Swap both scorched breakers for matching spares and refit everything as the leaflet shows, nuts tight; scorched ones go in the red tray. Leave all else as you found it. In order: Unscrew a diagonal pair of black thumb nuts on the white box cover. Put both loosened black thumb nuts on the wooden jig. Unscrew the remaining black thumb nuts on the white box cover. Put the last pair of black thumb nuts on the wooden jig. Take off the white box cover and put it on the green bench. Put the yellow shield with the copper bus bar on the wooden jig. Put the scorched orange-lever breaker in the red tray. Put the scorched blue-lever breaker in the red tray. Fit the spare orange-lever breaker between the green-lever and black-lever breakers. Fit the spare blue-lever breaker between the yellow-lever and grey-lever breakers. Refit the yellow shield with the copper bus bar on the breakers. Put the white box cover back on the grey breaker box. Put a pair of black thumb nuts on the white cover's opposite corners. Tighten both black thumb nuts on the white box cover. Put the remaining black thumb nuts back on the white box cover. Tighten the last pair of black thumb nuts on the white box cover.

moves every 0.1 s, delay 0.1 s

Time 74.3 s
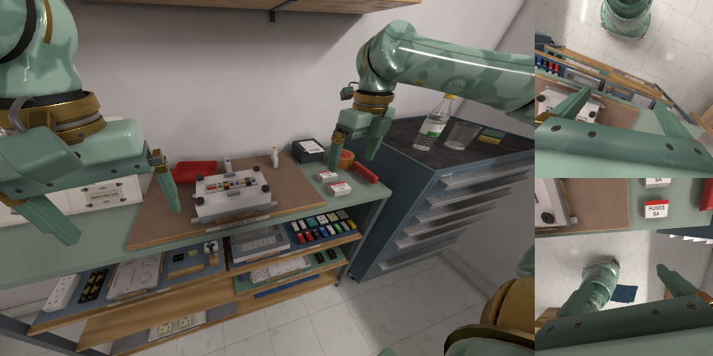C537 R549559341501600500590499544110e607518301 L450550288499600499410499456110e395500240 E474537

hold
R500503500e500505502 L500503500e501499499
R499511500e500517505 L500511501e502500498
R499520501499500500500e500528508 L500519501e502505498
R500525501e500534508 L499524501499500500500e500510500
R500523500e501532507 L500523500e499512501
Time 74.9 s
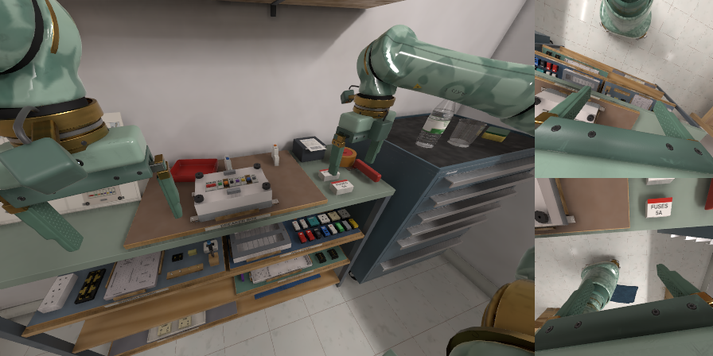C537 R549561339501600500590500544110e608520301 L451552287499600499410499456110e397496238 E474537

R500519499e501528506 L501519499e499512501
R500516498e500526505 L501516498e499511500
R500513498e500526505 L501513498501500500500e500510498
R501506499501500500500e500520504 Le501505496
R501500499e500509502 L501500498
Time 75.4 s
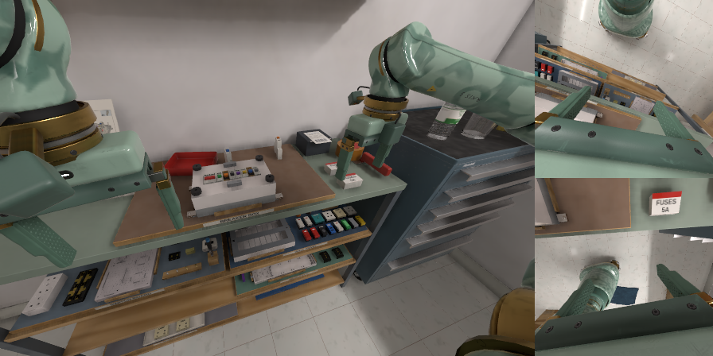C537 R552559334501600500590500543110e611525299 L454551281499600499410499456110e399491233 E474537

hold
hold
hold
hold
B501500500
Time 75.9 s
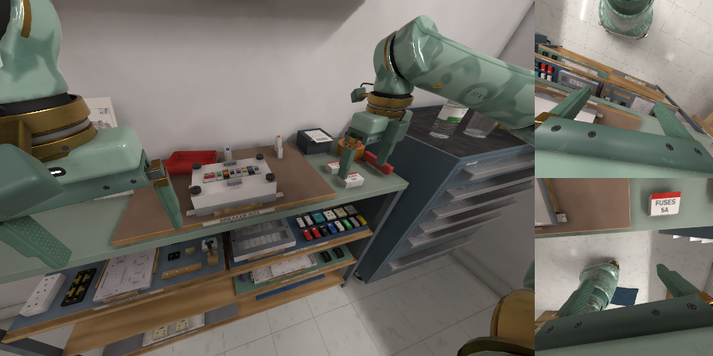C537 R552559333501600501590499543110e611527299 L454550281499600499410499456110e400490232 E474537

R500499499 B503499499
B506499497
B509498496
B511497496
B514497495
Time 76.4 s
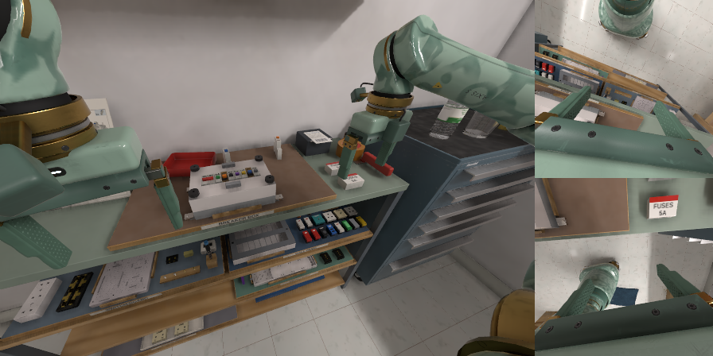C537 R552558333501600501590499544110e611527299 L454550281499600499410499456110e400490232 E474537

B516496494
B518496493
B519496492
B521495491
B523494491
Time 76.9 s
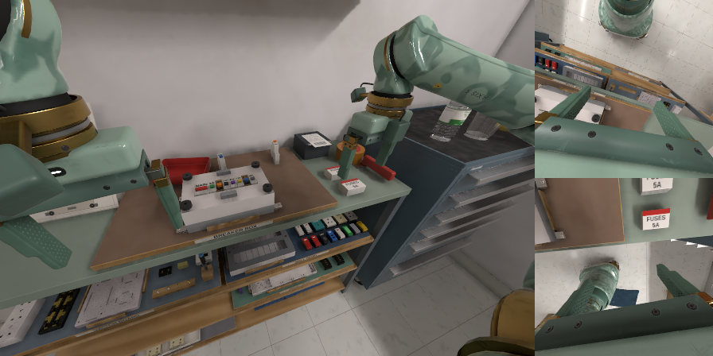C537 R552558333501600501590499543110e611527299 L454550281499600499410499456110e400490231 E474537

B524494491
B524494490
B525494490
B526494490
B526494490
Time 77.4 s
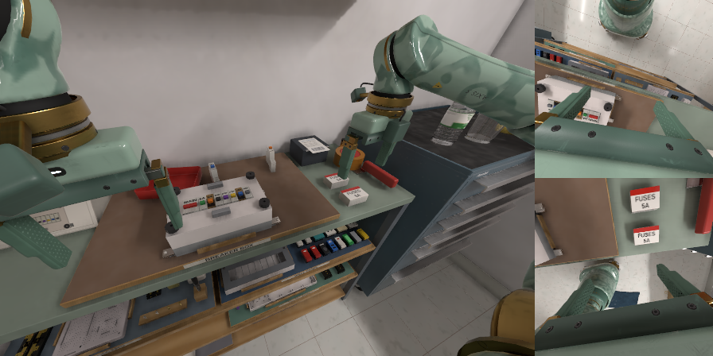C537 R552558333501600501590499543110e611527298 L454550281499600499410499456110e400491231 E474537

B525494490
L500499499 B524495490
B524495490
B523495491
B521495492
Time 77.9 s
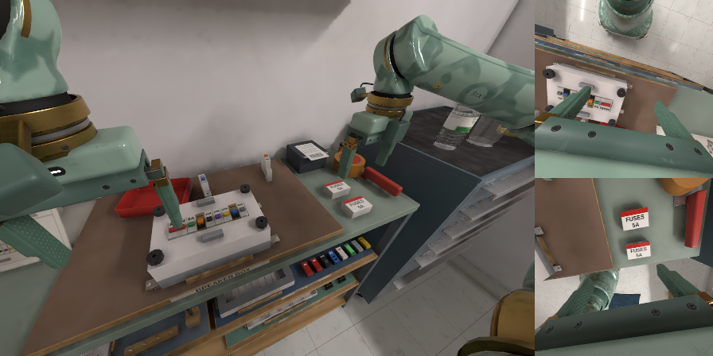C537 R552558333501600501590499543110e611527299 L454550281499600499410499456110e400491231 E474537

B519495493
B517496493
B515497494
B513497495
B511497496
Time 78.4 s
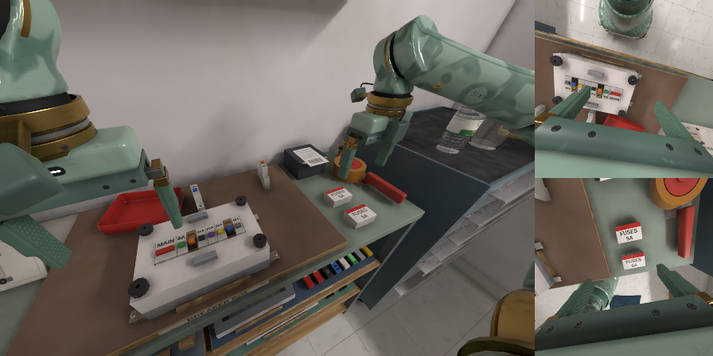C537 R552558333501600501590499543110e611527299 L454550281499600499410499456110e400490231 E474537

B508498496
B506499497
hold
hold
hold
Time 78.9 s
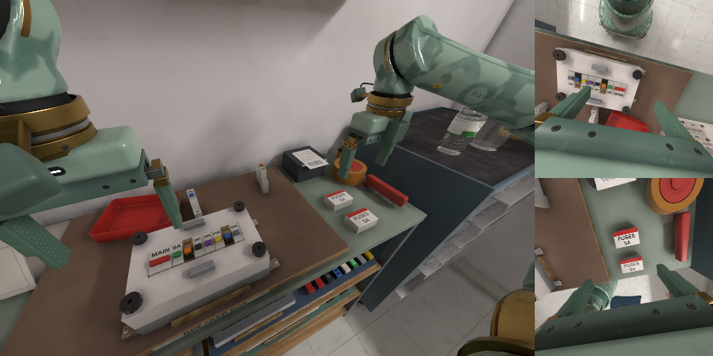C537 R552558333501600501590499543110e612527299 L454550281499600499410499456110e400490232 E474537

hold
hold
hold
E510500
E535500
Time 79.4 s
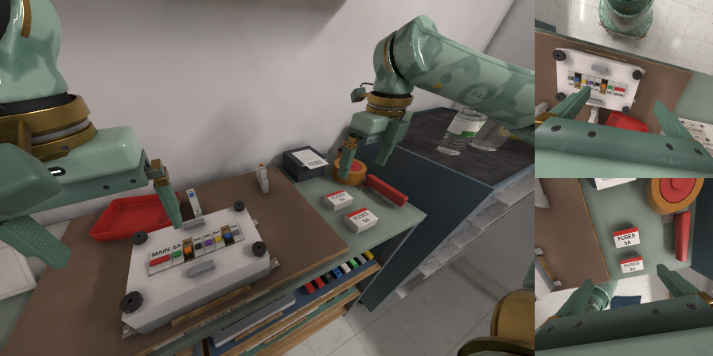C537 R552558333501600501590499543110e612527299 L454550281499600499410499456110e400490232 E474537

E565501
E587501
E588501
E566500
hold
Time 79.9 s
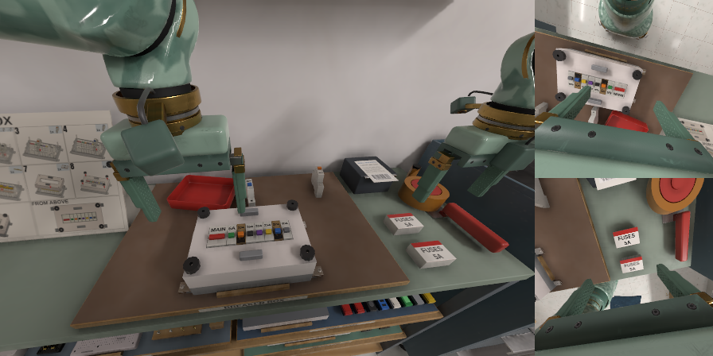C537 R587558307501600500600499509110e630527254 L476550293499600500400499490110e408490267 E495537

hold
hold
hold
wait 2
R499499500500500500460 L500500499500502500460
R496500500500501500460 L499501499500510500460
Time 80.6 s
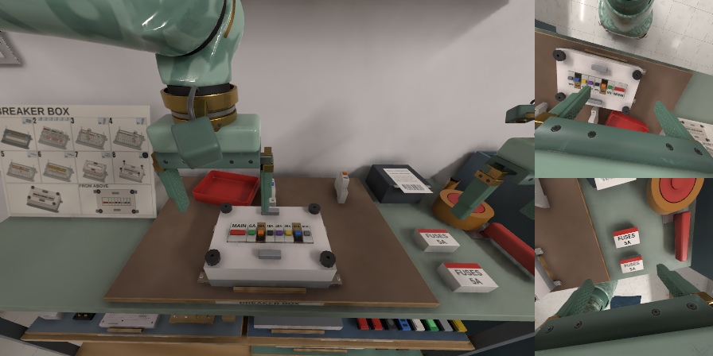C537 R593558299501600500600499500110e632527243 L482550295499600500400499499110e412490274 E500537

R492501501500503500460 L498503499500520500460
R485502503500505500500 L497505498500534500460
R480503505500507500500 L497507498500546500466
R474503507500509500460 L496508497500552500500
R470504508500510500460 L496508497500555500500
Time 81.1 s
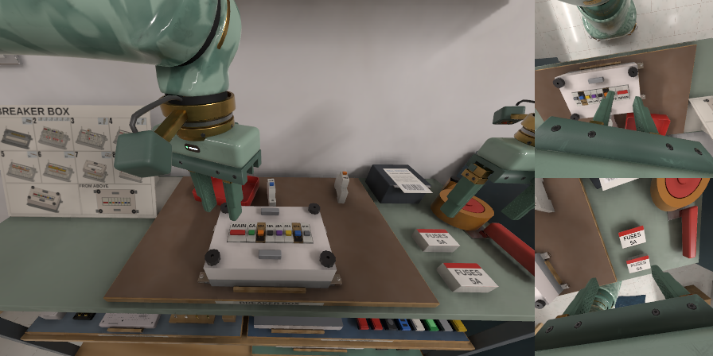C537 R588559301501600500600499493077e630524246 L481552294499600500411499546034e410497279 E500537

R468505507500510500466 L496508497500555500500
R467505507501511500500 L496509497500556500500
R468504508501511501500 L496509497500555501500e500531516
R468504508500511501500 L497508497500556501500e502533515
R468505508500511500500 L497509497500556500500
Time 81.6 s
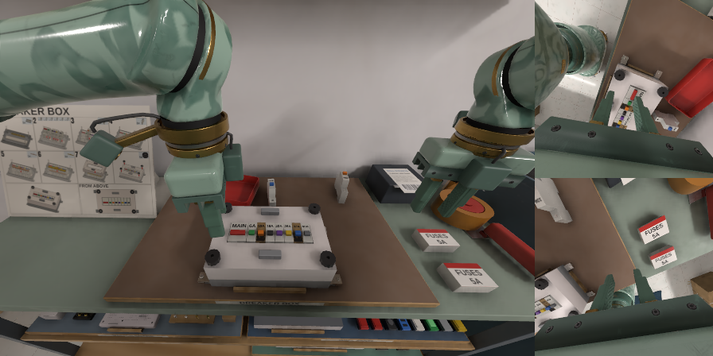C537 R570562305501600500596499473034e623518258 L479556292499600500495500600034e408513288 E500537

R468505508500510500500 L496509497500555500500
R468504508501510501500 L496508497500555500500e499516504
R468504508501511501500 L497508497500554500500e497506500
R468505508501511500500 L497508496500555501500e497505500
R468505508500511500500 L496508496500556501500e498508501
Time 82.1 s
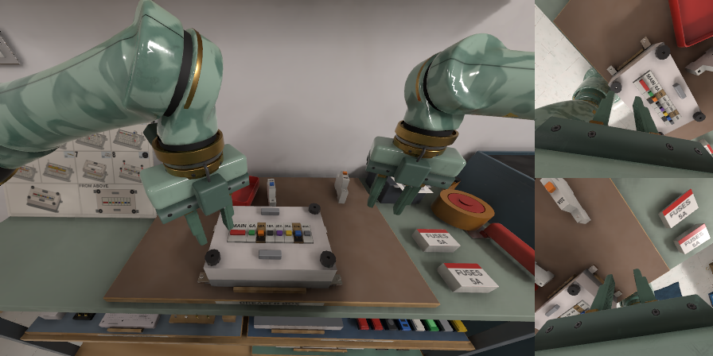C537 R553565310501600500589500454034e612512270 L478561291499600500584501554034e407525291 E500537

R468505508500511500500 L497508497500556500500e497510501
R468504508501511500500 L497508497499556500500e496507500
R468504508501510501500 L496508497499555500500e495506499
R470504507501510501500 L496508496500555500500e495507499
R474504507501509501500 L497508497500554500500e496509500
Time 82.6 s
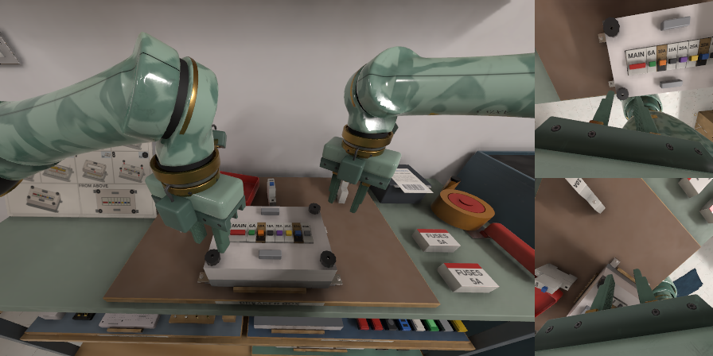C537 R535568314501600500578499437034e598508280 L476566289499600500589501454034e406529291 E500537

R479503505500507500500 L498507497500550500500e497508500
R485502503500505500500 L498505498500539500500e498506500
R490500502 L498503498500525500500
R496500501501501501500 L499501499500512500500
R499499500 L500500499500504500500
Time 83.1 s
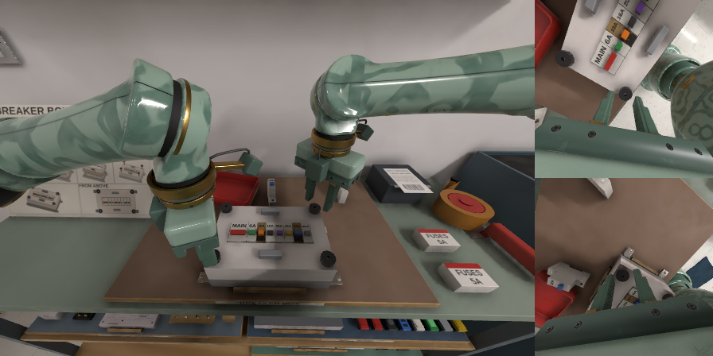C537 R525569317501600500570499429034e588507284 L474569288499600500529500404034e404533292 E500537

R500499499500500500500
hold
hold
hold
hold
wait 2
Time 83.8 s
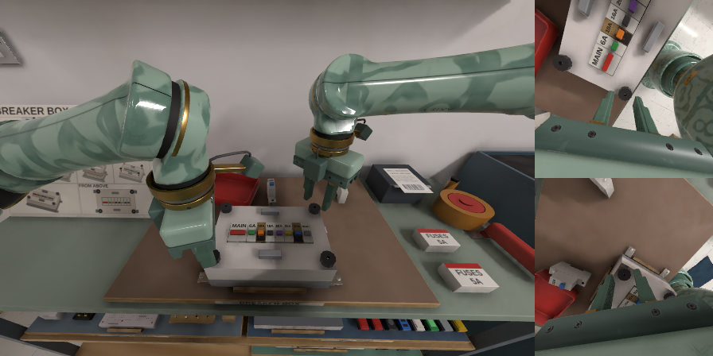C537 R524569317500600500570500428034e588506285 L474569288499600500526500403034e404534292 E500537

hold
R501499499
hold
R500499499
hold
R500500499
R500503499 L501503499
R499506498 L502506498499500500500
R499509498 L502509498
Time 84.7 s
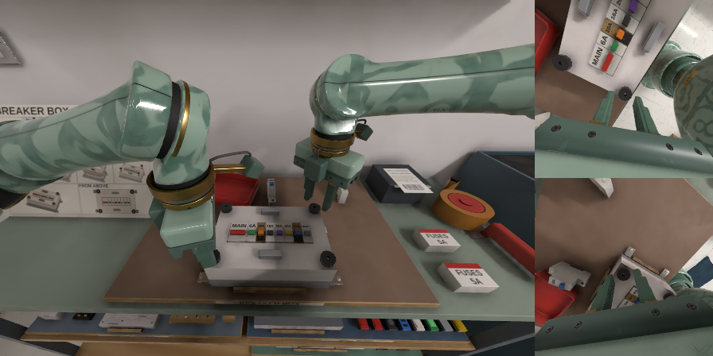C537 R524570317500600501570500428034e588507285 L474570288499600500526500403034e405534292 E500537

R499510499 L501510499
R499508500500500501500 L501509499
R500506499 L501506499
R500503499 L500503499
R500500499500499500466 L500501499500500500466
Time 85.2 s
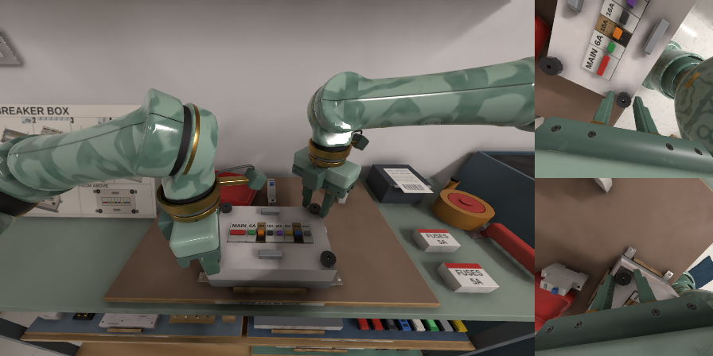C537 R524574316500600500570500428034e589509286 L475574288499600499526500403034e405538292 E500537

R500499499500498500500 L500500500500499500500
R500499499500493500500 L500499500500493500500
R500499499500473500500 L500499499500473500500
R500499499500452500500 L500499499500453500500
R500499499500442500500 L500499499500444500500
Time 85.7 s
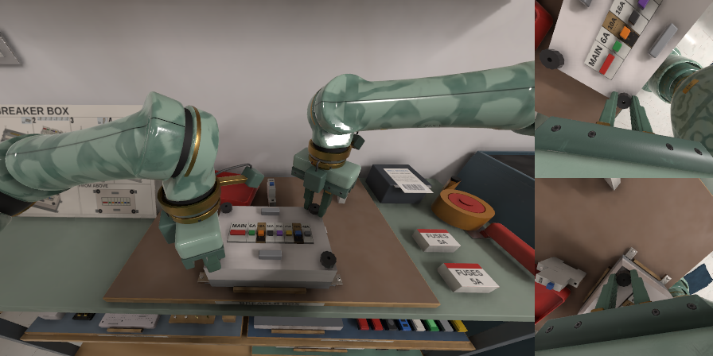C537 R524575316500600500582500442023e589511286 L475575288499600499542500409023e404536292 E500537

R500500499500441500500 L500499498500443500500
R500500499500442500500 L500499498500443501500
R500500499500442500500 L500499498500443501500e499478494
R500500499500441500500 L501499498500443501500
R500500499500441500500 L501499498500443501500
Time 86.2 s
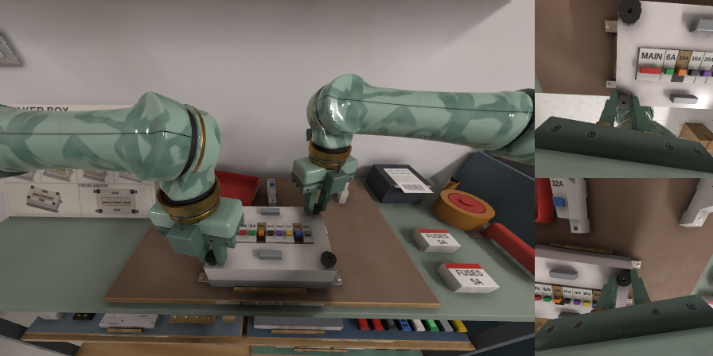C537 R524575317500600500589500545023e591523290 L475575288500600499600500492023e402523288 E500537

R499500499500442500500e497523506 L501499498500443501500
R499500499500441500500 L501498498500443500500
R499500499500441500500 L502498498500443500500
R499500499500442500500e494523505 L502498498500443500500
R499500499500441500500 L502498498499442500500
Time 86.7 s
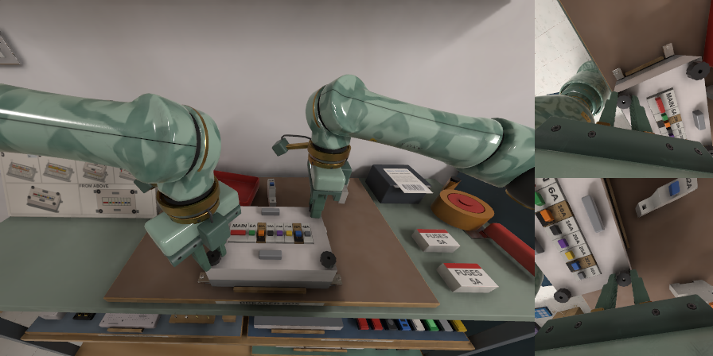C537 R524575317500600500499500600023e590534292 L475575288500600500554501584022e403511284 E500537

R499500499500442500500e497514502 L502498498499443500500
R499499499500441500500e498505501 L502498498499443500500
R499499499500441500500e498502501 L503498498499443500500
R499500499500442500500e500500500 L503498498499443500500
R499500499499442500500e499500500 L503498498499443500500e510483491
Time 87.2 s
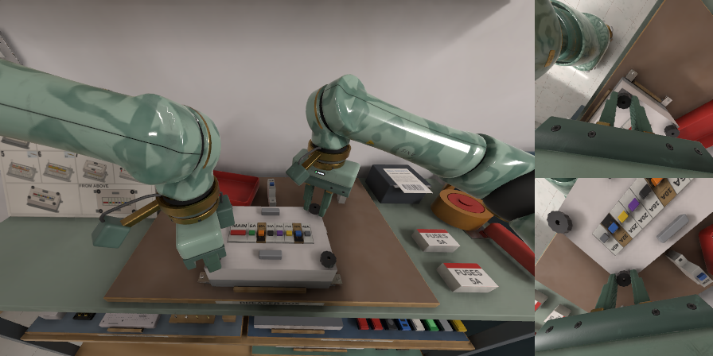C537 R524575317500600501410500544023e589541294 L475575288500600500451500587022e406497277 E500537

R499500499499441500500e499500501 L503498499499442500500e505494497
R499499499500441500500e500498500 L502498499499443500500e502499500
R499500499500441500500e499499500 L502498499500443500500e500500500
R499500499500442500500e499499500 L502498499500443500500e501500500
R499500499500442500500e499500501 L502498499500443500500e502498499
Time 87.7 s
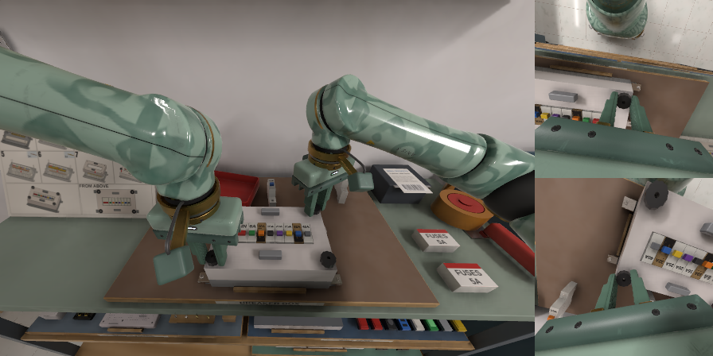C537 R524575317500600501420500440023e589541294 L475575288499600499400499498022e408493275 E500537

R499500499500446500500e498501501 L502498499500447500500
R499500499500466500500 L502498499500467500500
hold
hold
R499500499500500500500
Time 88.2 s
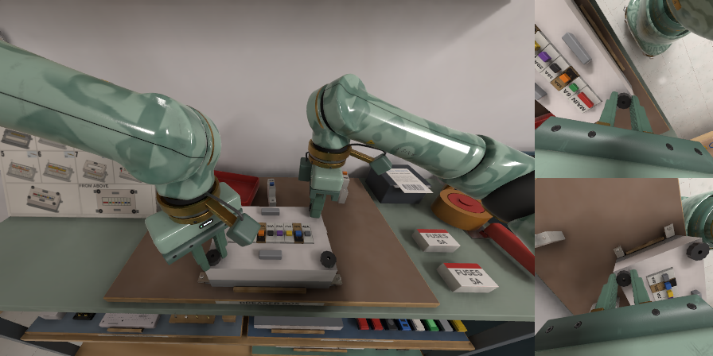C537 R524575317500600501482501402023e589541294 L475575288499600499427499432022e410490273 E500537

hold
R499500499500501500510 L502498499500501500512
R499500499500503500500 L502498499500502500500
R499499499500508500500 L502498499500508500500
R500499499500527500500 L500500499500528500500
R500500499500547500500 L499500499500547500500
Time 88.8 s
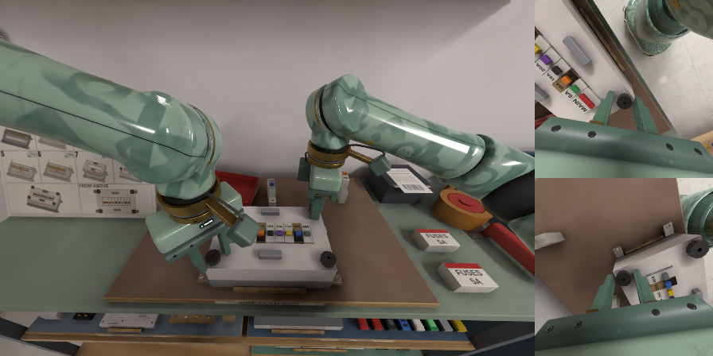C537 R524575317500600501477501403033e589541294 L475575288500600500424499436034e410490273 E500537

R500499500500556500500 L499500499500556500500
R500499499500557500500 L500500500500557500500
R501499499500558500500 L500500500500557500500
R501499499500558500500 L500500500500557500500
R500499500500557500500 L500499499500558500500
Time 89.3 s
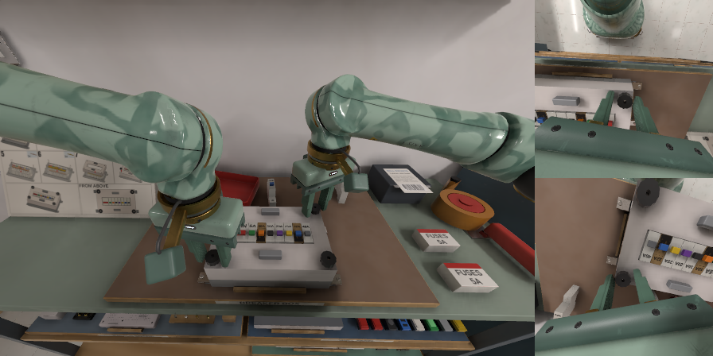C537 R524575316500600500406500466033e591529292 L475575288500600499404500528034e405503280 E500537

R500499500501557500500 L499499499500557500500e496527512
R500499500501558500500 L499500499500557500500
R500499499500557500500 L500501500500557500500
R500499499500557500500 L500500500500557500500
R500499500500558500500 L500500499500557500500
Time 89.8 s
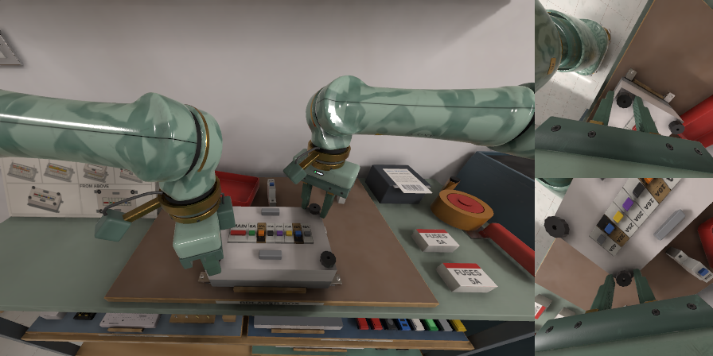C537 R524575317500600501426500567033e590518289 L475575288499600499481501598034e402517287 E500537

R500499500500558500500 L500500499500558500500
R500499499500557500500 L500500499500558500500e502526508
R500499499500557500500 L500500500500557499500
R500499500501558501500 L499500500500557499500
R500499500501558500500 L499500499500558500500
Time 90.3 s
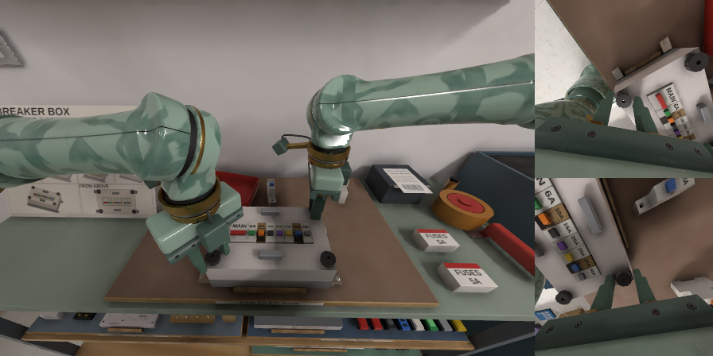C537 R524575317500600500524500597033e587506285 L475575288500600499577501563034e403530290 E500537

R501499499500557500500e492484493 L500500499500557500500e507524506
R501499499500557501500e496492496 L500500499500557500500e505517504
R500500500500556501500e500500500 L500500500500556500500e502504501
R500499499500557500500e500501501 L501499499500557500500e500497500
R500499499500558500500e499499500 L500499499500558499500e500499500
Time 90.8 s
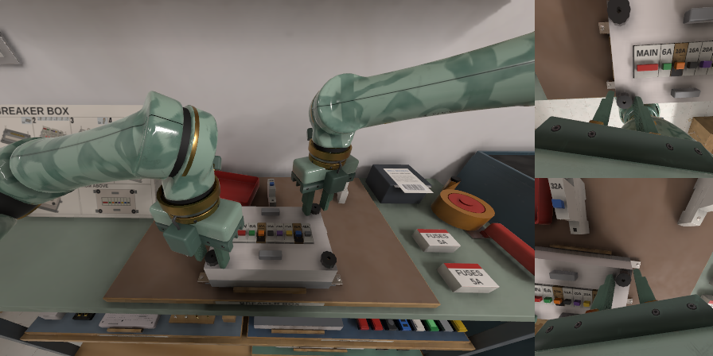C537 R524575317500600501597500524033e585500282 L475575288499600499592500461034e405539292 E500537

R500499500500558501500e499498499 L500500500500558499500e499501500
R500500500500554501500e500499499 L500500500500554500500e500500500
R500500499500534500500 L500499499500534500500
hold
hold
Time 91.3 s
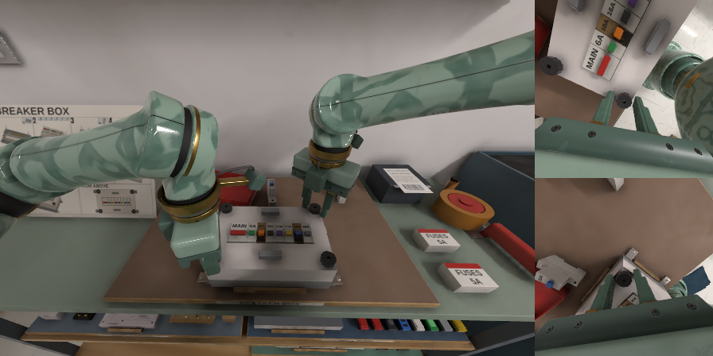C537 R524575317500600500577500436033e584499281 L475575288499600499523499403034e405539292 E500537

R500499500500500500500
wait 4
L500499499
hold
hold
hold
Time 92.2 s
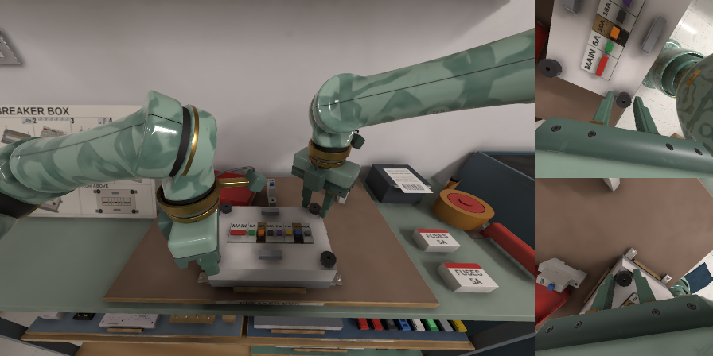C537 R524575317500600500576500435033e584499281 L475575288499600499522499403034e405539292 E500537

R500500499500498500466 L500500499500498500466
R500500499500492500500 L500499499500493500500
R500499499500473500500 L500499499500473500500
R500499499500453500500 L500499499500453500500
R500499499500443500500 L500499499500443500500
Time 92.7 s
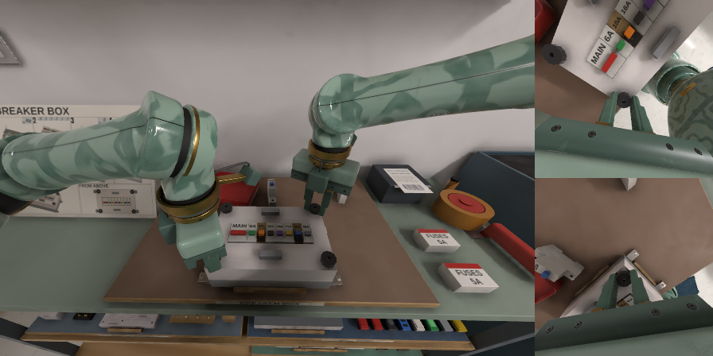C537 R524575317500600500591500458023e585501282 L475575288500600499548500412024e404536292 E500537

R500500499500441500500 L500499499500441500500
R500500498500442500500 L500499499500441501500
R500500498500441500500 L500499499500441501500
R500500498500441500500 L500499499500441501500
R500500498499442500500 L500499499500442501500
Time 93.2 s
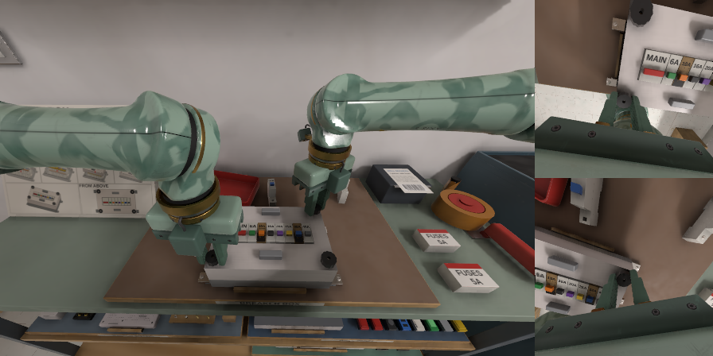C537 R524575317500600501578500562023e590513287 L475575288500600499600500503024e402522288 E500537

R500500498499441499500 L501499499500442501500
R500500498500442500500 L501499499500443501500
R500500499500442500500 L501499499500442501500
R500500499500442500500 L501499498499442501500
R500500499500442500500 L501499498499442500500
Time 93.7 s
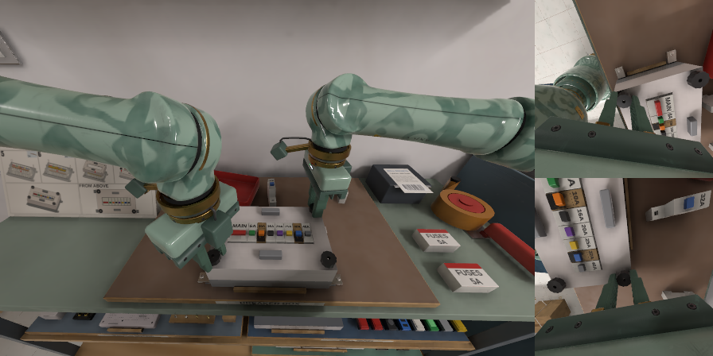C537 R524574317500600501480500598022e591524290 L475575288500600500542500591024e403509283 E500537

R500500499500441500500 L501499498499441500500
R500500499500440500500e496525505 L501498498499441500500
R499500499500441500500 L501498498499442500500
R499500499500442500500 L501498498499442500500e509483490
R499500499499442500500e496515503 L502498498499442500500e505491495
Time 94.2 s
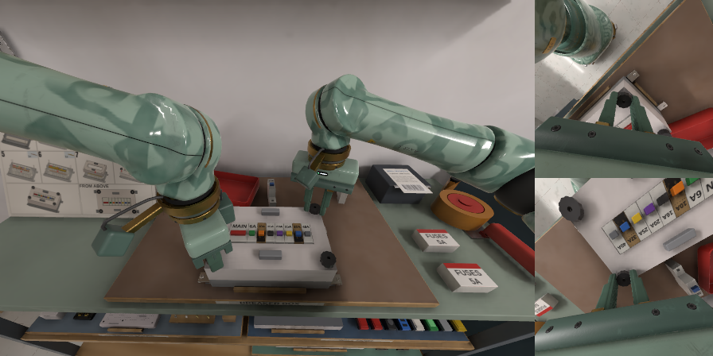C537 R524575317500600501404500527022e590537293 L475575288499600500438500579024e407496276 E500537

R499500499499441500500e498507501 L502498498499441500500e502497498
R499500499500441500500e499502501 L502498497499441500500e500501501
R499500499500442500500e499501500 L502498497499442500500e500500500
R499500499500441500500e499501500 L502498497499442500500e501500500
R499500499500441500500e499499500 L502498497499442500500
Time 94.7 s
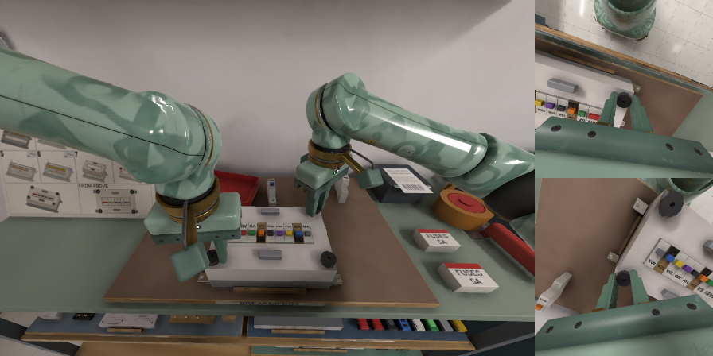C537 R524574317500600501432501426022e589540293 L475575288499600500402499481024e408493275 E500537

R499500499500445500500e500498500 L502498497499445500500e510484490
R499500499500466500500 L503498497499466500500
R499500499500487500500 L503498497499488499500
hold
hold
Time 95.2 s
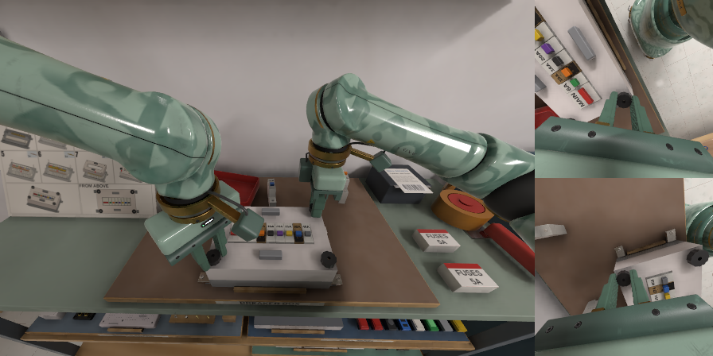C537 R524574317500600501491501400022e589541293 L475575288499600500433499426024e411488272 E500537

R499500499500503500512 L502498497499502499511
R499500499500508500500 L502498497499508500500
R499500499500527500500 L501499499499528500500
R500499499500547500500 L500500500500547499500
R500499500501556500500 L499500500500556499500
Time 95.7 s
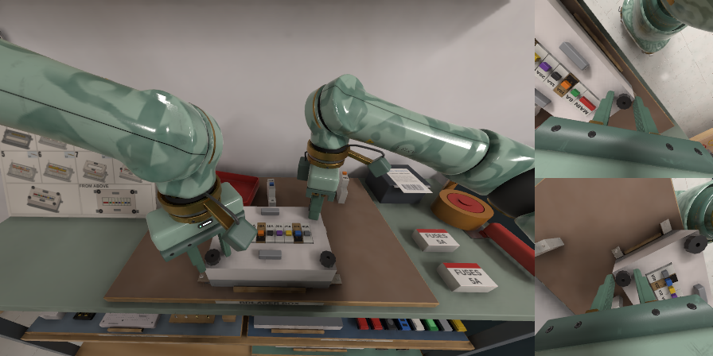C537 R524575317500600500463500407034e589539293 L475574288499600499415499448035e410491273 E500537

R500499499501557500500 L500500499500557500500
R500499499500557500500 L500500499500557500500
R500499499500557501500 L500500500500557500500
R500499500501558500500 L499500500500557500500
R501499500500558500500 L500500499500558500500
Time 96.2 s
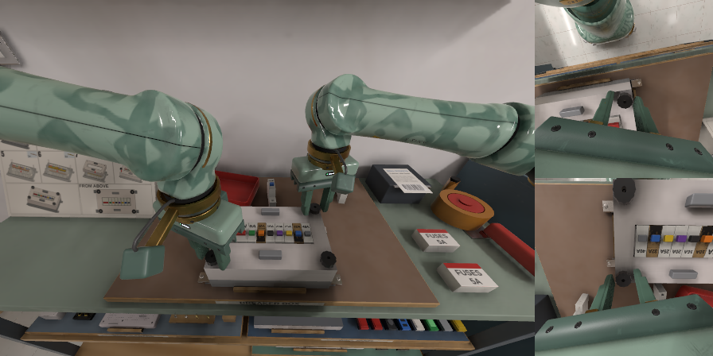C537 R524575317500600500401500489034e591527291 L475574288499600499414500550035e404504281 E500537

R500499499500558500500 L500500499500558500500
R500499499500557500500 L500500500500557499500
R500499500500557500500 L499500500500557499500
R500499500500558500500 L499500499501557500500
R500499499501558500500 L500500499501557500500
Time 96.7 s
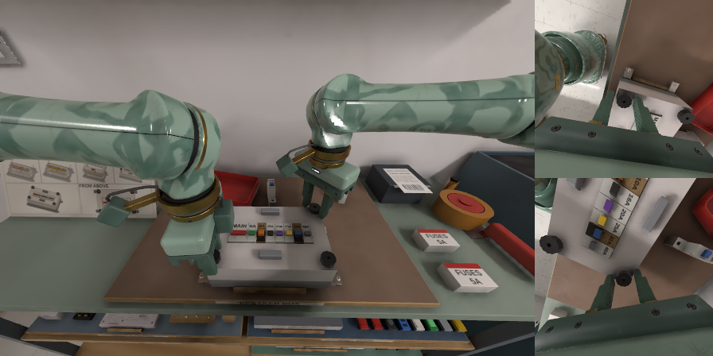C537 R524575317500600500444500583034e590515288 L475575288500600499504501600035e402517286 E500537

R500499499501557500500 L500500499500557500500e503527509
R500499500500558500500 L500500499500558500500
R501499500500557500500 L500500500500557500500
R501499500500558501500 L500499500500557500500
R500499499500557501500e493485493 L500500499500557500500e506524505
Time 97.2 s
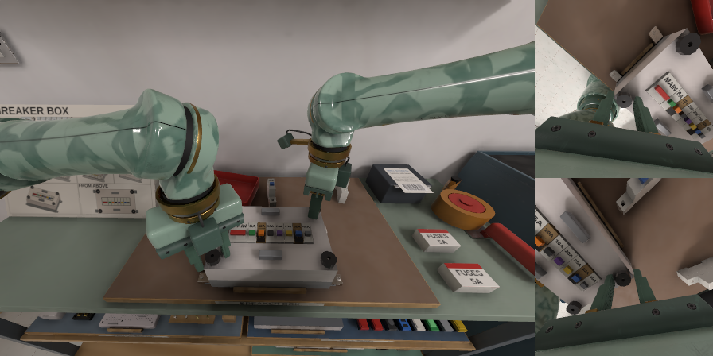C537 R524574316500600501547499588034e586503283 L475574288500600499590501543035e403530290 E500537

R500499499500557500500e495492497 L500500499500558500500
R500500499500557500500e498498499 L500500500500557500500e503511502
R500500500500557500500e501501501 L500500500500557500500e500498500
R500499499500557500500e501501500 L500499499500557500500e499498500
R500499499500558500500e500500499 L500500499500557500500e500501500
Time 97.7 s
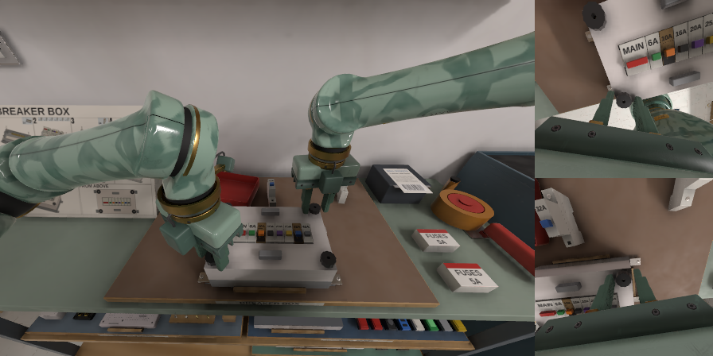C537 R524575317500600500600500501034e584500282 L475575288499600499580500440035e405538292 E500537

R500499500500554500500e501500500 L500500499500553499500e499498499
R500499500501534500500 L500499499500534499500
L500499499500512500500
hold
hold
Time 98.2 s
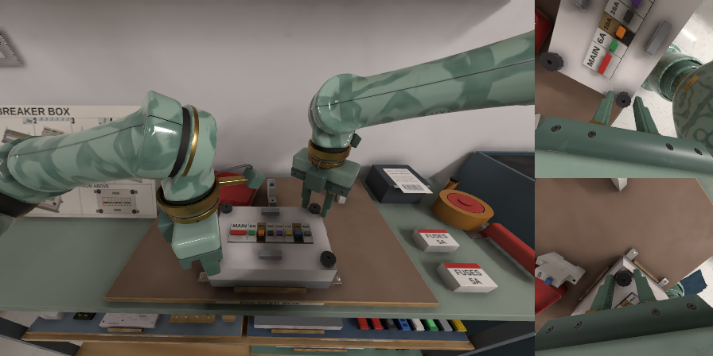C537 R524575317500600501581500442034e584499282 L475575288499600500530500405035e405538292 E500537

R500500499500498501466 L500500500500498500466
R500500499500493500500 L500500499500493500500
R500499499500473500500 L500499499500473500500
R500499499500452500500 L500499499500452500500
R500499499500443500500 L500499499500443500500
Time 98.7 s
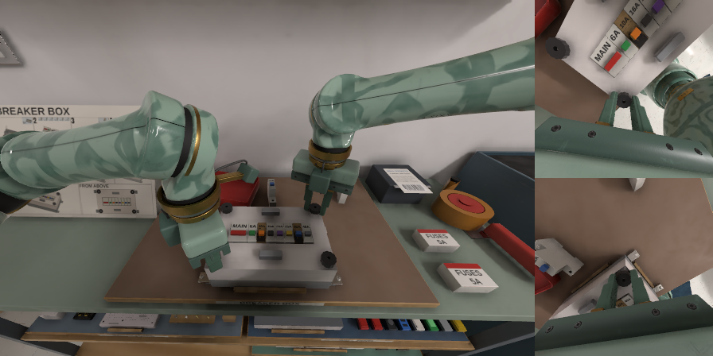C537 R524575317500600501594500467023e586501282 L475575288499600499556500417024e404536292 E500537

R500499499500442500500 L500499499500442500500
R500499499500441499500 L500499499500441500500
R500500499500442499500 L500499499500442500500
R500500499500441499500 L500499499500441501500
R500500499500441499500 L501499499500442501500
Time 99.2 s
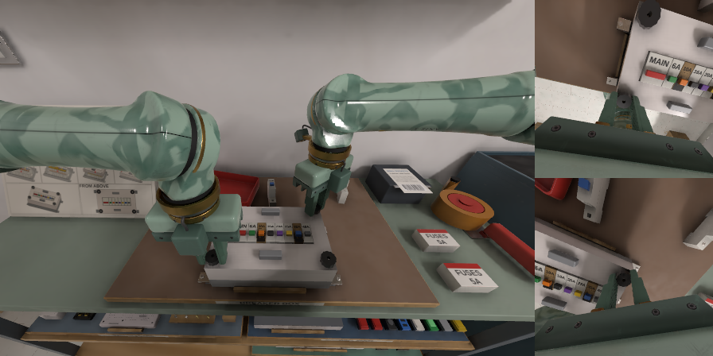C537 R524575317500600501572500569023e590514287 L475575288500600499599500513024e402522288 E500537

R500500499500442500500 L501499499500442500500
R500500499500442500500 L501499498500442500500
R500500499500441500500 L501499498499442501500
R500500499500441500500 L501499498499442500500
R500500499500441500500 L501499498499441500500
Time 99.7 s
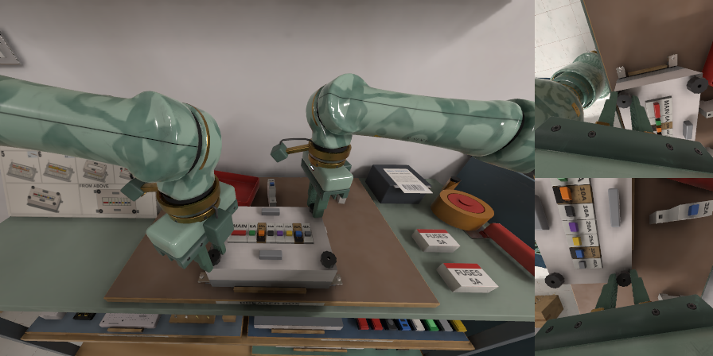C537 R524575317500600501471499596023e591525291 L475575288500600500534500594024e403508283 E500537

R500500499500442500500e496525506 L501499498499442501500
R500500499500442500500 L501499498499442501500
R500500499500441500500 L502499498499441500500
R499500499500441500500 L502499498499441500500e508483490
R499500499500442500500e496511502 L502499498499442500500e504494496
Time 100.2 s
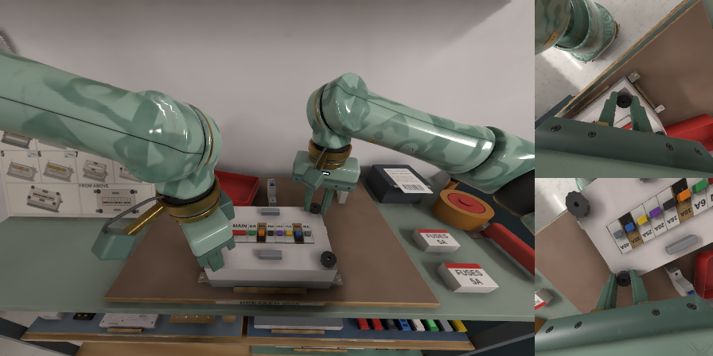C537 R524574317500600501402500517023e590537293 L475575288499600500431500572024e407495276 E500537

R499500499500442500500e498501501 L502499498499442500500e501500501
R499500499500441500500e499500500 L502499498499441500500e500500501
R499500499500442500500e499500500 L502499498499443500500e500500500
R499500499500442500500e498500501 L502499498499443500500e501500500
R499500499500441500500e499500501 L502499497500441500500e505492495
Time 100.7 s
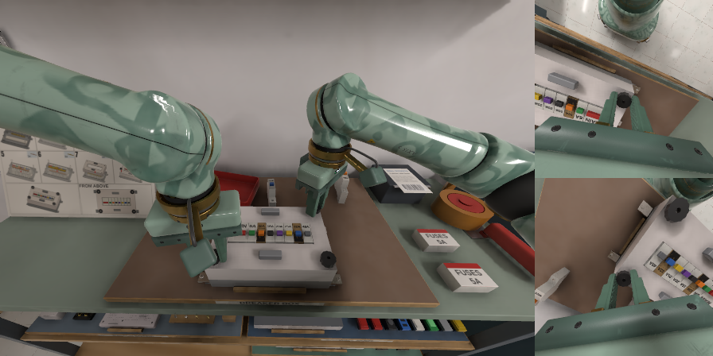C537 R524574317500600500439500420023e589540293 L475575288499600500404499472024e408493275 E500537

R499500499500445500500e498502501 L502499497500445500500
R499500499500466500500 L502499498499466500500
R498500499500488500500
hold
hold
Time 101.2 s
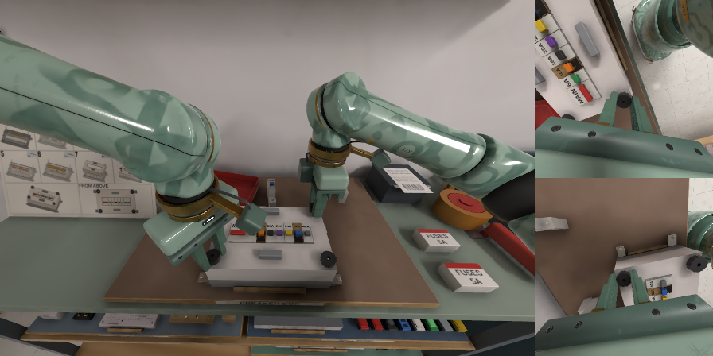C537 R524574317500600500499500400023e589541294 L474574288499600500440499420024e411488271 E500537

R498500499500502500511 L502499498500502500511
R499500498500508500500 L502499498500508499500
R500500499500528500500 L502499498499528499500
R500499499500547500500 L500499498499548500500
R499499500501556500500 L500499499500557500500
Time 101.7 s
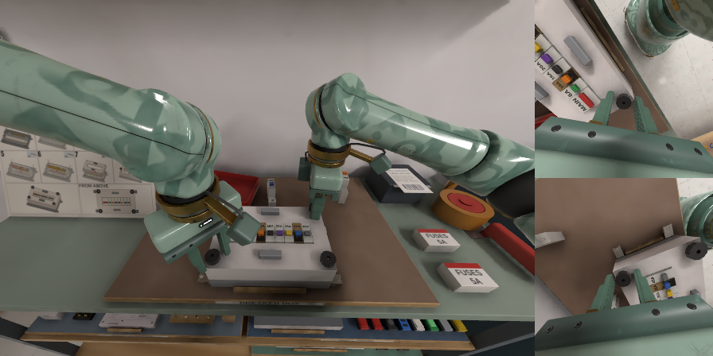C537 R524574317500600500471500404034e589539294 L475574288500600499420499440035e409490273 E500537

R500499499501558500500 L500500500501557500500
R500499499500558500500 L500500500500557500500
R500499500500558501500 L499500500500558500500
R500499500500557501500 L499500500500557500500
R501499499500557500500 L500500499500557500500
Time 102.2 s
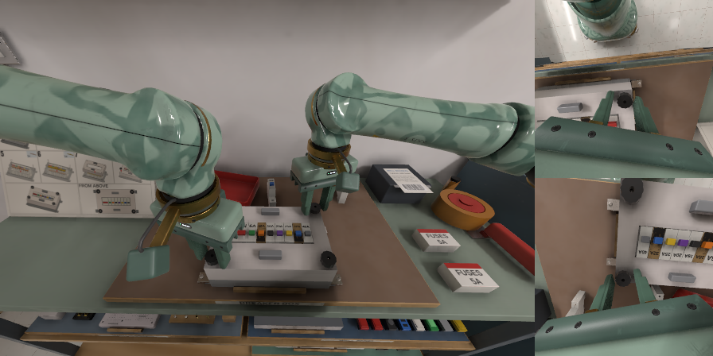C537 R524574317500600500402500480034e591527291 L475574288500600499410500543035e404504281 E500537

R501499499500558500500 L500500499500558500500
R500499499500557500500 L500500499500557500500
R500499500500558500500 L500500500500557500500
R500499500500557500500 L499500500500556500500
R500499500500558500500 L499500499500558499500
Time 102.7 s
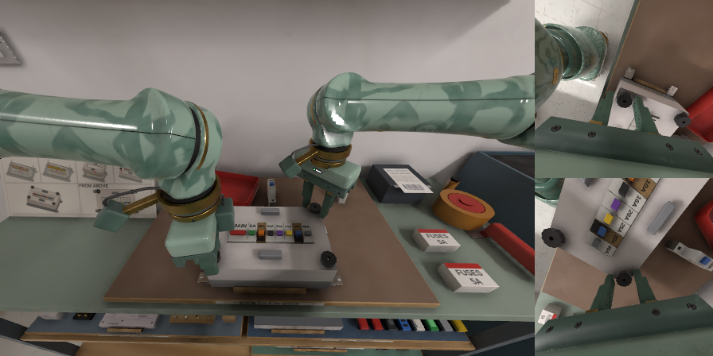C537 R524574317500600500437500578034e590515288 L475574288499600499495501600035e402516286 E500537

R500499499500557500500 L500500499500557499500e501527508
R500499499500557500500 L500500499500557500500
R500499500500558500500 L500500500500558500500
R500500500500558500500 L500500500500558500500e505525507
R500499500500557500500e492484493 L500500500501557500500
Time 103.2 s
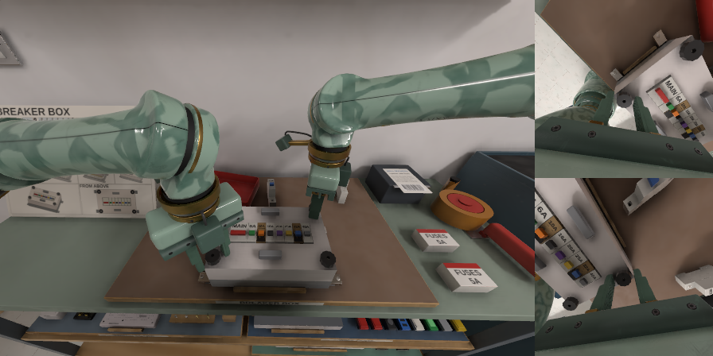C537 R524575317500600500539500592034e587504284 L475574288500600499586501550035e403530290 E500537

R501499499500557500500e495491496 L500500499500557500500
R501499499500557500500e498496498 L500499499500557500500e502509502
R500500499500557500500e500500500 L500500499500557500500e500501500
R500499500501558500500e501501500 L500500499500557500500e500499500
R500499500501557500500e500499500 L500500499500557500500e500499500
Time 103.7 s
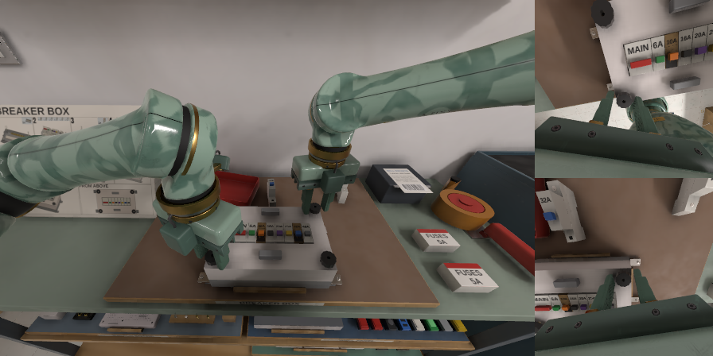C537 R524574317500600500600500509034e584499282 L475574288499600499585500448035e405538292 E500537

R500499499500554501500e500499499 L500499500500554499500e500500499
R500499499500533501500 L500499499500533499500
R500500499500512500500 L500500499500512500500
hold
hold
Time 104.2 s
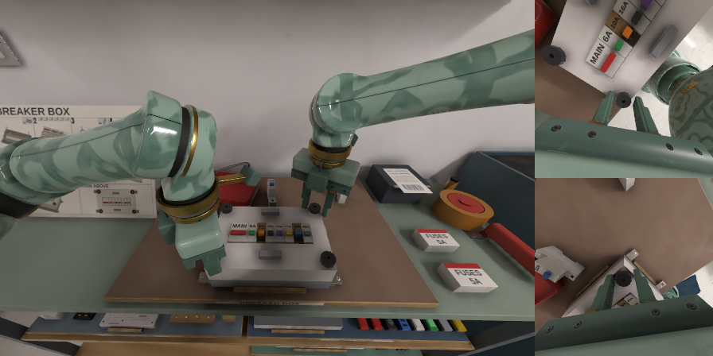C537 R524575317500600500586500448034e584499281 L475575288499600499538500407035e405539292 E500537

R500499500500497500466 L500499499500497500466
R500499499500492500500 L500499499500492500500
R500500499500473500500 L500499499500473500500
R500500499500452500500 L500499499500452500500
R500500499500443500500 L500499499500443500500
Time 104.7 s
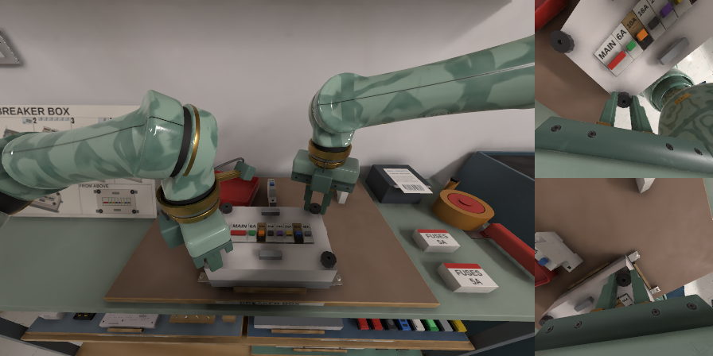C537 R524574317500600500597500475023e585501282 L475574288499600500562500422022e405536292 E500537

R500500499500441500500 L500499499500441500500
R500500498500441500500 L500499499500441500500
R500500498500441500500 L500499499500441500500e498477493
R500500498500441499500 L500499499500442500500
R500500498500441499500 L500499499500441500500
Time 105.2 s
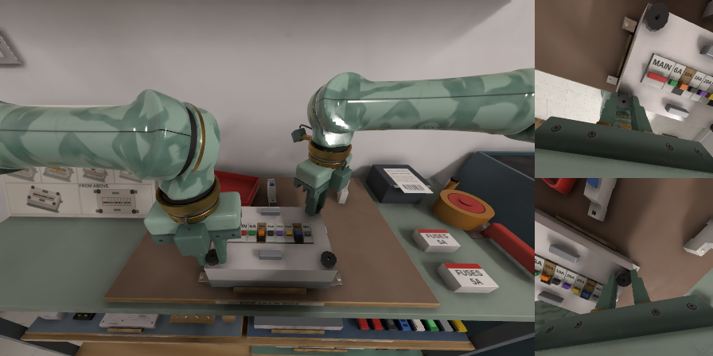C537 R524574317500600501566500575023e590513287 L475574288500600499598500521022e402522288 E500537

R500500498500441500500 L500499499500442501500
R500500499500441500500 L501499499500442501500
R500500499500441499500 L501499499500441500500
R500500499500442500500 L501499498500442500500
R500500499500441500500 L501499498499442501500
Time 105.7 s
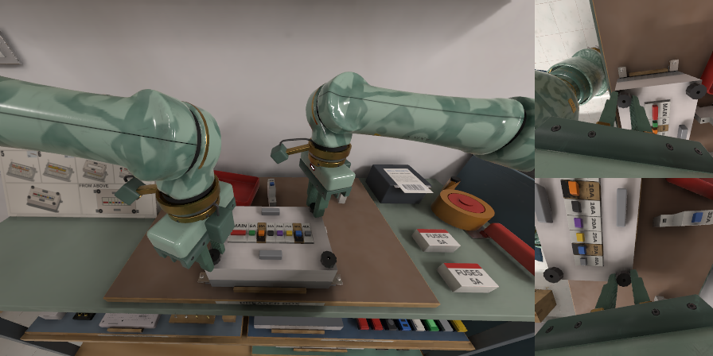C537 R524574317500600500463500593023e591525290 L475574288500600500525500597022e403509283 E500537

R500500499500442500500 L501499498499442500500
R500500499500441500500 L501499498499442500500
R500500499500441500500e495524505 L501499498499442500500
R499500499500441500500 L501499498499442500500e510479488
R499500499500441500500e495515503 L501499498499441500500e506490494
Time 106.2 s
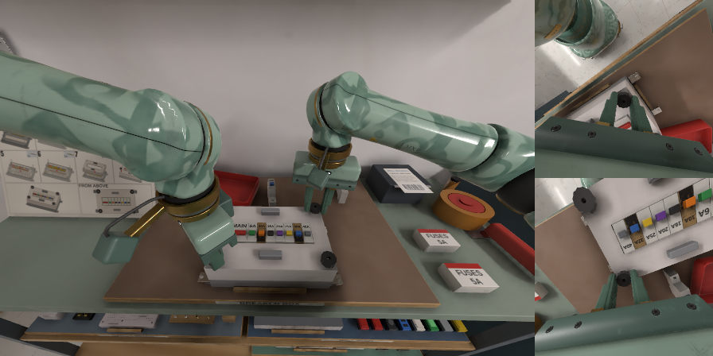C537 R524574316500600501400500509023e590536293 L475574288499600500425500566022e407496276 E500537

R499500499500442500500e498505501 L502499497499442500500e501499500
R499500499500442500500e499501501 L502499497499442500500e501501502
R499500499500442500500e499500501 L502499497499442500500e501501502
R499500499500441500500e499499501 L502499497499442500500e505494497
R498500499500442500500e498501501 L502499497499443500500
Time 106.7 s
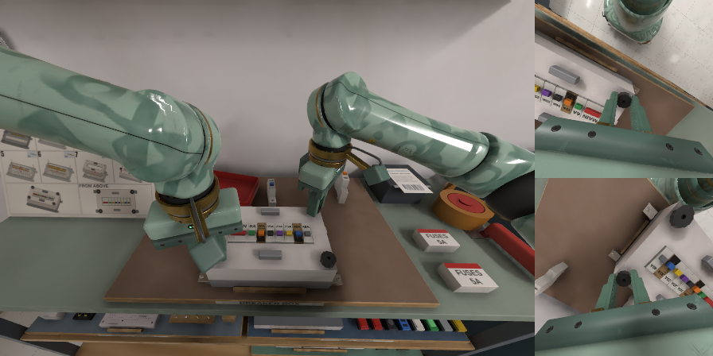C537 R524574317500600501447500415023e589540293 L475574288499600500407499463022e408493275 E500537

R498500499500445500500 L503499497499446500500
R498500499500465500500 L503499497499466500500
L503499497499488500500
R498500499500498500500
hold
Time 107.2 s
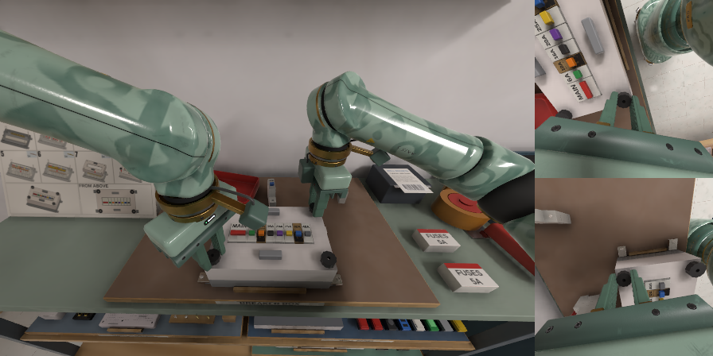C537 R524574317500600500508500400023e588542294 L474574288499600500447499415022e413486269 E500537

R498500498500501501510 L503499497499501499512
R498500498500503501500 L503499497499503499500
R499500499500508500500 L502499498499508500500
R500500500500527500500 L500499499500527500500
R500499500500547500500 L499500500500547500500
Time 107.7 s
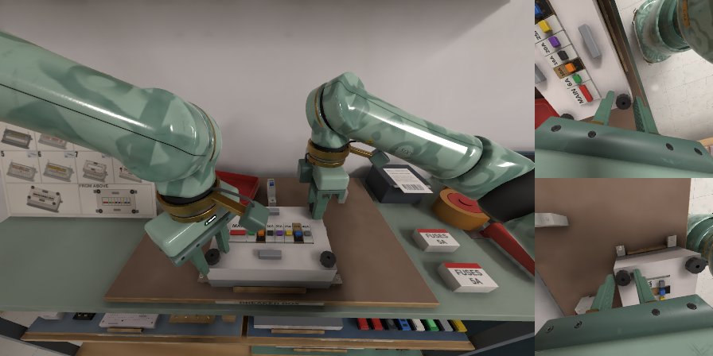C537 R524574317500600500498500400033e588542294 L475574288499600499439499421034e412486270 E500537

R500499499500556500500 L499500500500556500500
R500499499501558500500 L500500500500558500500
R500499499501557500500 L500500499500557500500
R501499500500557500500 L499500499500557500500
R501499500500557500500 L499500500500557500500
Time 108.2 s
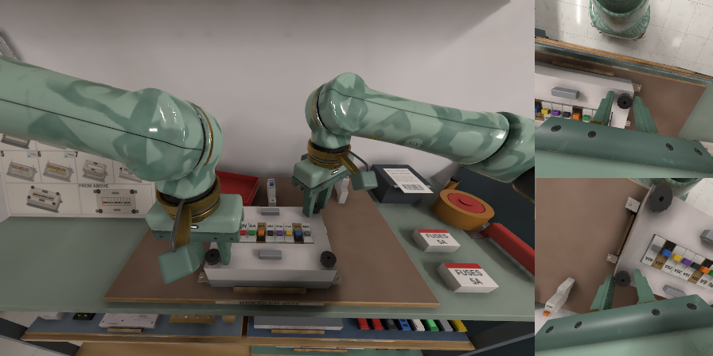C537 R524574316500600501412500452033e590531292 L475574288499600499401499513034e406499278 E500537

R500499500500558500500 L500500500500558500500
R500499499500558500500 L500499499500557500500
R500499499500557500500 L500500499500557500500
R500499500501557500500 L500500500500557500500
R500499500501558500500 L500500500500557500500
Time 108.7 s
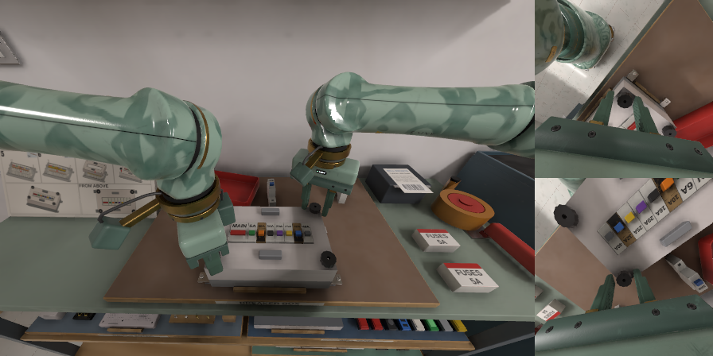C537 R524574317500600500416500555033e591519289 L475574288499600499466500594034e403512284 E500537

R500499499500557500500 L499500499500557500500
R500499499500557501500 L499500499500557500500e499528509
R500499500500558500500 L500500499500558500500
R500499500500558500500 L500500500500558500500
R501499500500557500500 L500500500500557500500
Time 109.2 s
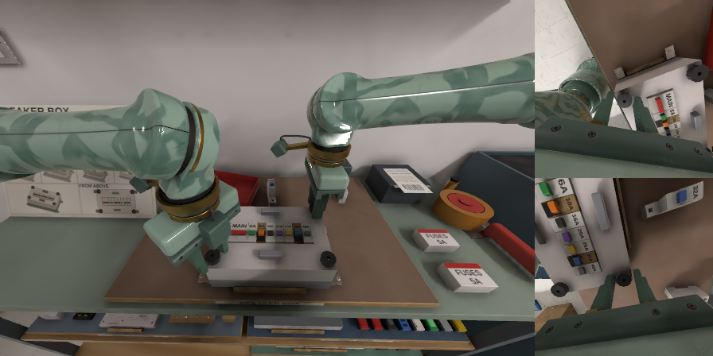C537 R524574317500600500510500599033e588508285 L475574288499600499567501574034e403526289 E500537

R500499499500557501500 L500500499500557500500
R500499499501557500500e493486493 L500500499500557500500e506524505
R500499499500557500500e497495498 L500500499500557500500e505519504
R500500500500557501500e500500500 L500500500500556500500e502508502
R501500500500558501500e500500500 L500500500500557500500e501502501
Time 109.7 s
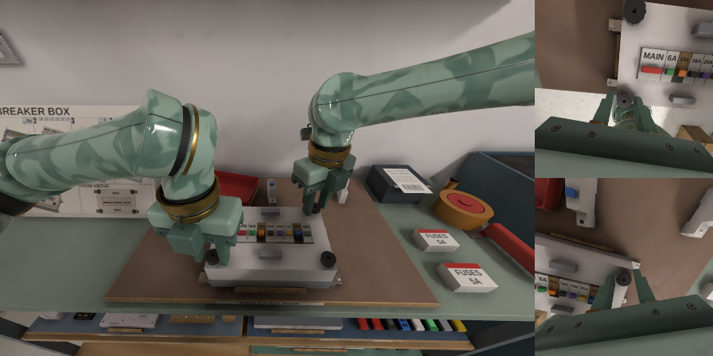C537 R524574317500600500592500538033e585500282 L475574288499600499597500476034e405538292 E500537

R500499499500557500500e501501500 L500499499500558500500e500500500
R500499499500554500500e500500500 L500499499500554500500e500499500
R500500499500534500500 L500499499500534500500
R500500499500512500500
hold
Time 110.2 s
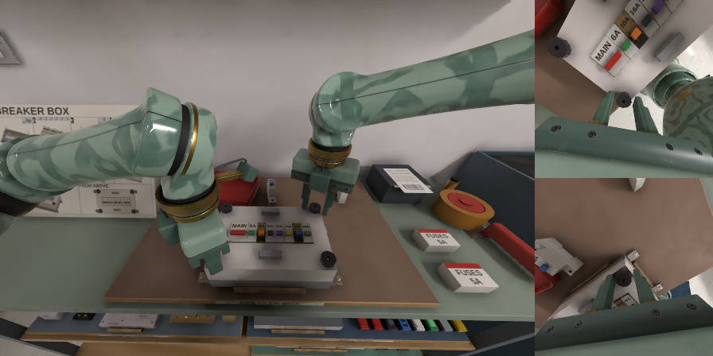C537 R524574316500600500590500457033e584499281 L475574288499600500547500412034e405538292 E500537

L500500499500500500500
R500499500
R500499500500499500466 L500500500500499500466
R500499499500498500500 L500499500500498500500
R500500499500492500500 L500499499500493500500
R500500499500473500500 L500499499500473500500
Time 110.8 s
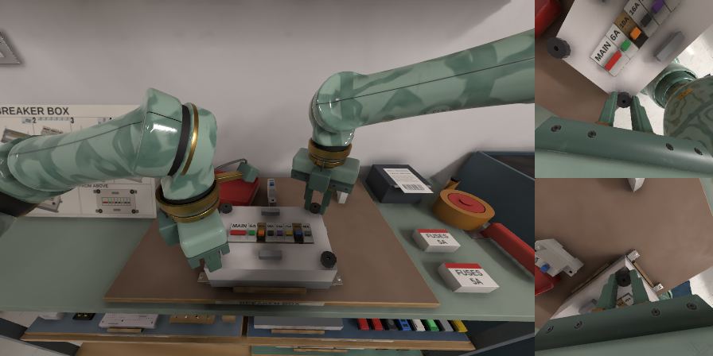C537 R524574317500600500591500457022e584499281 L475574288499600500547500412024e405538292 E500537

R500500499500453500500 L500499499500453500500
R500500499500443500500 L501499499500444500500
R500499498500440500500 L500499499500441500500
R500499498500441500500 L500499499500442500500
R500499498499442500500 L500498499500443500500
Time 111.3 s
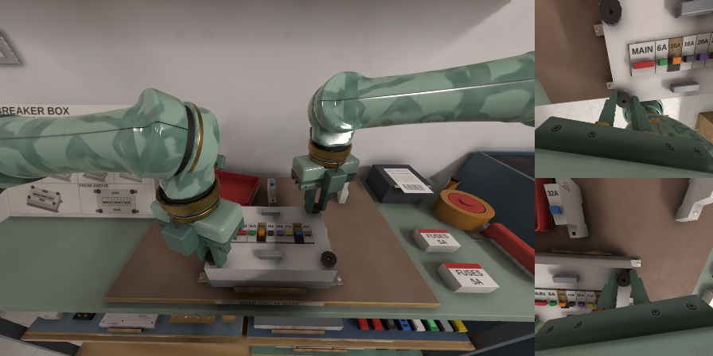C537 R524574317500600501593500538022e589508285 L475574287499600499597500475024e403527290 E500537

R500499498499442499500 L500498499500443500500
R500499498500441500500 L500498499500442500500
R500499499500440500500 L500498499500441501500
R500499499500441500500 L501498499500442501500
R500499499500441500500 L501498499500442500500
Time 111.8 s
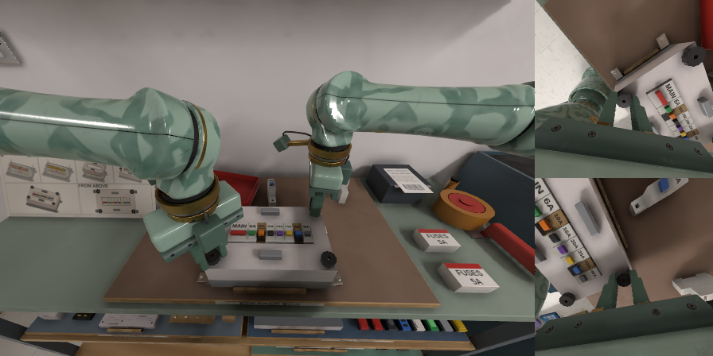C537 R524574317500600500509500600022e591520289 L475574288500600499568501574024e402514285 E500537

R500499499500441500500 L501498498500442500500
R500499499500441500500 L501498498500442501500
R500499499500441500500 L501497498499442501500
R500499499500442500500 L501497498499443500500
R500499499500441500500e494524505 L501497498500442500500
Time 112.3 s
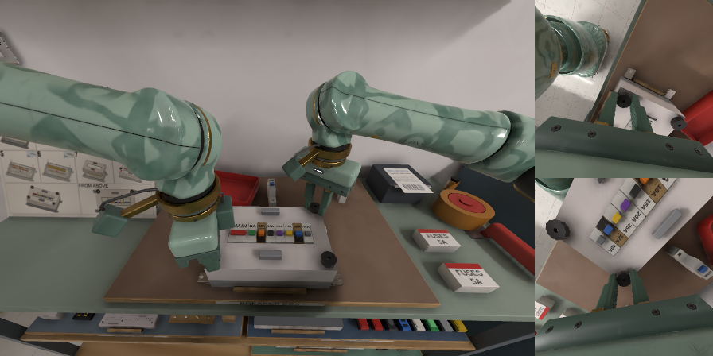C537 R524574316500600501415500553022e591531292 L475574288499600499466500594024e405500279 E500537

R499499499500442500500 L501497498500443500500e507483490
R499498499500441500500e496512502 L501497497499442500500e503492495
R499498499499442500500e499500501 L501497497499443500500e501498499
R499498499499442500500e500496500 L502497497499443500500e500501501
R499499499500441500500e500499500 L502497497499442500500e500500500
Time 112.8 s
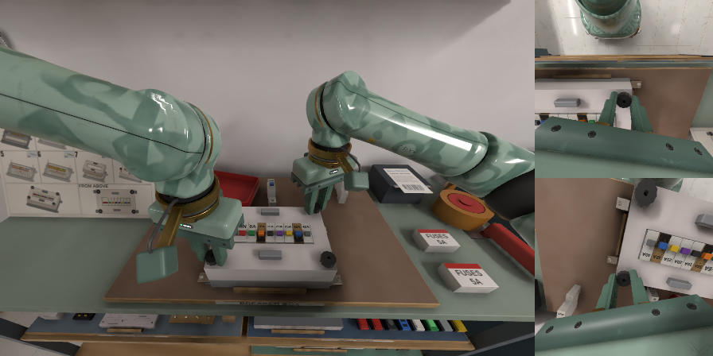C537 R524574317500600500414500448022e589540293 L475574288499600500401499513024e408493274 E500537

R499499499500442501500e500500500 L502498497500442500500e504492495
R499499498500442501500 L502499497500442500500
R499499498500446501500 L502499497499447499500
R499499498500465500500 L502498497499466499500
R499499498499488500500 L502498498
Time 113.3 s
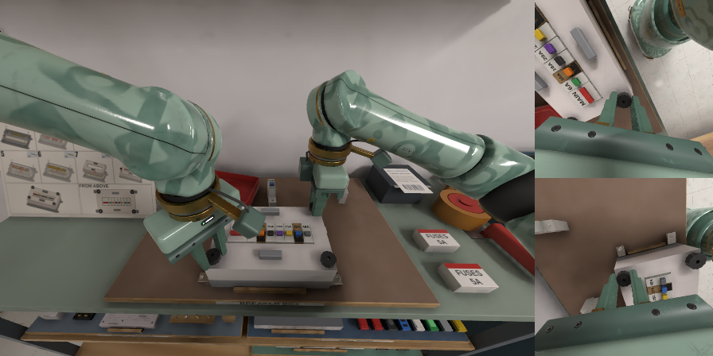C537 R524574317500600501505501400022e588542294 L475574288499600499441499419024e411487270 E500537

L502499498500499500500
R499500498500500501500
hold
hold
R499495498 L501494498500504499500
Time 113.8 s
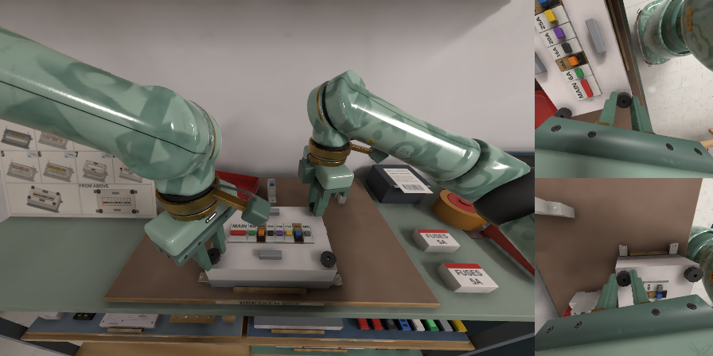C537 R524574317500600501517501401022e588544294 L475574288499600500450499413024e413486269 E500537

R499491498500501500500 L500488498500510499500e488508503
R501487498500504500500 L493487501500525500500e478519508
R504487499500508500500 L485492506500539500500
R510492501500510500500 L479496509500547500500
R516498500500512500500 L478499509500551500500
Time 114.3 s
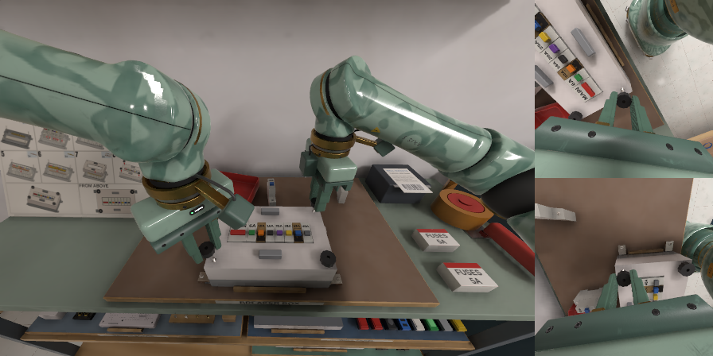C537 R525569316500600501511501401022e588539294 L472569289500600500424500435024e404492271 E500537

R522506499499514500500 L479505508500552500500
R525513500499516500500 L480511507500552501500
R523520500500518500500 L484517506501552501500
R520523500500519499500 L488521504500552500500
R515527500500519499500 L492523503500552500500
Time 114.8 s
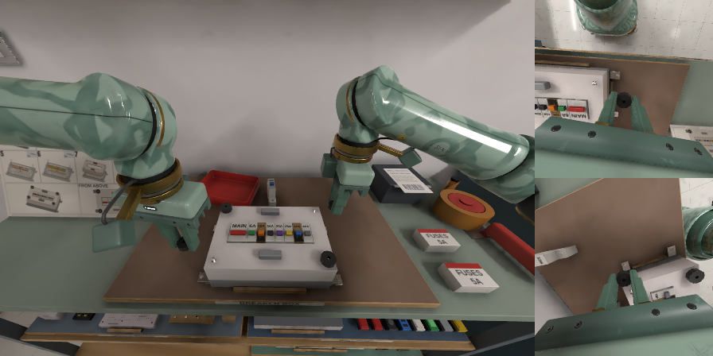C537 R536574317499600500483500401022e598541289 L461573293500600499404500527025e391509275 E500537

R510529500500518500500 L494524502500553500500
R505527500500516500500 L496524501501552500500
R502523499500513500500 L497523500501550500500
R501517499501509500500 L498520500500543500500
R501512499501505500500 L500516500500534500500
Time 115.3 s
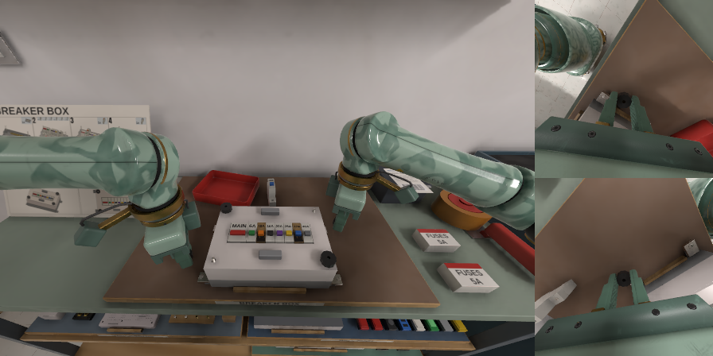C537 R541588317500600500453500412022e603550285 L458586294500600499468501595024e387527279 E500537

R500509500 L500513500501519500500
R499507500500501500500 L500511499500507500500
L500506499
R500502499 L500502499500500500500
L500501500
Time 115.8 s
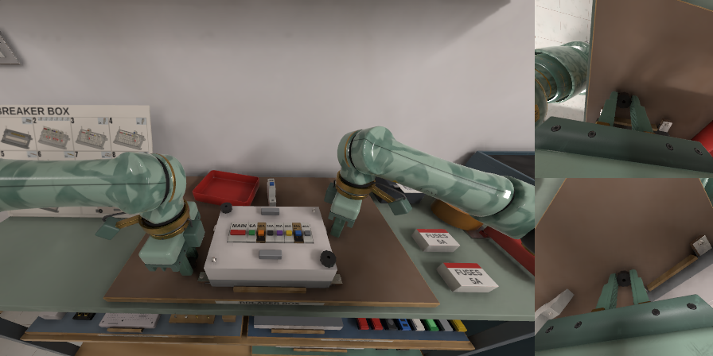C537 R541593317500600501449501414022e603553285 L458593295499600499501501600024e387534281 E500537

hold
R500502499499499500512 L500501500500500500511
hold
R500501500500500500500
hold
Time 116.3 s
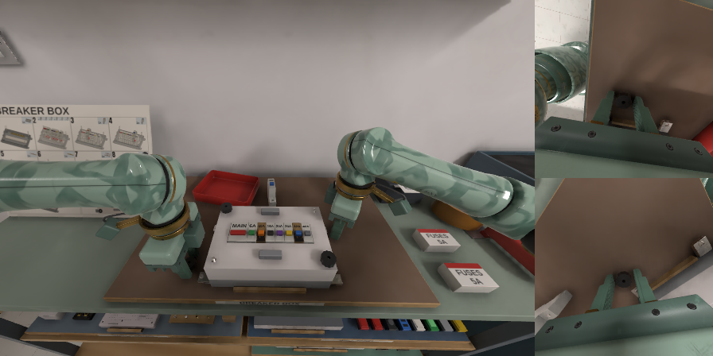C537 R541593317500600500449500414034e603553284 L458593295499600499501501600035e387534280 E500537

R500497499 L500498499
R500492499500501500500 L500495499
R500485499500505500500 L500490499500501500500
R500482499500521500500 L500486499500507500500
R500481499500538500500 L500484500500515500500
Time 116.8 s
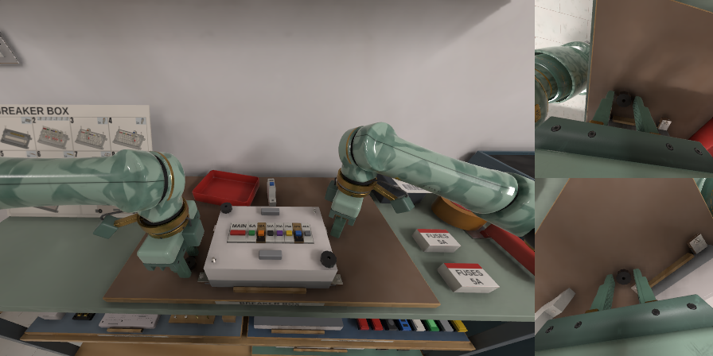C537 R541590317500600500446500416034e603550285 L458591294499600499502501600035e387533280 E500537

R500481498500548500500 L501482501500525500500
R499480497500552500500 L501481501500533500500
R498479496500554500500 L502479501500537500500
R497479494500554500500 L502479502500538500500
R495481491500554500500 L504480504500538500500
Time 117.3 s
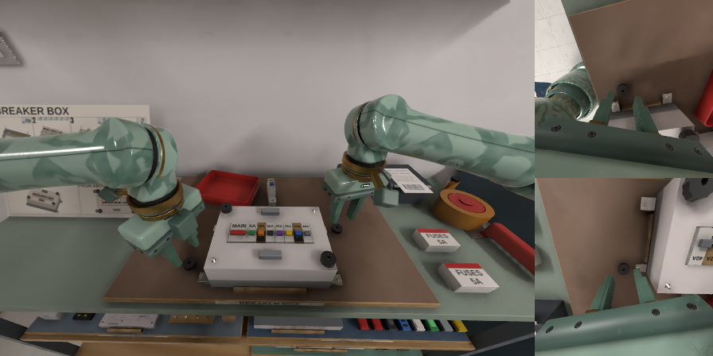C537 R540580316500600501401500486034e604535284 L458581295499600499549501587035e387530280 E500537

R494484489500555500500 L505481506500538500500
R492487487500555500500 L507483509500538500500e510505509
R491490484500555500500 L509485511500538500500
R491492483500554500500 L510488512500538500500
R491493483500553500500 L511490513500537500500
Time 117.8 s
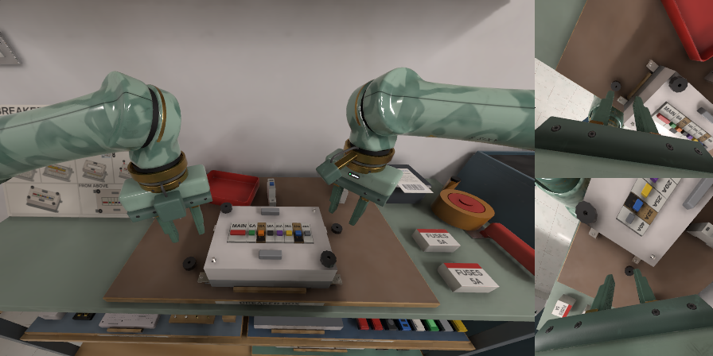C537 R537572310500600501437499578034e603518281 L462571299499600499594501533035e392531284 E500537

R490494483500553500500 L511490514500537500500
R490494483500554501500 L511490514500537499500e514500508
R490493483500554501500 L512490514500538499500e512494506
R490493483500554500500 L512490514501538500500e514491506
R490493483499554500500 L511491515501538500500e515491506
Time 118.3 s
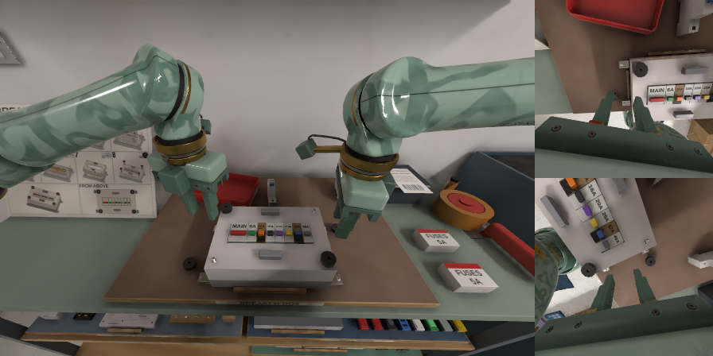C537 R531569301500600501532499595034e599504276 L468566307500600499593500464035e401532289 E500537

R491493483500554501500e490479489 L511492515500538499500e514495506
R491494482500554501500e495491496 L512496514500537499500e514500507
R490495482500554500500e495497500 L512501513501536500500e514504506
R491498484500551500500e494497501 L507507509501531500500e508507505
R492502487500546500500e495499502 L503511504500525500500e503509502
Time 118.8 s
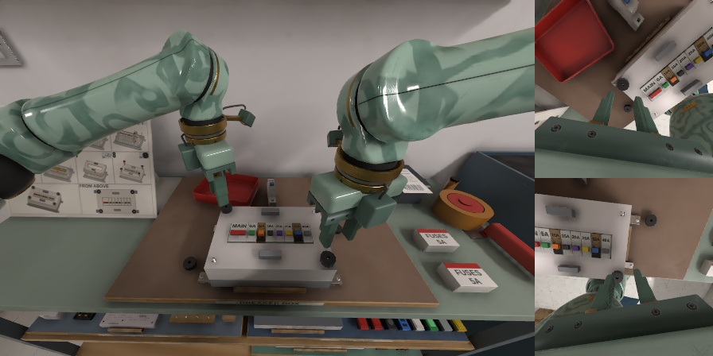C537 R526566291500600501597500523034e593494272 L474564315499600499548500412035e408530293 E500537

R495507492500531501500e497501504 L501510501500514499500e499507501
R498510496500516501500e498502504 L500509500e498504500
R500507498 L500505500500501500500
R500502499500501500500
hold
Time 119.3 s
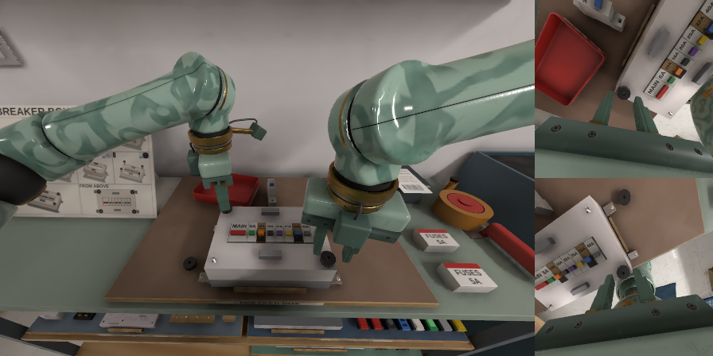C537 R524569288500600501596500473034e592494274 L475569317499600499525499403035e409533294 E500537

hold
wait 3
R500503500 L500503499501499500500
R499507500 L500507499
R499510500 L501511499
R499511500 L501512499
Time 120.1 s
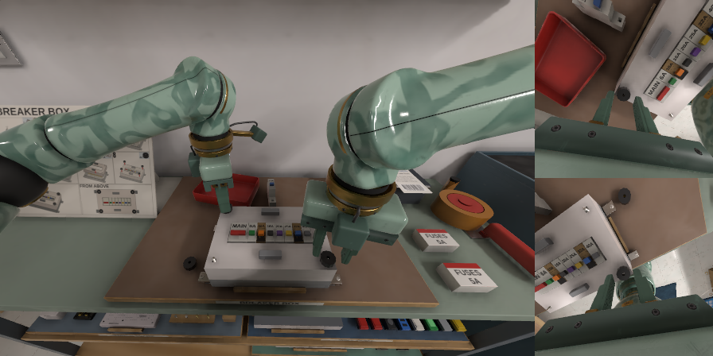C537 R523571288500600501596500473034e591495274 L475571317499600500526500403035e409534294 E500537

R500509500 L500510499
R500507499 L500507500
hold
R500500499499499500466 L500500499500499500466
R500499500500498500500 L500500499500498500500
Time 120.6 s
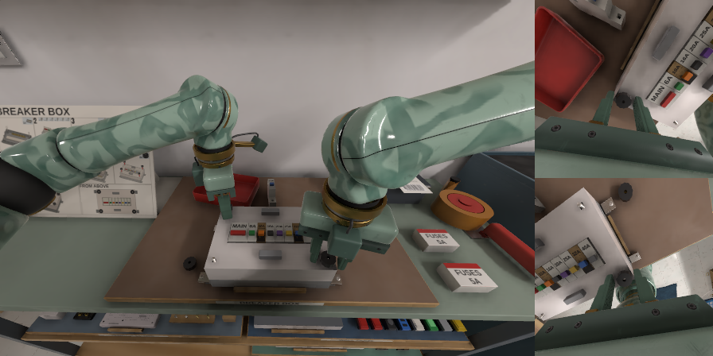C537 R523575288500600501596500473034e591497276 L476575317499600500526500403035e409538294 E500537

R500500500500493500500 L500500499500493500500
R500500500500473500500 L500500499500473500500
R500500500500452500500 L500500498500452500500
R500500499500443500500 L500500498500443500500
R500500499500441501500 L500499498500442500500
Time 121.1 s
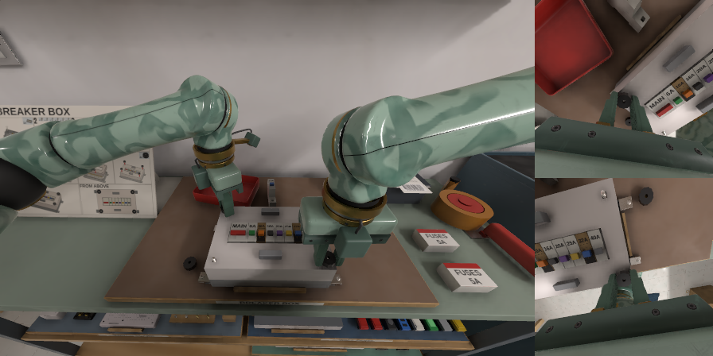C537 R523575288500600500599500512023e593501279 L475575317499600500561500421023e408534293 E500537

R499500499499441500500 L500499498500442500500
R499500499499441500500 L501499498500441500500
R499500499499442501500 L501499498500441500500
R499500499499442501500 L501499498500441499500
R499500499499441501500 L501499498500441499500
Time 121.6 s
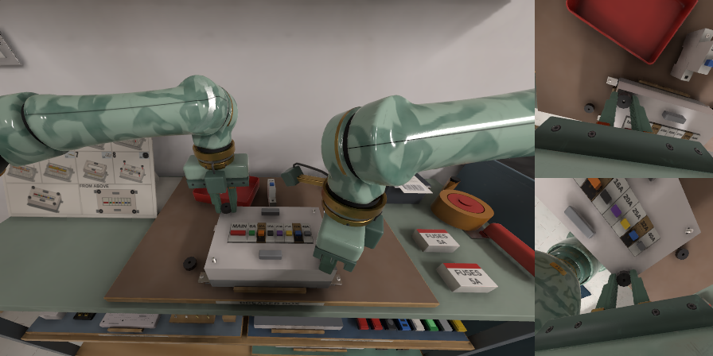C537 R523575288500600500534500594022e595514285 L475575317499600500598501518023e407522290 E500537

R499500499499441501500 L501499498499441499500
R499500499500442500500e500527509 L501499498499442499500
R499500499500442500500 L502499498500442499500
R499500499499441500500 L502499498500441500500
R499500499499441500500 L502499498499441499500
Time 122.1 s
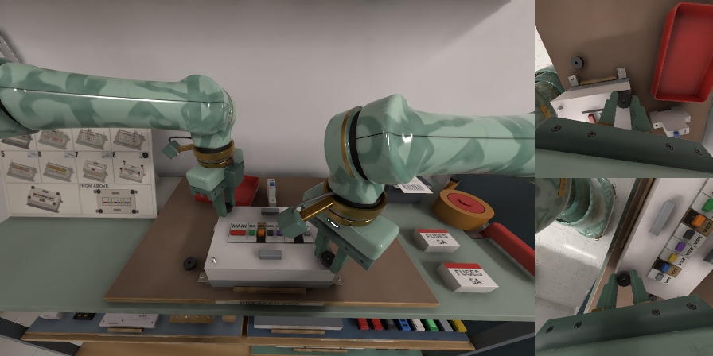C537 R523575288500600501432500573022e595527289 L475575317499600500529500596022e409510287 E500537

R499500499499441501500e495527507 L502499498499441499500e511475490
R499500499500442501500 L502499498500442499500
R499500499500441501500e496516503 L502499498499441500500e506489495
R499500499500441501500e498506501 L502499498499441500500e502498500
R499500499499441501500e500501500 L502499498500441499500e500501501
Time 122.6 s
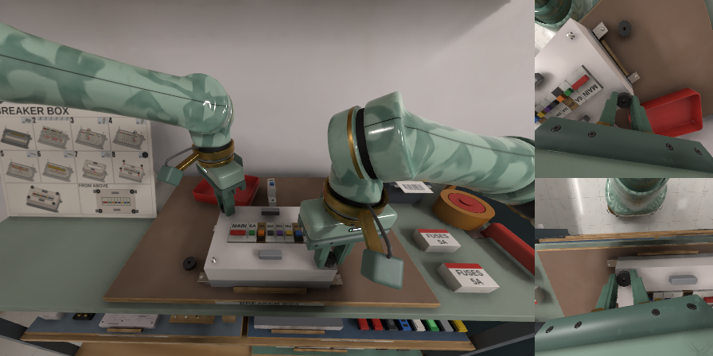C537 R524575288500600500404500472022e593538292 L475575317499600500427499569022e414499282 E500537

R499500499499441501500e499501500 L502499498500441499500e500500500
R499500499500441501500e499501500 L502499498500441499500e499501501
R499500499500441501500e499501500 L502499498500442499500e500501500
R499500499499441500500e499502501 L502499498500441499500e499501501
R499500499499446500500e498505501 L502499498500446499500e500499499
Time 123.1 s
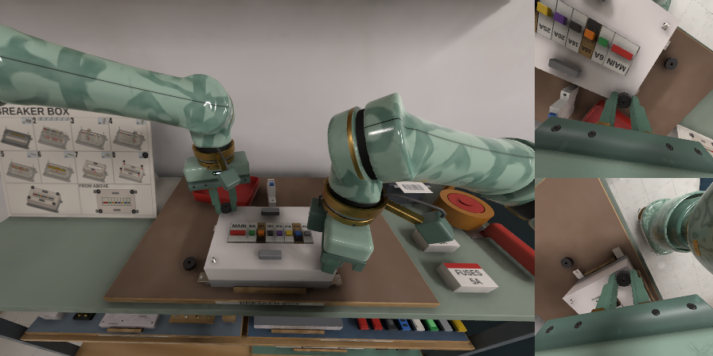C537 R523575288500600501483501402022e593538292 L475575317499600500406499466022e414499282 E500537

R499500499499466500500 L502499498500466499500
L502499498500488499500
hold
R499500499500500500500
hold
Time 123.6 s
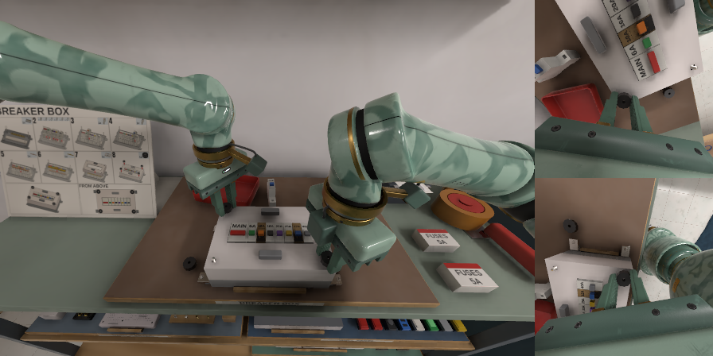C537 R523575288500600501534500406022e592540292 L475575317499600500436499423022e415499282 E500537

R499500499500501500512 L502499498500501499512
R499500499499502500500 L502499498500502499500
R499500499500508500500 L501499498500508499500
R500500499500527500500 L500500499500527500500
R500499499500547500500 L500500500500547500500
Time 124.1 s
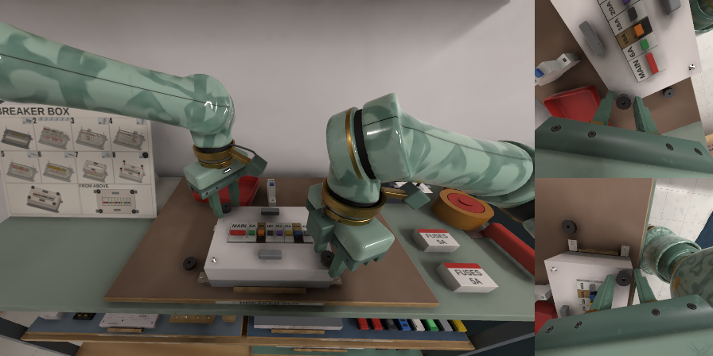C537 R523575288500600500529500404034e592539292 L475575317500600500432500427034e414499282 E500537

R500499499500556500500 L500499500500555500500
R500499499500557500500 L499499500500557500500
R500499500501557500500 L499500499500557500500
R500499500501557500500 L500500499500557500500
R500499499500558500500 L500500499501558500500
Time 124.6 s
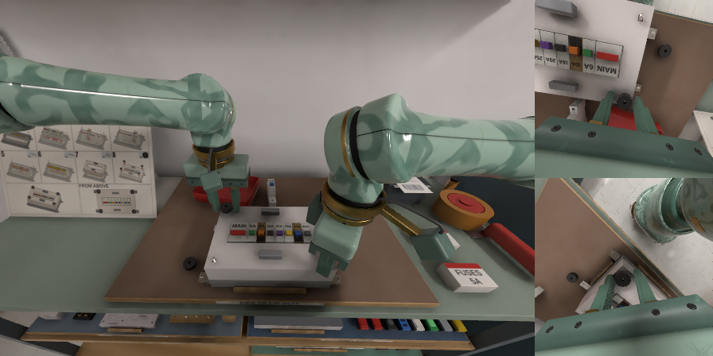C537 R523575288500600500436500423034e595527289 L475575317500600500401500516034e409511287 E500537

R501499499500557500500 L500500500501557500500
R500499500500558500500 L499500500500558501500
R500500500500558500500 L500500499500557501500
R500500500500558500500 L500500499500557500500
R500499499500557499500 L499500500500557500500
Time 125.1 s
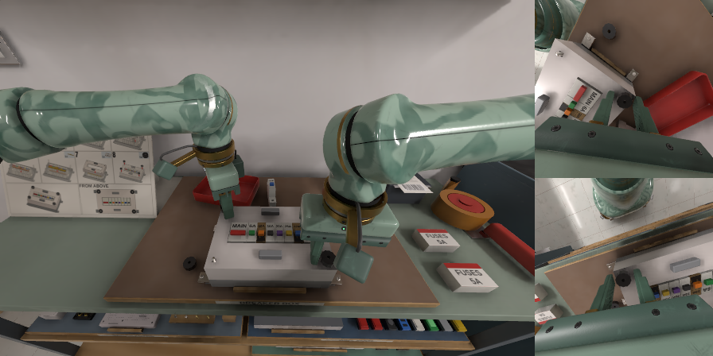C537 R523575288499600500402499521034e595514285 L476575316500600500468500595034e407522291 E500537

R500499499500557499500 L499500500500557500500
R500499499501557500500 L500500499501557500500e502523505
R500499500501558500500 L501499499501558500500
R500499500500557500500 L500499499500557501500
R500499500500558500500 L500500500500558501500e506522504
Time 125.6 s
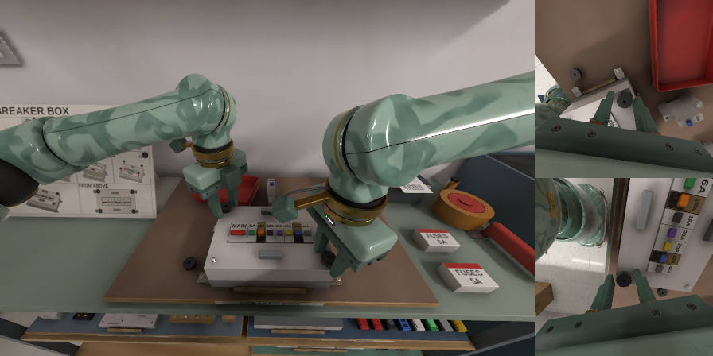C537 R523575288500600500472499596034e593501279 L475575316500600500569500573034e407534293 E500537

R500499499500557500500e492481489 L500500500500557500500e504518502
R500499499500557500500e496489493 L500500499500556500500e501508500
R500500499500557500500e499497498 L500500499501557500500e500501500
R501500500500558500500e500500500 L500500499500558500500e500501500
R500499500500558500500e501502501 L500499500500558500500e500500500
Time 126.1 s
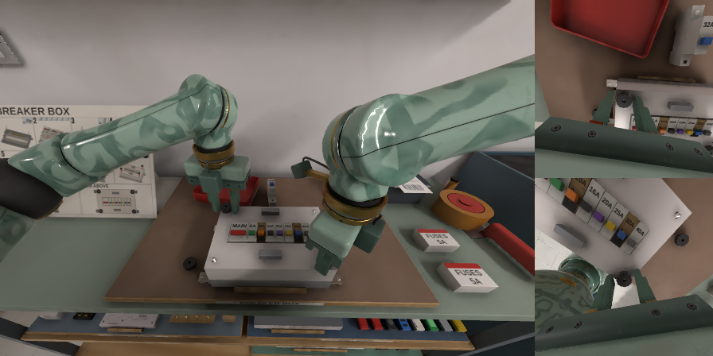C537 R523575288500600500572500570034e590494275 L476575317500600500596500473034e409541294 E500537

R500499499500557500500e501501500 L500499500500558500500e500500500
R500500499500553500500e500500500 L500500499500554500500e500498500
R500500500500533500500 L500499499500533500500
R500499500500512500500 L500499499500512500500
R500499499
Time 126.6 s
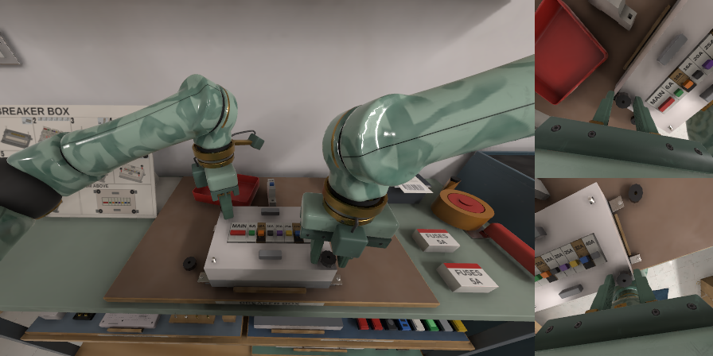C537 R523575288500600500599500484034e589493274 L475575317500600500536500407034e409541294 E500537

L500500500
R500500499500500500466 L500500500500499500466
R500500499500498500500 L500499499501498500500
R500500499500492500500 L500499499501492500500
R500500499500473500500 L500499499500473500500
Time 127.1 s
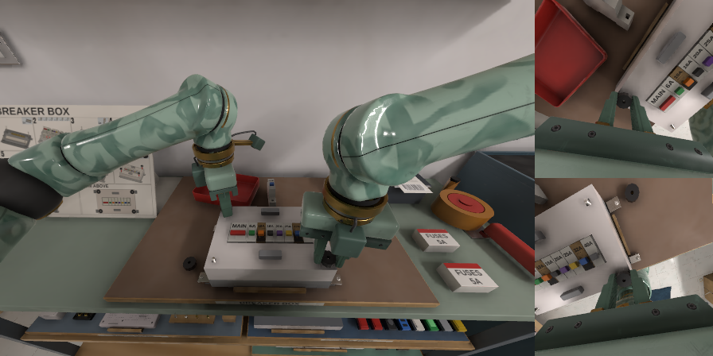C537 R523575288500600500599500483023e589493274 L475575317500600500535500406024e409541294 E500537

R500500499500453500500 L500499499500453500500
R500500499500443500500 L500499499500443500500
R500500499500442500500 L500499498500442500500
R500500499500442500500 L500499498500442500500
R500500499500442500500 L500499498500442500500
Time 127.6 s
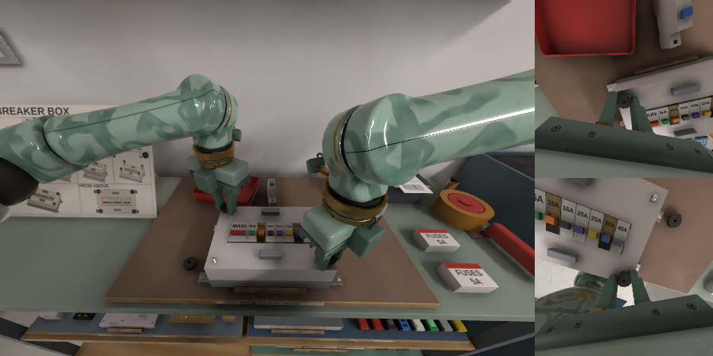C537 R523575288500600500579500561023e593503280 L475575317499600500593501462024e408531293 E500537

R500500499500441500500 L501499498500441499500
R500500499499442500500 L501499498500441499500
R500500499499442500500 L501499498500441499500
R500500499499442500500 L501499498500442499500
R500500499499441500500 L501499498500442499500
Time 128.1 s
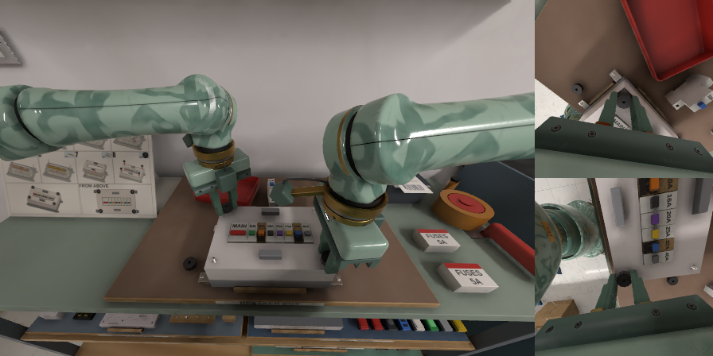C537 R523575288500600501482499598023e595516285 L475575317499600500576500566024e408519290 E500537

R500500499499441500500 L501499498500442499500
R500500499499441500500e498529509 L501499498500441500500
R500500499499442500500 L502499498499442500500
R499500499499442500500 L502499498499442499500
R499500499499441500500 L502499498499441499500e511474489
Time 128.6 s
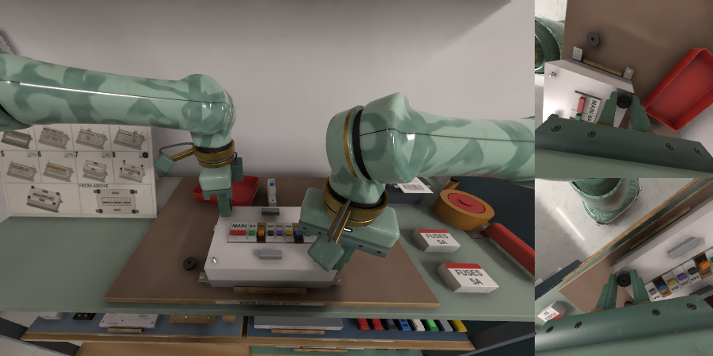C537 R524574288500600501404500528023e595530290 L475575317499600500476500597024e410507286 E500537

R499500499499442500500 L502499498499442499500e511479491
R499500499500442501500e495516504 L502499498499442499500e505491497
R499500499500442501500e498506501 L502499498499442499500e501498499
R498500499499441501500e499501500 L502499498500441499500e501499499
R498500499499442501500e499502501 L502499498500442499500e499500501
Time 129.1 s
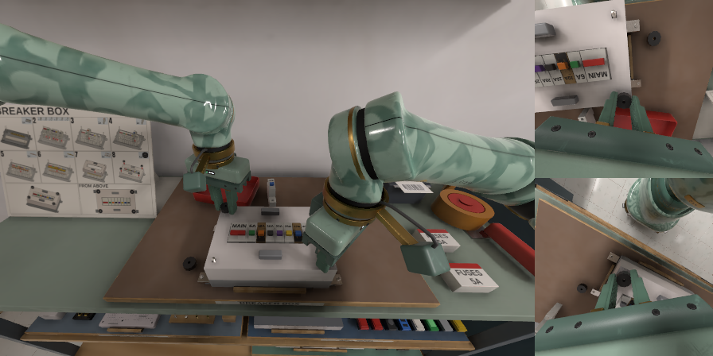C537 R524574288500600501432501427023e593538292 L475575317499600500403499522024e414499282 E500537

R498500499499441501500e499502500 L502499498500441499500e499501500
R498500499499442501500e498505501 L502499498500442499500e500499499
R498500499499446500500 L502499498500446499500e501498499
R498500498499466500500 L502499498500466498500
hold
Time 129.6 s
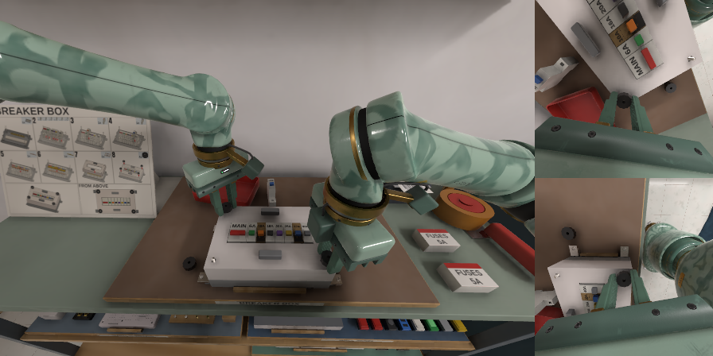C537 R524574288500600501531501405023e592540292 L475575317498600500434499425024e415499282 E500537

L502499498500498499500
hold
hold
R498500498499502500511 L502499498500503499511
R498500498499508500500 L502499498500508499500
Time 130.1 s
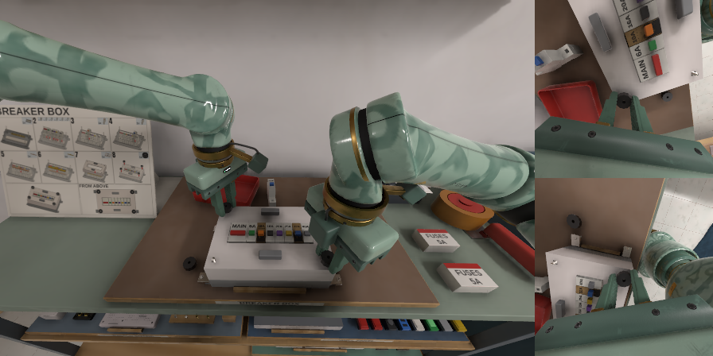C537 R524575288500600501542501409023e592542292 L475575317499600500443499418024e415498282 E500537

R499500499499527500500 L501499498500527500500
R500499499500547500500 L500499499500547500500
R500499499500556500500 L500500500500556500500
R500499499500558500500 L499500500501558500500
R500499500500557500500 L500499499501557500500
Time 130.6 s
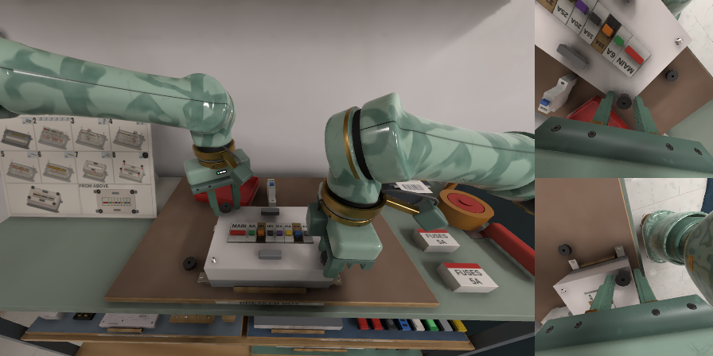C537 R523575288500600500483500402034e593534291 L475575317499600500406499465035e411505285 E500537

R500499500501557500500 L500499499500557500500
R500499500501558500500e502480494 L500500499500557500500
R501500499500557500500 L500500500500557500500
R501500499500557500500 L500500500500558501500
R500499499501558500500 L500500500501558501500
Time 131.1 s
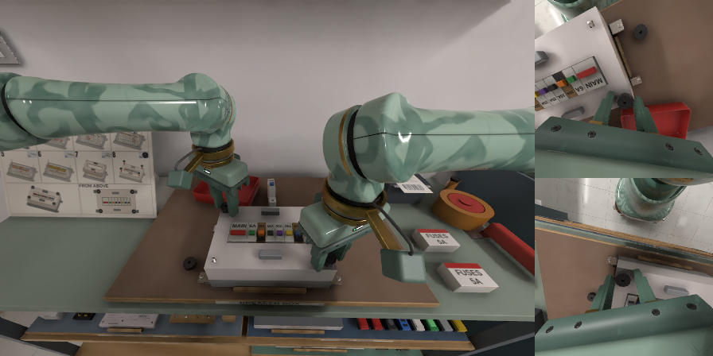C537 R523575288500600500405500469034e595522287 L476575316500600500425500566035e408517289 E500537

R500499499501558500500 L499500499501557500500
R500499500500557500500 L499500499500557500500
R500499500500556500500 L500500499500556501500e503523506
R500499500500557500500 L500500499500557501500
R500499499500558500500 L500500500500558500500
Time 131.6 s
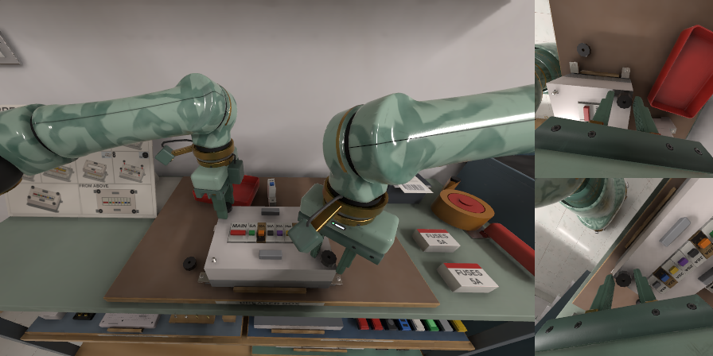C537 R523575288500600500428500569034e595509282 L475575316500600500524500597035e407529292 E500537

R500499499500557500500 L500500500500557500500
R500499500500557500500 L500499499500557500500e505522504
R500499500500557500500 L500499499500557500500e505518503
R500499499500557500500e492482490 L500500500501557500500e502507501
R500499499500558500500e496490494 L500500500501557500500e501501500
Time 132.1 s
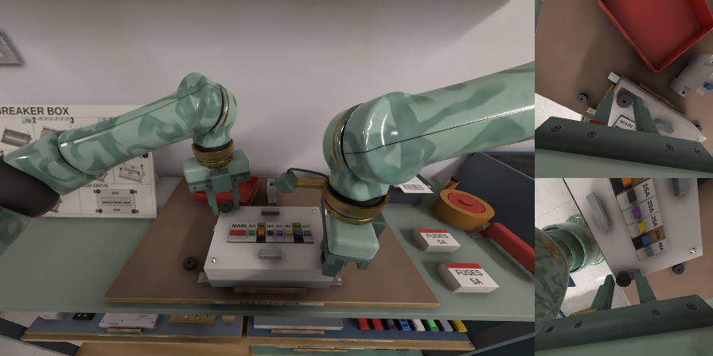C537 R523574288500600500528500596034e591496276 L475575316500600499597500524035e409540294 E500537

R500500499500558500500e498496498 L500500499500558501500e500500500
R500500500500557500500e500500500 L500500499500557501500e500499500
R500500500500557500500e500500500 L500499499500557500500e499500500
R500499499500553500500e500501500 L500499499500553500500e499499500
R500499499500533500500 L500499500500533500500
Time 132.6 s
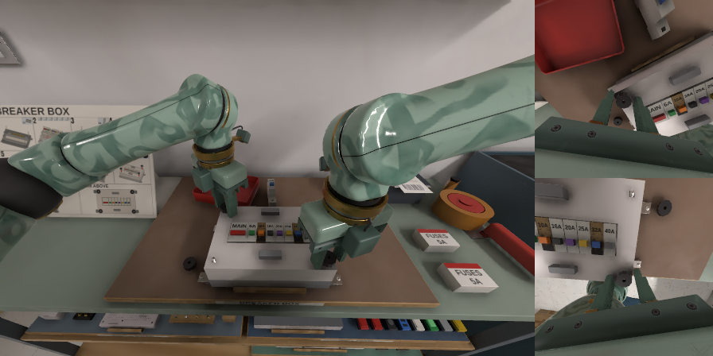C537 R523575288499600500598501520034e590494274 L475575316499600500567500426035e409541294 E500537

R500499500500512500500e501501501 L500499500500512500500
hold
R500500499 L500500499500500500500
R500500499500500500465 L500500499500500500466
R500500499500498500500 L500500499500498500500
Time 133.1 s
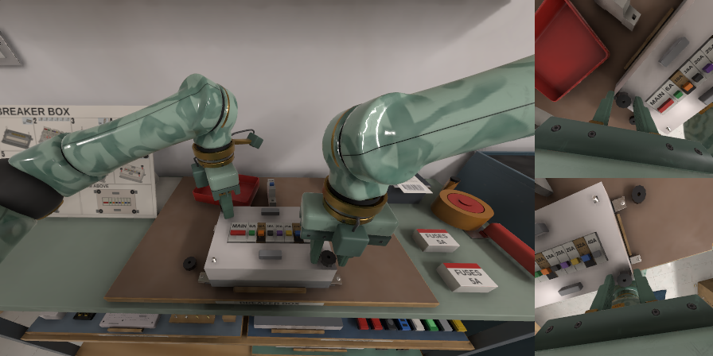C537 R523575288500600500600500491034e590494275 L475575317499600500542500409035e409541294 E500537

R500500499500492500500 L500499499500492500500
R500500499500473500500 L501499499500473499500
R500500499500453500500 L501499499500452499500
R499500499500443500500 L500499499500443500500
R499500499500441500500 L500499499500442500500
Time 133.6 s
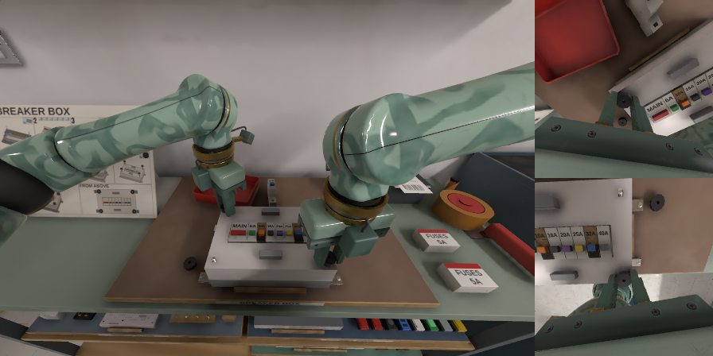C537 R523575288500600500596500529023e592499277 L476575317500600500574500433024e408536294 E500537

R500500499500440500500 L500499499500442500500
R500500499500441500500 L501499499500442499500
R500500499499442500500 L501499499500442499500
R500500499499441500500 L501499499500441499500
R500500499499441500500 L501499499500442499500
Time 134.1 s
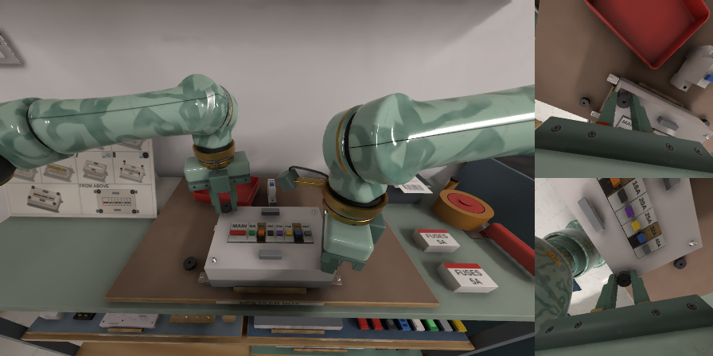C537 R523575288500600500517500599023e595512284 L475575317499600500594501535024e407524291 E500537

R500500499499441500500 L501499498500442499500
R500500499499441500500 L501499498500441499500
R500500499499441500500 L501499498500441499500
R499500499499442500500 L501499498500442499500
R499500499499441500500 L501499498500441499500e508476491
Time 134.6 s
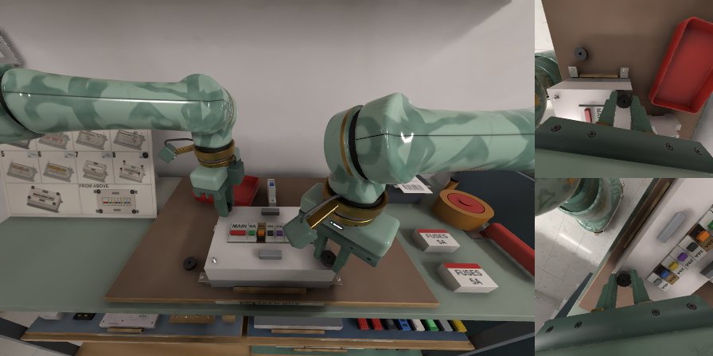C537 R523574288500600501420500560023e595524288 L475575317499600500511500599024e409512288 E500537

R499500499499442500500 L501499498500442499500
R499500499499441500500e494528507 L502499497500442499500
R499500499499442500500 L502499497499443500500e509483493
R499500499499442501500e496514503 L502499497499443500500e504492497
R498500499499442501500e499503501 L502499497499442499500e502497498
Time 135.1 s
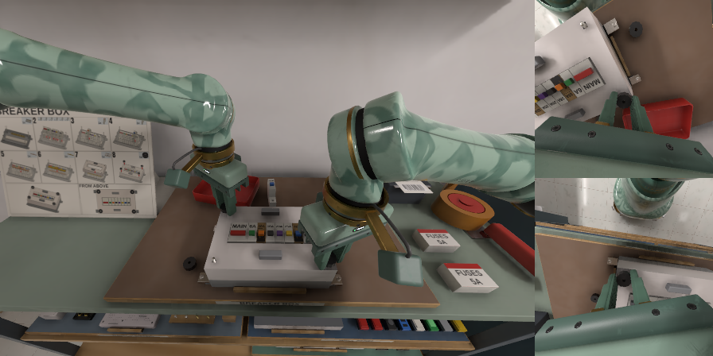C537 R524574288500600500411500455023e593538292 L475575317499600500416499554024e414500283 E500537

R498500499499441501500e500500500 L502499497499441499500e500499499
R498500499499441501500e500502500 L502499497500442499500e500500500
R498500499499442501500e500502500 L502499497500443499500e499502501
R498500499499442501500 L503499497499442499500e503497499
R498500498499445501500 L503499497499445499500
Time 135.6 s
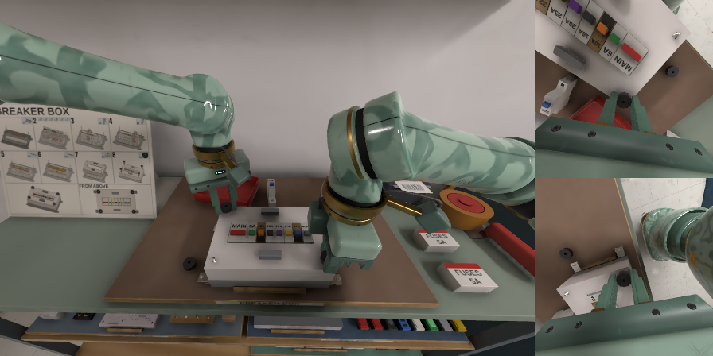C537 R524574288500600501499501400023e593538292 L475575317499600501413499451024e414499282 E500537

R498500498499465501500 L503499497500465499500
hold
L503499497500499499500
hold
R498500498499500501511 L503499497500501499511
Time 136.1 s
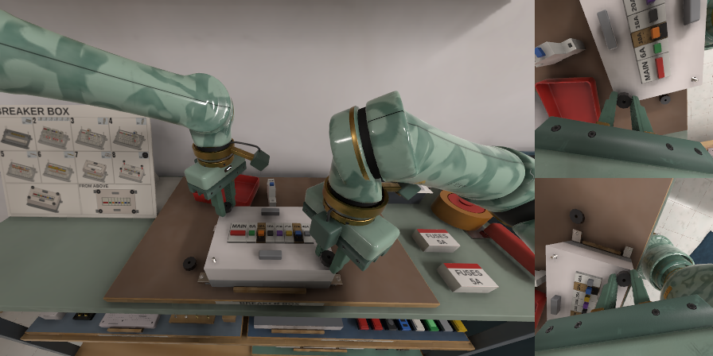C537 R524574288500600501550501413023e591543292 L475575317498600500451499413024e417495280 E500537

R498500498499502501500 L503499497500503499500
R499500499500508500500 L501499498500509499500
R500499499500528500500 L500499500500528499500
R500499499500547500500 L499500500500547500500
R500499500500556500500 L499500500500556500500
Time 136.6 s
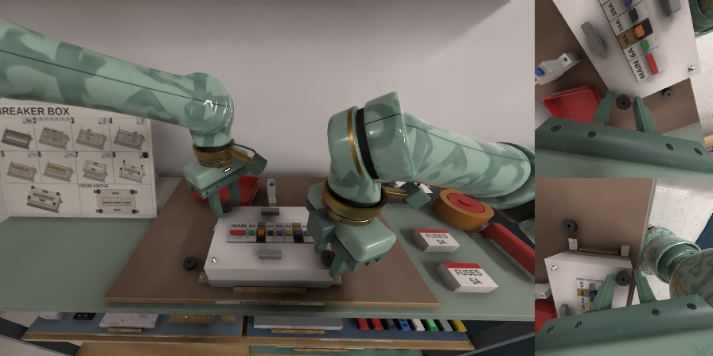C537 R523574288500600500523500403034e592541292 L476575317500600500428500431035e415498282 E500537

R500499500500557500500 L500499499501557500500
R500499499500558500500 L500499499501557500500
R500499499501558500500 L500500499500557501500
R500500499501557500500 L499500500500558501500
R500500500500558500500 L499500500500558500500
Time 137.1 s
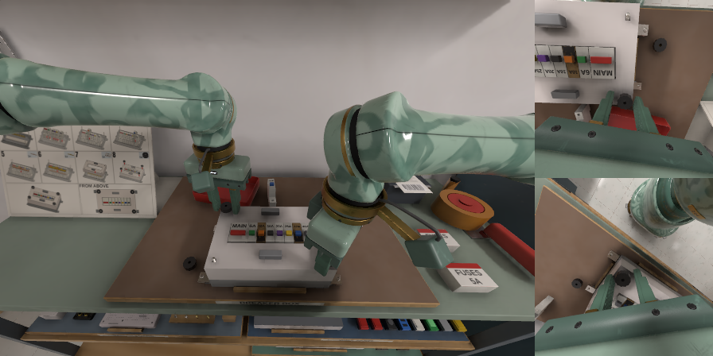C537 R523574288500600500425500433034e595527289 L476575316499600500405499531035e409510287 E500537

R500499500500558500500 L500500500500557500500
R500499500500557500500 L500500499501557500500
R501499499501557500500 L500500499501557500500
R500499499501558500500 L500500499500558501500
R500499499500557500500 L500500500500557501500
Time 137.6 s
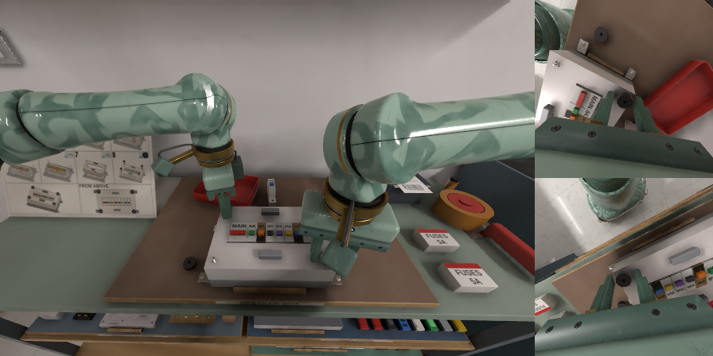C537 R523574288500600501406499535034e595514285 L475575317500600500483500598035e407522290 E500537

R500499500500558500500 L500500500500557500500
R500499500500557500500 L499499500500557500500
R500499500500557500500 L499499499500558500500e503524505
R500499499500557500500 L500500499500557500500
R500499500500557500500 L500501499501557500500
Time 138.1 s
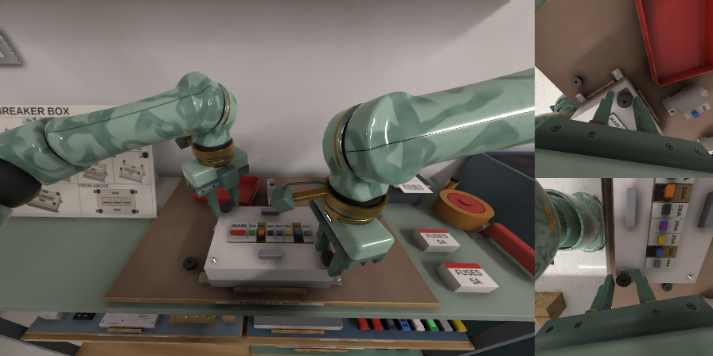C537 R523574288500600500487500599034e593502279 L475574316500600499579500561035e408533293 E500537

R500499500500557500500e492481489 L500500500501557500500
R500499499500558500500e495488493 L500499499500557501500e504508501
R501500499500558500500e499497499 L500499499500558501500e501499500
R501500499500557500500e500500500 L501499500500558500500e500499500
R500500499500558500500e501502501 L500501500500558500500e499500500
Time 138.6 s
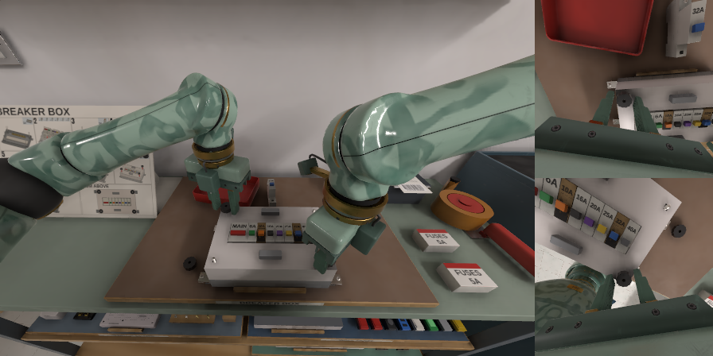C537 R523575288500600500581500558034e590494275 L475575317499600500591500459035e409541294 E500537

R499499500500554500500e499499500 L500500500500554500500e499497500
R500499500500534500500 L500499499500533500500
L500499499500512500500
R500500499
hold
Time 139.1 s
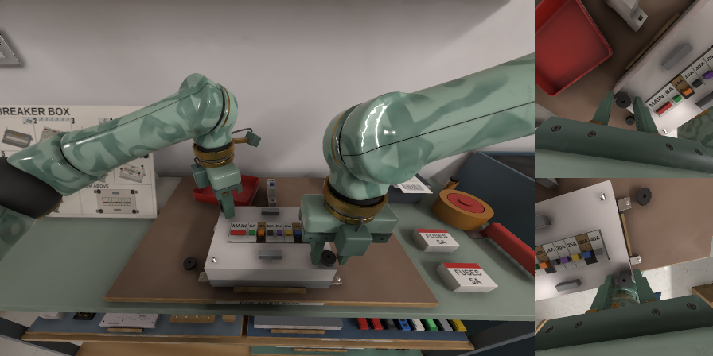C537 R523574288500600500600500499034e589493274 L475575317499600500550500413035e409540294 E500537

R500499499500500500466 L500499499500499500465
R500499499500498500500 L500499499500498500500
R500500499500492500500 L500499499500493500500
R500500499500473500500 L500499499500473500500
R500500499500453500500 L500499499500452499500
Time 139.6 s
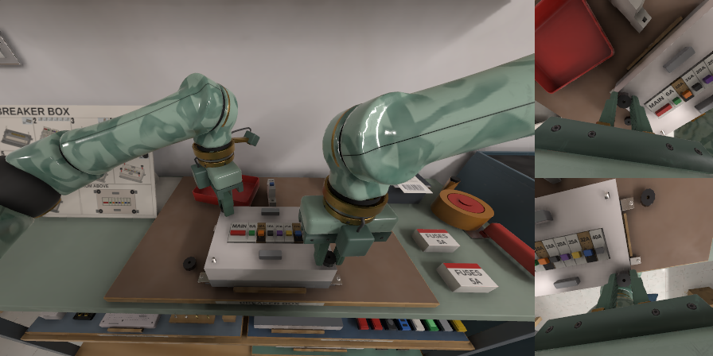C537 R523574288500600500600500510022e590494274 L475575317499600500558500419022e409540294 E500537

R500500499500443500500 L500499499500443500500
R500500499500440500500 L500499499500441500500
R500500499500441500500 L500499499500441500500
R500500499499441500500 L500499499500441500500
R500500499499441500500 L501499499500441500500
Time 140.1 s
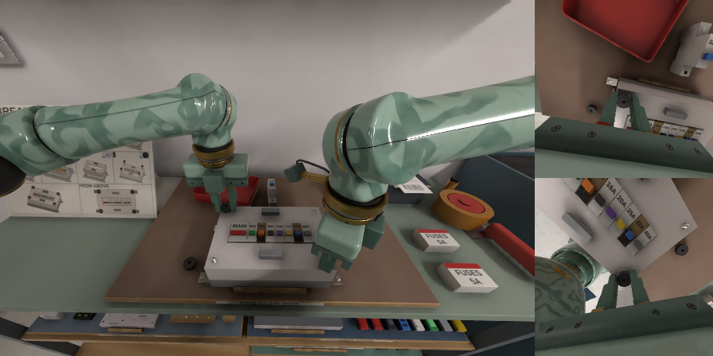C537 R523574288500600501540500592022e594506281 L475575317500600500599500511022e407528292 E500537

R500500499499441500500 L501499498500441500500
R500500499499442500500 L501499498500442500500
R500500499499441500500 L501499498499442499500
R500500499499442500500 L501499498499442499500
R500500499499441500500 L501499498500441500500
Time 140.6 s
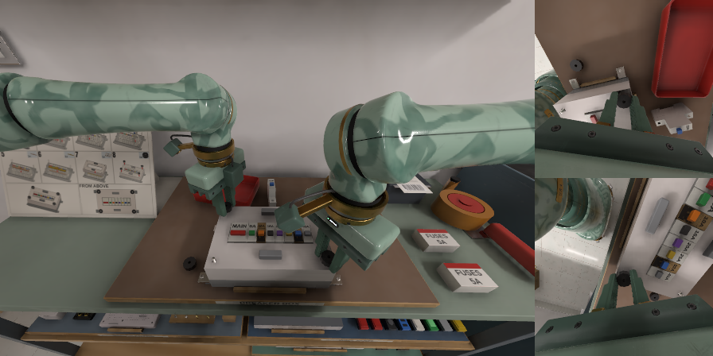C537 R523574288500600501436499577022e595519286 L475575317500600500535500594022e408516289 E500537

R500500499499441500500 L501499498500442500500
R499500499499441500500 L501499498499442499500
R499500499499441500500e495527508 L502499498499442499500
R499500499499442500500 L502499498500442500500
R499500499499442500500 L502499498500442500500
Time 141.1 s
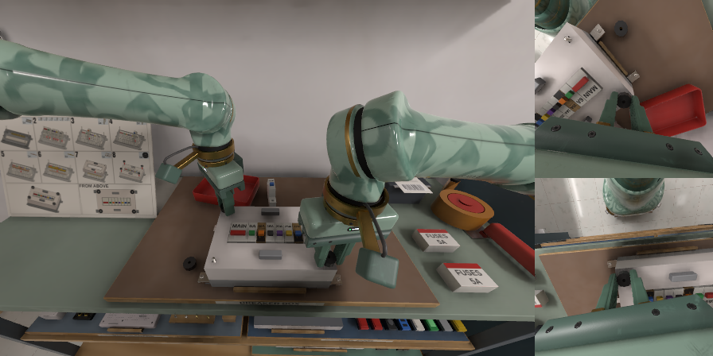C537 R524574288500600500403500477022e594532290 L475575317499600500432499573022e411504285 E500537

R499500499499442501500e495516504 L502499497500442499500e504490496
R498500499499441501500e497508502 L502499497499441499500e500500500
R498500499499442501500e499502501 L502499497499442499500e500500501
R498500499499442501500e500499500 L502499497500442499500e500501501
R498500499499441501500e500501500 L502499497500442499500e500501501
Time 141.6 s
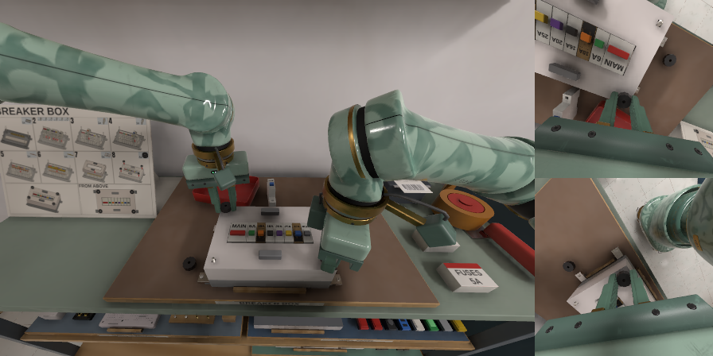C537 R524574288500600501475501403022e592538292 L475575317499600500404499472022e414499282 E500537

R498500499499441501500e498506501 L503499497499442499500e503495498
R498500498499446500500 L503499497499446499500
R498500498499466500500 L503499497500466499500
R498500498499488500500 L503499497500488499500
R498500498499498500500
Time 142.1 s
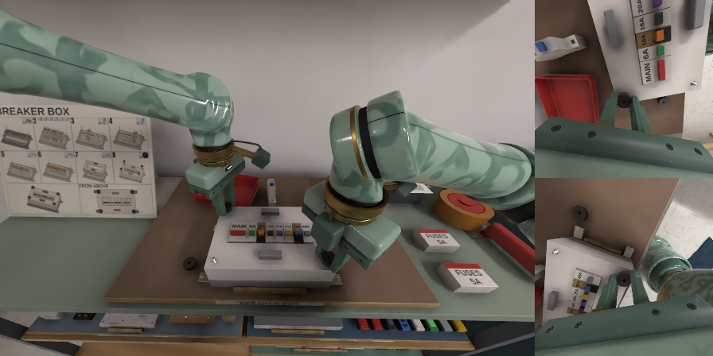C537 R524574288500600501557501418022e592541292 L475575317498600500458499409022e416496280 E500537

hold
R498500498499501500512 L503499498500501499512
R498500498499503500500 L503499498500503499500
R499500499499508500500 L502499498500508499500
R500499499500527500500 L500500499500527499500
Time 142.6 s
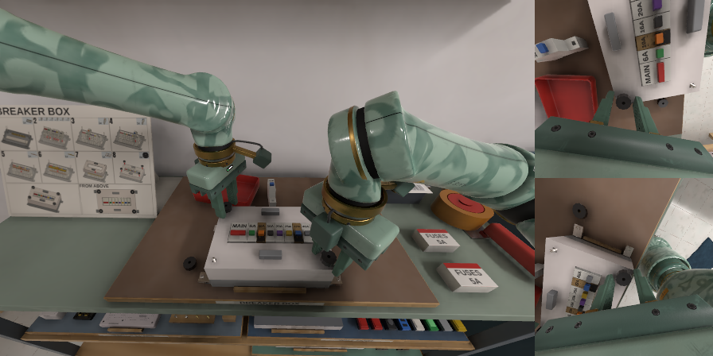C537 R523574288500600500555500417034e591541293 L476575317499600500456500410034e417495281 E500537

R500499499500547500500 L499500499500547500500
R500500499500556500500 L499499499500557500500
R500500500500557500500 L500499499500558500500
R500499500500558500500 L500500500501557500500
R500499499501558500500e504479494 L500500500501557500500
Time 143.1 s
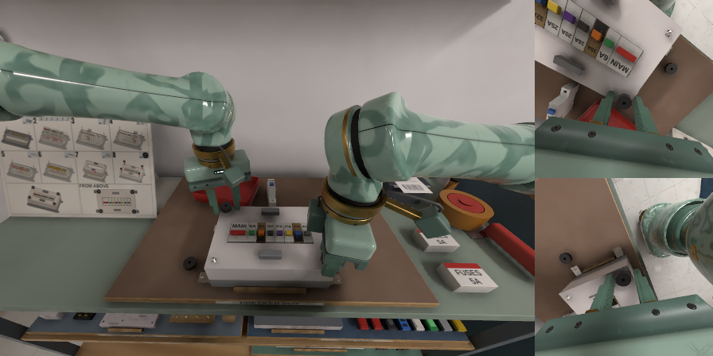C537 R523574288500600500468500405034e594531290 L475574317500600500402500480034e411505285 E500537

R500499499501557500500 L499500499500557501500
R501499499500558500500 L500500499500558501500
R500499500500558500500 L500500500500557500500
R500499500500557500500 L499500500500557500500
R500499500500557500500 L499500500500558500500
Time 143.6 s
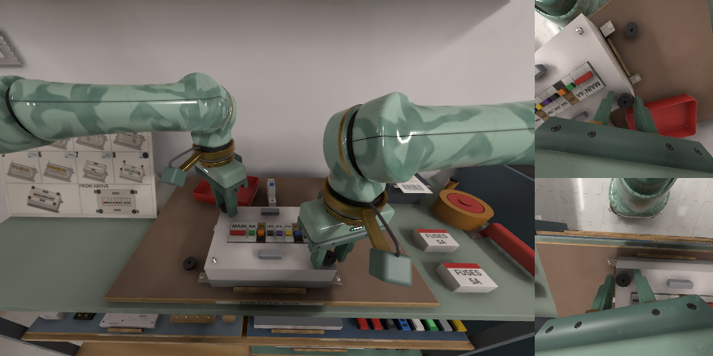C537 R523574288500600500401500484034e595519287 L475575317500600500436500577034e408517289 E500537

R500499499500557500500 L500500499500557500500
R500499499501557499500 L500499499501556500500
R500500499500557499500 L500499499501557500500
R500499500500557500500 L500500500500557501500
R500499500500557500500 L500500500500557501500e503523505
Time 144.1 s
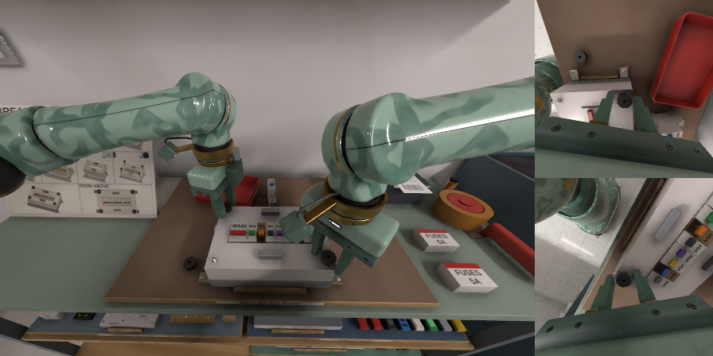C537 R523575288500600500439500579034e594507282 L475575317500600500538500593034e407529292 E500537

R501499500500558500500 L500500499500558500500
R500499499501557500500 L500500499500557500500
R500499499501557500500e492481489 L500500500501557500500
R500499500500558500500e495490494 L500500499501558500500e502510501
R500500500500557500500e499498499 L500500499500557500500e500500500
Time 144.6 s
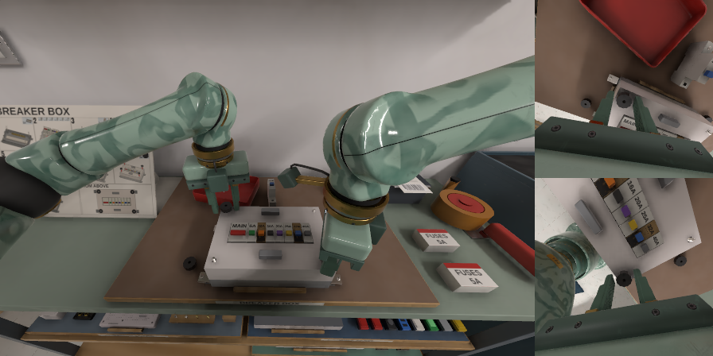C537 R523574288500600501541500591034e590495275 L475575317500600500600500510034e409540294 E500537

R500500499500558500500e500500500 L500499500500557501500e500499500
R500499499500558500500e501501501 L500499500500558500500e500500500
R500499499500553500500e500500500 L500500499500553500500e500501500
R500500499500533500500 L500500499500533500500
R500500499500512500500 L500499499500512500500
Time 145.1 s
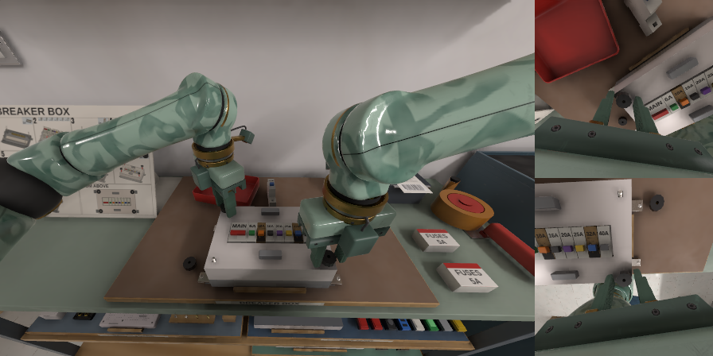C537 R523574288500600500599500513034e590494275 L475575317500600500561500421034e409540294 E500537

hold
hold
R500500500500498500466 L500500500500498500466
R500500500500492500500 L500500500500492500500
R500499499500472500500 L501500499500473500500
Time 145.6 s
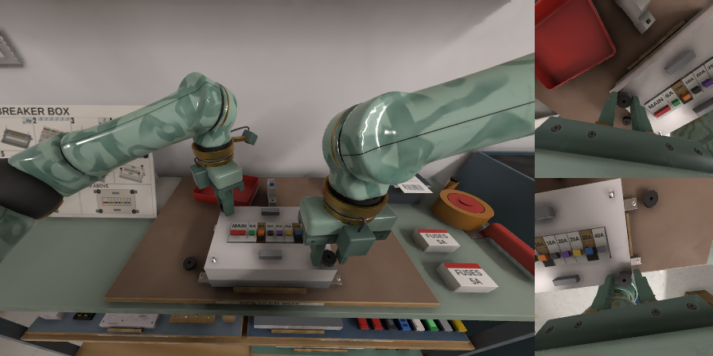C537 R523574288500600500599500511024e590493274 L475574317500600500559500419024e409541294 E500537

R500499499500452500500 L501499499500453500500
R500499499500443500500 L500499499500443500500
R500499499500442500500 L500499499500442500500
R500499499499442500500 L500499499500442500500
R500499499499441500500 L500499499500441500500
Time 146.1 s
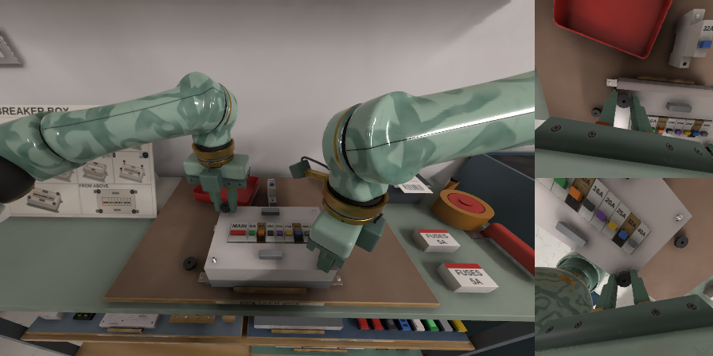C537 R523574288500600501552500585023e593503280 L475574317499600500600501498024e408531293 E500537

R500499499499441500500 L500499499500441500500
R500499499499442500500 L501499499500442500500
R500499499499442500500 L501498499500443500500
R500499499499442500500 L501498499500442500500
R500498499499442500500 L501498498500442500500
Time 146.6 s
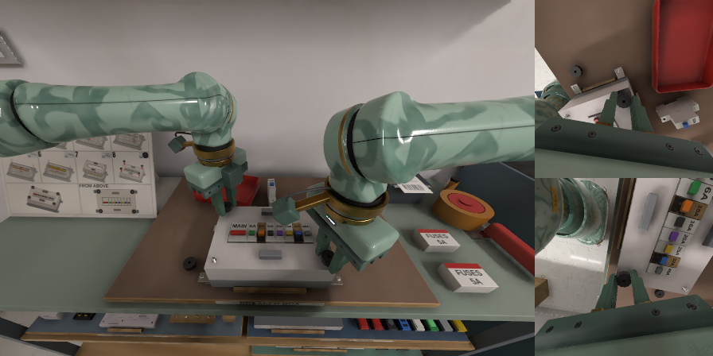C537 R523574288500600501447499585023e595517286 L475574317499600500546501589024e408519290 E500537

R500498499499442500500 L501498498500442500500
R500498499499441500500 L501498498500442500500
R499498499500442500500 L501498498500442499500
R499498499500442500500e495526508 L501498498500442500500
R499498499500441500500 L501498497500442500500
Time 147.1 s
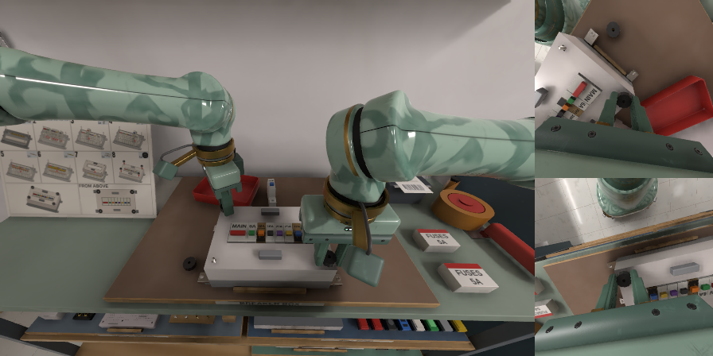C537 R523574288500600500400500492023e595529289 L475574317499600500442500582024e410507285 E500537

R499498499500441501500 L502498497500442499500
R498498499500442501500e497509502 L502498497500442499500e506488495
R498498499500441501500e498501501 L502498497499441500500e501498500
R499498499499441500500e499500501 L502497497499442499500e499501501
R499499499499442500500e499500501 L502498497500442499500e499501501
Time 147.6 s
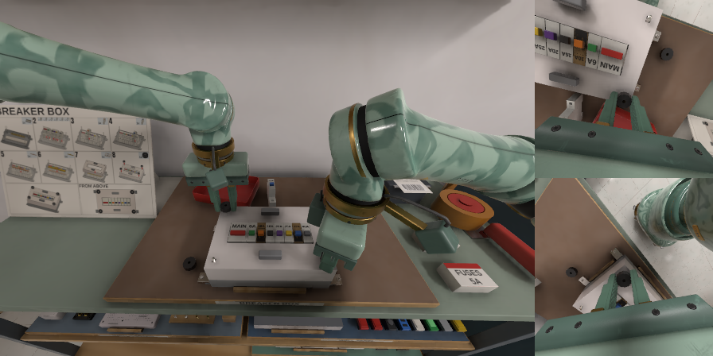C537 R524574288500600501463501407023e593537292 L475574317499600500401499485024e414499282 E500537

R498499499500442501500e499501500 L502498497500441499500e502497498
R498499498500442501500 L502499497499443499500
R498499498500445501500 L503499497499447499500
R499500498499466501500 L503499497500466499500
hold
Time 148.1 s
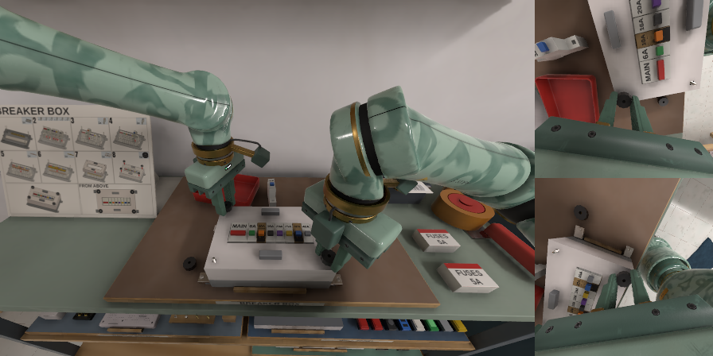C537 R524573288500600501561500421023e591541292 L475574317499600500462500408024e417495280 E500537

hold
R498500498500500500500 L503498498499501499500
hold
hold
R499496498 L502493497500505499500
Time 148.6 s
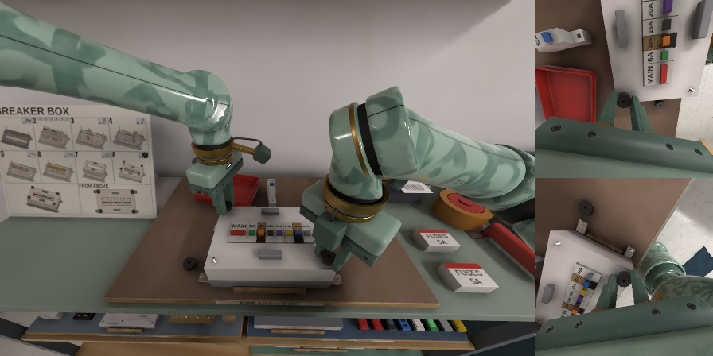C537 R524573288500600501564500423023e591542293 L475574317499600500467500406024e418493279 E500537

R499492498500502501500 L501488497500512499500
R501487498500508501500 L493487498500527500500e480516505
R505486499500514500500 L484491500500542501500
R510492501499518500500 L477497501500551500500
R516499502499520500500 L477500500500554500500
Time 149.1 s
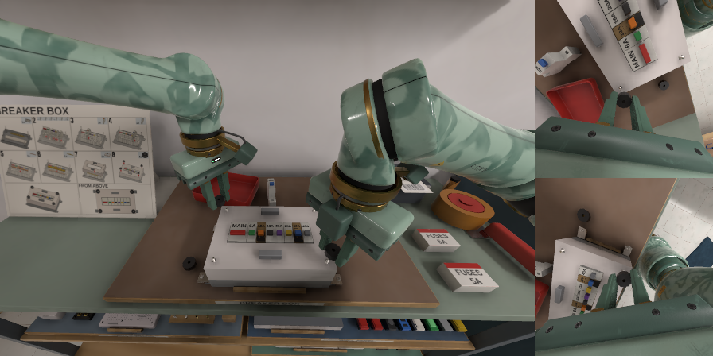C537 R525568288499600500553501415023e593537292 L471569317500600500427500432024e410498280 E500537

R521507502500524500500 L478505499500554501500
R523513503500528499500 L480511500500554501500
R522519503500530499500 L485517500500554501500
R518522502500530500500 L490520500501554500500
R514526501500531500500 L493522500501555500500
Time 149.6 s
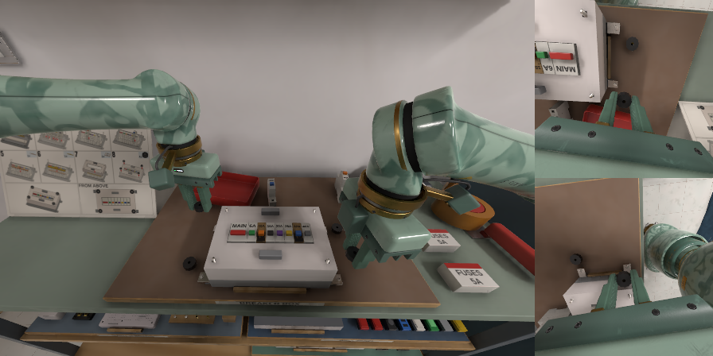C537 R536575290500600500506500400023e605537285 L461575317500600500404500527024e397514282 E500537

R511529501500532499500 L495523500500555501500
R507527501501529499500 L497524500500555501500
R503523500501524500500 L498523500500553500500
R501518499500517500500 L498520499500546500500
R500513499500510500500 L499517499501537500500
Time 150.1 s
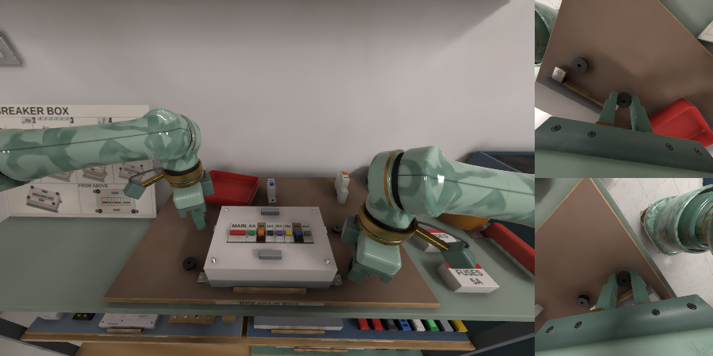C537 R540589290500600500455500411023e610544280 L459587317500600499472501596024e393531285 E500537

R500509500500504500500 L500513500501522500500
R500506499 L500511499500509500500
R500503499 L500506499500502500500
L500502500
R500501499500500500500
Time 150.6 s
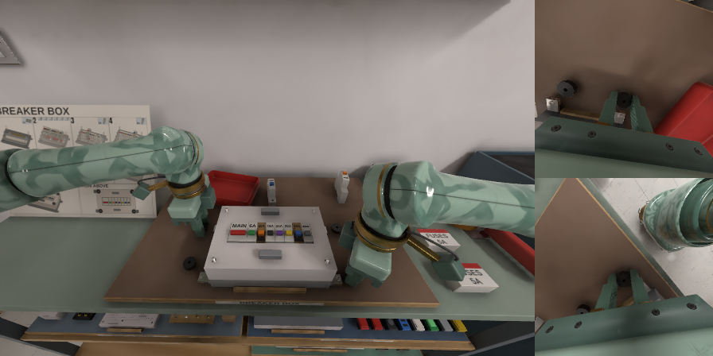C537 R540593290500600500450500414023e611547280 L458593317500600500500500600024e392538285 E500537

hold
R500501499499500500511 L500502500500500500511
hold
hold
hold
R500498499 L500498499
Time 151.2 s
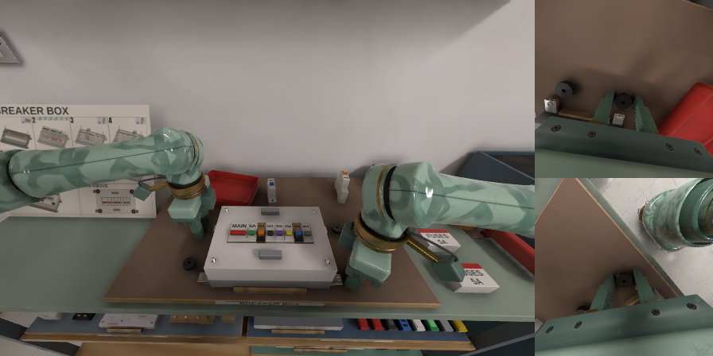C537 R540593290500600500449500414034e611547279 L458594317500600500500500600035e393538285 E500537

R500492500500501500500 L500494499
R500486500501506500500 L500489499
R501484500501522500500 L501483499
R502486499500539500500 L501479499
R503487500500550500500 L503475498
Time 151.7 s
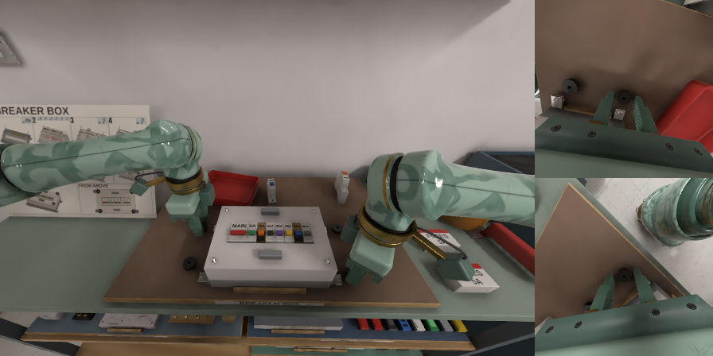C537 R540588290500600500437500422034e611542279 L459589317500600500500500600035e393536285 E500537

R504487500500554500503 L505473496
R504487500500555500500 L508473493
R505487500500556500500 L512475491500500500492
R505487501500556499500 L515478490
R506486501500556499500 L517481488
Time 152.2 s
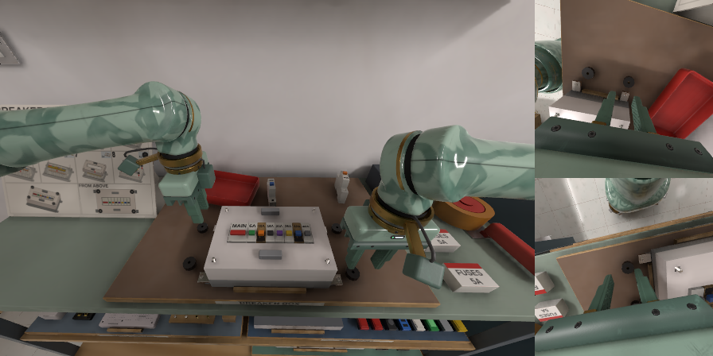C537 R542582290499600500401499510037e613529276 L462576314500600500500500600027e395526285 E500537

R505487500500555500500 L519484486
R505487500500555500500 L522487485
R506487500500555500500 L525490483
R506487501500556500500 L528492481
R505487501500555499500 L530494480
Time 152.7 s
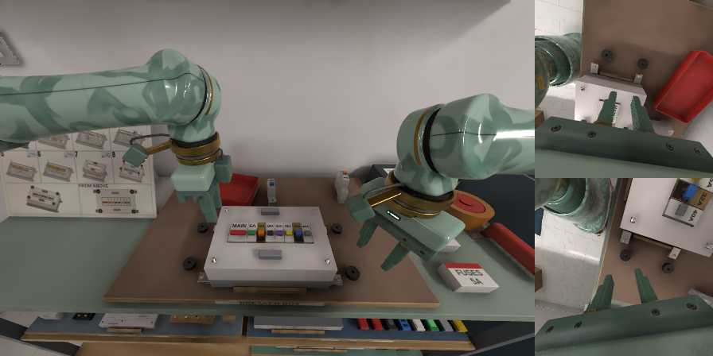C537 R545575291500600500460500592037e615517270 L473568307499600500500500600027e403518287 E500537

R505487500500555499500 L530496479
R505487500500555500500 L530497479
R506487500500556500500 L531497479e528494506
R506487500500556500500e500484487 L530497480
R505488501500554500500e501493492 L527499482
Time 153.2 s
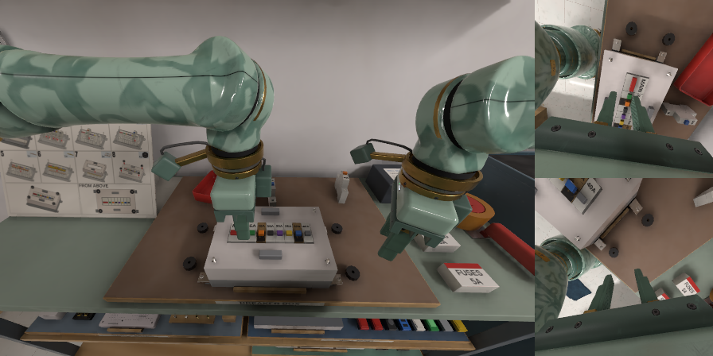C537 R548568292500600500560500580037e614507263 L490566296499600500500500600027e417512291 E500537

R505490501500553500500e503498494 L522503486
R506493501500548500500e504501495 L515507490
R504501500500533500500e502502498 L507509494
R501507500500517499500e501502501 L501509498
R500506499500506499500 L499506500
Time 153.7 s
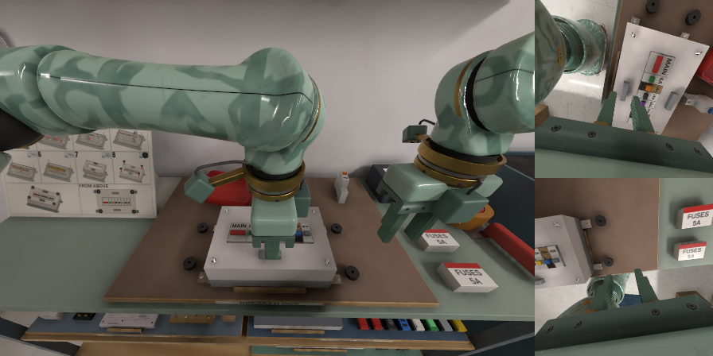C537 R551564292500600500600500505037e616505260 L500568289499600500500500600027e427511293 E500537

R500502499500502500500
hold
hold
hold
hold
hold
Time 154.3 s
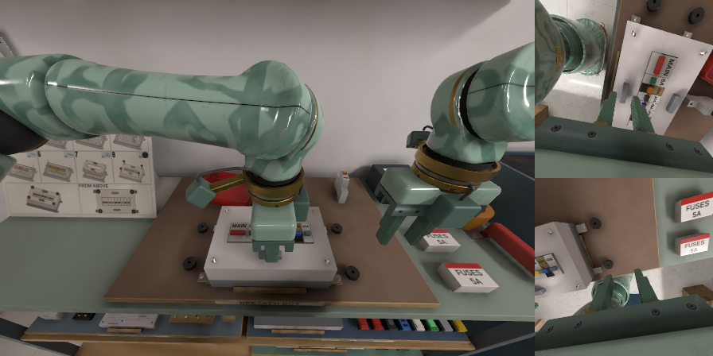C537 R551566292500600500600500499037e616505260 L500570289500600500500500600027e427512293 E500537

L500502500
L499506500
L499510500
L499512499500501501500
L499510499
L500507499500500500500
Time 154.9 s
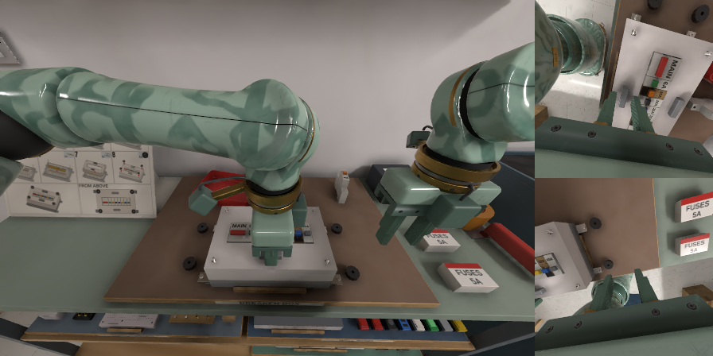C537 R551566292500600500600500499037e616505260 L500574290499600500500500600027e427515294 E500537

L500503500
hold
hold
L500499499500500500474
hold
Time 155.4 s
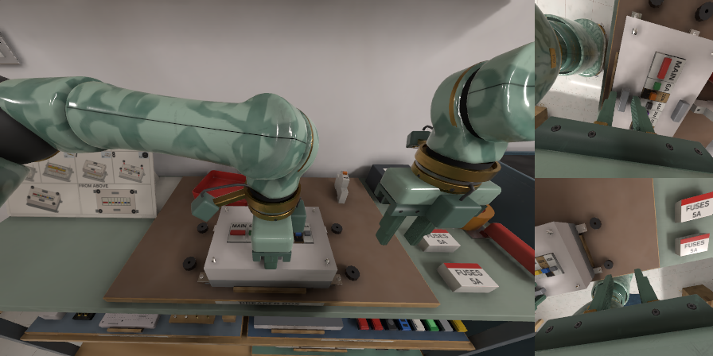C537 R551566292500600500600500499037e616505260 L500576290499600500500500600027e427516294 E500537

hold
hold
L500495500
L500486500
L500474499
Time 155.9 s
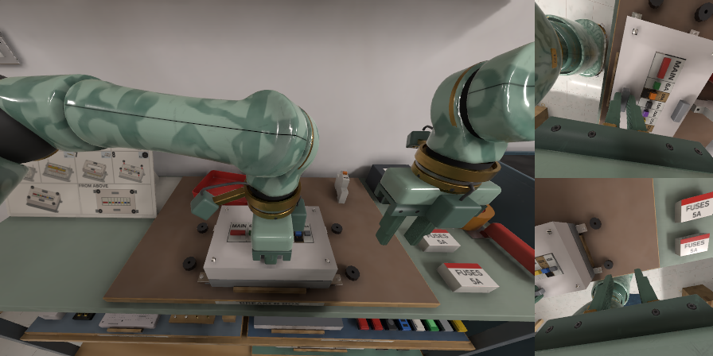C537 R551566292500600500600500499037e616505260 L500574289499600500500500600012e427516294 E500537

L500462499
L496458499
L489459499
L479470499
L467485499
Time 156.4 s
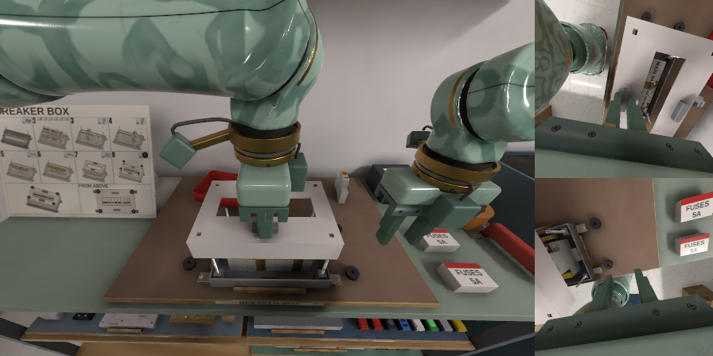C537 R551566292500600500600500499037e616505260 L496555290499600500500500600012e425504288 E500537

L456498500
L450504500
L446506499
L445506499
L445506500
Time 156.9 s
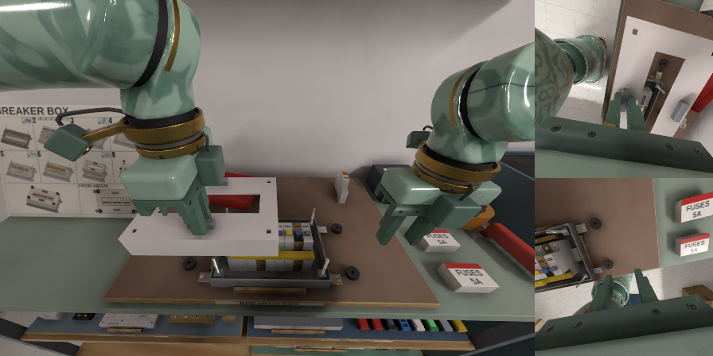C537 R551566292500600500600500499037e616505260 L471555290500600500500500600012e402506281 E500537

L446506500
L445506499
L446506499
L445506500
L445506500
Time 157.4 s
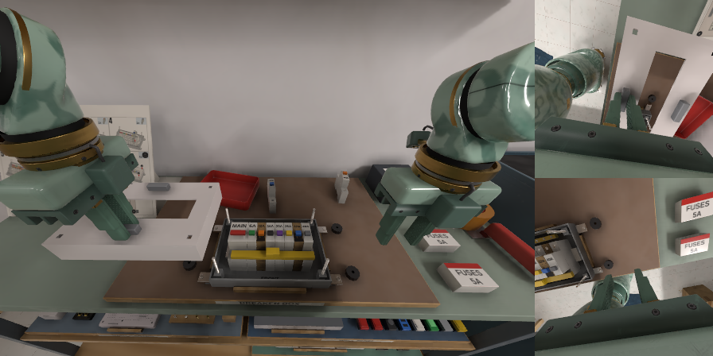C537 R551566292500600500600500499037e616505260 L442558290500600500500500600012e378516264 E500537

L445506499
L446506499
L446508500
L447511500
L450516500
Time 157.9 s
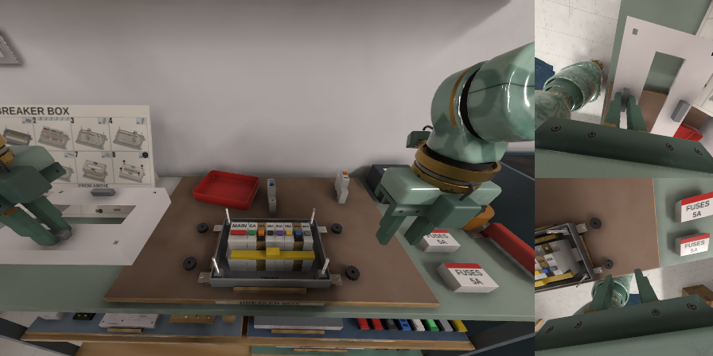C537 R551566292500600500600500499037e616505260 L413561290500600500500500600012e364529244 E500537

L454521500
L462526500
L470532500
L479535500
L488535500
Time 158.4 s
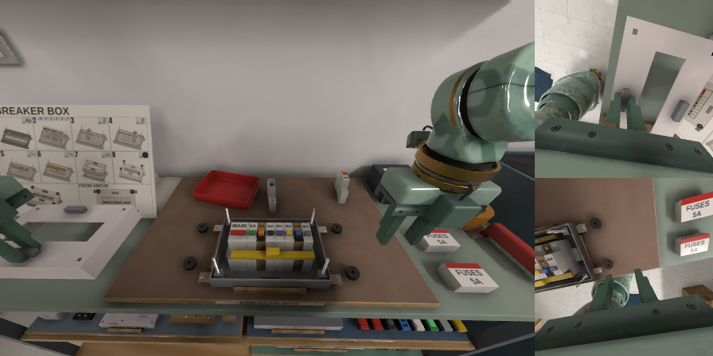C537 R551566292500600500600500499037e616505260 L392576290500600499500501600012e360539229 E500537

L494530500
L498521499
L500512499501500500500
hold
hold
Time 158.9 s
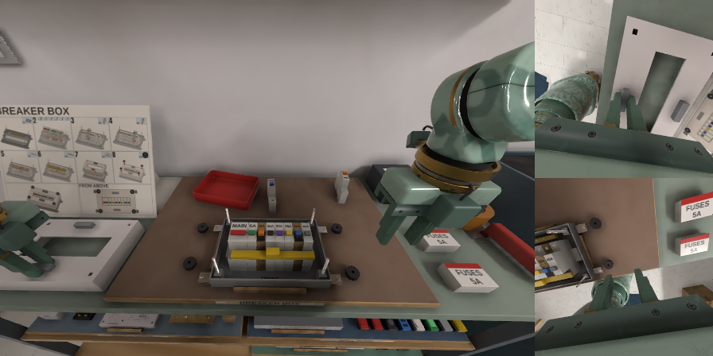C537 R551566292500600500600500499037e616505260 L389587290499600500501500600012e359542225 E500537

hold
L500502499500500500515
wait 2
L500501500
R497499500 L500497500
R491499500 L500490500
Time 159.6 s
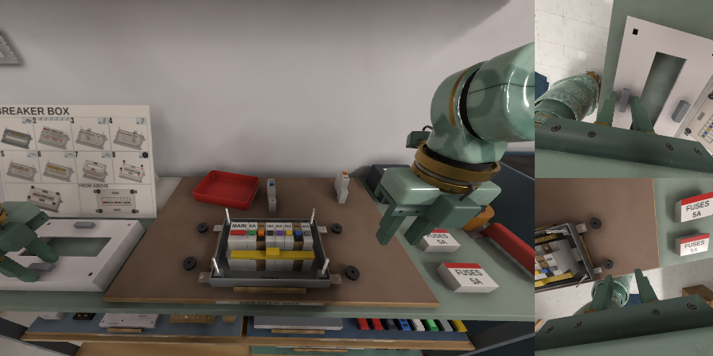C537 R551566292500600500600500499037e616505260 L389587290499600500501500600027e359542224 E500537

R482499500 L505483499
R472499500 L513479498
R464499501 L525484498
R460499501 L537495498
R458499501 L545504497500500500474
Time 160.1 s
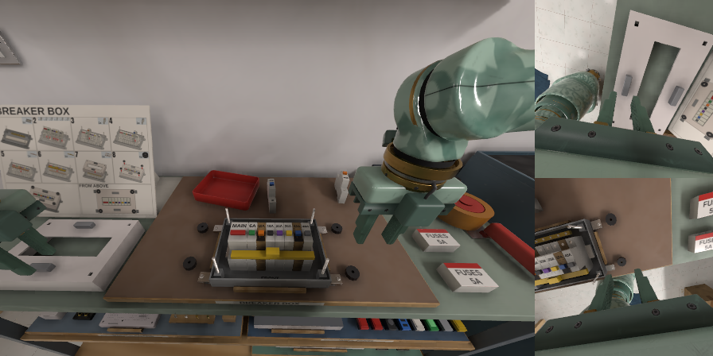C537 R540566292500600500600500499037e606500267 L395580290499600500500500600027e359540228 E500537

R457499501 L550507496500500499500
R456498501 L551508496e508489534
R456498501 L551508496
R458500500 L550507497
R459502500 L551508497
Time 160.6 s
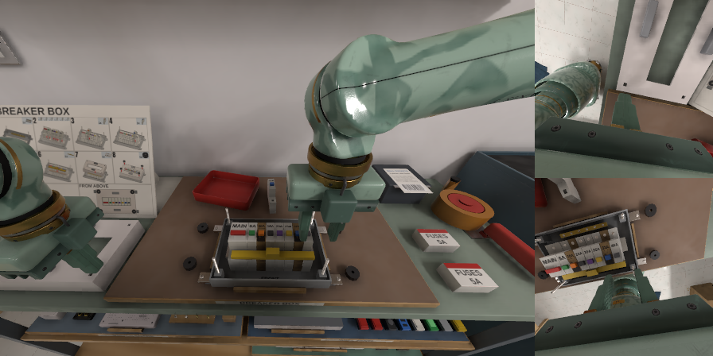C537 R516565293501600500600499499037e585494277 L422583288499600500500500600000e363535245 E500537

R465506500 L548510496
R475514500 L544512496
R486517500501500501500 L533513498
R495515500 L517515499
R499510500 L505512499
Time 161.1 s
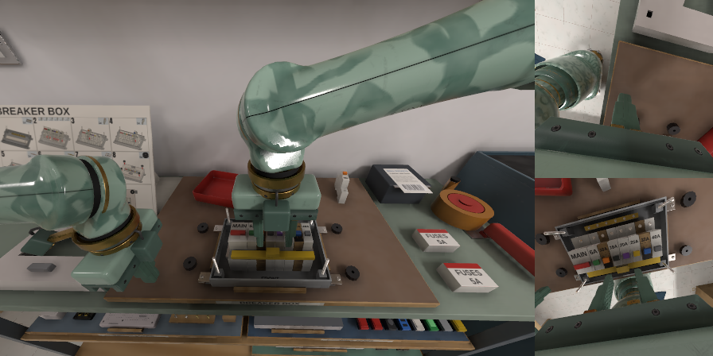C537 R500570293500600500600500500037e569495283 L445589286499600500501500600000e375532267 E500537

L501505499
hold
hold
L500500500
hold
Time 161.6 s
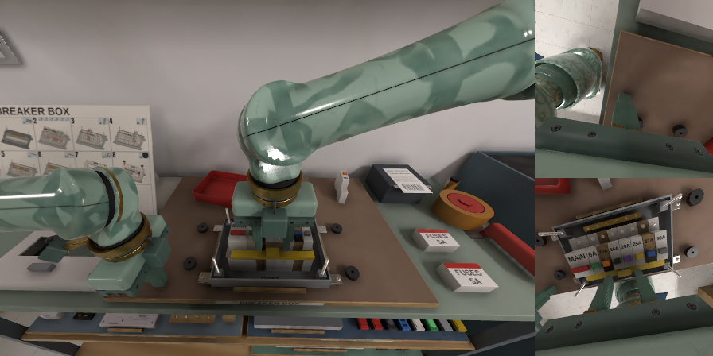C537 R500573294500600500600500500037e568496284 L446593286500600500501500600000e376534269 E500537

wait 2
R500503499 L500501499
R500507499 L500502499
R500510499 L500502500
R500511500 L500502500
R501510499 L500502500
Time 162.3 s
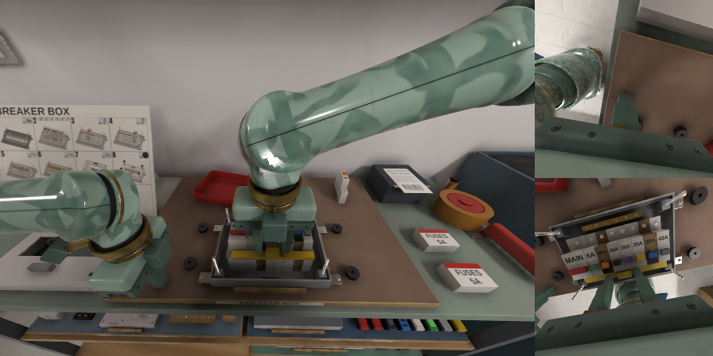C537 R500576293500600500600500500037e568497285 L446593286500600500501500600000e376535269 E500537

R501507499 L500502499
L500503499
L500504499
R500500500500500500463
hold
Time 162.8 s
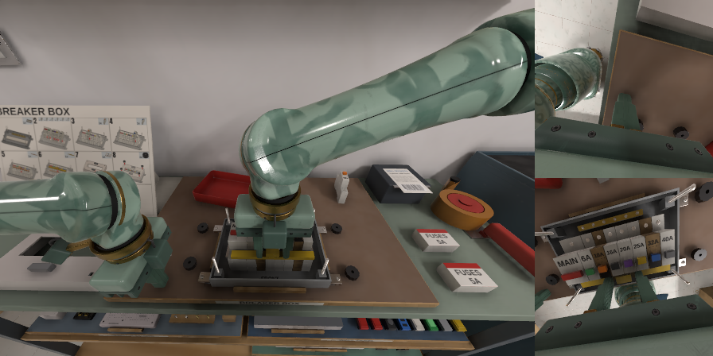C537 R500579293500600500600500500037e568499286 L446594287500600500501500600000e376535269 E500537

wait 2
R500499500
R500496500
R500492500
R500488500
R500489500
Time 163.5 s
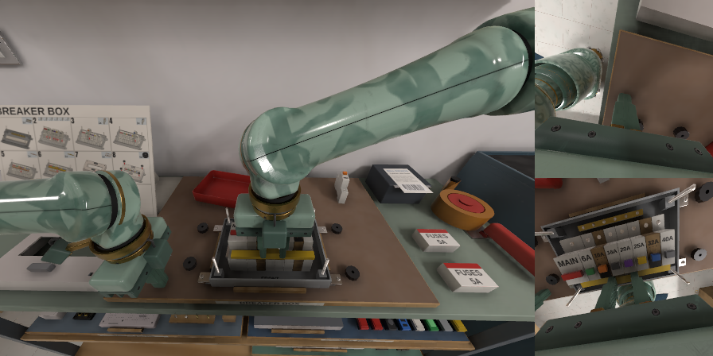C537 R500578293499600500600501500024e568498286 L446594286500600500501500600000e376535269 E500537

hold
hold
hold
R500499499
R500497499 L500503499
R500490500 L500497499
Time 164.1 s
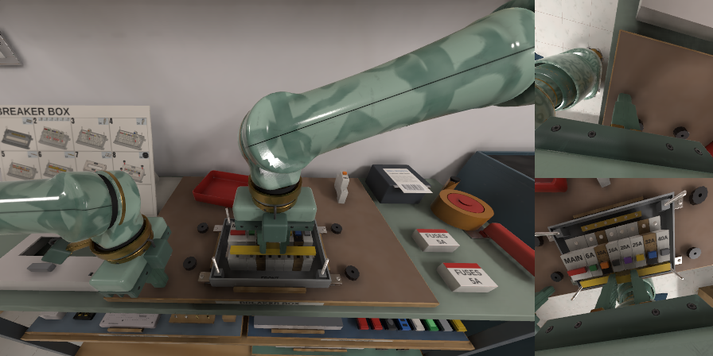C537 R500575293500600500600500500024e568497285 L446594286500600500501500600000e376535269 E500537

R501481502 L501490499
R507474507 L504478500
R514472514 L507469502
R524482525 L514467504
R532494534 L522470506500500500520
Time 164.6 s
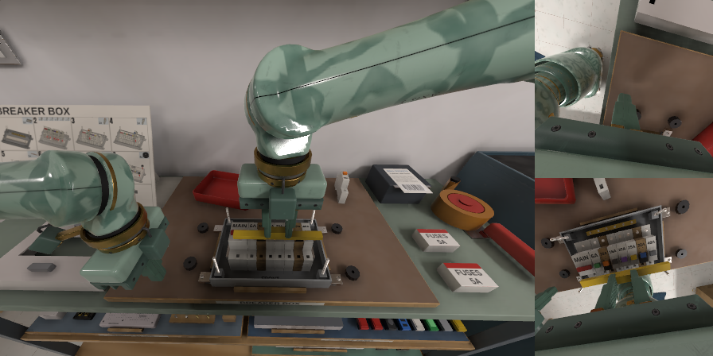C537 R503565297499600500600501500024e572494282 L448585287500600500500500600000e377530269 E500537

R536501539 L530474509
R538501540500500500500 L536478510499500500500
R538501540 L540483511
R537502539 L542485512
R532505534 L543487512
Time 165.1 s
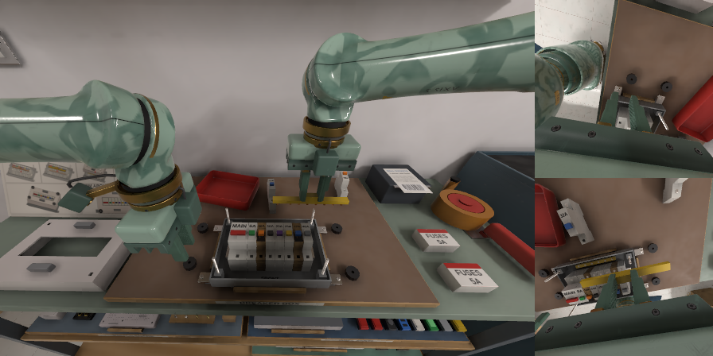C537 R522564317499600499600501500024e585501283 L464572292499600499500501600020e393518281 E500537

R525512526 L542488512
R517526519501500500500 L541488512
R511539512 L540490512
R505543506 L535495510
R501538502 L526501508
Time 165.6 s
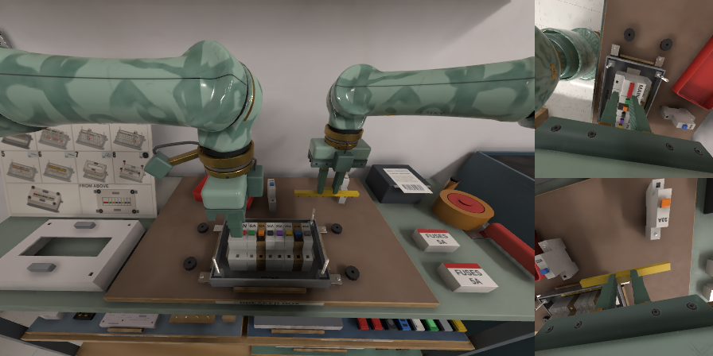C537 R535576331500600500600500499024e591511286 L487566298499600499500501600020e415511289 E500537

R500528500 L515507504
R500517499 L505510501
R499508499
L499502499
hold
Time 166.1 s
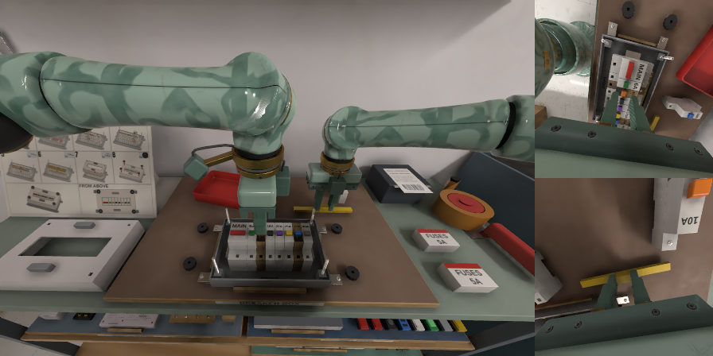C537 R535589332500600500600500499024e591519288 L495569301499600500500500600020e423512292 E500537

hold
R500500499
R500501499
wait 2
L500503500
L500507500
L501510500
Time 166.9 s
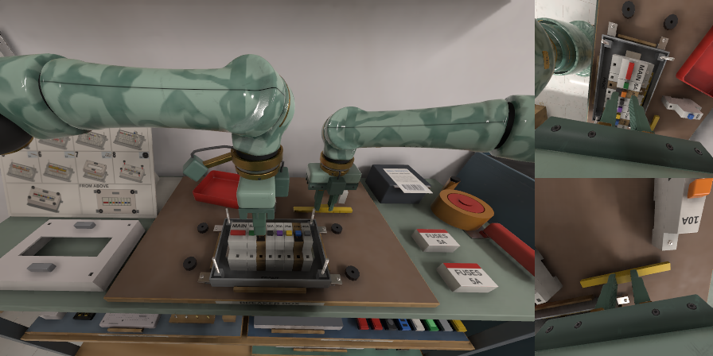C537 R535589332500600500600500499024e591519289 L495569301500600500500500600020e422513292 E500537

L501511500
L500510500
L500507500
L500503499
R500501499500500501512 L500501499500500501480
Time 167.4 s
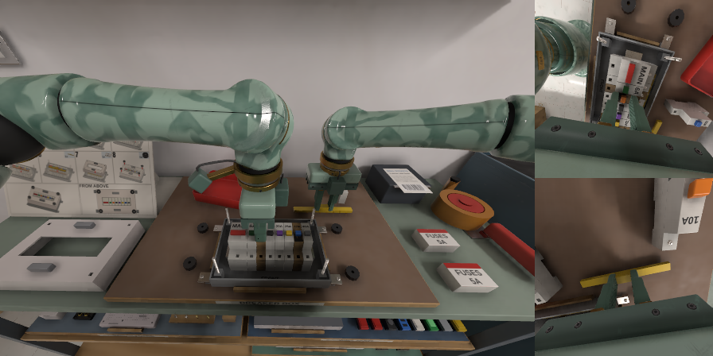C537 R535589332500600500600500499024e591519289 L495575301500600500500500600020e422516294 E500537

hold
L500500500501500500500
hold
L500498500
R499497500 L500490500
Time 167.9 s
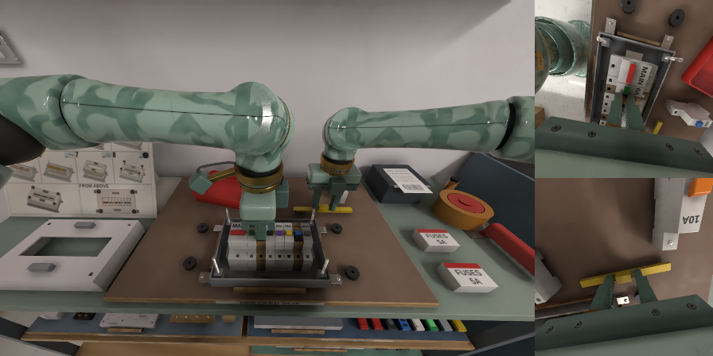C537 R535589331499600500600501500036e592519288 L495575301499600500500500600008e423516294 E500537

R499492500500499500500 L500481500
R500485500500493500500 L500473499
R502480500500486500500 L500467498
R504477503500479500500 L500465499
R507476508500474500500 L500465500
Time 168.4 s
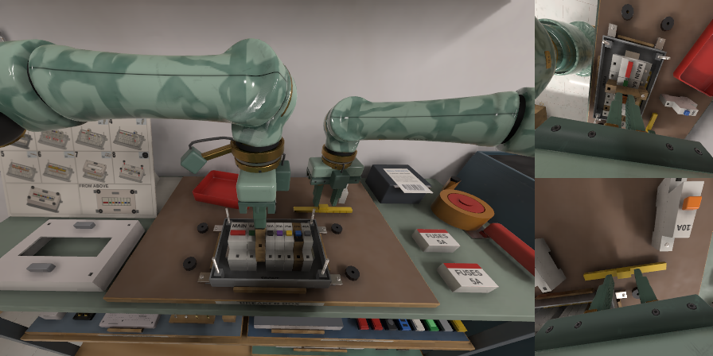C537 R535584332499600500599501510036e592517288 L495564301499600500500500600008e423509291 E500537

R510477513500470500500 L499465505500502500500
R513479517500467500484 L497467512500504500500
R517482520501466500500 L493482524500505500500
R518484522501465500500 L489499536500505500500
R518487523501465500500 L486511545500506500500
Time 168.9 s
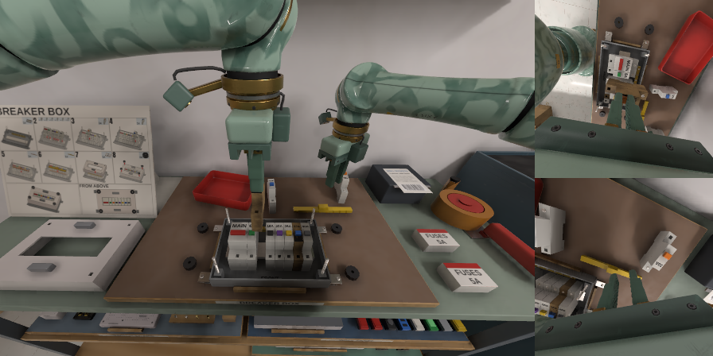C537 R542572340499600500578501562020e592519288 L493548307499600500505500600008e424502287 E500537

R518487523501466500500 L485515550501507500500
R518489521501468499500 L484516551501507500500
R515492518501472499500 L485516550501506500500
R511499513501478499500 L485517548501506500500
R507505508500485500500 L487518544501506500500
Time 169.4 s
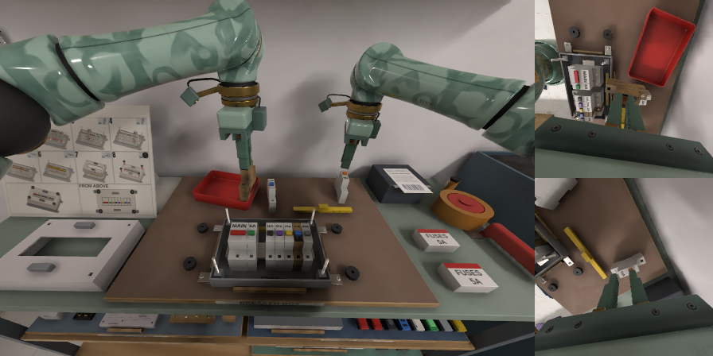C537 R551566351499600500529500596020e589523291 L486555333500600499517501599008e426514293 E500537

R503507504500492500500 L492519529501504500500
R501506501 L496517513502502500500
R500503499 L498510503
hold
L501500499500501500500
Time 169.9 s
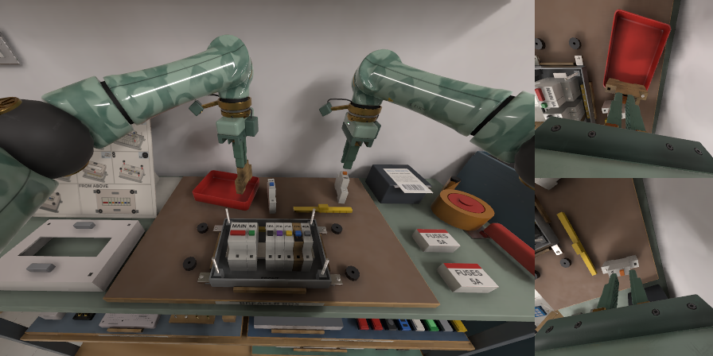C537 R553569354499600499515501599020e588526292 L482564346500600500523500597008e429523297 E500537

hold
hold
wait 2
L501502499
L501506499
L501512499
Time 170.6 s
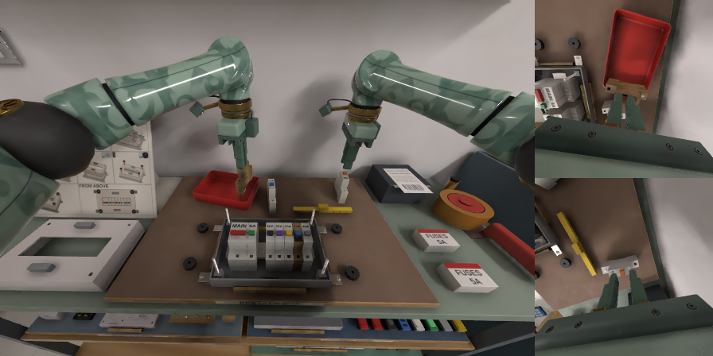C537 R553569354499600500515500599020e588526292 L482565346500600500524500597008e429524297 E500537

L500515499
L500515500
L500513499
L500511499
L499509499
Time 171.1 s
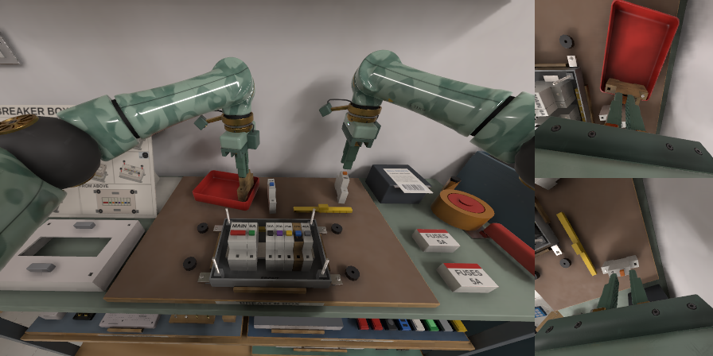C537 R553569354499600500515500599020e588526292 L482573346500600500524500597008e428528298 E500537

hold
L500500499
hold
hold
L500500499499500501512
hold
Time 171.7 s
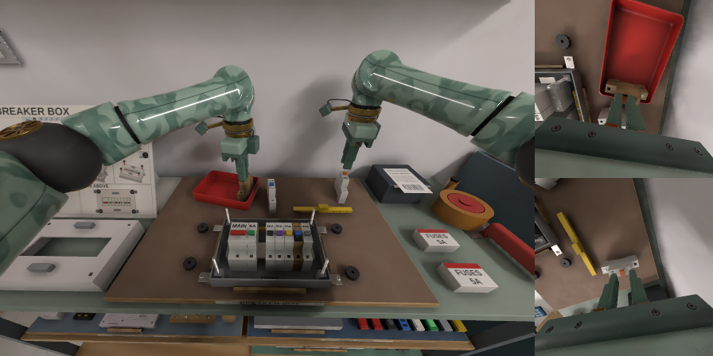C537 R553570354499600500515500599020e589526292 L482575346500600500524500597013e428530298 E500537

L500500500500500500500
hold
L500495499
L501486498500499500500
L505479491500498500500
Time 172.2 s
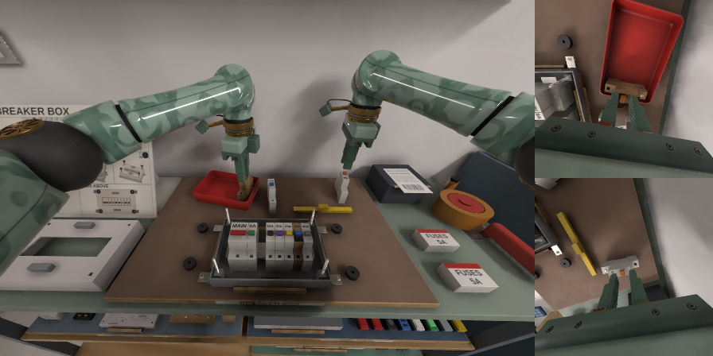C537 R553570354499600500515501599020e589526292 L482574346499600499524501597020e428529298 E500537

L513478480500496500500
L521483469500495500500
L528491460500494500500
L531496455500494500500
L532496452500494500500
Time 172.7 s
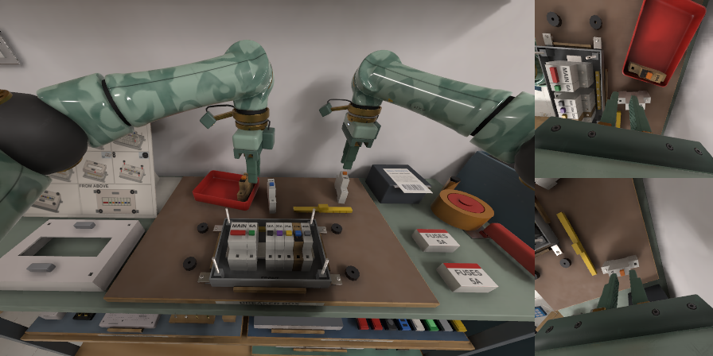C537 R553570354499600500515501599020e588526292 L492566331499600500515500599020e429521296 E500537

L531496453499493500500
L531497453499493499500
L531499455499494499500
L528501459499495500500
L521506469500496500500
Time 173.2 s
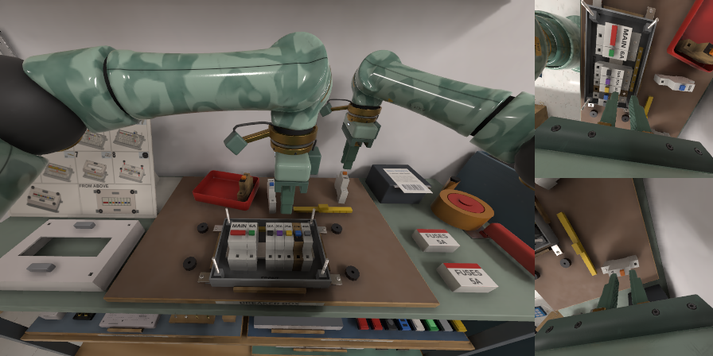C537 R553569354499600500515501599020e588526292 L509565307499600500504500600020e436513294 E500537

L511511484500497500500
L504511494
L500506499
L500501499
hold
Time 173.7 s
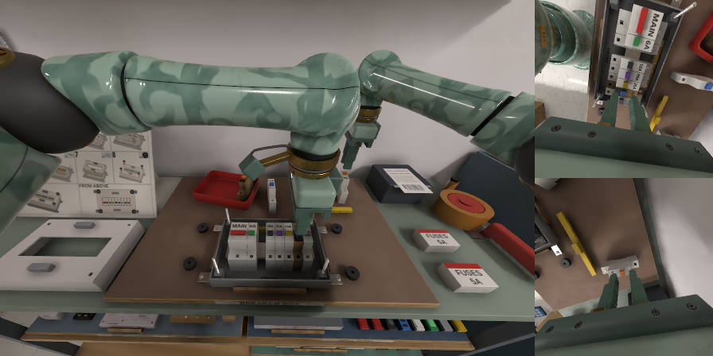C537 R553570354499600500515500599020e588526292 L513569301499600500500500600020e441512293 E500537

hold
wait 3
L500503499
L500507499
L500510499
L500511499
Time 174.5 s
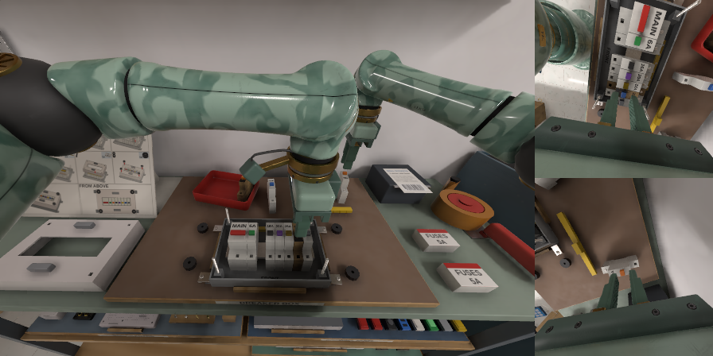C537 R553569354499600500515500599020e588526292 L513571300499600500500500600020e441513294 E500537

L500510499
L500508499
hold
hold
L499500500500500499480
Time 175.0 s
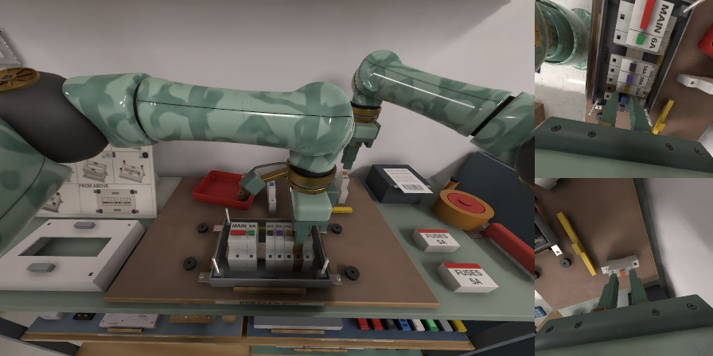C537 R553569354499600500515500599020e588526292 L513575300499600500500500600020e441516295 E500537

hold
hold
hold
L500498500
L500491500
L500482499
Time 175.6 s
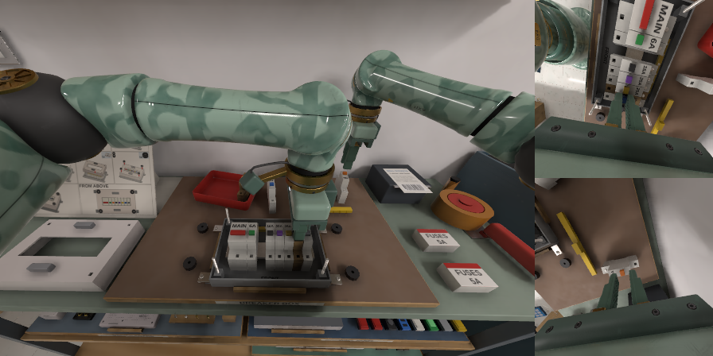C537 R553570354499600500515500599020e589526292 L513574300500600500500500600008e440516295 E500537

L500475499
L500469499
L500467499
L500467499
L498465501500502500500
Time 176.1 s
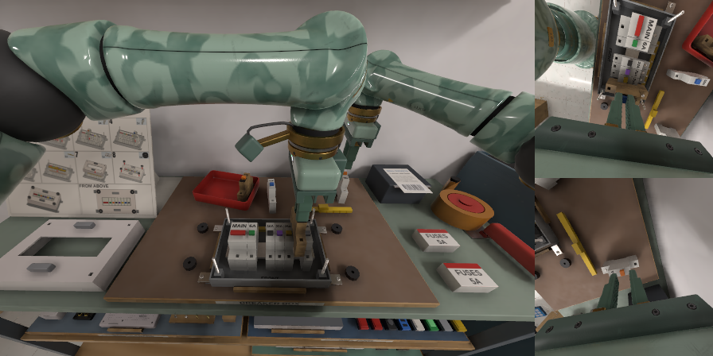C537 R553569354499600500515500599020e588526292 L513560300500600500500500600008e440508292 E500537

L495464504500503500500
L488473512500503500500
L482483521500503500500
L475493531500504500500
L469499536500504500500
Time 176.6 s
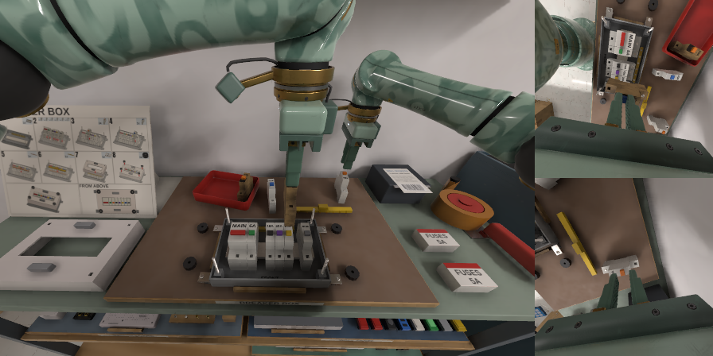C537 R553569354499600500515500599020e588526292 L507546308500600499505501600008e438502288 E500537

L467502539501504500500
L467502539501504500500
L467502539501504500500
L467501539501505500500
L468501538501505500500
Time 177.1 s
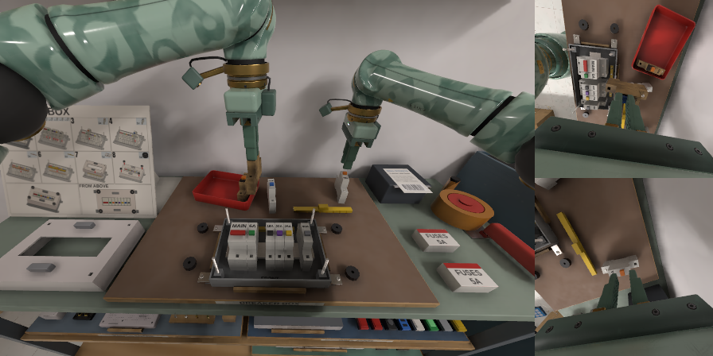C537 R553569354499600500515500599020e589526292 L489547329501600499514501599008e429509291 E500537

L469503537501504500500
L473508532501504500500
L480516524501503501500
L488527515501503501500
L494534509501503500500
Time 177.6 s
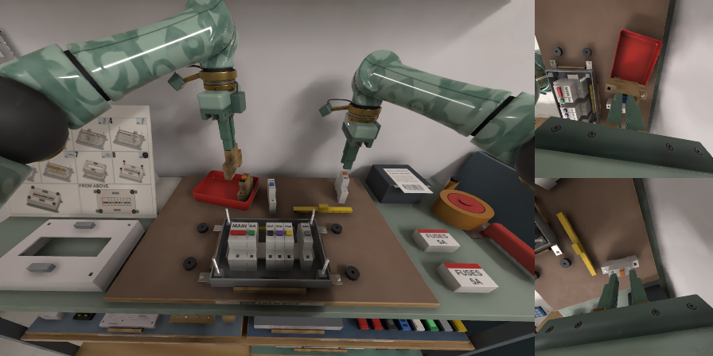C537 R553569354499600500515500599020e589526292 L475553346500600500521500598008e427516294 E500537

L497530504500503500500
L499520500
L500509498
L500502499
hold
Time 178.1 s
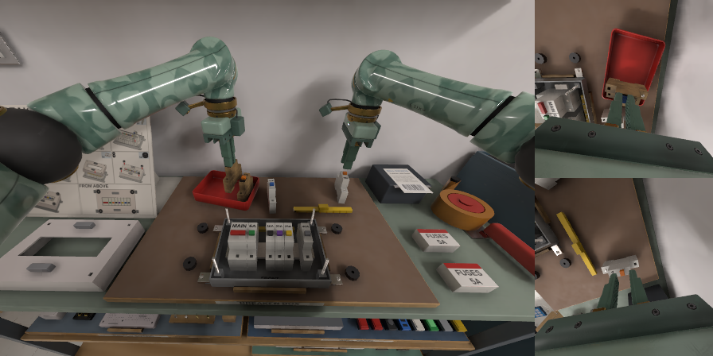C537 R553569354499600500515500599020e588526292 L474565348500600500525500597008e424525296 E500537

hold
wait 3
L501502499
L502506499
L501512500501500501500
L500515500
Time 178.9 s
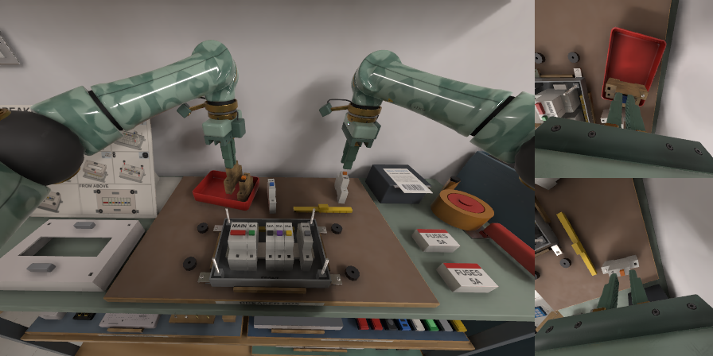C537 R553569354499600500515500599020e588526292 L474566348500600500524500597008e424526297 E500537

L499515499500500500500
L499513499
L500511499
L500509499
hold
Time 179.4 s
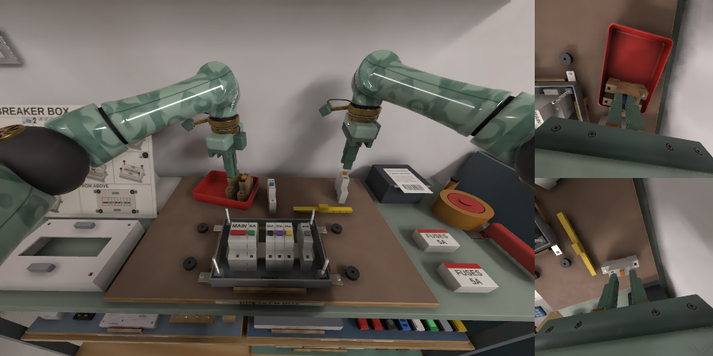C537 R553569354499600500515500599020e589526292 L474574348500600500524500597008e423531297 E500537

hold
hold
R500503498 L500501500
R501507497
R501511497501501500500
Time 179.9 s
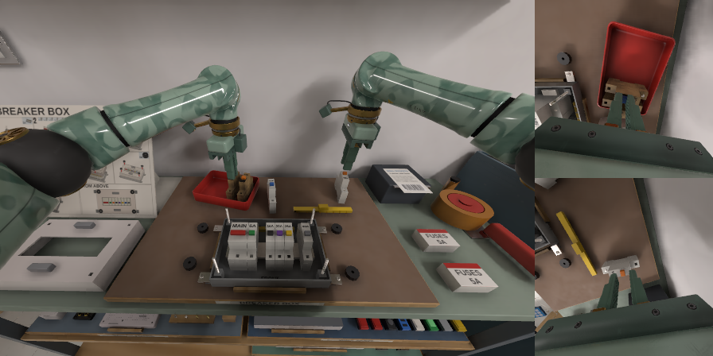C537 R553571354499600500515500599020e589527292 L474575348500600500524500597008e423532297 E500537

R501513497
R501511498
R500507499
R500504500
R500501500500500500480 L500501499500500500512
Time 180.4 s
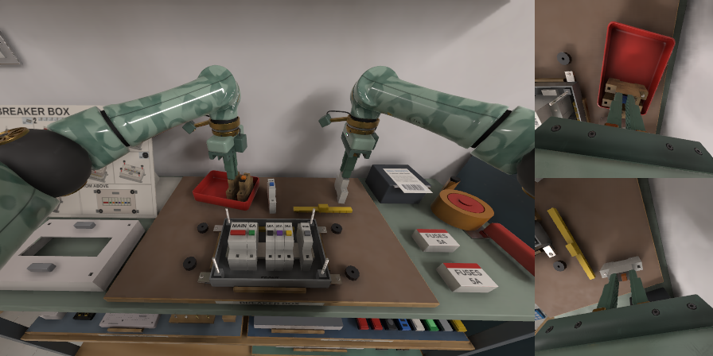C537 R554576353499600501516499599020e592530291 L474575348500600500524500597008e423532297 E500537

hold
hold
hold
R500499499500499500500 L500499500
R499493499500496500500 L499492499
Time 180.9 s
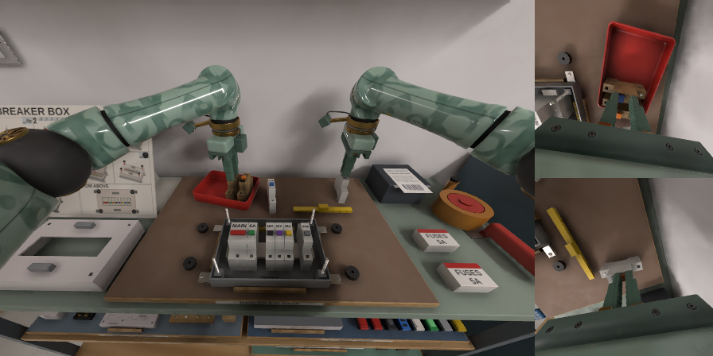C537 R554576353499600500516500599008e591530292 L474575348500600500524500597020e423532297 E500537

R496485496500490500500 L497483497
R487480487500477500500 L487480490501499500500
R477479478500463500500e500491498 L475484482500497500500
R469480473501455500500 L464493475500497500500
R466482470500451500500 L457501470500497500506
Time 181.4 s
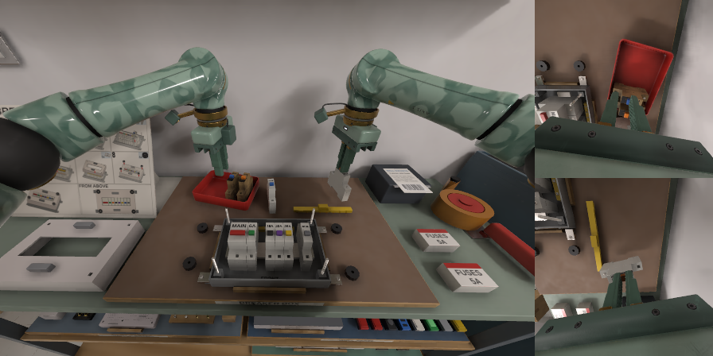C537 R547568347499600500473499596008e591527291 L467568343500600500522500598020e416527295 E500537

R466483469500450499500 L455504467500496500500
R466483469500450500500 L455505467499496500500
R465483469500449500500 L454506467499496500500
R465483469499450500500 L454506467499496500500
R466483469499451500500e483491504 L454505467499497500500
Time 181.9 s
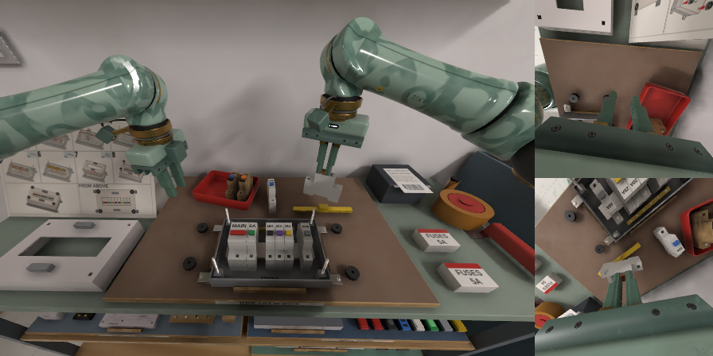C537 R528559330500600501406499534008e587525292 L442570326500600501515499599026e389529281 E500537

R467483470500451500500e482484502 L454505468499497500500
R466483469500450500500e480482501 L454505467499496500500
R466483469500450500500e478483501 L454506467499496501500
R466483470500451500500e477483500 L455506468499497501500
R467484470500450500500e475485500 L454506467499497500500
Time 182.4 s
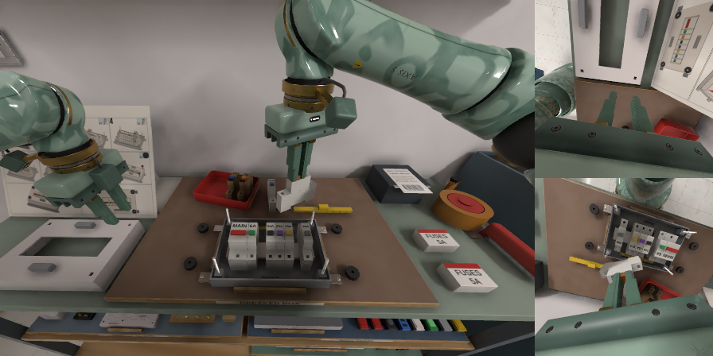C537 R510550314500600501417500445008e577518294 L418574309500600501509499600026e370533259 E500537

R469486472500454500500e475488500 L454505467499496500500
R472491475500459500500e477492500 L455505468500496501500
R480506481499463500500e484504503 L458507470500497501500
R487519488499467500500e489516507 L463510474499497500500
R494521495499476501500 L477514484
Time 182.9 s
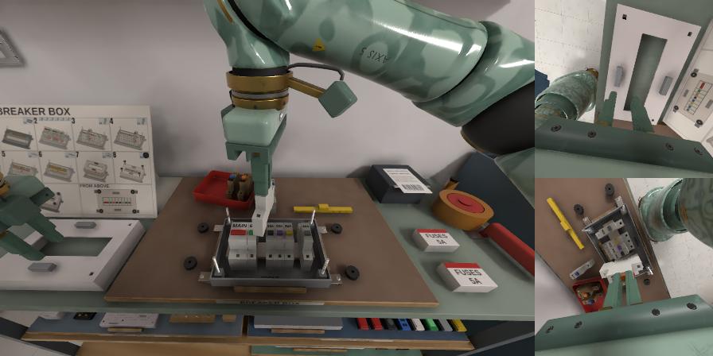C537 R495548302500600500481500402008e564513294 L394577293500600501502499600026e360539233 E500537

R498517498500486501500 L490515493
R501509500 L498509498
R501502500500499500500
R500499499
hold
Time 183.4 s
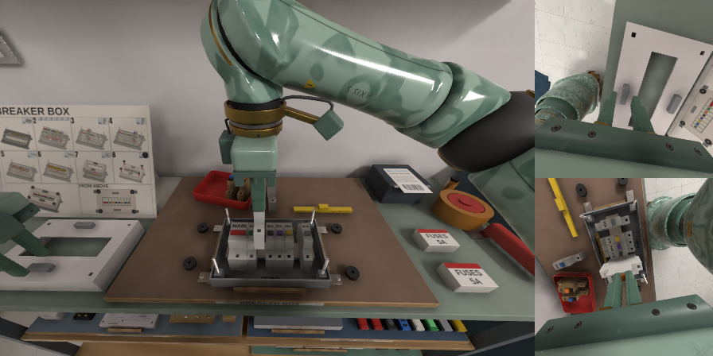C537 R494554301499600500500500400008e563521297 L390582290500600500501500600026e359541225 E500537

hold
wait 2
R501502501
R502505502501501499500
R502508502
R501509500500501500500
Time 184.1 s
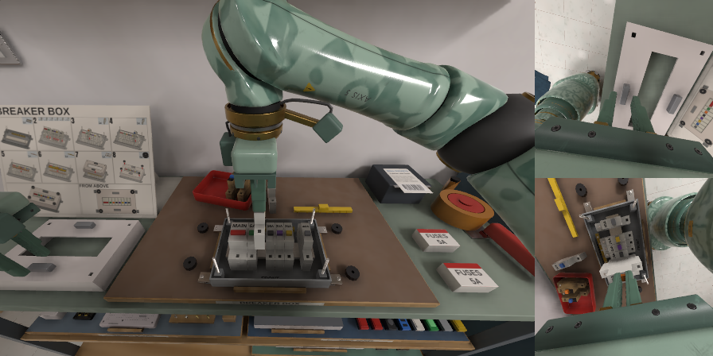C537 R495555301500600501499501400008e563522297 L390582290500600500501500600026e359541225 E500537

R500509499
R500507500
R500504500
hold
hold
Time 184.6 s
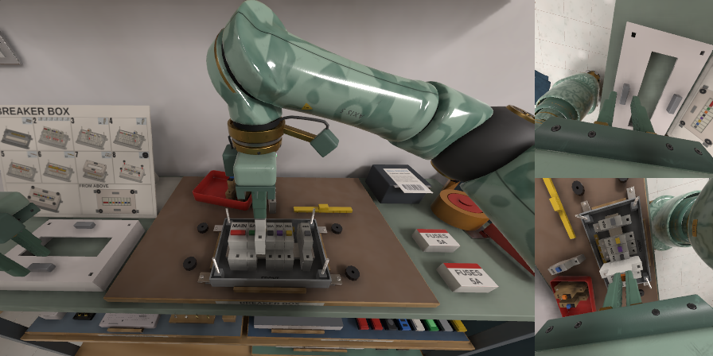C537 R495559302500600500498500400008e563525298 L390582290500600500501500600026e359541225 E500537

R500503499
R500508499
R501515500
R501521500
R500524499
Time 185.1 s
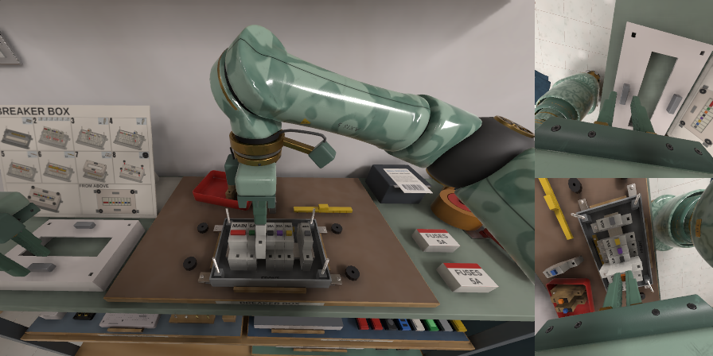C537 R495564302500600501498501400008e564528298 L390582290500600500501500600026e359541225 E500537

R500524499
R500520500
R500516500
R500512500
R500511500
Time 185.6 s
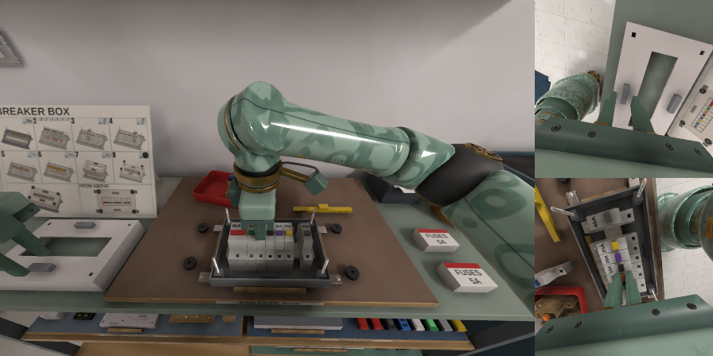C537 R495575302500600501498501400008e564538300 L390582290500600500501500600026e359541225 E500537

R500512500
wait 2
R500508500
R500504500
R500501500
R500498500
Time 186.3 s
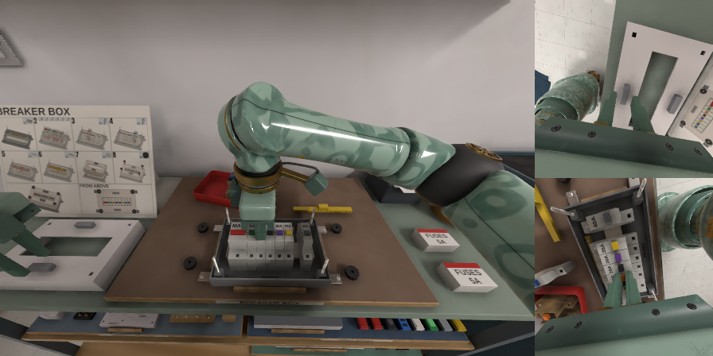C537 R495574302500600501498501400008e564538300 L390582290500600500501500600026e359541225 E500537

hold
hold
R500498500500500500512
hold
R500498500
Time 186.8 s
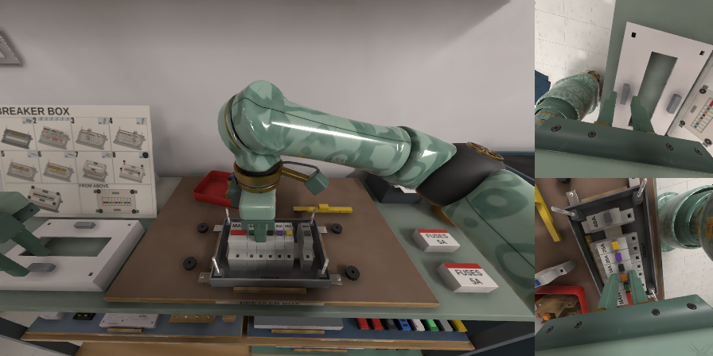C537 R495574302500600501498501400020e564537299 L390582290500600500501500600026e359541225 E500537

R500492500500505500500
R500485501500512500500
R501482506500528500500
R503482513500544500500
R504486520500553500500
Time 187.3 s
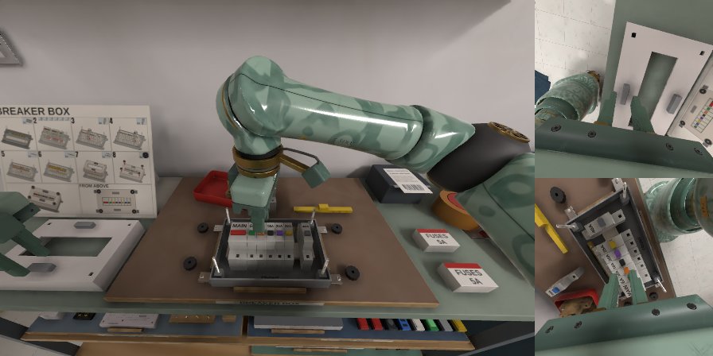C537 R495568304500600500468500405020e565530299 L390582290500600500501500600026e359541225 E500537

R504492525500555500500
R504497527501556500500
R504498527501556500500
R505498527501556501500
R505498528501555501500
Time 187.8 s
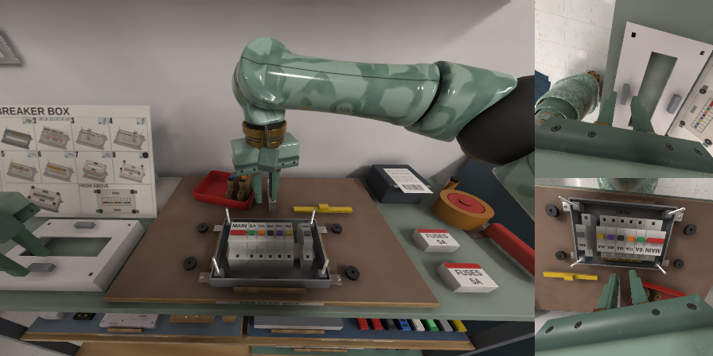C537 R497565318500600500402500481020e565517295 L390582290500600500501500600026e359541225 E500537

R505499528501556500500
R504499527500556500500
R504498528501556501500
R504499527501555501500
R504502525500553500500e487501500
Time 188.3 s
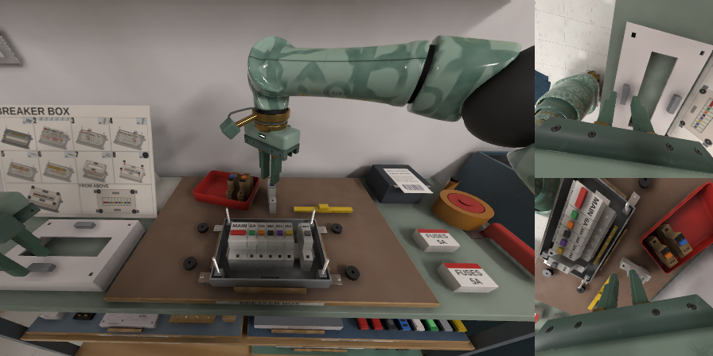C537 R500565333499600500435499576020e561510293 L390582290500600500501500600026e359541225 E500537

R504506522500548500500e490510505
R502511513500533500500e496512504
R501511505501517500500e501507502
R501507500501506500500
hold
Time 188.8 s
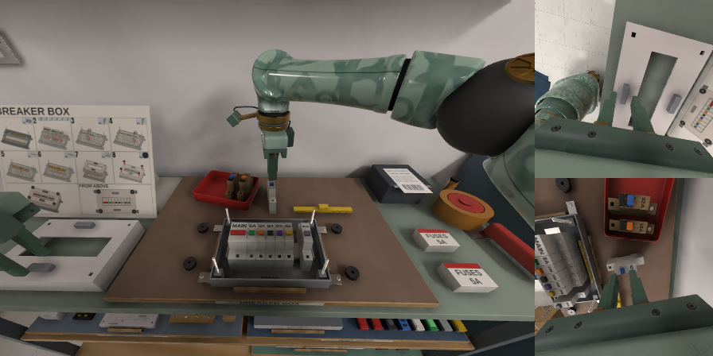C537 R501569341500600500492499600020e556513294 L390582290500600500501500600026e359541225 E500537

R500500500500500500500
hold
hold
hold
R500499499
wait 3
R500503499
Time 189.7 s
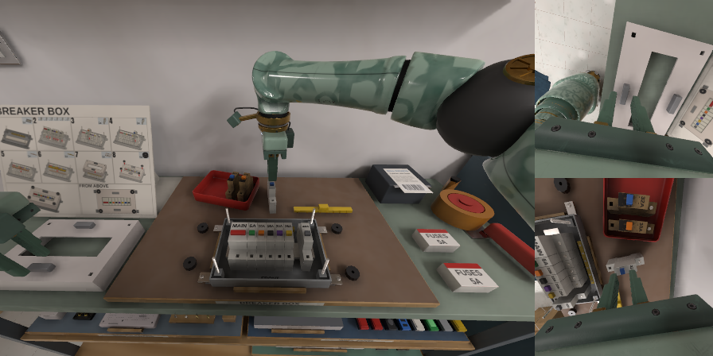C537 R501569341500600500493500600020e557513294 L390582290500600500501500600026e359541225 E500537

R500507498
R500511498
R500512498
R501511498
R501507499
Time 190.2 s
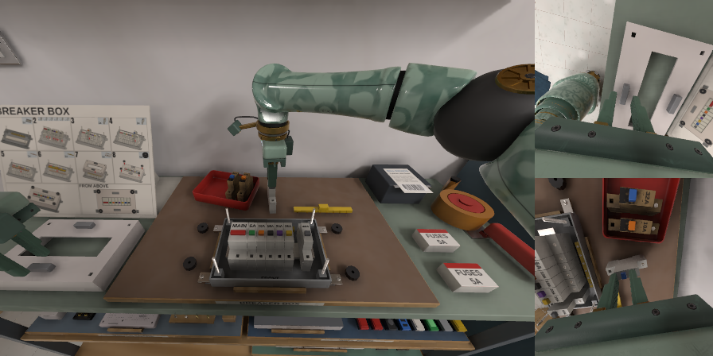C537 R501574340500600500492500600020e557515295 L390582290500600500501500600026e359541225 E500537

R500504499
hold
hold
R500499500500500501480
hold
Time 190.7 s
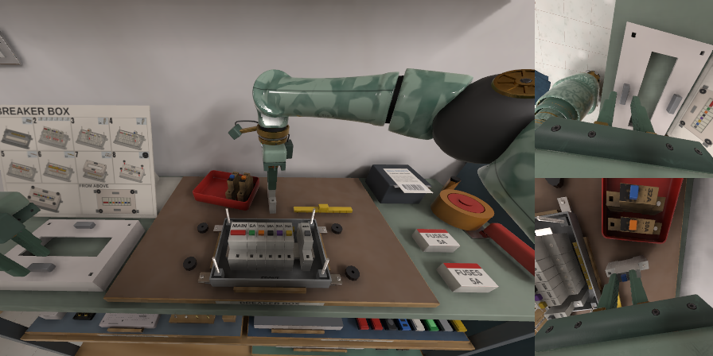C537 R501576340500600500492499600020e558516295 L390582290500600500501500600026e359541225 E500537

hold
hold
R500498499
R500491499
R501481498
R503471492500501499500
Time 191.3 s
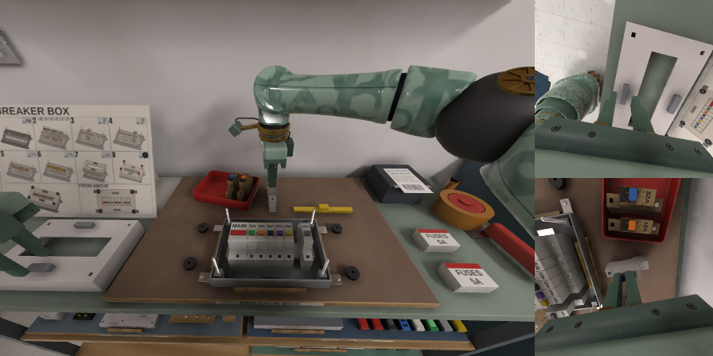C537 R501573340499600500493500600008e558516295 L390582290500600500501500600026e359541225 E500537

R504464485500502500500
R507464477500502500500
R510468469500502500500
R512474461499502500500e523472482
R514478455499503500500
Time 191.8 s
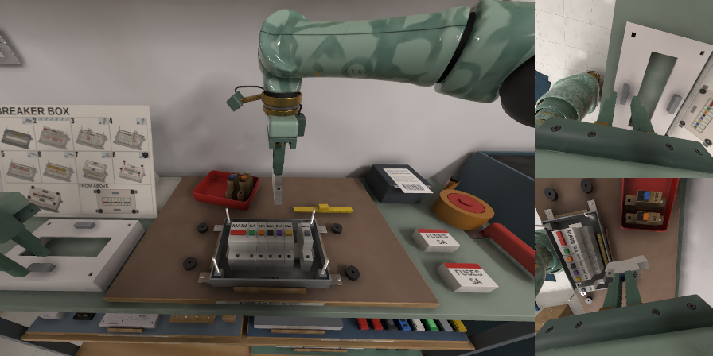C537 R504556329499600501496499600008e564504290 L390582290500600500501500600026e359541225 E500537

R515481452499503500500
R515484452499502500500
R514492456499502499500
R511502465499502499500
R506511479
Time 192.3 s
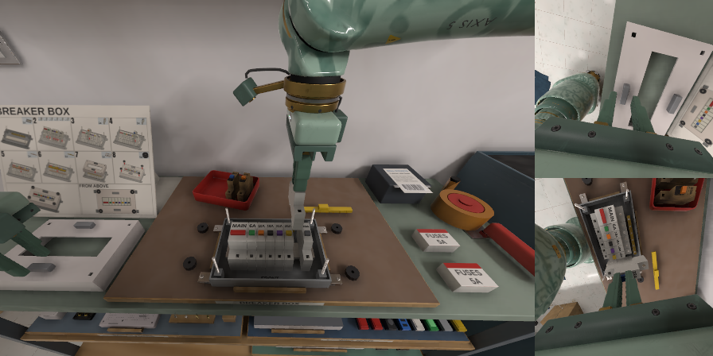C537 R512549305499600502500498600008e578493279 L390582290500600500501500600026e359541225 E500537

R503514492499501500500
R501510498
hold
hold
hold
hold
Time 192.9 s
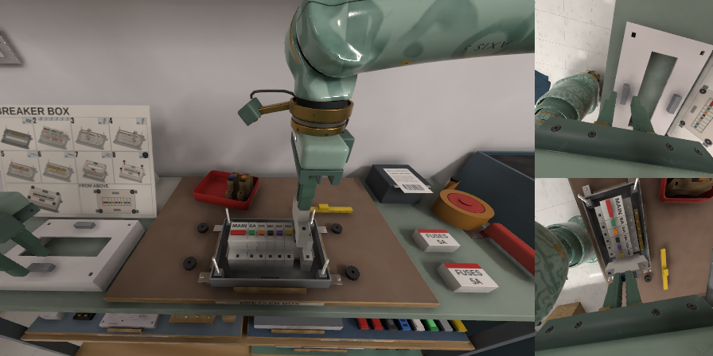C537 R513554301499600500501500600008e581493278 L390582290500600500501500600026e359541225 E500537

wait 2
R500503499
R500506498500499500500
R500508499
R500508499
R500509499
R500508500
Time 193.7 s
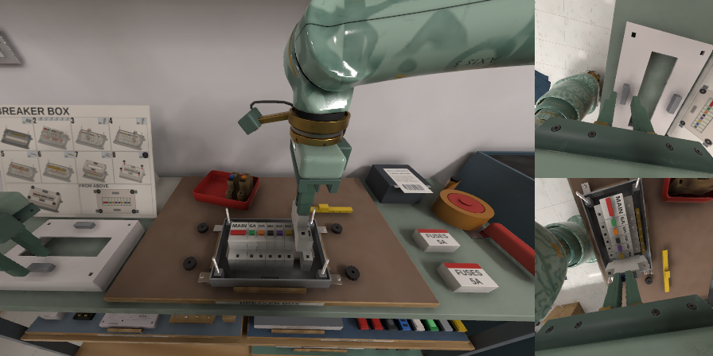C537 R513557301499600500500500600008e582495280 L390582290500600500501500600026e359541225 E500537

hold
hold
hold
R501503499
R501509499
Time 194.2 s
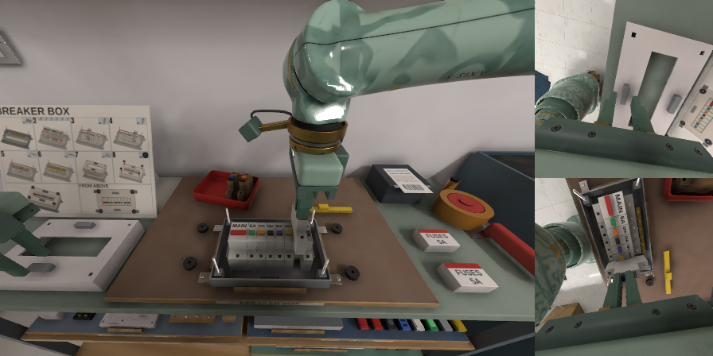C537 R513559301499600500500500600008e582496281 L390582290500600500501500600026e359541225 E500537

R500516500e500505504
R500521500
R500523499
R500524499
R500520500
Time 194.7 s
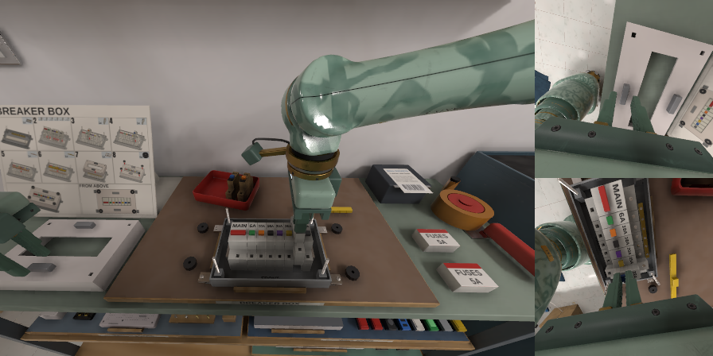C537 R512570301499600500500500600008e582500283 L390582290500600500501500600026e359541225 E500537

R500516500
R501512499
R501512500
hold
hold
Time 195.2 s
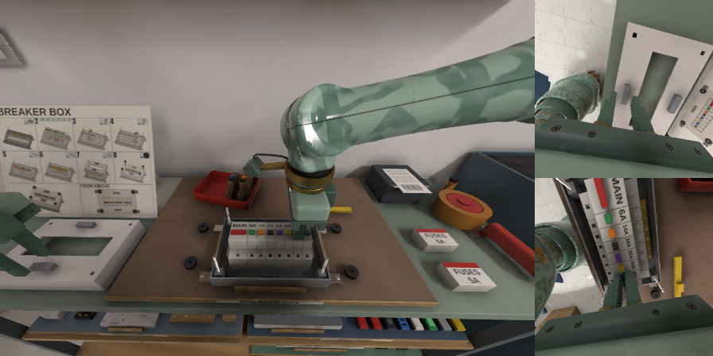C537 R512575302499600501500499600008e582504286 L390582290500600500501500600026e359541226 E500537

R501508501
R501505500
R501502500
R500499500
R500498500
hold
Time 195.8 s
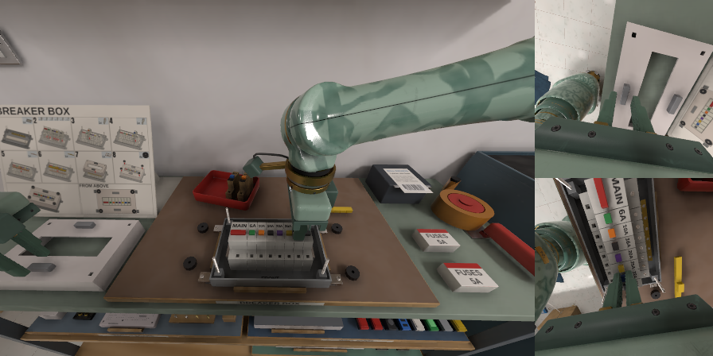C537 R512574301499600500500500600008e582503285 L390582290500600500501500600026e359541225 E500537

hold
R500498500500500500512
hold
hold
R501500500
R501496500500502500500
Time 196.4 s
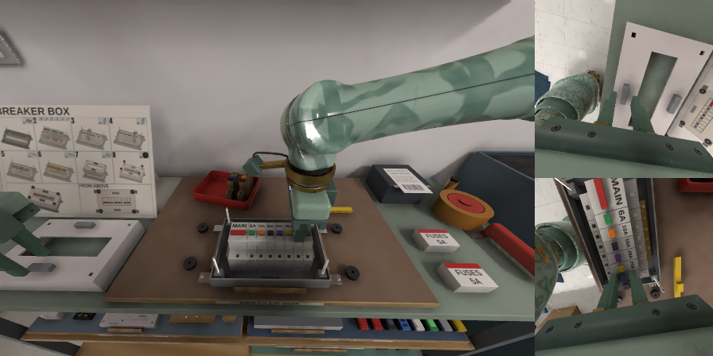C537 R512574301499600500500500600020e582503285 L390582290500600500501500600026e359541225 E500537

R501488500500505500500
R503481503500512500500
R508477510500522500500
R515481520500532500500
R522492529500538500500
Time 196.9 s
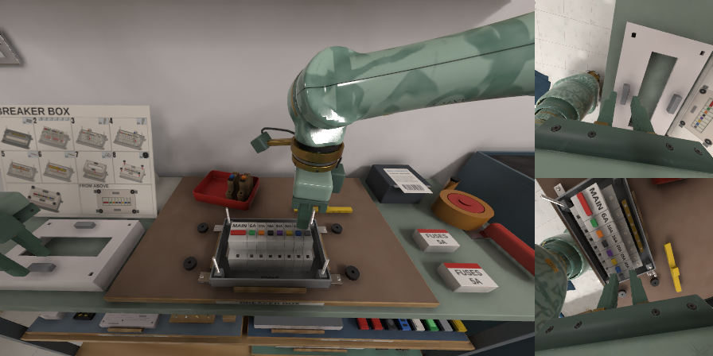C537 R515566305499600501525500597020e582498282 L390582290500600500501500600026e359541225 E500537

R527503535500541500516
R529509538500543500500e509508502
R529513537500544500500e510517508
R527517535500544500500e509519509
R522522529500541500500e508520509
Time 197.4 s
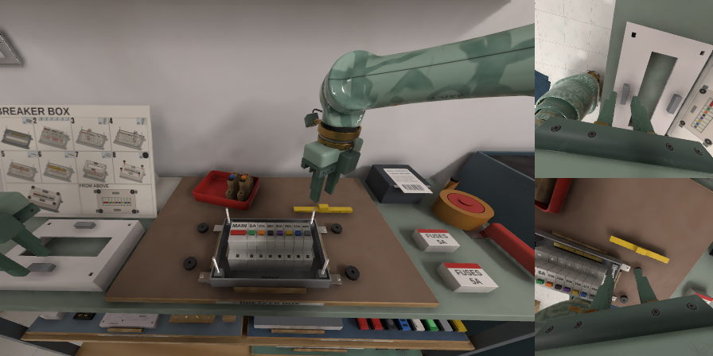C537 R530570324499600500587501549036e587500281 L390582290500600500501500600026e359541225 E500537

R516528521501537500500e507522510
R509528512501528500500e504519509
R503522504501516500500
R501513500501506500500
R500506499500502500500
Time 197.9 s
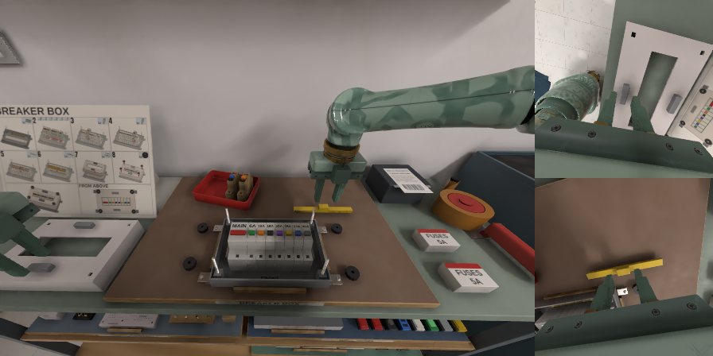C537 R535582332499600501600501500036e589509285 L390582290500600500501500600026e359541225 E500537

hold
hold
hold
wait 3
R500502499
R499506499
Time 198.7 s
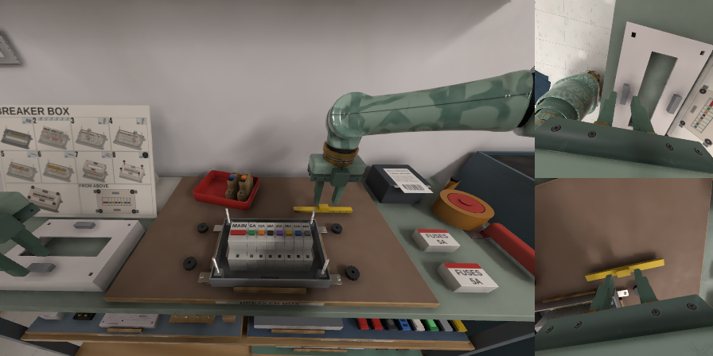C537 R535583332499600500600501499036e589510286 L390582290500600500501500600026e359541225 E500537

R499510500500499499500
R499511500
R500509499
R500507499
hold
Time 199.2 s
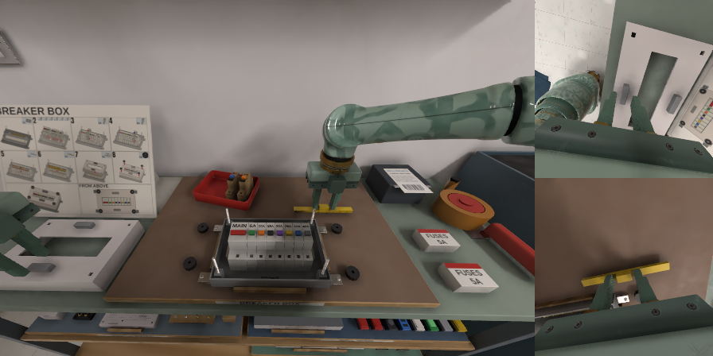C537 R535589332500600500600500500036e589512287 L390582290500600500501500600026e359541225 E500537

hold
R500499500500500500464
hold
hold
hold
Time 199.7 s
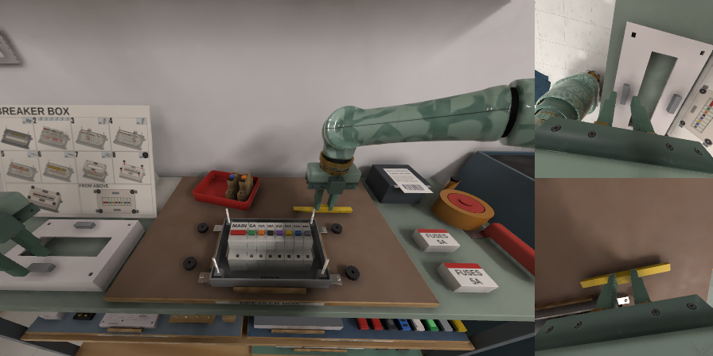C537 R535589332500600500600500500024e588513288 L390582290500600500501500600026e359541225 E500537

R500498499
R500492499
R500482499
R499469498
R497459496
R494456492
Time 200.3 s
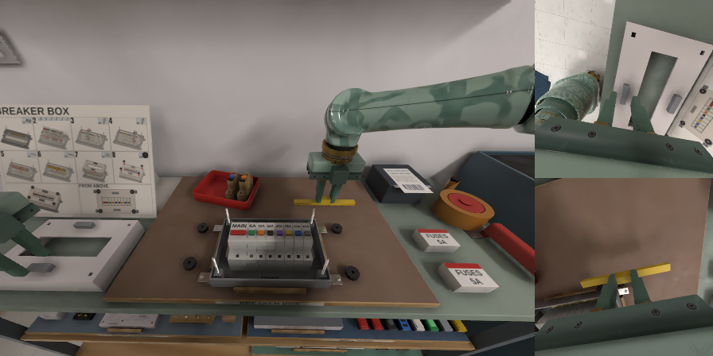C537 R535579331500600500600500500024e589509286 L390582290500600500501500600026e359541225 E500537

R489460487500500500500
R482472480
R475485472
R470493466
R467494464e489491498
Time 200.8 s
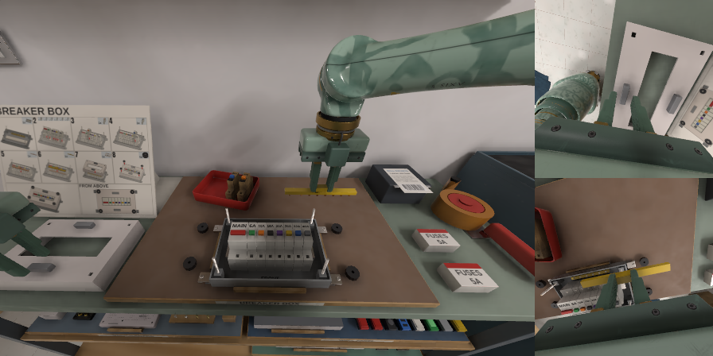C537 R525564321500600501600500500024e585498281 L390582290500600500501500600026e359541225 E500537

R467494463e485491499
R466495463e481488497
R467495464e480491499
R469497465e482497503
R475505472
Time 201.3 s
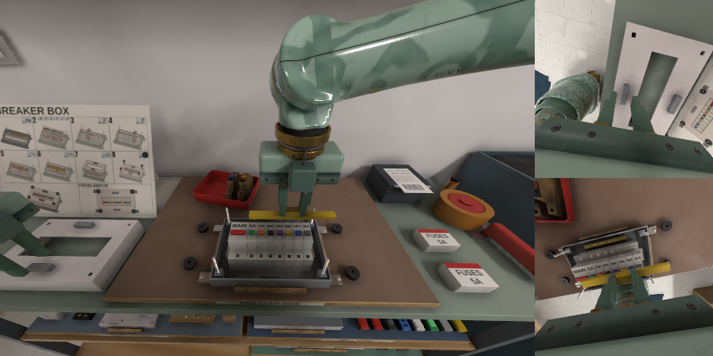C537 R507561301500600501600500500024e576492279 L390582290500600500501500600026e359541225 E500537

R482515480
R490523489
R496525495
R500522498
R501515499
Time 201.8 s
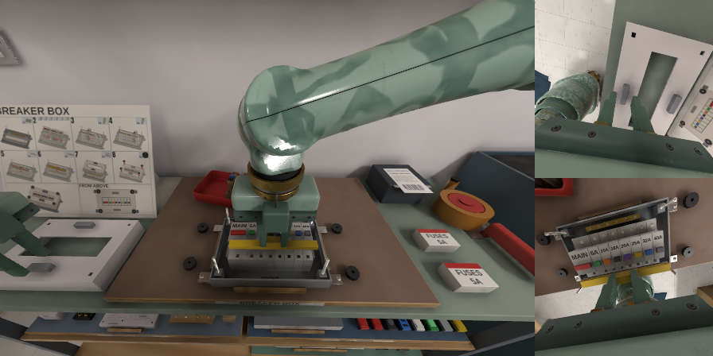C537 R500571294500600500600500500024e569494283 L390582290500600500501500600026e359541225 E500537

R500508500
hold
hold
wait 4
R500502499
R500505499499500500500
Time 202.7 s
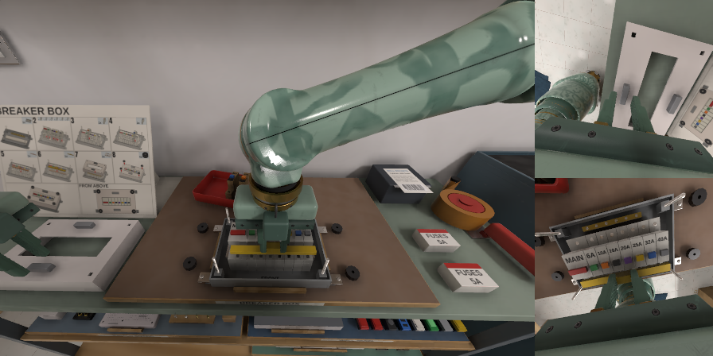C537 R500575294499600501600501500024e568496284 L390582290500600500501500600026e359541225 E500537

R501507499
R501506500
R500503499
R500501499
hold
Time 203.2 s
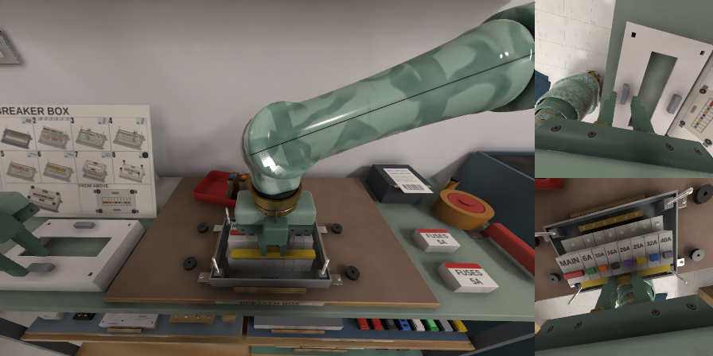C537 R500578293499600499600501500024e568498286 L390582290500600500501500600026e359541225 E500537

hold
R500503499
R500507499
R500509500
R501511500
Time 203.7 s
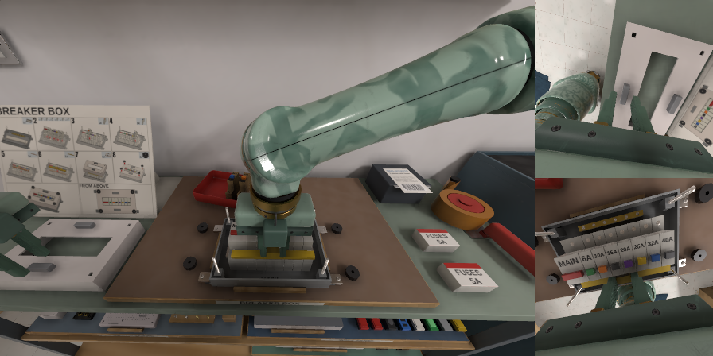C537 R500579294499600500600501500024e568499286 L390582290500600500501500600026e359541225 E500537

R501511500
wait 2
R501507500
R501504500
R501501500
R501499499
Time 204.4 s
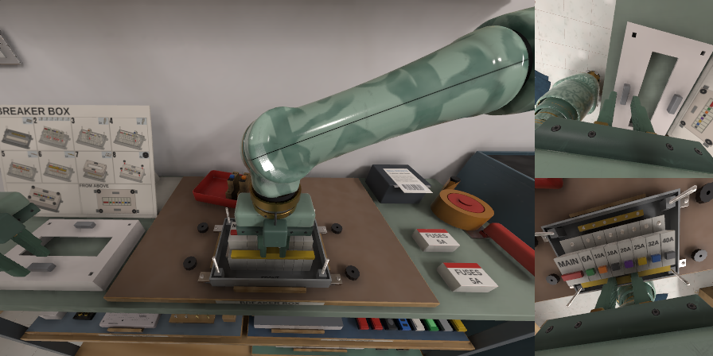C537 R500579294499600500600501500024e568499286 L390582290500600500501500600026e359541225 E500537

R501498499
hold
hold
L500505500500499501500
L500511501
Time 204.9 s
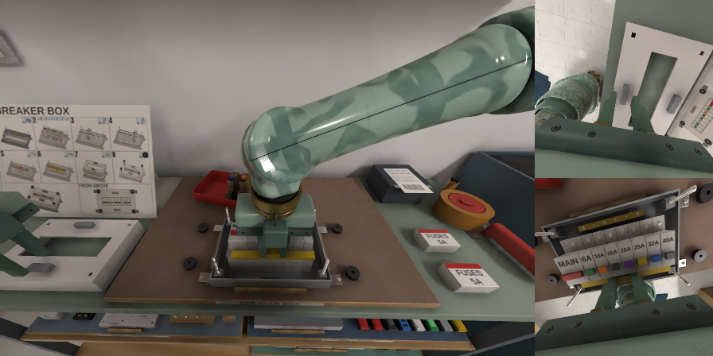C537 R500579293499600500600501500024e568498286 L390582290500600500501500600026e359541225 E500537

L500512501
L501511500
L501506499
R501498500500500500512 L500502499501500500474
hold
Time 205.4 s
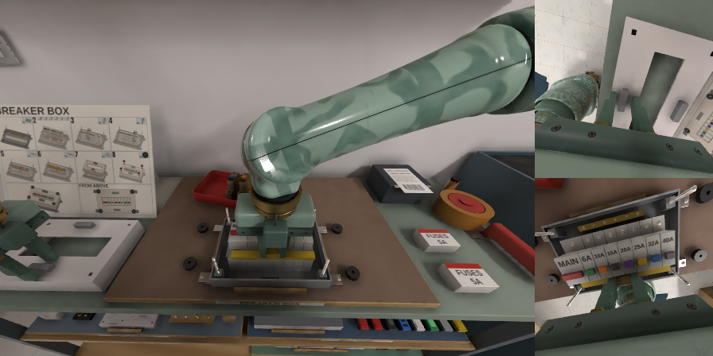C537 R500579293499600500600501500026e568498286 L390587290499600500500500600026e359541225 E500537

hold
L500499500
R500499499 L500498500
R500493499 L501490500
R500485499500496500500 L505480499
R500476499500482500500 L517473499
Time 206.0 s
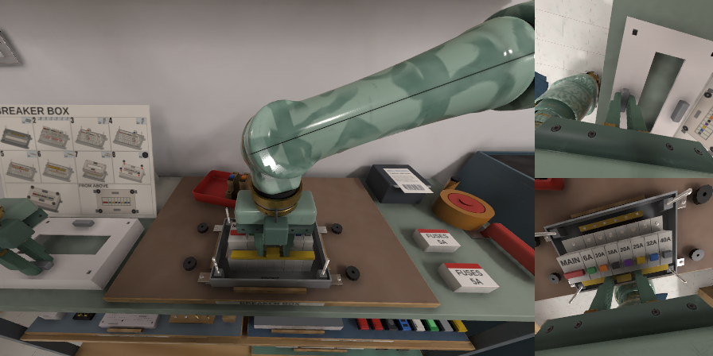C537 R500576293499600500600501501036e568498285 L390585290499600500500500600012e359541225 E500537

R501470499500467500500 L531471499500500500500
R502465499500457500500 L543474500
R504462499500452500497 L551479500
R506461500500451500500 L553481499
R510463501500453499500 L553480499
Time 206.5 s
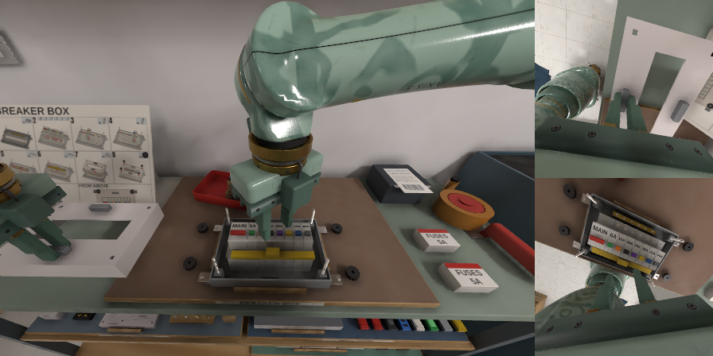C537 R501558293499600500575501566033e573498285 L410572290499600500500500600012e361537237 E500537

R515471501500457499500 L553480500e518477543
R521479502500460500500 L554481499e523473543
R528489503499459500500 L554481499
R534497503500457500500 L554480499
R537501504500454500500e530519498 L553480499
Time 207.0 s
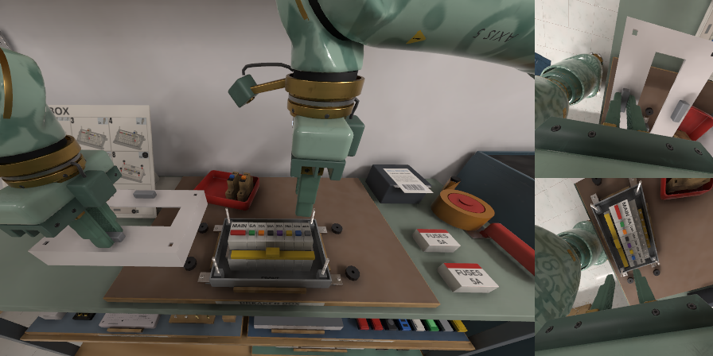C537 R513547295499600500505500600033e581503285 L438562290498600500500500600012e372525260 E500537

R539502505500452499500e534508488 L553481500
R540501504500451499500e534497479 L554481499
R540501504500451500500e533494475 L554480499500500499500
R539501504500452500500e530496475 L554480499
R539500505500451500500e529499475 L554482500
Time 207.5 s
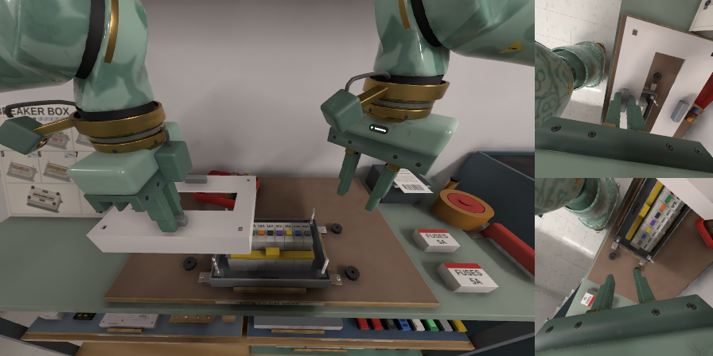C537 R534548298500600500425500566033e600507278 L467552290498600500500500600012e394511278 E500537

R539500505500450500500e526500475 L553487500
R539500505501451500500e524502476 L551493499
R538502504501452500500e523508479 L544502499
R535505504500454500500e520513484 L536511500
R527515504500455499500e517521492 L526523501
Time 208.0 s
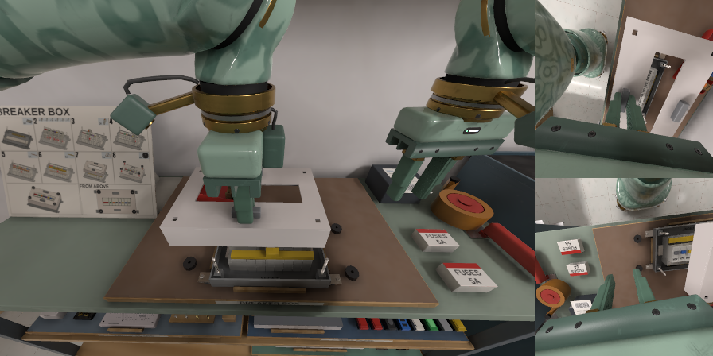C537 R555549301500600500402500481033e614509265 L493549290498600500500500600012e419503287 E500537

R519524503500457499500 L518532501
R511529501500458500500 L510536500
R505529500500462500500 L504535501
R501524500500475500500 L500529500
R500516499500488500500 L499521500
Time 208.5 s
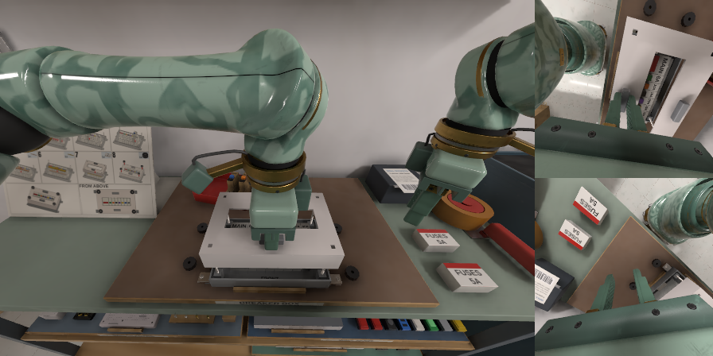C537 R563563302501600500441500419033e621523264 L500567290499600500500500600012e427513293 E500537

R500507499501496500500 L500510499
L500502499
R500499499500500500500
hold
hold
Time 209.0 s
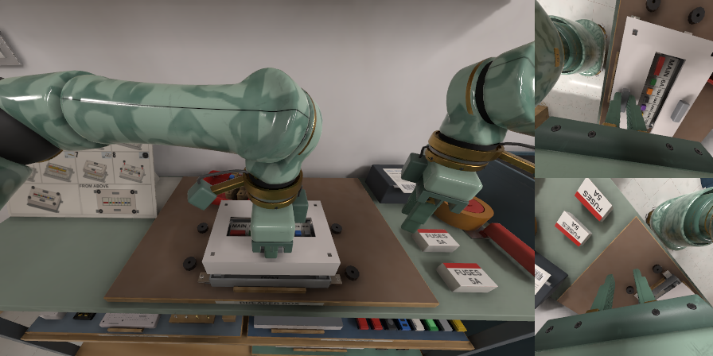C537 R563566302500600500447500415033e622527264 L500571290499600500500500600012e427517294 E500537

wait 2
L499502499
L499505499501500501500
L499507499
L500508499501500500500
L500508500
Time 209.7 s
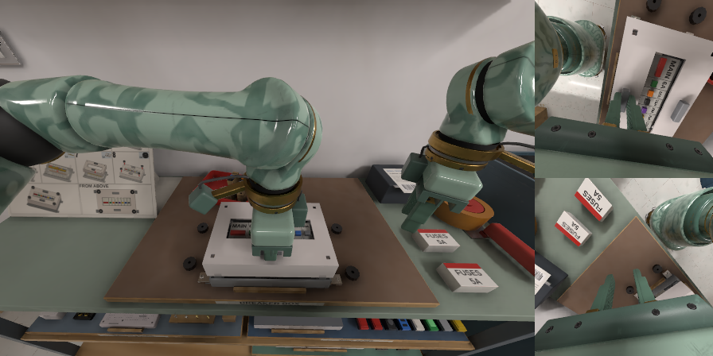C537 R563566302500600500447500415033e622526264 L499573290498600500500500600012e427518295 E500537

L500506500
L500503500
hold
hold
L499500499500500500515
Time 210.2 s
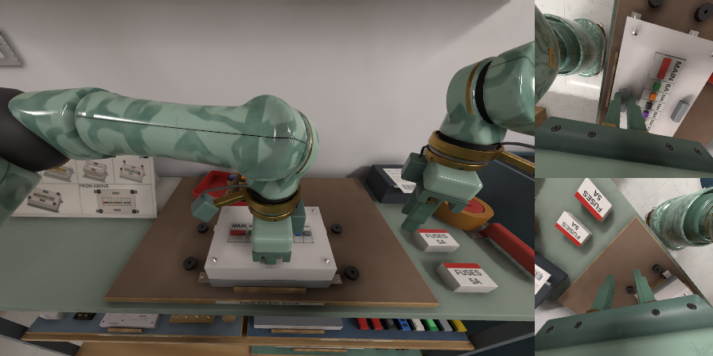C537 R563566302500600500447500415033e622526264 L499576290499600501500499600012e427520295 E500537

hold
hold
hold
R498501499 L500495500e501500500
R496502498 L500487500e500493498
R493504496 L496479502e497487495
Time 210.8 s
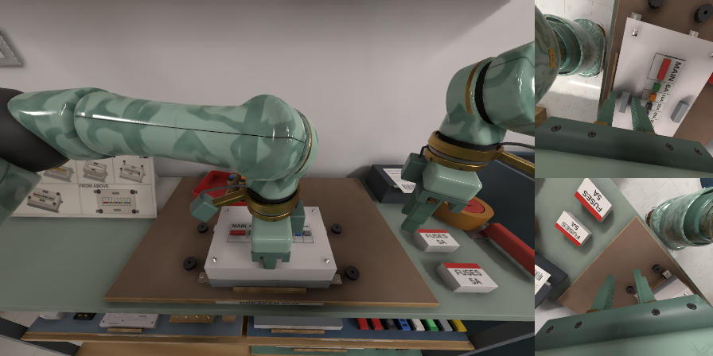C537 R563566302500600500447500415033e622527265 L499575290499600501500499600027e427520295 E500537

R490507494500499500500 L489472506e488485493
R485510491 L478475513
R482512490 L467489521
R480513490 L460499526500500500508
R478515488500499500500 L456505527
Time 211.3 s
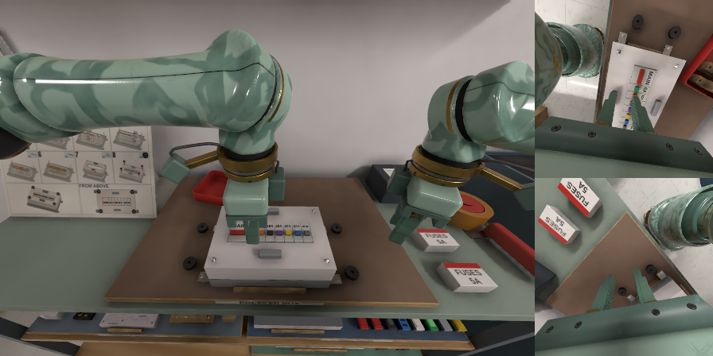C537 R556571298501600500447501415033e620527268 L490565296499600501500499600027e418515292 E500537

R478515488 L455509528
R478515488 L456512528
R480515489500499501500 L459516526
R482516489 L463521524500500501500
R487515492 L472528518e482528495
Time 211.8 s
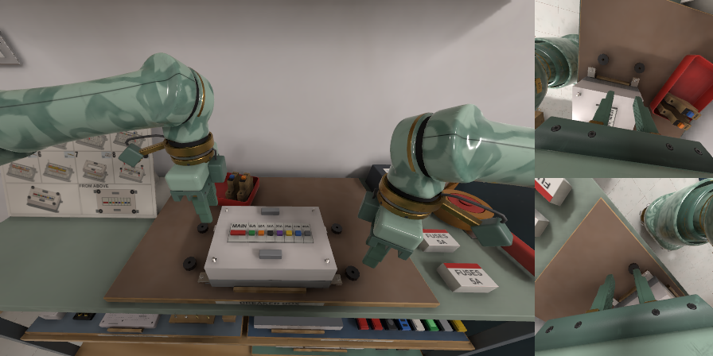C537 R544579292500600500449500414033e614530275 L467570311500600500500500600035e399524287 E500537

R492514496500499500500 L482533512
R497512498 L490531506
R499509498 L496523502
R500505499 L500513500
L500505499
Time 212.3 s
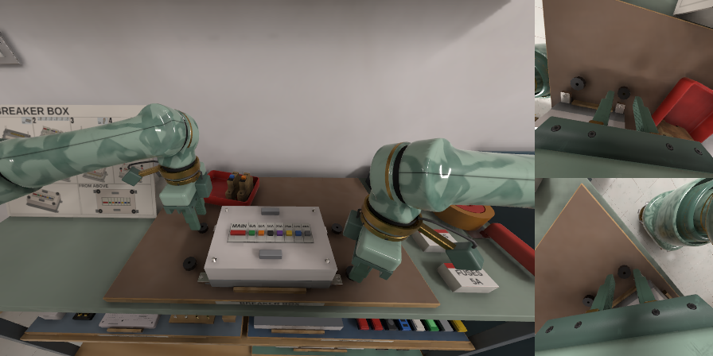C537 R540586290500600500450500414033e611534278 L458585317499600500500500600035e393537285 E500537

L500501499
R500499499
hold
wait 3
R500503500500496500500 L501503500500503500500
R500506500500493500500 L501507500499505500500
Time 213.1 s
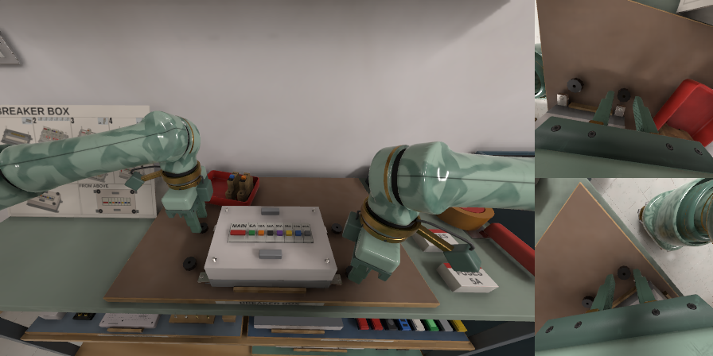C537 R540587290500600500450500414033e611534278 L458587317499600500500500600035e392538285 E500537

R499510500500491500500 L501510500499506500500
R499511500500491500500 L501511500500506500500
R499510499500494501500 L501510500500504500500
R500507500 L501507500
R500504499500500500500
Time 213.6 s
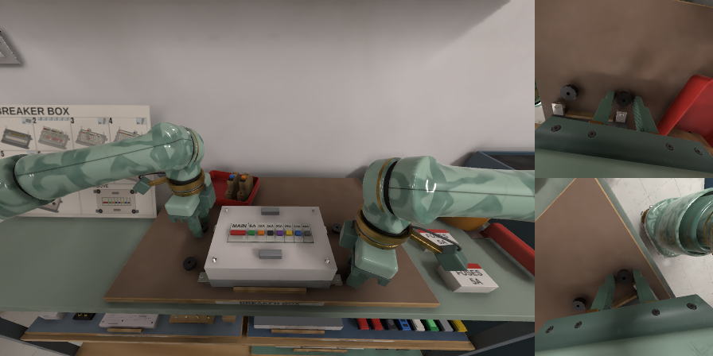C537 R540592290500600500462500407033e611539279 L458592317499600499510501600035e393542286 E500537

R500501499500500500467 L500500499500500500466
R500499499500500500500
R500499500
hold
hold
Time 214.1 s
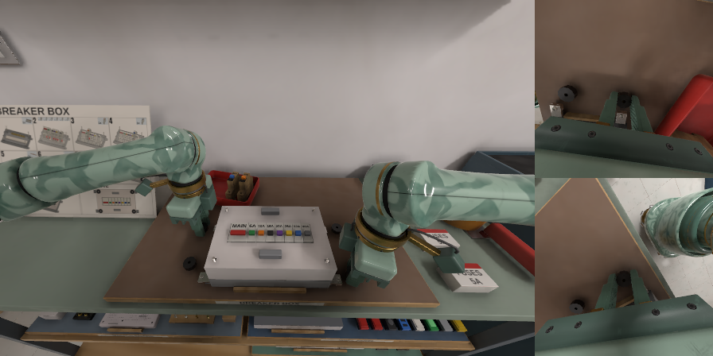C537 R540593290499600500462500407023e611540279 L458593317499600499510501599023e393543286 E500537

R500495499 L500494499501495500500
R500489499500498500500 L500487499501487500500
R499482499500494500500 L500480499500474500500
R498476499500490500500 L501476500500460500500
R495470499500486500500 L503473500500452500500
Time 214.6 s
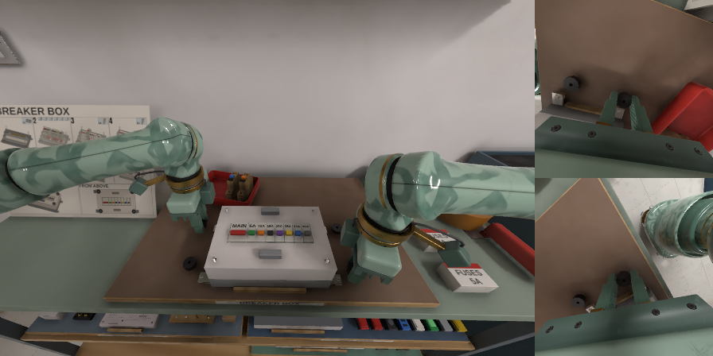C537 R540588290499600500466500406023e611537279 L458588317499600500489500599023e393538285 E500537

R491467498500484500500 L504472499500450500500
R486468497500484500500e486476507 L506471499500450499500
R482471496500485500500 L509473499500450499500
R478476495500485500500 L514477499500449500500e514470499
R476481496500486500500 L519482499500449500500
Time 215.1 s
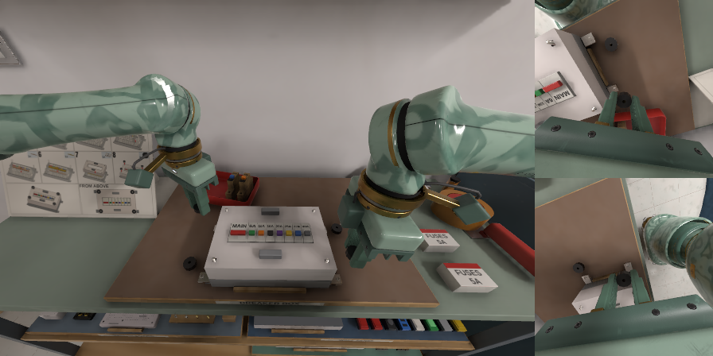C537 R534572290499600500494500400023e605526282 L461574317500600499413500550024e396519284 E500537

R478489497500488500500 L524487499500449500500
R483498497500491500500 L525493499500452500500
R490506498500493501500 L522499499500459500500
R495510499500494501500 L517504499500467500500
R498509499 L509508499500479499500
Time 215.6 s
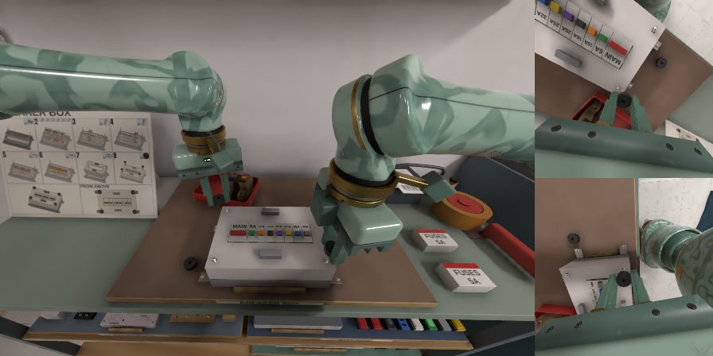C537 R524569288500600500515500401023e595524288 L473569317499600499407499463023e408506284 E500537

R500507499 L503509499500491499500
L500505499500497500500
hold
hold
R500500500
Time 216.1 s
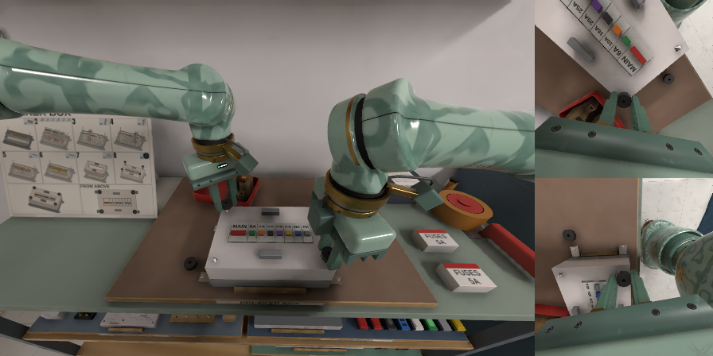C537 R523572288499600500517500401023e595527289 L475572317499600499416499445023e411505285 E500537

hold
hold
hold
R500501500501500500500 L499502500501500500500
R500504500 L498504501
R501505500 L499505501501500499500
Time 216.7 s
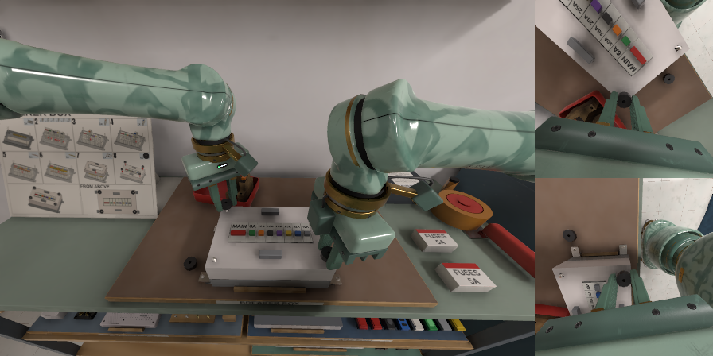C537 R523572289499600500517501401023e595527289 L475573317499600500416499445023e411506285 E500537

R501505500 L500505501
R500504499 L500504500
R500504499 L500503499
R500502500
hold
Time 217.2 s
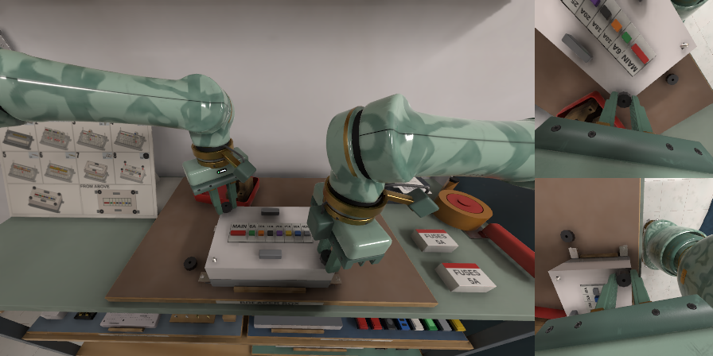C537 R524575288499600501517501401023e595529289 L475575318500600500416500446023e410507286 E500537

hold
R500501500500502499500 L500500499500501500500
R500501500500507499500 L500500499500507500500
R500501500500527500500 L500500499501527500500
R500501500500548500500 L500500500501548501500
R500501500500557500500 L500500500500557501500
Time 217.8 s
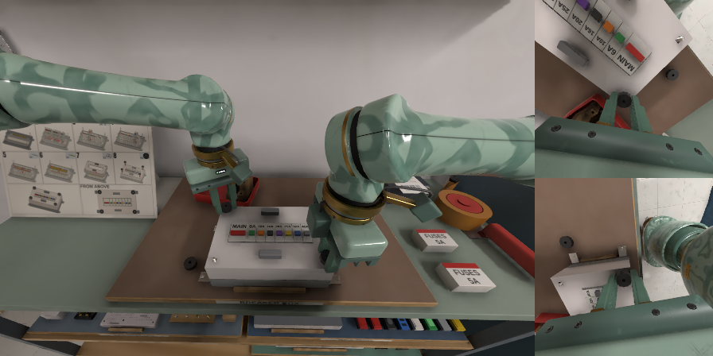C537 R523575289499600501499501400023e595527289 L475575318500600501408500462023e409509286 E500537

R500501500501559500500 L499500499500559500500
R500501500501559500500 L499500499500559500500
R500501500500559500500 L499500500500558501500
R501501501500560500500 L499500500500559501500
R501501501501560500500 L498500500500559501500e499526507
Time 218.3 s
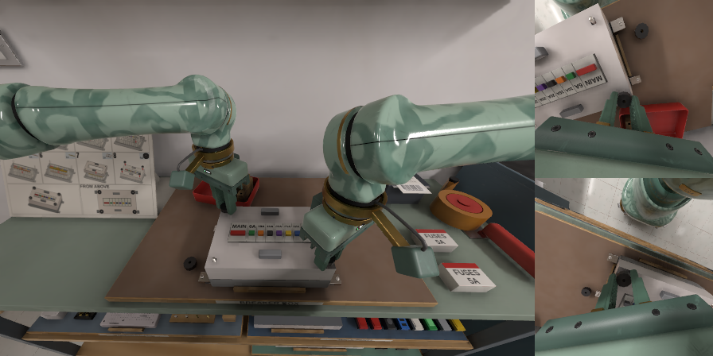C537 R523575288499600500411500454023e595514285 L475575318500600501423500564023e407521290 E500537

R501501501501560500500e495474488 L498500500501559501500
R501501501500559500500 L498500500501559501500
R501501501501559500500 L498500500501559501500
R501501501501559500500 L497500501501558502500
R501501501500559500500 L497501501501558502500
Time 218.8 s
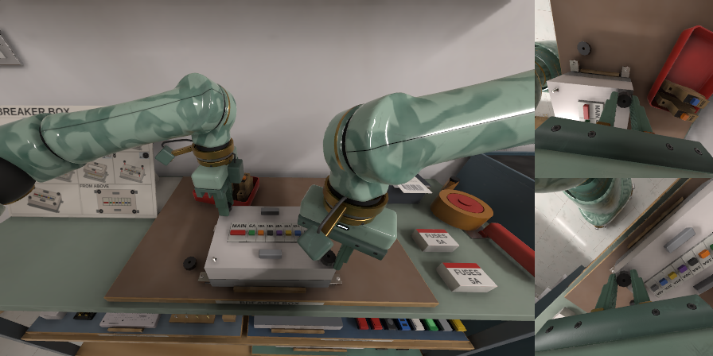C537 R523574288499600501419499558023e593501279 L476575317501600500522500597022e407533293 E500537

R501501501500559500500e493483490 L497501501501559501500e504523504
R501501501501560500500e497492495 L497501501501559501500e503517502
R501501501501559500500e499498499 L498501501501558501500e501507501
R501501501500558500500e500499499 L498501502501558501500e499502500
R501501501500560500500e500499499 L498501502501559501500e498499499
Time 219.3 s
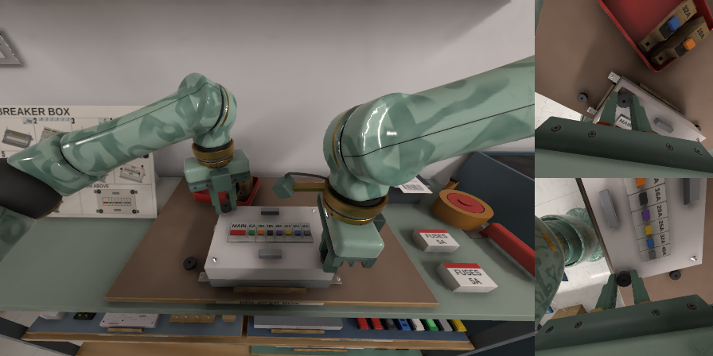C537 R523574288499600501515500599023e590494275 L475575317500600500597500525022e409541294 E500537

R501501501500560500500e500500500 L498501502501559500500e498500499
R501501501500559500500e500501501 L498501502501559500500e498501499
R501501501500559500500e501501501 L498501502501558500500e499502500
R501501501500559500500e501501500 L498501501501558500500e499502500
R501501501501559500500e501501500 L498501501501559501500e499502500
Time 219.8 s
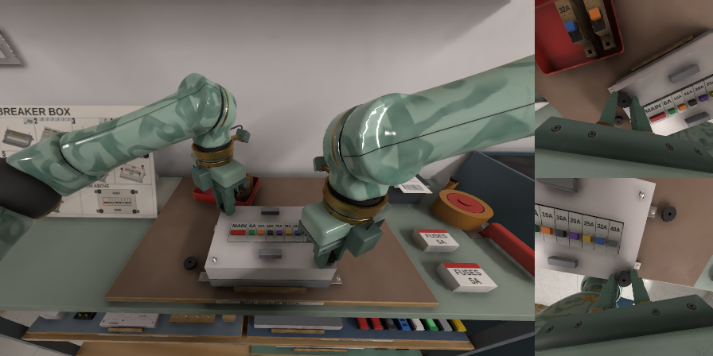C537 R523575288500600500595500531023e590494275 L475575317500600500566500425022e409541294 E500537

R501501501501555500500e502502501 L498501501501555501500e500502500
R501501501500534500500 L499501501501534501500
R501501501500512500500
hold
L499501501501500501500
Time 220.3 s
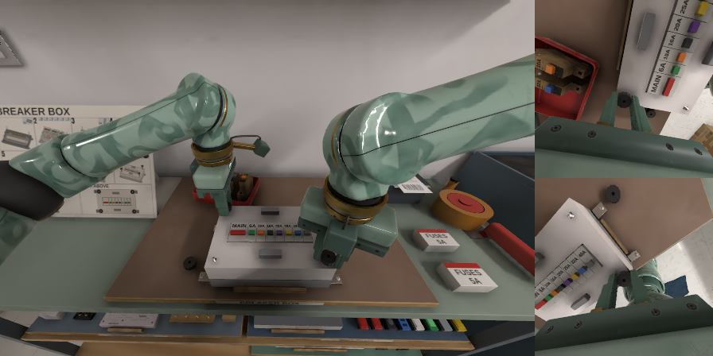C537 R523574288500600500591500458023e590494275 L475575317500600500497500400022e409542294 E500537

R501501501501500500510 L499501501501500501512
R501501501501499500500 L499501501501498501500
R501501500500493500500 L499500500500492500500
R500499499500473500500 L500498499500473500500
R499499499500453500500 L500499499500453500500
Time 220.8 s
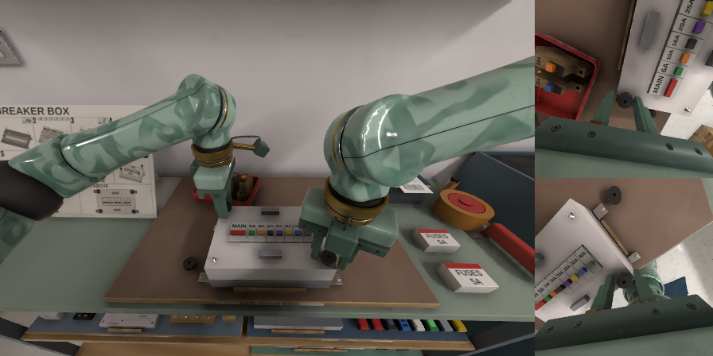C537 R524575288500600501592500462033e590494274 L475575317500600500502500400034e409541294 E500537

R500500499500445500500 L500499500500445499500
R500500499500443500500 L500499500501443499500
R500499499500442499500 L501499499500443500500
R500499499500443499500 L501499499500443500500
R500500500500442500500e504528512 L500499499500443499500
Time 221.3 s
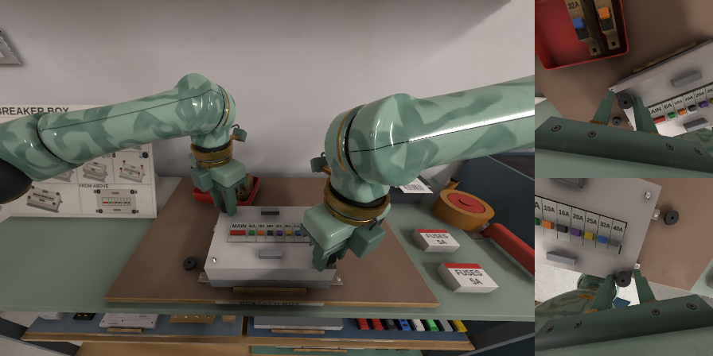C537 R524574288500600501583500556033e594506281 L475575317499600500584501446034e407530292 E500537

R499500500500443500500 L500499499500443499500
R499500499500442499500 L500499499500442499500
R500500499500442499500 L501499499500442500500
R500500499500442500500 L500499499500442500500
R500500499499443500500 L501499500500444499500
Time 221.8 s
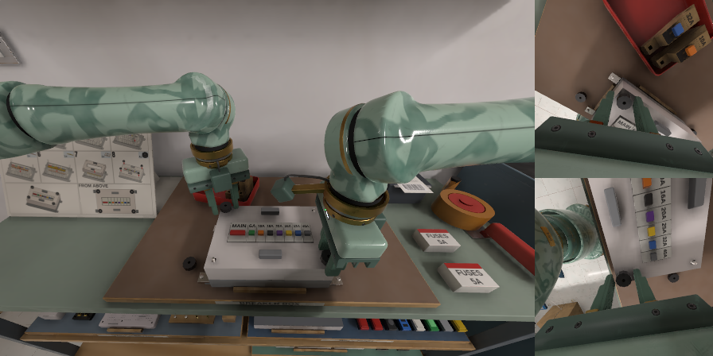C537 R524574288500600501488499599033e596519286 L475575317499600501586500550034e407518289 E500537

R500500499500443499500 L501499499500444499500
R499500499500443500500e497524507 L500499499499443499500
R500500499500443500500 L500499499499443500500
R500500500500443500500 L500500499500443500500
R500500499500442500500e494525506 L501500499500442500500e511476490
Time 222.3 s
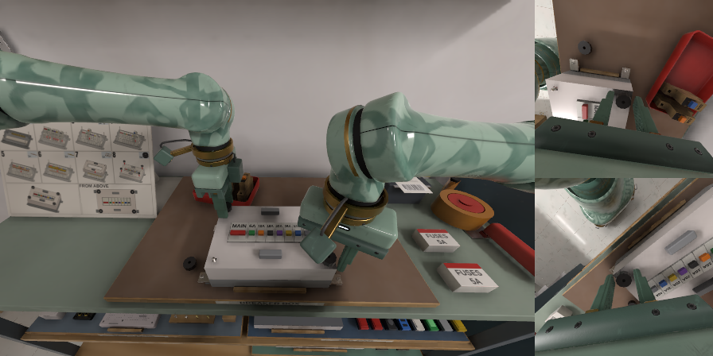C537 R523575288499600501407499537033e595532290 L475575317500600500497500600034e410507285 E500537

R500499499500443500500e495517504 L500499500500443499500e509481492
R500500499500443500500e498505501 L500499500500443499500e505491496
R500500500500443500500e499500500 L500499499500443499500e500499500
R500499499500443500500e499500500 L500500499499443500500e500501501
R500499499500442500500e499501501 L500500499499442500500e500502502
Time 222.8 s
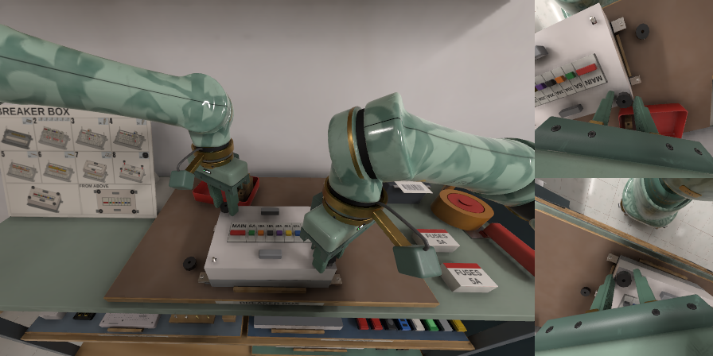C537 R524575288500600500424500435033e593539292 L475575317500600501410499544034e413499282 E500537

R500500499500442500500e499501501 L500499499500442500500e499501500
R500500500500446500500e500500500 L500499500500446499500e501497498
R500499500500467500500 L500499500500467499500
L500499499
R500500499500498500500
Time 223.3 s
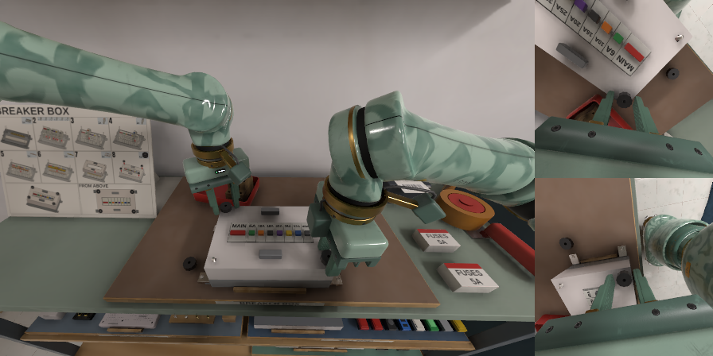C537 R523574288500600501507501400033e593539292 L475575317500600500411500454034e414498282 E500537

L500500500500500500500
hold
R500499499500501500466 L500499499500500500466
R500499500500503500500 L500499499500502500500
R500499500500508500500 L500499499500508500500
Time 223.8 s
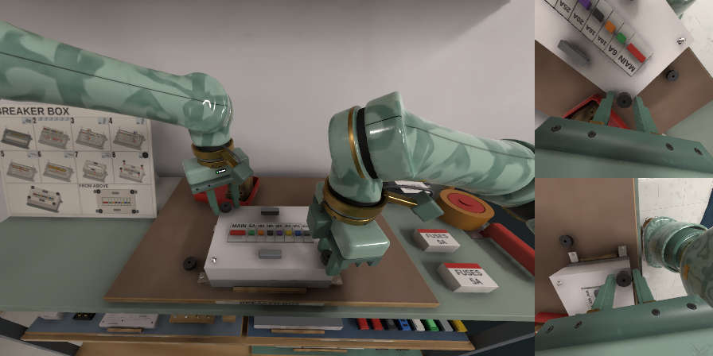C537 R523574288500600501509501400023e593539292 L475575317500600500412500452029e414498282 E500537

R500500500501527500500 L500500499500527500500
R500500500501547500500 L500500499500547500500
R500500500500557500500 L500500499500557500500
R501500500500559500500 L500500499501559501500
R501500500501560500500 L499500499501560501500
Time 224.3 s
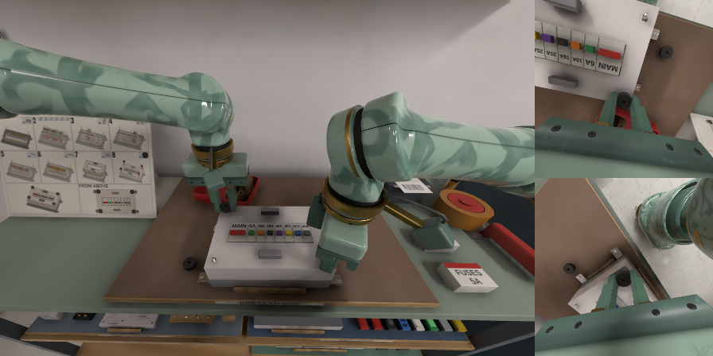C537 R523574288499600501451500413023e594531290 L475575317500600500401500511024e411505285 E500537

R501500500501559500500 L499500499500559501500
R501500500500559500500 L499500500500559501500
R501500500500559499500 L499500500501559501500
R501500500500559499500 L498500500501558501500
R501500500500560500500 L498500500501559501500
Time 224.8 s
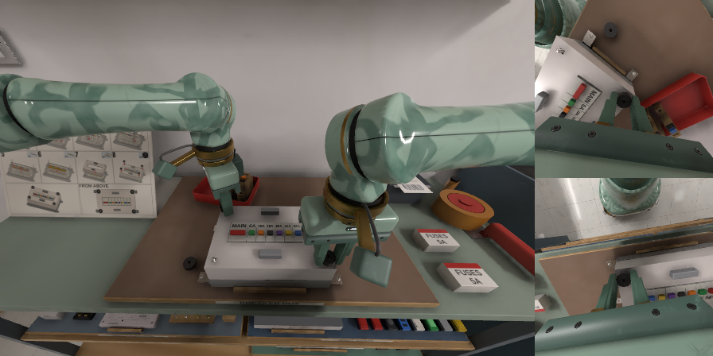C537 R523574288499600501400499505022e596518286 L475575317500600500465500594024e407518289 E500537

R501500500500559500500 L498500500501558501500
R501499500500558500500 L498500501501558501500
R501499500500558500500 L498500501501558501500
R500499500500559499500 L498500501501558501500
R500499500500560499500 L498500501501559501500
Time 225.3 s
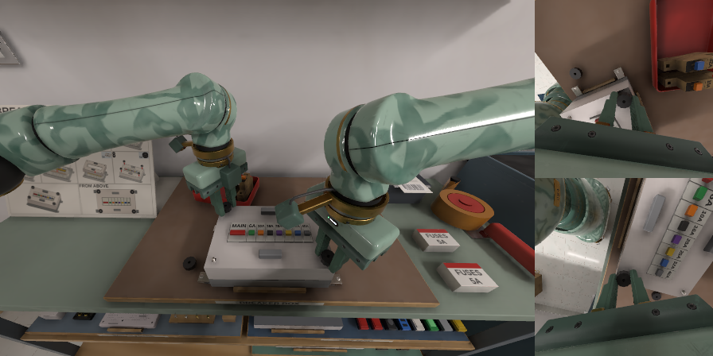C537 R523575288499600501459499591022e594506281 L475575317500600500568500573024e407529292 E500537

R500499500501559500500 L498500501501559500500e503525504
R500499501501559500500 L498500501501559500500
R500499501500558500500e493485491 L498500502501558500500e503516502
R500499501500559500500e498495497 L498500502501559500500e501507500
R501499501500558500500e500499500 L499500502501558501500e500502500
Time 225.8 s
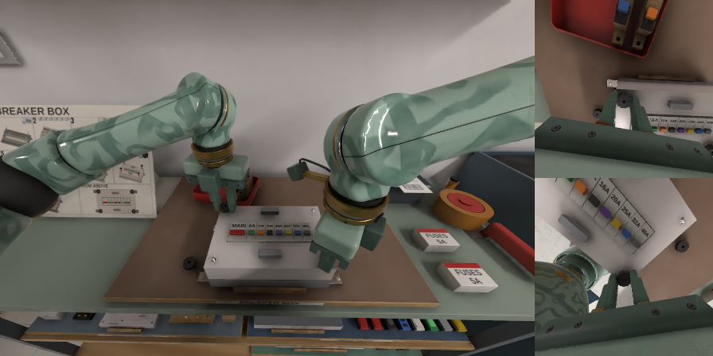C537 R523574288499600501564500577022e590494275 L475575317500600500596500472024e409540294 E500537

R501499501500559500500e500500500 L499500501501558501500e500501500
R501499502500559500500e501501500 L498500501501558501500e499501500
R501499502501559500500e501501500 L498500501501559501500e499501500
R501499502501554500500e502502501 L499500501501555501500
R501499502501533500500 L499500501501534501500
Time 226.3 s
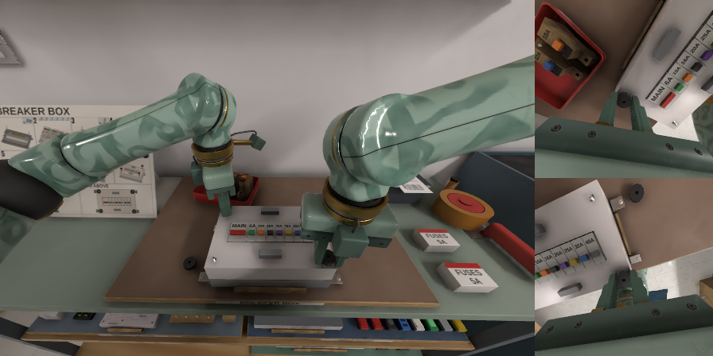C537 R523575288500600500597500477022e590494275 L475575317500600500518500402024e409541294 E500537

R501499502501512500500
hold
hold
R501499502501498500512 L499500501501498500511
R501499501501492500500 L499500501501492500500
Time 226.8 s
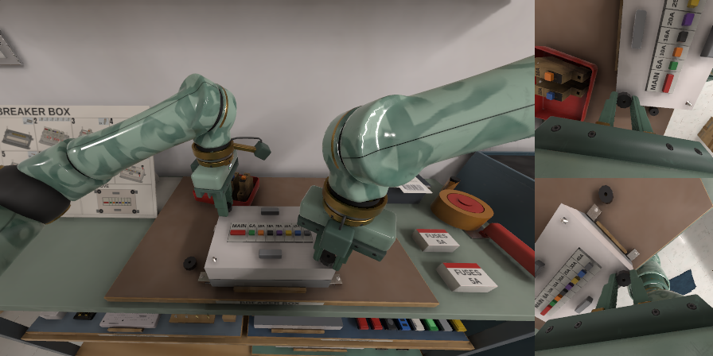C537 R523575288500600500586500450022e590494275 L475575317500600500488500401024e410544295 E500537

R501500500500473500500 L499500500501473500500
R500500499500453499500 L500499499501453500500
R500500499500443499500 L501499499500443500500
R500500499500441500500 L500499499500442499500
R500500499500443500500 L500499499500443499500
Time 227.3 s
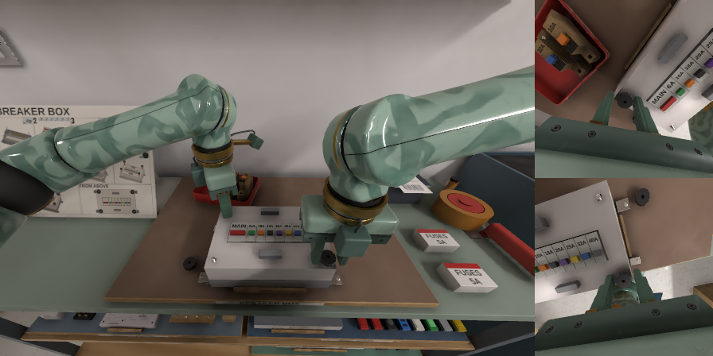C537 R523575288500600501600500508034e593501279 L475575317499600500547501412035e408537294 E500537

R500499499500443499500e505525512 L500499499500443499500
R500500499500442499500 L500499500500442499500
R499500500499442500500 L500499500500443500500
R500500499499443500500 L501499499500443500500
R500500499500443500500 L501499499500443499500
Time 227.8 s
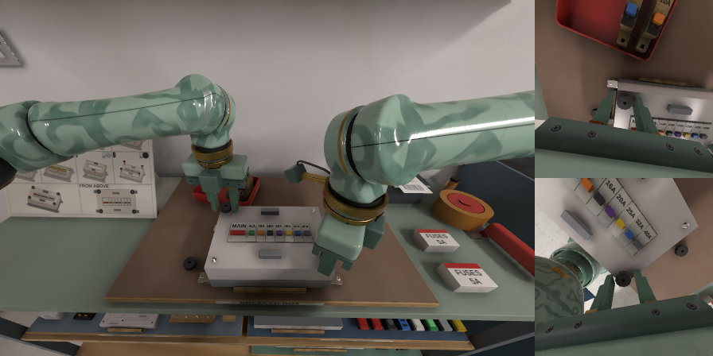C537 R523575288500600501540500592034e596514285 L475575317499600500600501500035e407525291 E500537

R500500499500442499500 L500499499500442499500
R499499499500442499500 L500499499500442500500
R499500499500442500500e499525508 L500499499500442500500
R500500499500442500500 L501499499500443499500
R500500499500442500500 L501499499500443499500
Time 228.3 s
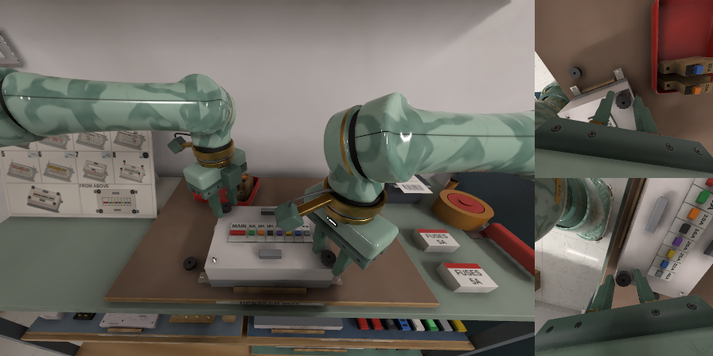C537 R523575288500600500438499578034e595527289 L475575317499600501547500588035e408513288 E500537

R500499499500442500500e495525506 L500499499499443499500e508476491
R500500499500443500500 L500499499499443499500
R500500500500442500500e495518504 L500499500500442500500
R500500500500443500500e498505501 L500500500500443500500e508486494
R500500499500443500500e500499500 L500499499500443499500e503495498
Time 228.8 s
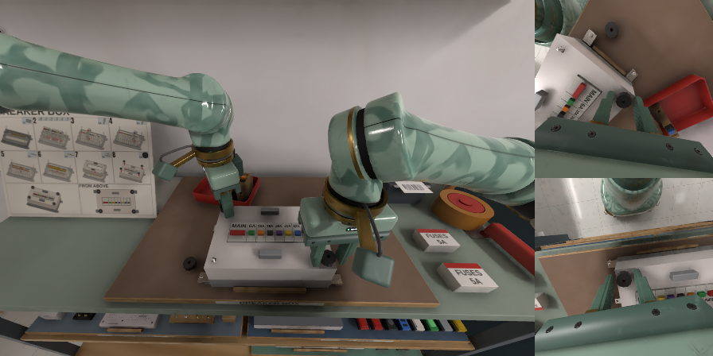C537 R523574288500600501402500481034e593539292 L475575317499600501444499583035e413501283 E500537

R500499499500443500500e500499500 L500499499500443499500e500499500
R500499499500443500500e500501500 L500500499499442500500e500501501
R500500499500443500500e500501500 L500500499499443500500e500501501
R500500499500447500500e500500500 L500499499500447499500e500499499
R500499500500467500500 L500499500500467499500
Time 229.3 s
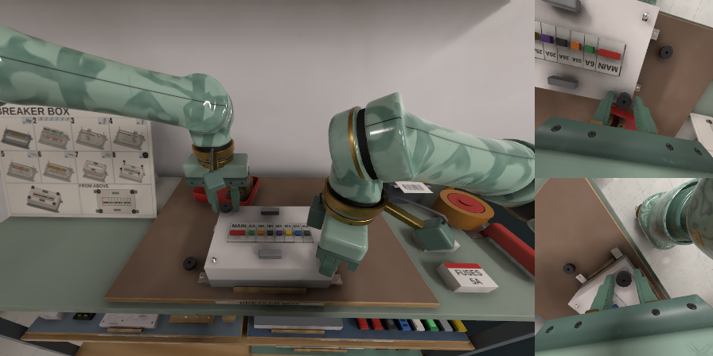C537 R523575288500600501471501404034e593539292 L475575317499600500401499489035e414500282 E500537

R500499500500489500500 L500499499500489500500
R500500500500498500500
hold
R500499499500501500466 L500500500500500500466
R500499499500502500500 L500500500500502500500
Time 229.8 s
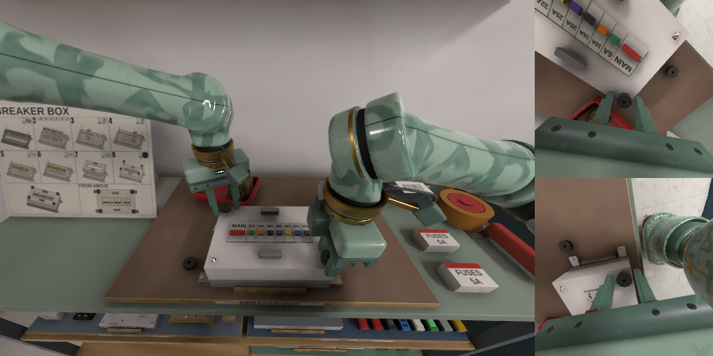C537 R523575288500600501500501400034e593539292 L475575317500600500408500461035e414499282 E500537

R500500499500507500500 L500500500500508500500
R500500499500527500500 L500499499500527500500
R500500499500548500500 L499499499500547500500
R500500500501558500500 L499500500501556500500
R501500500501559500500 L500500500501558500500
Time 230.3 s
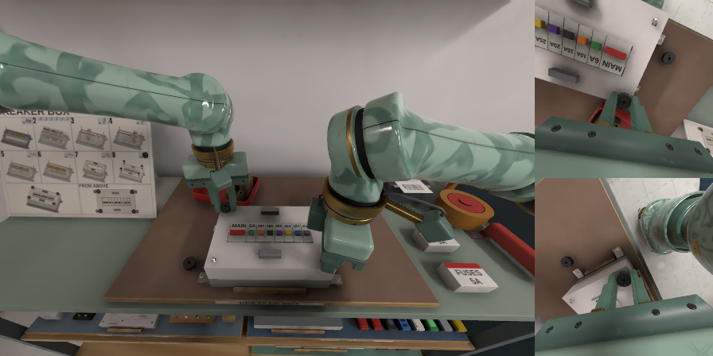C537 R523574288499600501462500407023e594534291 L475575317500600500400500499023e412503284 E500537

R501500500500559500500 L500500500500559500500
R501500500500558500500 L500500500500559500500
R501500500500559500500 L499500500501559501500
R501500500500558499500 L499500500501558501500
R501500500500558499500 L499500500501558501500
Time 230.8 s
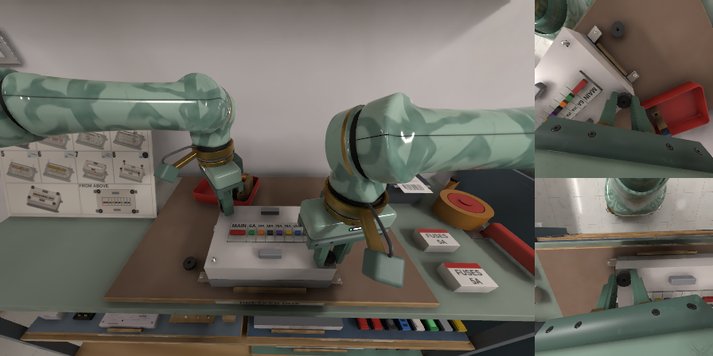C537 R523575288499600501400499492023e596521287 L475575317500600500454500589023e408516289 E500537

R501500500500559500500 L499500500501559501500
R501500500500559500500 L499500500501558501500
R501500500500559499500 L499500500501558501500
R501500500500559499500 L499500500501558501500
R501500500500558499500 L499500500501558501500
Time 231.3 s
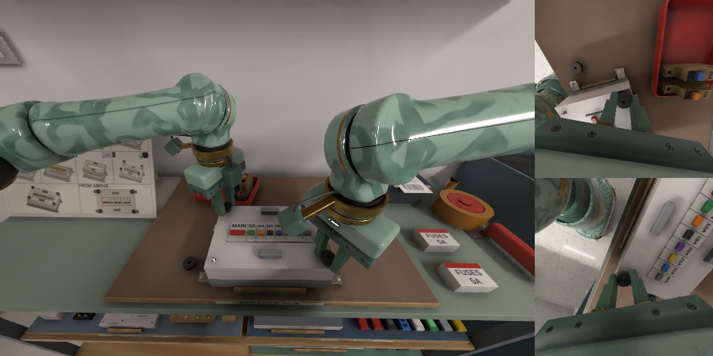C537 R523575288499600500448499586023e595508282 L475575317500600500558500582022e407527292 E500537

R501500501500558499500 L499500500501558501500
R501500501500558499500 L498500500501559501500e504525504
R501500501500558500500 L498500500500559501500
R501500501500559500500e494486491 L498500501500559501500e503515502
R501500501500558499500e498496497 L499500501500558501500e501504500
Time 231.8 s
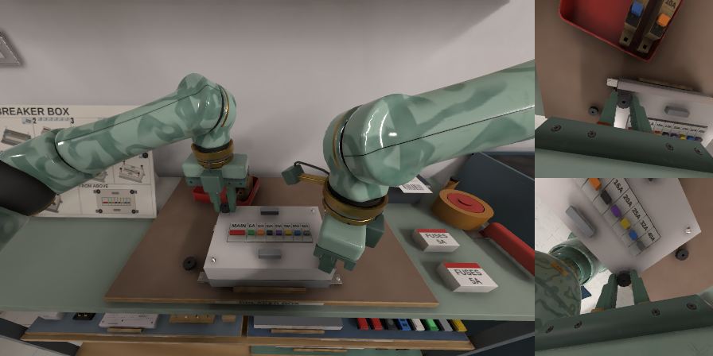C537 R523575288499600500553500585023e590495275 L475575317500600500599500485022e409540294 E500537

R501500501500558500500e500499500 L498500501500558501500e499500500
R501500501500558500500e500499499 L498500501500558501500e499499499
R501500501500558500500e500500500 L498500501501558501500e499500500
R501500501500559500500e501501500 L498500501501559501500e500501500
R501500501501554500500e498495497 L498500501501554501500
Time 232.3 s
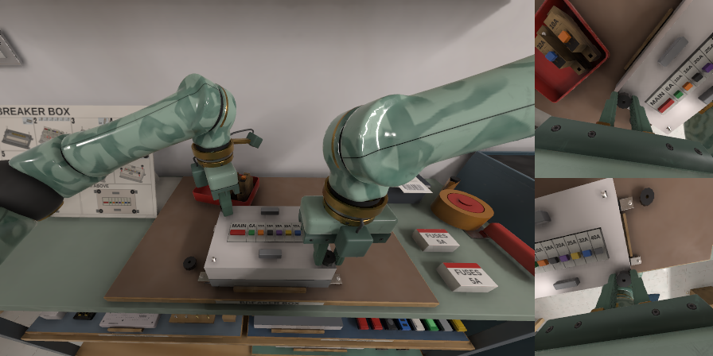C537 R523575288499600500600501491023e590493275 L475575317500600500531500405022e409542294 E500537

R501500501501534500500 L498500501501534501500
R501499501501512500500 L498500501501512501500
hold
hold
R501499501501497500511 L498500501501497501512
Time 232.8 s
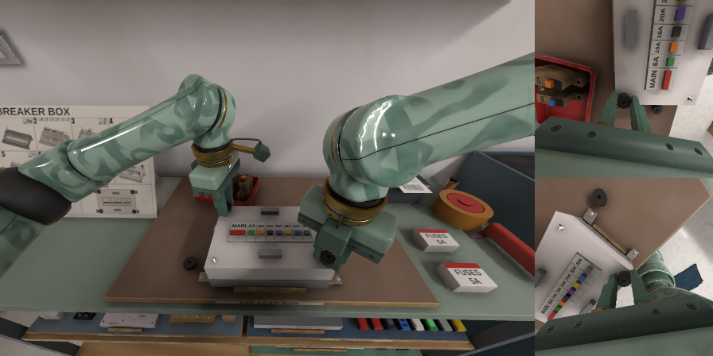C537 R523575288499600500581501442023e589492273 L475575317501600500479500402022e410544295 E500537

R501500501501491500500 L498500501501491501500
R501500500500472500500 L500500499500473501500
R500499499500453499500 L501500499500454500500
R500499499500444499500 L500499499501444500500
R500500499500442500500 L500499499500442500500
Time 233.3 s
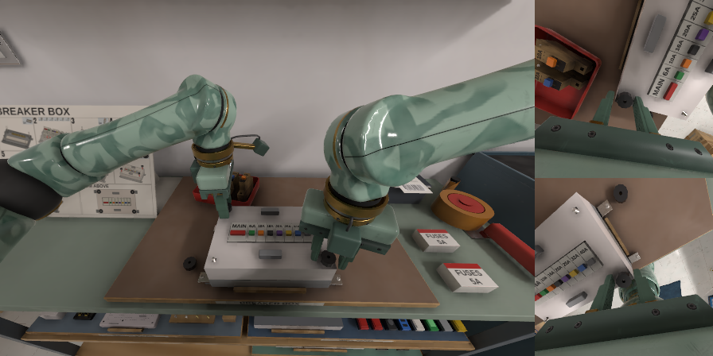C537 R523575288500600501597500478034e591496276 L475575317500600500518500402034e409540294 E500537

R500500499500443500500 L501499499500443499500
R500500499500442500500 L501499499500442499500
R499500499500443499500 L500499499500443499500
R499500499500442499500 L500499500500442499500
R500500500500443500500 L500499499500443500500
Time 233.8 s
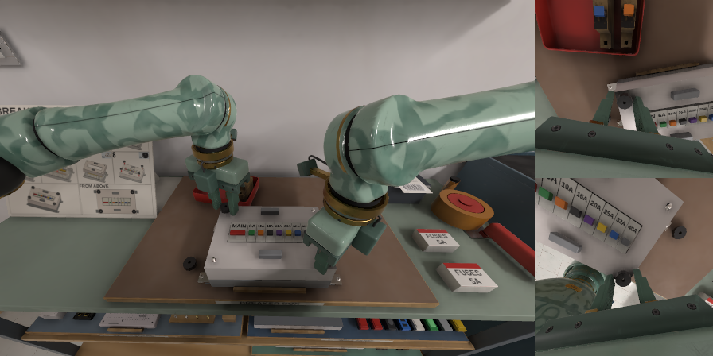C537 R523575288500600501565500576034e595509283 L475575317500600500595500470034e407527292 E500537

R501500500500442500500 L500499499500442500500
R500500499500443500500 L501499499500443500500
R499500498500442499500 L500499499500443499500
R500499499500443499500e498525509 L500499499500443499500
R500499499500443500500 L500499499500443499500
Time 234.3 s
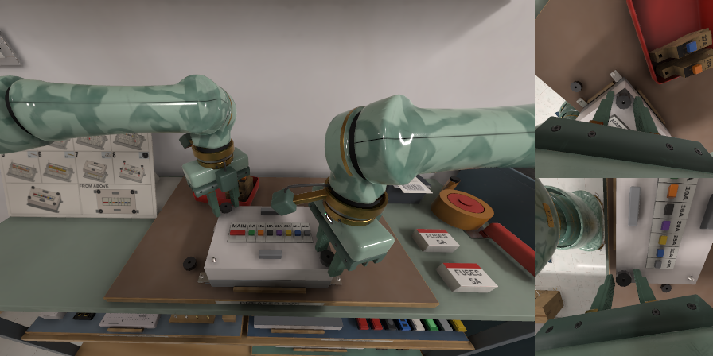C537 R523575288500600501464499593034e596521287 L475575317500600501571500570034e407516289 E500537

R500500500500443500500 L501499500499443500500
R500500499500442499500 L501499499499443500500
R500500499500442499500 L500499499500442500500e510476491
R500500499500442500500 L500499499500442499500
R500500499500443500500 L500499499500443499500e508484493
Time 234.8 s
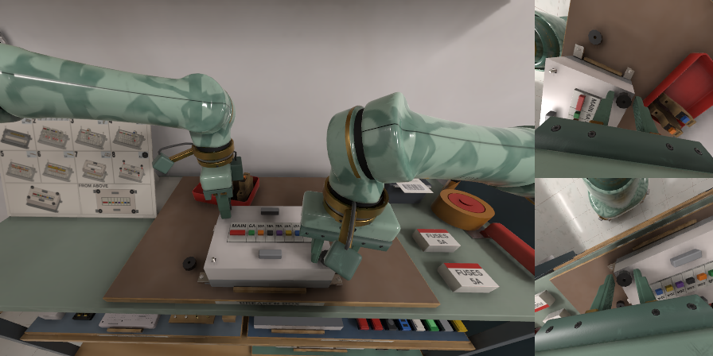C537 R524575288500600501401500511034e594534291 L475575317499600500471499596034e412504284 E500537

R499500499500443500500e497508502 L500500500500444500500e505492497
R499500500500442500500e500498500 L500500500500443500500e502497498
R500499500500443499500e500498500 L500499499500443499500e500501500
R500499499500443500500e500500500 L500499499499442499500e499501500
R500499499499448500500e501500500 L500499499499447499500e499501501
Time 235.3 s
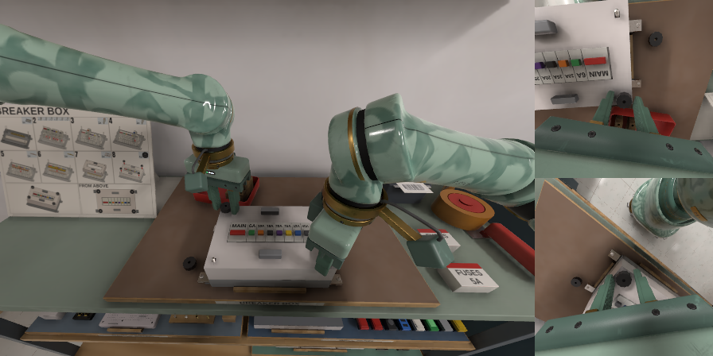C537 R523575288500600501444501417034e593539292 L475575317499600501402499519034e414499282 E500537

R501500500500467500500 L500500499500466500500
R500500500500488500500
R500500499500498500500
hold
R500499499500501500466 L500499500500500500466
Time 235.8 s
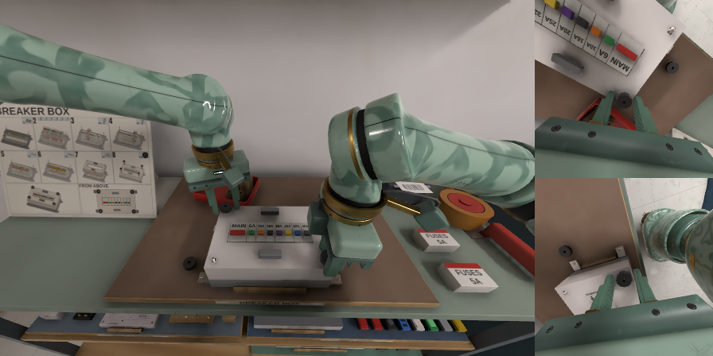C537 R523575288500600501491501400034e593539292 L475575317499600501405500469034e414499282 E500537

R500499499500502500500 L500499499500502500500
R500500500500507500500 L500499499500508500500
R500500500500527500500 L500499499500527500500
R500500500500548500500 L500500499500547500500
R500500500500557500500 L500500499500557500500
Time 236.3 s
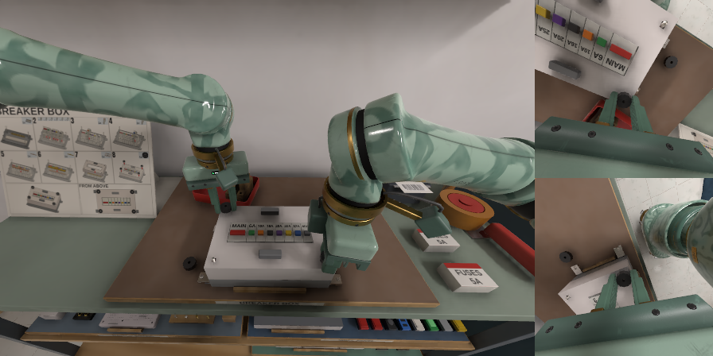C537 R523575288500600501473501404023e593537291 L475575317500600500401500487024e412501283 E500537

R501500500500559500500 L500500499500558500500
R501500500501560500500 L499500499501559501500
R501500500501559500500 L499500500501559501500
R501500500500559500500 L499500500501559501500
R501500500500559500500 L499500500501559501500
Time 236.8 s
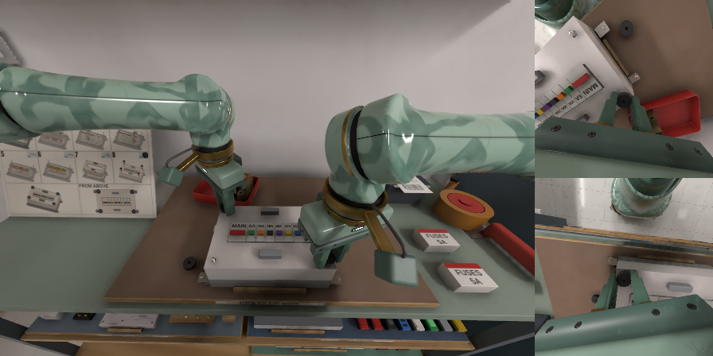C537 R523575288499600501402499478023e596524288 L475575317500600500442500581024e408514288 E500537

R501500500500560500500 L498500500501559501500
R501500500500559500500 L498500500501558501500
R501500500501560500500 L498500501501559501500
R501500500501560500500 L498500501501559501500
R501500500500559500500 L498500501501559501500
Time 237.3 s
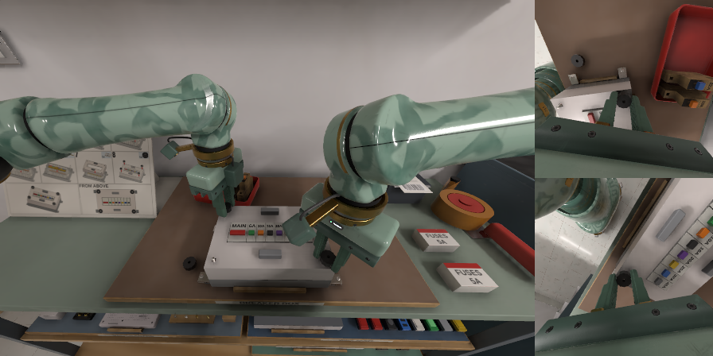C537 R523575288499600501437499578023e595511283 L475575317500600500546500589024e407526291 E500537

R501500500500559500500 L498500501501559501500
R501500501500560500500 L498500501501559501500e503525504
R501500501500560500500 L498500501501559501500
R501499501500559499500 L498500502501559500500
R501499501500560499500e493485491 L498500502501560500500e502512501
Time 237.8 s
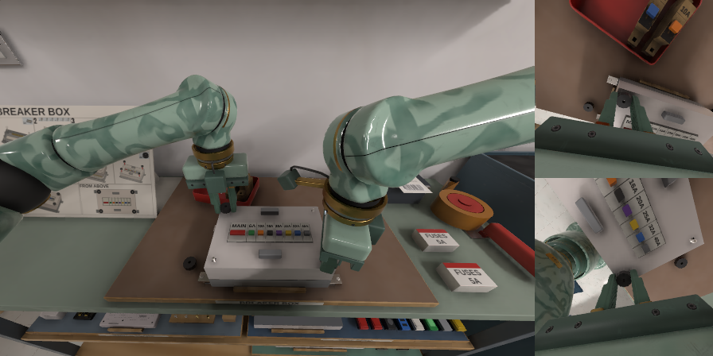C537 R523575288499600501540500592023e592498277 L475575317500600500600500499024e408538294 E500537

R501499501501560500500e498495496 L498500502501559501500e500505501
R501499501500560500500e499498498 L499500501501559501500e500501500
R501499501500559500500e499498499 L499500501501559501500e500501500
R501499501501558500500e500500500 L499500501501558501500e500502500
R501499501501559500500e500500500 L499500501501559501500
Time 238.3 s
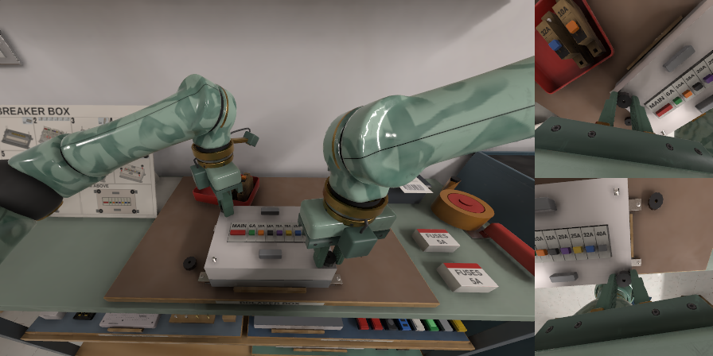C537 R523575288500600500600500505023e590494275 L475575317500600500544500410024e409541294 E500537

R501499501501555500500e497494496 L499500501501555501500
R501499501501535500500 L499500501501535500500
R501499501501513500500 L499500501501512500500
hold
hold
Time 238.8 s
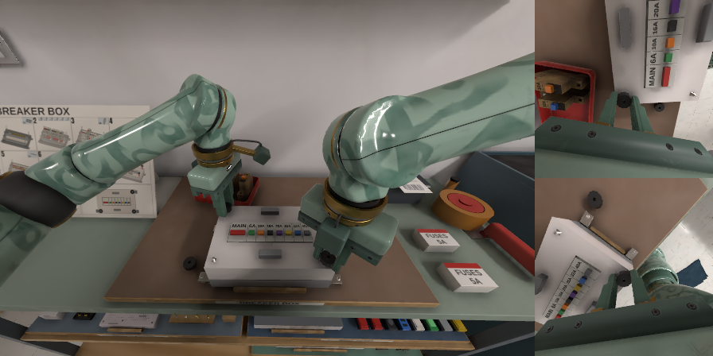C537 R523575288500600500577500436023e589492274 L475575317500600500471500404024e411546295 E500537

R501499501501498500510 L499500501501498500511
R501499501501493500500 L499500501501492500500
R500500500500473500500 L499500500501473500500
R500500499500453500500 L500499499500453500500
R500500499500445500500 L501499499500445499500
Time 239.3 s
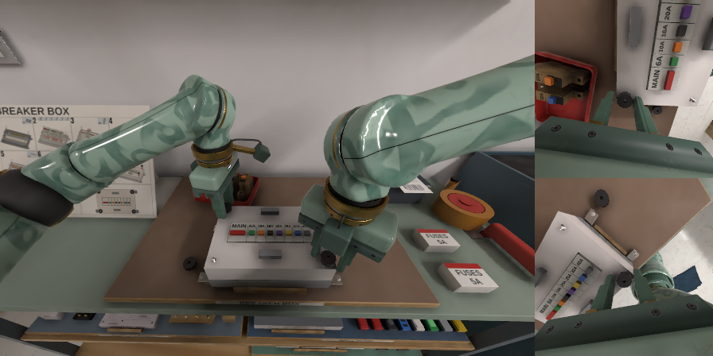C537 R523575288500600501587501451033e590494275 L475575317500600500490500401035e410544294 E500537

R500500499500442499500 L500499499500443499500
R500500499500442499500 L500499499500443500500
R500499499500442500500 L500499499500442500500
R500500499500443500500 L501499500500442499500
R500500499500443499500 L500499500501443499500
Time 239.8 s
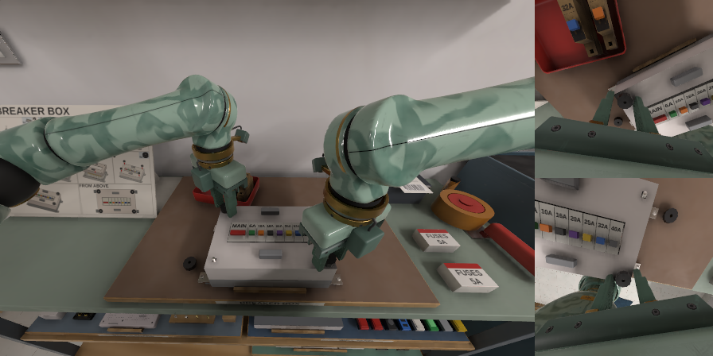C537 R524575288499600501585500553033e595507281 L475575317499600500582501443035e407532293 E500537

R500500500500443499500 L500499499500443500500
R500500500500442500500 L500499499500442499500
R500500499500443500500 L501499499500443499500
R499500498500443499500 L500499499500444500500
R499499499500443499500e497524509 L500499499500444500500
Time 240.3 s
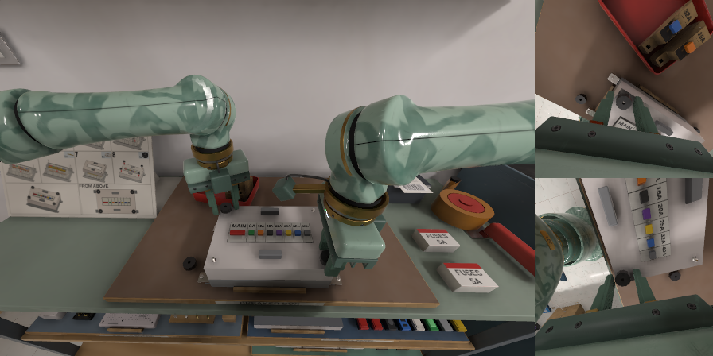C537 R524575288499600501493499600033e596519286 L475575317500600501589500546035e407520290 E500537

R500499500500443500500 L500499499500443499500
R500500499499443500500 L501499499500443499500
R500500499500442499500 L501499499499442499500
R500500499500443500500 L500499499499443499500
R500500499500442500500e494524505 L500499499500443500500
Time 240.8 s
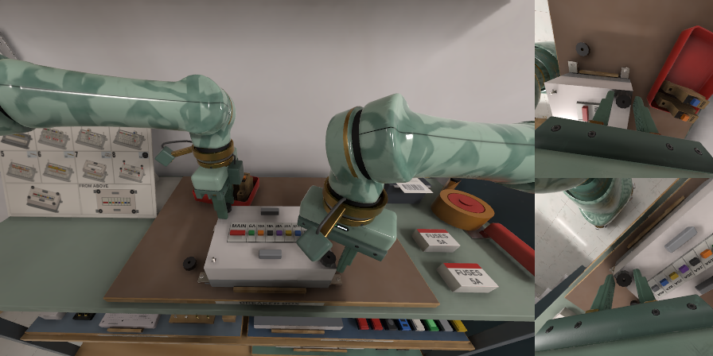C537 R523575288500600501409500541033e594532290 L475575317500600501501499600035e409509286 E500537

R500500499500443500500e495518504 L501499499500443500500
R500500499500442500500e497508502 L500499500500442499500e508484493
R500500500500442500500e499502501 L500499500499442499500e504491497
R499499500500443500500e499501500 L500499499499443500500e503496498
R500499499500442500500e500499500 L500500499500442500500e500500500
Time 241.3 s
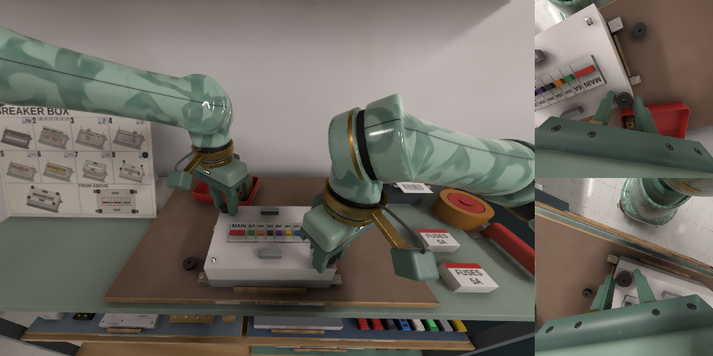C537 R524575288500600501421500438033e593539292 L475575317500600501412500548035e413500282 E500537

R500500499500446500500e500498500 L500500499500446500500e500500500
R500500500500466500500 L500500499500466499500
hold
R500499499 L500499500500499500500
hold
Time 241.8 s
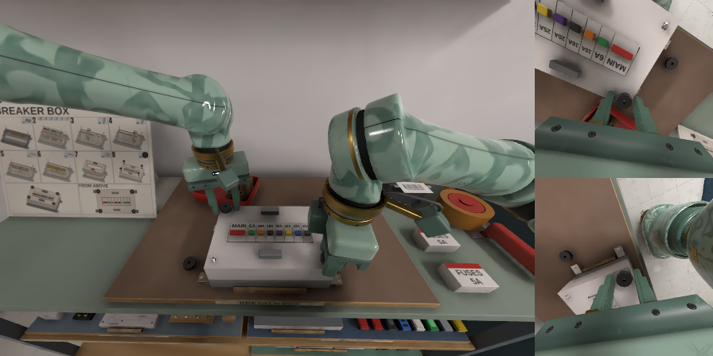C537 R523575288500600501483501401033e593539292 L475575317500600501403500477035e414499282 E500537

hold
R500500499500502500466 L500500499500502500466
R500500499500508500500 L500499499500508500500
R500500499500527500500 L500499499500527500500
R500500499500547500500 L500499499500547500500
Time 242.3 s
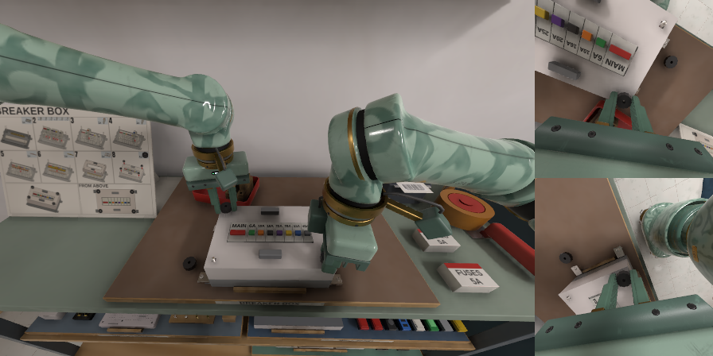C537 R523575288500600501477501403022e593538292 L475575317500600500402500482024e414499282 E500537

R500500500500558500500 L500499499501558500500
R501500500500560500500 L500499500501560500500
R501500500500559500500 L500499500500559501500
R501500500500559500500 L499499500500559501500
R501500500500560499500e501477493 L499499500501560501500
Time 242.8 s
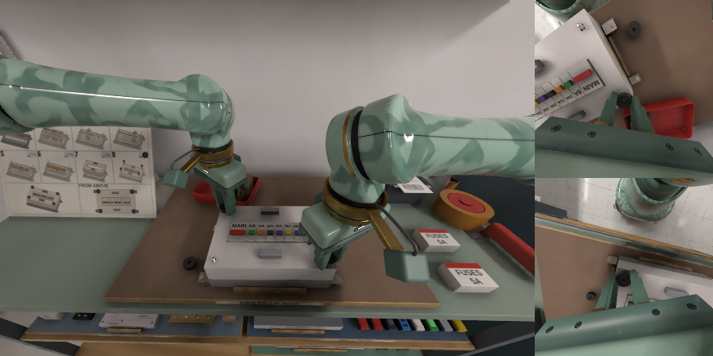C537 R523575288499600501406499466022e596526288 L475575317500600500432500573024e409511287 E500537

R501500500500559499500 L499499500501558501500
R501499500501559500500 L499499500501559501500
R501499500501559500500 L499499500501559501500
R501499500500559499500 L499499501501559501500
R501499500500559500500 L498499501501559501500
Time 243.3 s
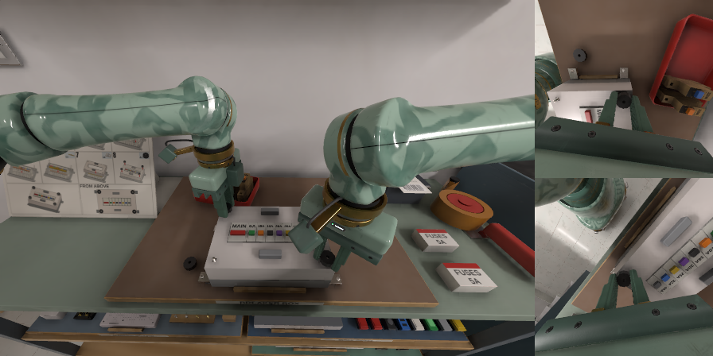C537 R523575288499600501428499570022e595514284 L475576317500600500535500594024e407524291 E500537

R501499500500559500500 L498499501501559500500
R501499500500559499500 L498499501501559500500
R501499500500559499500 L498500501501558500500
R501499501500559499500 L498500501501559500500
R501499501500558499500 L498500501501559501500
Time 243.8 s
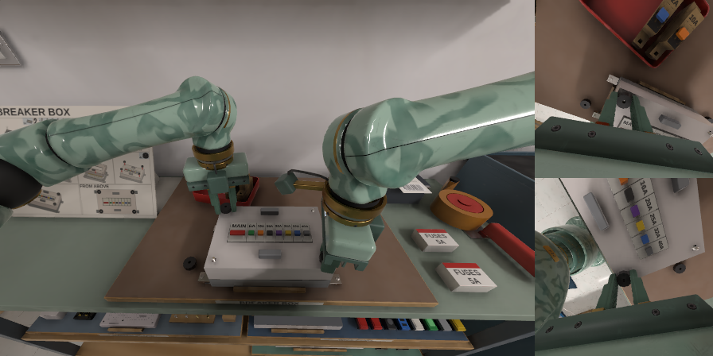C537 R523575288499600501531500595022e593501279 L475576317500600500600500510024e407535293 E500537

R501499501500558499500e493484490 L499500501501558501500
R501499501500559500500e497494495 L499500501501559500500e502509501
R501499501500556500500e500499499 L499500501501555500500e499499500
R501499501501536500500e501502501 L498500501501535501500
L498500501500513501500
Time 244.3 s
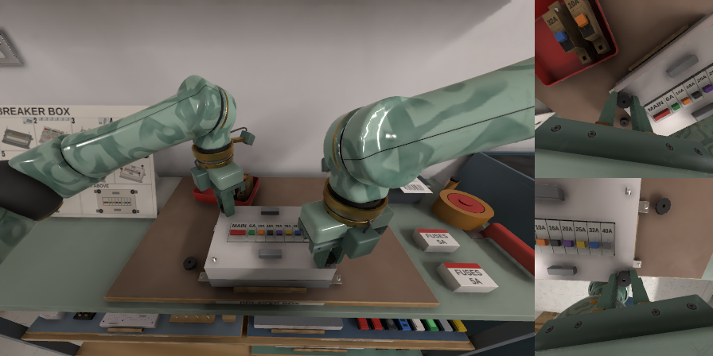C537 R523575288499600500598501518022e590494275 L475575317500600500556500417024e409541294 E500537

hold
R501499501500501499500
hold
hold
L499500501501522501500e500499500
L499500501501545501500e500500500
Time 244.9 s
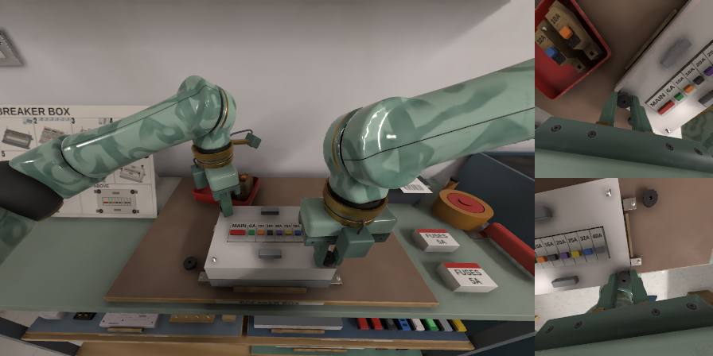C537 R523575288499600501600501507022e590494275 L475575317500600500545500411023e409542294 E500537

L499500501500552501500
L499500501500548501500
L499500501500531501500
hold
L499500501501503500500
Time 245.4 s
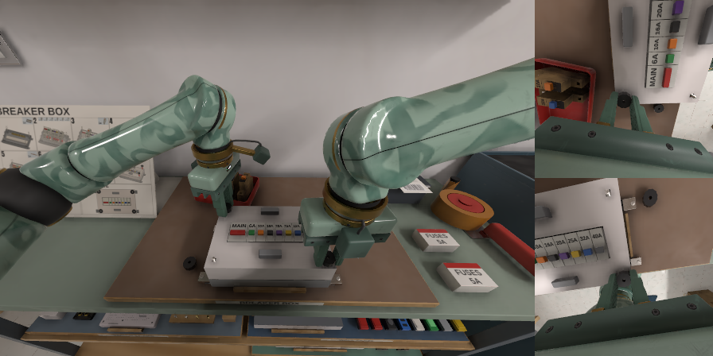C537 R523575288499600501600501507022e590494275 L475575317500600500472500404022e410545295 E500537

hold
hold
R501499501500500499512 L499500500501501501512
hold
L500500500
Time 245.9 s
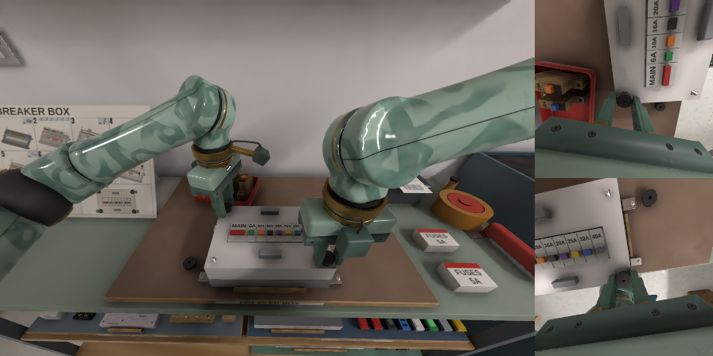C537 R523575288500600501600500506034e590494275 L475575317499600500470500405035e410545295 E500537

R500500499500499500500
R500498499 L501498499
R500492499500498500500 L500492499
R500484499500494500500 L500486499500498499500
R500480499500479500500 L500483498500485499500
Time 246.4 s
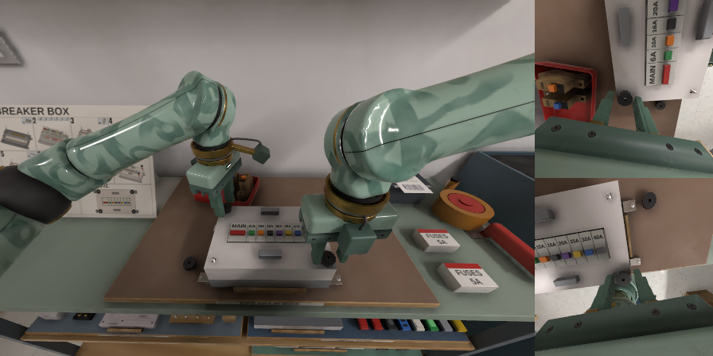C537 R523573288500600501600500509034e590494274 L475573317499600501470501405034e410544294 E500537

R501481501500462500500 L499483498500471500500
R504483506500451500500 L497482496500461500500
R507486511500446499500 L495483492500455499500
R509493515500445499500 L492490487500453499500
R510501517500446500500 L489499484500453499500
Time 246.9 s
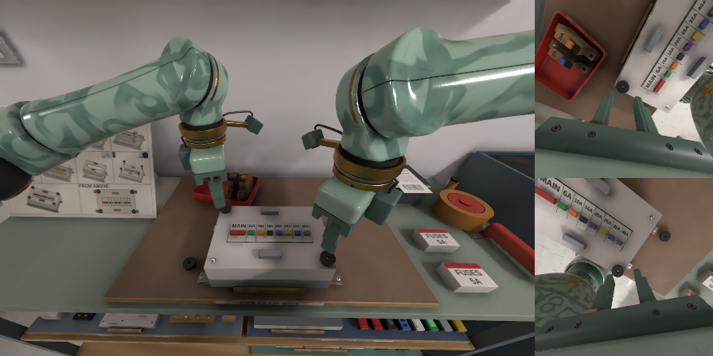C537 R526564292500600501563500578034e595500276 L473565315500600501534501406034e407530292 E500537

R510507518500446500500 L488505484499453500500
R510508518500446499500 L488508485499453500500
R511508517501445499500 L489508485500453499500
R510508517501445500500 L489508484500453499500
R510508517500446500500 L489508484500454500500
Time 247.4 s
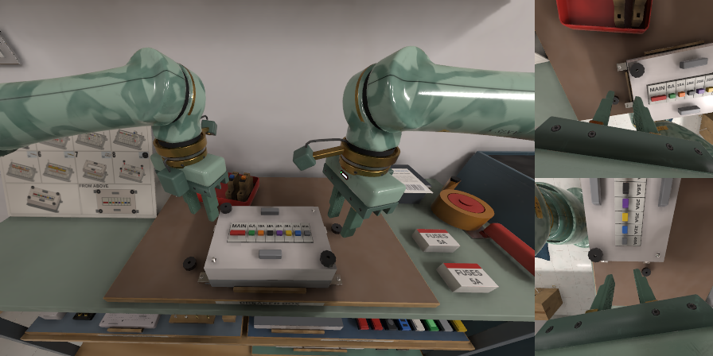C537 R532568302500600501466499594034e601517282 L467568306500600501594500467034e398521285 E500537

R511508518500445500500 L489509484499453500500
R511508518500445500500 L489509484499452500500
R510508517501445500500 L489510485500453500500
R509510517501444500500 L490512487500453500500
R509513516501445500500 L492514489500453499500
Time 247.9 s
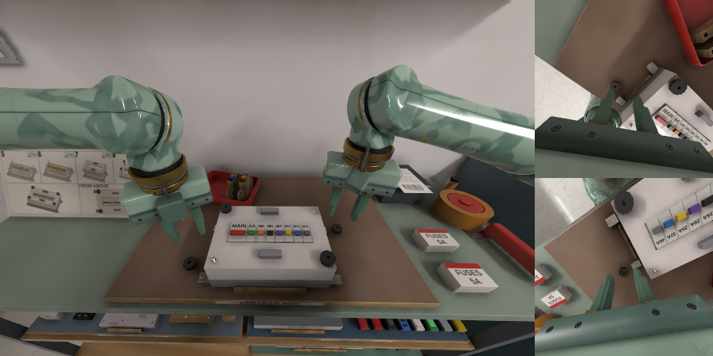C537 R537572312499600500402499519034e603533285 L461574298499600501585500553034e391515278 E500537

R507516512501446500500 L494517491500453499500
R505519508501447500500e498525501 L496518493499454500500
R503520505501448499500e499520500 L497518496499456500500
R502519503501453500500e499518499 L499516498500463500500
R501516501500468500500e500515498 L500513499500476500500
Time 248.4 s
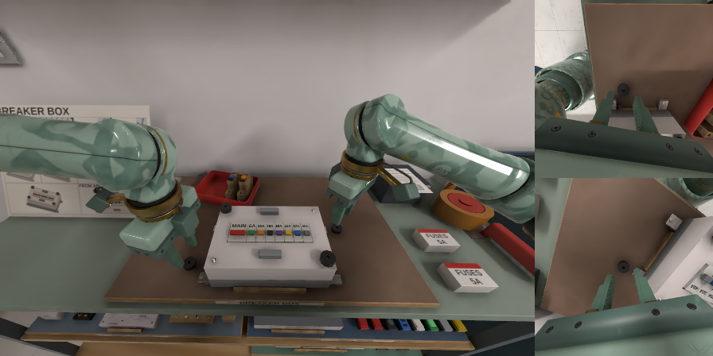C537 R541582317500600501430501428034e602547286 L458583295499600500516500599034e389512275 E500537

R500513500500483500500e500510498 L500510499500489500500
R499507499 L500506499500497500500
hold
R501499499500500500500
hold
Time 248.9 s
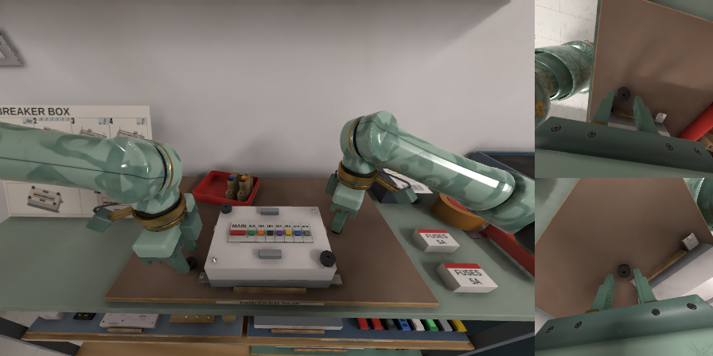C537 R541587318500600501449500414034e602552286 L458588295499600500500500600034e390513276 E500537

hold
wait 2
R500503499500503500500 L500503499500503500500
R500507499501506500500 L499507499500506500500
R500511499501507500500 L499510500500507499500
R500512499500506500500 L500510500500506499500
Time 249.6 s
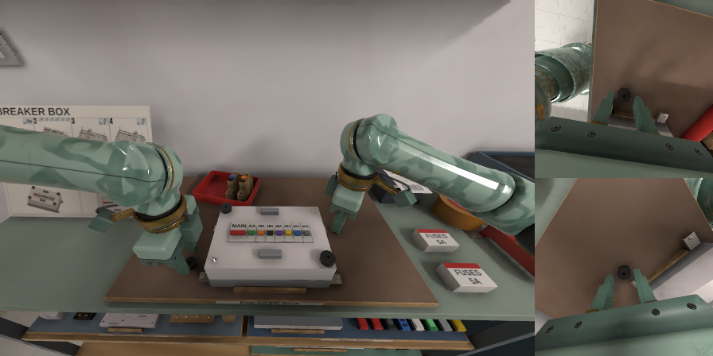C537 R541588318500600501445501416034e602553285 L458589295499600500505500600034e390514277 E500537

R500510500 L500509499500504500500
R500507500500501500500 L500507500
hold
R500500499500500500466 L500500499500500500466
L500499499
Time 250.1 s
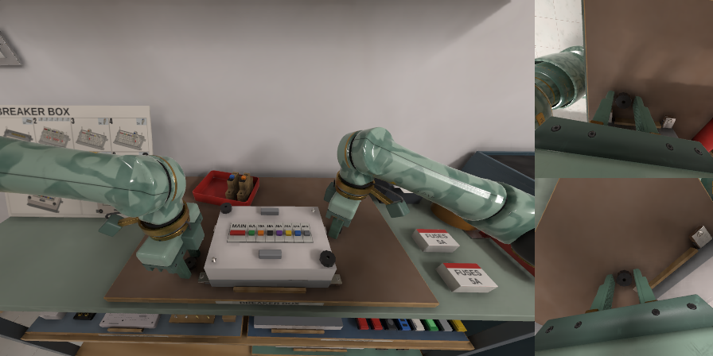C537 R541593317500600501441501419034e602556285 L458593295500600500511500599034e390518278 E500537

hold
hold
L500499500500499500500
R500495499 L500493500500494500500
R499490499500498500500 L500486499500487500500
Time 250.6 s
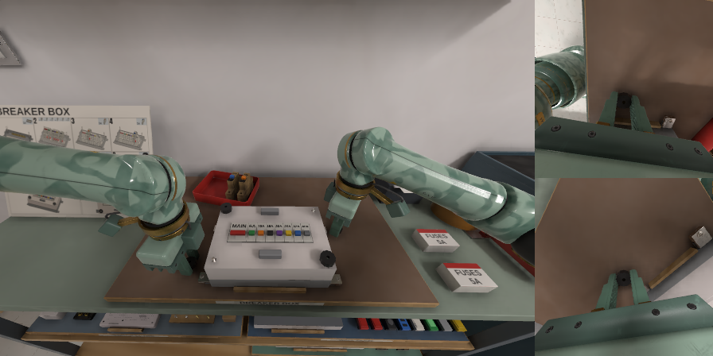C537 R541593317500600501441501419022e602556285 L458593295500600500509500600023e390517278 E500537

R499482499500492500500 L500479498500473500500
R498475500500486500500 L501474498500459500500e506468487
R495469499500482500500 L504470498500451500500
R491467499500479500500e493472507 L506469497499449499500e509471486
R485468499500478500500e490467508 L508470496499449499500e506481490
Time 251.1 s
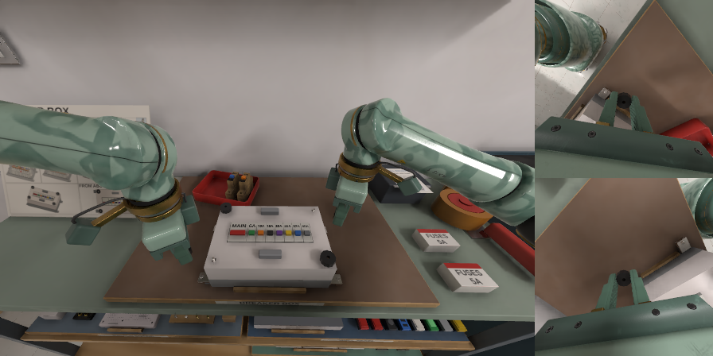C537 R539580317500600501460501408022e601549287 L459580294500600501445499584023e392504272 E500537

R481471499500479500500e485472509 L511472495499449500500e507487495
R478475500500480500500 L516476493500448500500e512488499
R476480500500481500500 L521481491500448500500e515489503
R478489499501484500500 L525487490500448499500e519492507
R482498499501488500500 L526494489499449499500e521491507
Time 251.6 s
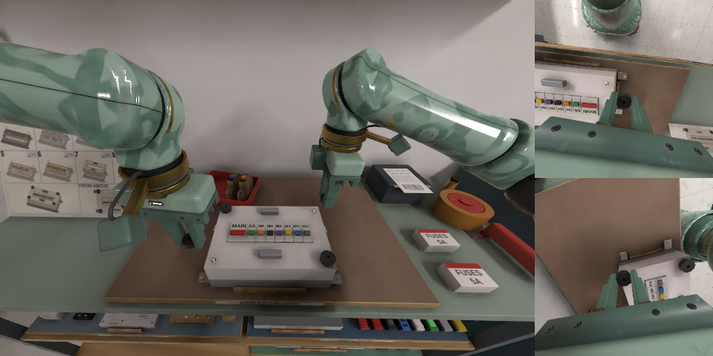C537 R528567317500600501498501400022e592536292 L467567291499600501400499501023e398496270 E500537

R490506500500491500500 L520504492499456499500e518493506
R495509500500492501500 L513511495500465499500e514495504
R498509499 L505513497500479499500
R499508499500499500500 L501510499500490500500
L500506499
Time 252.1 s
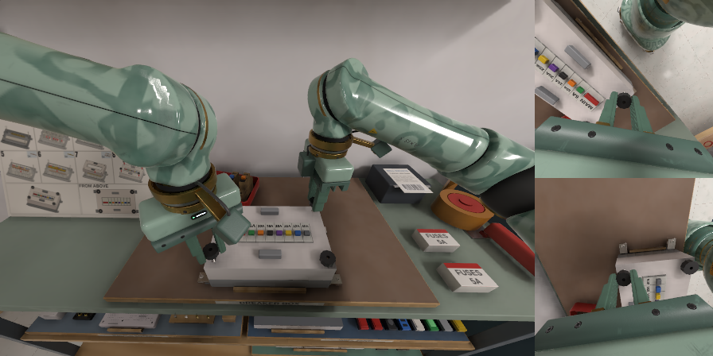C537 R524571317499600501511501401022e588540294 L475571288500600500418500443023e407492273 E500537

hold
hold
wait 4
R500502499 L499501500
R501504499 L499503500
R501505500 L499505500
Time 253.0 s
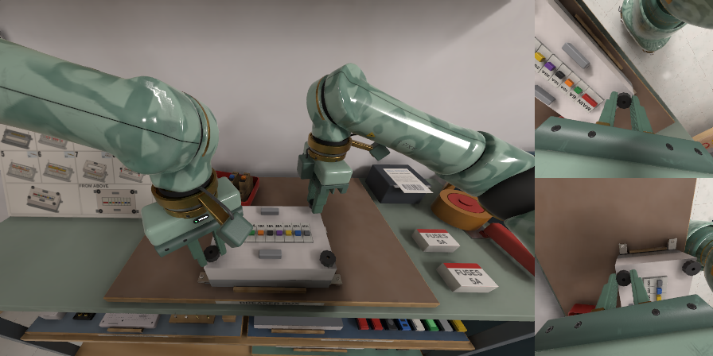C537 R524572317499600501511501401022e588541294 L475572288500600500419500442023e407492274 E500537

R500505500 L500505500
R500504499 L500504500
R500505499 L500503499
L500502499
hold
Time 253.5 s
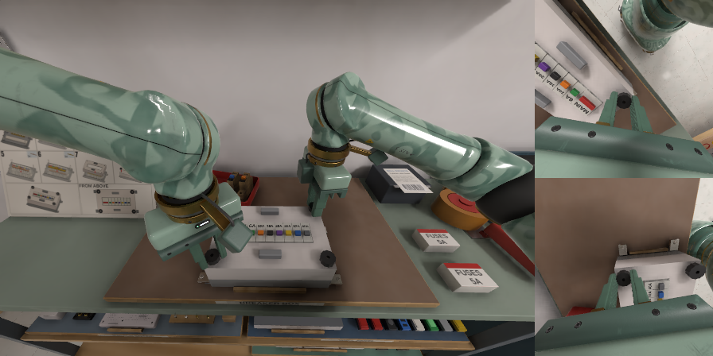C537 R524574317499600501511501401022e588543294 L474574288500600500419500442023e407494275 E500537

hold
R500501500500502499500 L500500500500502500500
R500501500500507500500 L500500500500507500500
R500501500500527500500 L500500500500527500500
R500501500500548500500 L500501500500547500500
R501501500500557500500 L500501500500556500500
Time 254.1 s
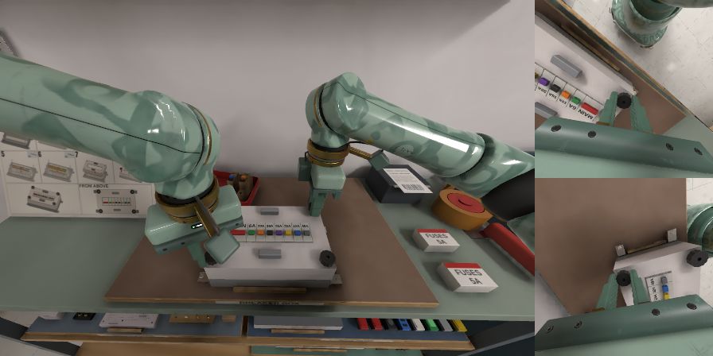C537 R524574317499600501483501401022e588541294 L474575288499600500406499466023e406496276 E500537

R501501500500559500500 L499501500500559500500
R501501500500558500500 L499501500500558500500
R501501500499558500500 L499501500500558500500
R501501500499559500500 L499501500500559500500
R501501500500559500500 L498501500501559501500
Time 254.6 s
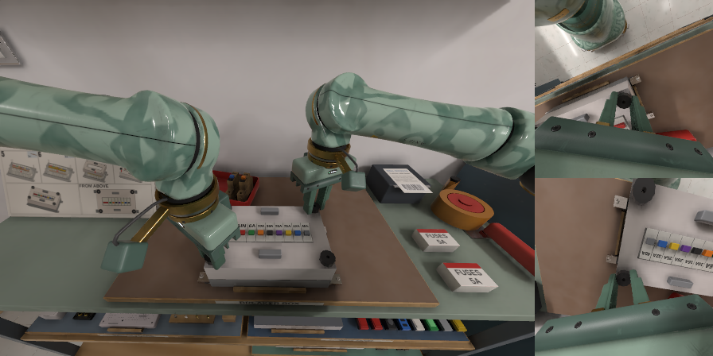C537 R524574317499600501405499470022e591529292 L475575288500600500427500568023e402509283 E500537

R501501500500559500500 L498501500501559500500
R501501500500559500500 L498501500500559500500e498527509
R501501500500559500500 L498501500500559501500
R501501500500559500500 L498501500500559501500
R502501500500559500500 L498501500500559501500e503527508
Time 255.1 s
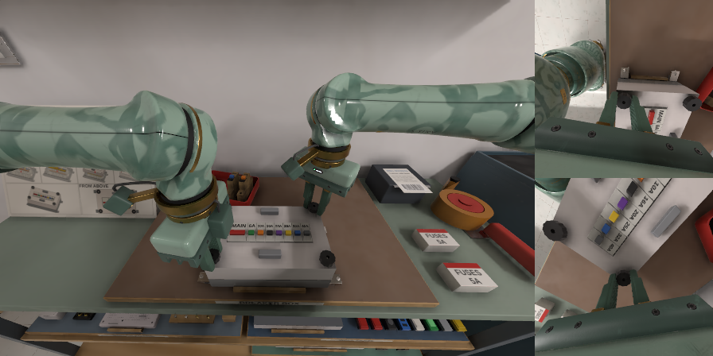C537 R524574317499600501430499571022e590517289 L475575288500600500527500596023e401522288 E500537

R502501500500560500500 L498501500500560501500
R501501500500559500500 L498501500500560501500
R501501501500559500500 L498501500501560501500
R501500501499559500500 L498501500501558501500
R501500501499559500500 L498501500500559500500e502513502
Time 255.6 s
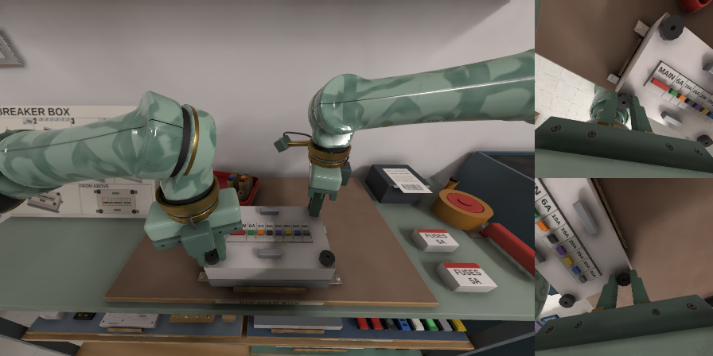C537 R523575317499600501532499595022e587506285 L475575288500600500598500518022e403535292 E500537

R502500501500558500500e492485494 L498501500500559500500e500507501
R502500501500558500500e497494497 L497501500500559501500e499503500
R501500501500560500500e499498499 L497501500500559501500e499500499
R501500501500559500500e500501501 L497501500500559501500e499501499
R501500501500559500500e501502501 L497501500500559501500e499501500
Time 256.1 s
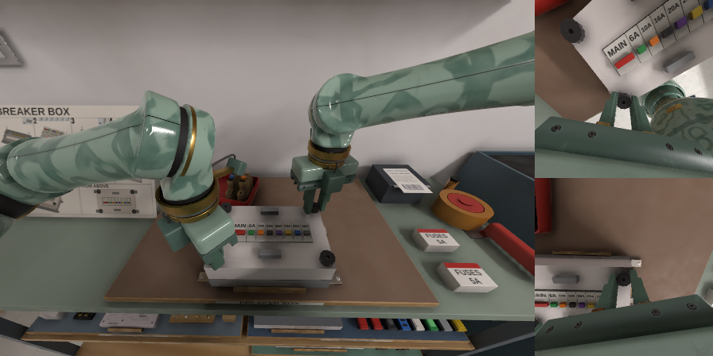C537 R523575317499600501599501514022e584500282 L475575288500600500561500421022e404539292 E500537

R501500502500555500500e500500500 L497501501500556501500e499497499
R502500502500535500500 L497501501500535501500
hold
L497501501500502501500
hold
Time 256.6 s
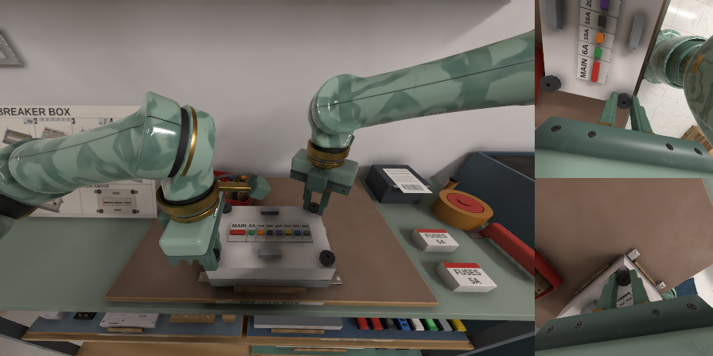C537 R523575317499600501588501453022e584499282 L475575288500600500502500400022e404539292 E500537

R502500501500500500512 L497501501500500501512
R502500501500498500500 L497501501500498501500
R500500500500492500500 L497501501500492501500
R499499499500473499500 L499499499500473500500
R500499499500453499500 L501499498500454500500
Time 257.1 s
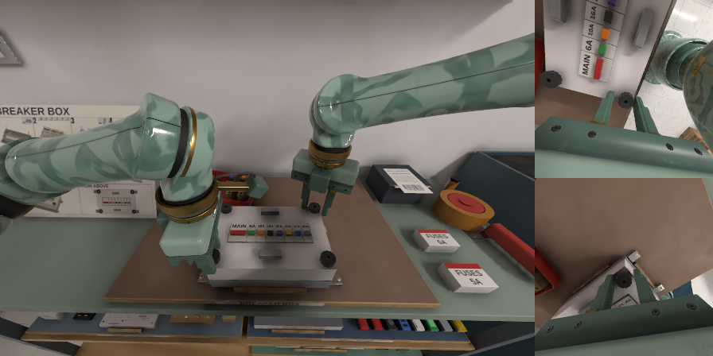C537 R524575317500600500592501461034e585500282 L474575288500600500512500401034e404538292 E500537

R500500500500444500500 L501499499500444500500
R500500500500443500500 L500499500500443500500
R500500499500442500500 L500499500500443500500
R500500499500443500500 L500499499500443500500
R500500499500443500500 L500499499500443500500
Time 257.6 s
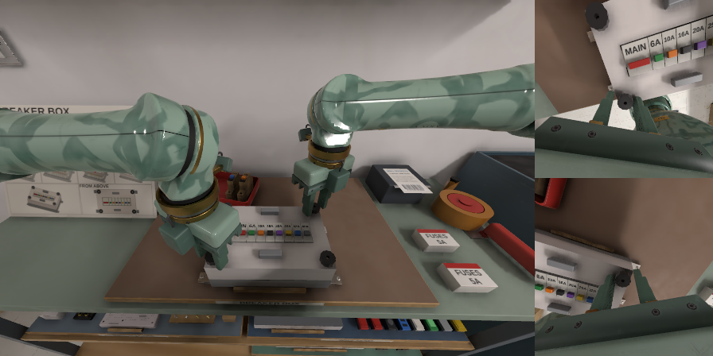C537 R524575317499600500579500561034e589511287 L474575288499600500592501460034e402526289 E500537

R499500499501442500500 L500499499500442500500
R499500499501442500500 L501499499501442500500
R500500499500443499500 L501499499501443500500
R500500499500443499500 L500499499500443499500
R500500499500443500500 L500499499500443499500
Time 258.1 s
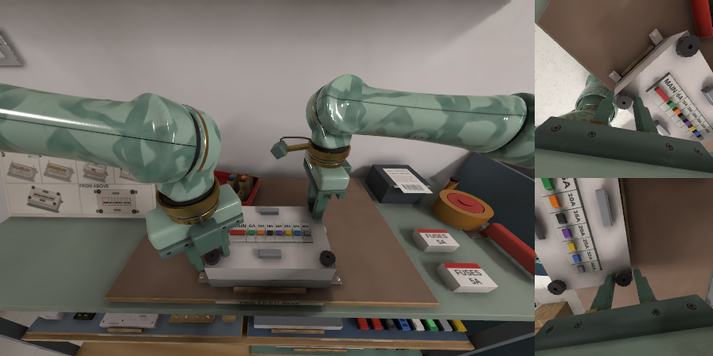C537 R524575317500600501484499599034e591523290 L474575288499600500578500563034e402512284 E500537

R500499499500443500500 L500499499500443500500
R500499500500443500500 L501499499500444500500
R499500500500442500500 L500499500500443500500
R500500499501443500500 L500500500499443499500
R500500499501442500500 L500500499499442499500
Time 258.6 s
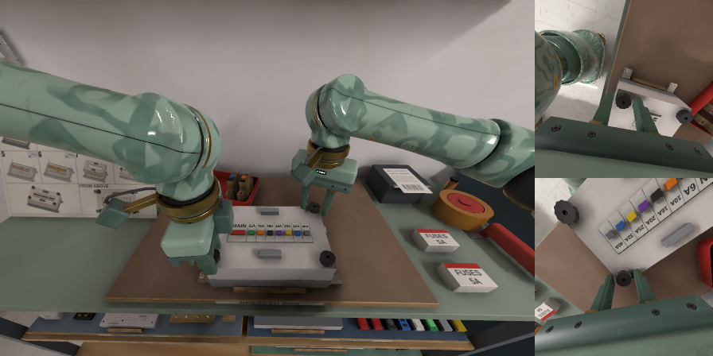C537 R524575317499600500405499532034e590534293 L474575288499600500481500598034e405499278 E500537

R500500499500443500500 L500499499500443500500e506487492
R500500499500443499500e496511502 L500499499500443500500e503494496
R499500500500442500500e499502501 L500499499500443500500e501499500
R500499500500442500500e500500500 L500499499500443500500e500500500
R501499500501443500500e500499500 L500500499500443500500e500501501
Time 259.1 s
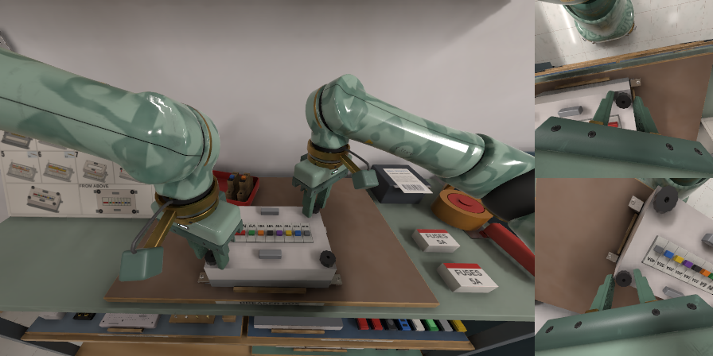C537 R524575317500600500428500431034e589541294 L474575288499600500404499530034e408493275 E500537

R500499499501443500500e500500500 L500500500500442500500e500500500
R500499499500447500500e499503501 L500499500500446500500e500500500
R500500499500467500500 L500499499500467499500
R500500500500488500500 L500499499500488499500
hold
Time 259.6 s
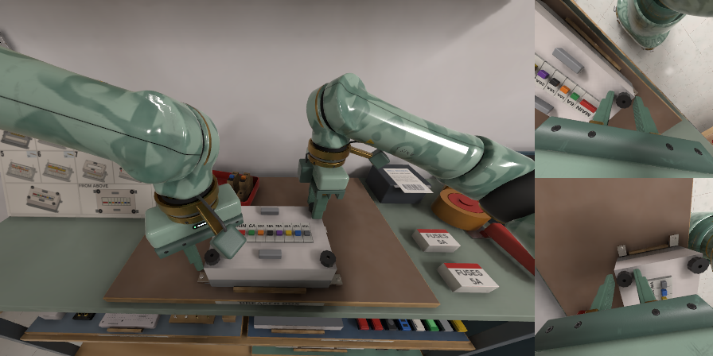C537 R524574317499600501503501400034e588542294 L474574288500600500414500449034e408493274 E500537

R500499499500500500500
hold
R500500499500501500466 L500500500500501500466
R500500499500502500500 L500500500500502500500
R500499500500507500500 L500500499500507500500
R500499500500527500500 L500500499500527500500
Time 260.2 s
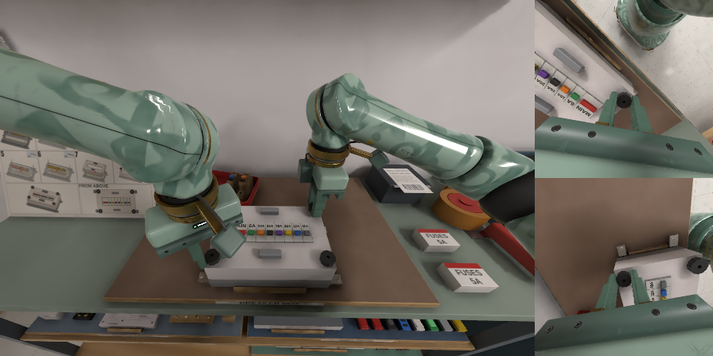C537 R524575317500600501501501400023e588542294 L474575288500600500413500451024e408493274 E500537

R500499500500548500500 L500500499500548501500
R500499500500557500500 L500500499500557500500
R500499500500559500500 L499500499500558500500
R500499500500559500500 L499500499500559500500
R501499500500560500500 L499500499500559500500
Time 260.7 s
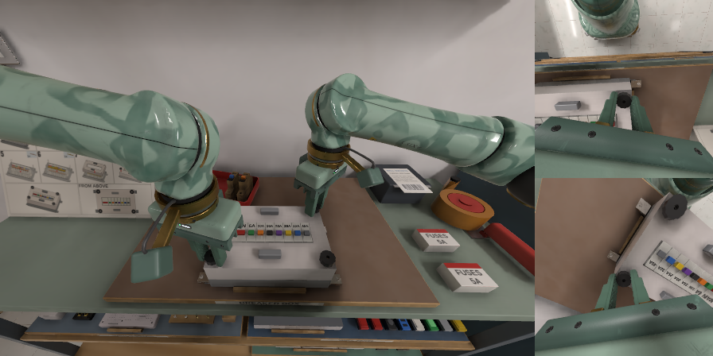C537 R524575317500600501421500439023e590533292 L474574288500600500408500539024e404503280 E500537

R501499501500559500500 L499500500501558501500
R501499501500559500500 L498500500501559501500
R501499501500560500500 L498500500500559500500
R501499501500559500500 L498500500500558500500
R501499501500559500500 L498500500501559501500e499526509
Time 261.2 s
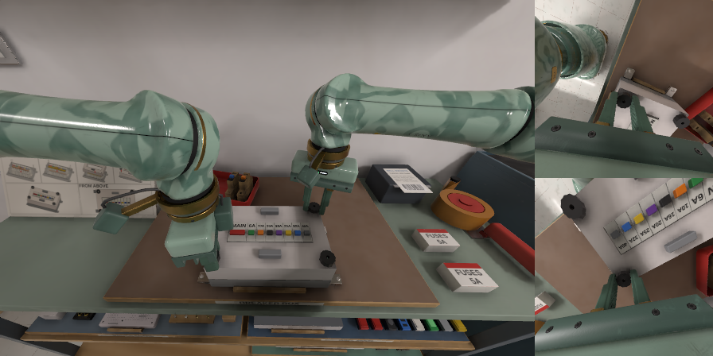C537 R524575317500600500409500542023e590521290 L475574288500600500492500600024e402516286 E500537

R501499501501560500500 L497500500501560501500
R502499501501560500500 L497500500500559501500
R502499501500558500500 L497500501500558501500
R502499501500559499500 L498501500501559501500e503528507
R502499501500560499500 L498501500500559501500
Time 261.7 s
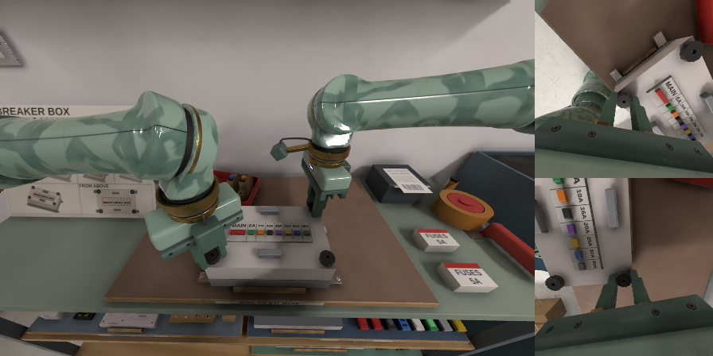C537 R523575317499600500496500600023e589510286 L475575288500600500586500552024e402529290 E500537

R502499501500559499500 L498501500500559500500
R502499501500559500500e491482493 L498501500500559500500e502514502
R502499501500560500500e495490495 L498501500500559501500e501506501
R502499501500559500500e498496498 L498501500500559501500e500502500
R502499501500560500500e500500500 L498501500500560501500e499499499
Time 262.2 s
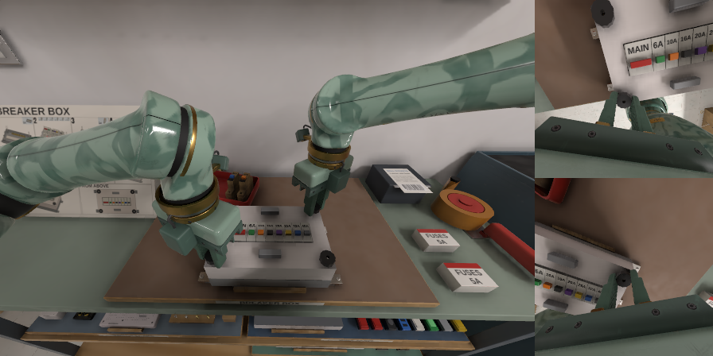C537 R524575317499600501588500548023e585500282 L475574288500600500585500447024e405539292 E500537

R502499501500559500500e501501500 L498501500500559501500e499498499
R502499501500559501500e500499499 L498501500500558501500e499500500
R501499501500555501500e500499499 L499501500500554501500e500501500
R501499501500535500500 L499501500500535501500
R501499501500512500500 L499501500500512501500
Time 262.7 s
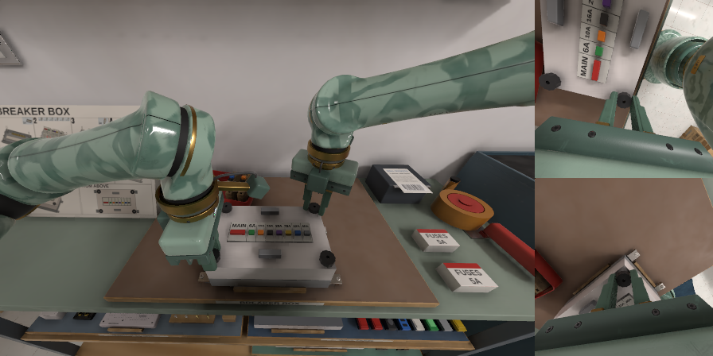C537 R524575317500600500586500449023e584500282 L475575288500600500498500400024e404539292 E500537

hold
hold
R501499501501498500511 L499501500500498500511
R501499501501492500500 L499501500500493500500
R500499500500473500500 L499500499500473501500
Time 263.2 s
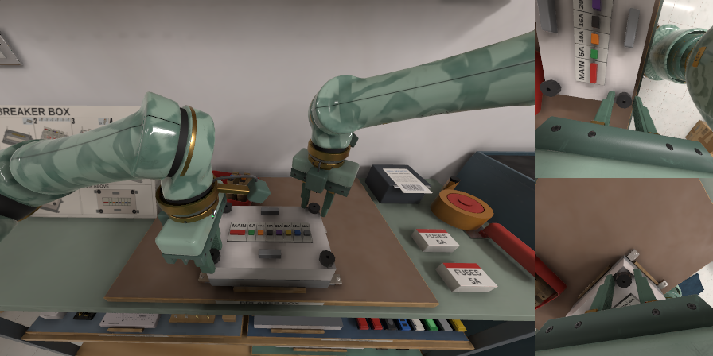C537 R524575317500600501585501447034e584499282 L475575288500600500495500400035e404540292 E500537

R500499499500454500500 L500499499501453501500
R501500499500444500500 L500499499501444500500
R500500499500443499500 L500499499500443499500
R499500499500442499500 L500499500500442499500
R499500499500443500500 L500499500500443500500
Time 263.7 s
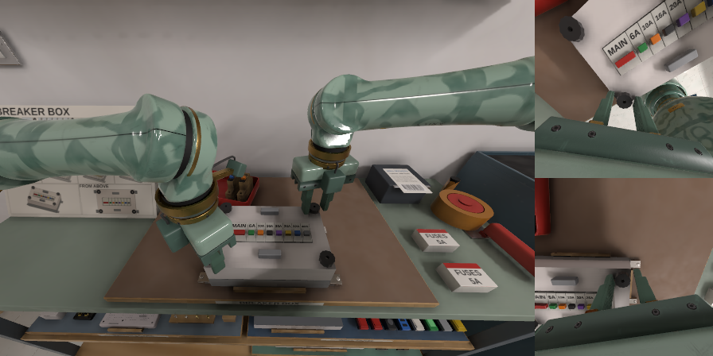C537 R524575317500600501594500534034e588509286 L474575288500600500576500435035e402529290 E500537

R500500499500442500500 L501499499500443500500
R500500499500443499500 L501499499500443500500
R500500500500442499500 L500499499500442500500
R500500500500443500500 L500499499500443499500
R500500499500443500500 L500499499500443500500
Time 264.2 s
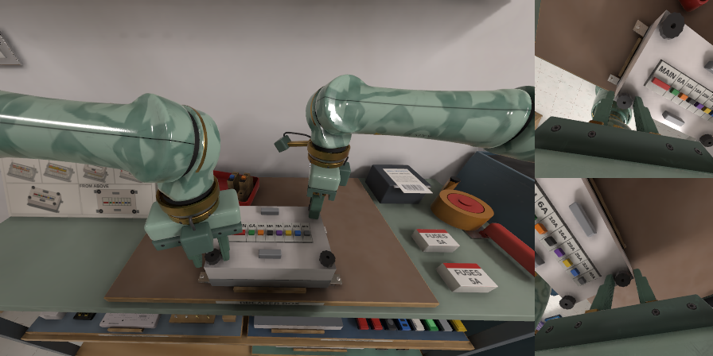C537 R524575317500600500514500599034e591520289 L474575288499600500593501536035e402516286 E500537

R500500499500442500500 L500499499500443500500
R499499499500442500500 L501499499500443500500
R499499499501443500500 L500499500500443500500
R500500499501443500500 L500499500500443500500
R500500499500442499500 L500499499500442500500
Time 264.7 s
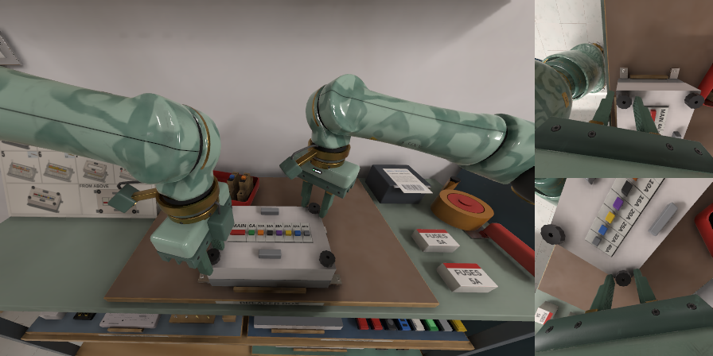C537 R524575317499600501419499559034e591531292 L474575288499600500512500599035e404503280 E500537

R500500499500442499500e494523505 L501499499500443500500
R500500499500443500500e496520503 L500500499500443500500e507484490
R500500500500443500500e498510501 L500499499500443499500e502493495
R499499500500443500500e499501500 L500499499500443499500e500498498
R499500499500443500500e500501500 L500500499500443500500e500501501
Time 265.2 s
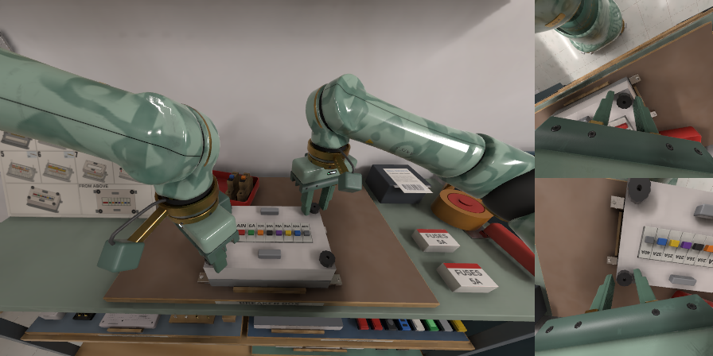C537 R524575317500600501410500456034e589541294 L474575288500600500418500557035e408493275 E500537

R500500499500443500500e501500500 L500500500499443500500e500501501
R501499500500442500500e501500500 L500499500500442500500e500500500
R500499499500446500500e500503500 L500499499500446500500e499501501
R500500499500466500500 L500500499500466500500
hold
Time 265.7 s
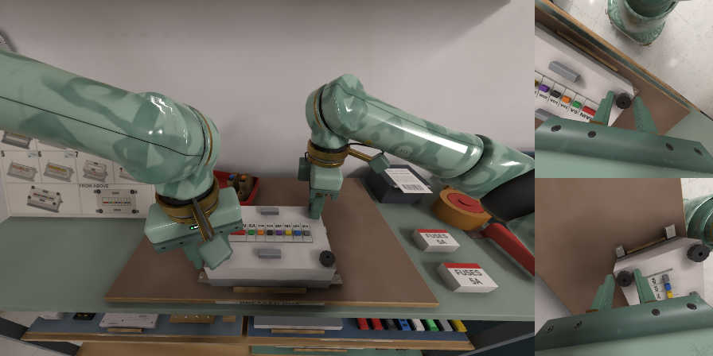C537 R524575317500600500490500401034e588541294 L474575288499600500408499460035e408493275 E500537

hold
hold
R500499499500502500466 L500499499500502500466
R500499499500507500500 L500499499500508500500
R500499500500527500500 L500500499500527500500
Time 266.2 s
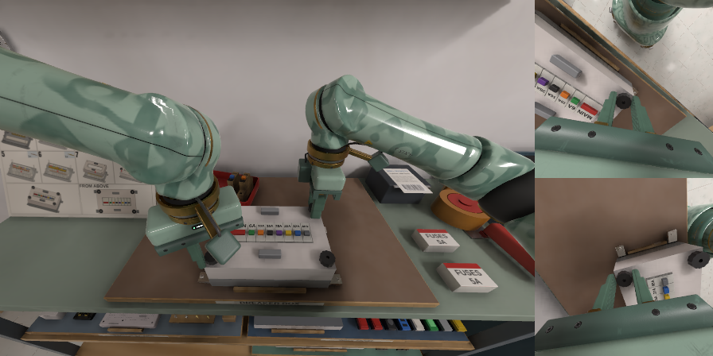C537 R524575317500600500492500400023e588542294 L474575288499600500409499458024e408493275 E500537

R500499500501548500500 L500500499500547500500
R500499500501558500500 L500500500500557500500
R501499500500559500500 L500500500500559500500
R501499500500559500500 L500500500500559500500e492529514
R501499500500559500500 L500500500500559500500
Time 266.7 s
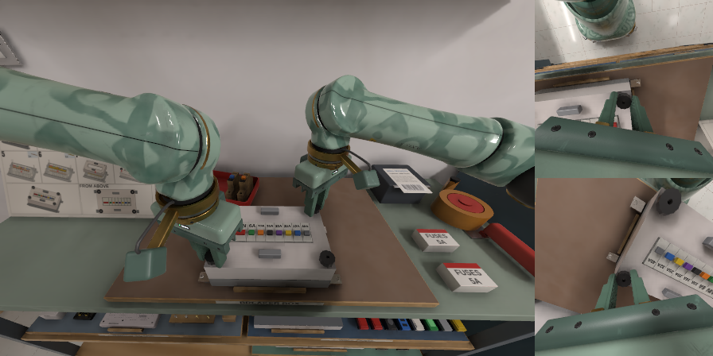C537 R524575317499600501416500446023e590533292 L474575288499600500412499547024e404503280 E500537

R501499500500558500500 L500500500500558500500
R501499500500559500500 L499500500500559500500
R501499501500559500500 L499500500500558500500
R501499501500559500500 L499500499500558501500
R501499501500558500500 L499500499500558501500
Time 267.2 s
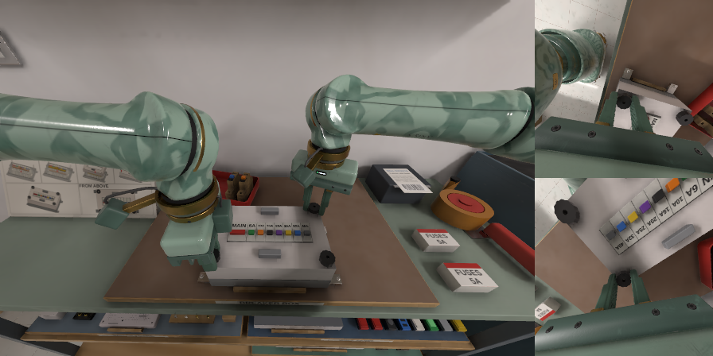C537 R524575317500600501414499550023e591521290 L474575288500600500501500600024e401517286 E500537

R501499501500559500500 L499500499500559500500e501527508
R501499501500558500500 L499500499500558500500
R501499501500559500500 L499500499500559500500
R502499501500559500500 L499500499500559500500
R502499501500559499500 L499500499500559501500e504525506
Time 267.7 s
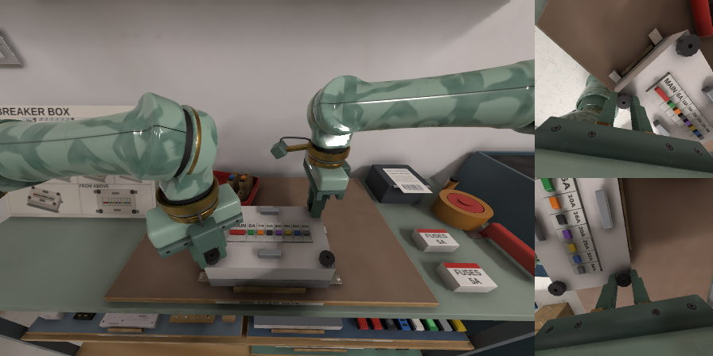C537 R523575317499600500506500600023e588510286 L475575288500600500590500544024e402530290 E500537

R502499501500559499500 L498500499500558501500
R502499502500559499500e491482493 L498500499500559500500e502511502
R502499502500558499500e495490496 L498500499500559501500e500503501
R502499502500558500500e498496498 L498500499500558501500e499500500
R502499502500559500500e500500500 L498500499500559501500e499498499
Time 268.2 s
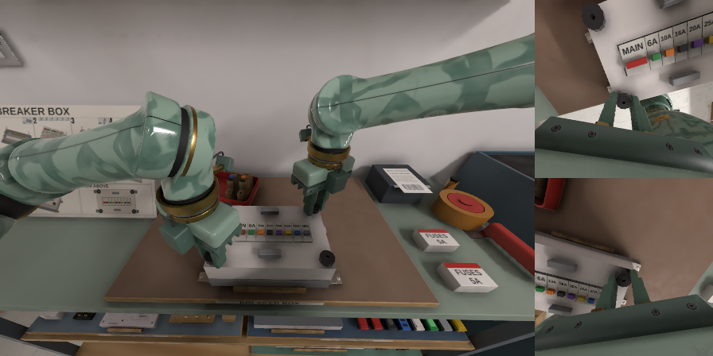C537 R523575317499600501592500540023e584500282 L475575288500600500580500439024e404539292 E500537

R502499502500559500500e501501500 L498500499500559501500e499499499
R502499502500558500500e500499499 L497500499500558501500e499498499
R502499502500554500500e501499499 L497500499500554501500e498497499
R502499502500534500500 L497500500500534501500
R502499502501512500500 L497500500500512501500
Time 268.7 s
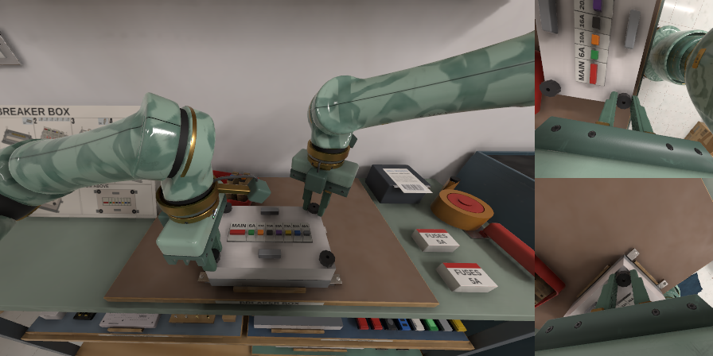C537 R523575317499600500581500442023e584500282 L475575288501600500489500401024e404539292 E500537

hold
L497500500500500501500
hold
R502499502501499500511 L497500500500499501511
R502499502501498500500 L497500500500497501500
R500499500501492500500 L499500499500492501500
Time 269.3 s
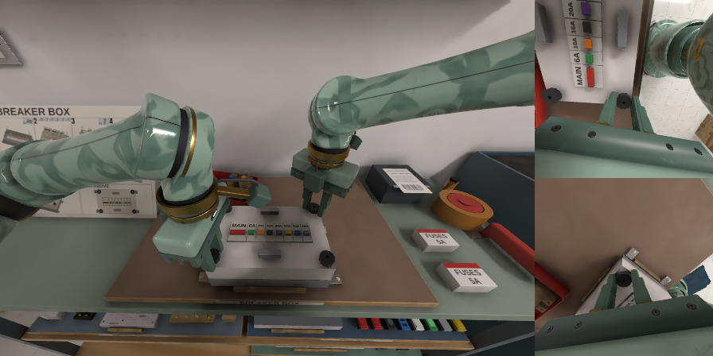C537 R524575317499600500578501438034e584499282 L475575288500600500484500401035e404540292 E500537

R499499498501473499500 L500500499500473501500
R500500498500453499500 L501499499500453500500
R500500499500444500500 L501499499500445500500
R500500500500443500500 L500499499500443500500
R500500499500442499500 L500499499501442500500
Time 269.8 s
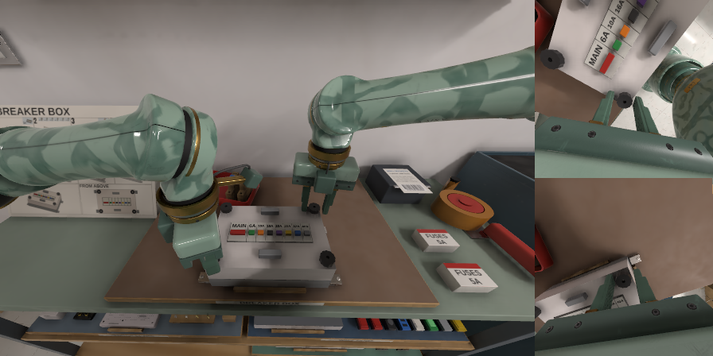C537 R524575317499600501600501493034e588506285 L474575288499600500543500410035e403532291 E500537

R499500499500442499500 L500499499501442500500
R500500499500442500500 L500499499500443499500
R500499499500443500500 L500499499500443499500
R500499499500443499500 L500499499500443500500
R499500499500443499500 L501499499500443500500
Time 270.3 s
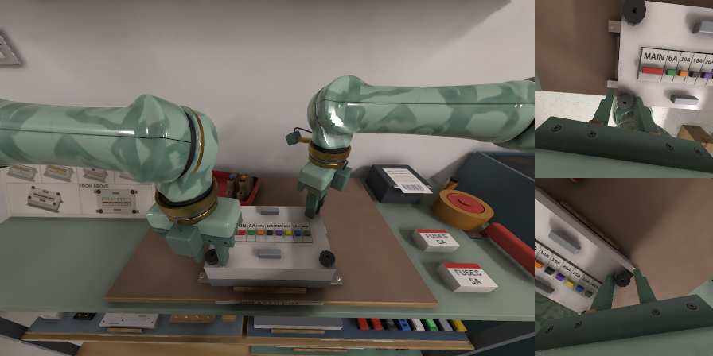C537 R524575317499600501552500585034e591518289 L474575288500600500600500496035e401518286 E500537

R500500499500442500500 L501499500500443500500
R500500499500442500500 L500499500500442500500
R500500499500442500500 L500499499500442500500
R499500499500442500500 L500499499500443500500
R499500500500442500500 L501499499500443499500
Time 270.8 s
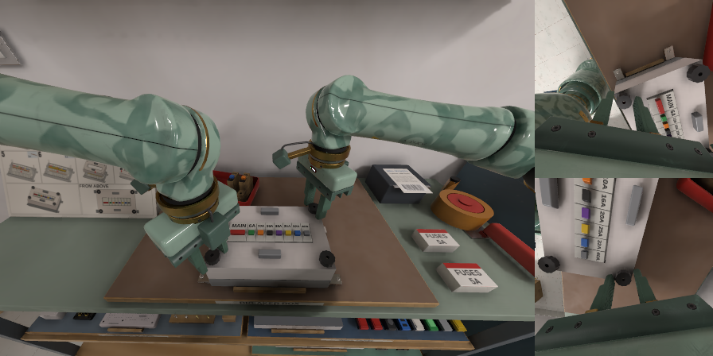C537 R524575317499600500450499586034e591529292 L474575288499600500550500586035e403505281 E500537

R500499500500442500500e496523505 L501499499500442499500e509474486
R500499499501443500500 L500499499500443500500
R500500499501443500500 L500499499500443500500e508484490
R500500499500443500500e497509502 L500499499499443500500e502496497
R499500500500443499500e499502501 L500500500499443500500e500500501
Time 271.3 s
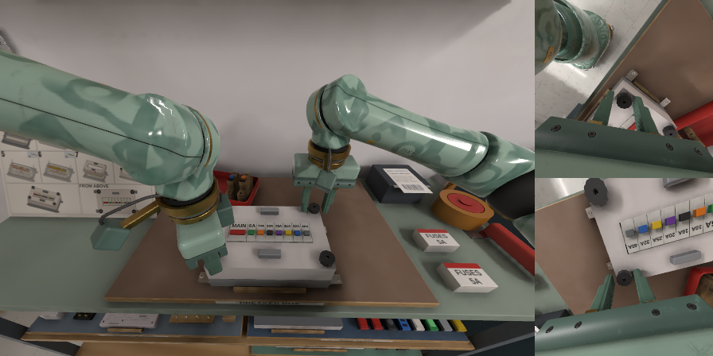C537 R524575317499600501400499496034e589541294 L474575288499600501447499585035e408493275 E500537

R500499500501442500500e500499500 L500500500500442500500e500500501
R500500499500443500500e500500500 L500500499500443500500e500500500
R500499499500442500500e500499500 L500499499500442500500e499500500
R500499499500446500500e500501500 L500499500500446500500e499501500
R500499499500467500500 L500500499500466500500
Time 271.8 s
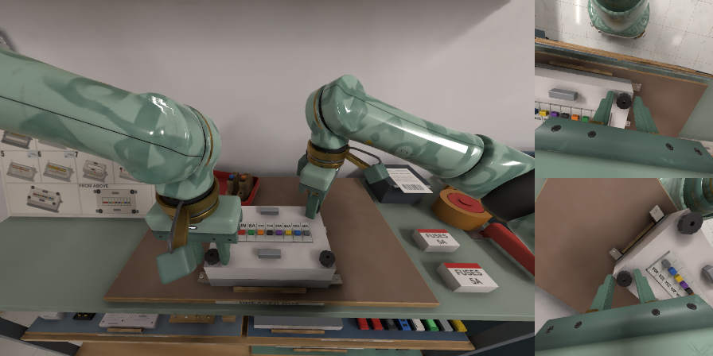C537 R524575317500600501457500410034e589541294 L474575288499600500400499493035e408493275 E500537

R500500499500489500500
L500499499
hold
R500499500500501500466 L500499500500500499465
R500499500500502500500 L500500500500502500500
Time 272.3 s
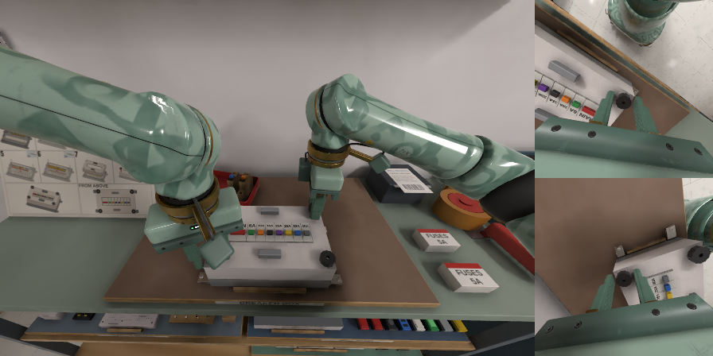C537 R524575317500600501486501401034e588542294 L474575288499600500407499464035e408492274 E500537

R500500499500507500500 L500500499500508500500
R500500500500527500500 L500500499500527500500
R500500500500548500500 L500500499500547500500
R500500500500557500500 L500500500500557500500
R501500500500559500500 L500500500500559500500
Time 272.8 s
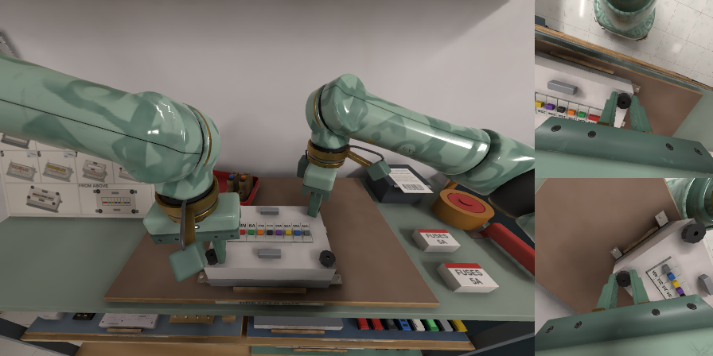C537 R524575317499600500449500414022e590537293 L474575288499600500400499502022e406497277 E500537

R501500500500560500500 L500500500500559500500
R501500500500559500500 L500500500500559500500
R501500500500559500500 L500500500500558500500
R501500501500559500500 L500500500500558500500
R501500501500558500500 L500500500500558500500
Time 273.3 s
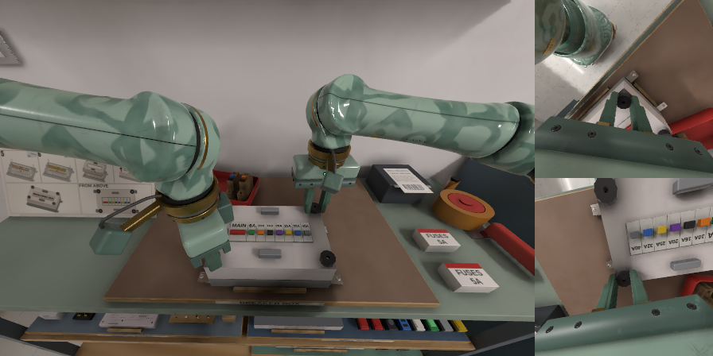C537 R524575317499600501400499507022e591525291 L474575288499600500457500590022e402511284 E500537

R501500501500559500500 L500500499500559500500
R501500501500559500500 L500500499500558500500e499527509
R501500501500560500500 L499500499500559500500
R501500501500559500500 L499500499500558500500
R502500501500558500500 L499500499500558500500
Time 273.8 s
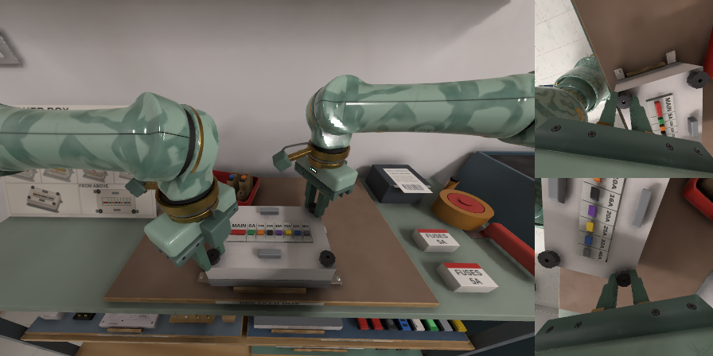C537 R524575317500600500461499592022e589513287 L474575288500600500562500579022e402525289 E500537

R502500501500559500500 L499501499500559500500e504526506
R502499501500559500500 L499501499500559501500
R502499501500558500500 L498501499500558501500
R502499502500559500500e492484493 L498501499500559500500e503514502
R502499502500559500500e496492496 L498501499500558500500e501507501
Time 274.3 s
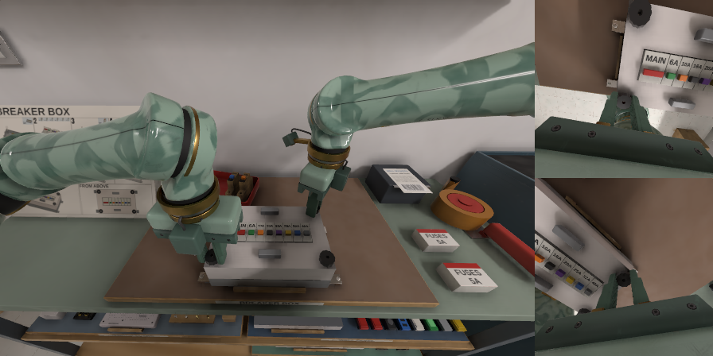C537 R523575317499600501564500577022e586502283 L475575288500600500598500481022e404537292 E500537

R502499502500559500500e498496498 L498501499500558501500e500503500
R502499501500559500500e501500500 L498501499500559501500e499501500
R502499502500560500500e501501500 L498501499500559501500e499499499
R502499502500559500500e500500499 L497501499500559501500e499499499
R502499502500555500500e500499499 L497501499500555501500e500502500
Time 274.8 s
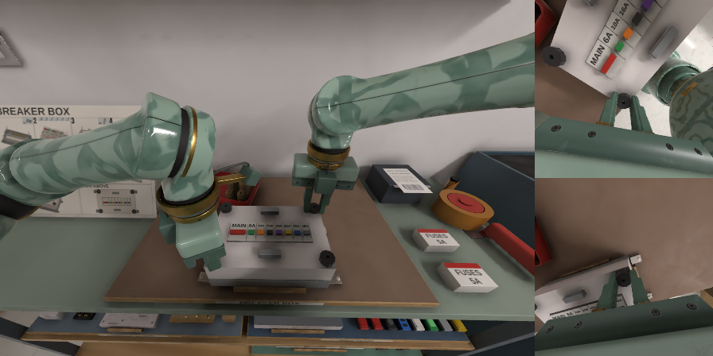C537 R523575317500600501597501477022e584500282 L475575288500600500528500404022e405539292 E500537

R502499502500535500500 L497501500500535501500
R502499502500513500500
hold
hold
R502499502501498500512 L497501500500498501512
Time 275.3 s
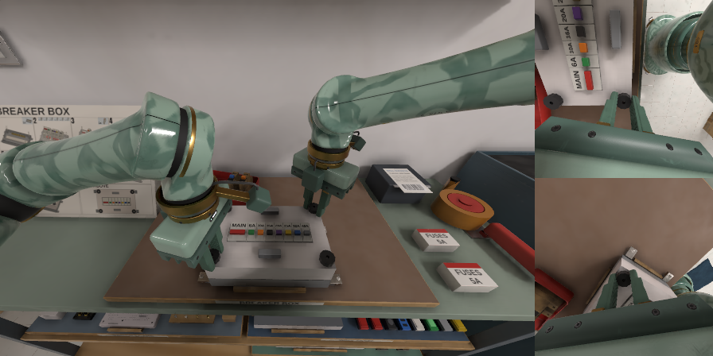C537 R523575317499600500573500431022e583499282 L475575288500600500475500403022e405541293 E500537

R502499502501492500500 L497501500500492501500
R499500499500473500500 L498500500500472501500
R499500498500453499500 L500499499500453500500
R500500499500444499500 L500499499500444500500
R500500499500443500500 L500499499500443500500
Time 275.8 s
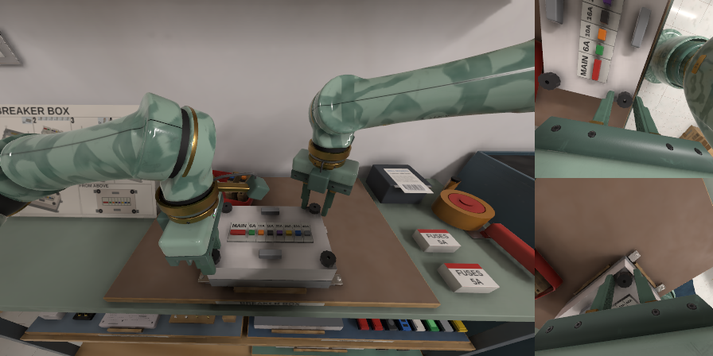C537 R524575317500600501593501464034e586503284 L474575288500600500514500401034e403535291 E500537

R500500499500442500500 L500499499501442500500
R500500499500442500500 L501499499500443500500
R500500499500442499500 L501499499500443500500
R499500499500443499500 L500499499500443500500
R499499499500443500500 L500499499500443499500
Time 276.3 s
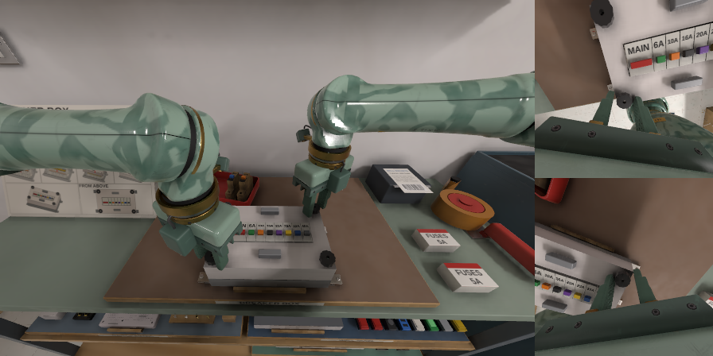C537 R524575317500600501575500566034e590515288 L474575288499600500594501466034e402521288 E500537

R500499499500443500500 L500499499500443499500
R500500500500442500500 L500499499500442500500
R500500499500442500500 L501499500500442500500
R500500499500442500500 L501500500500443500500
R500500499501442500500 L500500499500443500500
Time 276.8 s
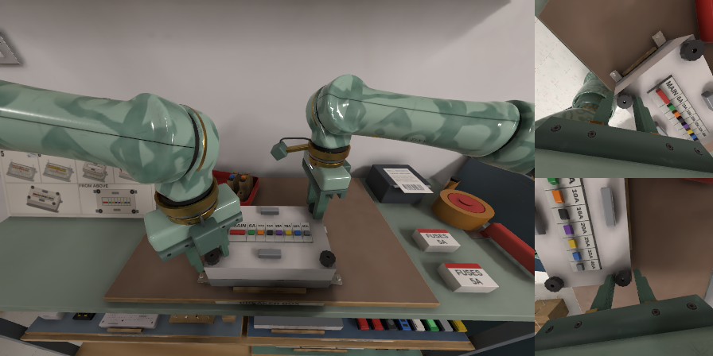C537 R524575317500600500478500597034e591527291 L474575288500600500574500567034e402509283 E500537

R499500499501443500500 L500499499500443500500
R499499499500443500500e495523505 L500499499500442500500
R500499499500442499500 L500499499500442500500
R500500500500442500500 L501499499500443500500
R500500499500443500500e498509501 L501499499500444499500e504490494
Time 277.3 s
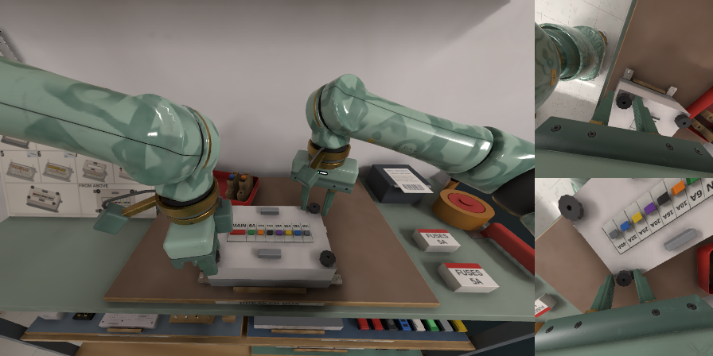C537 R524575317500600500403500525034e589538293 L474575288499600500474499597034e407496276 E500537

R500500499501443500500e499503500 L500499500500443499500e500499499
R500500500501443500500e500499500 L499500500499443500500e498502502
R500500500500442500500e500500500 L500500499499442500500e500500500
R500499500500443500500e500499500 L500499499500443500500e499501500
R500499499500447500500e499501500 L500499499500446500500e500499499
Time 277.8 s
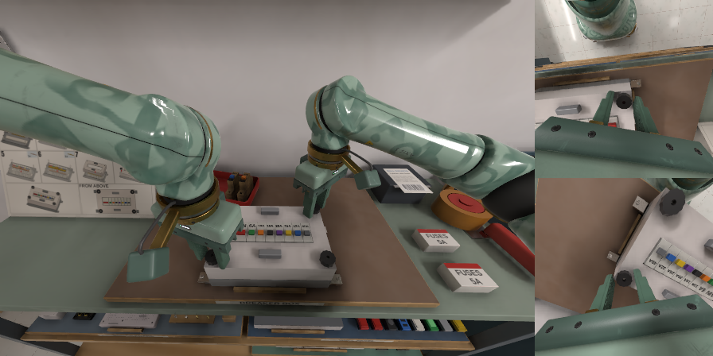C537 R524575317500600501432500427034e589541294 L474575288499600500403500524034e408493275 E500537

R500499499500467500500 L500500499500467500500
R500500499500488500500 L500500500500488500500
L500499500
hold
R500499499500501500466 L500499499500501500466
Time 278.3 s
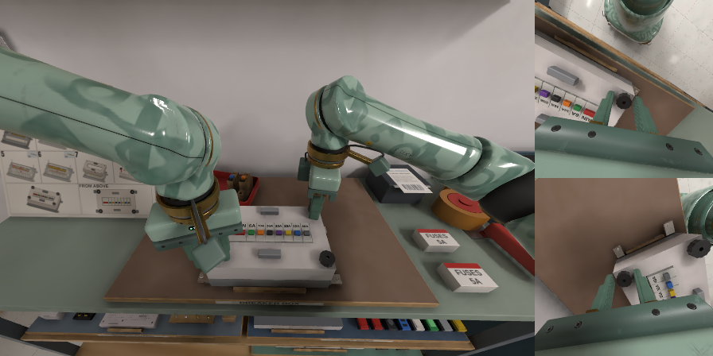C537 R524575317500600501477500403034e588542294 L474575288499600500404499472034e408492274 E500537

R500499499500502500500 L500500499500503500500
R500499500500508500500 L500500499500508500500
R500500500500527500500 L500500499500527500500
R500500500500548500500 L500500499500547500500
R500500500500558500500 L500500499500557500500
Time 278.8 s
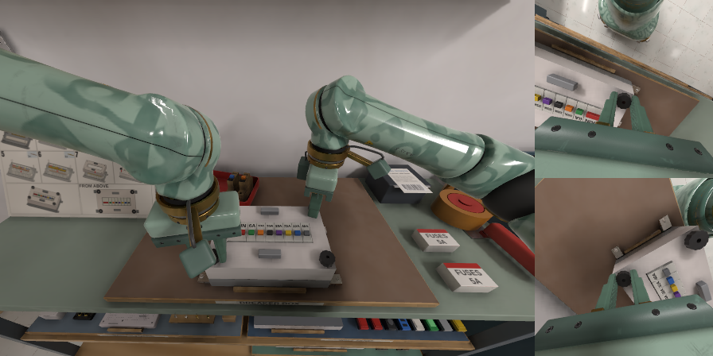C537 R524575317500600500459500409023e589540294 L474575288499600500400499491024e407495276 E500537

R501500500500560500500 L500500500500559500500
R501500500500559500500 L500500500500559500500
R501499500500559500500 L500500500500559500500
R501499500500559500500 L500500500500559500500
R501499500500559500500 L500500499500558500500
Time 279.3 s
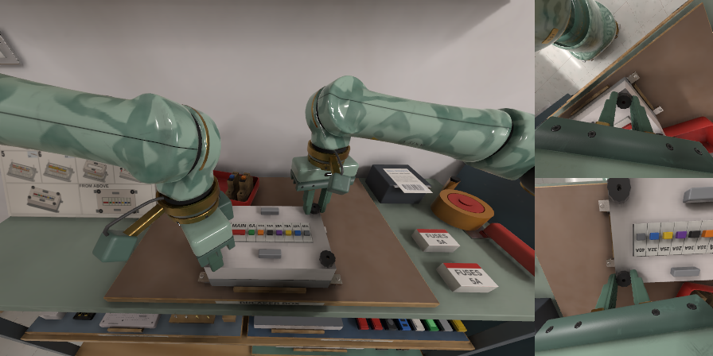C537 R524575317500600501400500494023e591528291 L474575288499600500446500584024e403508283 E500537

R501499501500561500500 L499500499500559500500
R501499501500560500500 L499500499500559500500
R501499501500559500500 L499500499500559500500
R501499501500559500500 L499500499500559500500
R502499501500560500500 L499500499500558500500e502527508
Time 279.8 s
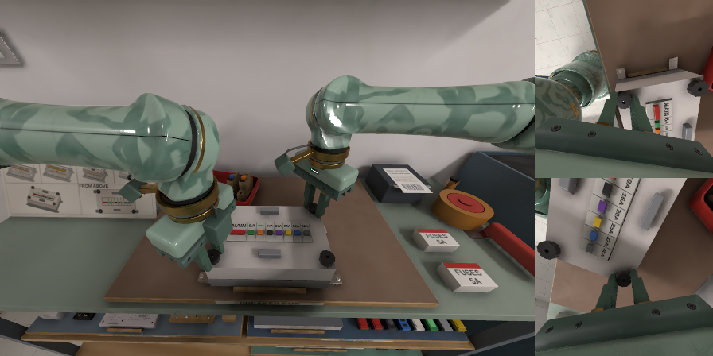C537 R524575317499600500450499586023e590516288 L474575288499600500552500586024e401521288 E500537

R502499501500560500500 L499500499500559500500
R502499501500560499500 L499500499500559500500
R502499501500560499500 L499501499500559500500
R502499501500560500500 L498501499500559501500e505525505
R502499501500560500500e491483493 L498501499500559501500e504519503
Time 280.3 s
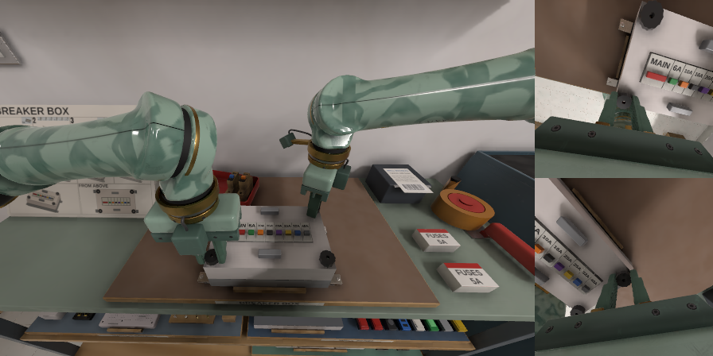C537 R523575317499600501555500584023e587504284 L475575288500600500600500492024e403534291 E500537

R502499501500560500500e495491496 L498501499500559501500e501507501
R502499502500556500500e499498499 L498501499500555501500e499501500
R502499502500537500500 L498501499500535501500
L498501499500513501500
hold
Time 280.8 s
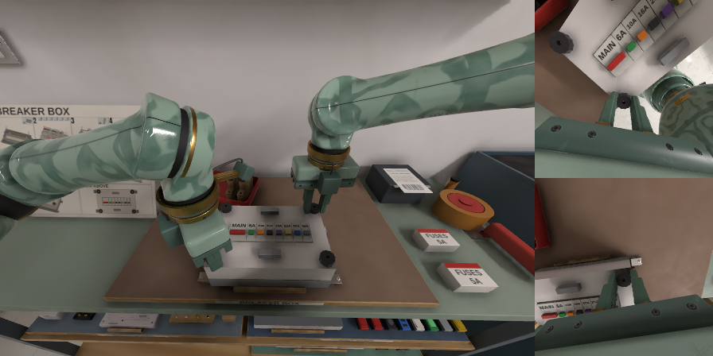C537 R523575317499600501600501505023e584500282 L475575288500600500553500415024e404540292 E500537

hold
R502499501500502499511 L497501499500501501511
hold
R501499501
L500499499
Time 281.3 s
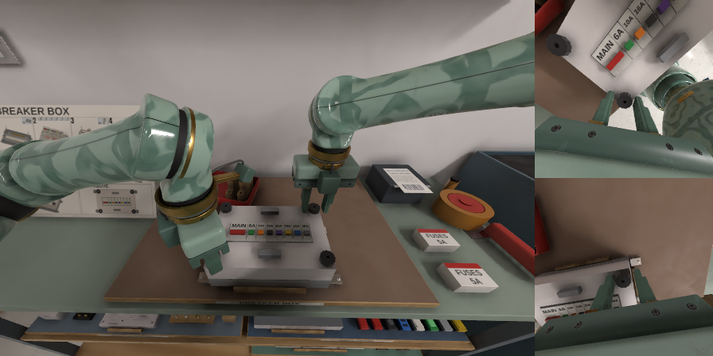C537 R524575317500600500600500502034e584500282 L474575288500600500550500414035e404540292 E500537

R500495499 L501496499
R500487499 L501491499
R504481493500496500500 L498485498500497500500
R511479482500489500500 L493481497500492500500
R519479472500483500500 L485478496500485500500
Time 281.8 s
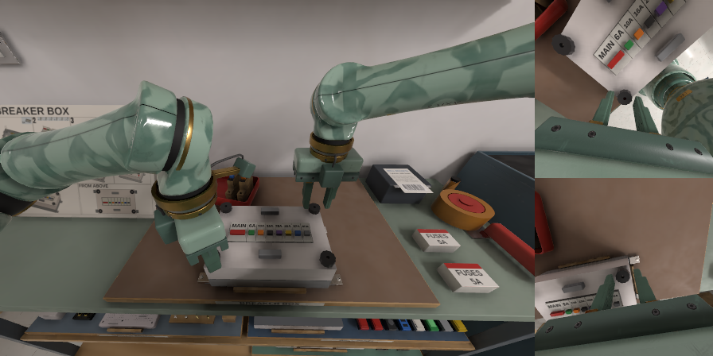C537 R525571316500600500600500504034e585498280 L474572288499600500552500414035e404536292 E500537

R525481464500479500500 L475478493500479499500
R529482458499477500531 L468479492500475499500
R529482457499477499500e540511476 L466480491500474500500
R529483458499477499500e537514476 L467481492500476500532e468475466
R529485460499478499500 L470483492500479500500e472467459
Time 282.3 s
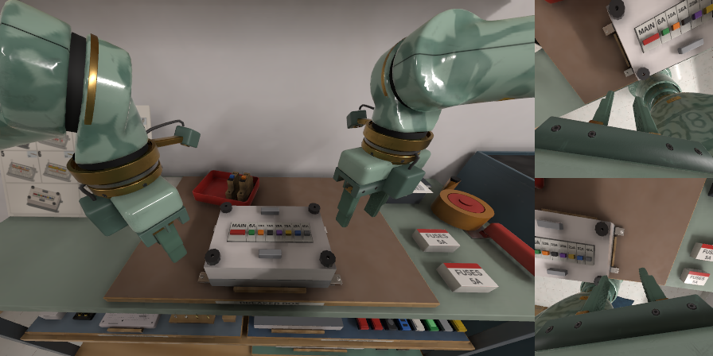C537 R538560298499600501591500540065e604498268 L460560285501600500580500440035e390524281 E500537

R524487466499482499500 L476486493500482500500e478464458
R517490475499487499500e518511486 L484489495500488500500e488469465
R509495486499492499500e510511496 L491494498499494500500e494482479
R504498496 L497498500499497500500e498493492
R501499499 L499500500
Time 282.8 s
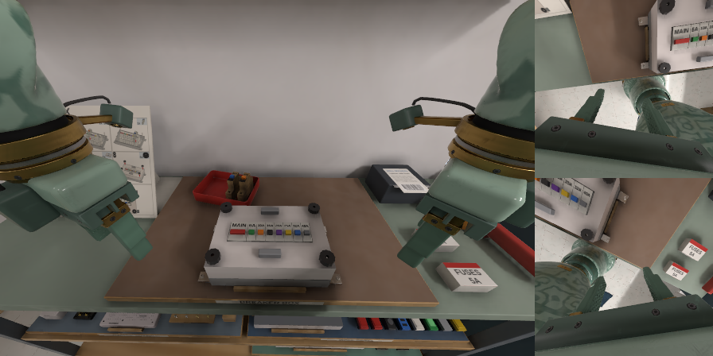C537 R549554283500600501576499565065e616504257 L449554282501600500594499465067e379509262 E500537

R500499499499500500500
R500500499
hold
hold
hold
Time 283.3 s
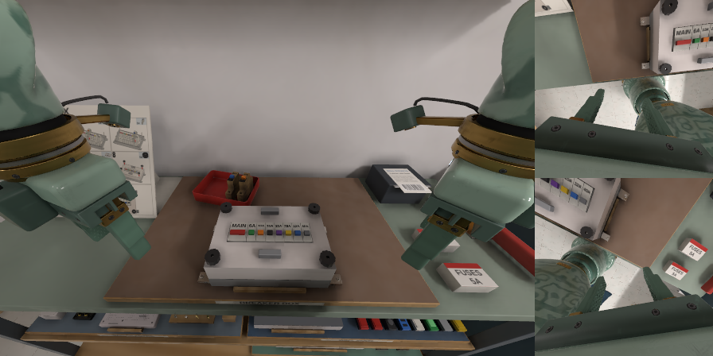C537 R549554283500600500576500565065e617504257 L449554282501600500594499466067e379509262 E500537

hold
hold
hold
hold
hold
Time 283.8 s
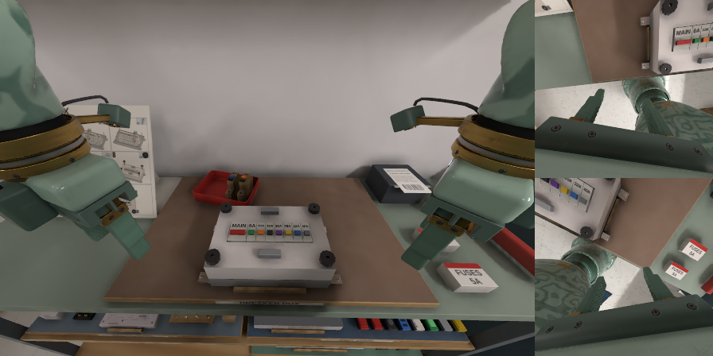C537 R549554283500600500576500565065e617504257 L449554282501600500594499466067e379509262 E500537

hold
hold
hold
hold
hold
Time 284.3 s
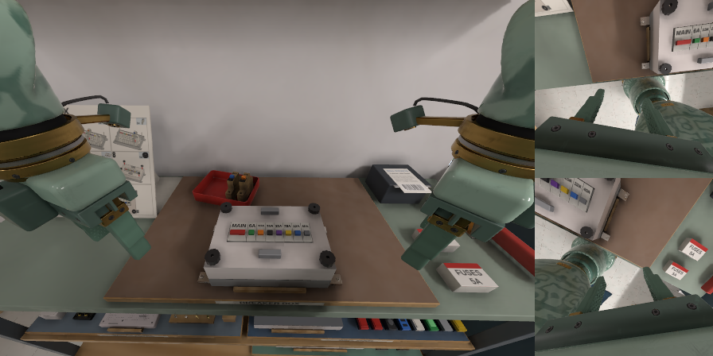C537 R549554283500600500576500565065e617504257 L449554282501600500594500466067e379509262 E500537

done
